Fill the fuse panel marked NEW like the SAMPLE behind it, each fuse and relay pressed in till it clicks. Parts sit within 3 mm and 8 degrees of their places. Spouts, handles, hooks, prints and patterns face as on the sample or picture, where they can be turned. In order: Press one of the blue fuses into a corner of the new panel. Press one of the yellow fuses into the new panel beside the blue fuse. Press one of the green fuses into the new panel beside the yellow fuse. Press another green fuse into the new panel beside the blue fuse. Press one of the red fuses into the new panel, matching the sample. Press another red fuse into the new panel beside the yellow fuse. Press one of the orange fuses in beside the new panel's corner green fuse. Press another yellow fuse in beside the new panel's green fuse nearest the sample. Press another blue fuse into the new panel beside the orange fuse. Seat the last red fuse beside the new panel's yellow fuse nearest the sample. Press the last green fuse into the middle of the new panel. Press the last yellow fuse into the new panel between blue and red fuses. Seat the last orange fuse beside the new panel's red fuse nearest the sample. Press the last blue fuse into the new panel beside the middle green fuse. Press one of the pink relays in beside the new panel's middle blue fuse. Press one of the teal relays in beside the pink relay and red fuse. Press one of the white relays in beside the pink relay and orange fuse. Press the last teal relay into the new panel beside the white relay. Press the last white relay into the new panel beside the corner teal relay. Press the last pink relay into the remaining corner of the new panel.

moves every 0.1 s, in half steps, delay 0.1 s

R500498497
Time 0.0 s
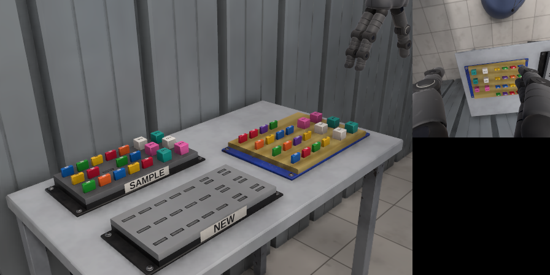C524 R603563510500600500416500446152t500408677i515590678m485590678e708446503

B500500506
B500500521
B500500538
B500500550
B500500552
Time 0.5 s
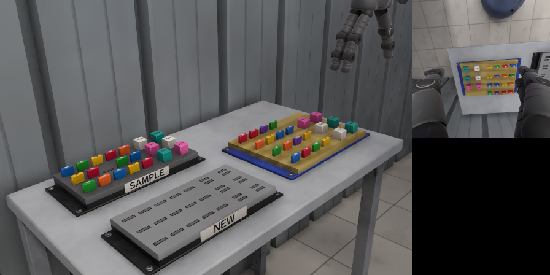C524 R589563506500600499420500440152t500408677i515590678m485590678e698447507

B500500547
B500500533
hold
R503496497
hold
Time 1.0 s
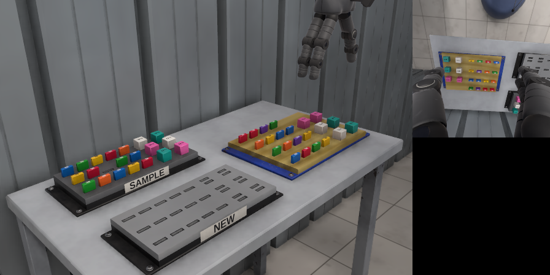C524 R570563498501600500428500431152t500408677i515590678m485590678e674446512

hold
hold
hold
hold
R500498497t500501500i500499500m500499500
R494506494t500509500i500491500m500491500
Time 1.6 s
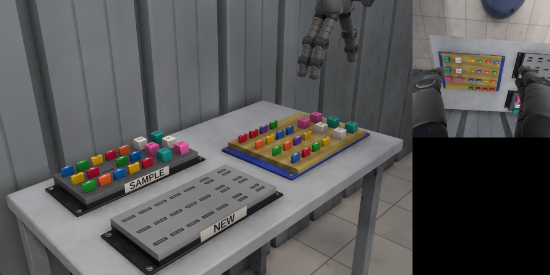C524 R570563498501600499428500431152t500408677i515590678m485590678e674446512

R487514490501500501500t500512500i500488500m500488500
R483520489t500511500i500489500m500489500
R483524489501498501500t500509499i500490499m500490499
R482524490500492500500t500507500i500489500m500489500
R482522487500484500500t500506500i500489500m500489500
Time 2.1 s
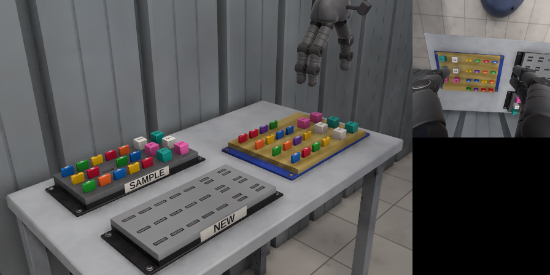C524 R567568497500600500428500430131t500422677i515576679m485576679e670448514

R482522487500474500500t500506500i500489500m500489500
R483524489501466501500t500507500i500489500m500489500e476504501
R484524490501458501500t500507500i500489500m500489500
R483524489500454500500t500508500i500489500m500489500
R484524490500454500500t500508500i500488500m500488500
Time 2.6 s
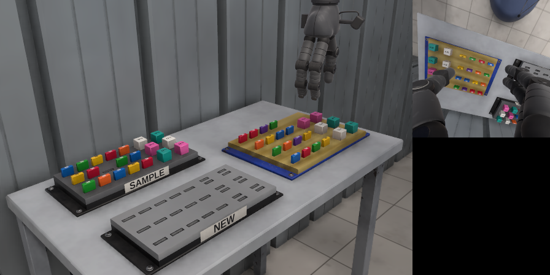C524 R562575494500600500449500414104t500432677i515559678m485559678e663449514

R484524490501454501500t500509500i500488500m500488500e479508501
R484524490501454501500t500509500i500488500m500488500e477506500
R484524490500454500500t500509500i500488500m500488500e480526511
R484524490500454500500t500509500i500488500m500488500e486544523
R487526493500454500500t500511500i500488500m500488500
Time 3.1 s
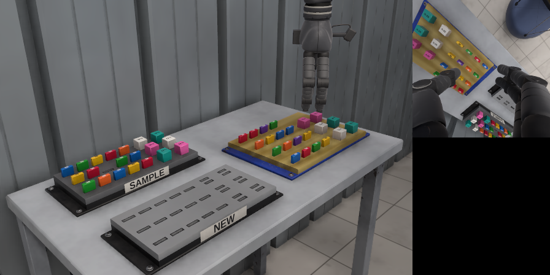C524 R558582492500600500491500400074t500445677i515542678m485542678e656452515

R487526493501454501500t500511500i500487500m500487500
R487526490501454501500t500512500i500487500m500487500
R489526489500454500500t500512500i500489500m500489500
R487526490500454500500t500513500i500494500m500494500e476508501
R489528492501454501500t500513500i500496500m500496500e477506500
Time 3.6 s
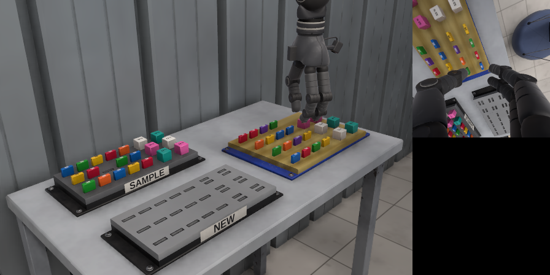C524 R554590490500600500535500406040t500461677i515524678m485524678e650458517

R490528493501458501500t500513500e486526511
R492528494500464500500t500507498i500494498m500494498e492550523
R493528496500472500500t500504500i500499500m500499500e490544518
R494528494500484500500t500502500
R494528494501492501500
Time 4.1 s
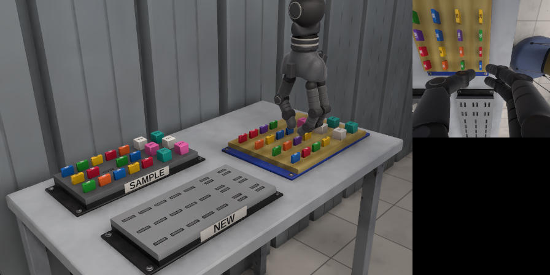C524 R552599489500600500566500425018t500477676i515518678m485518678e646464519

R496528496
R499530496t500501500i500501500m500501500
R499524496
R500516497
R500506497
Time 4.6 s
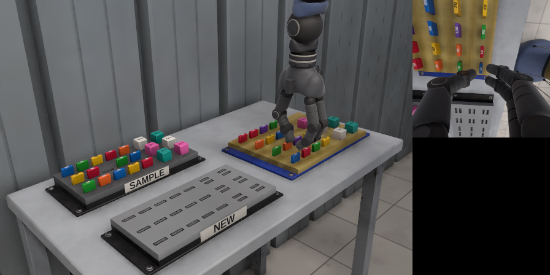C524 R551607489500600500569500428018t500478677i515520678m485520678e642469520

hold
hold
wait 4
R499496496
hold
R499496496
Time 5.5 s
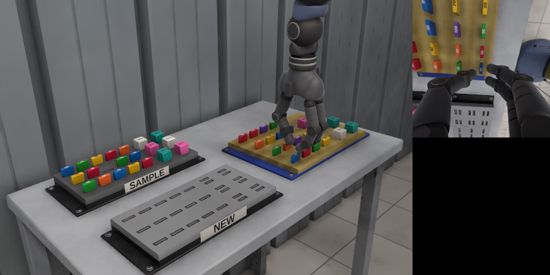C524 R551608489499600500569500428019t500479677i515520678m485520678e642470521

hold
hold
R500508500
R500518500
R500528500e490518504
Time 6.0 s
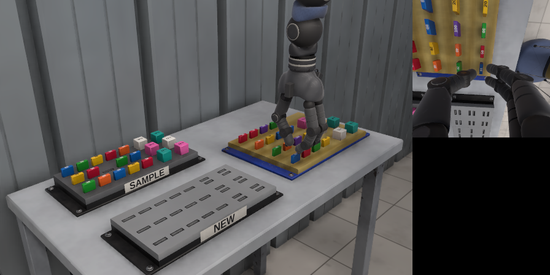C524 R551609489499600500569500427019t500479677i515520678m485520678e642471521

R499532499
R500528497
R503518497
R501506499
R500500497
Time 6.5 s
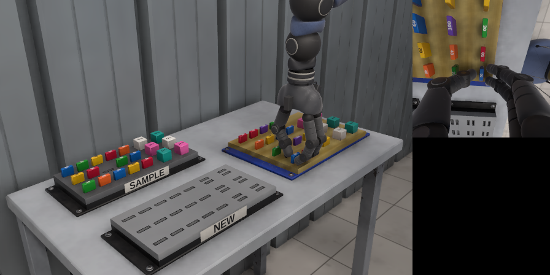C524 R551617489500600500569500428019t500479677i515520678m485520678e639475522

hold
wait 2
Rt500505500i500494500m500494500
hold
Rt500505500
Rt500505500i500494500m500494500
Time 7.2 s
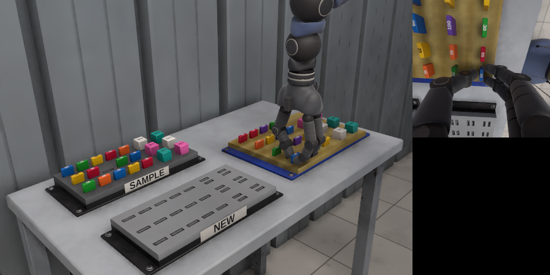C524 R550617489499600500569500428010t500483677i515515678m485515678e639475522

Rt500505500i500494500m500494500
Rt500501500i500498500m500498500
Rt500510495i500492496m500492496
Rt500521489i500484492m500484492
Rt500528484i500478489m500478489
Rt500527485
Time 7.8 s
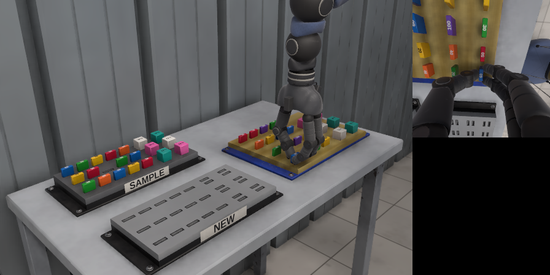C524 R551617489499600500569500428003t500486676i515512678m485512678e639475522

hold
Rt500526486
hold
hold
R499482499
R497464497
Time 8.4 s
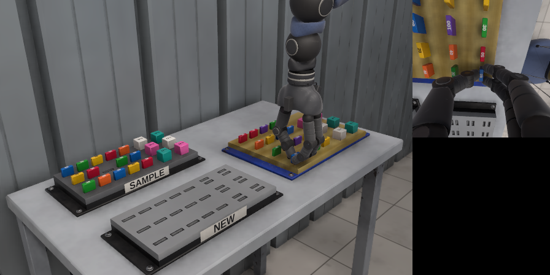C524 R551617489500600500569500428002t500487676i515512678m485512678e639475522

R491442492
R479430482e493460482
R450438465e459464473
R425458448e428480470
R411480439e408496468
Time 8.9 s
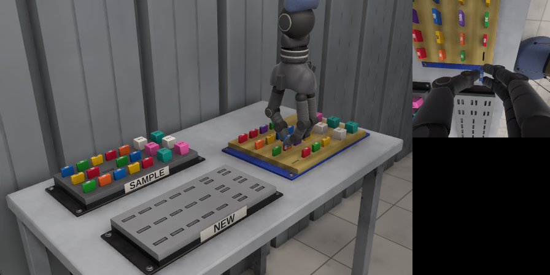C524 R543602484499600500569501428002t500487676i515512678m485512678e637467518

R408492439e405504465
R409498438e407510463
R411496437e409512461
R411496437e409514458
R409498438e412514455
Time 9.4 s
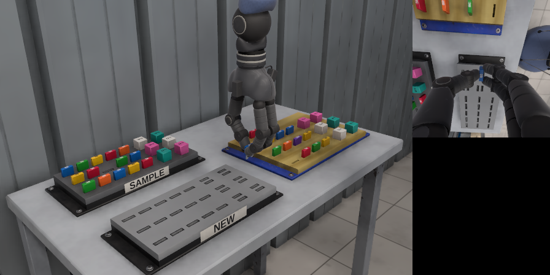C524 R518601467500600500569500427002t500487676i515512678m485512678e611466507

R409498438e414516451
R408498437e416518448
R408496437e418518444
R409496438e421518441
R411498439e421522438
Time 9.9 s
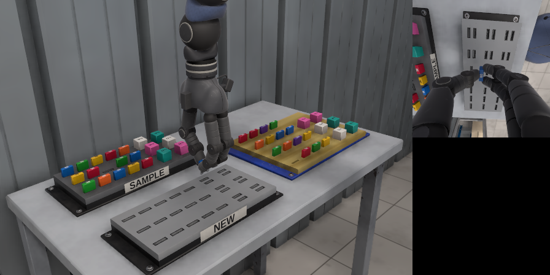C524 R493601450500600500569500428002t500487676i515512678m485512678e588469492

R409498438e422522434
R411498437e425522428
R412500438e428524425
R419504445e433528428
R429510452e442530436
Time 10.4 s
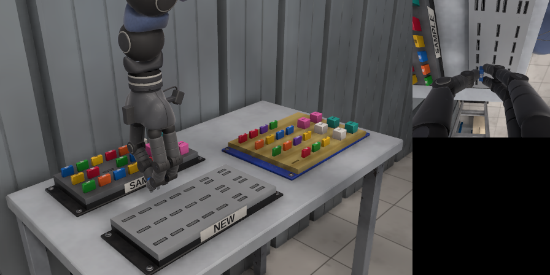C524 R469601433500600500569500428002t500487676i515512678m485512678e567474472

R449520463e455534452
R469528477e469534472
R486526489e482528487
R497516497
R503508500
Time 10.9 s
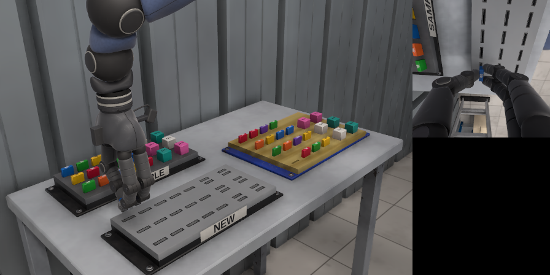C524 R458607426500600500569500428002t500487676i515512678m485512678e557481460

R503500500
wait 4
Rt500525487i500478489m500478489
R503498500
hold
hold
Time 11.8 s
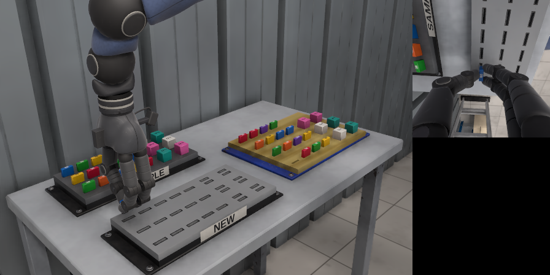C524 R459608427499600500569501428002t500487676i515512678m485512678e557481461

hold
R501506499499502499500
R500516500499504499500t500526486i500477489m500477489
R500520500
R501518499
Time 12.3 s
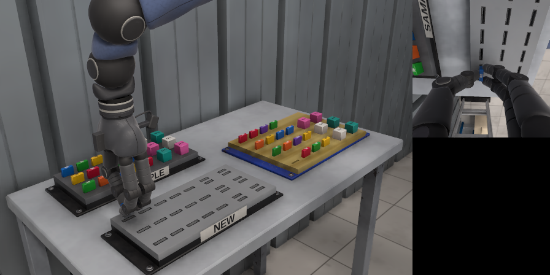C524 R459611427500600500568500426002t500487676i515512678m485512678e557483461

R500516497
R500518500
R500518500
R501518499
R501516499
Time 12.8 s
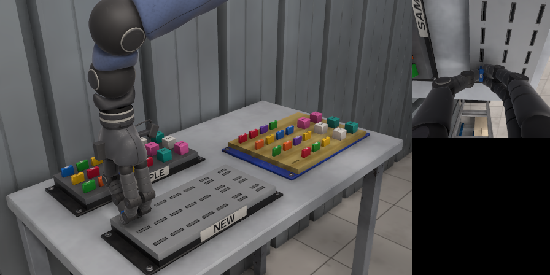C524 R458614427500600499568500426002t500487676i515511678m485512678e556486461

R501520499
Rt500527486i500478490m500478490
hold
hold
R501504499
R501492499
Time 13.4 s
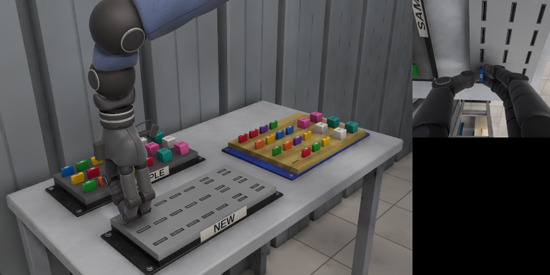C524 R458614427500600499568499426002t500487676i515511678m485512678e555487461

R501492499
R501492499
hold
hold
R501496499t500514493i500488495m500488495
R501498499t500500499i500499500m500499500
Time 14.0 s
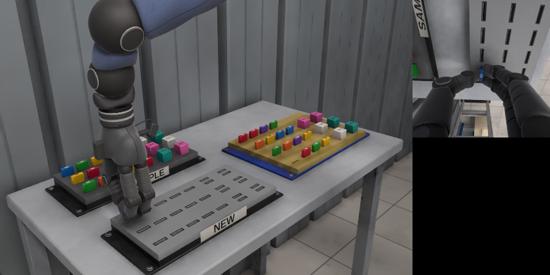C524 R458614427500600499568499426002t500487676i515512678m485512678e556486461

Rt500498500i500501500m500501500
Rt500498500i500503500m500503500
Rt500498500i500504500m500504500
Rt500495500i500507500m500507500
Rt500495500
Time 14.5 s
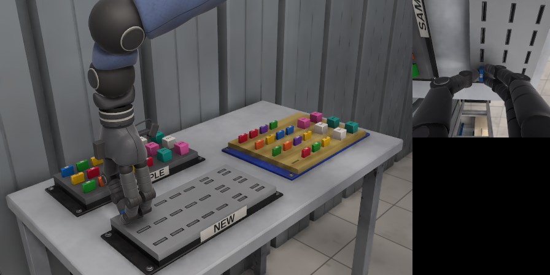C524 R458614427500600500568500426009t500483676i515515678m485515678e556486461

R501496499i500504500m500504500
R501484499m500501500
R504470501
R520456514
R540452531e534464534
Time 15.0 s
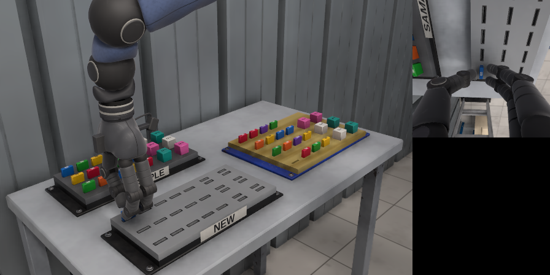C524 R459610428500600500568500426019t500479676i515520678m485520678e557484462

R561464552e550464555
R575482563500500500500e561474569
R582494568
R581496569
R581496569
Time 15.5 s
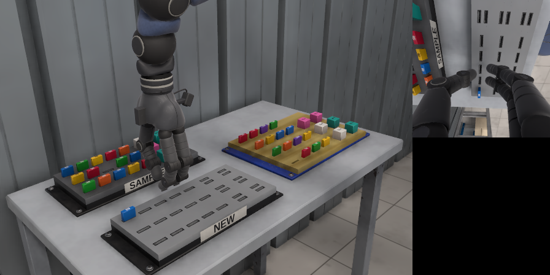C524 R477604444499600500568501426019t500479676i515520678m485520678e571475478

R582498568e567492564
R582500568e569488558
R579498568e569490555
R579498568e572492552
R579498568
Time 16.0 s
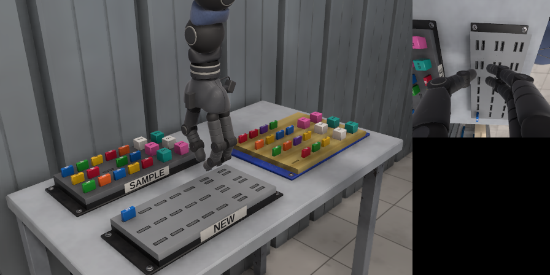C524 R499604463499600500568500426019t500479676i515520678m485520678e592471496

R579498568501498499500
R579496568
R579498568e578494541
R579498568e578496538
R581496566e581498535
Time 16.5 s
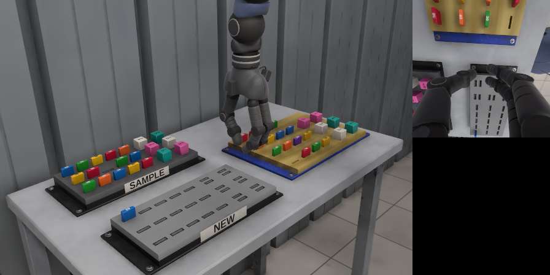C524 R520604483499600500568501427019t500479676i515520678m485520678e614469509

R582498568e582500534
R579498568e581500530
R579498568e583506530
R579498568e593534539
R579498568e593538537
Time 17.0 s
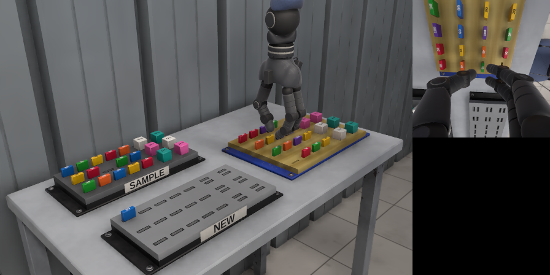C524 R542604502499600500568501427019t500479676i515520678m485520678e637468519

R581502569e583522524
R576504565501498499500e578518518
R565516554e569544524
R551534539e552558524
R530544524
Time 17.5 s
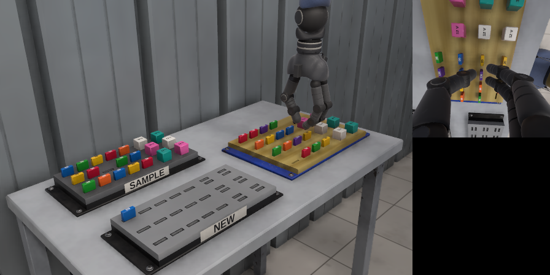C524 R562607520499600500569500428019t500479676i515520678m485520678e661476526

R510542507
R499530499
R499518496
R500506497
hold
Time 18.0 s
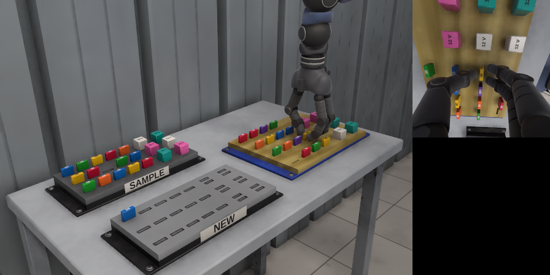C524 R564617522500600500569500428019t500479676i515520678m485520678e664484529

hold
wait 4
R497496497
hold
hold
hold
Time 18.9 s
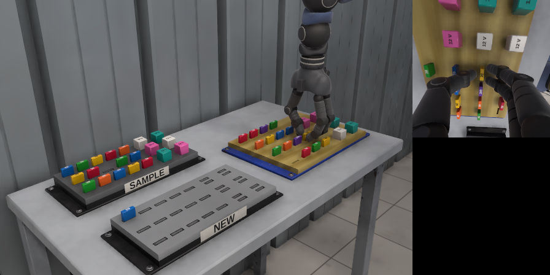C524 R564616522500600500569500428019t500479676i515520678m485520678e663484529

Rt500504501i500495500m500494500
hold
Rt500504500i500494500m500494500
Rt500506500i500494500m500494500
Rt500506500i500494500m500494500
Rt500502500i500494500m500494500
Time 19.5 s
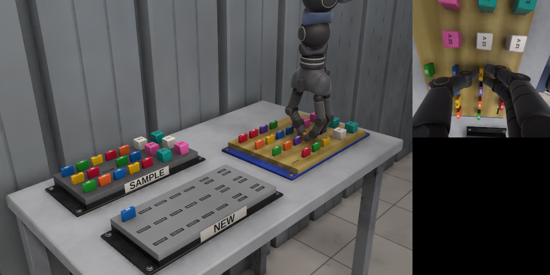C524 R564616522500600500569500428008t500483677i515514678m485514678e663484529

Rt500505497i500495497m500495497
Rt500516492i500487494m500487494
Rt500527486i500481490m500480490
Rt500528485i500479490m500479489
Ri500478489m500478489
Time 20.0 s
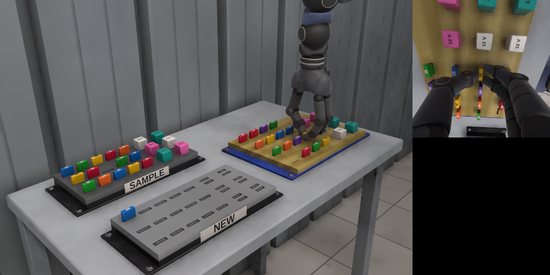C524 R564617522500600500569500428003t500486676i515512678m485512678e663484529

Rm500477489
hold
hold
R500482497
R499464496
R493444490500500500500
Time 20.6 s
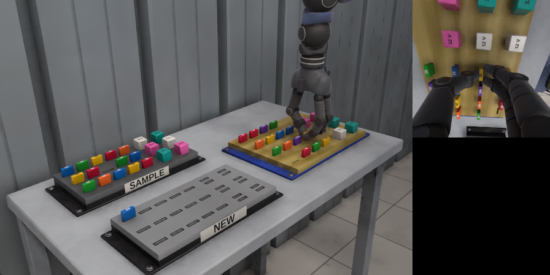C524 R564616522500600500569500427002t500487676i515512678m485511678e664484529

R484434479e491466489
R462440456e466464486
R440456435e441476486
R429478424e422490487
R426492421e417498487
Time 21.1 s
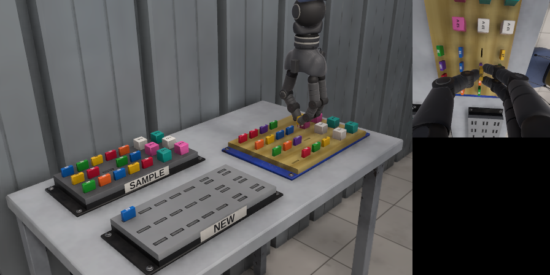C524 R556601513499600500569500427002t500487676i515512678m485512678e657475526

R425496420e417500485
R428498420e417504482
R428496420e417504479
R426496421e417504476
R425498420e414506473
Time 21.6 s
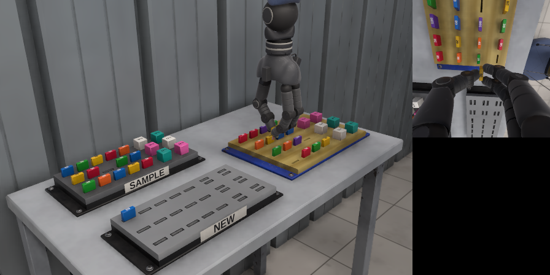C524 R537601492500600500569500427002t500487676i515512678m485512678e634474520

R425498420e417506470
R426498421e418506466
R426496421
R426496421
R428498420
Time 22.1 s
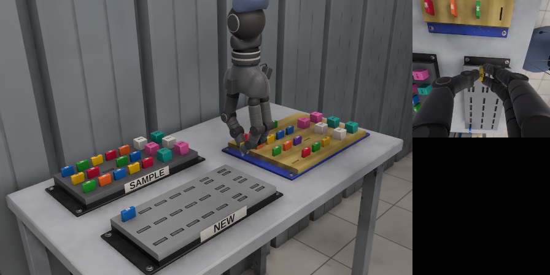C524 R516601471500600500569500427002t500487676i515512678m485512678e610474510

R428500420e418512452
R425498420e419510448
R425496420e422510445
R426496421e425512442
R428498422e428512439
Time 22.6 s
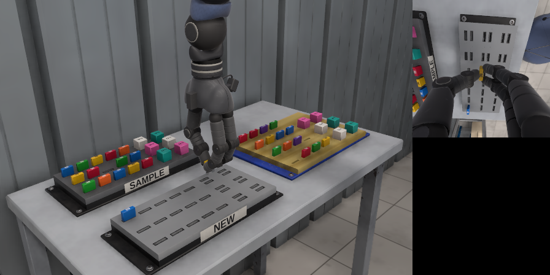C524 R496601449500600500569500427002t500487676i515512678m485512678e588476495

R428498420e428516437
R428498420e431516434
R428500422e432516429
R436504431e439518434
R445510439e448524442
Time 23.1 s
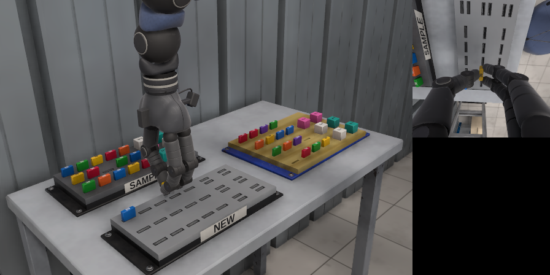C524 R476601428500600500569500427002t500487676i515512678m485512678e568479476

R460522458e462528459
R476528473e473526473
R490524487
R499516496
R501508499
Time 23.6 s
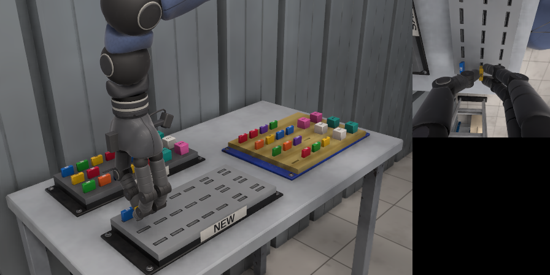C524 R467607418500600500569500427002t500487676i515512678m485512678e559484466

hold
hold
Rt500525487m500477488
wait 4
R503498500
hold
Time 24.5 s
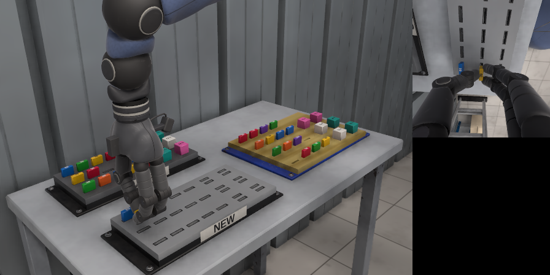C524 R467608418500600500569500428002t500487676i515512678m485511678e559485466

hold
hold
R501508496500502500500
R501518496
R500520497
R499518499i500477489m500476488
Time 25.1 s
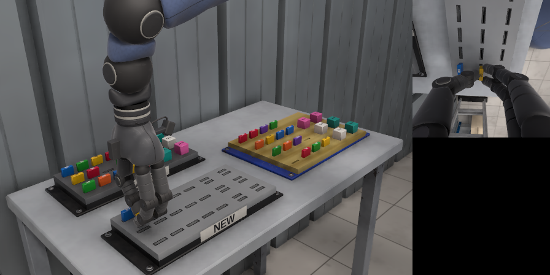C524 R467610418500600500568500427002t500487676i515512678m485511678e559487466

R501516499
R501516499
R501518499
R501520499
R501518499t500527485i500478489m500477489
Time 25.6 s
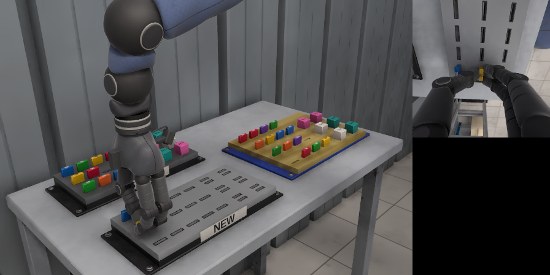C524 R467614417500600500568500427002t500487676i515511678m485511678e558490466

R501522499
hold
R501522499
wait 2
R503506497
R503494497
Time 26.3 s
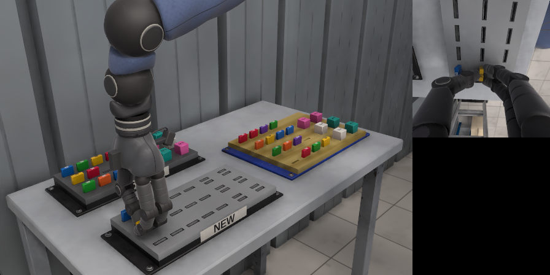C524 R467614418499600500568500427002t500487675i515512677m485512678e558490466

R501492499
hold
hold
R501496499t500514494i500488495m500488495
R501498499t500501500i500499500m500499500
Rt500499500i500501500m500501500
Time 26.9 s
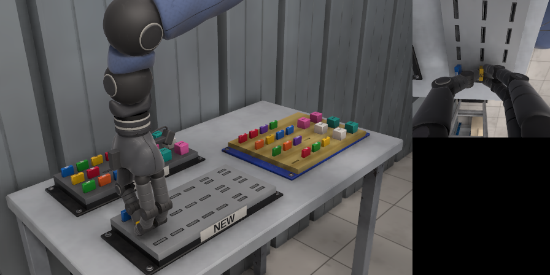C524 R467614418500600500568500427003t500486676i515512678m485512678e558490467

Rt500498500i500503500m500503500
Rt500497499i500504499m500503499
Rt500495500i500506500m500507500
Rt500494500
R501496499t500497501m500504500
R501484499
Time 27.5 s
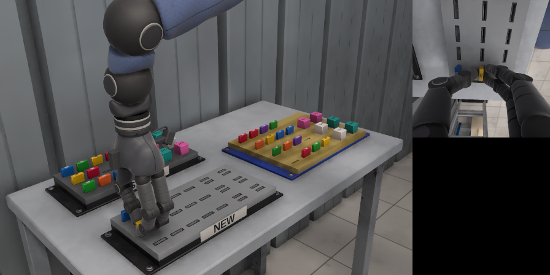C524 R467614418500600500568500427015t500480676i515518678m485519678e558490467

R504468501t500500501
R516456521
R531452545
R547466569e550472555
R557484585e557480565
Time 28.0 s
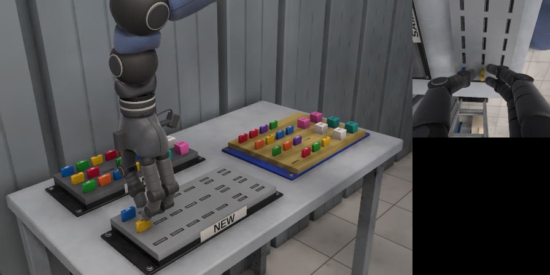C524 R470606423499600500568501427018t500479677i515519678m485520678e563484471

R558494592e561490569
R558498592e564492566
R560498590
R560496590
R558496589
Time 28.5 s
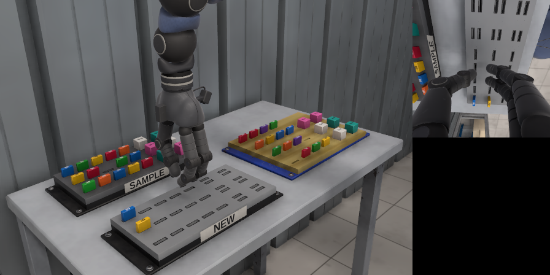C524 R485604448499600500568500427018t500479677i515519678m485520678e580479490

R558498589
R560500590e565496548
R560498590e567492544
R558496589
R558498592
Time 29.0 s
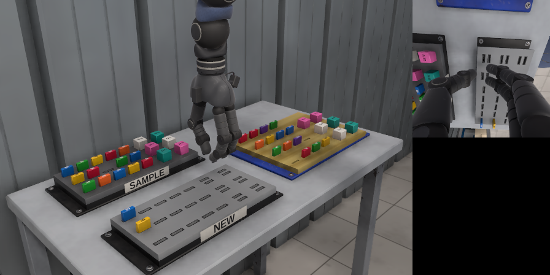C524 R501604473499600500568500427018t500479677i515519678m485520678e599477504

R558498592
R558498589e564500532
R558498589e564498530
R558496589e562500528
R560498590e559502525
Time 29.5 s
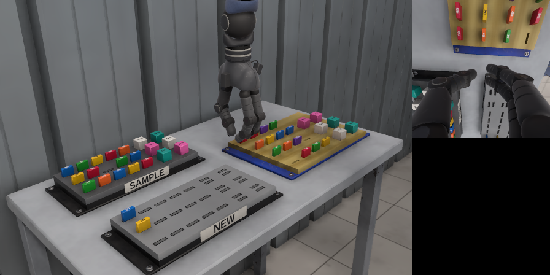C524 R517604499499600500568500427018t500479677i515519678m485520678e618477515

R558498589
R557498590
R557496590
R560498590e551506517
R557502588e545506514
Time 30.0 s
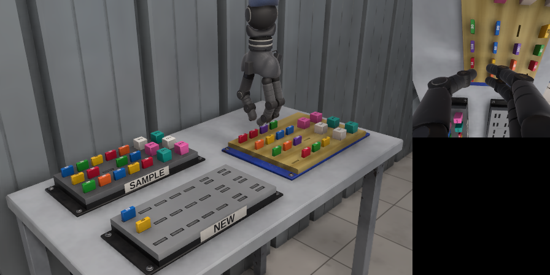C524 R533604524500600499568500427018t500479677i515519678m485520678e636477522

R550516578e534516514
R540532559501498499500e527540518
R523544534e516560521
R509544511
R501532499
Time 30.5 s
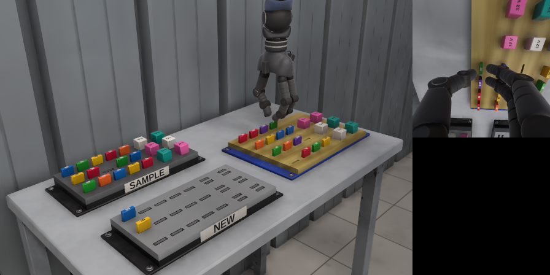C524 R544611543500600499569500428018t500479677i515519678m485520678e645484526

R499518496
R499506496
hold
hold
hold
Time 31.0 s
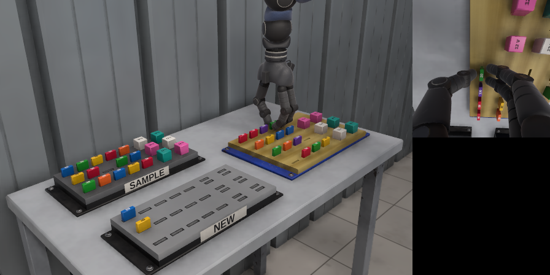C524 R544617543500600500569500427018t500479677i515519678m485520678e645488527

hold
hold
hold
R499496496
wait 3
Rt500506500i500495500m500495500
hold
Rt500506500i500495500
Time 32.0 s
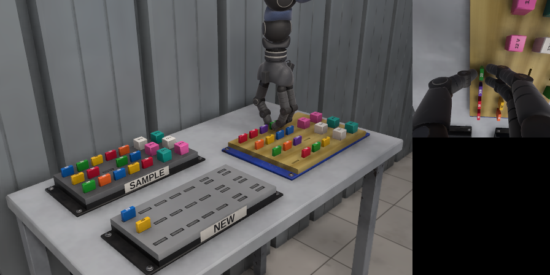C524 R544617543500600500569500427014t500482677i515518678m485518678e645488527

Rt500506500i500495500m500495500
Rt500506500i500495500m500495500
Rt500501500i500499500m500499500
Rt500511495i500492497m500493497
Rt500521488i500484492m500485492
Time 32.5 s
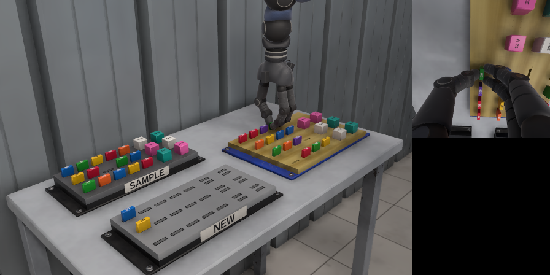C524 R544616543500600500569500427006t500486678i515514679m485515679e645488527

Rt500528483i500478489m500478489
Rt500527485m500479490
Rm500478490
Ri500478490
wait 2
R499480499
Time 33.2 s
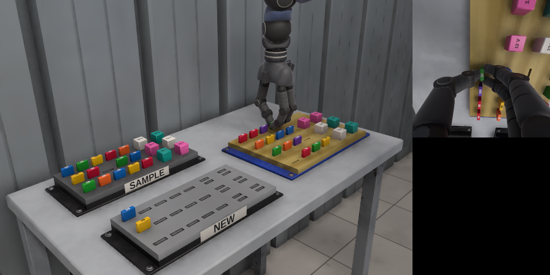C524 R544617543500600500569500427002t500489676i515513678m485514677e645488527

R499462496
R494440486
R487430470
R470440442e482470487
R456460417e462478485
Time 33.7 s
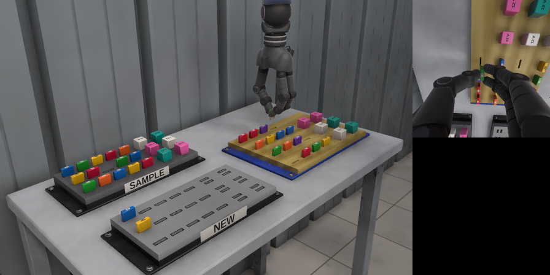C524 R542604539499600500569500427002t500489676i515513678m485514677e646482526

R449480401e452492486
R447492397e446500486
R449498398e445502485
R447498400e443504483
R449496398e439506482
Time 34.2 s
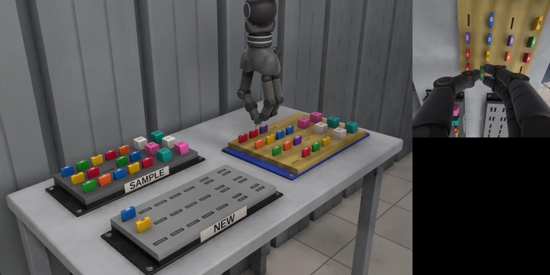C524 R528601513500600500569500427002t500489676i515513678m485514677e633478521

R447496397e438506480
R449498398e438506477
R447498400e435508475
R447498400e433506470
R447498397e431508468
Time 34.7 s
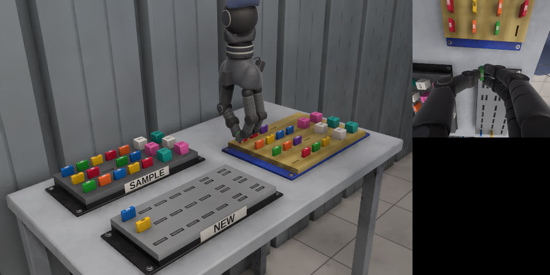C524 R515601485500600500569500427002t500489676i515513678m485514677e616478514

R449498398e431508465
R449496398e431508462
R449498398e429510458
R449498398e429510455
R447498400e431508451
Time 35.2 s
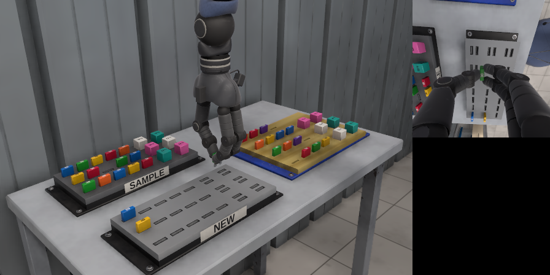C524 R501601458500600500569500427002t500489676i515513678m485514677e596479503

R447496400e431510448
R449498398e432510444
R449498398
R449498398e433506434
R449498401e438482421
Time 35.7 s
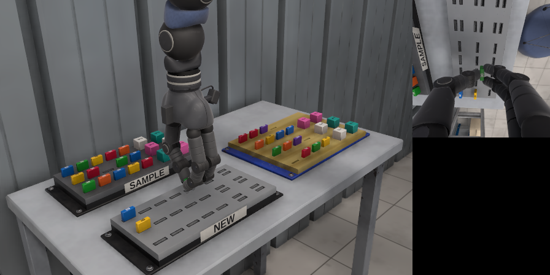C524 R487601431501600500569500427002t500489676i515513678m485514677e577480487

R453504408e443484424
R459510419e450502436
R469520441
R480528460499500501500
R493526482
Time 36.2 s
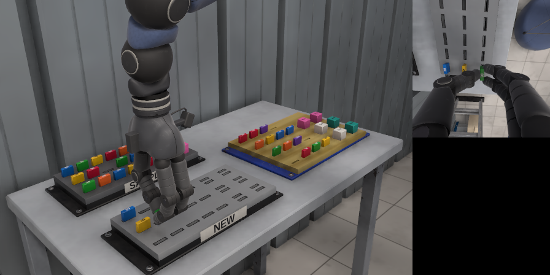C524 R476604410501600500569500427002t500489676i515513678m485514677e562479468

R500518494
R501508499
hold
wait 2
Rt500525487i500478489
hold
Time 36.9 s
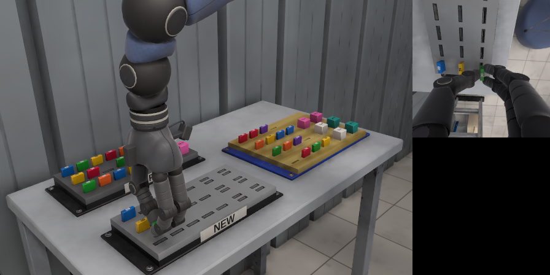C524 R475608408500600500569500427002t500489676i515513678m485514677e560483467

hold
hold
hold
R503498500
hold
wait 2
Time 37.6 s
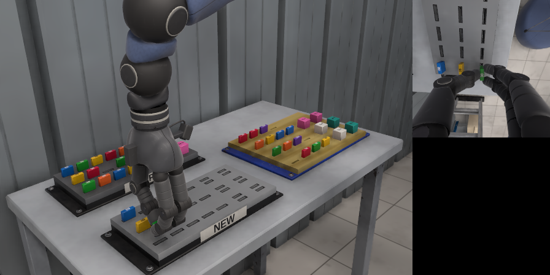C524 R476608409500600500569500427002t500489676i515513678m485514677e560483467

R500510497500506500500
R500520497500510500500
R501522499
R500516500
R500516500
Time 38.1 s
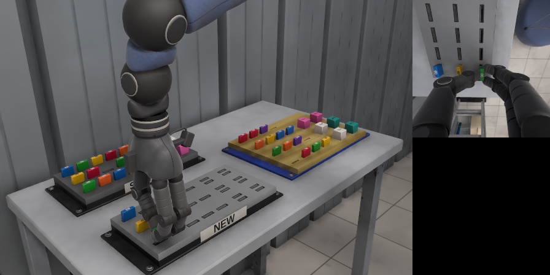C524 R476612408500600500565500424002t500489676i515513677m485514677e560486467

R500518500
R500518500
R500520500
R501520499t500527484i500478490
R501524499
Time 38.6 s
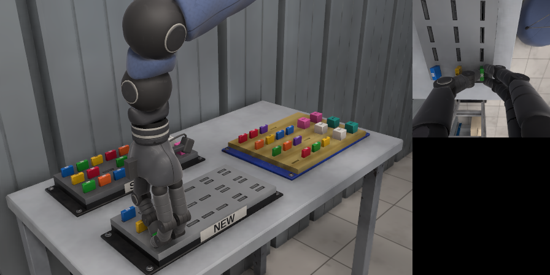C524 R475614409500600500565500424002t500489676i515512677m485514677e559488467

hold
hold
hold
R501508499
R501494499
R501492499
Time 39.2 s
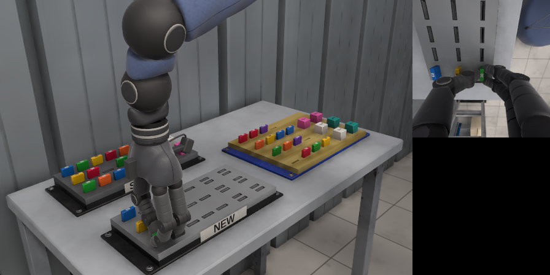C524 R475614409500600499565499424002t500488675i515512677m485513677e559488467

hold
hold
R501496499t500521490i500484493m500483493
R501498499t500507497i500494498m500494498
Rt500499500i500501500m500501500
Rt500498500i500502500m500502500
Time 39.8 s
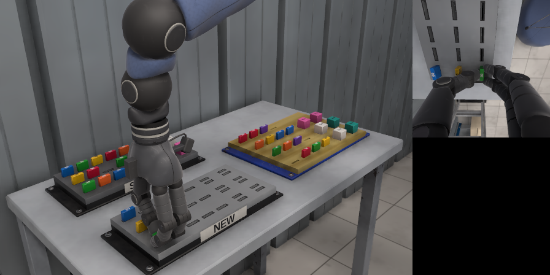C524 R475614409500600500566500424003t500487676i515513677m485514677e559488468

Rt500497500i500503500m500503500
Rt500497500i500504500m500504500
Rt500497499
R500496497t500497500m500502500
R501484499t500497500i500502500
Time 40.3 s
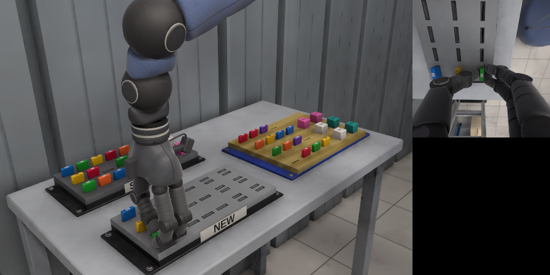C524 R475614409500600500566500424012t500483676i515517678m485518677e559488468

R504470501t500497501m500501500
R517458520500506500500t500497501e520472517
R533454541500516500500i500501501
R548466562500538500500
R560484576500560500500
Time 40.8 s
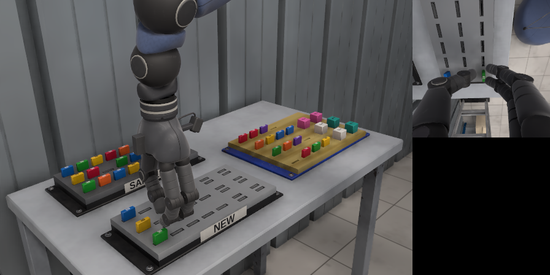C524 R480605415500600500558500419017t500479677i515519678m485519678e564482472

R562494585500580500500
R562496585499596499500e567526580
R562498582499602499500e568524573
R562500579501604499500
R562498579501604499500
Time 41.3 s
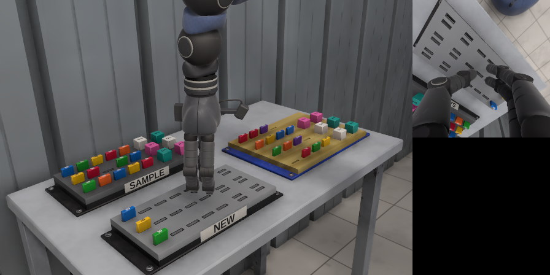C524 R497604438499600500479500402018t500479677i515520679m485519678e582486494

R561498580499602499500e572522561
R560500579499600499500e571494548
R557498573500596500500e568486539
R557496573500596500500e568476534
R558498578499598499500e572486535
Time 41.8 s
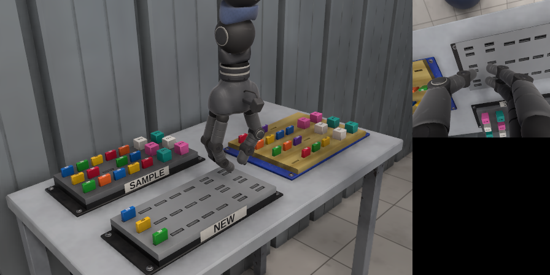C524 R513604460499600500409499460018t500479677i515520679m485519678e602488510

R558496578499598499500e572486532
R561500578499598499500e572490530
R558496578500594500500e572486527
R560498579500588500500e574482522
R558498575501570499500e571492522
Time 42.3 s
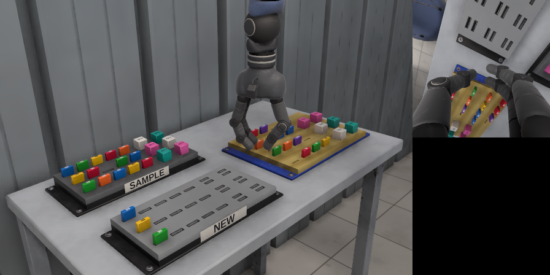C524 R529604483500600500412500547018t500479677i515520679m485519678e623483519

R554502568501548499500e564512524
R543510556500526500500e552518521
R530518541500510500500e534516514
R517520523
R506518506
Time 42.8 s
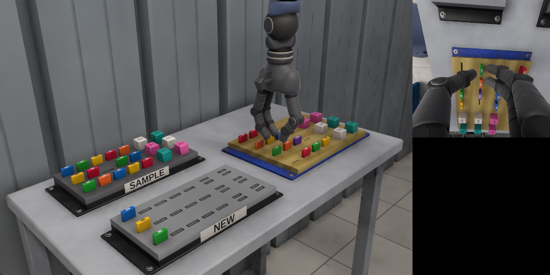C524 R540608499500600499432501573018t500479677i515520679m485519678e639484525

R501510499
hold
hold
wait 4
R499498496
hold
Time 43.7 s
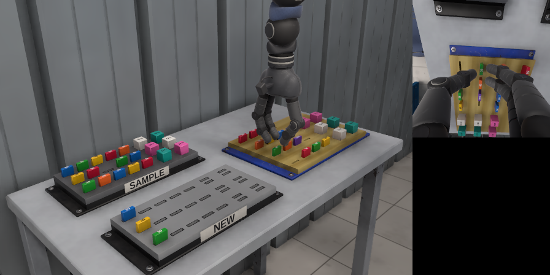C524 R541610499500600500431500573018t500479677i515520679m485519678e639485525

R497496497
hold
hold
R500500497
R500506497
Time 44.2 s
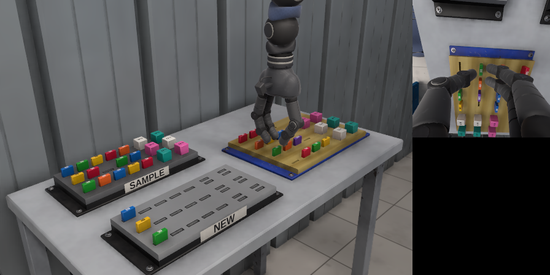C524 R540610499500600500431500573018t500479677i515520679m485519678e639485525

R500514497
R500520497
R500524497
R500520497
R500512497
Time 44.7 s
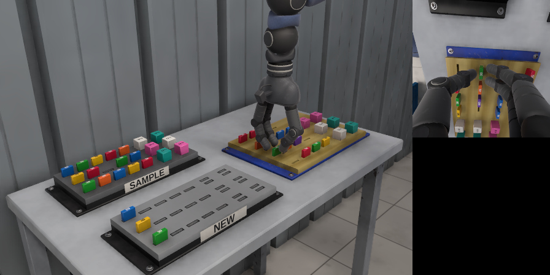C524 R540615499500600500431500573018t500479677i515520679m485519678e638489526

R500504497
hold
hold
hold
R500498497
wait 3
Rt500505500i500494500m500496501
hold
R501496496t500505500i500494499m500496500
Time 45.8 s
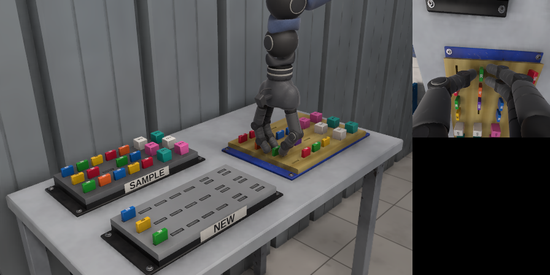C524 R540617499500600500431500573017t500480677i515519679m485519678e638490526

Rt500505500i500494500m500494500
Rt500505500i500494500m500494500
Rt500501500i500499500
Rt500510495i500492496m500493496
Rt500520490i500484492m500486493
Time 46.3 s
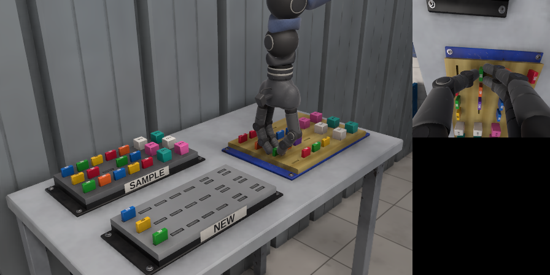C524 R540616499500600500431500573005t500485677i515513679m485514679e638490526

Rt500528484i500478488m500480489
R500498497i500478489
Rt500526486i500478489m500480490
hold
hold
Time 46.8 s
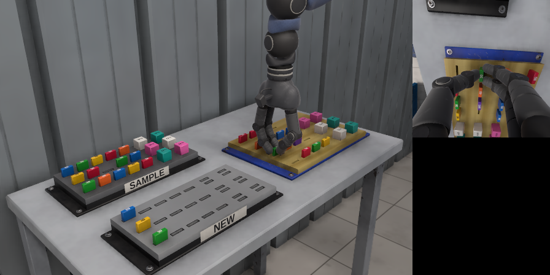C524 R540617499500600500431500573002t500487675i515512678m485512677e638490526

R500482497
R499464496e504478496
R491442489500498500500
R479430479501494499500
R459440462501476499500
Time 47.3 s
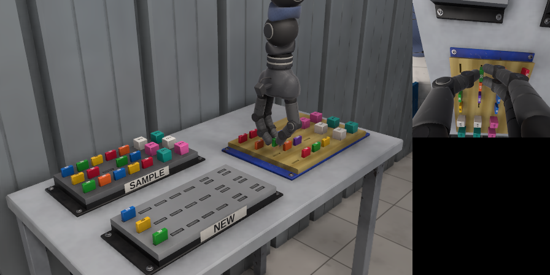C524 R539608498500600500430500572002t500487675i515512678m485512677e638485525

R439460448500456500500e436470470
R429480438500430500500e421472463
R426490438501410499500e415476461
R428496437500398500500e414480456
R428498437500392500500e419478453
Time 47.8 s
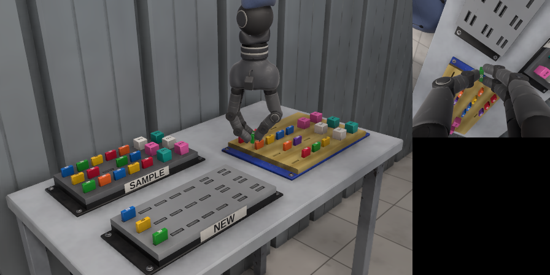C524 R522601483501600500402501519002t500487675i515512678m485512677e621476516

R429498435500390500500e419476448
R428496437501392501500e421476444
R428496437501394501500e425476442
R429498438499394501500e426478438
R431498436500394500500e428478434
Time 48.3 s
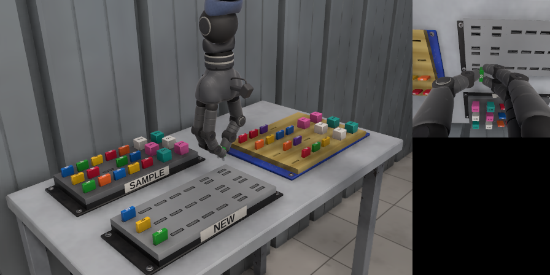C524 R502601466501600500432501427002t500487675i515512678m485512677e599469500

R428496437501392501500e428478428
R428496437501392501500e429476421
R428498437499392501500e431478417
R429498435500398500500
R428498437501406501500
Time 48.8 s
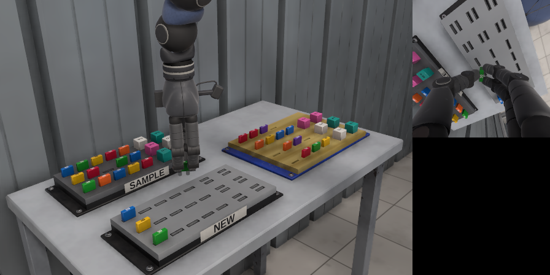C524 R483601449501600500526499403002t500487675i515512678m485512677e579461478

R429502438500428503500e443522441
R436508442500452503500e448540456
R452520455500474500500e456550473
R466526469e466556492
R484528484500500503500
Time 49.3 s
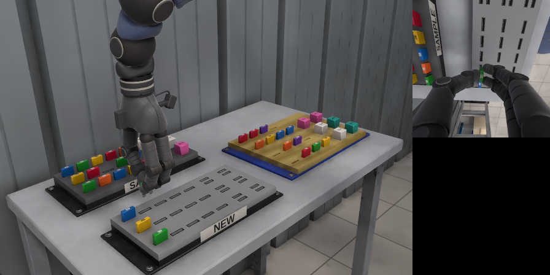C524 R467604435501600500569499428002t500487675i515512678m485512677e564466462

R497520494
R501506499
R501500499
hold
hold
hold
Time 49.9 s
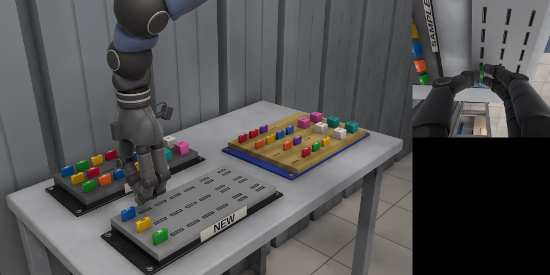C524 R465608433499600500569500427002t500487675i515512678m485512677e562471463

hold
hold
R503498500
Rt500525487i500477489
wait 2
R504502499
R506506500
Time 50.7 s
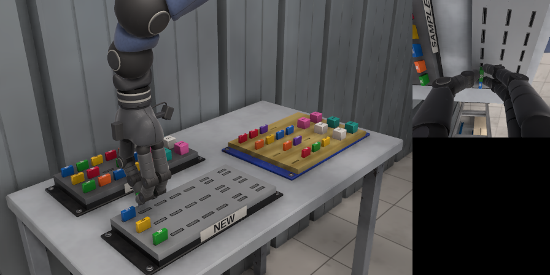C524 R465608434499600500569500427002t500487675i515512678m485512677e562471463

R503510500
R500510500
R501512499
R501514499t500526486i500476488m500479490
R501516499
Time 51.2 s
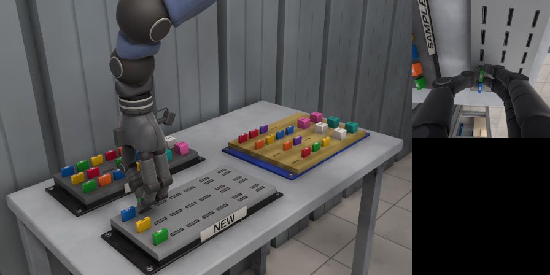C524 R466612434500600500569500427002t500487675i515512678m485512677e562473464

R499518499
R499518499
R501520499e492532509
R501518499e493536513
R501522499t500527486i500478490e493540513
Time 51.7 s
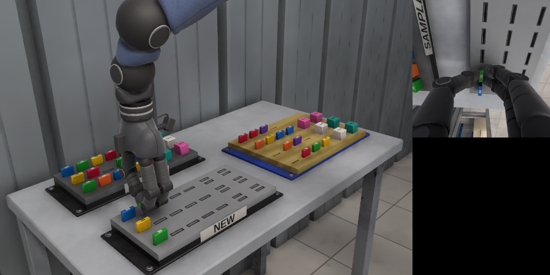C524 R466614434499600500569500427002t500488675i515512677m485512677e561477465

hold
hold
hold
R503506497
R503494497
R501492499
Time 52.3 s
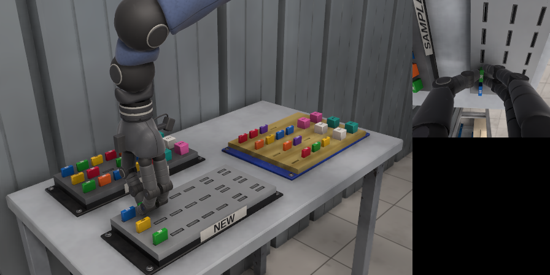C524 R466614434500600500569500427002t500488675i515512677m485512677e561479466

hold
hold
R501496499t500514493i500488495m500489495
R501498499t500500499i500499500m500499500
Rt500498500i500501500m500501500
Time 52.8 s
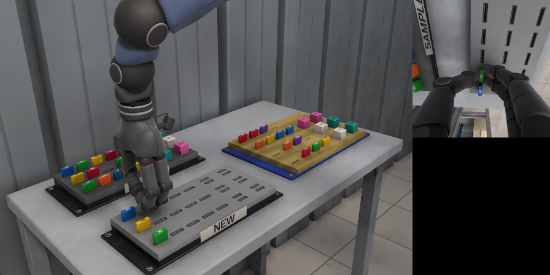C524 R466614434500600500569500427002t500488676i515512678m485513678e561479467

Rt500498500i500503500m500503500
Rt500498500i500504500m500504500
Rt500495500i500506500m500505500
Rt500494500
R500494497t500496500
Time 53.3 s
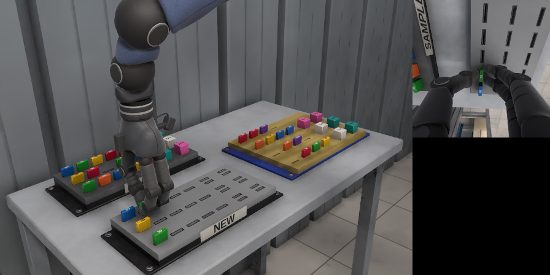C524 R466614434499600500569500427011t500483676i515517678m485517678e561479467

R501482499
R506468503t500499501m500501500
R520456525
R534454551
R550470575
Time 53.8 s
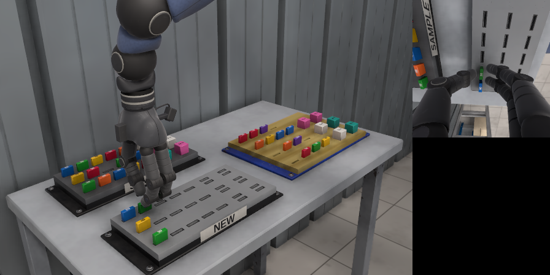C524 R467608437499600500569500427019t500478677i515520678m485520678e564475469

R560486588e552482555
R562496593e557484556
R561496592
R561498592
R561498592
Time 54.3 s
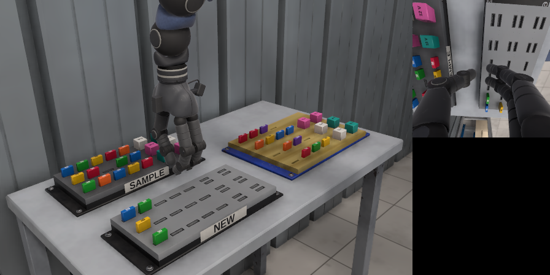C524 R482604460499600500569500427019t500478677i515520678m485520678e580469484

R562498590e557494545
R561496592
R560496590501500499500
R560498590e562524556
R561498592e565528556
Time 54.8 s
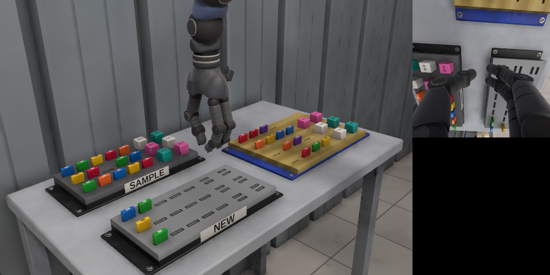C524 R499604486499600500569500427019t500478677i515520678m485520678e598466498

R562500593e562522548
R561498592e564532549
R558502586e559534545
R552518578e544528532
R540532559e533540530
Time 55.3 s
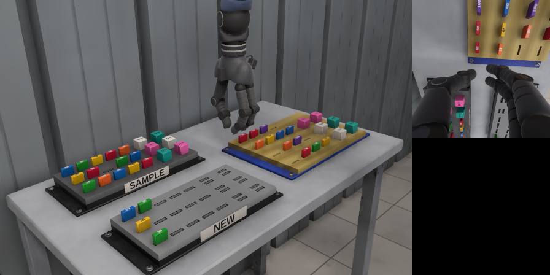C524 R515605512499600499569500427019t500478677i515520678m485520678e617473513

R523544534e517560528
R509546511e501554518
R503534500
R500516497
R499506496
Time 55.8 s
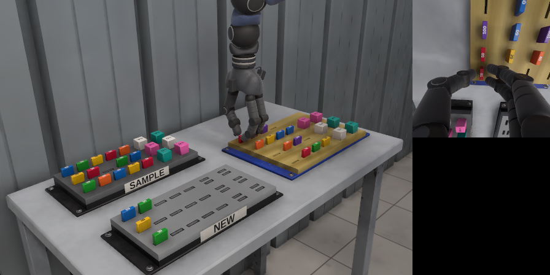C524 R521616521500600500569500427019t500478677i515520678m485520678e622483518

hold
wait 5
R500496497
R499496496
hold
hold
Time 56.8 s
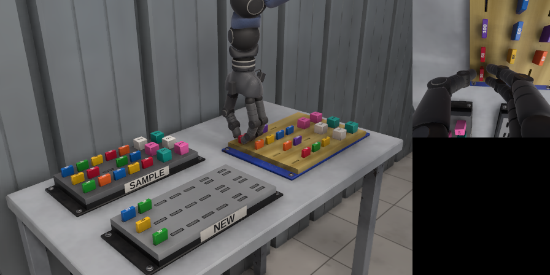C524 R520617521500600500569500427019t500478677i515520678m485520678e621484519

Rt500502500i500499500
Rt500506500i500495500m500495500
hold
Rt500506500i500495500
Rt500506500i500494500m500495500
Rt500506500i500494500m500495500
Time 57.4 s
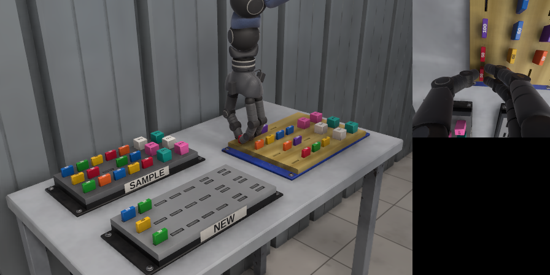C524 R520617521500600500569500427008t500485677i515515678m485515678e621484518

Rt500501500i500499500m500499500
Rt500512495i500491496m500492497
Rt500522488i500483491m500484492
Rt500529483i500478488m500478489
Rt500527484i500478489
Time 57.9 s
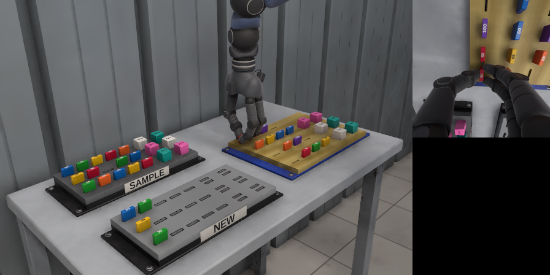C524 R520617521500600500569500427003t500488677i515513678m485513678e621484518

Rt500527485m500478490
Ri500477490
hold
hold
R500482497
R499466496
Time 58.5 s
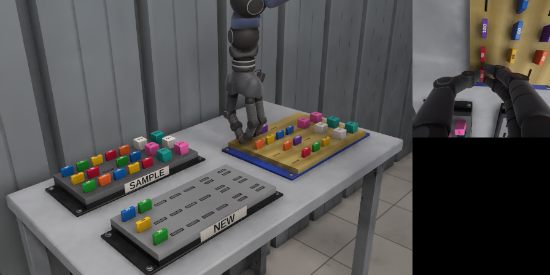C524 R520616521500600500569500427002t500488676i515513678m485513678e621484518

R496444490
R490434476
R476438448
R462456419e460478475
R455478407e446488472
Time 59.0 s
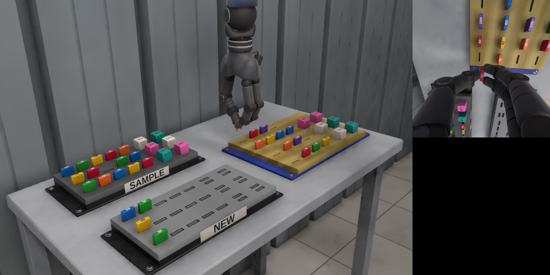C524 R517602513499600500569501427002t500488676i515513678m485513678e621477516

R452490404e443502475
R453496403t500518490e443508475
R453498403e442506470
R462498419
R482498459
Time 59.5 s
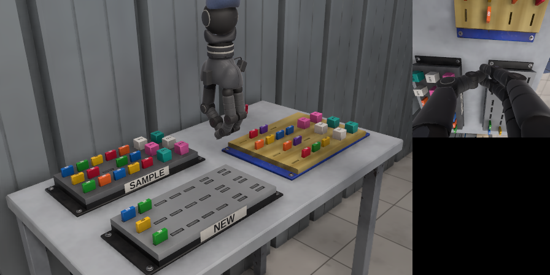C524 R504601487500600500569500427000t500498672i515506676m485506675e607474508

Ri500484492
hold
R500498497500500500500t500515492i500487494m500488495
Rt500509495i500491496m500493497
Rt500503498i500496498m500497499
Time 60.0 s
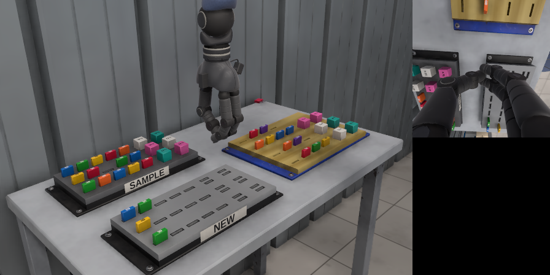C524 R503601485500600500569500427000t500498673i515506676m485506675e604475506

Rt500498500i500500501m500501501
R503498500t500496502i500502501m500504502
R504498507t500489502i500509501m500510502
R509496517t500478503i500519502m500519502
R514496531t500474502i500523501m500522501
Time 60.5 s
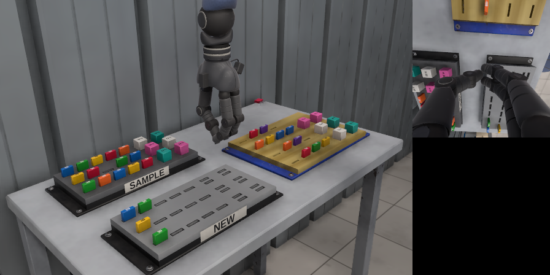C524 R503601486500600500569500427000t500490675i515511677m485512677e604475506

R523496545
R530496564500504500500m500509500
R537496576499508501500t500497500m500503500
R541496586497516503500i500501500e554510531
R543496593496526504500t500501500i500499500m500499500e561514532
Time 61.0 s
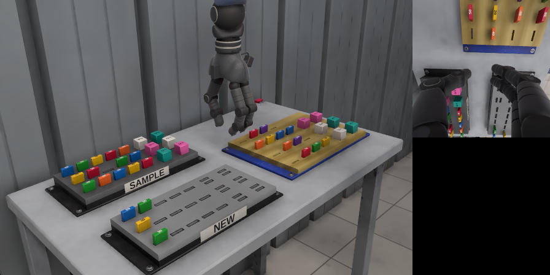C524 R511600503499600499566500424042t500467676i515531678m485531678e613476512

R543494593493534507500i500499500e568524537
R545496593492540509500e575534541
R545496596493544510500e578532538
R545496593494544508500
R544494592496544510500
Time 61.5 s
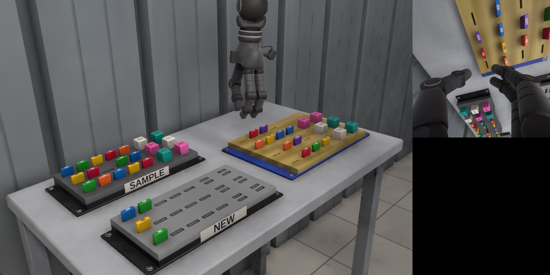C524 R522600529491599494535497406040t500468676i515531678m485531678e633481522

R543494593496542513500
R545498593496542513500
R545498593497544511500e569528518
R543496593499544513500
R540496593501544513500
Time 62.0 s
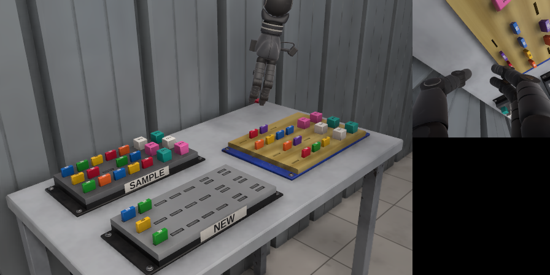C524 R534600556478598496495494400040t500468676i515530678m485531678e654488529

R540502593501544513500
R537506593501542513500
R533508595503542511500e535532507
R526514593503540511500e520528506
R511524593504534510500
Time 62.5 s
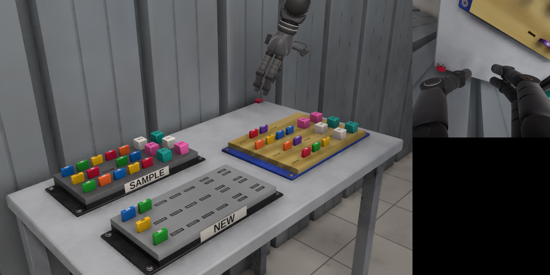C524 R543602583468594507457492410040t500468676i515530678m485530678e668496532

R500534588504526507500
R486544576504516504500
R479542564504508501500
R480536548
R485526535
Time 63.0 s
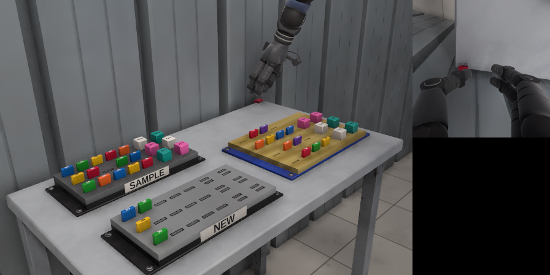C524 R541613605466593514442491419040t500468676i515530678m485530678e662505533

R487514521
R493506510
R496500501501500501500
hold
R500496497
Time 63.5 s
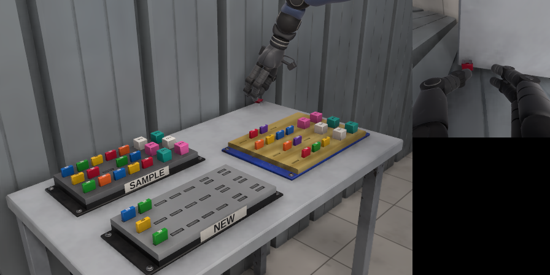C524 R539616610465593515442491419040t500468676i515530678m485530678e656509533

hold
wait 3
R503496497
hold
R501494499
hold
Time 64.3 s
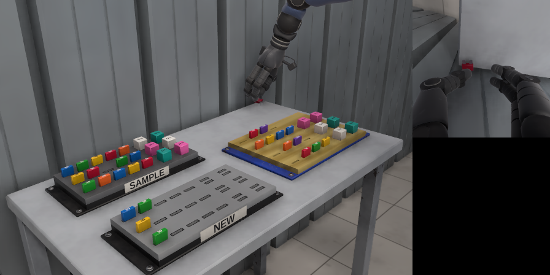C524 R539617610465593515442491419040t500468676i515530678m485530678e656509533

R500496497
hold
R499500499
R494504500
R493508501
R494508503
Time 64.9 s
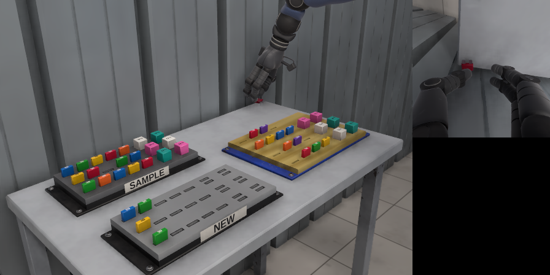C524 R539618610465593515442491419040t500468676i515530678m485530678e655510533

R497506503
R499504499
hold
hold
hold
R501498499
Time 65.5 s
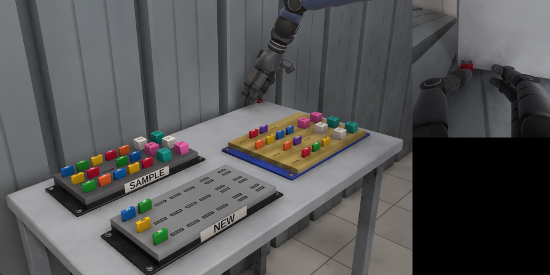C524 R538620611465593515442491419040t500468676i515530678m485530678e653511533

R501500499
R500500497
R500500497
hold
Rt500500501
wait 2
R500500494
R501500493t500499500
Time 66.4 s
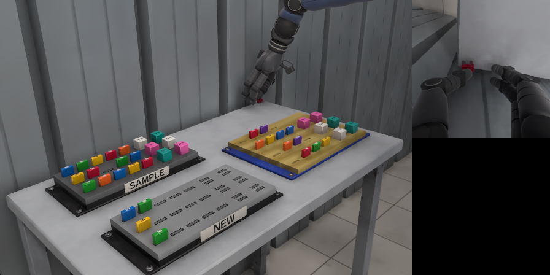C524 R538620611465593515442492419039t500469677i515530678m485530678e653512533

R501500490
R501500490t500499500
hold
hold
R501500496
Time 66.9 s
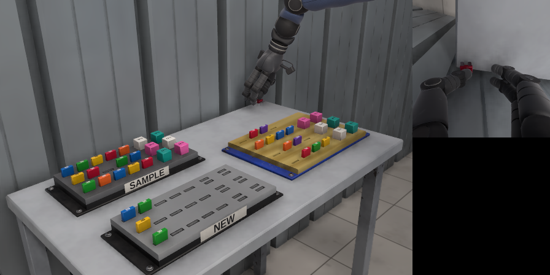C524 R538620610465593515442492419040t500468676i515530678m485530678e654511533

hold
hold
Rt500499501
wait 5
R501494499
R503490497t500498500
R503480497t500499500
R500472497t500500499
R499472496
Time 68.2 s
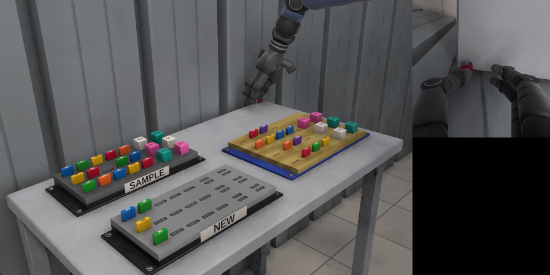C524 R539619610465593515442491419041t500467677i515530678m485530678e655511533

R499478496t500501500
R500486497
hold
R500496497
hold
hold
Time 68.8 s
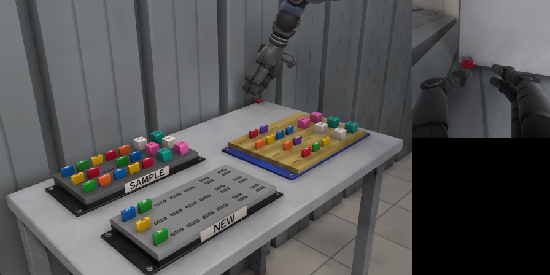C524 R538614610465593515442491419040t500468677i515530678m485530678e655509533

hold
hold
R499496496
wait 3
Rt500497501i500503501m500503501
Rt500483504i500517504m500517504
Rt500466505i500536504m500539504
Rt500451501i500551500m500546501
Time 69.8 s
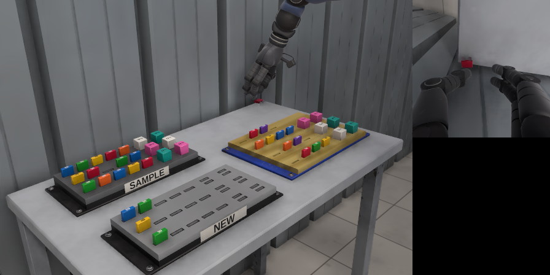C524 R538614610465593515442491419048t500464678i515535680m485535679e655509533

Rt500459497i500540497m500543496
Ri500526495
Rt500485496i500512497m500514497
Rt500492497
hold
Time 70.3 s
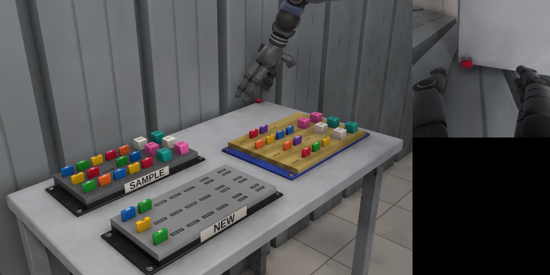C524 R538614610465593515442491419152t500411678i515587679m485589679e655509533

R494498492501502499500t500501500
R483500480500504497500t500501500
R470502468499504496500
R465504459500506494500
R465506459500508494500
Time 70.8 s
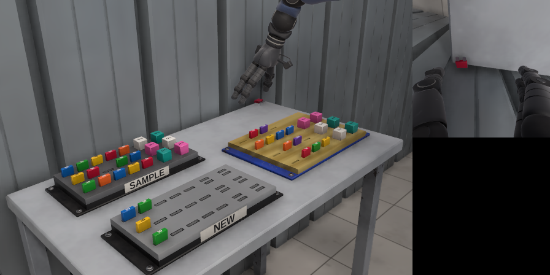C524 R535615606467593515440492420152t500408677i515590678m485591678e652509532

R469504463501506496500
R479500476500504497500
R490498487
hold
hold
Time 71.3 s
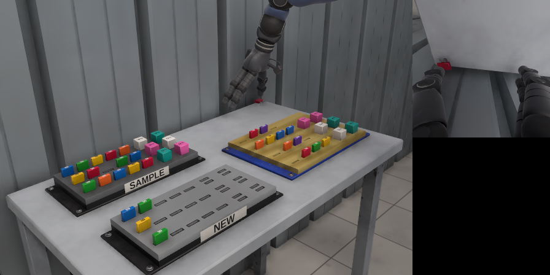C524 R528617599471594517436494423152t500408677i515590678m485591678e646509531

hold
hold
R499500501
R497506503e480508497
R497508500
R499504499
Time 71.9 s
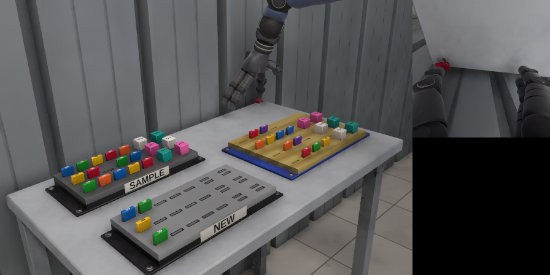C524 R528618600471594516436494423152t500408677i515590678m485591678e645509531

R501502499
hold
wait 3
R500498497
R500500497
R500500497
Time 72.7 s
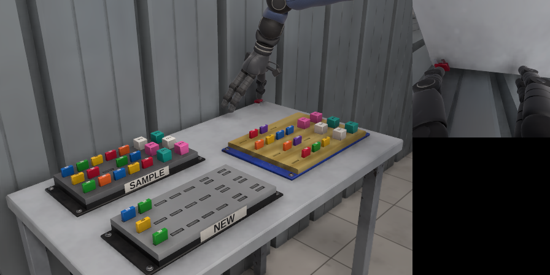C524 R528619600471594517436494423152t500408677i515590678m485591678e645510531

R500500497
R500500497
R500500497
R500500497
R501500496
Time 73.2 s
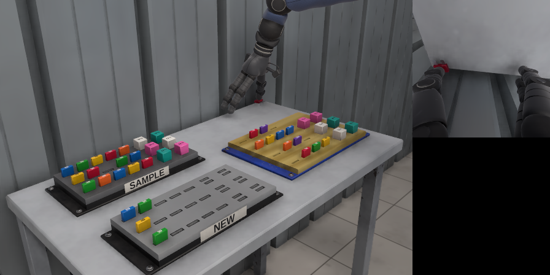C524 R528620600471594517436494423152t500408677i515590678m485591678e645510531

R503500494
R501500493
R503500492
R503498492
hold
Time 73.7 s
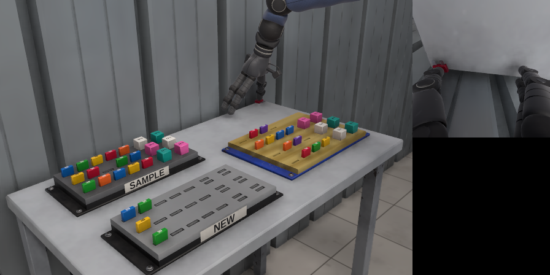C524 R528621599471594517436495423152t500407676i515590678m485591678e645510531

Rt500502501
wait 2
R499500496t500503501
R500500494
R500500492499500499500
R501500490496500499500
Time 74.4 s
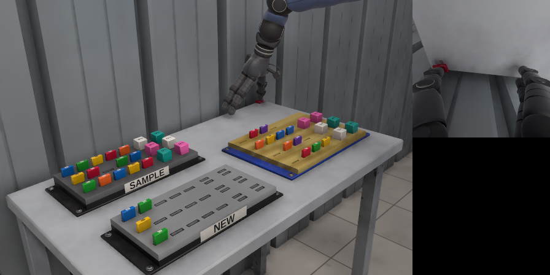C524 R528621599472594517436495423152t500407676i515590678m485591678e646510531

R500498486496500499500t500503501
R503500483494500497500
R504500479493500496500t500503501
R504500476493502496500
R503500475492502494500
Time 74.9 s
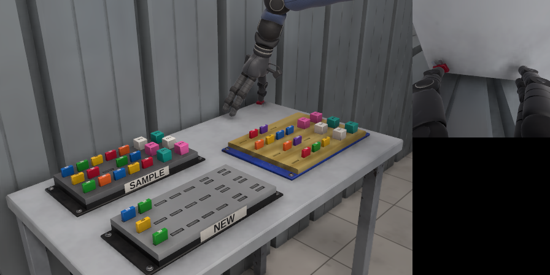C524 R529621595475596515437495423152t500407676i515590678m485591678e644510531

R504500473490500493500
R504500467491500492500
R506498463491500492500
R508498460492500494500t500504502
R508498458
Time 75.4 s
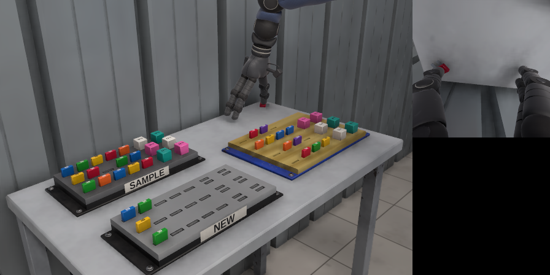C524 R530621588482598510436496423152t500408676i515590678m485591678e640508530

R510498456
R510500456
R507500456
R507498456
R507498459t500503501
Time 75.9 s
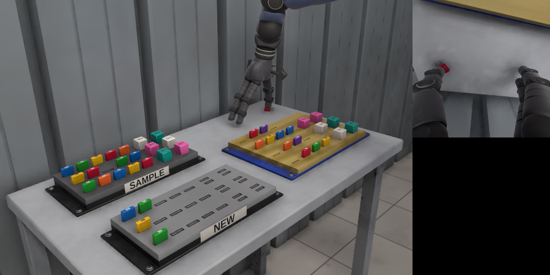C524 R533621578484598509436496423152t500408677i515590678m485591678e645507531

R508500460
R508500463t500502501
R507500467
R506500472t500502501
R506500475
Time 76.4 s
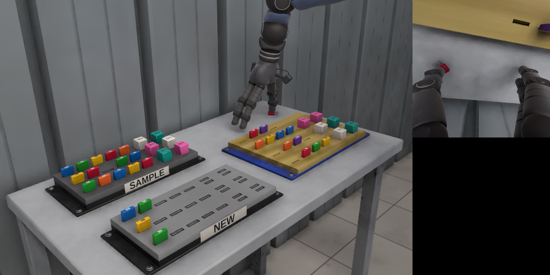C524 R535621568484598508436496423152t500408677i515590678m485591678e651507532

R504500479t500502501
R503500483
R500500489
hold
hold
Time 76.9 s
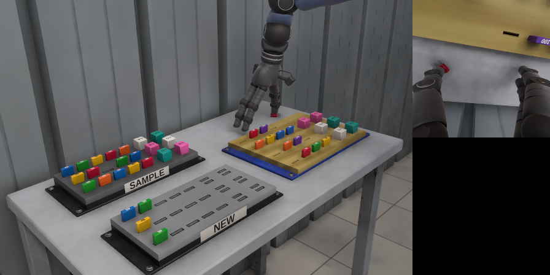C524 R536621564484598508436496423152t500408677i515590678m485591678e653507532

hold
R500490497499500501500t500503501
R500482497
R500472497
R501466496t500499500
R500474497t500498499
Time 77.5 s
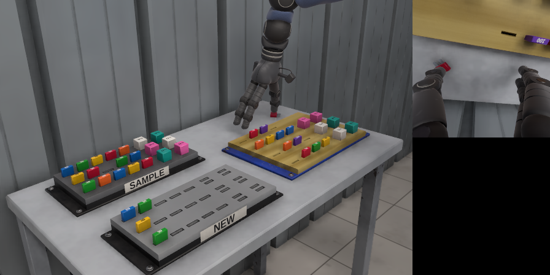C524 R536617564483598508436495423152t500410678i515590678m485591678e654505532

R500488497
hold
hold
R500494497t500508500i500492500m500491500
R500490497t500512500i500488500m500488500
R500484497t500512499
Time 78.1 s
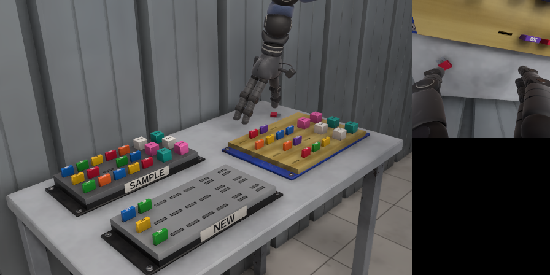C524 R536615564483598507436495424152t500410677i515588679m485589679e654505532

R500478497t500509499i500490499m500491499
R500472497500504500500t500507500i500490499m500490499
R500466497499512499500t500506500i500489499m500489499
R500462497499524499500t500506500i500488500m500489500
R500462500497538497500t500506500i500487500m500488500e480482494
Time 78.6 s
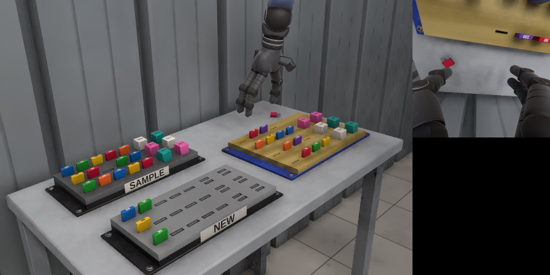C524 R536609564484598508433495426121t500426677i515570678m485570678e654502532

R506466508496554496500t500507500i500487500m500487500e470466490
R511472517497564494500t500508500i500488500m500488500e466454486
R516480521497568494500t500509500i500488499m500488500e463462486
R518488524496570496500t500509500i500488494m500488496e463468486
R520492528494572497500t500509500i500488489m500488491e467486490
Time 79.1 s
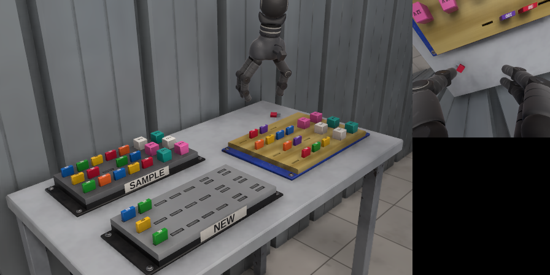C524 R539602568492599511405496469093t500437677i515552678m485553678e648493529

R521496530494572497500t500509500i500486484m500487485e473510496
R520498528496570499500t500509500i500488488m500488486e472504494
R520500528494570500500t500512494i500495493m500490491e473506496
R518502527494572500500t500512489i500497498m500497496e476508496
R518512524496572501500t500512485i500497499m500498499e477510497
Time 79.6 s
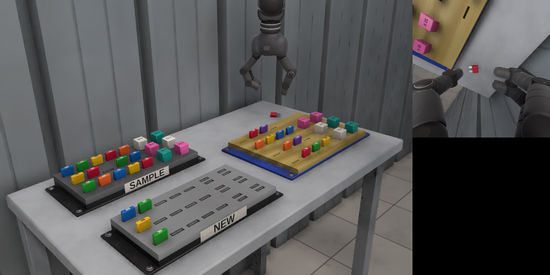C524 R544602576500600508407497536059t500451676i515532661m485533661e642490527

R514520520497570503500t500512487m500498500e483528503
R511526514496570504500t500508496m500497499e490542507
R508532506496570504500t500505503i500493498m500492498
R503532500497566506500t500497502i500499500m500499500
R501534499499556504500t500499497
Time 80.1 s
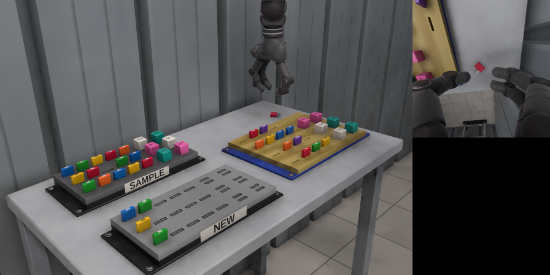C524 R548608582501600502450499586038t500467662i515529660m485528660e640497528

R501532499500544503500t500502495i500503501m500503501
R500530497500528503500
R500528497499514501500
R500522497500506500500
R500516497e490512499
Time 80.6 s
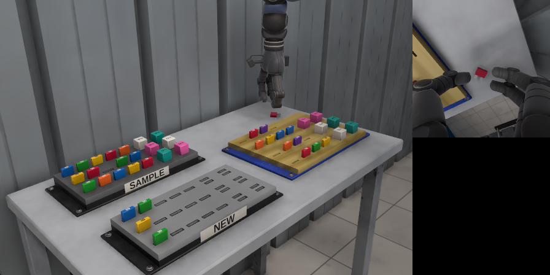C524 R548618582500600501483499599038t500469659i515529660m485529660e642506530

R501510496
R500504497
hold
hold
hold
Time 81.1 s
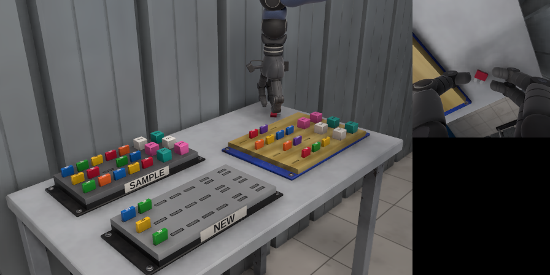C524 R548621582500600501484499599037t500469658i515529660m485529660e641507530

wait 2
R499502499500502500500
R499510499500506500500
R497516497
R499518499
R500514497
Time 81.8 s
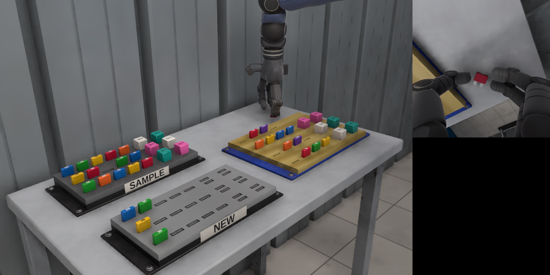C524 R547625582500600501487499599037t500469658i515529660m485529660e640509530

R500510497
hold
hold
hold
Rt500506500i500495500m500495500
hold
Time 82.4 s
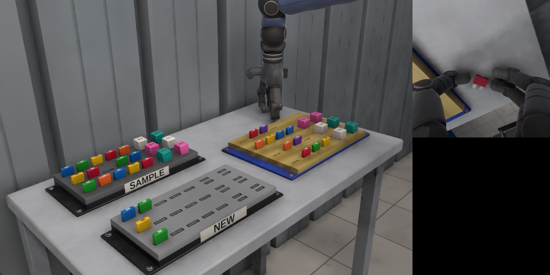C524 R547627582500600501487499599037t500469658i515529660m485529660e640510530

Ri500495500m500495500
Rt500503500i500495500m500495500
Ri500495500m500495500
Rt500502500i500495500m500495500
Rt500503500i500495500m500495500
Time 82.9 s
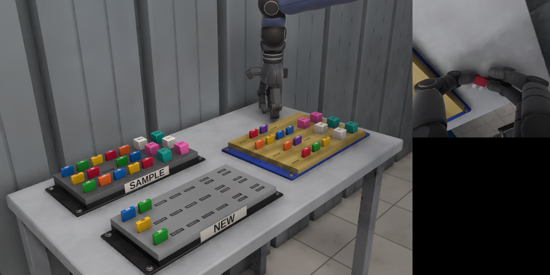C524 R547627582500600501487499599023t500476659i515521660m485521660e640510530

Rt500501500i500495500m500499500
R500498497t500499500i500495500
Ri500495500m500500499
R500500497i500495500
Ri500495500
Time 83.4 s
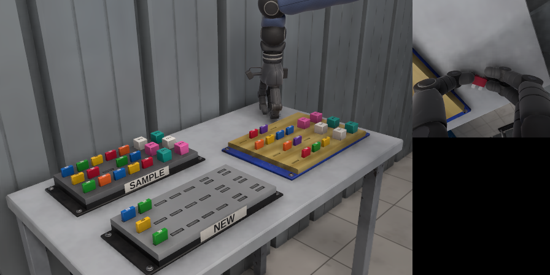C524 R547627582500600501487499599019t500475659i515514660m485520660e640511530

Ri500495500
R500498497i500495500
Rt500504499i500500499m500499500
Rt500505498i500500498m500498499
R500498497i500500499
Rt500506498i500498499m500496499
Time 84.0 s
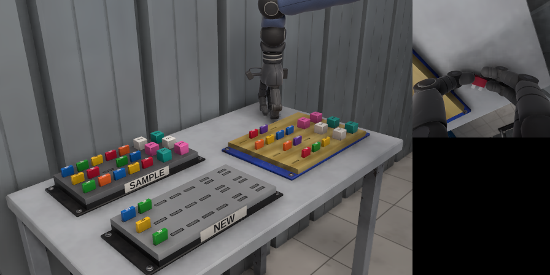C524 R547627582500600501487499599016t500476659i515509659m485521660e640511530

Rm500495499
hold
R501500499t500506498i500498500m500494498
Rt500507497m500492497
Ri500498499
R500498497t500508497i500498499m500491497
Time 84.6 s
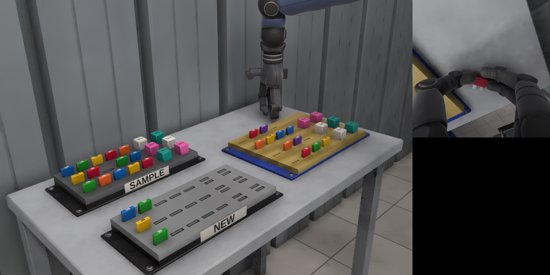C524 R547627582500600501487499599013t500478659i515506658m485521660e640511530

Ri500498499
hold
Rt500508496m500490496
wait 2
R500494497
R500488497
R501480496
R501472496
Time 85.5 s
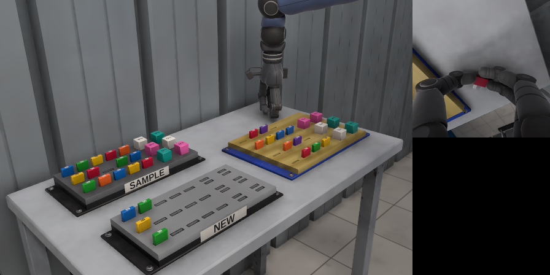C524 R547627582500600501487499599012t500479659i515504657m485522661e640510530

R500466497
R500464497
R500468497
R500474497
R500482497
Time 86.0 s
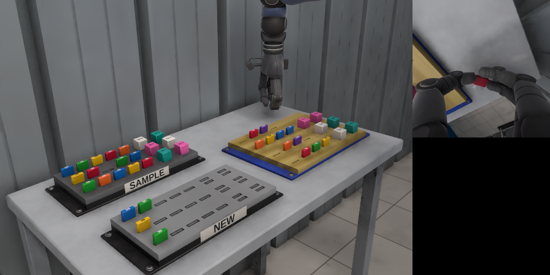C524 R547619582500600501487499599012t500479659i515504657m485522661e641507530

R500484497
R501476496
R501466496e493482496
R499456496i500499500m500489495e493470493
R497450492e493458490
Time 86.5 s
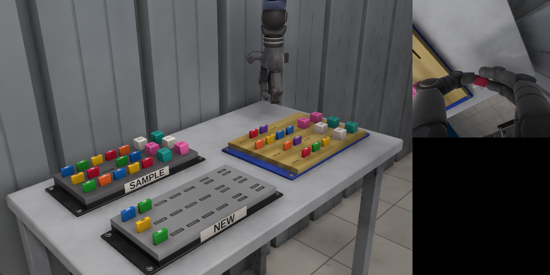C524 R547614582500600501487499599012t500479659i515504657m485522661e642503530

R493456470500498500500
R487464445500494503500
R483476426499488504500
R480484418499482507500e527496504
R477488412500472511500e534496506
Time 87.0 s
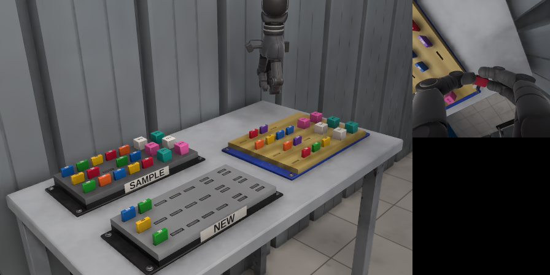C524 R545604572497600501482498598011t500479659i515504657m485522661e646495529

R477488412499464516500e541500507
R477490412496456518500e544506507
R479494414493450518500e545516508
R479496414492446520500e540534511
R479496414489446520500e533534510
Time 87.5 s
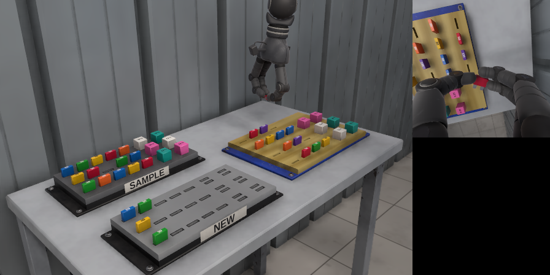C524 R539602548484599496449495586011t500479659i515504657m485522661e657494531

R477498415486446520500e520524506
R476498414486446520500e510520504
R476498414484446518500e497518503
R476498414483444517500
R474498415482444516500
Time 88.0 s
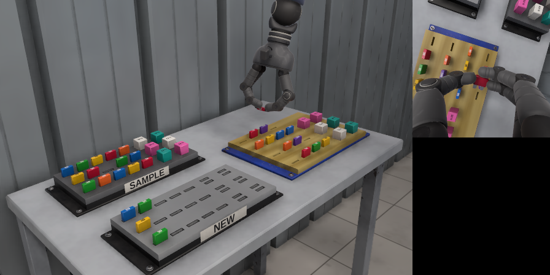C524 R533602525475593475415491552011t500479659i515503657m485522661e662498532

R474498415482446513500
R473500417479446510500
R472500415477446509500e421502489
R473500414477446509500e408494482
R473498414479448507500t500507497m500488494e392484472
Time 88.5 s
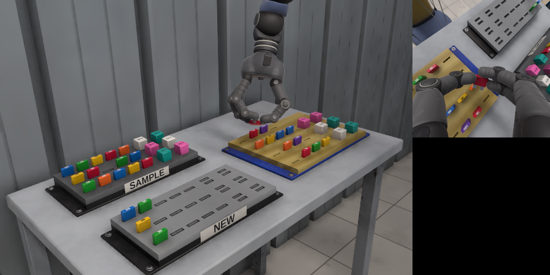C524 R526602502485584448401486506011t500479659i515503657m485522661e648500530

R473498414477446503500e373474461
R472500415479448501500e358470447
R474502424482454499500
R479500434484460499500
R481500436486462497500
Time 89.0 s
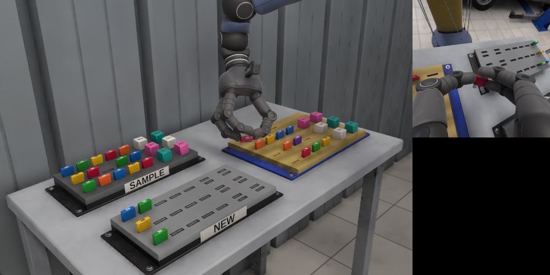C524 R520602479513571431410480462011t500479660i515503657m485522661e616493519

R483500438487464496500
R480500441487466496500
R480502438487466496500e374464389
R479502431489466494500e381464381
R479500422490466493500e394474386
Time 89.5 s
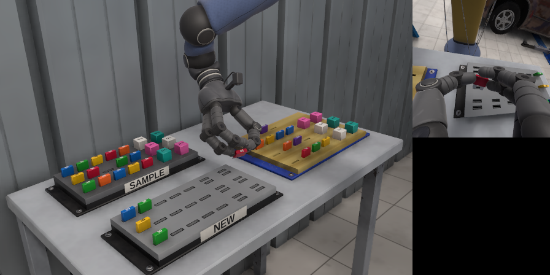C524 R516603463538561430426475438011t500479660i515503657m485522661e584485495

R479502417492472494500e415494404
R477504415493478496500e435508424
R479506422494486497500
R481508428
R486514443500498500500
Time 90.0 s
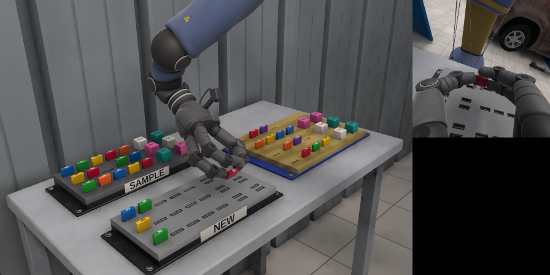C524 R510603442557553438442473424011t500479660i515503657m485522661e564481472

R490520459
R494524475
R500526492
R500520500
R500510500
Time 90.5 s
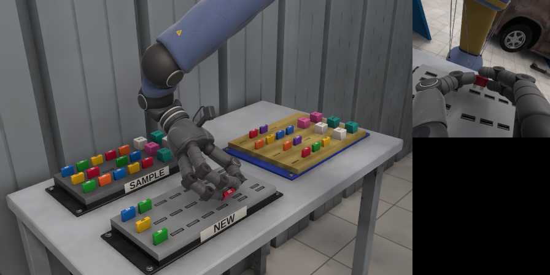C524 R508609432558553438442473423011t500479660i515503657m485522661e561487470

R500502497
hold
R501498499
hold
hold
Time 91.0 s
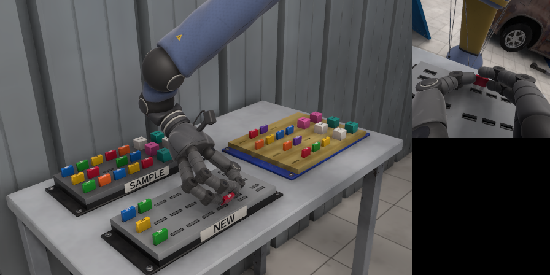C524 R508611433558553438442473423011t500479660i515503657m485522661e561488470

hold
hold
hold
R500500497
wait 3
R501500499
R500504497
R500506497
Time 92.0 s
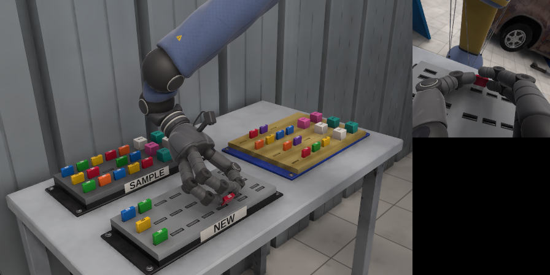C524 R508612433557553438442473423011t500479660i515503657m485522661e561488470

R499506499
R499504499
R499504499
R500504500
R500504500
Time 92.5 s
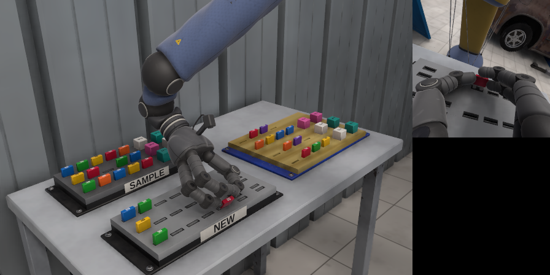C524 R507613433557553438442473423011t500479660i515503657m485522661e560490470

hold
R497500500
R496500501
R497500503
R497500503
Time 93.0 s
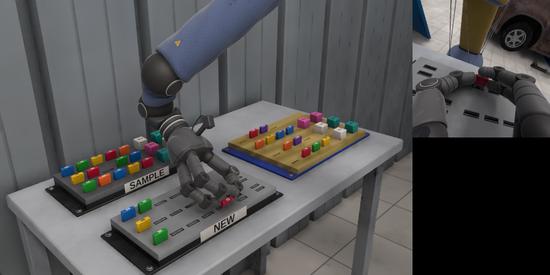C524 R507614434557553438442473423011t500479660i515503657m485522661e559491469

R496500501
R496500501
R497502500
R497502500
hold
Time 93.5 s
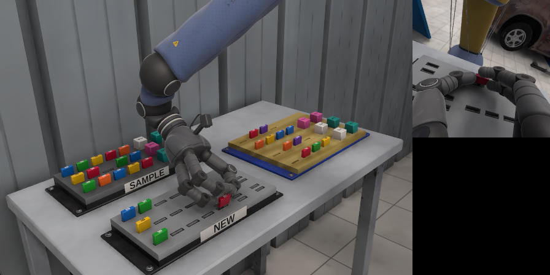C524 R506614435557553438442473423011t500479660i515503657m485522661e559491469

R497502500
R497502500
R499502499
R500502497499500501500
hold
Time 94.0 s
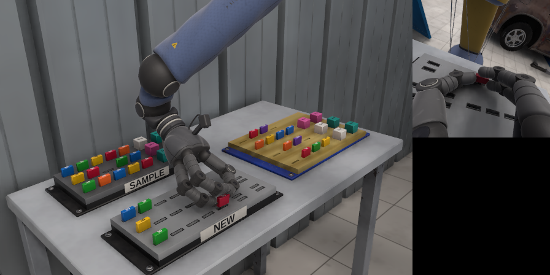C524 R505614436557553438442473423011t500479660i515503657m485522661e558491468

hold
R500498497
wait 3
Rt500506497m500490495
Rt500502499m500496498
Rt500499500m500501500
Rt500498500i500502500m500502500
Rt500496500i500504500m500504500
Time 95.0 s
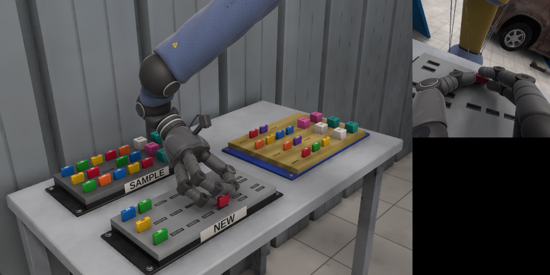C524 R505614436557553437442472423012t500478660i515503657m485522661e559492469

Rt500495500i500505500m500505500
Rt500491500i500518502m500510500
Ri500520502
Ri500519502m500504499
Rt500499499m500499499
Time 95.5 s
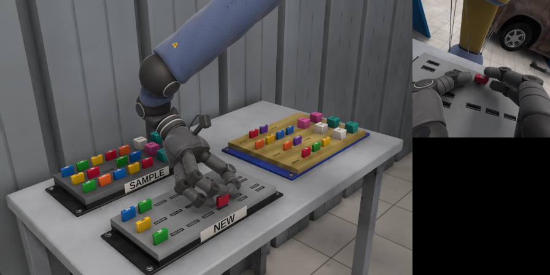C524 R505614435557553438442472423032t500470660i515518659m485531661e559492469

hold
Rm500498500
hold
Ri500501500
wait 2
R501494499
R500486497
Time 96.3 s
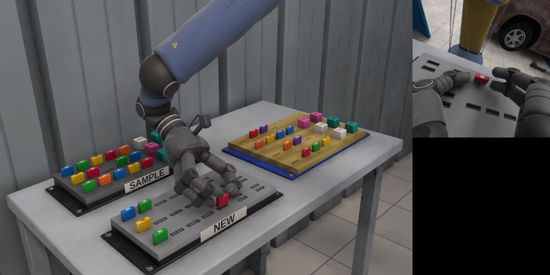C524 R505614436557553438442472423038t500469659i515529660m485530660e559492469

R500476497
R501468496
R503462497
R501458499
R500464497
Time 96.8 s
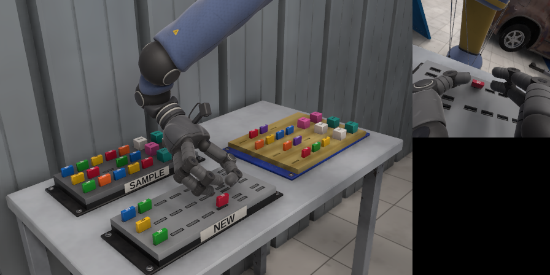C524 R505607435557553438442472423038t500469659i515529660m485530660e560487469

R500472497
R500482497
R500492497503498500500
R500498497503496500500
R500498497503494503500
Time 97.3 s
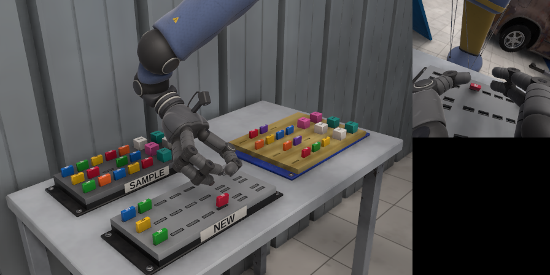C524 R505602435558554439443473422038t500469659i515529660m485530660e561482468

R500496497504492504500
R500496497507490504500
hold
hold
R501498499
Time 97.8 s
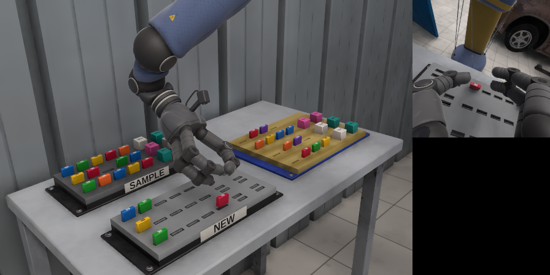C524 R505602435560558444449474418038t500469659i515529660m485530660e559478462

hold
hold
R501498496501498501500
R500496494
R500496494501498501500
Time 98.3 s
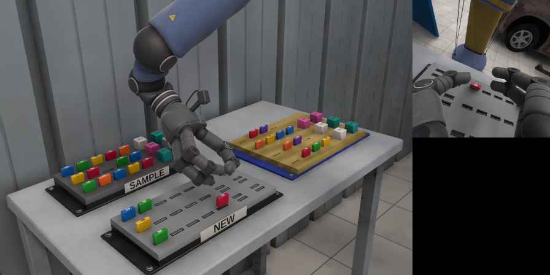C524 R505602435560558445449474418038t500469659i515529660m485530660e559478462

hold
hold
R500498500
hold
R501498499500498503500
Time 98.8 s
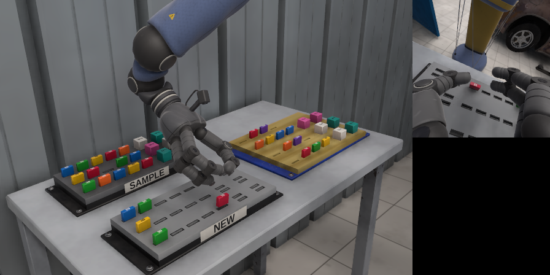C524 R505602435560559445450474417038t500469659i515529660m485530660e559477461

R501496496501494504500
R500494497503490508500
R499494496503486514500
R500494497503480520500
R501492496504476521500
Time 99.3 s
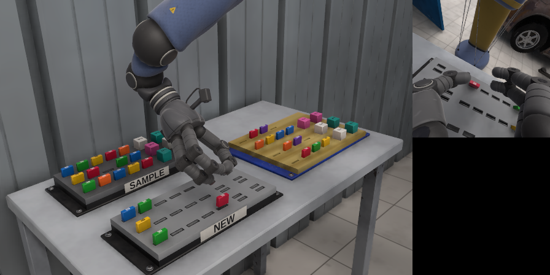C524 R505601435559564452460471413038t500469659i515529660m485530660e559473459

R500492497504474524500
R499492496506474525500
R501492496506474525500e508466486
R501492496506472525500e511476497
R500492497506472525500e516480507
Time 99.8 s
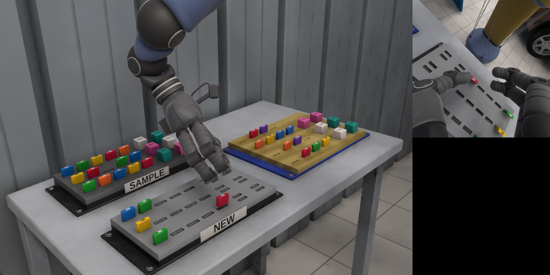C524 R505600435553579468490469406038t500469659i515530660m485530660e562461453

R500492497504472524500e520480514
R503490497504474524500e524484524
R501492496504474524500e528490534
R501492496504472524500e530496541
R500492497506472525500e531498545
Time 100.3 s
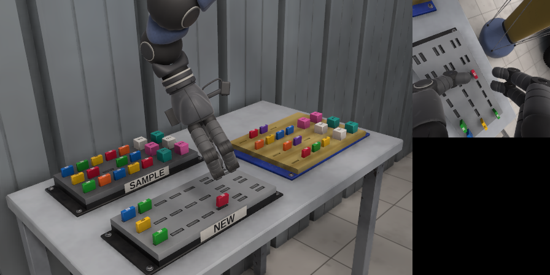C524 R504599435539591483521474406038t500469659i515530660m485530660e569456459

R501492499506472525500e533488535
R503492497504474524500e533476521
R501492496504474524500
R501494496503474525500
R501494496503474525500
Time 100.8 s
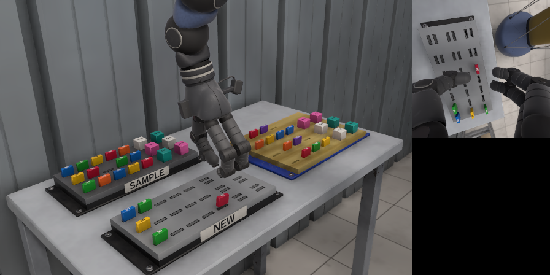C524 R504598435519598495550486414038t500469659i515530660m485530660e578450467

R501494499504476524500
R501494499504480518500
R501494499503484514500
R501496499501488510500
R501498496501492507500
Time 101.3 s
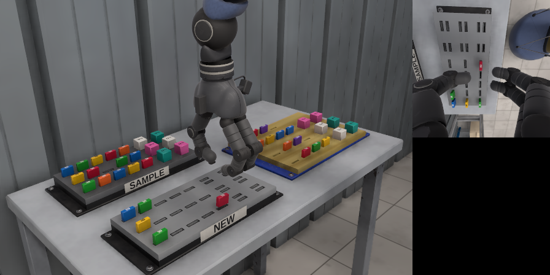C524 R504597436502600500567498426038t500469659i515530660m485530660e585444471

R500498497
hold
hold
Rt500498503i500502503m500502503
Rt500487512i500515513m500515513
Rt500463520i500537519m500537519
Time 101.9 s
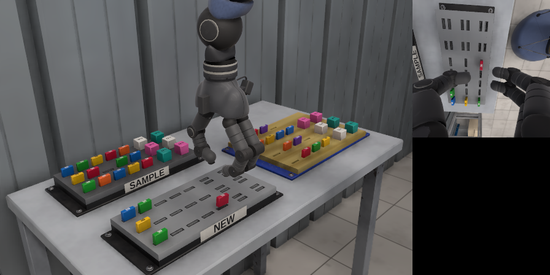C524 R504597436500600500569500427041t500467660i515531662m485531662e587444471

Rt500451516i500547516m500547516
Rt500455506i500540507m500540507
Rm500522500
Rt500488498i500513498m500513498
Rt500496498i500507498
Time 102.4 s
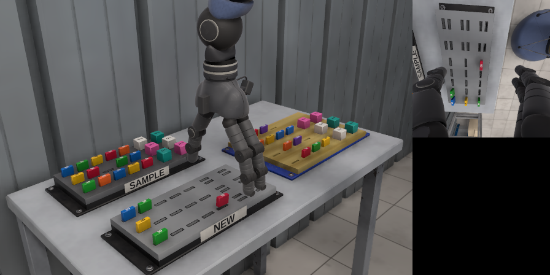C524 R504597436500600500569500427151t500411678i515585680m485584680e587444471

Rt500498499
R500494497t500508499i500492499m500492499
R500490497t500512500i500488500m500489500
R500488497t500512500i500489500m500490500
R501488499t500510500i500489500m500490500
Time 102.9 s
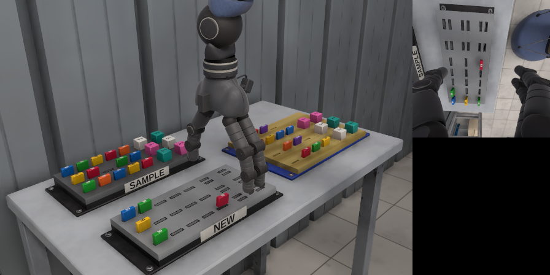C524 R504596436500600500569500427139t500418677i515580678m485580679e587443471

R500494497t500507500i500489500m500490500
R500502497t500506500i500489500m500490500e496504499
R500510497t500505499i500489499m500490499e493506499
R500510497t500506500i500489500m500490500
R500510497t500507500i500488500m500489500
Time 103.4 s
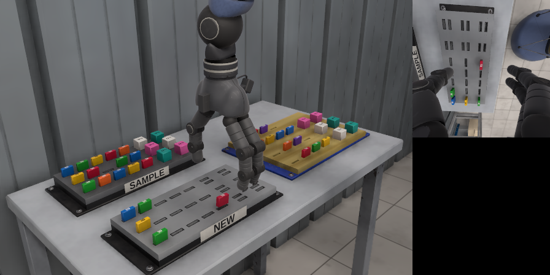C524 R504597436500600500569500427113t500429677i515564678m485566678e587443471

R500512497t500508500i500487500m500488500
R500512497t500509500i500488500m500489500
R500512497t500509500i500488500m500489500
R500510497t500509500i500488500m500488500
R499510499t500509500i500488500m500488500
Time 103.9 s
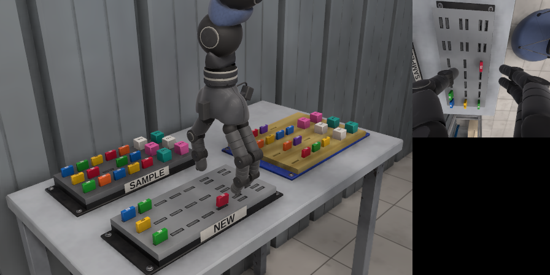C524 R504600436500600500569500427084t500441677i515546678m485550678e585445471

R499510499t500509500i500488500m500488500
R500510497t500511500i500488500m500488500
R500510497t500512500i500488500m500487500
R500510497t500512500i500488500m500487500
R500512497t500512500i500490500m500487500
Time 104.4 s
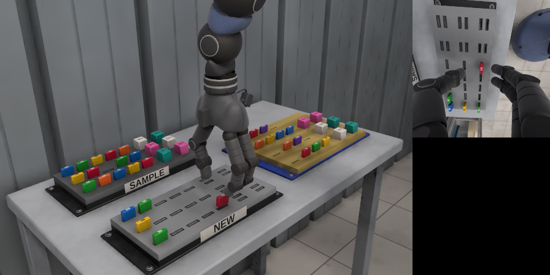C524 R504604436500600500569500427051t500457677i515528678m485532678e584447472

R501512496t500513500i500495500m500494500
R500510497t500513500i500496500m500494500
R500510497t500513500i500498500
R500510497t500506498i500493498m500492498
R500510497t500503500i500499500m500499500e493510501
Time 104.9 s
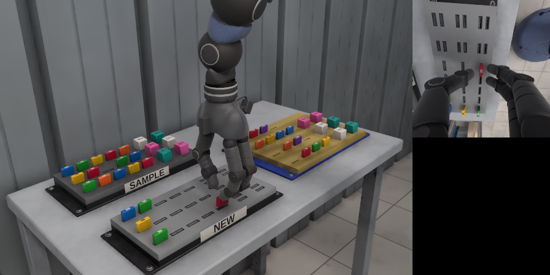C524 R504607436500600500569500427022t500475677i515520678m485521678e583450473

R500510497t500502500e493510501
R500512497e493512501
R501512499m500501500e494512503
R501510499i500501500e493512504
R499510499e494516508
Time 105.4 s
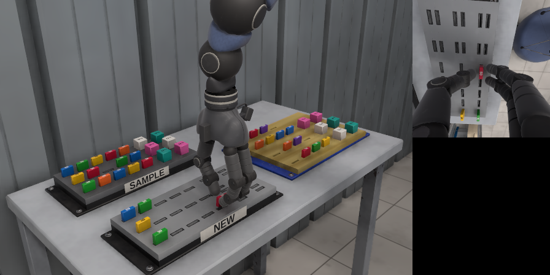C524 R504611436500600500569500427018t500478677i515519678m485520678e581452473

R499510499e496524516
R500506497e499522516
R500500497e499512510
R500498497500500500500e499506504
R500498497e499504501
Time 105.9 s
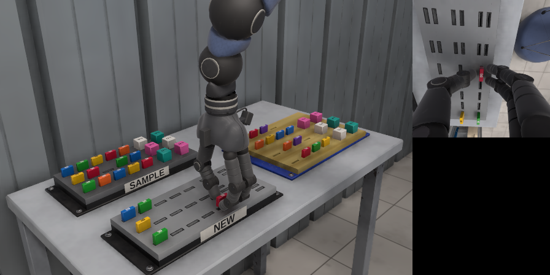C524 R504613436500600500569500427019t500478677i515520678m485520678e581455475

hold
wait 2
Rt500505500i500495500m500495500
hold
Rt500505500i500495500m500495500
Rt500505500i500495500m500495500
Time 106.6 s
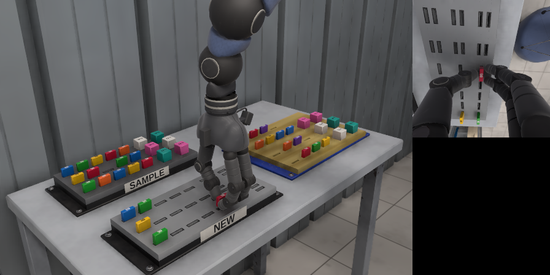C524 R504613436500600500569500427011t500482677i515516678m485516678e581455475

Rt500505500i500495500m500495500
Rt500505500i500495500m500495500
Rt500502499i500498499m500498499
Rt500505497i500496498m500496498
Rt500509496i500494497m500494497
Rt500509496
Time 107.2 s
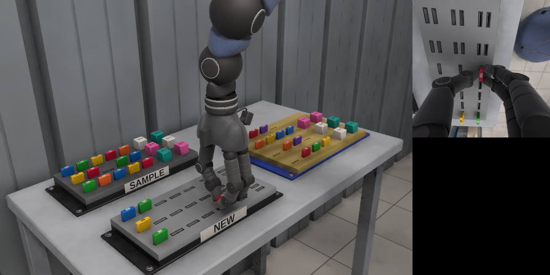C524 R504613436500600500569500427005t500485677i515513678m485513678e581455475

Rt500509496i500493497m500493497
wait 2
R499494499
R499492499
R500490497
R500490497
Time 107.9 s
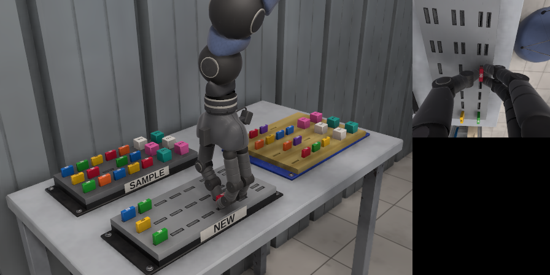C524 R504612436500600500569500427004t500486676i515513678m485513678e581455475

R500492497
R500492497
R500492497
R499492499
R499492499
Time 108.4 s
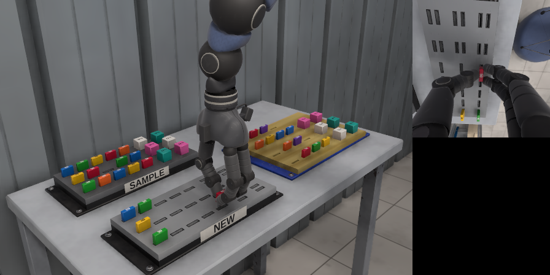C524 R504610436500600500569500427004t500486676i515513678m485513678e581454475

R500492497
R500492497
R500492497
R501492499
R501494499
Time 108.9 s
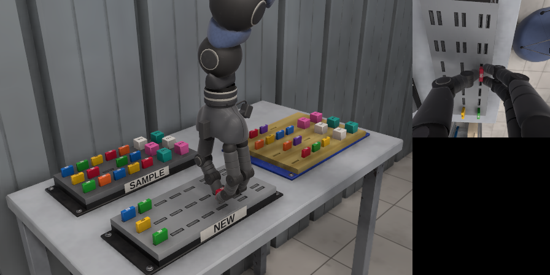C524 R504609436500600500569500427004t500486676i515513678m485513678e582453475

R500492497
R500492497
R500492497
R500494497
R500492497
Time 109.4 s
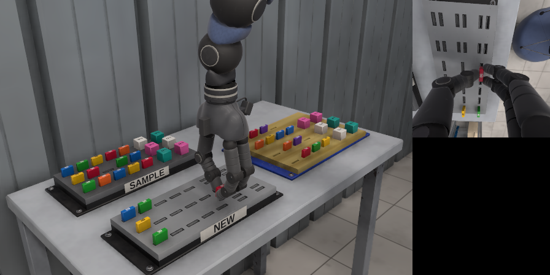C524 R504607436500600500569500427004t500486676i515513678m485513678e583452475

R500492497
R500492497
R500492497500496500500
R500492497500482500500
R500492497500466500500e496486484
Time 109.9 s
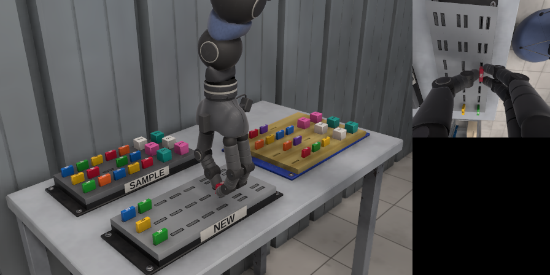C524 R504606436500600500571500429004t500486676i515513678m485513678e583451475

R500492497500440500500e494476472
R500492497500418500500e493472465
R500494497500406500500e493472462
R501492499501400501500
R501492499501398501500
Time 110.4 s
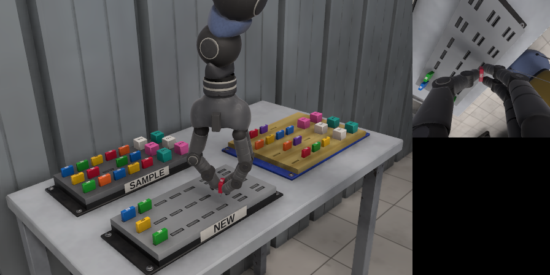C524 R504604436500600499600500490004t500486676i515513678m485513678e583444467

R500492497500398500500e489470452
R500492497500398500500e489470446
R500492497501396501500
R500492497501398501500
R500492500500398500500e489478449
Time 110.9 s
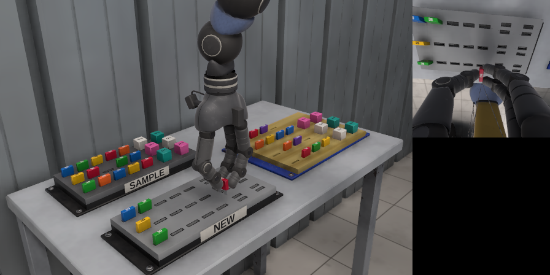C524 R504603436500600500564500577004t500486676i515513678m485513678e581435453

R500492497500398500500
R500492497500398500500
R500494497500400500500
R500492497501402501500e491492469
R500494497501410501500e499500496
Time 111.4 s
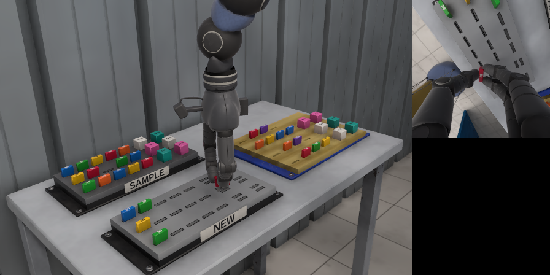C524 R504601436500600500475500597004t500486676i515513678m485513678e579429439

R501498499500428500500e501512527
R501502499500452500500e503518540
R501502499500476500500e501518535
R500502497500490500500e499516527
R500502497e499516527
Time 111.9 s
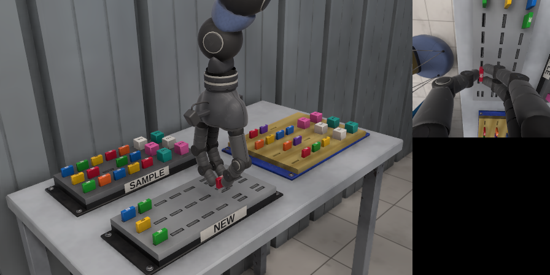C524 R504602436500600500432500573004t500486676i515513678m485513678e580430443

R501504496e497518528
R500504497e499520527
R500502497e497520525
R500504497501500499500e497520525
R501504499e497520525
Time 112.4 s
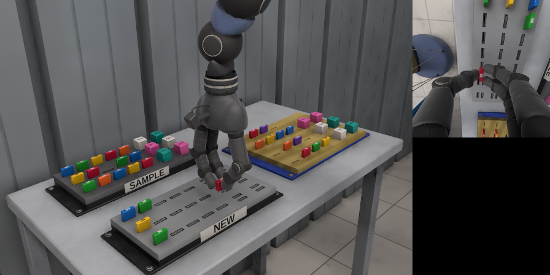C524 R504603435500600500432500573004t500486676i515513678m485513678e580434451

R500504497e499520527
R500502497e500518525
R500504497e499520527
R500504497e499520527
R499504499e499520524
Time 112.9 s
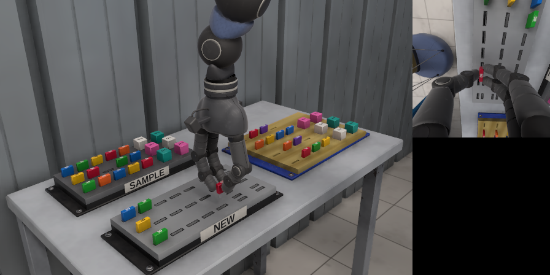C524 R504605435500600500432500573004t500486676i515513678m485513678e581437457

R500504497e497518520
R500504497
R500502497
R500504497
R500504497
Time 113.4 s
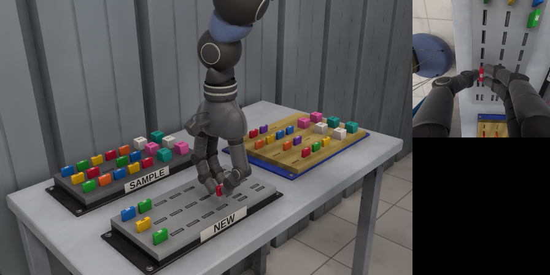C524 R504606435500600500432500573004t500486676i515513678m485513678e580440460

R500504497
R501502499
R501502499
R500502497
hold
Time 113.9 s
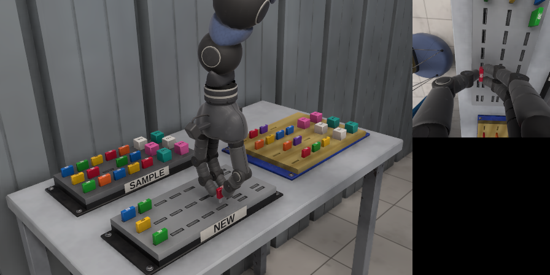C524 R504608435500600500432500573004t500486676i515513678m485513678e580441460

hold
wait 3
R497502500t500511495i500491496m500491496
R496508501t500520491i500484493m500484493
R497510500t500527485i500478489m500478489
R500510497t500528485i500478489m500477489
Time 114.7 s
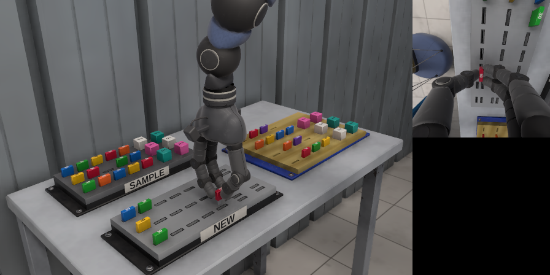C524 R504609436500600500432500573003t500487676i515512678m485512678e579442461

R500512497
R500514497t500526486
R501516496
R501516496
R503518497
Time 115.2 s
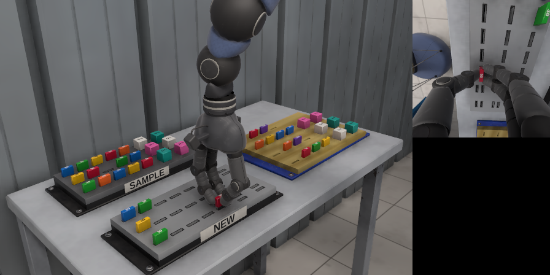C524 R504613436500600500432500573002t500487676i515512677m485512678e577445461

R503518497
R500516497
R500518497500500500500
R500518497t500527486i500479491m500478490
R500518497
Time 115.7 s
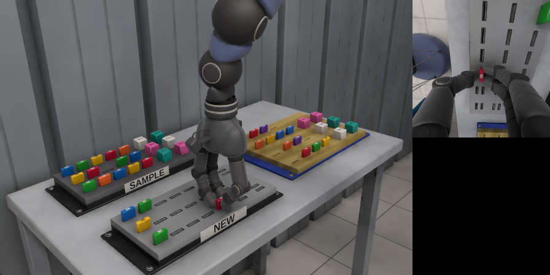C524 R504615436499600500432500573002t500487675i515512677m485512677e576447462

hold
hold
R500506497
R500494497
R500492497
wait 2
R500496497t500514493i500489495m500488495
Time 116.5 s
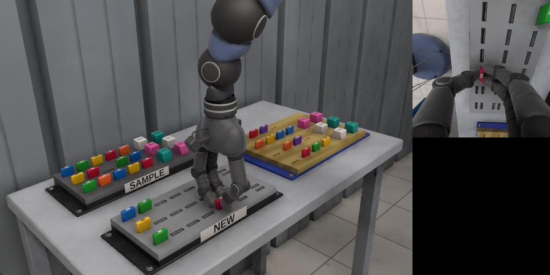C524 R504614436500600500432500573002t500487676i515512677m485512678e577446462

R500498497t500499500i500499500m500499500
Rt500498500i500501500m500501500
Rt500498500i500503500m500503500
Rt500498500i500504500m500504500
R500500497t500495500i500506500m500506500
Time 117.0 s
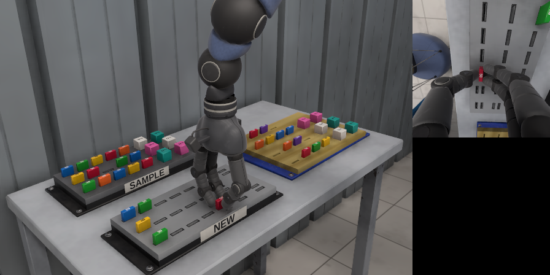C524 R504614436500600500432500573007t500484676i515514678m485514678e577446462

Rt500495500
hold
hold
R501488499
R501474499
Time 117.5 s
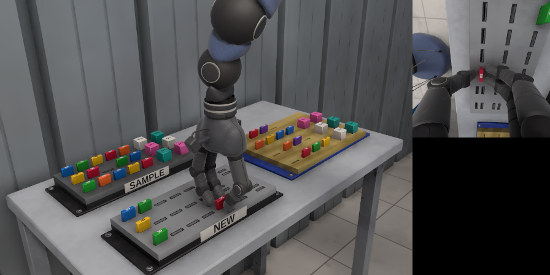C524 R504614436500600500432500573018t500479676i515519678m485520678e577446462

R511460508500506500500
R526454525500514500500
R538460541500532500500e548478534
R547476549500556500500e551494551
R551490554500580500500e554510568
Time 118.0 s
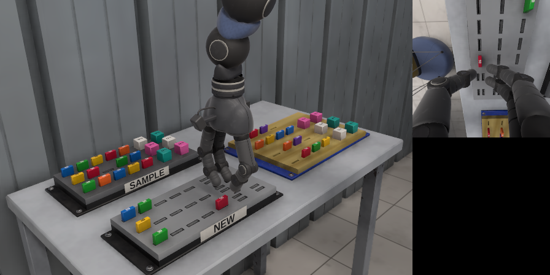C524 R509605441500600500441500581018t500479676i515520678m485520678e585440466

R552496555499596499500e554520576
R552498555499606499500e557526576
R552498555500608500500e558528572
R554498554501608499500e560528571
R552496555501610499500e561528566
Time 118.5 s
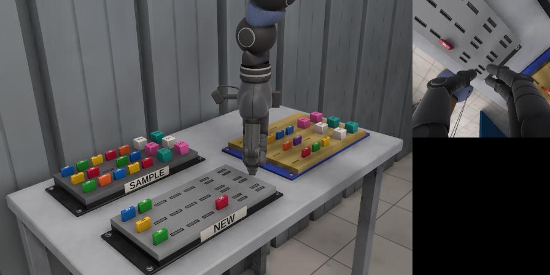C524 R523604457500600500526501596018t500479676i515520678m485520678e602444485

R551500554499608499500e562530562
R552500555499608499500e567528558
R552498555501610499500
R552498555501610499500
R551498554500608500500e569532549
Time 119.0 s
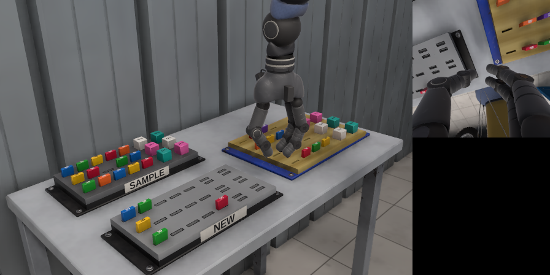C524 R537604473500600499596500527018t500479676i515520678m485520678e620451502

R551498554500606500500e569528544
R552498555501598499500e575550552
R552500555500582497500e588584568
R551512554499558499500e579586559
R547526549500532500500e559558537
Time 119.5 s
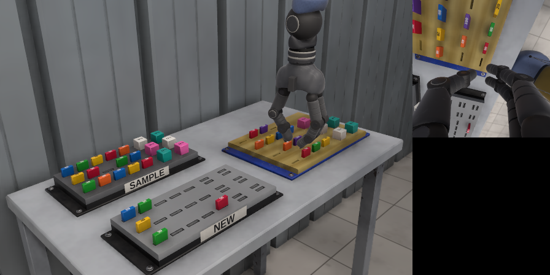C524 R551604488500600499579500439018t500479676i515520678m485520678e642463518

R531538534501514499500
R514544514
R503538503
R500528497e499534513
R500512497e503530511
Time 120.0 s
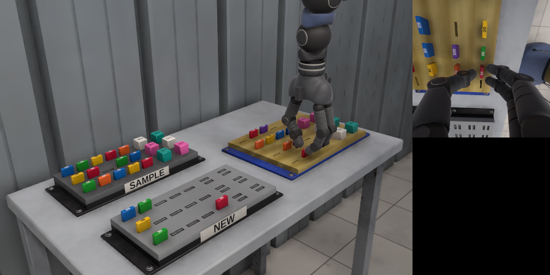C524 R558615497500600499568499427018t500479676i515520678m485520678e650475524

hold
hold
hold
R500498497
hold
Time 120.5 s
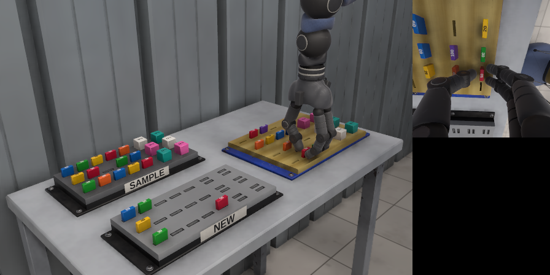C524 R558616497500600499569499427018t500479676i515520678m485520678e650478525

hold
Rm500499500
Rt500504500i500496500m500495500
R503496497
Rt500504500i500496500m500495500
R501498499t500504500i500495500m500494500
Rt500504500m500494500
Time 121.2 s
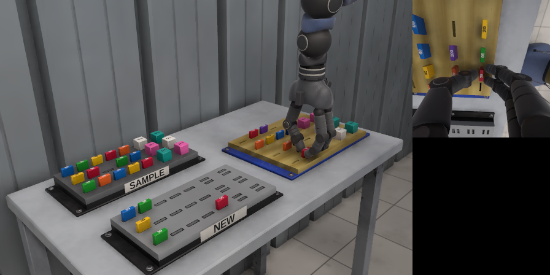C524 R559616497500600499569499427011t500483676i515516678m485515678e650478525

Rt500504500i500495500m500494500
Rt500501500i500499500m500498499
Rt500503499i500498499m500496498
Rt500507497i500496498m500494497
Rt500509496i500494497m500492497
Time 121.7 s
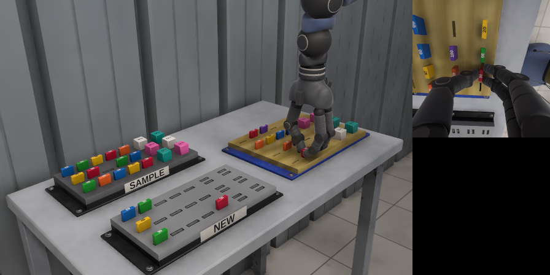C524 R559616497500600499569499427006t500484677i515513678m485512679e650478525

hold
Ri500494498m500492497
Rt500508497
hold
hold
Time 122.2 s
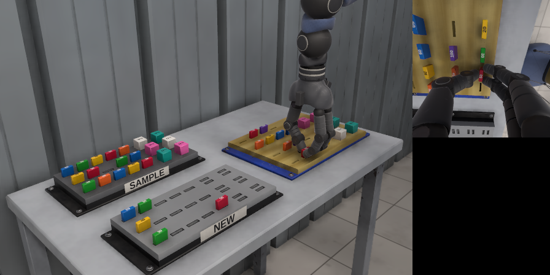C524 R559617497500600499569499427004t500486676i515513678m485512678e650478525

R500488497
R500474497
R493452493
R486432486
R465434468e476464482
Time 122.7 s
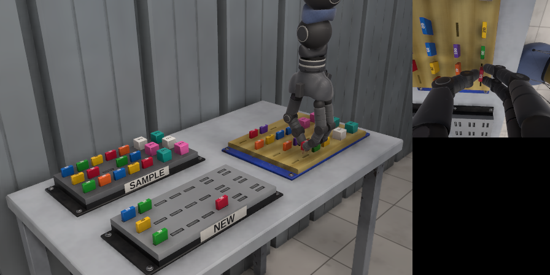C524 R558610496500600499569499427004t500486676i515513678m485511678e651475525

R439450448e439470476
R421472432e412484475
R414488428e405494473
R416498428
R418498427
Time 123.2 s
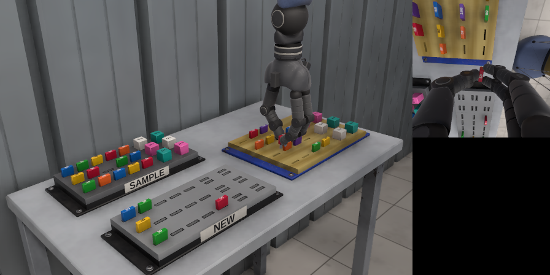C524 R540601481501600500569499427004t500486676i515513678m485511678e634468517

R416496428
R415496427e411504462
R416498428e412506458
R416498428e414510456
R416498428e415512452
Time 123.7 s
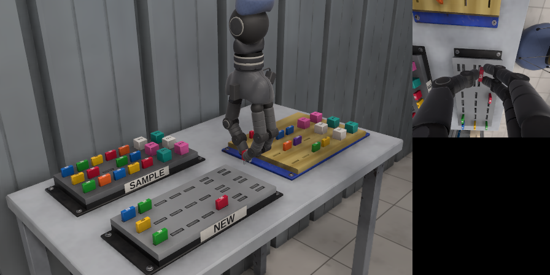C524 R517601461501600499569499427004t500486676i515513678m485511678e609469506

R416496428e418512449
R418498427e418516446
R418498427e421516444
R416498428e422516439
R416498428e424518435
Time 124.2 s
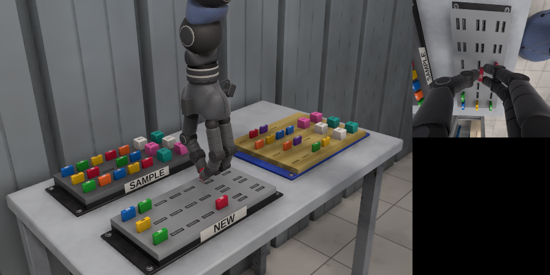C524 R494601442501600499569499427004t500486676i515513678m485511678e585471491

R421502432e431520436
R431508439
R448516453
R465526468
R482526482
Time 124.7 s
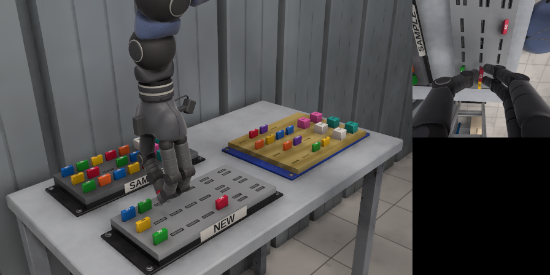C524 R476604426501600499569499427004t500486676i515513678m485511678e568476474

R494520492
R500512497
hold
hold
hold
hold
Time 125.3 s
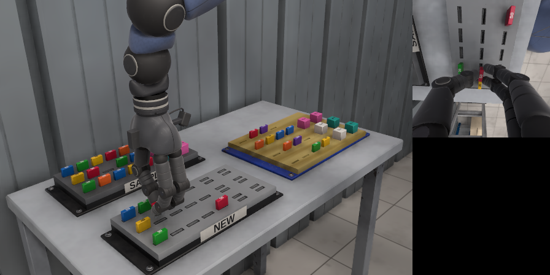C524 R474608424500600499569499427004t500486676i515513678m485511678e565480472

R501508499501494501500t500511495i500491496m500491496
R501516499501488501500t500519491i500484493m500484493
R501518499t500527485i500478489m500477489
R501516499
R500516497t500522489i500482492m500481492
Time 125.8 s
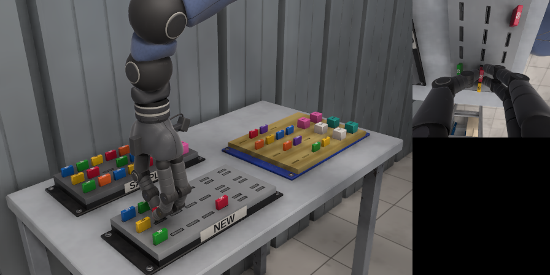C524 R474612425500600500572500431002t500487675i515512677m485511678e564481472

R499518499t500519491i500483493m500483492
R500520500t500522489i500481492m500480491
R500520500500500500500t500525487i500479491m500478490
R500516500t500527486i500479490m500477489
R500520500
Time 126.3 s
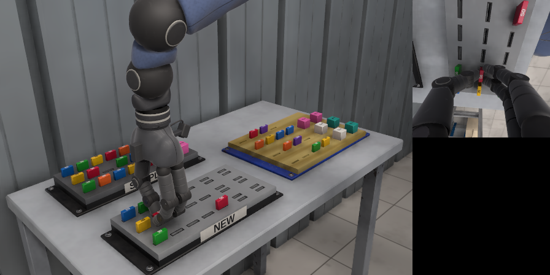C524 R474614425500600500573500431002t500487675i515512677m485511678e564484472

hold
R500520497t500526486
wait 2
R501506499e496502496
R501494499e499494496
R501494499e499494496
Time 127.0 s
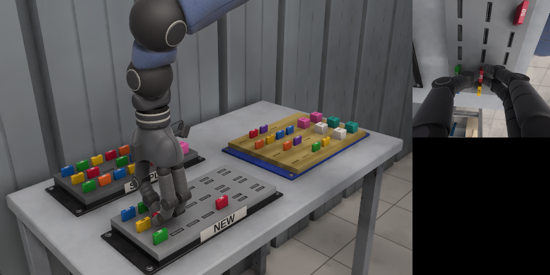C524 R474614425500600499573500431002t500487675i515512677m485511678e564484472

R501494499e497500497
hold
hold
R500496497t500520490i500484493m500482492
R500498497t500507497i500494498m500494498
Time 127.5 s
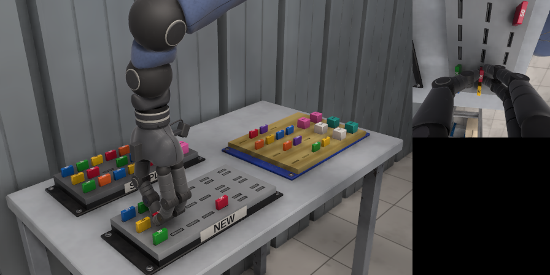C524 R474614425500600500573500431002t500487675i515512677m485511678e564483472

Rt500499500i500501500m500501500
Rt500498500i500502500m500502500
Rt500497500i500503500m500503500
Rt500497500i500504500m500504500
R501500499t500494500i500506500m500507500
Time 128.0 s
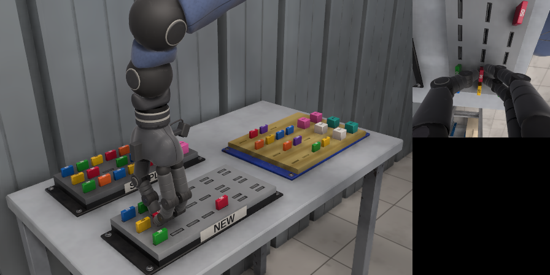C524 R474614425500600500573500431007t500484676i515514677m485514678e564483472

R501496499t500496501i500504501
R501482499m500504500
R503468503m500501500
R516458518500506500500
R528454540500516500500
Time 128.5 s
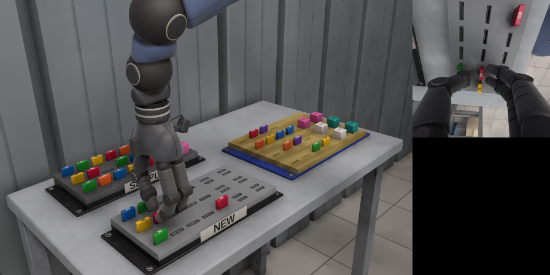C524 R474611425500600500573500431018t500479677i515520678m485520678e565481472

R540466559500536500500
R548484568499556499500e550508561
R552496572499578499500e552522566
R551496573499594499500e555530569
R551498573500600500500e555534566
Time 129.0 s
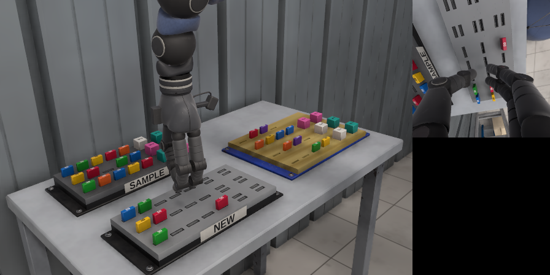C524 R485604441499600500538500407018t500479677i515520678m485520678e578479487

R550498572501602499500e557536562
R551498571500602497500e557534556
R550498572499602499500e561530555
R550498572500602500500
R551498571501602499500
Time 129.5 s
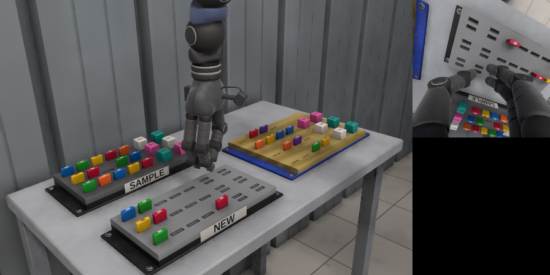C524 R499604462499600499446499416018t500479677i515520678m485520678e595487505

R550498569500600500500e555508535
R547500569500598500500e558490530
R548496568500596500500e557496528
R550498566499596499500e554484523
R548498571499598499500e550462513
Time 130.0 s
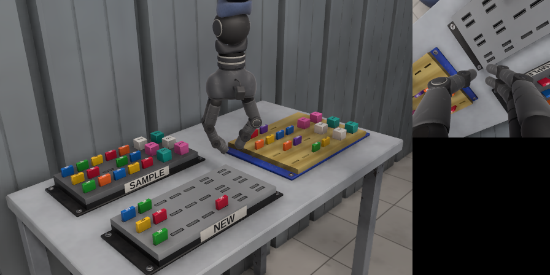C524 R512604482499600500400499494018t500479677i515520678m485520678e612489516

R548496571500596500500e555480518
R550498572500580500500e562512528
R551504573500562500500e561524530
R544518564501538499500e547526524
R537534551501518499500e533528518
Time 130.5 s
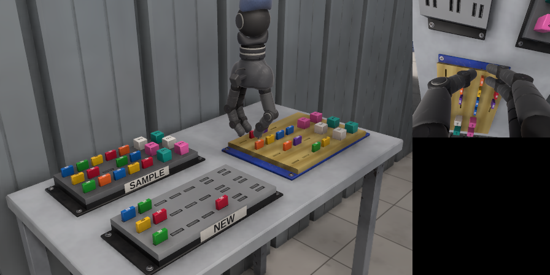C524 R525605502500600500426500567018t500479677i515520678m485520678e628486522

R521542530
R509542508
R501532499
R500520497
hold
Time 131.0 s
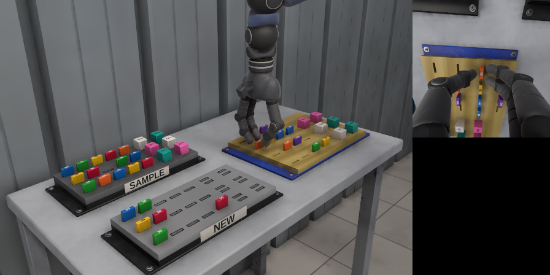C524 R530615510500600500431500573018t500479677i515520678m485520678e632493525

R500500497
hold
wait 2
Rt500505500i500494500m500494500
hold
R499498496t500506500i500494500m500494500
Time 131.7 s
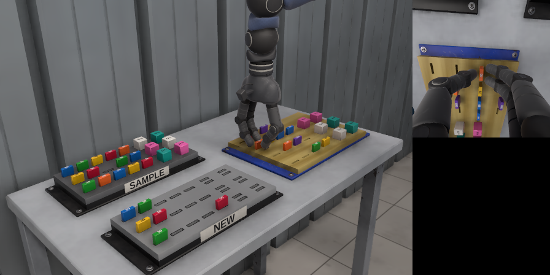C524 R530617510500600500431500573014t500481677i515517679m485518678e632494525

Rt500506500i500494500m500494500
Rt500505500i500494500m500494500
Rt500502499i500498499m500498499
Rt500505497i500496497m500496497
Rt500508496i500494497m500494497
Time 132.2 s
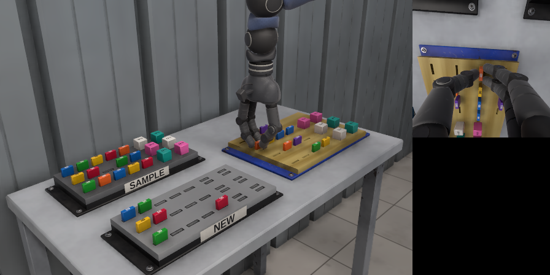C524 R530617510500600500431500573006t500485677i515513679m485513679e632494525

Rt500510496i500493497m500493497
hold
Ri500493497
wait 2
R500482497
R500466497
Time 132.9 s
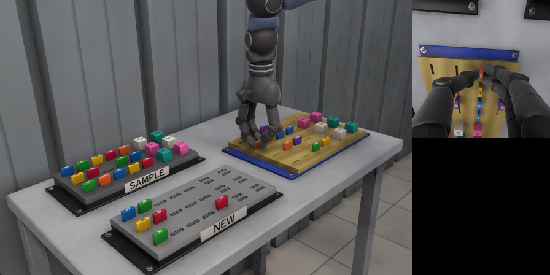C524 R530617510500600500431500573004t500486676i515513678m485513678e632494525

R497446489e501470493
R491434477500496500500e494462489
R477438455500482500500e479466484
R466456432500466500500e459472479
R459476419501444499500e446478475
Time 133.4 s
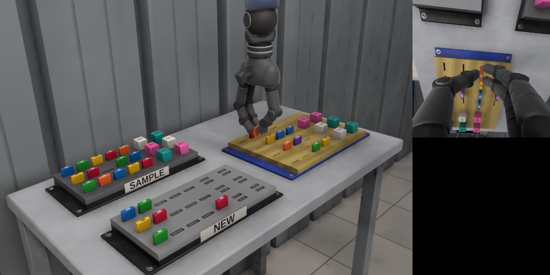C524 R528604505500600500427500569004t500486676i515513678m485513678e631486523

R456490414501424499500e439480470
R456496414500410500500e436480468
R457496415500402500500e439476465
R457498415500400500500e436478462
R456498414500400500500e436480459
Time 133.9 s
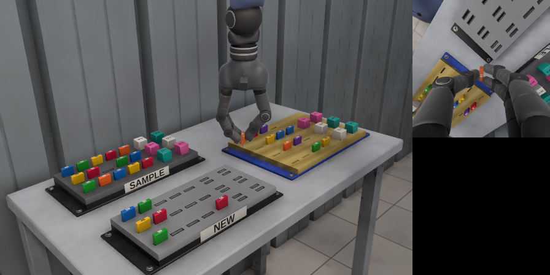C524 R517601483500600501400500503004t500486676i515513678m485513678e615478514

R456496414500400500500e436476453
R459498414500400500500e438476452
R457498415500398500500e438476449
R457496415500400500500e438474444
R457498412500400500500e439476439
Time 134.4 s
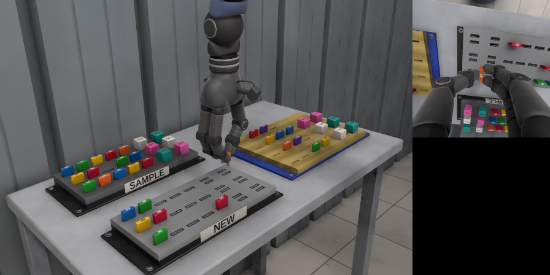C524 R505601460500600500440500420004t500486676i515513678m485513678e597470500

R456498414500400500500e439476436
R457496415500400500500e440476432
R457496415500402500500e443476429
R457498415500410500500e445480428
R457500415499424501500e446486429
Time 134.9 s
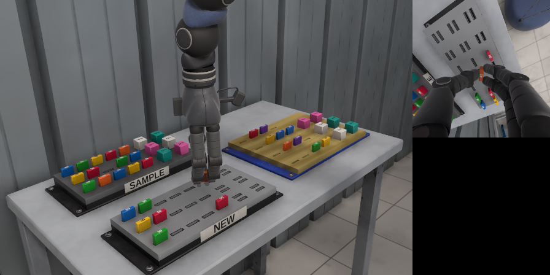C524 R494601437501600500529500404004t500486676i515513678m485513678e581462481

R460504421499446501500
R465510431500466500500
R473520448500484500500
R484528465
R493524484500500503500
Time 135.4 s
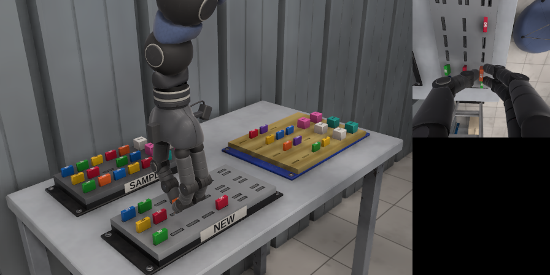C524 R484604417501600500568499427004t500486676i515513678m485513678e568462464

R500516494
R501508499
hold
hold
hold
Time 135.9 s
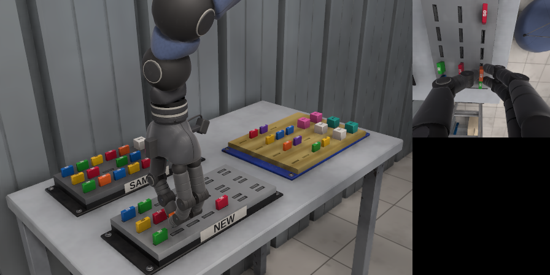C524 R483608415500600500569500427004t500486676i515513678m485513678e566465464

hold
R503506497t500515493i500488495m500488495
R501516496t500524487i500480491m500481491
R500520497t500528484i500477489m500478489
R499518499t500527485
R500516500e493512499
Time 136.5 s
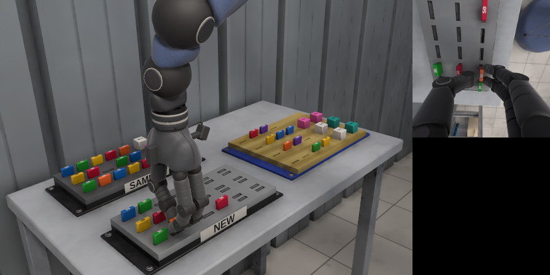C524 R483612415500600500568500427002t500488676i515512678m485512677e565467464

R500518500m500478490e493512499
R500518500
R500520500
R500518500
R501520499
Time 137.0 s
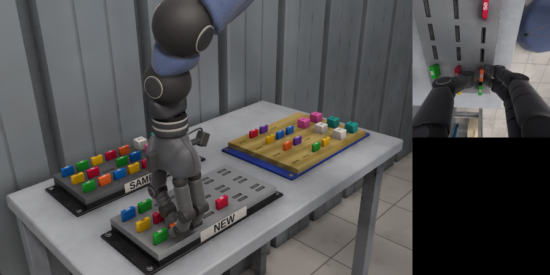C524 R483614415500600500568500427002t500488675i515512677m485512677e564469463

R501522499
hold
hold
R501506499
R501496499
R501494499
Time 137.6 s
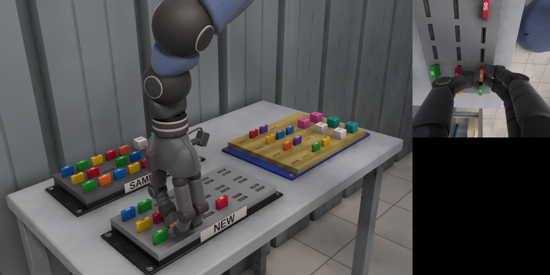C524 R483614415500600500568500427002t500488675i515512677m485512677e564469464

hold
hold
R500496497t500514494i500488496m500489496
R500498497t500500499i500499500m500499500
Rt500499500i500501500m500501500
Rt500498500i500503500m500503500
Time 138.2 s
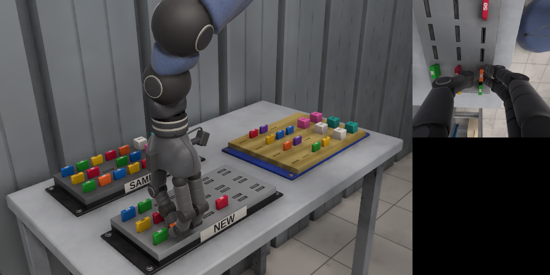C524 R483614415500600500568500427004t500486676i515513678m485513678e564469464

Rt500497500i500504500m500504500
Rt500495500i500506500m500505500
Rt500495500
R501496499m500503500
R501482499
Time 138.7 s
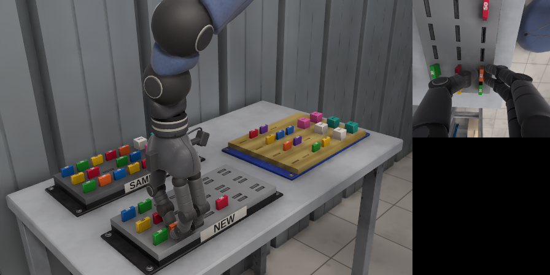C524 R483614415500600500568500427015t500481676i515518678m485518678e564469464

R506468503
R521456518
R540454540e542464531
R560466559e557466548
R571484571e562478562
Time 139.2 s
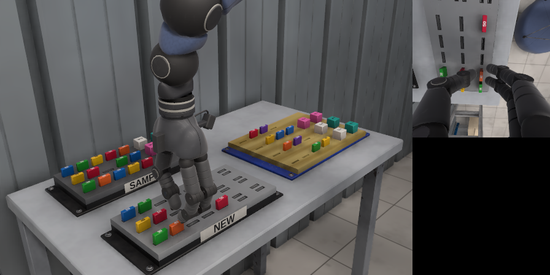C524 R487606420500600500568500427018t500479676i515520678m485519678e570462467

R574494576e565486565
R577498576e567488564
R577500573e568490559
R575498575e569490555
R575498575e571492554
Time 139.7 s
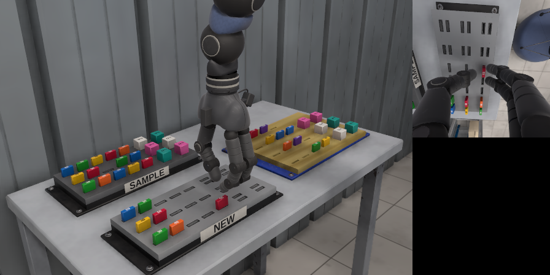C524 R507604441499600500568500427018t500479676i515520678m485519678e589456485

R577498576e574492551
R575498575e575494549
R575498575e584518563
R574496573e589530569
R575500575e588520556
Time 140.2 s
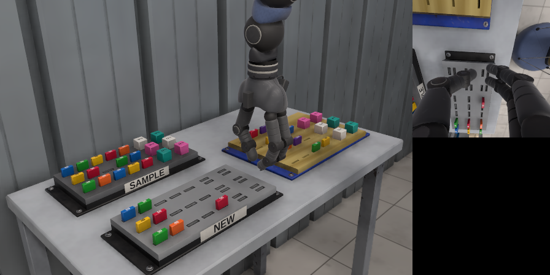C524 R527604462499600500568500427018t500479676i515520678m485519678e611455500

R575498575e584506541
R574498573e582502534
R574496573e585502531
R575498575e585502528
R575498575e589512530
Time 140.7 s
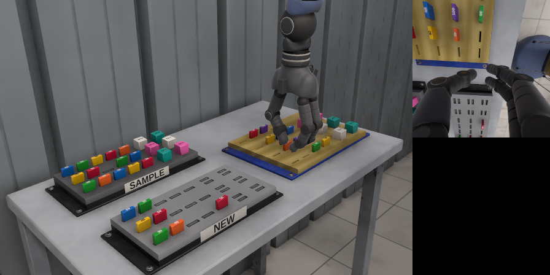C524 R548604484499600499568500427018t500479676i515520678m485519678e636457512

R575498575e602546545
R575500575e613582556
R572506575e610592551
R562522562e585582537
R545534545e557576528
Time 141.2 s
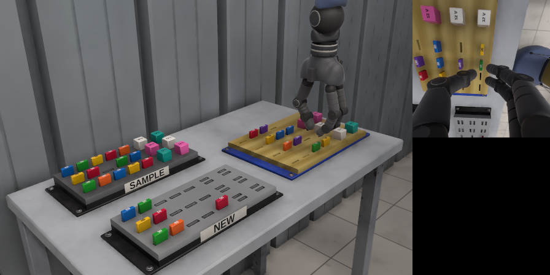C524 R568605505499600499568500427018t500479676i515520678m485519678e665471524

R523542523e527560521
R508542506
R499530499
R500518497
R500506497
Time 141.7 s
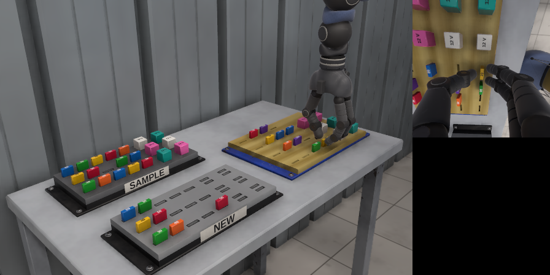C524 R574615512500600499568499427018t500479676i515520678m485519678e672484529

hold
hold
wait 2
Rt500504500i500495500m500495500
R500498494
Ri500495500
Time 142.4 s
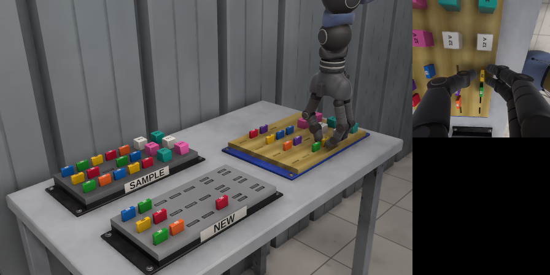C524 R574617512500600500568500427017t500480676i515519678m485519678e671484529

Rt500504501i500495500m500495500
Rt500504501i500495500m500495500
Rt500504500i500495500m500495500
Rt500502499i500499499m500499499
Rt500505497i500497498m500497498
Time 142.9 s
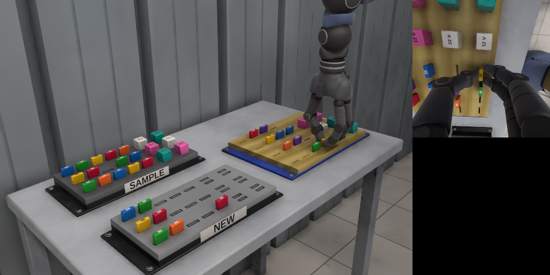C524 R574617511500600500568500427006t500485677i515513679m485513679e671484529

Rt500508496i500494497m500494497
Rt500508496i500493497m500493497
hold
hold
R500482497
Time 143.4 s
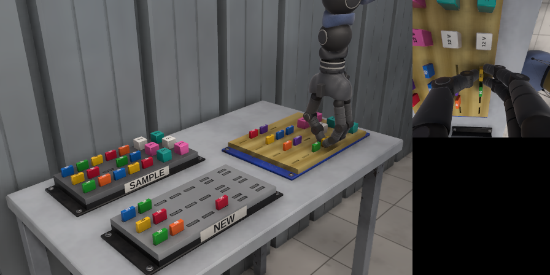C524 R574617511500600500568500427004t500486676i515513678m485513678e671484529

R499464496
R490442490
R477428483e487462487
R450438465e455462486
R424458446e422474487
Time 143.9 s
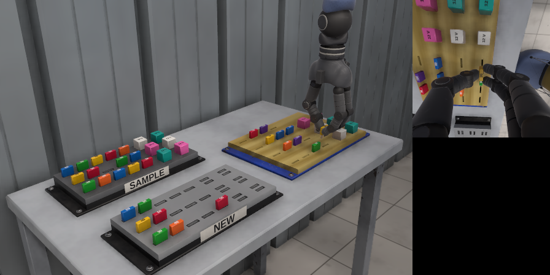C524 R572606510500600500568500427004t500486676i515512678m485513678e671479528

R411482439e404488489
R409494438e400496487
R409498435e400504485
R409496435e405504482
R409496435e402504476
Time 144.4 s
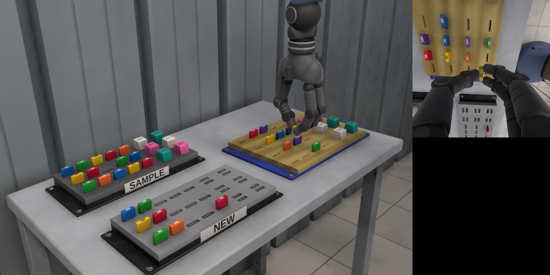C524 R549601494501600500568500427004t500486676i515512678m485513678e646474523

R409496435e404502472
R409496435e404508469
R411498437e408510468
R411498437e409510463
R409496435e409510458
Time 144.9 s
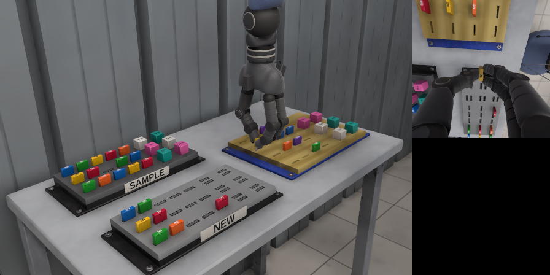C524 R525601477501600500568499427004t500486676i515512678m485513678e619474514

R409498435e412510455
R408498437
R408498437
R411498437
R409496435e418512438
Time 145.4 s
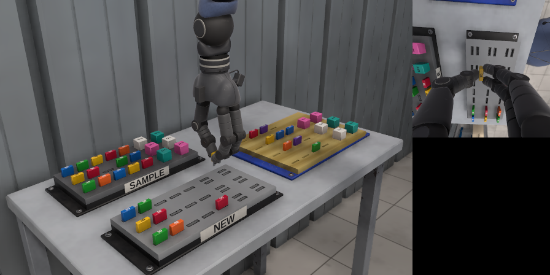C524 R500601460501600500568499427004t500486676i515512678m485513678e594476500

R411498437e421512435
R418502441e426518438
R429510449e438524446
R449520463e452528460
R467528476e467530476
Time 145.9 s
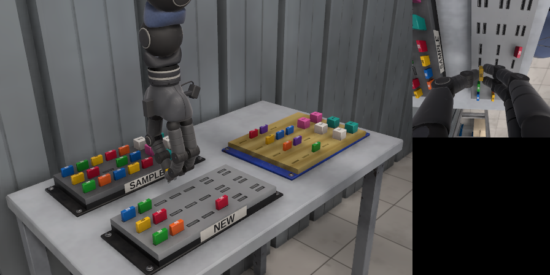C524 R477602444501600500568499427004t500486676i515512678m485513678e573480482

R484526487e482526490
R497518494e493518499
R501506499
hold
hold
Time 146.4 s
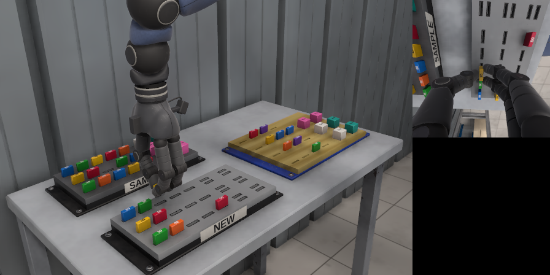C524 R472608440500600500569500427004t500486676i515512678m485513678e569484479

hold
hold
R499504496500504500500t500514495i500489496m500487495
R499510493500506500500t500523489i500481492m500480491
R500512494500504500500t500526486i500479490m500477489
R501512496500502500500t500526486i500479490
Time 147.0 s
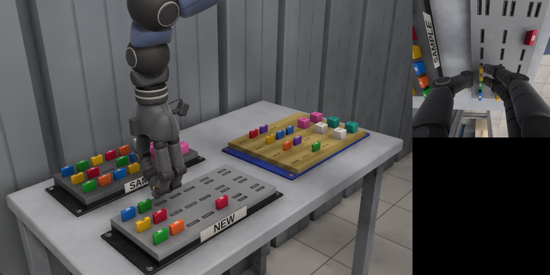C524 R472609440500600500567500426003t500487676i515511677m485512678e568485479

R501514499t500521489i500483492m500481491
R500516497t500517492i500486494m500483493
R499516499
R499520501t500520490i500484492m500481491
R499520501t500523488i500481491m500479490
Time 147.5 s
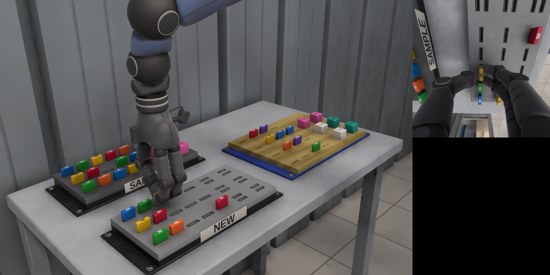C524 R472613440500600500566500425002t500487675i515511677m485512677e568488479

R500520500t500526486i500479490m500477489
R499520499
R499524499m500479491
hold
hold
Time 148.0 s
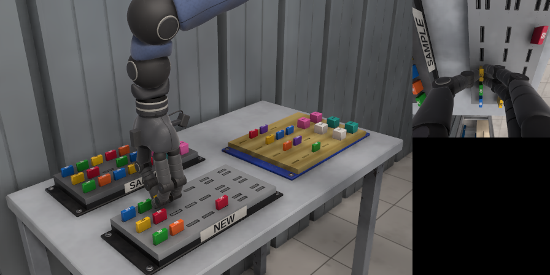C524 R472615440500600499566500425001t500487675i515511677m485512677e567490479

R501508499
R501496499
R501494499
hold
R500494497
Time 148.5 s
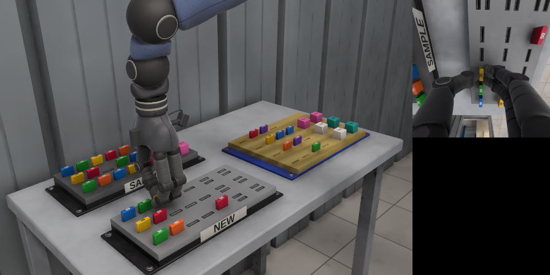C524 R472614440500600499566499425002t500487675i515512677m485512677e567489480

hold
Rt500520490i500484493m500483493
R500496497t500507497i500494498m500494498
R501498499t500499500i500501500m500501500
Rt500498500i500502500m500502500
Rt500497500i500503500m500503500
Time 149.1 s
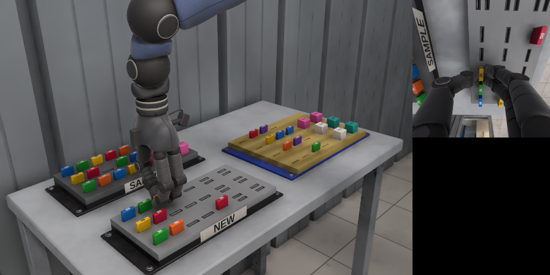C524 R472614440500600500566500425005t500485676i515513678m485513678e567489480

R499500499t500497500i500504500m500504500
Rt500495500i500505500m500505500
hold
R503496497i500503500
R503482497
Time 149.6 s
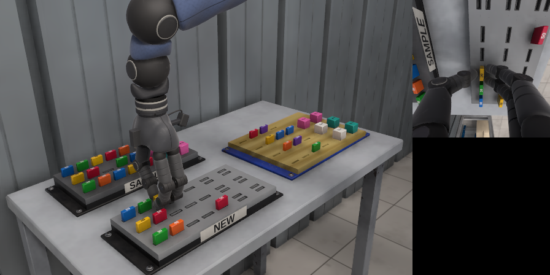C524 R472614440500600500566500425016t500480676i515518678m485519678e567489480

R504468501
R518456518
R537452540e538466530
R555464561e555468547
R568482573
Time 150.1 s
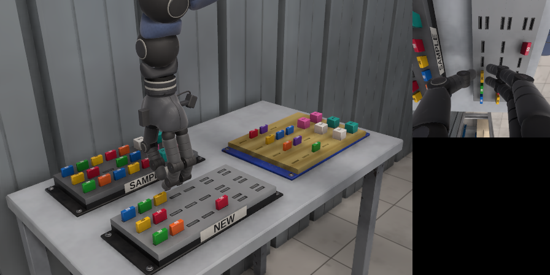C524 R477605447500600500566500425017t500479676i515519678m485519678e573483483

R575494580
R575498583
R574498582501498499500
R574498579e572492549
R574496579e574488545
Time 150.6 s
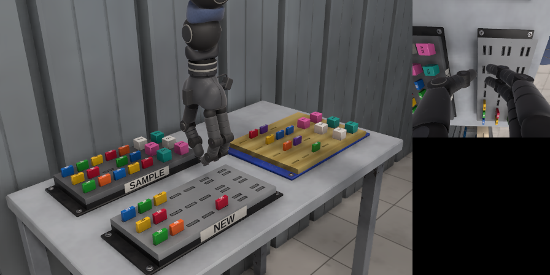C524 R497604469499600500567500426017t500479676i515519678m485519678e593479501

R574498579499498499500
R574498579
R572498580
R572498580e574496534
R574498579501498499500
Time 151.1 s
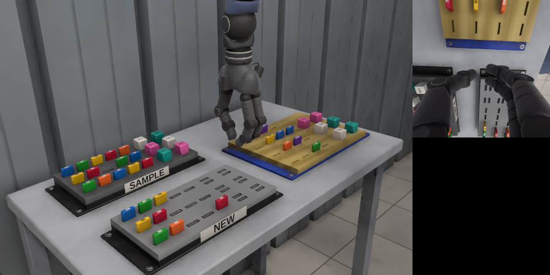C524 R517604492500600499567499426017t500479676i515519678m485519678e615478514

R574496579
R575498580
R574498582e574502522
R571502579e568504520
R561516566e555512518
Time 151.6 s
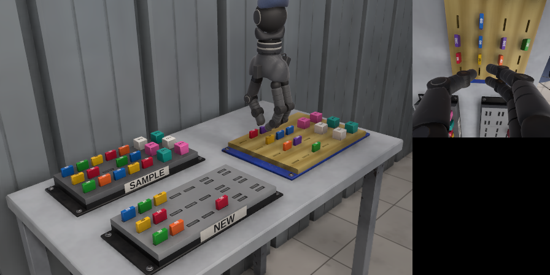C524 R537604515500600499568500427017t500479676i515519678m485519678e637477522

R550532552
R530542530
R513546510
R501534501
R499518499
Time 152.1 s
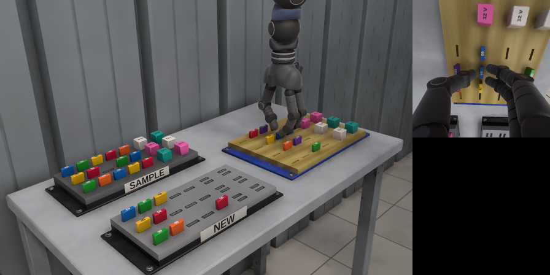C524 R546615525500600499568499427017t500479676i515519678m485519678e646482526

R500506497
hold
hold
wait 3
Rt500503500i500497500m500496500
Ri500496500
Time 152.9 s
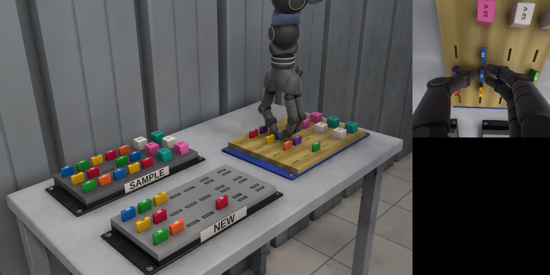C524 R546617525500600499568499427017t500479676i515519678m485519678e646484526

Rt500503500m500496500
Rt500503500i500496500m500495500
Rt500503500i500496500
Rt500503500i500496500m500495500
Rt500501500i500496500m500495500
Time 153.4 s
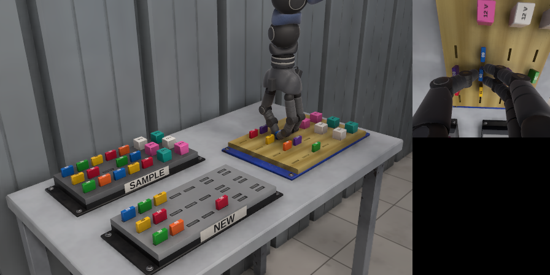C524 R546617525500600499568499427007t500484676i515514678m485513678e646483526

Ri500499500m500499500
Rt500504498i500498498m500497498
R500498497t500508497i500496498m500495497
Ri500495498m500494497
hold
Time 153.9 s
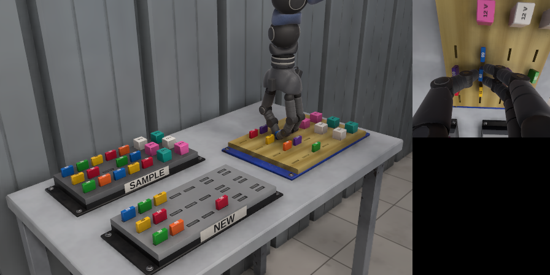C524 R546617525500600499568499427005t500485676i515513677m485512678e646484526

Ri500494498
hold
Rm500494498
R500494497
R500482497
R499468496
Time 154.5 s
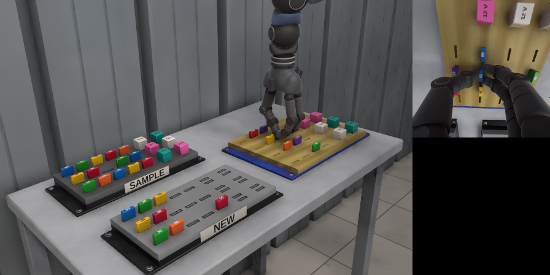C524 R546616525500600499568499427004t500485676i515513677m485512678e646483526

R494446489e503472492
R489432477500498500500e496464487
R473438451e479468484
R460458424
R449478410
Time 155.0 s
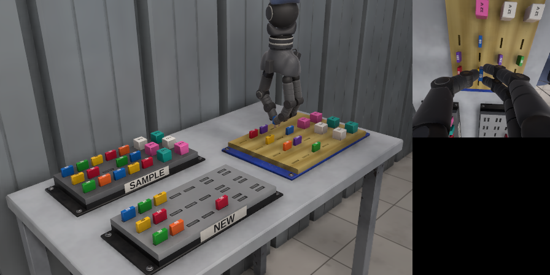C524 R542602518500600500569500427004t500485676i515513677m485512678e645475523

R447490405
R447498405e432500480
R449498404e433498479
R449496404e432504478
R449496404e433506476
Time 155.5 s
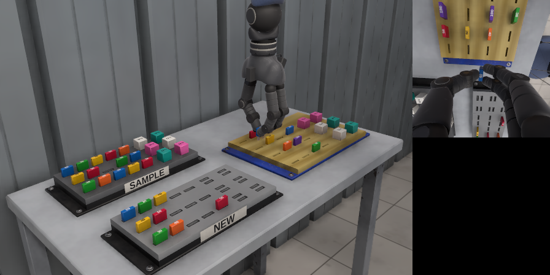C524 R528601493500600500569500427004t500485676i515513677m485512678e629473518

R447498405e431506473
R447498405e431508470
R447498405e431508468
R449498404e431508465
R450496405e428510462
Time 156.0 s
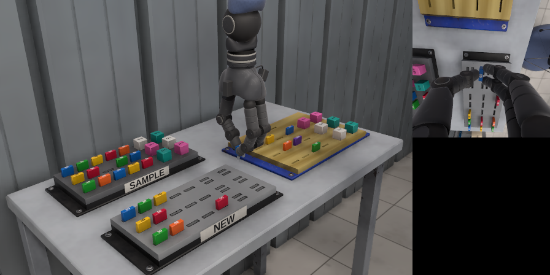C524 R514601467500600500569500427004t500485676i515513677m485512678e609474509

R447498405e428510459
R447498405e429510455
R450498405e431510451
R449498407e432510449
R449498410
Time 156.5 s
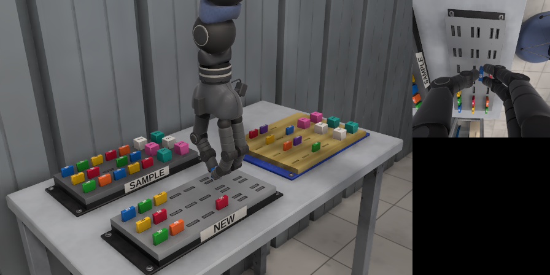C524 R501601442501600500569500427004t500485676i515513677m485512678e590475496

R455504415
R462512428
R473522448
R482528468
R491524483
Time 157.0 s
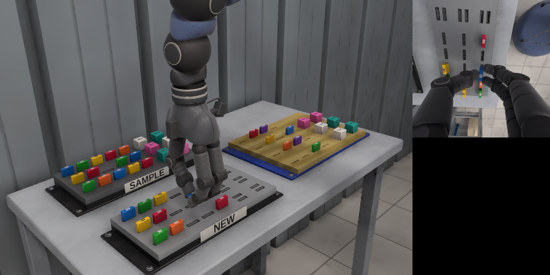C524 R491605423501600500569499427004t500485676i515513677m485512678e574478483

R499516496
R501506499
hold
hold
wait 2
R501510499500498500500t500513494i500489495m500488495
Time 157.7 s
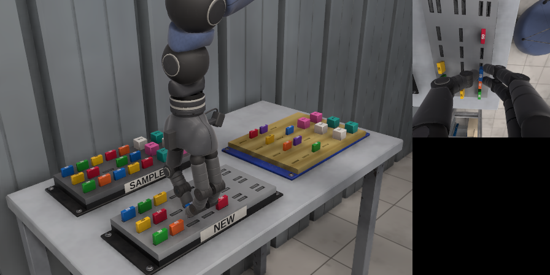C524 R490608422500600500569500427004t500485676i515513677m485512678e572482482

R500520497500494500500t500522489i500482492m500481491
R500522497t500526486i500479490m500479489e493510496
R500518497t500525487
R500514497m500479490
R500518497
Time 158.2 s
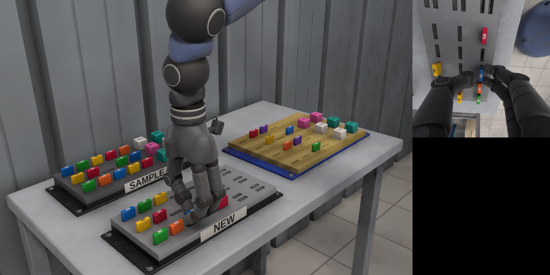C524 R490612422500600499571499429002t500487675i515512677m485511677e571483482

R499518499
R500520500
R501518499
R501522499
hold
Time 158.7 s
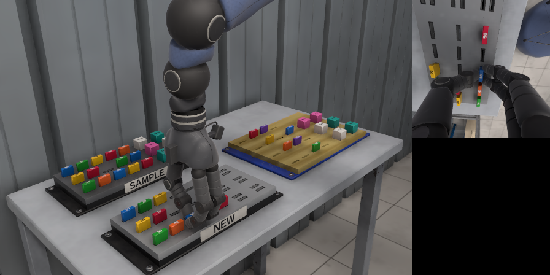C524 R490614422500600499571500429002t500487675i515512677m485511677e571485482

hold
R501508499
R503496497
R503494497
hold
hold
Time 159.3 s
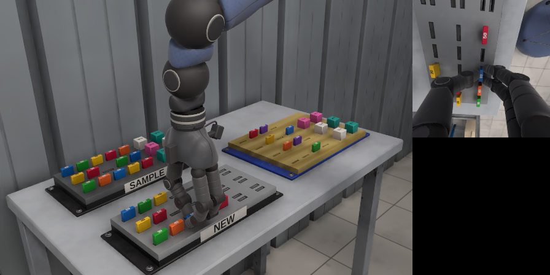C524 R490614422500600499571499429002t500487675i515512677m485511677e571485482

R500496497t500513495i500489496m500489496
R500498497t500501500i500499500m500499500
Rt500499500i500501500m500501500
Rt500498500i500503500m500503500
Rt500497499i500504499m500503499
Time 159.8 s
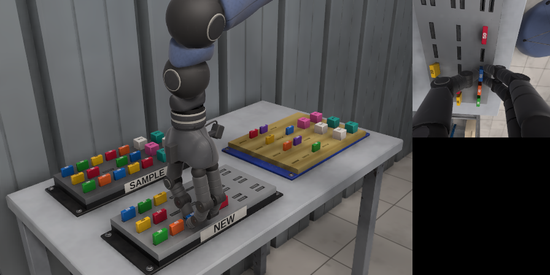C524 R490614422500600499571500429006t500485676i515514678m485513678e571485482

hold
Ri500502500m500502500
R501494499t500499501i500502501m500504501
R501482499t500498501i500502501
R501468504t500497502i500502501m500503501
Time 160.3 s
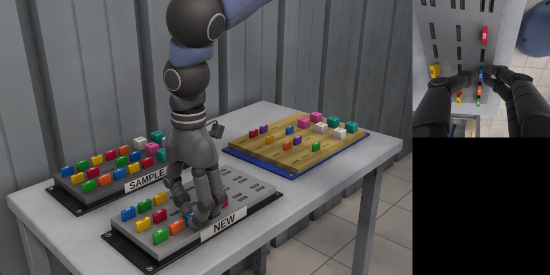C524 R490613422500600499571500429013t500482675i515517677m485517678e571485482

R510456527m500502500
R521454552i500502500
R531468579t500499500i500501500m500501500e554476545
R538486598e559484551
R538494603
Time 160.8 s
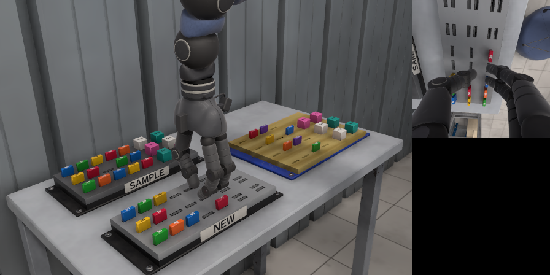C524 R495604436500600500571500429018t500479677i515520678m485519678e580478489

R540498602
R538498600501502499500
R538498600e559498542
R538498600e558498538
R538498600e561500538
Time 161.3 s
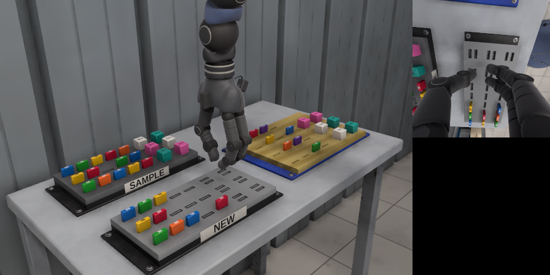C524 R505604465500600499570499429018t500479676i515520678m485519678e597476503

R540498602e559502537
R540496602501502501500e558502532
R538498603e554502528
R538498600501502499500
R538496600
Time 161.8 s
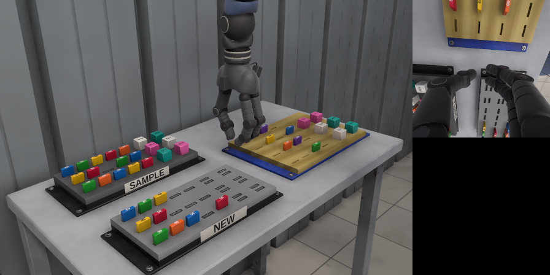C524 R516604493500600499569500428018t500479676i515520678m485519678e614476513

R538498600
R538500600e542506520
R538504598501502501500e537508517
R533516583
R526532565
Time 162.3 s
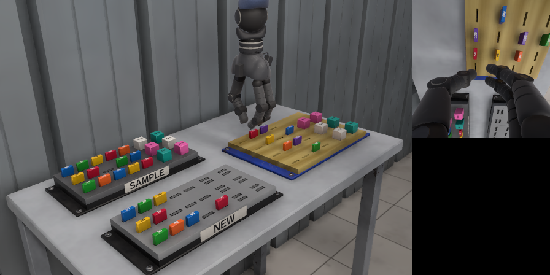C524 R526605521500600499568499427018t500479676i515520678m485519678e627477519

R513542538
R504544513
R501532499
R501518496
hold
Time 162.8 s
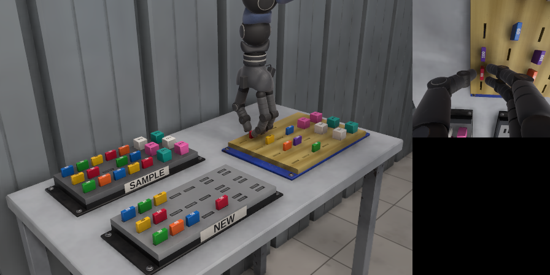C524 R528616529500600499569500427018t500479676i515520678m485519678e629483521

R500500497
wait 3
Rt500505500i500496500m500495500
hold
Rt500505500i500495500m500495500
Rt500505500i500495500m500495500
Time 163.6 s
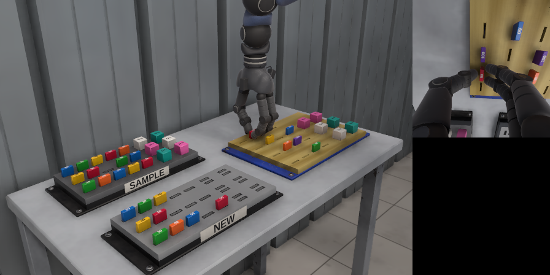C524 R528617529500600500569500427012t500482677i515517678m485517678e629484522

Rt500505500i500495500m500495500
Rt500502500i500495500m500495500
Rt500502499i500498499m500498499
Rt500505497i500496498m500496497
R497498497t500509496i500495497m500494497
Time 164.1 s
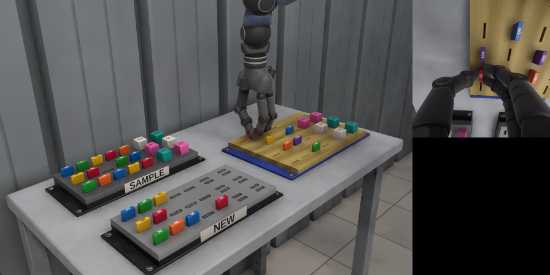C524 R528616529500600500569500427006t500485677i515513679m485513679e629484522

hold
R500496497i500494498m500493498
Rt500508497
Rm500493497
hold
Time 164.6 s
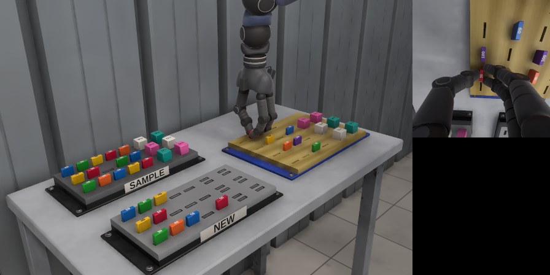C524 R528617528500600500569500427004t500486676i515513678m485513678e629484522

hold
R500482497
R499466496
R494444489e496470490
R489432477
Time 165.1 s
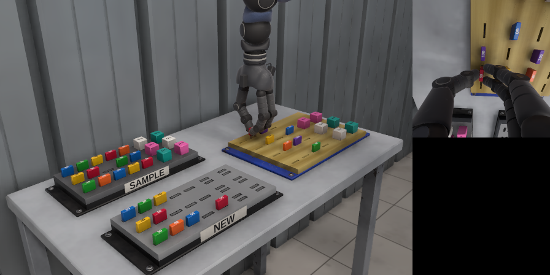C524 R528613528499600500569500427004t500486676i515513678m485513678e630482521

R472436452
R456458425
R445478411
R443492407e436500473
R445498408e435502472
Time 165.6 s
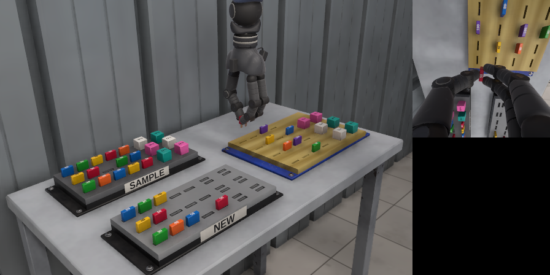C524 R519601514499600500568500427004t500486676i515513678m485513678e623475516

R446496407e435506472
R446496407e433510470
R445498405e433510468
R445498405
R445498405
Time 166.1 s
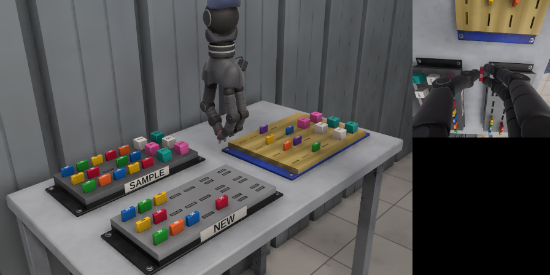C524 R505601489500600500568500427004t500486676i515513678m485513678e606475508

R443498407
R445498408e431508453
R445496408500500500500
R446498410
R452504418
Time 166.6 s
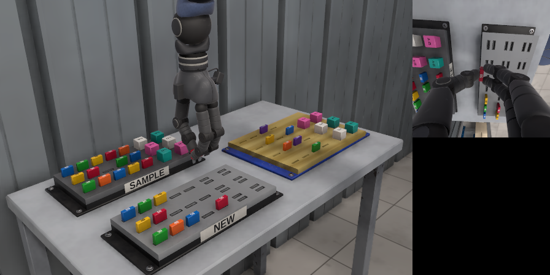C524 R489601464500600500568500427004t500486676i515513678m485513678e588476495

R459510431
R472522449
R482528468
R491524483
R499516493
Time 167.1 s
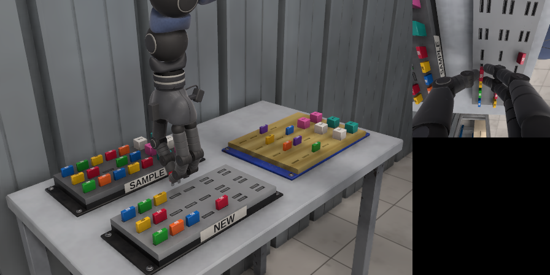C524 R480605448500600500568500427004t500486676i515513678m485513678e576481486

R500508497
Ri500493497m500494498
hold
hold
hold
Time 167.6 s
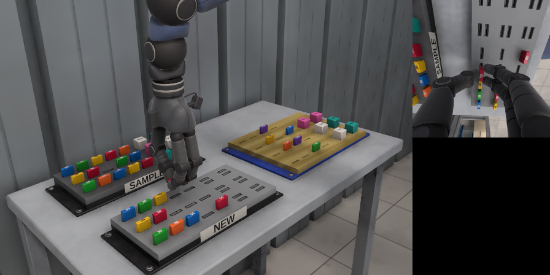C524 R479608447500600500569500427004t500486676i515513678m485513678e575483486

R501508499500496500500t500515493i500488495m500488495
R503516500500494500500t500524488i500481491m500481492e494508497
R501518499500496500500t500527485i500478489m500478490
R500516497i500477489
R500516497
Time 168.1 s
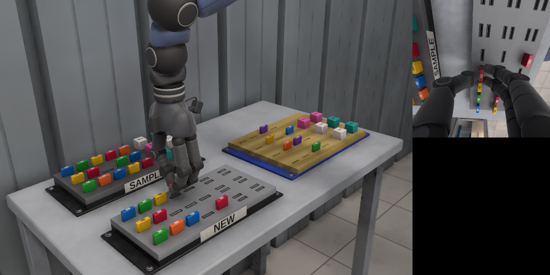C524 R480611447500600500571500429002t500488676i515513677m485512678e575484486

R499516499m500478490
R499518499
R500520497
R500516497
R500520497t500526486i500478491
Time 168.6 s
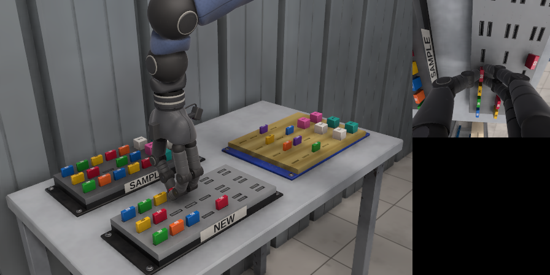C524 R480614447500600499571500429002t500488675i515513677m485512678e574486486

hold
R500520497
hold
hold
R500506497
R500494497
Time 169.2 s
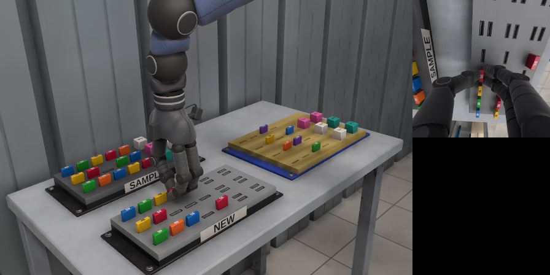C524 R479614447500600499571500429002t500488675i515513677m485512678e574487486

R500494497
R500494497
hold
R500494497
Rt500520490i500483493m500483493
R500496497t500507497i500494498m500494498
R500498497t500499500i500501500m500501500
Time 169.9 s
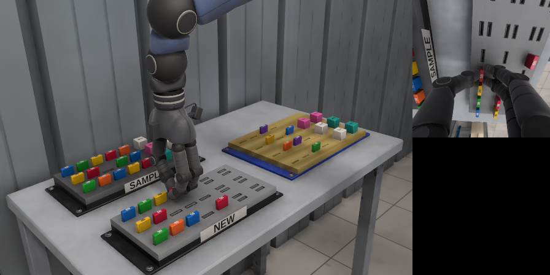C524 R480614447500600499571499429002t500488676i515513678m485512678e574486486

Rt500498500i500502500m500502500
Rt500497500i500503500m500503500
Rt500497500i500504500m500504500
Rt500494500i500505500m500505500
hold
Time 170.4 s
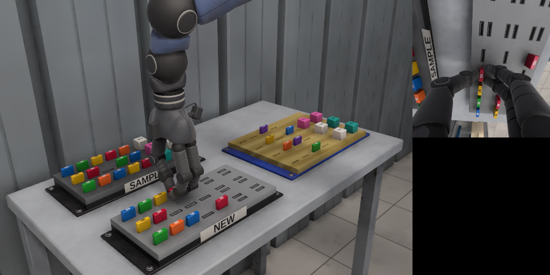C524 R480614447500600499571500429011t500483676i515517678m485516678e574486486

hold
R501486499
R503470500
R518458510500504500500
R538454521500512500500
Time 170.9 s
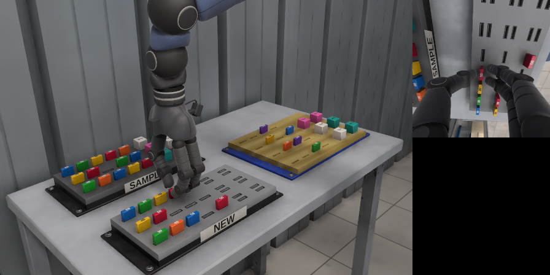C524 R480611448500600499571500429018t500479676i515520678m485520678e575484487

R558464535500532500500e552484544
R572482544500552500500e560500554
R578492547499574499500e568516562
R578496547499590499500e569528564
R578498547499598499500e568534559
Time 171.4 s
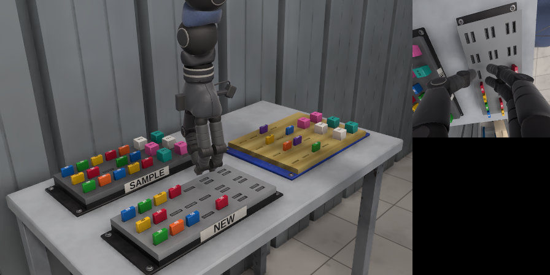C524 R495604458499600500539500408018t500479676i515520678m485520678e591481500

R576500545499600499500e571534556
R576500545499602499500e571532551
R576498545500602497500e574528548
R576498545500600497500e576526545
R575496547500600500500e582524542
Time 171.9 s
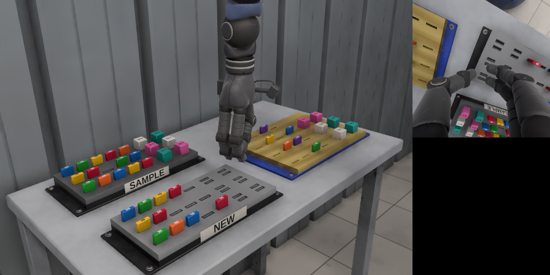C524 R517604471499600500448499415018t500479676i515520678m485520678e612489516

R574498545500598500500e579508534
R572498544499594499500e571488522
R569498541499594499500e572492521
R571498542499596499500e574482517
R575500544499596499500e571456506
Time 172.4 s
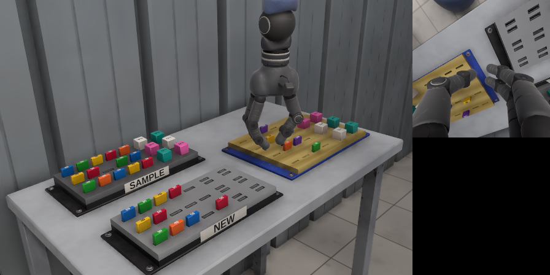C524 R536604484499600500401499489018t500479676i515520678m485520678e633489525

R574494545500596500500e575466507
R576498545500586500500e583500515
R578502547500568500500e586518518
R572514544500544500500e578524515
R562528537500522497500
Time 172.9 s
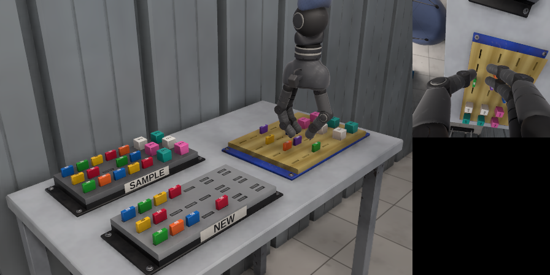C524 R557605497499600500424499565018t500479676i515520678m485520678e656484528

R540538523500508497500
R517544508
R503538500
R500524497
R500510497
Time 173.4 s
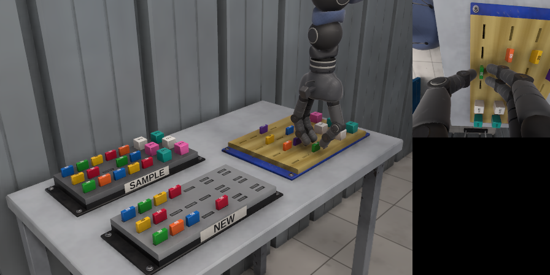C524 R566615504500600500431500573018t500479676i515520678m485520678e664492531

hold
hold
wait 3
Ri500499500m500498500
Rt500504501i500495500m500494500
hold
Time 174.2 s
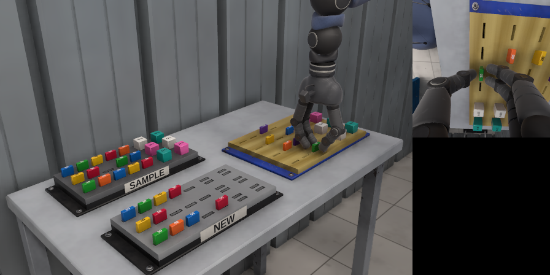C524 R566616504500600500431500572018t500479676i515520678m485519678e664493531

Rt500504500i500495500m500494500
Rt500506500i500494500m500494500
Rt500506500i500495500m500494500
Rt500502500i500494500m500497500
Rt500502498i500497498m500497498
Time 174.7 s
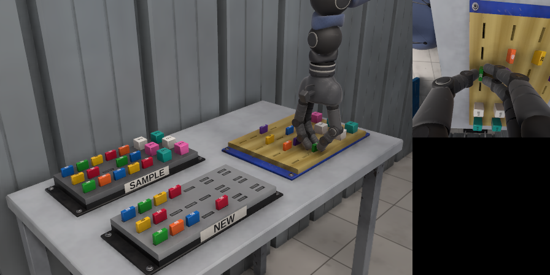C524 R566616504500600500431500572005t500485678i515513679m485512679e664493531

R501498496500502500500t500506497i500495497m500494497
Rt500510495i500494496m500492496
Ri500494498
Rt500509496
hold
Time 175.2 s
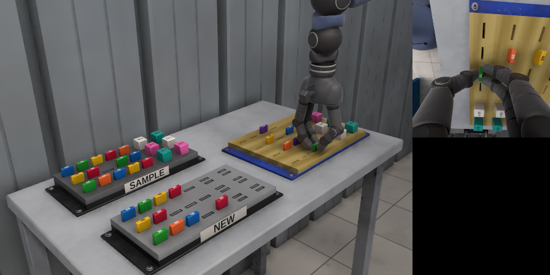C524 R566616503500600500432500573004t500485676i515512678m485511678e664493531

hold
R500484497e504490499
R499466496e508482497
R494446492500498500500e506474494
R484434484500496500500e494468492
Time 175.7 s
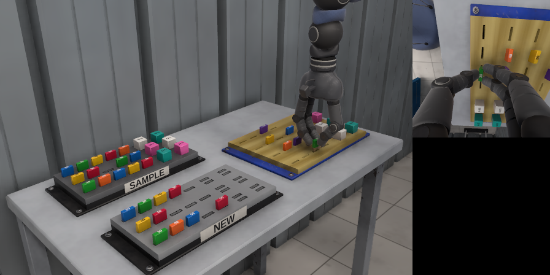C524 R566612503500600500431500573004t500485676i515513678m485511678e664490531

R463440469500482500500e466468489
R445456453501466499500e439472487
R433476445501444499500e421476483
R429490441500424500500e419480482
R431496439500410500500e417484479
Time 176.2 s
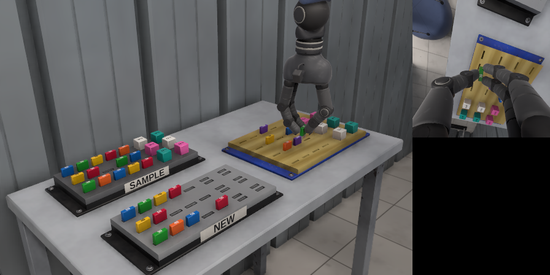C524 R553601493500600500411500546004t500485676i515513678m485511678e653481527

R431496439500402500500e417484476
R429498441500400500500e417486473
R429498441500400500500e419484470
R431496439501400501500e421482466
R432496441501398501500e422480462
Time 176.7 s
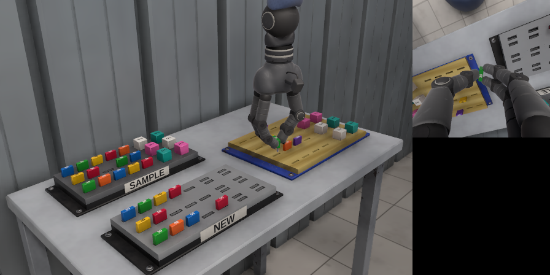C524 R534601477501600500410500457004t500485676i515513678m485511678e629475519

R432498441500400500500e424478458
R431498442500400500500e424482455
R431498439499400501500e426482452
R431496439499400501500e424482446
R431496442501400501500e426480444
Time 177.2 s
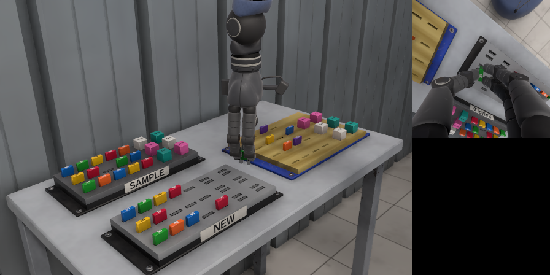C524 R516601461501600499482500402004t500485676i515513678m485511678e607469506

R431498439501402501500e428480439
R431498439501410501500e431482436
R432498441500422500500e433488436
R435504444499444501500t500508497i500493497e438500444
R441510449499466501500
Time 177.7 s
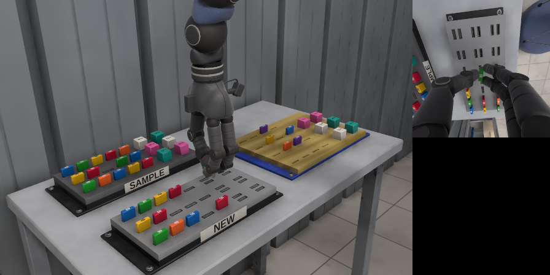C524 R497601445501600500560499420004t500485676i515513678m485511678e587463487

R456520462500484503500
R473528476
R489524489
R499516496
R501508499
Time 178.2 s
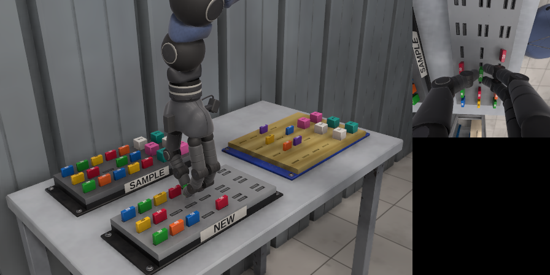C524 R488607438500600499569500427004t500485676i515512678m485511678e577467479

hold
R500498497
hold
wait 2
R501508496501496499500t500514494i500488495m500487495
R501518496501492499500t500524488i500480490m500480490
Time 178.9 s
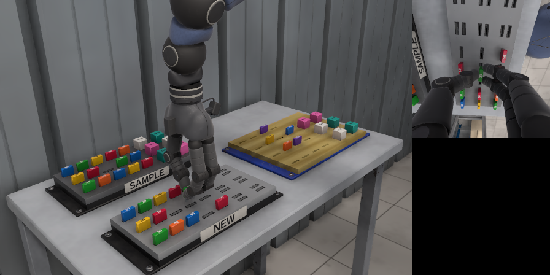C524 R488608438500600500569500427004t500485676i515512678m485511678e577468480

R500520497500494500500t500527486i500477489m500478489
R500516497m500478489
R500516497
R499520499
R499522499i500478489
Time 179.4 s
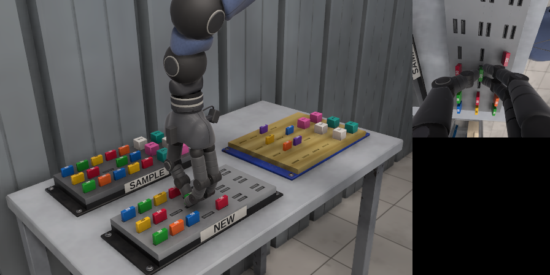C524 R489613438500600500571500430002t500487676i515512678m485511678e575471480

R499520499
R500518497t500527486i500479490
R500522497
hold
hold
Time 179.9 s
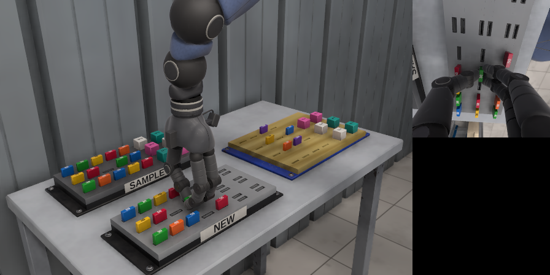C524 R488614438500600499571500430002t500487675i515512677m485511677e574472480

R500508497
R501494496e499494496
R501494496
hold
R500494497
hold
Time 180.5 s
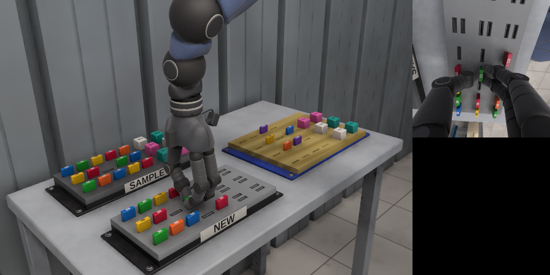C524 R488614438500600499571499430002t500487676i515512677m485511678e575471480

Rt500521490i500483493m500483492
R500496497t500507497i500494498m500494498
R500498497t500499500i500501500m500501500
Rt500498500i500502500m500502500
Rt500497500i500503500m500503500
Rt500497500i500504500m500504500
Rt500495500i500505500m500506500
hold
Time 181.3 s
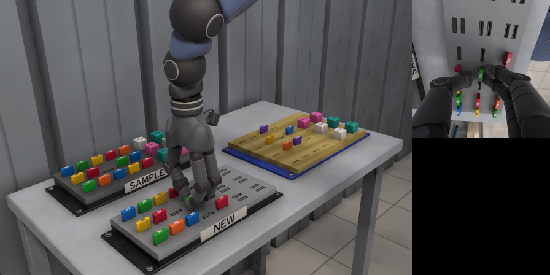C524 R488614438500600500571500430009t500483676i515515678m485514678e575471480

R500494497i500503500
R500482497m500502500
R504468504
R514456520500506500500
R527456538500518500500
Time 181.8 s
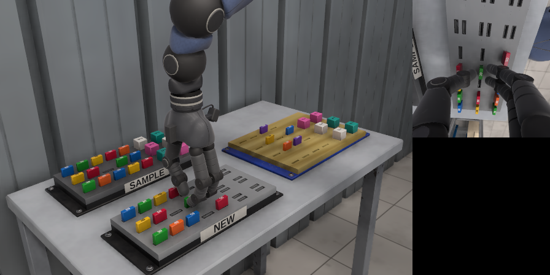C524 R489611438500600500571500430018t500479676i515519678m485520678e576469480

R538470555500538500500e548492542
R544484564500558500500e551508551
R545494568499578499500e552526561
R545498568499594499500e555532564
R544498566500600500500e554534559
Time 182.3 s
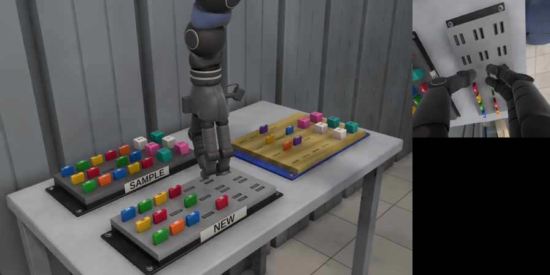C524 R498604454499600499535500406018t500479676i515520678m485520678e590468493

R544498566501602499500e554538556
R544498566500602497500e557536554
R545498568499602499500e557534548
R544498566500602500500e558534547
R544498566501602499500e557532542
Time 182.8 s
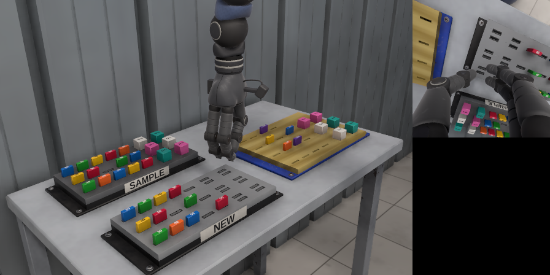C524 R510604473500600499443499418018t500479676i515520678m485520678e606476508

R544498566501602499500e557532539
R544498566500602500500e558534538
R545498568500600500500e558532535
R545498568500600500500e554514525
R545498565500598500500e551496517
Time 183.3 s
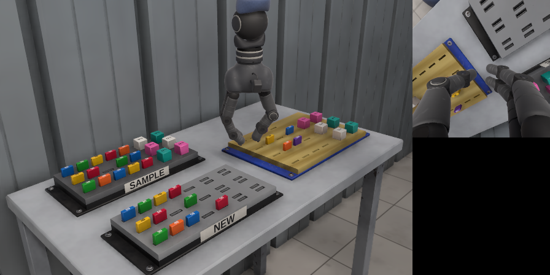C524 R522604492500600500400500500018t500479676i515520678m485520678e623484519

R544496564500592500500e548504517
R544500566500574500500e551516520
R543508565500554500500e548522520
R538522558501530499500
R530536544501514499500
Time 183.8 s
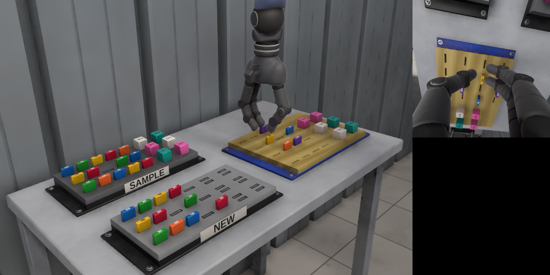C524 R534605511500600500427500569018t500479676i515520678m485520678e638486525

R516544521
R506540506
R500528497
R500516497
R500504497
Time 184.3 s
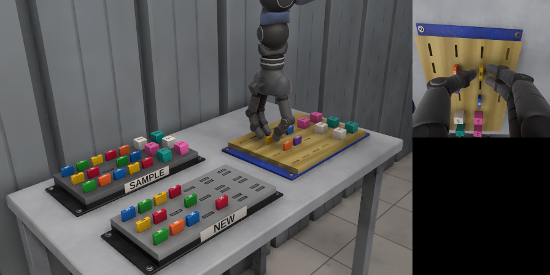C524 R538616517500600500432500573018t500479676i515520678m485520678e640493527

hold
hold
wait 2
Rt500504500i500495500m500495500
hold
Rm500495500
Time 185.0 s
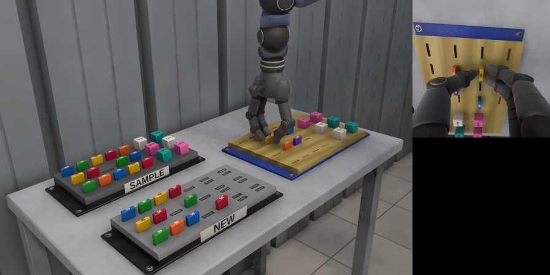C524 R538617517500600500432500573017t500479676i515519678m485519678e640493527

Rt500504500i500495500m500495500
Rt500504500i500495500m500495500
Rm500495500
Rt500500499i500499500m500499500
Rt500503498i500498498m500497498
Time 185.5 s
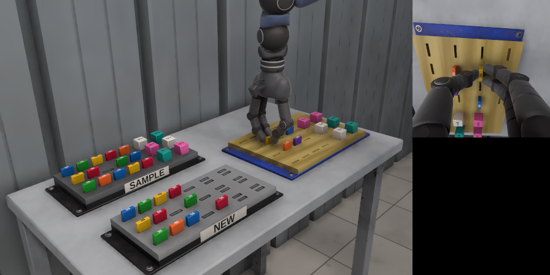C524 R538616517500600500431500573006t500484677i515513678m485513679e640493527

R501498496t500507497i500495497m500495497
Rt500509497i500494497m500494497
Ri500495498
hold
Rt500507497
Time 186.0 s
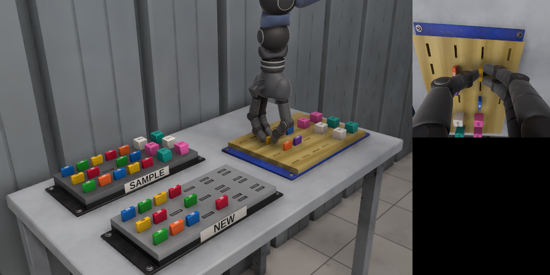C524 R538617517500600500431500573004t500485676i515512677m485512678e640493527

hold
hold
R500482497e497490497
R499466496e501480496
R496446490e503474494
R493436479500496500500e501470493
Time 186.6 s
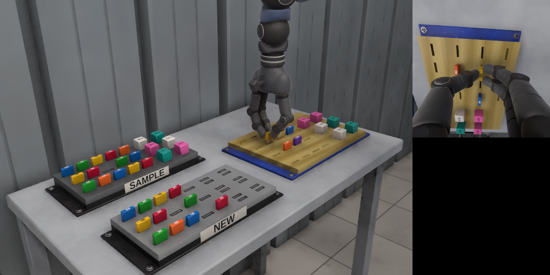C524 R538612517500600500431500573004t500486676i515512677m485512678e641490527

R480440458500482500500
R470456436500466500500
R463476427501444499500
R462488422501422499500e445476476
R463496418499408499500e442474473
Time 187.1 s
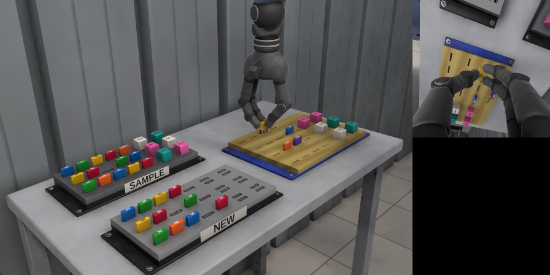C524 R531601503500600501411499546004t500486676i515512677m485512678e635482523

R463496418500402500500e443474472
R463496421500400500500e446476472
R463498421500400500500e443480469
R462498419500400500500e442476465
R462496419500400500500e442476462
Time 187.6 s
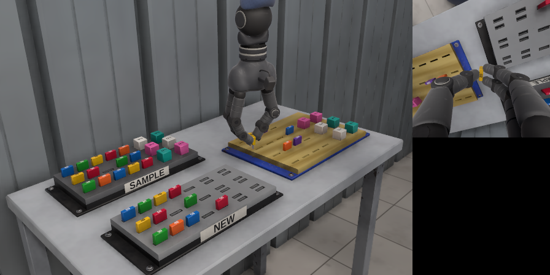C524 R522601481500600500410500457004t500486676i515512677m485512678e620474515

R463496418500400500500e441478461
R464498419500400500500e441478458
R463498421500400500500e442476453
R463498421500400500500e442476451
R463498421500400500500e442478448
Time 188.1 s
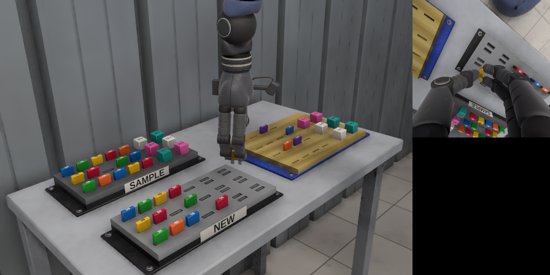C524 R512601460500600500483500401004t500486676i515512677m485512678e603466502

R462496419500402500500e443474444
R463498418500410500500e443478441
R464498419500424500500e446484444
R464504425499446501500e449496449
R467510431499466501500
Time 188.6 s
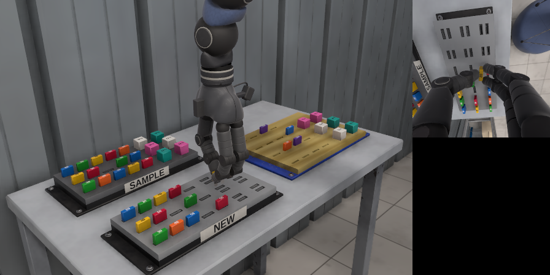C524 R502601438500600500560500420004t500486676i515512677m485512678e587459485

R476522448500484500500
R486528466
R493524482
R497516494499500501500
hold
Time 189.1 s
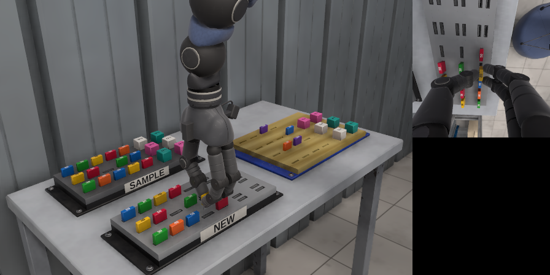C524 R497607428501600500568500427004t500486676i515512677m485512678e578462477

hold
R500498497
hold
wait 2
R500508497t500513494i500489496m500488495
R500518497500498500500t500522489i500482492m500481491
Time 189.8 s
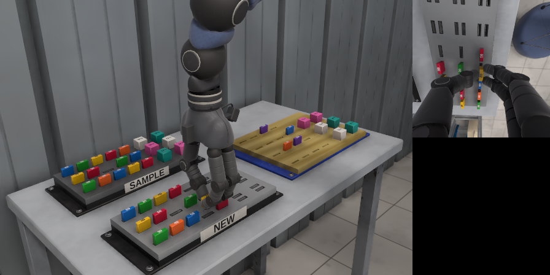C524 R497608429500600499569499427004t500486676i515512677m485512678e578463478

R500522497t500526486i500479490m500478489
R499518499
R499516499
R500518497
R500520497
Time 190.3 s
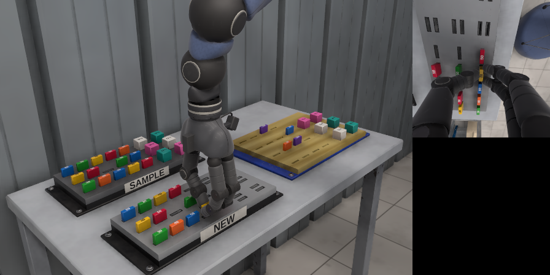C524 R497613429500600499569499428002t500487675i515512677m485512677e576467479

R499520499
R500520497e490512496
R500524497
hold
hold
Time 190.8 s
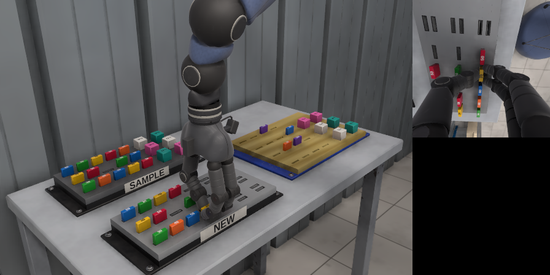C524 R497614429500600499569499428002t500487674i515512676m485512677e575468478

R501508496
R501496496
R501494496
R501494496501500501500
hold
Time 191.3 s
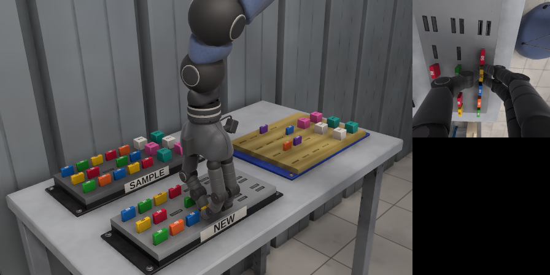C524 R497614429501600499569499428002t500487674i515512677m485512677e576467478

hold
R500496497t500519491i500484493m500484493
R500498497t500507497i500494498m500494498
Rt500499500i500501500m500501500
Rt500498500i500502500m500502500
Rt500497500i500503500m500503500
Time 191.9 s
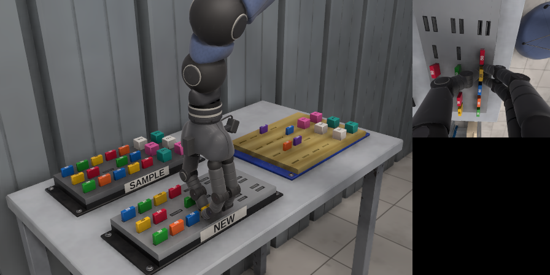C524 R497614429500600500569500428005t500485675i515513677m485513678e576467478

Ri500503500m500503500
hold
R500496497i500502500m500502500
R500484497t500498500i500503500m500503500
R503468503500502500500t500497501
R516456521500508500500t500497501m500503500
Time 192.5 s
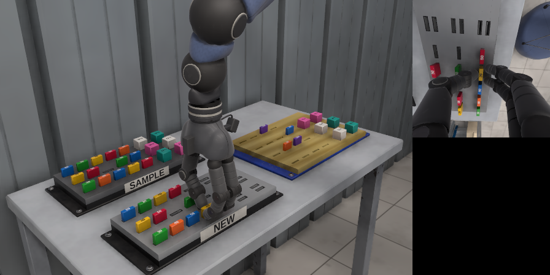C524 R497613428500600499569500428012t500482675i515517677m485517677e576466478

R530454541500520500500i500502501
R543468559500542500500t500498501e552490547
R548484568500566500500e557506556
R550494572499588499500e561524566
R550498572499602499500m500500501e562534568
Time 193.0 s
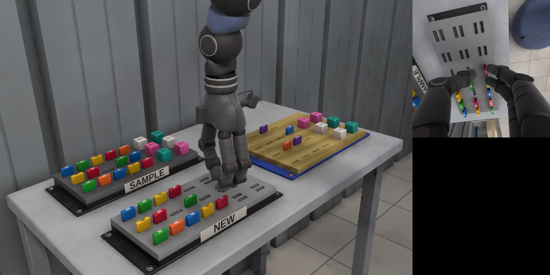C524 R505604441499600500544500410018t500479676i515520678m485520677e589462489

R548498571501606499500e562536565
R550498569501608499500e564534561
R551500571499610499500e565534556
R550498572499610499500e568532554
R550498572501608499500e567534549
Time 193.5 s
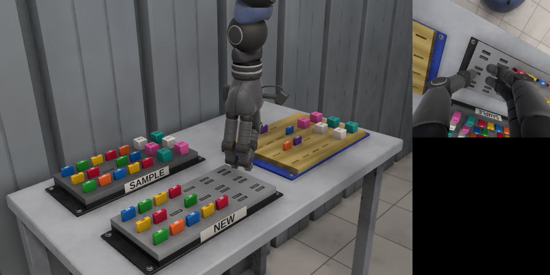C524 R519604461499600499448499415018t500479677i515520678m485520678e608470507

R550498572501608499500e567536547
R548498571500608500500e568534542
R548498571500608500500e569530538
R551498571500608500500e568530534
R550498569500606500500e568528531
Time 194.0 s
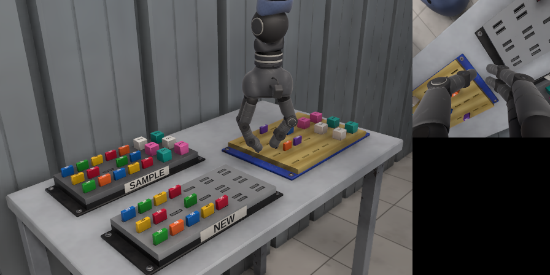C524 R532604482499600500400499500018t500479677i515520678m485520678e627478519

R550498572500592500500e567526527
R548502571500574500500e564526524
R545516565501548499500e555528521
R541530555501526499500e542530517
R526542534e523530511
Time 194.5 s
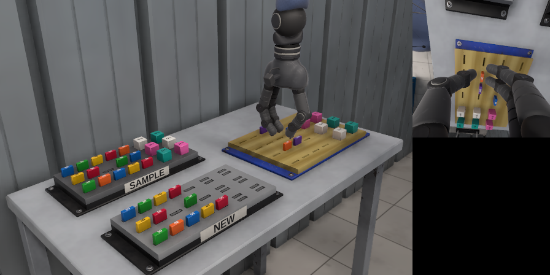C524 R545606502500600500428500570018t500479677i515520678m485520678e645485527

R510544513
R501536501
R499520499
R500508497
hold
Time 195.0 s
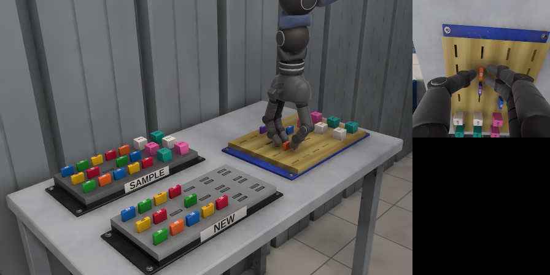C524 R548616507500600500431500573018t500479677i515520678m485520678e648491528

hold
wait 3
Rt500504500i500496500m500495500
R499496496t500505500i500495500m500494500
Rt500505500i500495500m500494500
Rt500505500i500495500m500494500
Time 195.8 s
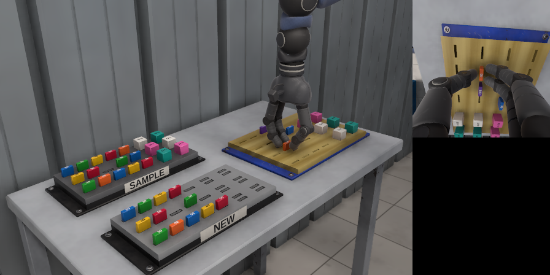C524 R548616507500600500431500573013t500481677i515517678m485517679e648491529

Rt500505500i500495500m500494500
Rt500502500i500495500m500494500
Rt500502499i500498499m500497499
Rt500506497i500496498m500495497
Rt500510496i500495497m500493496
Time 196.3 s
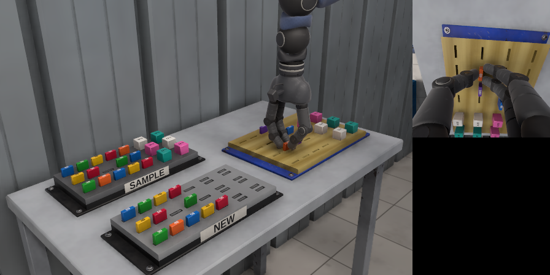C524 R548616507500600500431500573006t500484677i515513679m485512679e647491528

hold
Ri500493497m500492497
hold
hold
R500484497
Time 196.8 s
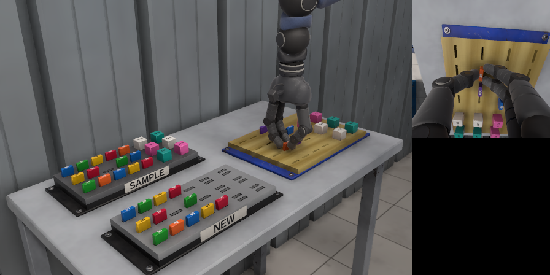C524 R548616507500600500431500573004t500486677i515513678m485512678e648491529

R500466497
R496448493e503474494
R487438487500498500500e493466490
R473444476500484500500
R460456463500468500500
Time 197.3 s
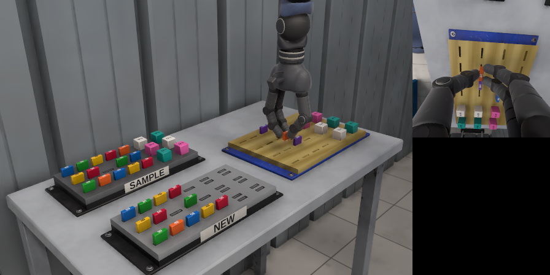C524 R547607506500600500431500572004t500486677i515513678m485512678e648486527

R450474456501444499500
R446486455501424499500t500506497i500495498m500495498e438476477
R445494451500410500500t500507497i500494498e438474475
R446494449500404500500t500508497m500494498e436478473
R448496451500400500500t500509496i500493497m500493497e438480472
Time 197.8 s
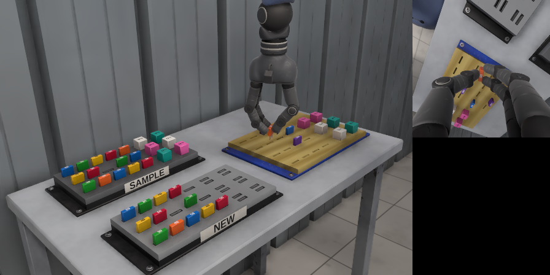C524 R534601495500600500403500523004t500486676i515513678m485511678e634478521

R446496452500400500500e436478468
R445498453500400500500e435480466
R446498452500398500500e435480463
R445498451501398501500e438478461
R446498452501400501500e438480458
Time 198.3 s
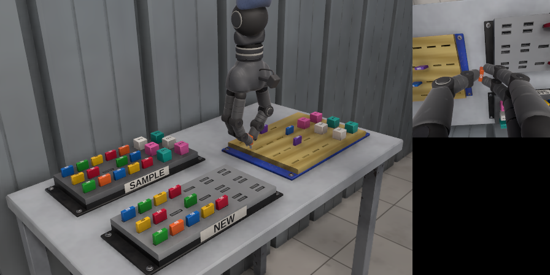C524 R520601482500600500425500434003t500486676i515513678m485511678e616471511

R446496452501400501500e439476453
R446496452500400500500e439476451
R445498451500398500500e439478448
R445496453501400501500e440478446
R446498452501410501500e442482445
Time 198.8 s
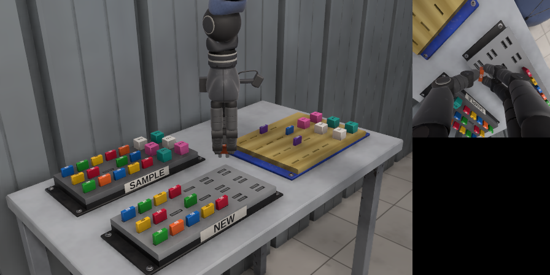C524 R505601469500600500510500401003t500486676i515513678m485511678e599463497

R448498451499424501500e443488446
R448504451499444501500
R449508455501464501500
R460522466501484501500
R473528476t500506498i500495498m500495498
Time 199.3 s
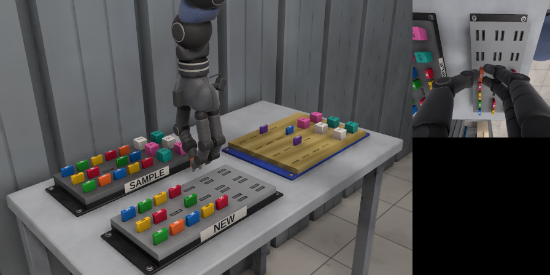C524 R490602457500600500567500426003t500486676i515513678m485511678e584460483

R487524487
R497516494500500500500
R500508497
hold
hold
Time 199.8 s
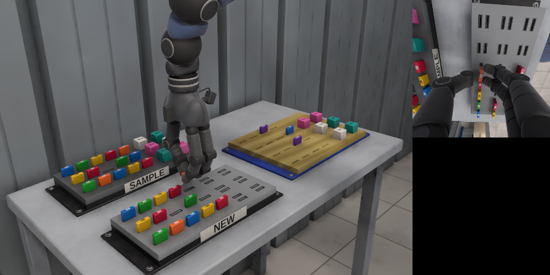C524 R487608454500600500568499427004t500486676i515513678m485511678e579465481

R501496499
hold
hold
hold
R503508497500492500500t500511495i500491497m500491496
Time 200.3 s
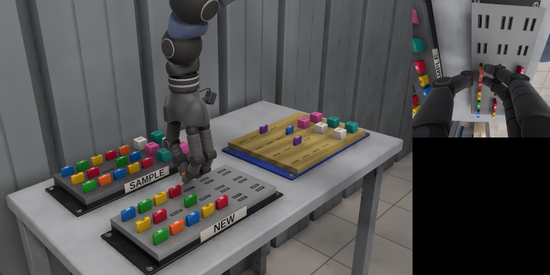C524 R487608454500600500568500427004t500486677i515513678m485511678e579465481

R503518497500486500500t500518492i500486495m500486494
R501520499t500521490i500484494m500484493
R500516497i500484493
R499516499m500484493
R499520499t500522489i500482492m500481492
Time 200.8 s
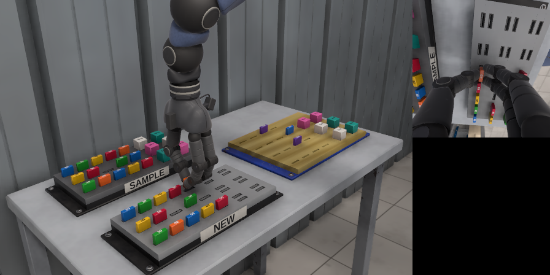C524 R487612454500600500573500431002t500487676i515513678m485511678e578467481

R499524499t500525487i500480491m500479490e489518497
R499522499t500527485i500478490m500477489
R500518497
R500522497
hold
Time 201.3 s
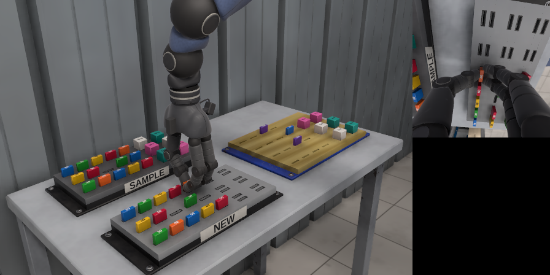C524 R487614454500600500573500432001t500487675i515512677m485511678e577468481

R500522497
hold
hold
R500508497
R500496497
R500494497501500501500
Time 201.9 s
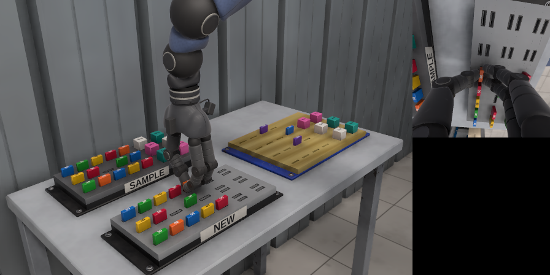C524 R487614454500600499573499432001t500487675i515512677m485511677e577468481

hold
hold
Rt500514493i500489495m500488495
Rt500500499i500499500m500499500
Rt500499500i500501500m500501500
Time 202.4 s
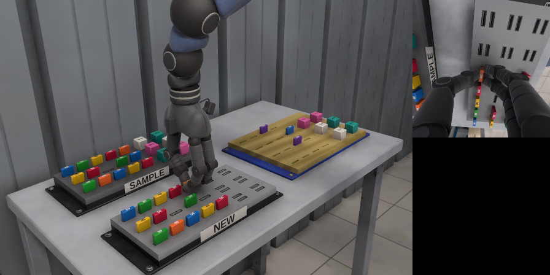C524 R487614454500600500573500432002t500487676i515512677m485511678e578468481

R500498497t500498500i500503500m500503500
Rt500498500i500504500m500504500
Rt500495500i500506500m500507500
Rt500494500m500506500
Rt500496500
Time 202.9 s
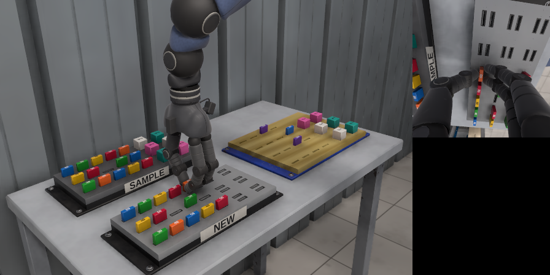C524 R487614454500600500573500432011t500483676i515517678m485516678e578468481

hold
hold
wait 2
R500484497
R503468500
R517456517500506500500
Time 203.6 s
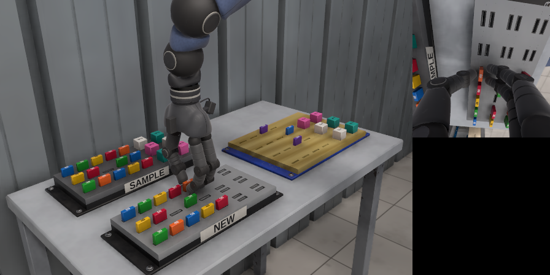C524 R487613454500600500573500432019t500479676i515520678m485520678e578467481

R533456535500514500500e538476524
R547466552500534500500e551486539
R555482561499556499500e558504555
R558494566499576499500e562522565
R561498566500592500500e565530568
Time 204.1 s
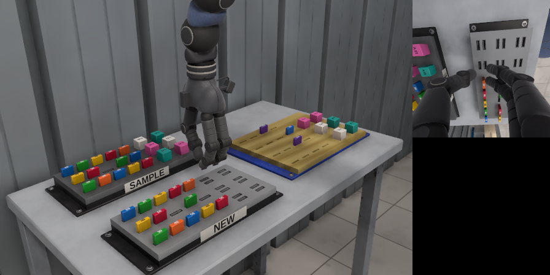C524 R496604465499600500553500415019t500479676i515520678m485520678e591462490

R562500565500600500500e567536566
R560496565499600499500e567534561
R560498565500602497500e565536556
R560498565500602497500e567536552
R561498566500602500500e568534548
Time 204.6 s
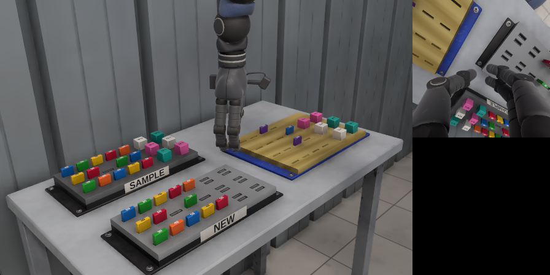C524 R513604484499600499465499406019t500479676i515520678m485520678e610470508

R560498565500602500500e569532544
R560498565500602500500e565534539
R560498568500602497500e565534537
R560496565499602499500e568532534
R560498565500602500500e571530531
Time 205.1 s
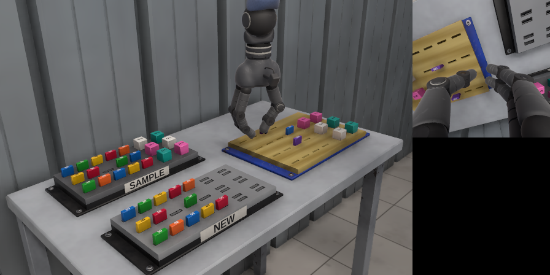C524 R529604503500600500403500475019t500479676i515520678m485520678e630478520

R561498566501600499500e568532528
R561498566501594499500e564532524
R560500565500578500500e562526520
R558504564500560500500e559524517
R551518556500536500500e548526514
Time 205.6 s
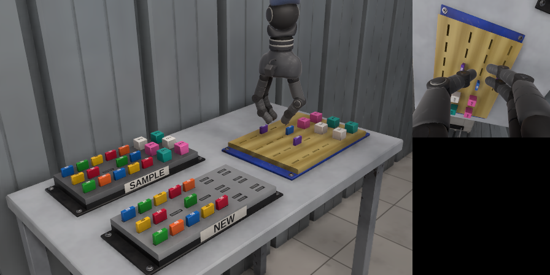C524 R545604522500600500420500559019t500479676i515520678m485520678e649485527

R543534545501516499500e534528511
R526542525501506499500e514530508
R509542508e501530507
R500532500e493522504
R500518497
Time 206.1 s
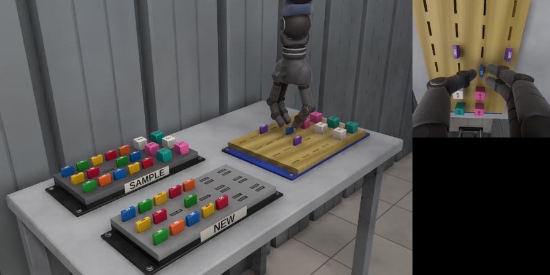C524 R554614532500600500432500573019t500479676i515520678m485520678e657491530

hold
hold
R500496497
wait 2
Rt500504500i500496500m500495500
hold
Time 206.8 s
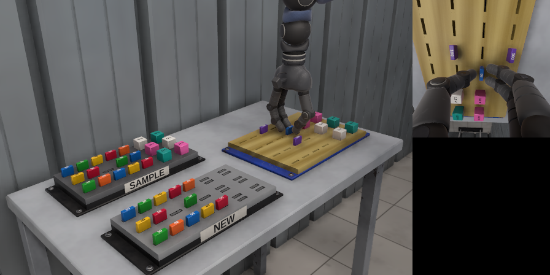C524 R554616532500600500432500573019t500479676i515520678m485520678e657493530

Ri500496500m500495500
Rt500504501i500496500m500495500
Rt500504501i500496500m500495500
Rt500504500i500496500m500495500
Rt500500499i500495500m500499500
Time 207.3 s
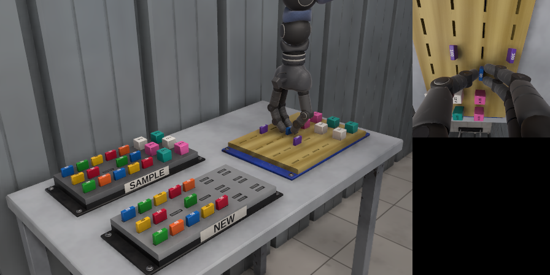C524 R554616532500600500432500573007t500484677i515514678m485513678e657493530

Rt500503498i500498499m500497498
Rt500507497i500497498m500495497
Rt500511496i500496498m500493497
Ri500495498
hold
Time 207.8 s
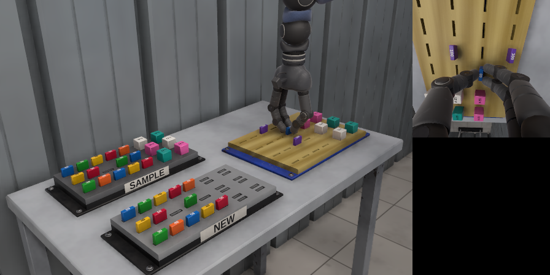C524 R554616532500600500432500573004t500485676i515513678m485512678e657493530

Rt500508497m500493497
Ri500494497
hold
R500490497
R500476497
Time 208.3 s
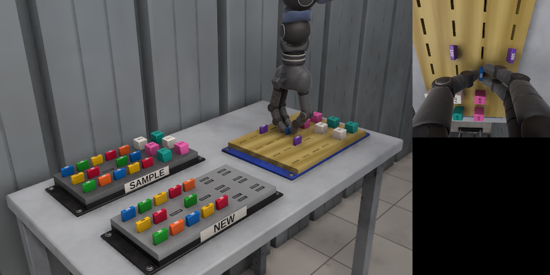C524 R554616532500600500432500573004t500486676i515513677m485512678e657493530

R499456493
R494438486500498500500
R480436469500490500500e484466490
R463446446500474500500e463464486
R452466429501454499500
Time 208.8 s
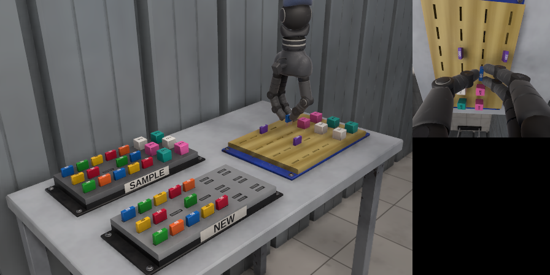C524 R553605529499600500429500571004t500486676i515513677m485512678e657486529

R448484422501432499500
R448494419500416500500e438482483
R448498419500406500500e433478479
R448498419500402500500e431478476
R448498419500400500500e431478473
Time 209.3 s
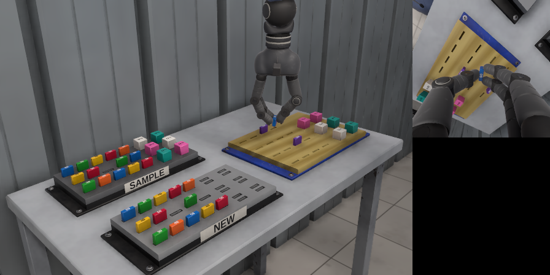C524 R539601509500600501401500512004t500486676i515513677m485512678e641479524

R446496421500400500500e431478470
R446496421500400500500e431480468
R448498419500400500500e431478465
R448496419500400500500e431478462
R446496421500400500500e429478458
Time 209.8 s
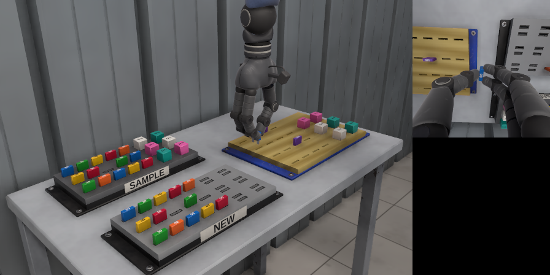C524 R523601486500600500440500420004t500486676i515513677m485512678e618470512

R446496421500400500500e431478453
R448498419500400500500e429478449
R448498419500400500500e431476445
R448496419499406501500e432478444
R448496419499416501500e435482444
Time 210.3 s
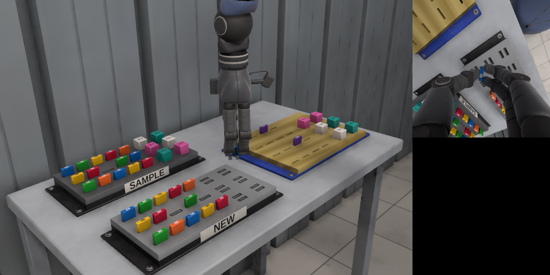C524 R510601466500600500521500402004t500486676i515513677m485512678e602463500

R449502424500434500500e436492445
R452508429500456500500e441504452
R462516442499476501500e452514466
R473524459500490503500e463522480
R487528476
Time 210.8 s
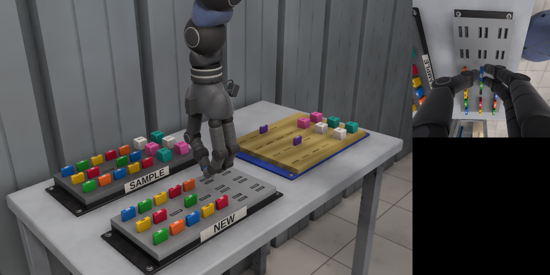C524 R497603447501600500568499427004t500486676i515513677m485512678e586461485

R496520490
R500512497
hold
hold
hold
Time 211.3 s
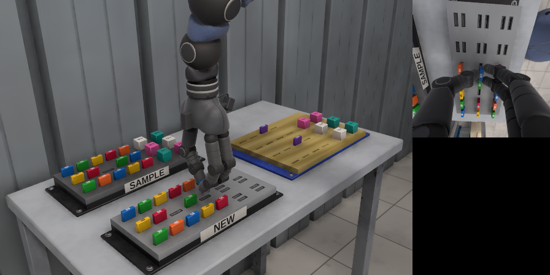C524 R496608444500600500569500427004t500486676i515513677m485512678e583465484

hold
hold
R499508499500494500500t500515494i500488496m500488495
R499516499500490500500t500524488i500481492m500480491
R499520499t500527485i500478490m500477489
R499516499500498500500
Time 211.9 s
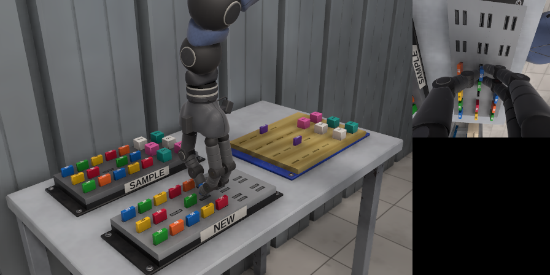C524 R495610444500600499572500430002t500487676i515513677m485512678e582466484

R500516497t500526486
R500518497
R500518497
R500518497
R500518497
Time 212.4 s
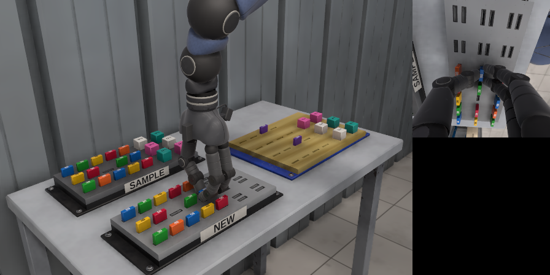C524 R495614445500600499572500431002t500488675i515513677m485512677e581469485

R500522497
hold
hold
R501508496
R501496496
R501494496
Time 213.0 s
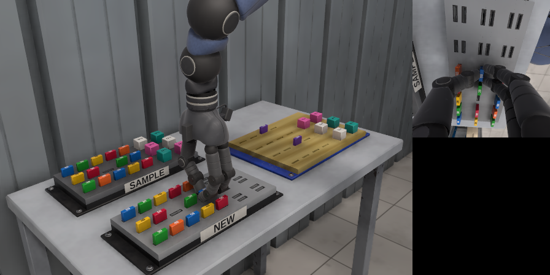C524 R495614445500600499572500431002t500488675i515513677m485511677e580469485

hold
hold
Rt500514494i500489496m500488496
R500498497t500501500i500499500m500499500
Rt500499500i500501500m500501500
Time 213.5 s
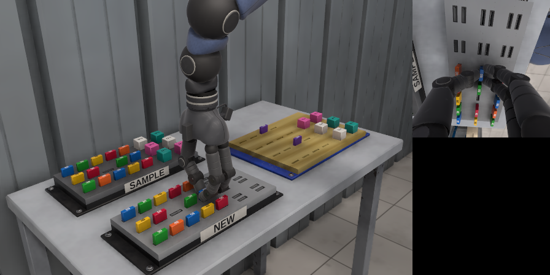C524 R495614445500600499572500431003t500487676i515513678m485512678e581469485

Rt500497500i500503500m500502500
Rt500497499i500504499m500503499
Rt500495500i500505500m500506500
Rt500495500m500506500
R500496497t500495501i500504501m500506501
R500484497t500490500i500509500m500510500e499490493
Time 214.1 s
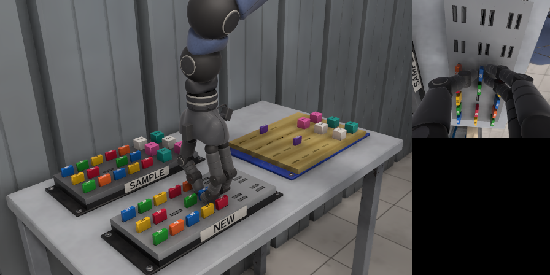C524 R495614444500600499572500431015t500481676i515518677m485518678e581469485

R503470500i500508500
R516456518501498499500t500494500
R533456541501494499500
R550468561500488500500
R561484575500480500500e564478541
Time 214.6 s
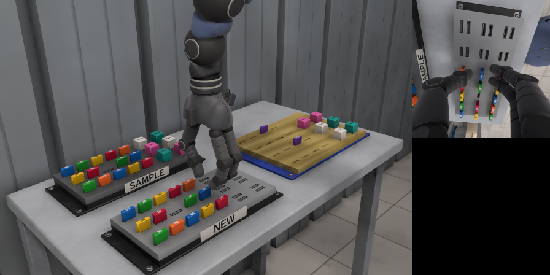C524 R499606449500600500573500432033t500471676i515527678m485527678e586462486

R565494582500470500500e565478537
R564496583500464500500e569498549
R565498582501460499500e574520562
R564498583501458499500e578534569
R565498582501458499500e576530559
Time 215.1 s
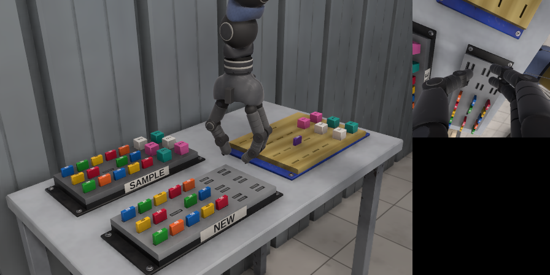C524 R515604472499600500590500456034t500471676i515527678m485528678e606459500

R565498582501458499500e581530555
R565496582501458499500e579526548
R565498582501458499500e579534548
R564498583501458499500e579528542
R564498583501458499500e581536541
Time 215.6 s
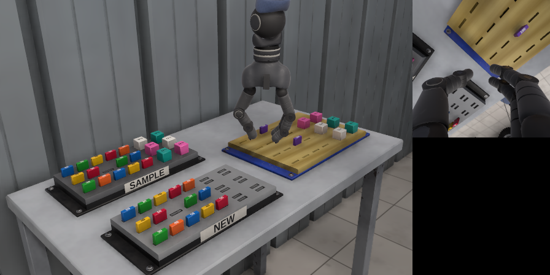C524 R533604495500600500600500494034t500471676i515527678m485528678e629466515

R565496582501458499500e579532534
R565500582501458499500e581538532
R565496582503458500500e574528525
R565498582501458499500e568516517
R564496580501458499500e568524517
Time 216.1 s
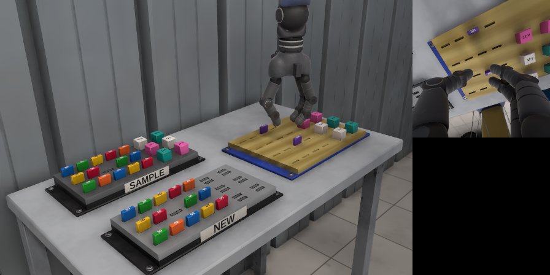C524 R551604519500600500594500534034t500471676i515527678m485528678e652474524

R565498582501460499500e568530517
R565498582501464499500e561516510
R564498580501470499500e550504504
R557498573501480499500e542504503
R550500564503488500500
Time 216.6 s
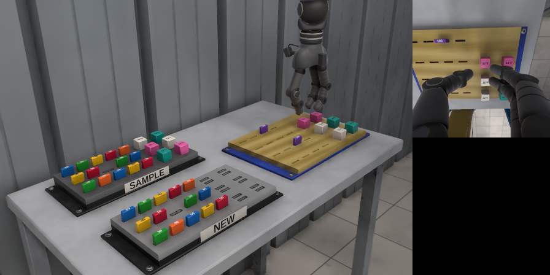C524 R568604542500600499577500564034t500471676i515527678m485528678e669478527

R540508548e531530508
R528512534501498499500e524544513
R514516517e510534510
R504512504
R499506496
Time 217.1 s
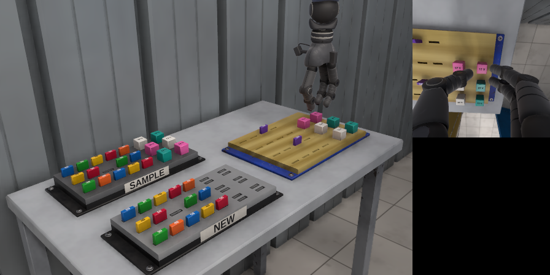C524 R578607555500600500573500569034t500471676i515527678m485528678e677484529

hold
hold
hold
hold
R499504499
R500512497
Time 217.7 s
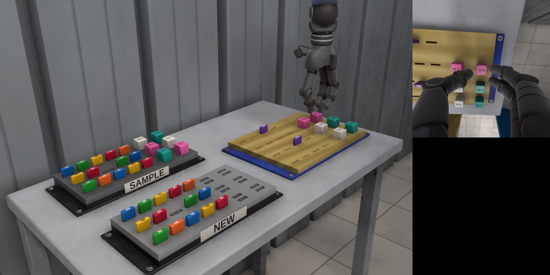C524 R578609555501600500573500569034t500471676i515527678m485528678e677484529

R501522499
R501524499
R500520497
R500512497
hold
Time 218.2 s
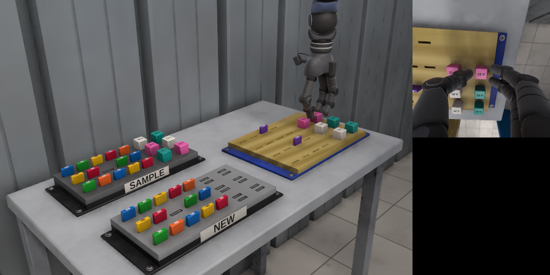C524 R578615555501600500573500569034t500471676i515527678m485528678e676487530

R500498497
hold
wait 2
Rt500504500i500496500m500495500
R499496496
Rt500504500m500495500
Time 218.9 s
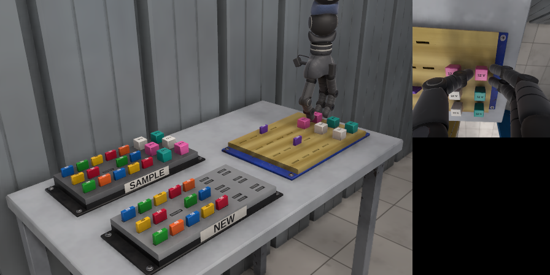C524 R578615555501600500573500569030t500473676i515526678m485526678e676488530

Rt500504500i500496500m500495500
Rt500504500i500496500m500495500
Rt500499500i500500501m500499500
Rt500510497i500493498m500492497
Rt500520492i500485495m500484494
Rt500529487i500479491m500478491
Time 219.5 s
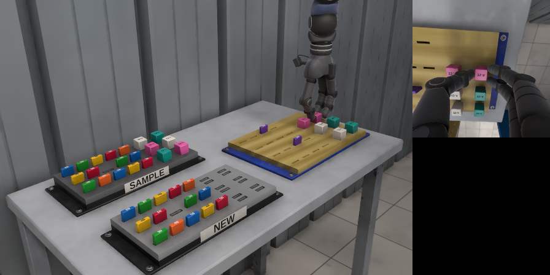C524 R578615554501600500573500569023t500476676i515522678m485522678e676488530

Rt500527487
Rt500527487i500478491m500477491
hold
hold
R500482497
R499464496
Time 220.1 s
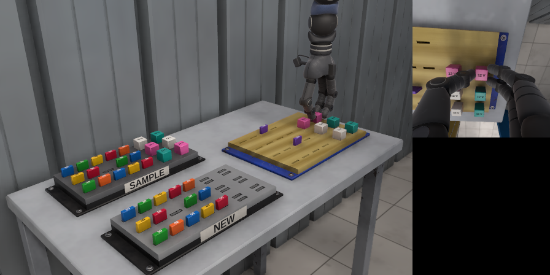C524 R578615554501600500573500569020t500478676i515522678m485521678e676488530

R491440489
R483428475e494468492
R465440448500500500500e477468492
R446460424e459476493
R435480412
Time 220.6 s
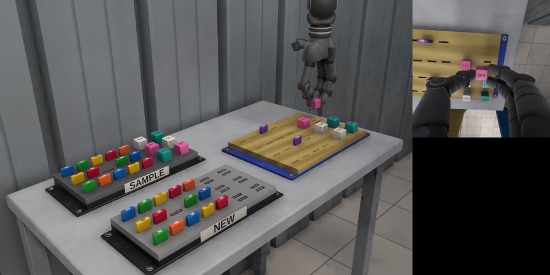C524 R573602549500600500573500568020t500478676i515522678m485521678e675481528

R432490410
R435498410
R436498408
R436498408t500521491i500482493m500481493e432496492
R433496408t500518493i500484494m500484494
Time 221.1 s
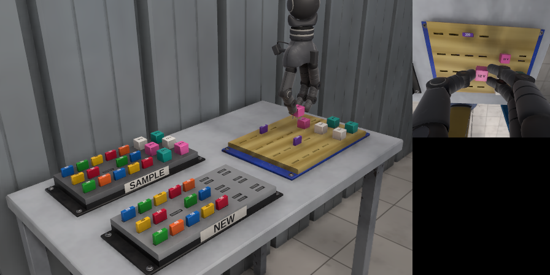C524 R556600525501600501573499568020t500479676i515522678m485521678e659478527

R433494408
R433496408
R435498410e424502483
R435498410e422500479
R436496408e422502476
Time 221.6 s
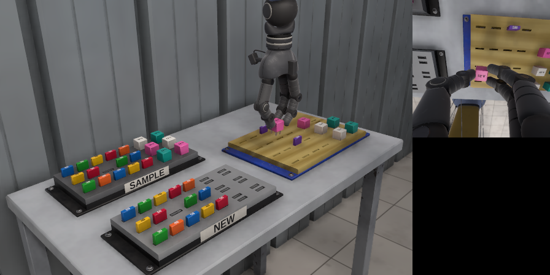C524 R538600500501600501573499568021t500478676i515522678m485521678e638477522

R433496408e421506475
R433496408e421506472
R433498408e421506469
R435498410e419508465
R436500411e421512463
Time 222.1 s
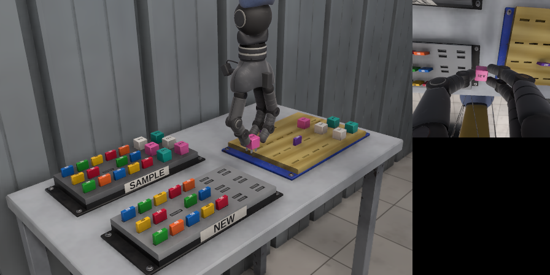C524 R520599475501600500573499568021t500478676i515522678m485521678e615476513

R442502417e425514462
R448508428e435516466
R463520446e450520476
R476528465e467524487
R489526483e482524496
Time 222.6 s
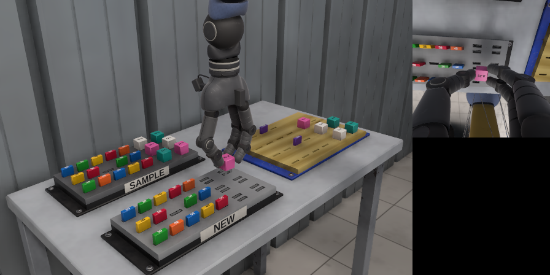C524 R506602455501600500573499569021t500478676i515522678m485521678e596479503

R497518494e493518501
Re500508503
R501500496
hold
R500498497
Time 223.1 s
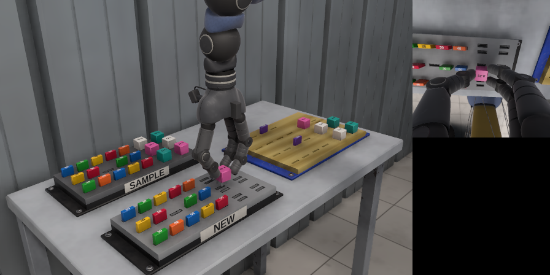C524 R505607453500600500573500569021t500478676i515522678m485521678e594482502

hold
hold
hold
R501508499500494500500
R501520499500490500500
R501522499500492500500
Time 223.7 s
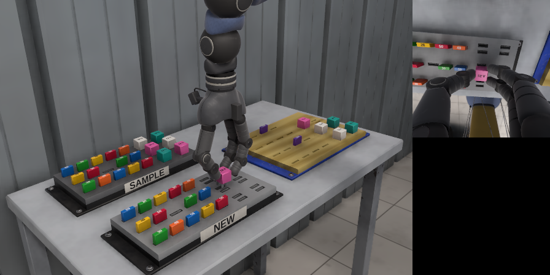C524 R505608453500600500571500571021t500478676i515522678m485521678e594482502

R499518499
R500516497t500520492i500483494m500482494
R499520496t500523490i500480492m500480492
R500520497t500526488i500478491m500478491
R500524497t500528487m500477491
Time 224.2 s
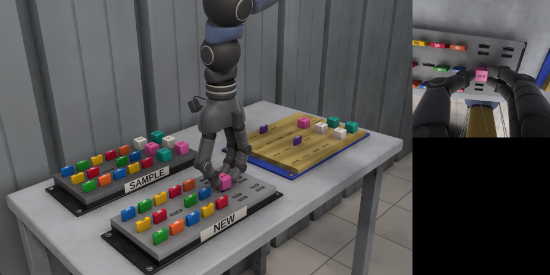C524 R505612453500600500569500572020t500478676i515521677m485521677e593485503

R500528497i500478492
R500526497
hold
hold
R503508497
R503496497
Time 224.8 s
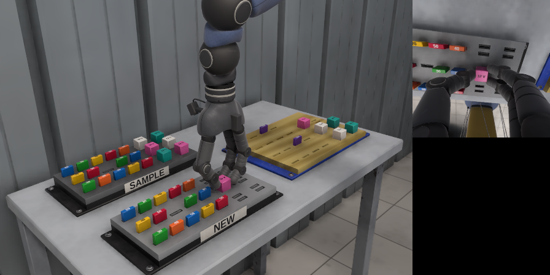C524 R504613453500600500569500572020t500479675i515521677m485521677e592486502

R503494497
hold
Rt500525489i500480493m500479493
Rt500528487i500478492m500477492
Rt500522491i500483494m500483494
Rt500508497i500494498m500494498
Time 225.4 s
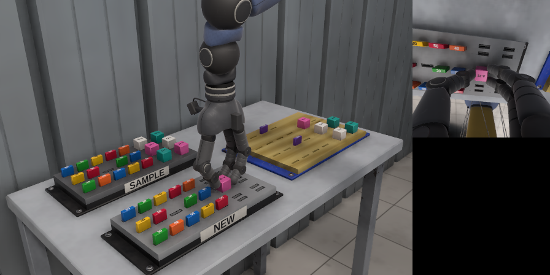C524 R504613454501600500569500572021t500477676i515521678m485521678e592485503

R501498496t500499500i500501500m500501500
Rt500498500i500502500m500502500
Rt500497500i500503500m500503500
Ri500503500m500503500
Rt500498500i500503500m500503500
R500496497t500498500
R501484499
R506470503t500498500
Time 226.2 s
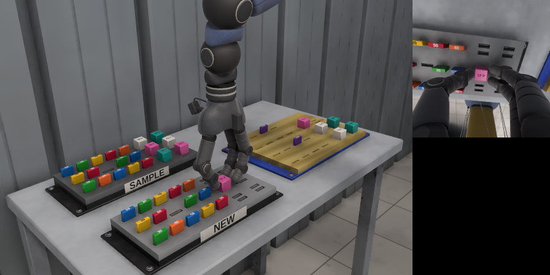C524 R505613453500600500569500572029t500474676i515526678m485525678e593485503

R520460520m500501500
R540460540t500499500i500501500
R558472561m500502500
R569486572t500499500e579488542
R574496576500502500500e584492541
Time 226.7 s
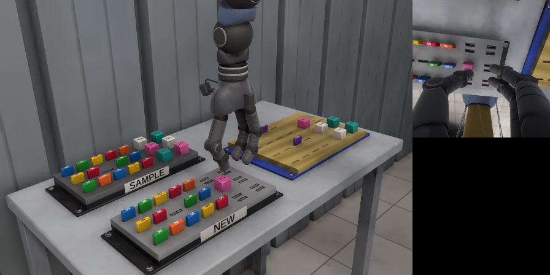C524 R513604462500600500569500572032t500472676i515527678m485527678e604480508

R574498576
R572498575501502499500
R574496576
R572498575
R574498576499502499500e588502528
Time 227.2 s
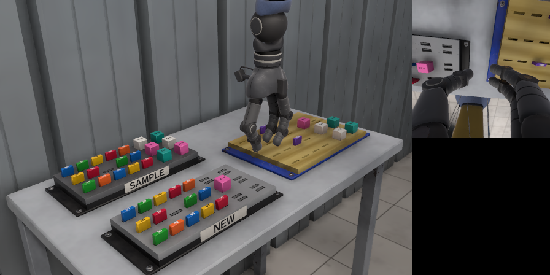C524 R532604484500600500570500571033t500471676i515527678m485528678e628479519

R574498576e586500524
R574496576501502499500
R574498576
R574498576501502499500
R574498576e585508511
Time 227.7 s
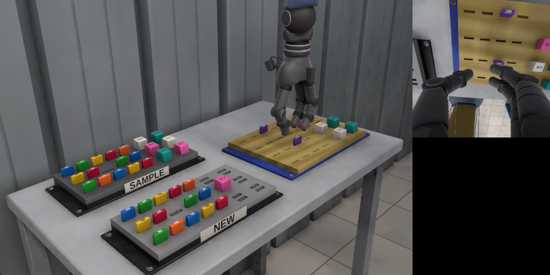C524 R552604506500600500571500570033t500471676i515527678m485528678e652479526

R574498576501502499500e581504507
R574496576501502499500e579508506
R572496575e576512506
R572500575501502499500e574512503
R571502573e566514501
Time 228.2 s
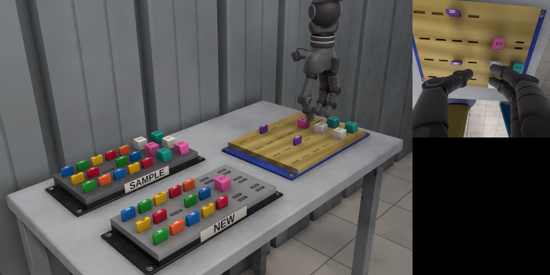C524 R573604528500600499572500569033t500471676i515527678m485528678e675481528

R564512564e555520501
R551524551e540522503
R530538530e518522504
R511540511
R500532500
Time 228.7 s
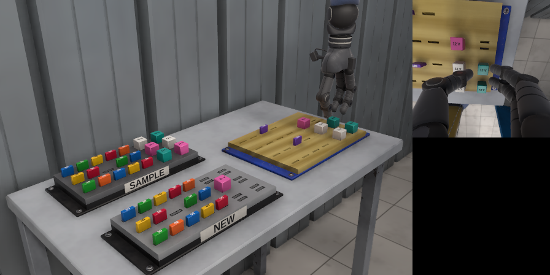C524 R587610544500600499573500569033t500471676i515527678m485528678e688485529

R499518496
R499506496
R500498497
hold
hold
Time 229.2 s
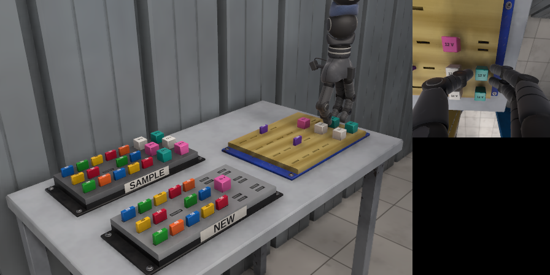C524 R588615544501600500573500569033t500471676i515527678m485528678e687488530

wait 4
R497496497
hold
R500496497
hold
Rt500503500i500496500m500496500
Rt500504500
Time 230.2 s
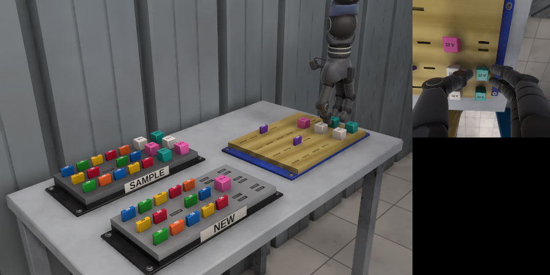C524 R587615544501600500573500569033t500471676i515527678m485528678e687488530

Ri500496500m500496500
Rt500504500i500495500m500496500
Rt500504500m500496500
Rt500499500i500500501m500499500
Rt500509497i500493498m500493498
Rt500519492i500485494m500485494
Rt500528488i500478491m500479492
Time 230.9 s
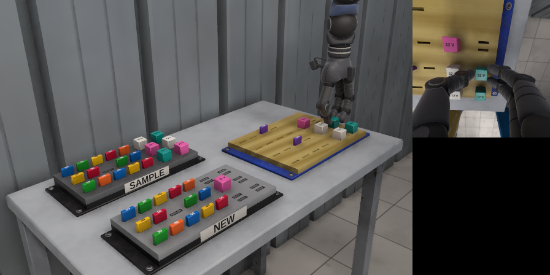C524 R587615544501600500573500569024t500476676i515523679m485523678e687488530

Rt500526488m500479492
Rt500526488i500478491m500479492
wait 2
R500482497
R500464497
R493442487
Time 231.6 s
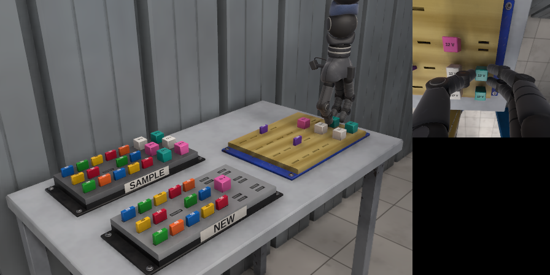C524 R587614544501600500573500569021t500478675i515521678m485522677e687487529

R484430473
R463438449e475470494
R445458425e452474497
R433480414e438484500
R432494412e434492502
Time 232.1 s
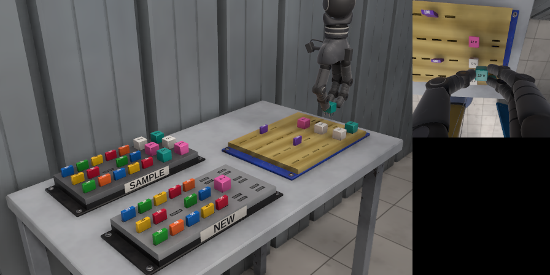C524 R580600534500600500573500569021t500478675i515521678m485522677e683480528

R433498411e429496500
R435496410e431496499
R433496408e428494496
R432496410499500501500e422496493
R433498411e419500490
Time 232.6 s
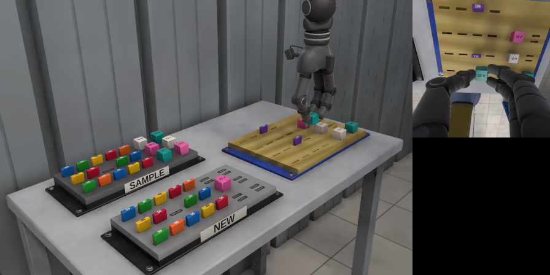C524 R562599510501600501573499569021t500478675i515521678m485522677e663476526

R432498410e418502489
R433498408e417502485
R432496410e415500480
R433496411e415500478
R432496410
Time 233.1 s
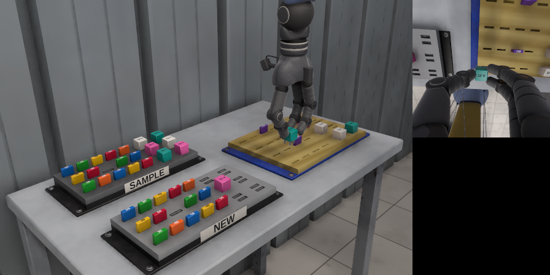C524 R544600485501600500573499569021t500478675i515521678m485522677e639475522

R435498410
R433498411
R433496411e414504462
R435498412e418502461
R440504418e422510462
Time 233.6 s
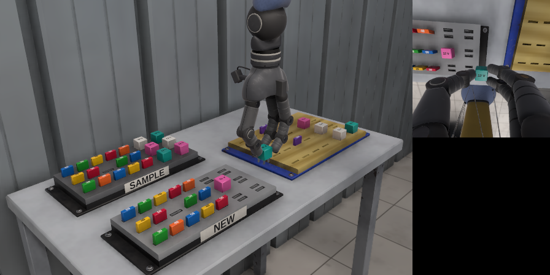C524 R526599461501600500573499569021t500478675i515521678m485522677e614475512

R449510429e432516466
R462520448
R474526466
R490526482
R499518493
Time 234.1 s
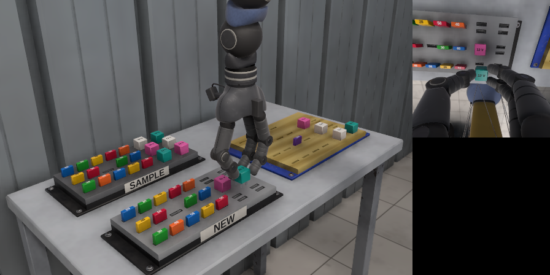C524 R514604445501600500573499569021t500478675i515521678m485522677e596478503

R500508497
hold
hold
hold
hold
R501508499
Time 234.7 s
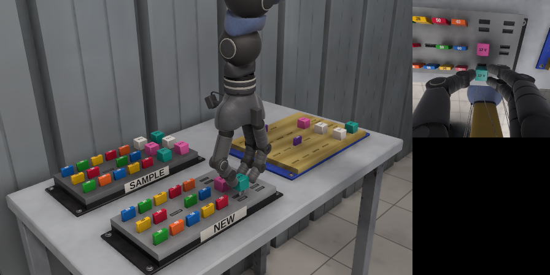C524 R513607444500600500573500569021t500478675i515521678m485522677e595480503

R501518499i500477490m500478491
R499520499500498500500
R497516497
R499516496
R501520496
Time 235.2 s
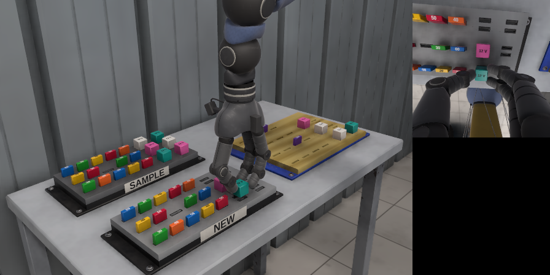C524 R513610444500600500572500569020t500478675i515521677m485522677e595483503

R500522497
R500524497t500526488i500478492m500478492
R501526499
R501528499
hold
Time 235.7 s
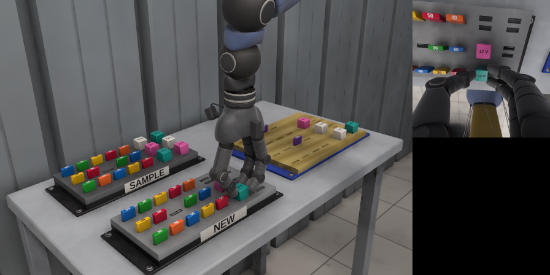C524 R513613444500600500572500569020t500479675i515521677m485522677e594485503

hold
R501506499
R501494499
R503492497
hold
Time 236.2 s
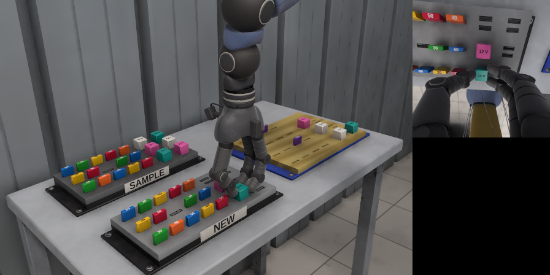C524 R513613444500600500572500569020t500478675i515521677m485522677e594485503

hold
R500496497t500521491i500483494m500484494
Rt500507497i500494498m500494498
Rt500499500i500501500m500501500
R500498497t500498500i500502500m500502500
Rt500497500i500503500m500503500
hold
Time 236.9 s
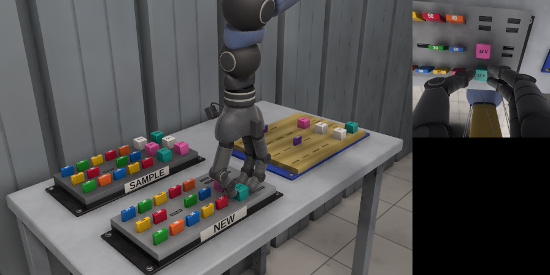C524 R513612444500600500572500569026t500475676i515524678m485524678e594484503

Ri500502500m500502500
hold
hold
R500500497t500498500
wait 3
R501484499
R506470503e511478500
R518460521t500499501i500501500
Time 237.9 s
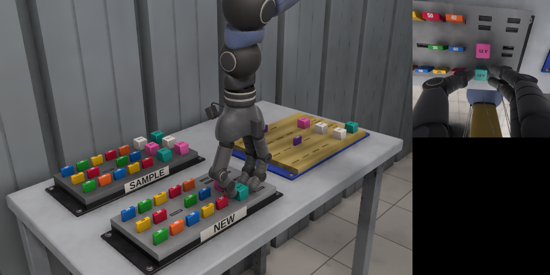C524 R513612444500600500572500569029t500474675i515526678m485526678e595484504

R534460542t500499501m500501500
R548474565t500499501i500502500
R560488579m500502500
R564496583t500499500
R562498585t500499500e585496539
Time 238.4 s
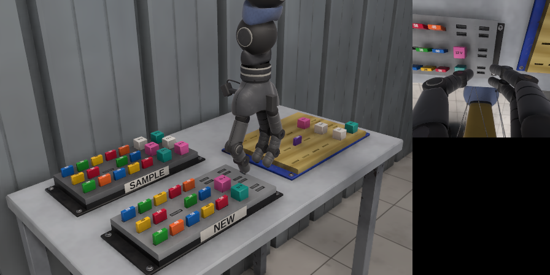C524 R523604458500600500572500569032t500472676i515527678m485527678e610478511

R561498583
R562496582
R564498583501502499500
R561498583e582504525
R561498583e582502522
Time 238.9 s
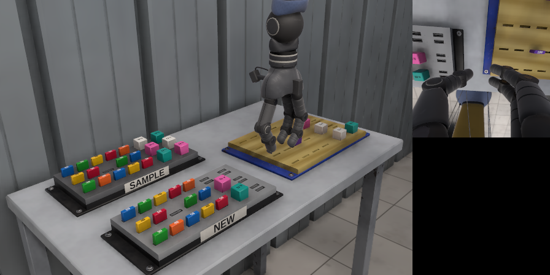C524 R540604482500600500572500569034t500471676i515528678m485528678e634478521

R561496583e582504520
R562496585e582506517
R562498585e579508514
R564498583e576508511
R562498582e572510510
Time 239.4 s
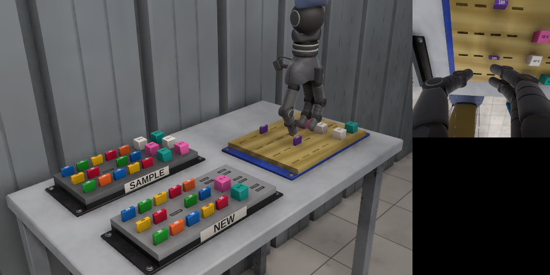C524 R557604506500600499573500569034t500471676i515528678m485528678e657479527

R562498582e569510507
R560502579e565512506
R552514569e551520506
R541526558e535524507
R524538532e513524507
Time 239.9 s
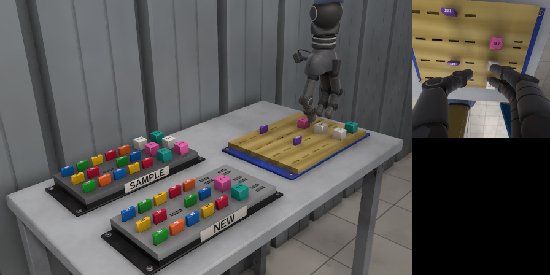C524 R573606528500600499573501569034t500471676i515528678m485528678e675481528

R510540510
R500530497
R499516496
R500506497
hold
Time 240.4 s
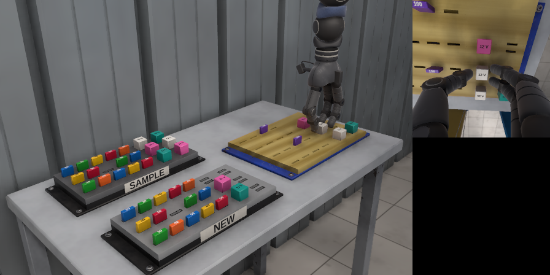C524 R576615533500600500573500569034t500471676i515528678m485528678e676486530

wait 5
R500496497
hold
hold
Rt500503500i500496500m500497500
Rt500504500m500496500
Ri500496500
Rt500504500i500496500m500496500
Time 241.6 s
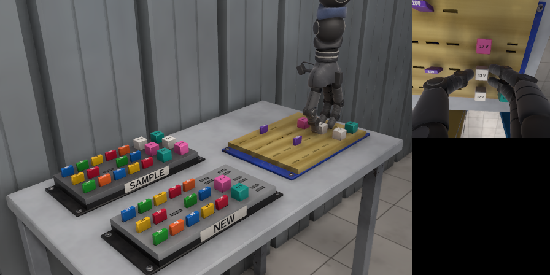C524 R576615533500600500573500569028t500474676i515525678m485525678e676486530

Rt500504500i500496500m500496500
Rt500504500i500496500m500496500
Rt500504499i500497499m500497499
Rt500515494i500489496m500489496
Rt500525488i500481492m500481492
Rt500527487i500479491m500479492
Ri500478492m500479492
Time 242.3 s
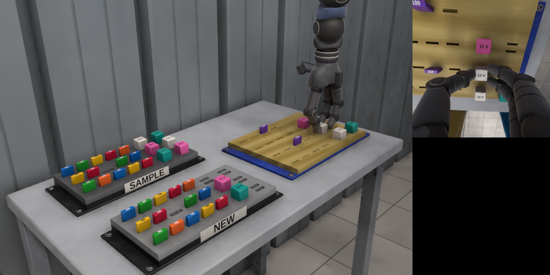C524 R576615533500600500573500569021t500478675i515521678m485522677e676486530

hold
hold
R500482497
R499466496
R491444492
R482432482
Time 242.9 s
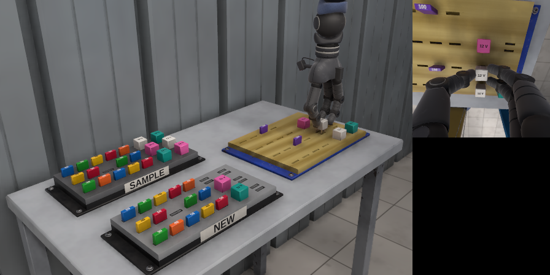C524 R576611533500600500573500569021t500478675i515521678m485522677e677485529

R459438462
R435456444e438474492
R421476432e418480492
R418490429e417490493
R419496428e415498492
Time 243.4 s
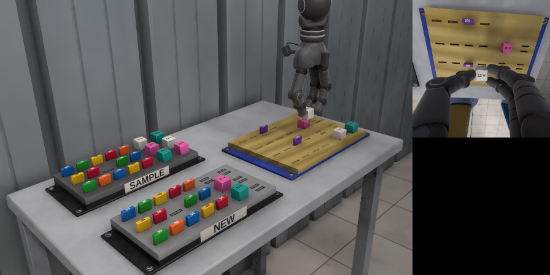C524 R561600520501600500573499569021t500478675i515521678m485522677e666477527

R419496428e415500489
R421498427e414504487
R418498427e414504485
R419496428e412504480
R419496428e417506479
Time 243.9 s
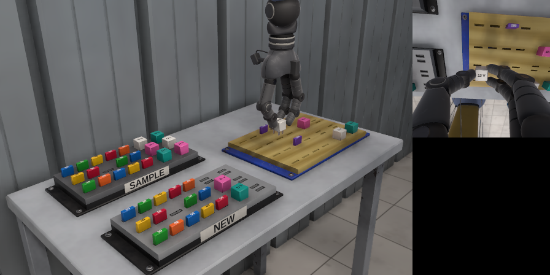C524 R539600501501600500573499569021t500478675i515521678m485522677e641476523

R419498428e415506475
R419498428e414506470
R419496428e414508468
R421496429e416510465
R421498429e415512461
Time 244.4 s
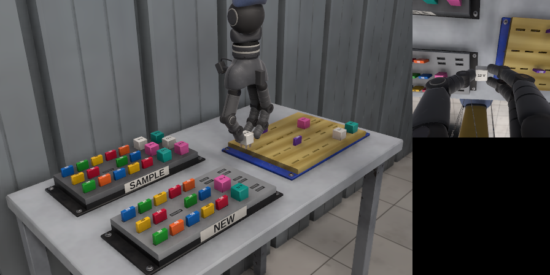C524 R517599481501600500573499569021t500478675i515521678m485522677e617476514

R421498429e419510459
R429504435e426514461
R439510445e438518466
R457520460e453524476
R474526475e467526487
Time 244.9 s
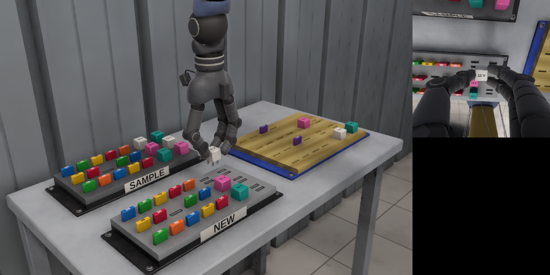C524 R498601465501600500573499569021t500478675i515521678m485522677e596478502

R487526487e483524497
R496516496e493516501
R500508497
hold
hold
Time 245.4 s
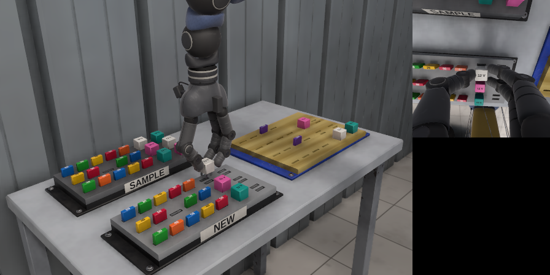C524 R496607463500600500573500569021t500478675i515521678m485522677e591482500

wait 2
R501508499500502500500i500477491m500478492
R503518497500504500500
R501520496
R500516497
R500516497
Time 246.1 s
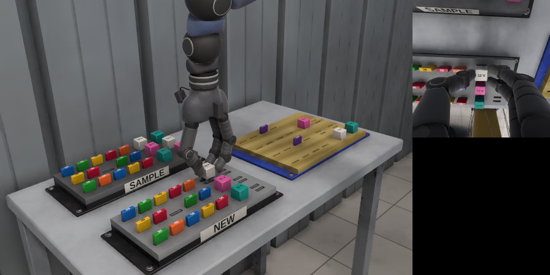C524 R496610463500600500574500567020t500478675i515521678m485522677e591485501

R499518496
R499522496
R500524497
R500526497t500526488i500478491
R500528497
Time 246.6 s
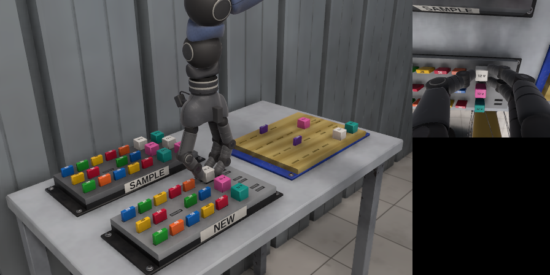C524 R496612463500600500574500567020t500479675i515521678m485522677e590486501

R501522496
hold
hold
R503506497
R503494497
R503492497
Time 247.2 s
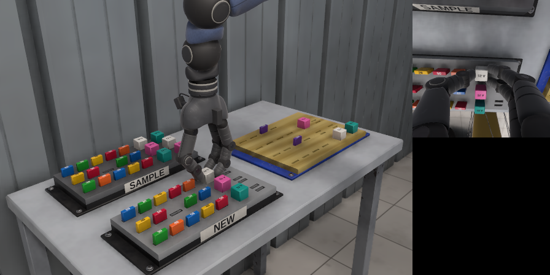C524 R496613463501600500574499568020t500478675i515521677m485522677e589487501

hold
hold
R501496496t500514495i500489497m500489497
Rt500501500i500499500m500499500
Rt500499500i500501500m500501500
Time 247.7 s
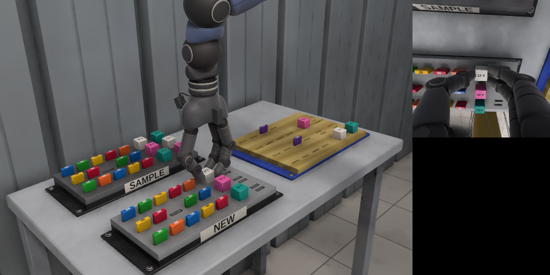C524 R496613463500600500574500568021t500478675i515521677m485522677e590486501

R500498497t500498500i500503500m500503500
Rt500498499
hold
R500496497
R501484499t500499500
R507470501
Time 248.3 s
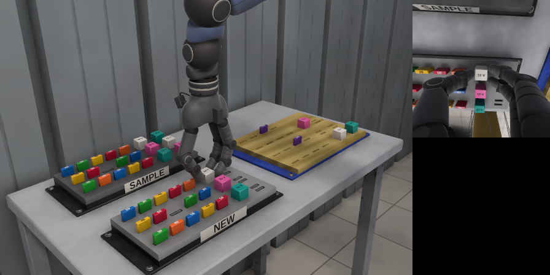C524 R496612462500600500574500567028t500474675i515525678m485525678e590486501

R527460516t500499501i500502500m500501500
R548460531t500498501m500502500
R569470547t500498501i500502500e571480539
R585488554i500502500m500502500e582486545
R591496559t500498500e588490545
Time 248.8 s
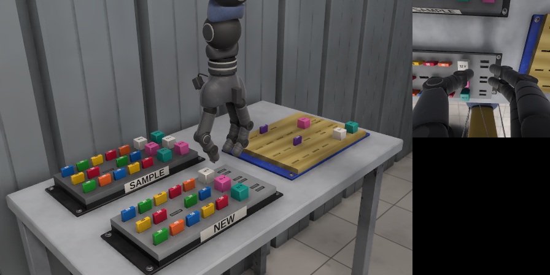C524 R508604471500600500574500567031t500472676i515526678m485526678e601480507

R591498559e589498544
R589498558t500499500e591502542
R589498558e592500538
R589496558
R589498558501498499500
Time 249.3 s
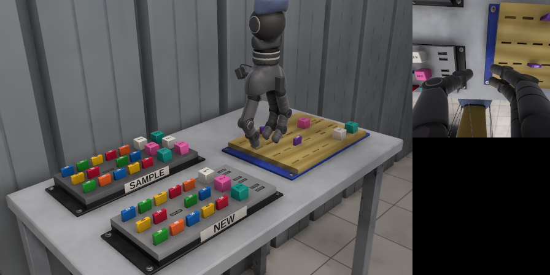C524 R533604488500600500574500567034t500471676i515528678m485527678e627478519

R589498558
R591498559e596504522
R591498559e598502518
R589496558e598506515
R591498556e596510511
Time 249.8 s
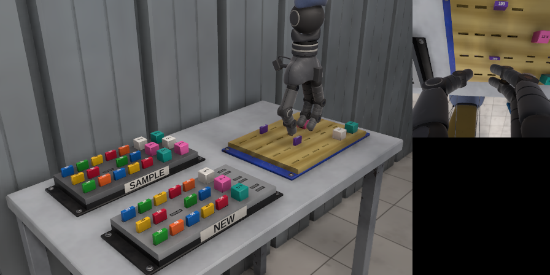C524 R557604505500600500573500568034t500471676i515528678m485527678e654479526

R591496559e598510507
R591498559e595512504
R589498558e595514501
R589498558e592516498
R586502555e586518496
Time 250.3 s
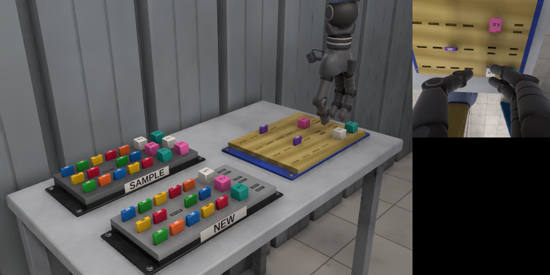C524 R582604522500600500573500568034t500471676i515528678m485527678e682481528

R576514551501498499500
R561526541
R537536523
R516540507
R503532500
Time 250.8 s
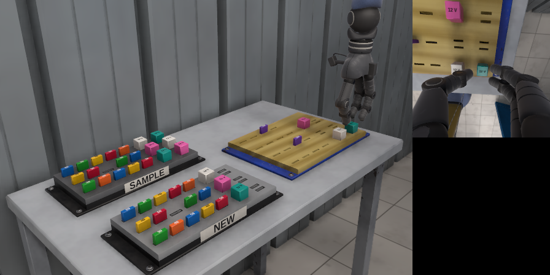C524 R598611533500600500572500569034t500471676i515528678m485528678e699487528

R500518497
R499506496
hold
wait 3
R499496499t500504500i500496500m500496500
R497496500
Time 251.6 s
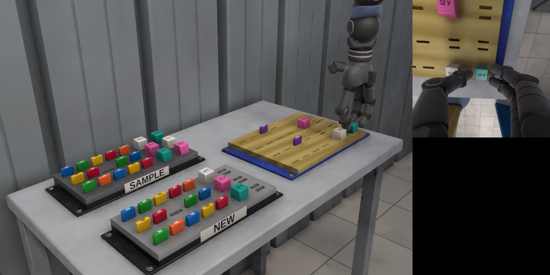C524 R598615533500600500573500569034t500471676i515528678m485528678e699490528

Ri500496500m500496500
Rt500504500i500496500m500496500
Ri500496500m500496500
Rt500499500i500496500m500496500
Rt500504499i500497499m500497499
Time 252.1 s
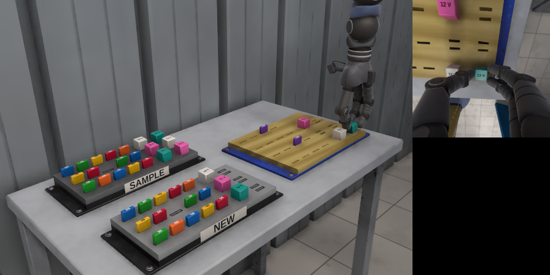C524 R598615533500600500573500569024t500476676i515523678m485523678e698489528

Rt500516494i500489496m500489496
Rt500526489i500482493m500482493
Rt500527488i500480492m500480492
Rt500527488i500478492m500479492
Ri500478491
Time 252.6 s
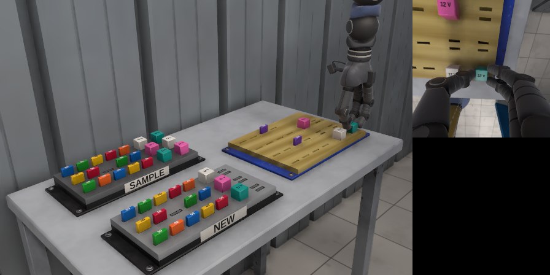C524 R598615533500600500573500569021t500478675i515521678m485521678e698490528

hold
Rm500478491
R500494497
R500482497
R499466496e504484496
R490444490e499472493
R477430483e487466493
R452438466499500499500
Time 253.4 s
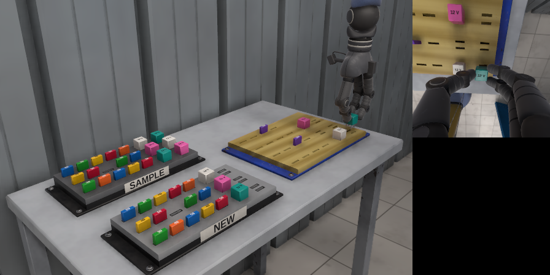C524 R596607532500600501573500569020t500478675i515521678m485521678e699486527

R426458449
R411480439
R408492439e405486504
R409496438e405488502
R409496438e408492499
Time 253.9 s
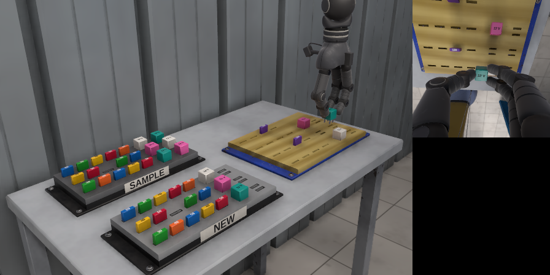C524 R575600519501600500573499569020t500478675i515521678m485521678e680478527

R411496437e408494496
R409496438
R408496439
R409498438
R409498438e405502482
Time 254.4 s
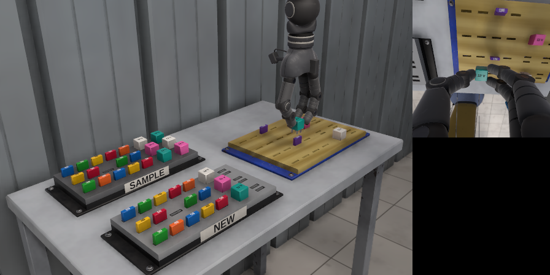C524 R550599502501600500573499569020t500478675i515521678m485521678e652476525

R409496438e407500478
R409496438e407504475
R409498438e408504470
R408498439
R412498441
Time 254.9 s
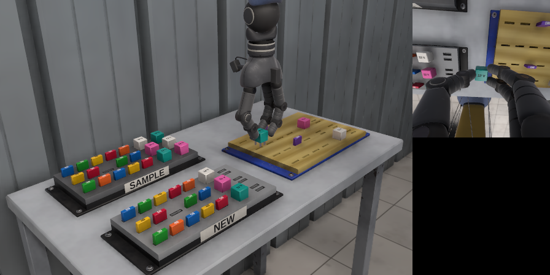C524 R525600485501600500573499569020t500478675i515521678m485521678e625475517

R422502445
R431510451
R448520465
R469528477
R486524489
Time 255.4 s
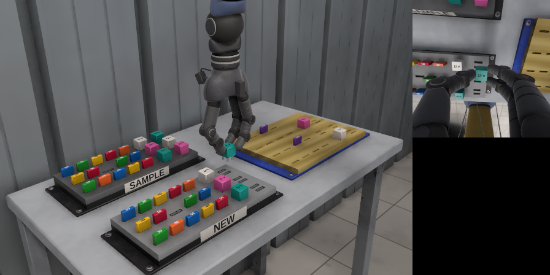C524 R507603473501600500573499569020t500478675i515521678m485521678e604479508

R497516494
R500506497
hold
hold
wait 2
R500508497500498500500
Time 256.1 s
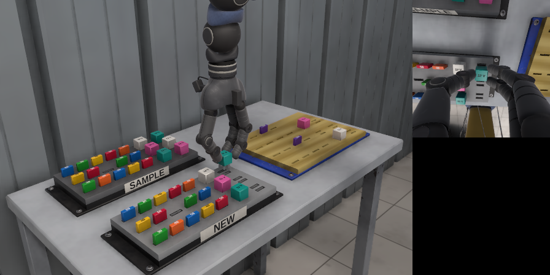C524 R506607472500600500573500569020t500478675i515521678m485521678e602482508

R499518499500496500500
R499520499
R500516497
R500516497
R500518497
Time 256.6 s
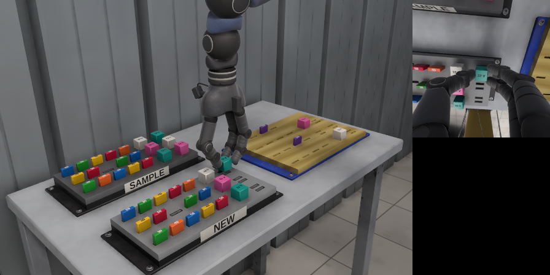C524 R506611472500600500571500570020t500478675i515521677m485521677e601484508

R500522497e493510499
R500524497e494512500
R501526496
R501530499500500500500
hold
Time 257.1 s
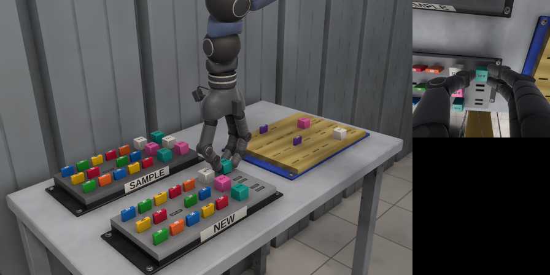C524 R506613472500600500571500570020t500479675i515521677m485521677e600485508

hold
R501508499
R501494499
R501494499
hold
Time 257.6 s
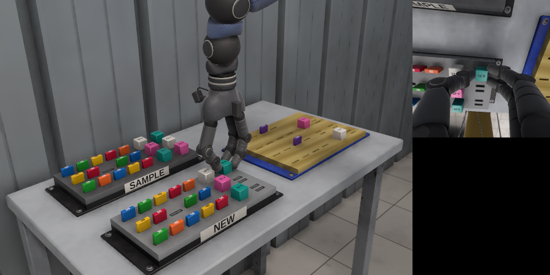C524 R506613472500600500571500570020t500478675i515521677m485521677e600485508

hold
Rt500514495i500489497m500489497
Rt500501500i500499500m500499500
Rt500499500i500501500m500501500
R500498497t500498500i500503500m500503500
Rt500498499
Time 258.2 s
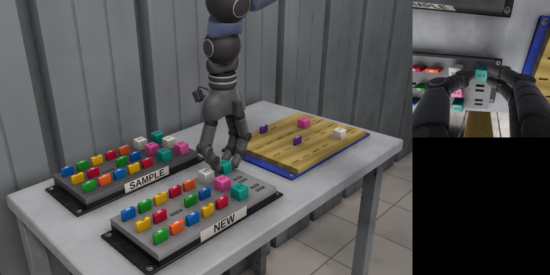C524 R506613472500600500571500570025t500475676i515523678m485523678e601485508

hold
R501496499m500501500
R501484499t500499500i500501500m500501500
R507472501t500498501i500502500m500502500
R525462511
R547460524t500498501
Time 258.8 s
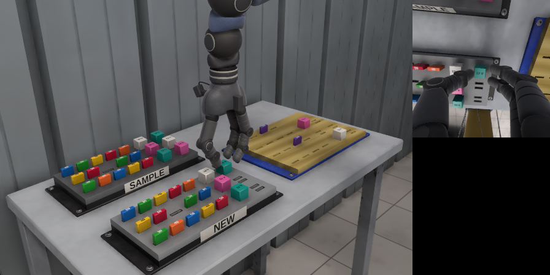C524 R507609473500600500571500570030t500473676i515526678m485526678e602483508

R568470539i500501500m500501500
R582486548t500499500
R588496551t500499500e585496537
R589498552e588494534
R589496552m500501500
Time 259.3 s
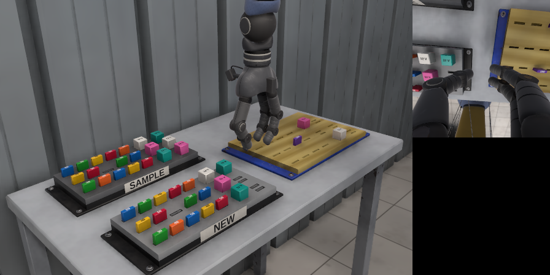C524 R527604486499600500571500570033t500471676i515527678m485527678e622479517

R589498552501502499500
R589498552
R589498552e592504521
R589498552e593502517
R589498552499502499500e595506515
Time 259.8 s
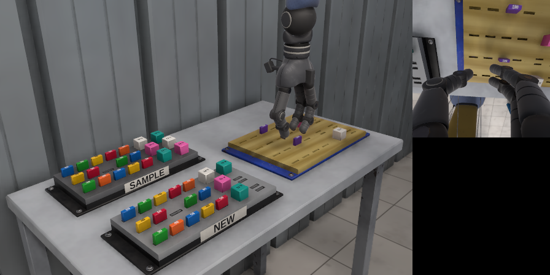C524 R554604502500600500572500570033t500471676i515527678m485528678e653478526

R589498552
R588496554
R588500551
R585504548501502499500e586512501
R574514542
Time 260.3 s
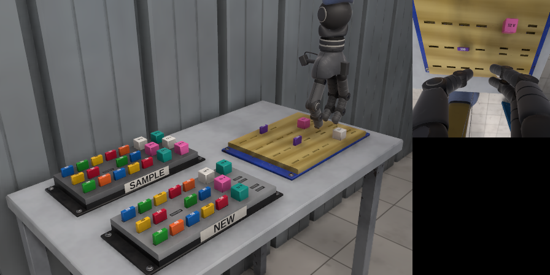C524 R576605516500600499572501569033t500471676i515527678m485528678e675481528

R558526532501500499500
R533538518
R511540506
R501530499
R500518497
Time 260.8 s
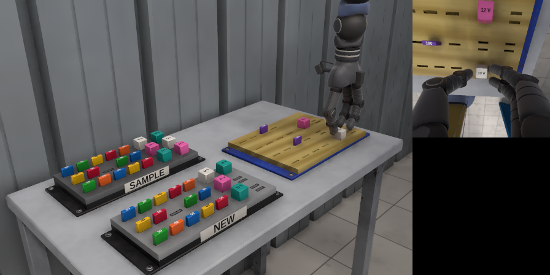C524 R586614523500600499573500569033t500471676i515527678m485528678e687486529

hold
hold
hold
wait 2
Rt500505500i500496500m500496500
R499498496
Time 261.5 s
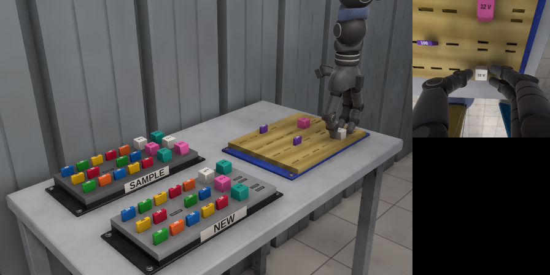C524 R586615523500600500573500569033t500471676i515527678m485528678e687487530

Rm500496500
Rt500505500i500496500m500496500
Rt500500501i500496500m500496500
Rt500501500i500501500m500501500
Rt500511496i500493498m500493498
Rt500522491i500485495m500485495
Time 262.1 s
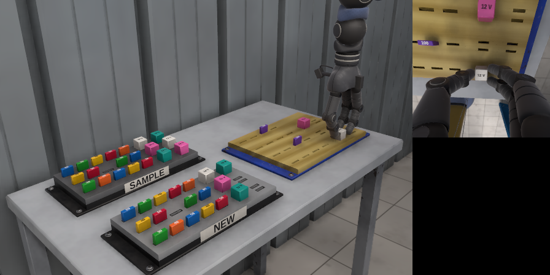C524 R586615522500600500573500569025t500476677i515523678m485524678e686487530

Rt500528486i500478491m500478491
Rt500526487
Rt500526487i500477491m500477491
Rt500526488
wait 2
R499482499
R497466497e504484496
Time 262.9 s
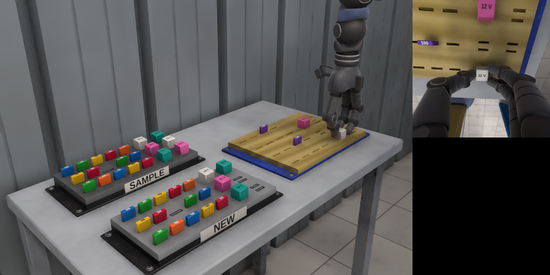C524 R586615522500600500573500569020t500479675i515522678m485523678e686487530

R494446492e500472492
R483434483
R459438465
R436456445
R424476435e415480497
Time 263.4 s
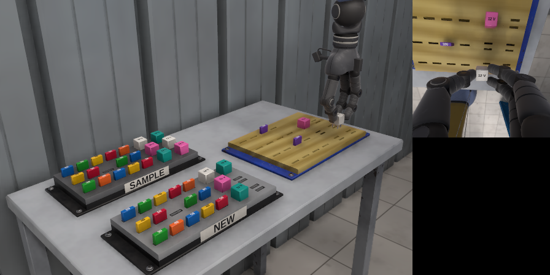C524 R582602519500600500573500569020t500479675i515522678m485523678e684480528

R418490432e408484496
R416496431e407492495
R419498431e408498493
R421498429e408500490
R419496431e409500486
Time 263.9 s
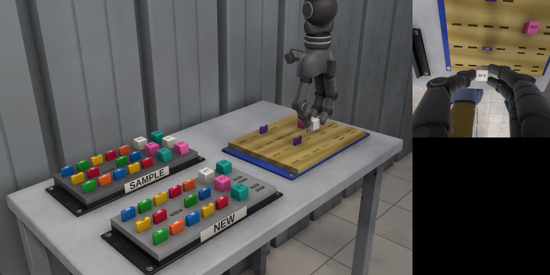C524 R560600501501600500573499569020t500479675i515522678m485523678e658475526

R419498431e409502483
R418496432e409504480
R418496432e409504478
R421496432e411506473
R421498432e414506470
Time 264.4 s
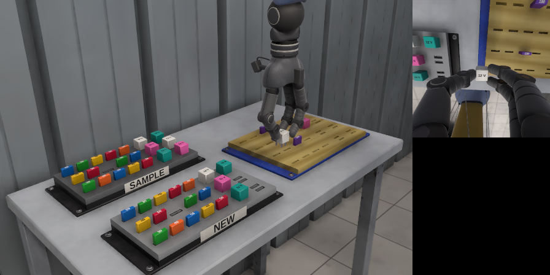C524 R538599483501600500573499569020t500479675i515522678m485523678e632474519

R422500434e416508468
R429504438e424510469
R441510449
R458520463
R473528476
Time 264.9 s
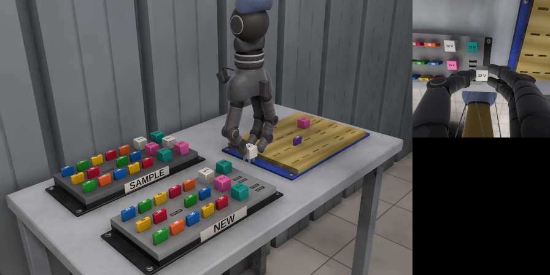C524 R518601466501600500573499569020t500479675i515522678m485523678e610475510

R487524487
R497516494
hold
hold
hold
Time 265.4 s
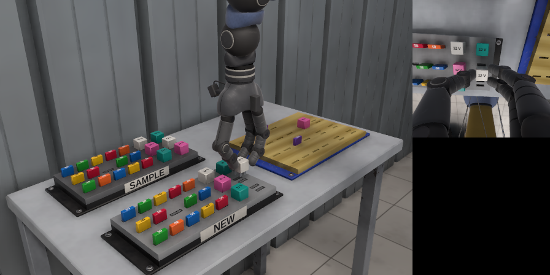C524 R515607463500600500573500569020t500479675i515522678m485523678e605480509

R500498497
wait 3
R500506497500502500500
R499516499
R499520499500502500500i500476490m500476490
R500516497
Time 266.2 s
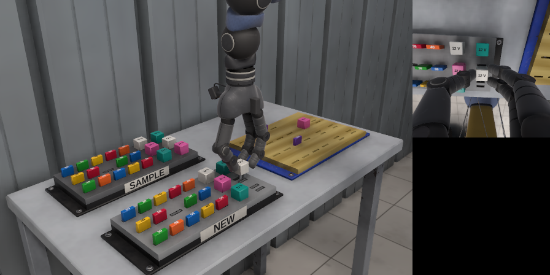C524 R515609463500600500573500568020t500479675i515522678m485523678e604481509

R500516497
R499518496
R499522496
R500522497
R500526497t500527487i500478492m500478492
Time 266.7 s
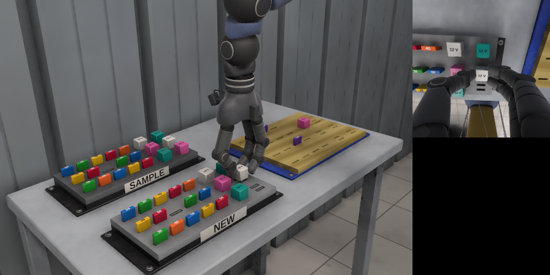C524 R514612463500600500574500568020t500479675i515522677m485522677e603483509

R500528497
hold
hold
R501506499
R501494499
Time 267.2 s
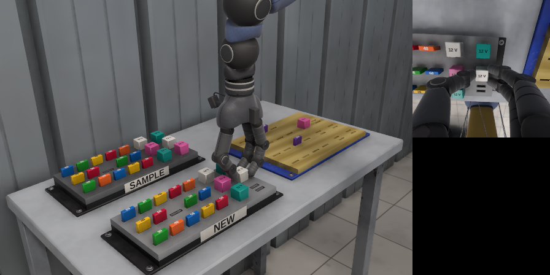C524 R514613463500600500574500568020t500479675i515522677m485522677e603484509

R500492497
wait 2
R500496497t500514495i500488497m500488497
R500498497t500501500i500499500m500499500
Rt500499500i500501500m500501500
Rt500498500i500503500m500503500
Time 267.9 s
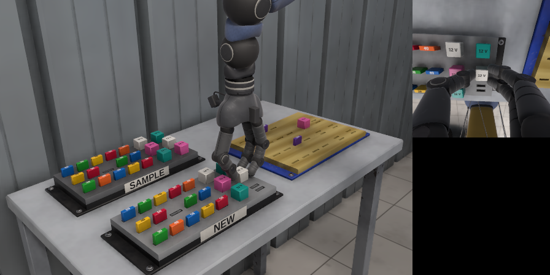C524 R514613463500600500574500568023t500478676i515523678m485524678e603484509

Rt500498499
Ri500502500m500502500
hold
Rt500497500
R501490499t500497501i500501500
R503478500t500496501
R509466511
R523460531i500501500m500501500e535472510
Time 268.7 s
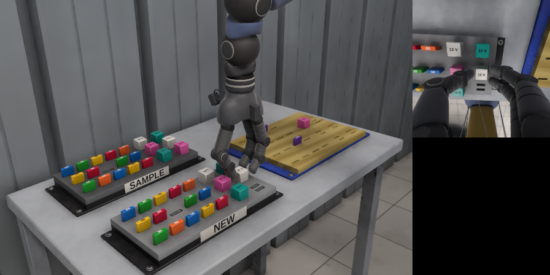C524 R515611463500600500574500568031t500473676i515526678m485527678e604483510

R538464555
R551476573
R555490583
R555496586
R557498585e569500527
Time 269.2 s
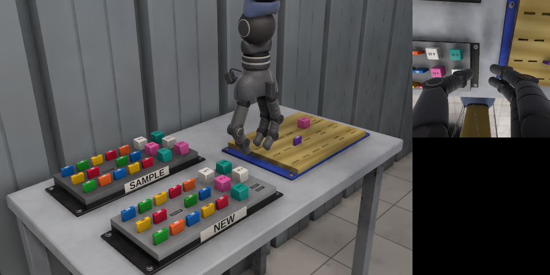C524 R525604479500600500574500568033t500471676i515527678m485527678e620478516

R560498585
R560498585501498499500
R558498586
R555496586e568502517
R557498585e565502514
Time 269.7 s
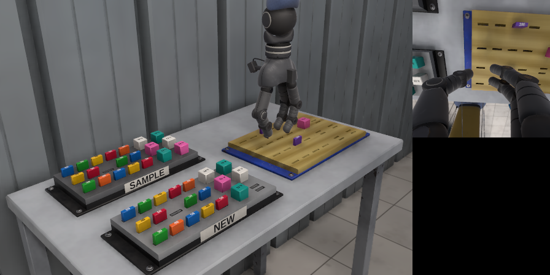C524 R541604504500600499573500568033t500471676i515527678m485527678e641478523

R557498585e565506514
R558498586e561508513
R558498586e558508510
R557500585e554508508
R551506579e545514508
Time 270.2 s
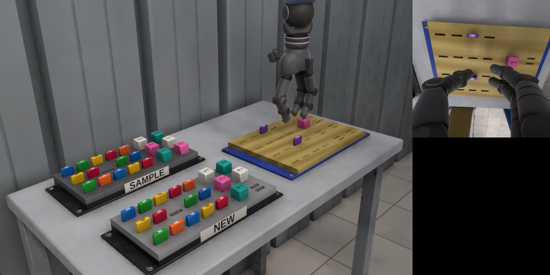C524 R556604528500600499573500568033t500471676i515527678m485527678e659479527

R544520564e531520508
R530534544e517524508
R514540520
R504534504
R500524497
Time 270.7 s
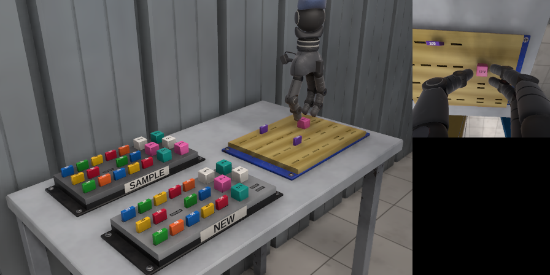C524 R566611544500600499573500568033t500471676i515527678m485527678e666483529

R499510496
hold
R500498497
hold
hold
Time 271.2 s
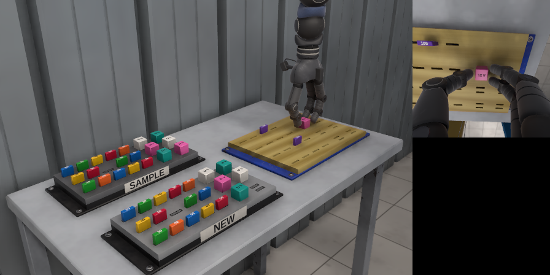C524 R566615544501600500573500568033t500471676i515527678m485528678e666485529

hold
Rt500504500i500496500m500496500
hold
Rt500504500i500496500
Rt500504500i500496500m500496500
Rt500504500i500496500m500496500
Rt500499500i500501500m500496500
Rt500509497i500493498m500494498
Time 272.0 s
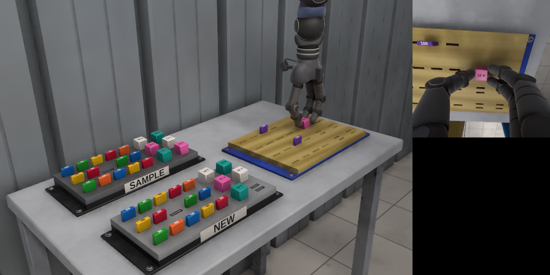C524 R566615544500600500573500568024t500476677i515523678m485523678e665485529

Rt500520492i500485495m500486495
Rt500529487i500478492m500480492
Rm500480492
Ri500478492m500478492
hold
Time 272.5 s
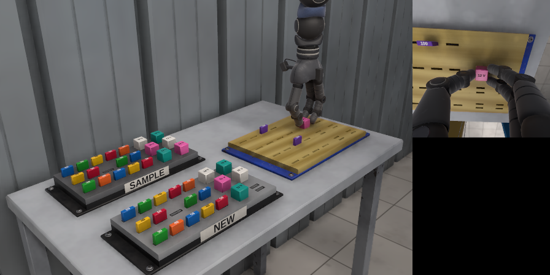C524 R566615544501600500573500568021t500479676i515522678m485522678e665485529

hold
R500482497
R499464496
R494440486
R489428472
R474440443e484470490
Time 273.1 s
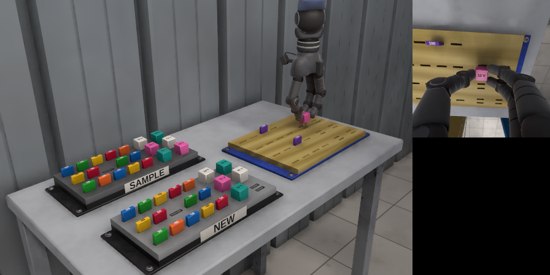C524 R566609543500600500573500568021t500478676i515522678m485522678e667482529

R459458417e467476490
R452480404e455486492
R452492401e452496494
R452496398e446500494
R452498398e443496492
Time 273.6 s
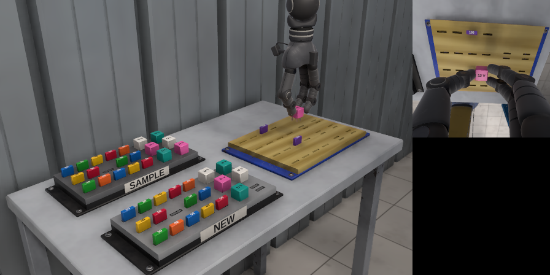C524 R556600522500600500573499568021t500478676i515522678m485522678e658476526

R452498398
R452498398
R452498398499498501500
R452498398
R452496398e428498479
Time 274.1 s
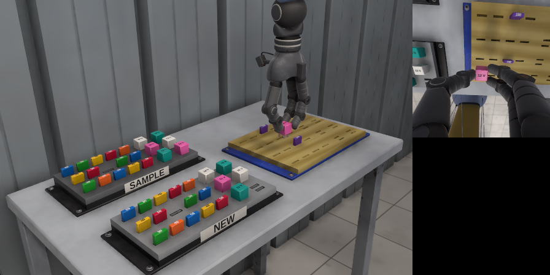C524 R543600495500600500573499568021t500478676i515522678m485522678e640475522

R452496398e428496476
R452496398e425502473
R455500401e422508470
R457504410e429510472
R462510422e435516475
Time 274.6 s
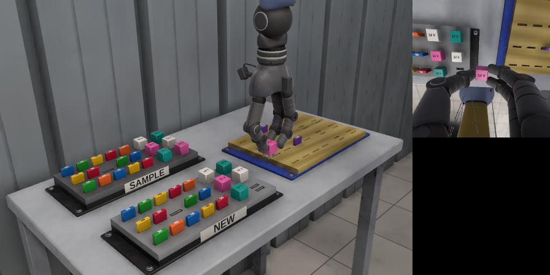C524 R530600467500600500573499569021t500478676i515522678m485522678e619473514

R470518442e453518485
R482526462
R493526479
R499518493
hold
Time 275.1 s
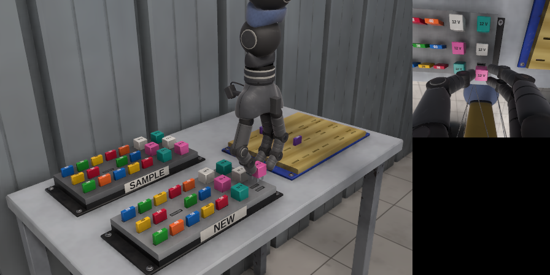C524 R523606454500600500573500569021t500478676i515522678m485522678e607477509

R500500497
R500498497
hold
hold
hold
R500508497i500477491m500478491
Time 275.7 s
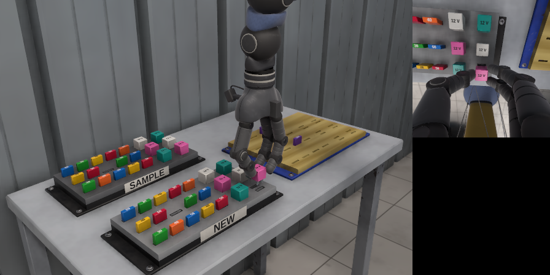C524 R523607454500600500573500569021t500478676i515522678m485522678e607478510

R501518496
R500520497
R500518497
R500516497
R500520497
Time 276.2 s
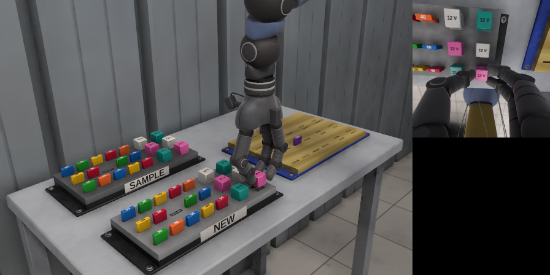C524 R523611454500600500573500569020t500479675i515522678m485522678e606481510

R500522497
R500524497t500527487i500478491
R500528497
R500530497
hold
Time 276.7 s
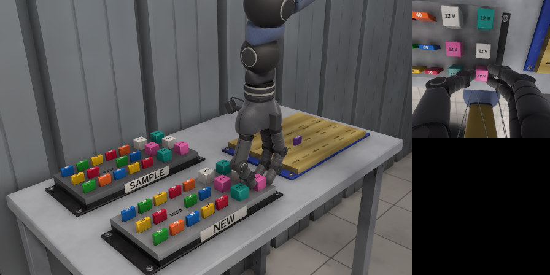C524 R523613454500600500573500569020t500479675i515522677m485522677e605483510

hold
R501508499
R501494499
R500494497
R501494496
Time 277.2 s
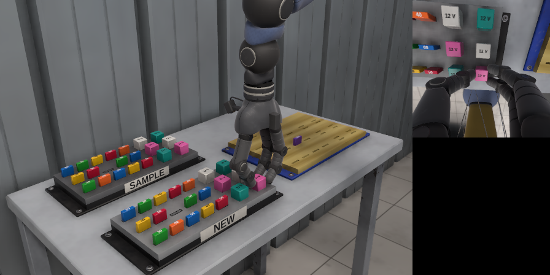C524 R523613454501600500572500569020t500479675i515522677m485522677e605483510

hold
hold
R500496497t500514495i500489497m500489497
R500498497t500500499i500499500m500499500
Rt500499500i500501500m500501500
Rt500498500i500503500m500503500
Rt500498500
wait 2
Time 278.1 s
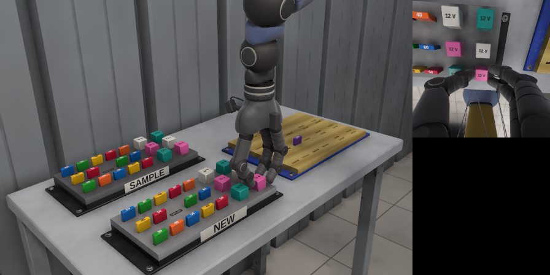C524 R523613454500600500573500569027t500475676i515525677m485525677e605483510

Rt500498500i500501500m500501500
R501492499i500502500m500502500
R501480499t500497501
R501460499e510474496
R501440499i500501501
R500422497
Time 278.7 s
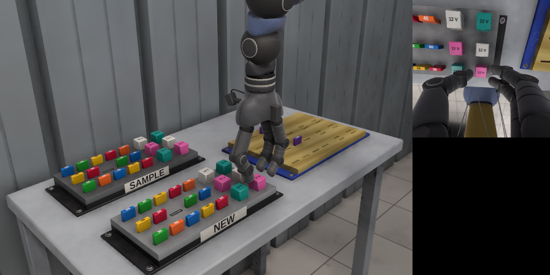C524 R524607454500600500573500569033t500472676i515527677m485527678e607480510

R500412497
R500414497m500501501
R500426497
R500446497e510468490
R499464499
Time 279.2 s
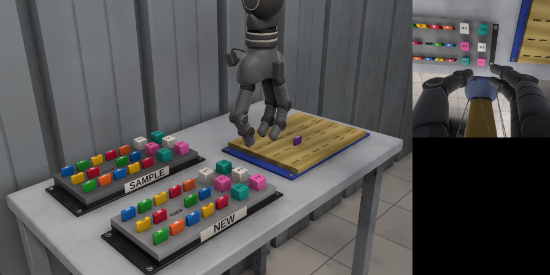C524 R524586454500600500573500569034t500471677i515528678m485528678e612467508

R500480497
hold
hold
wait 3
R500500497
hold
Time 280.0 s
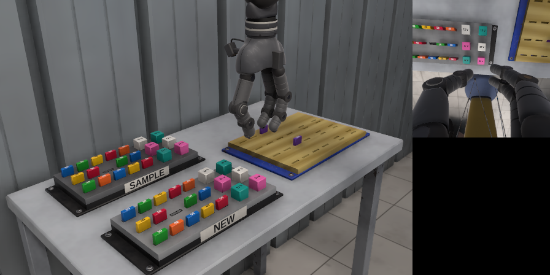C524 R524583454500600500573500569034t500471677i515528678m485528678e613464507

hold
hold
hold
hold
hold
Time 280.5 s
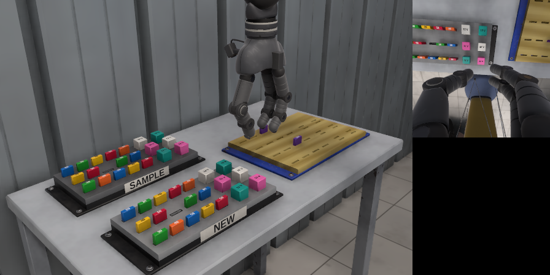C524 R524583454500600500573500569034t500471677i515528678m485528678e613464507

hold
hold
hold
hold
hold
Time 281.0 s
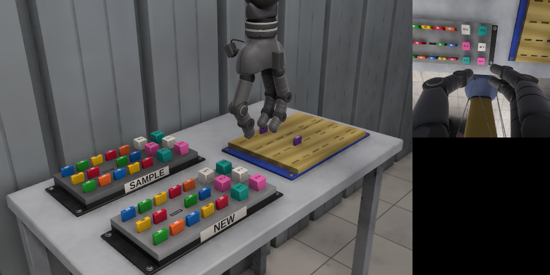C524 R524583454500600500573500569034t500471677i515528678m485528678e613464507

done
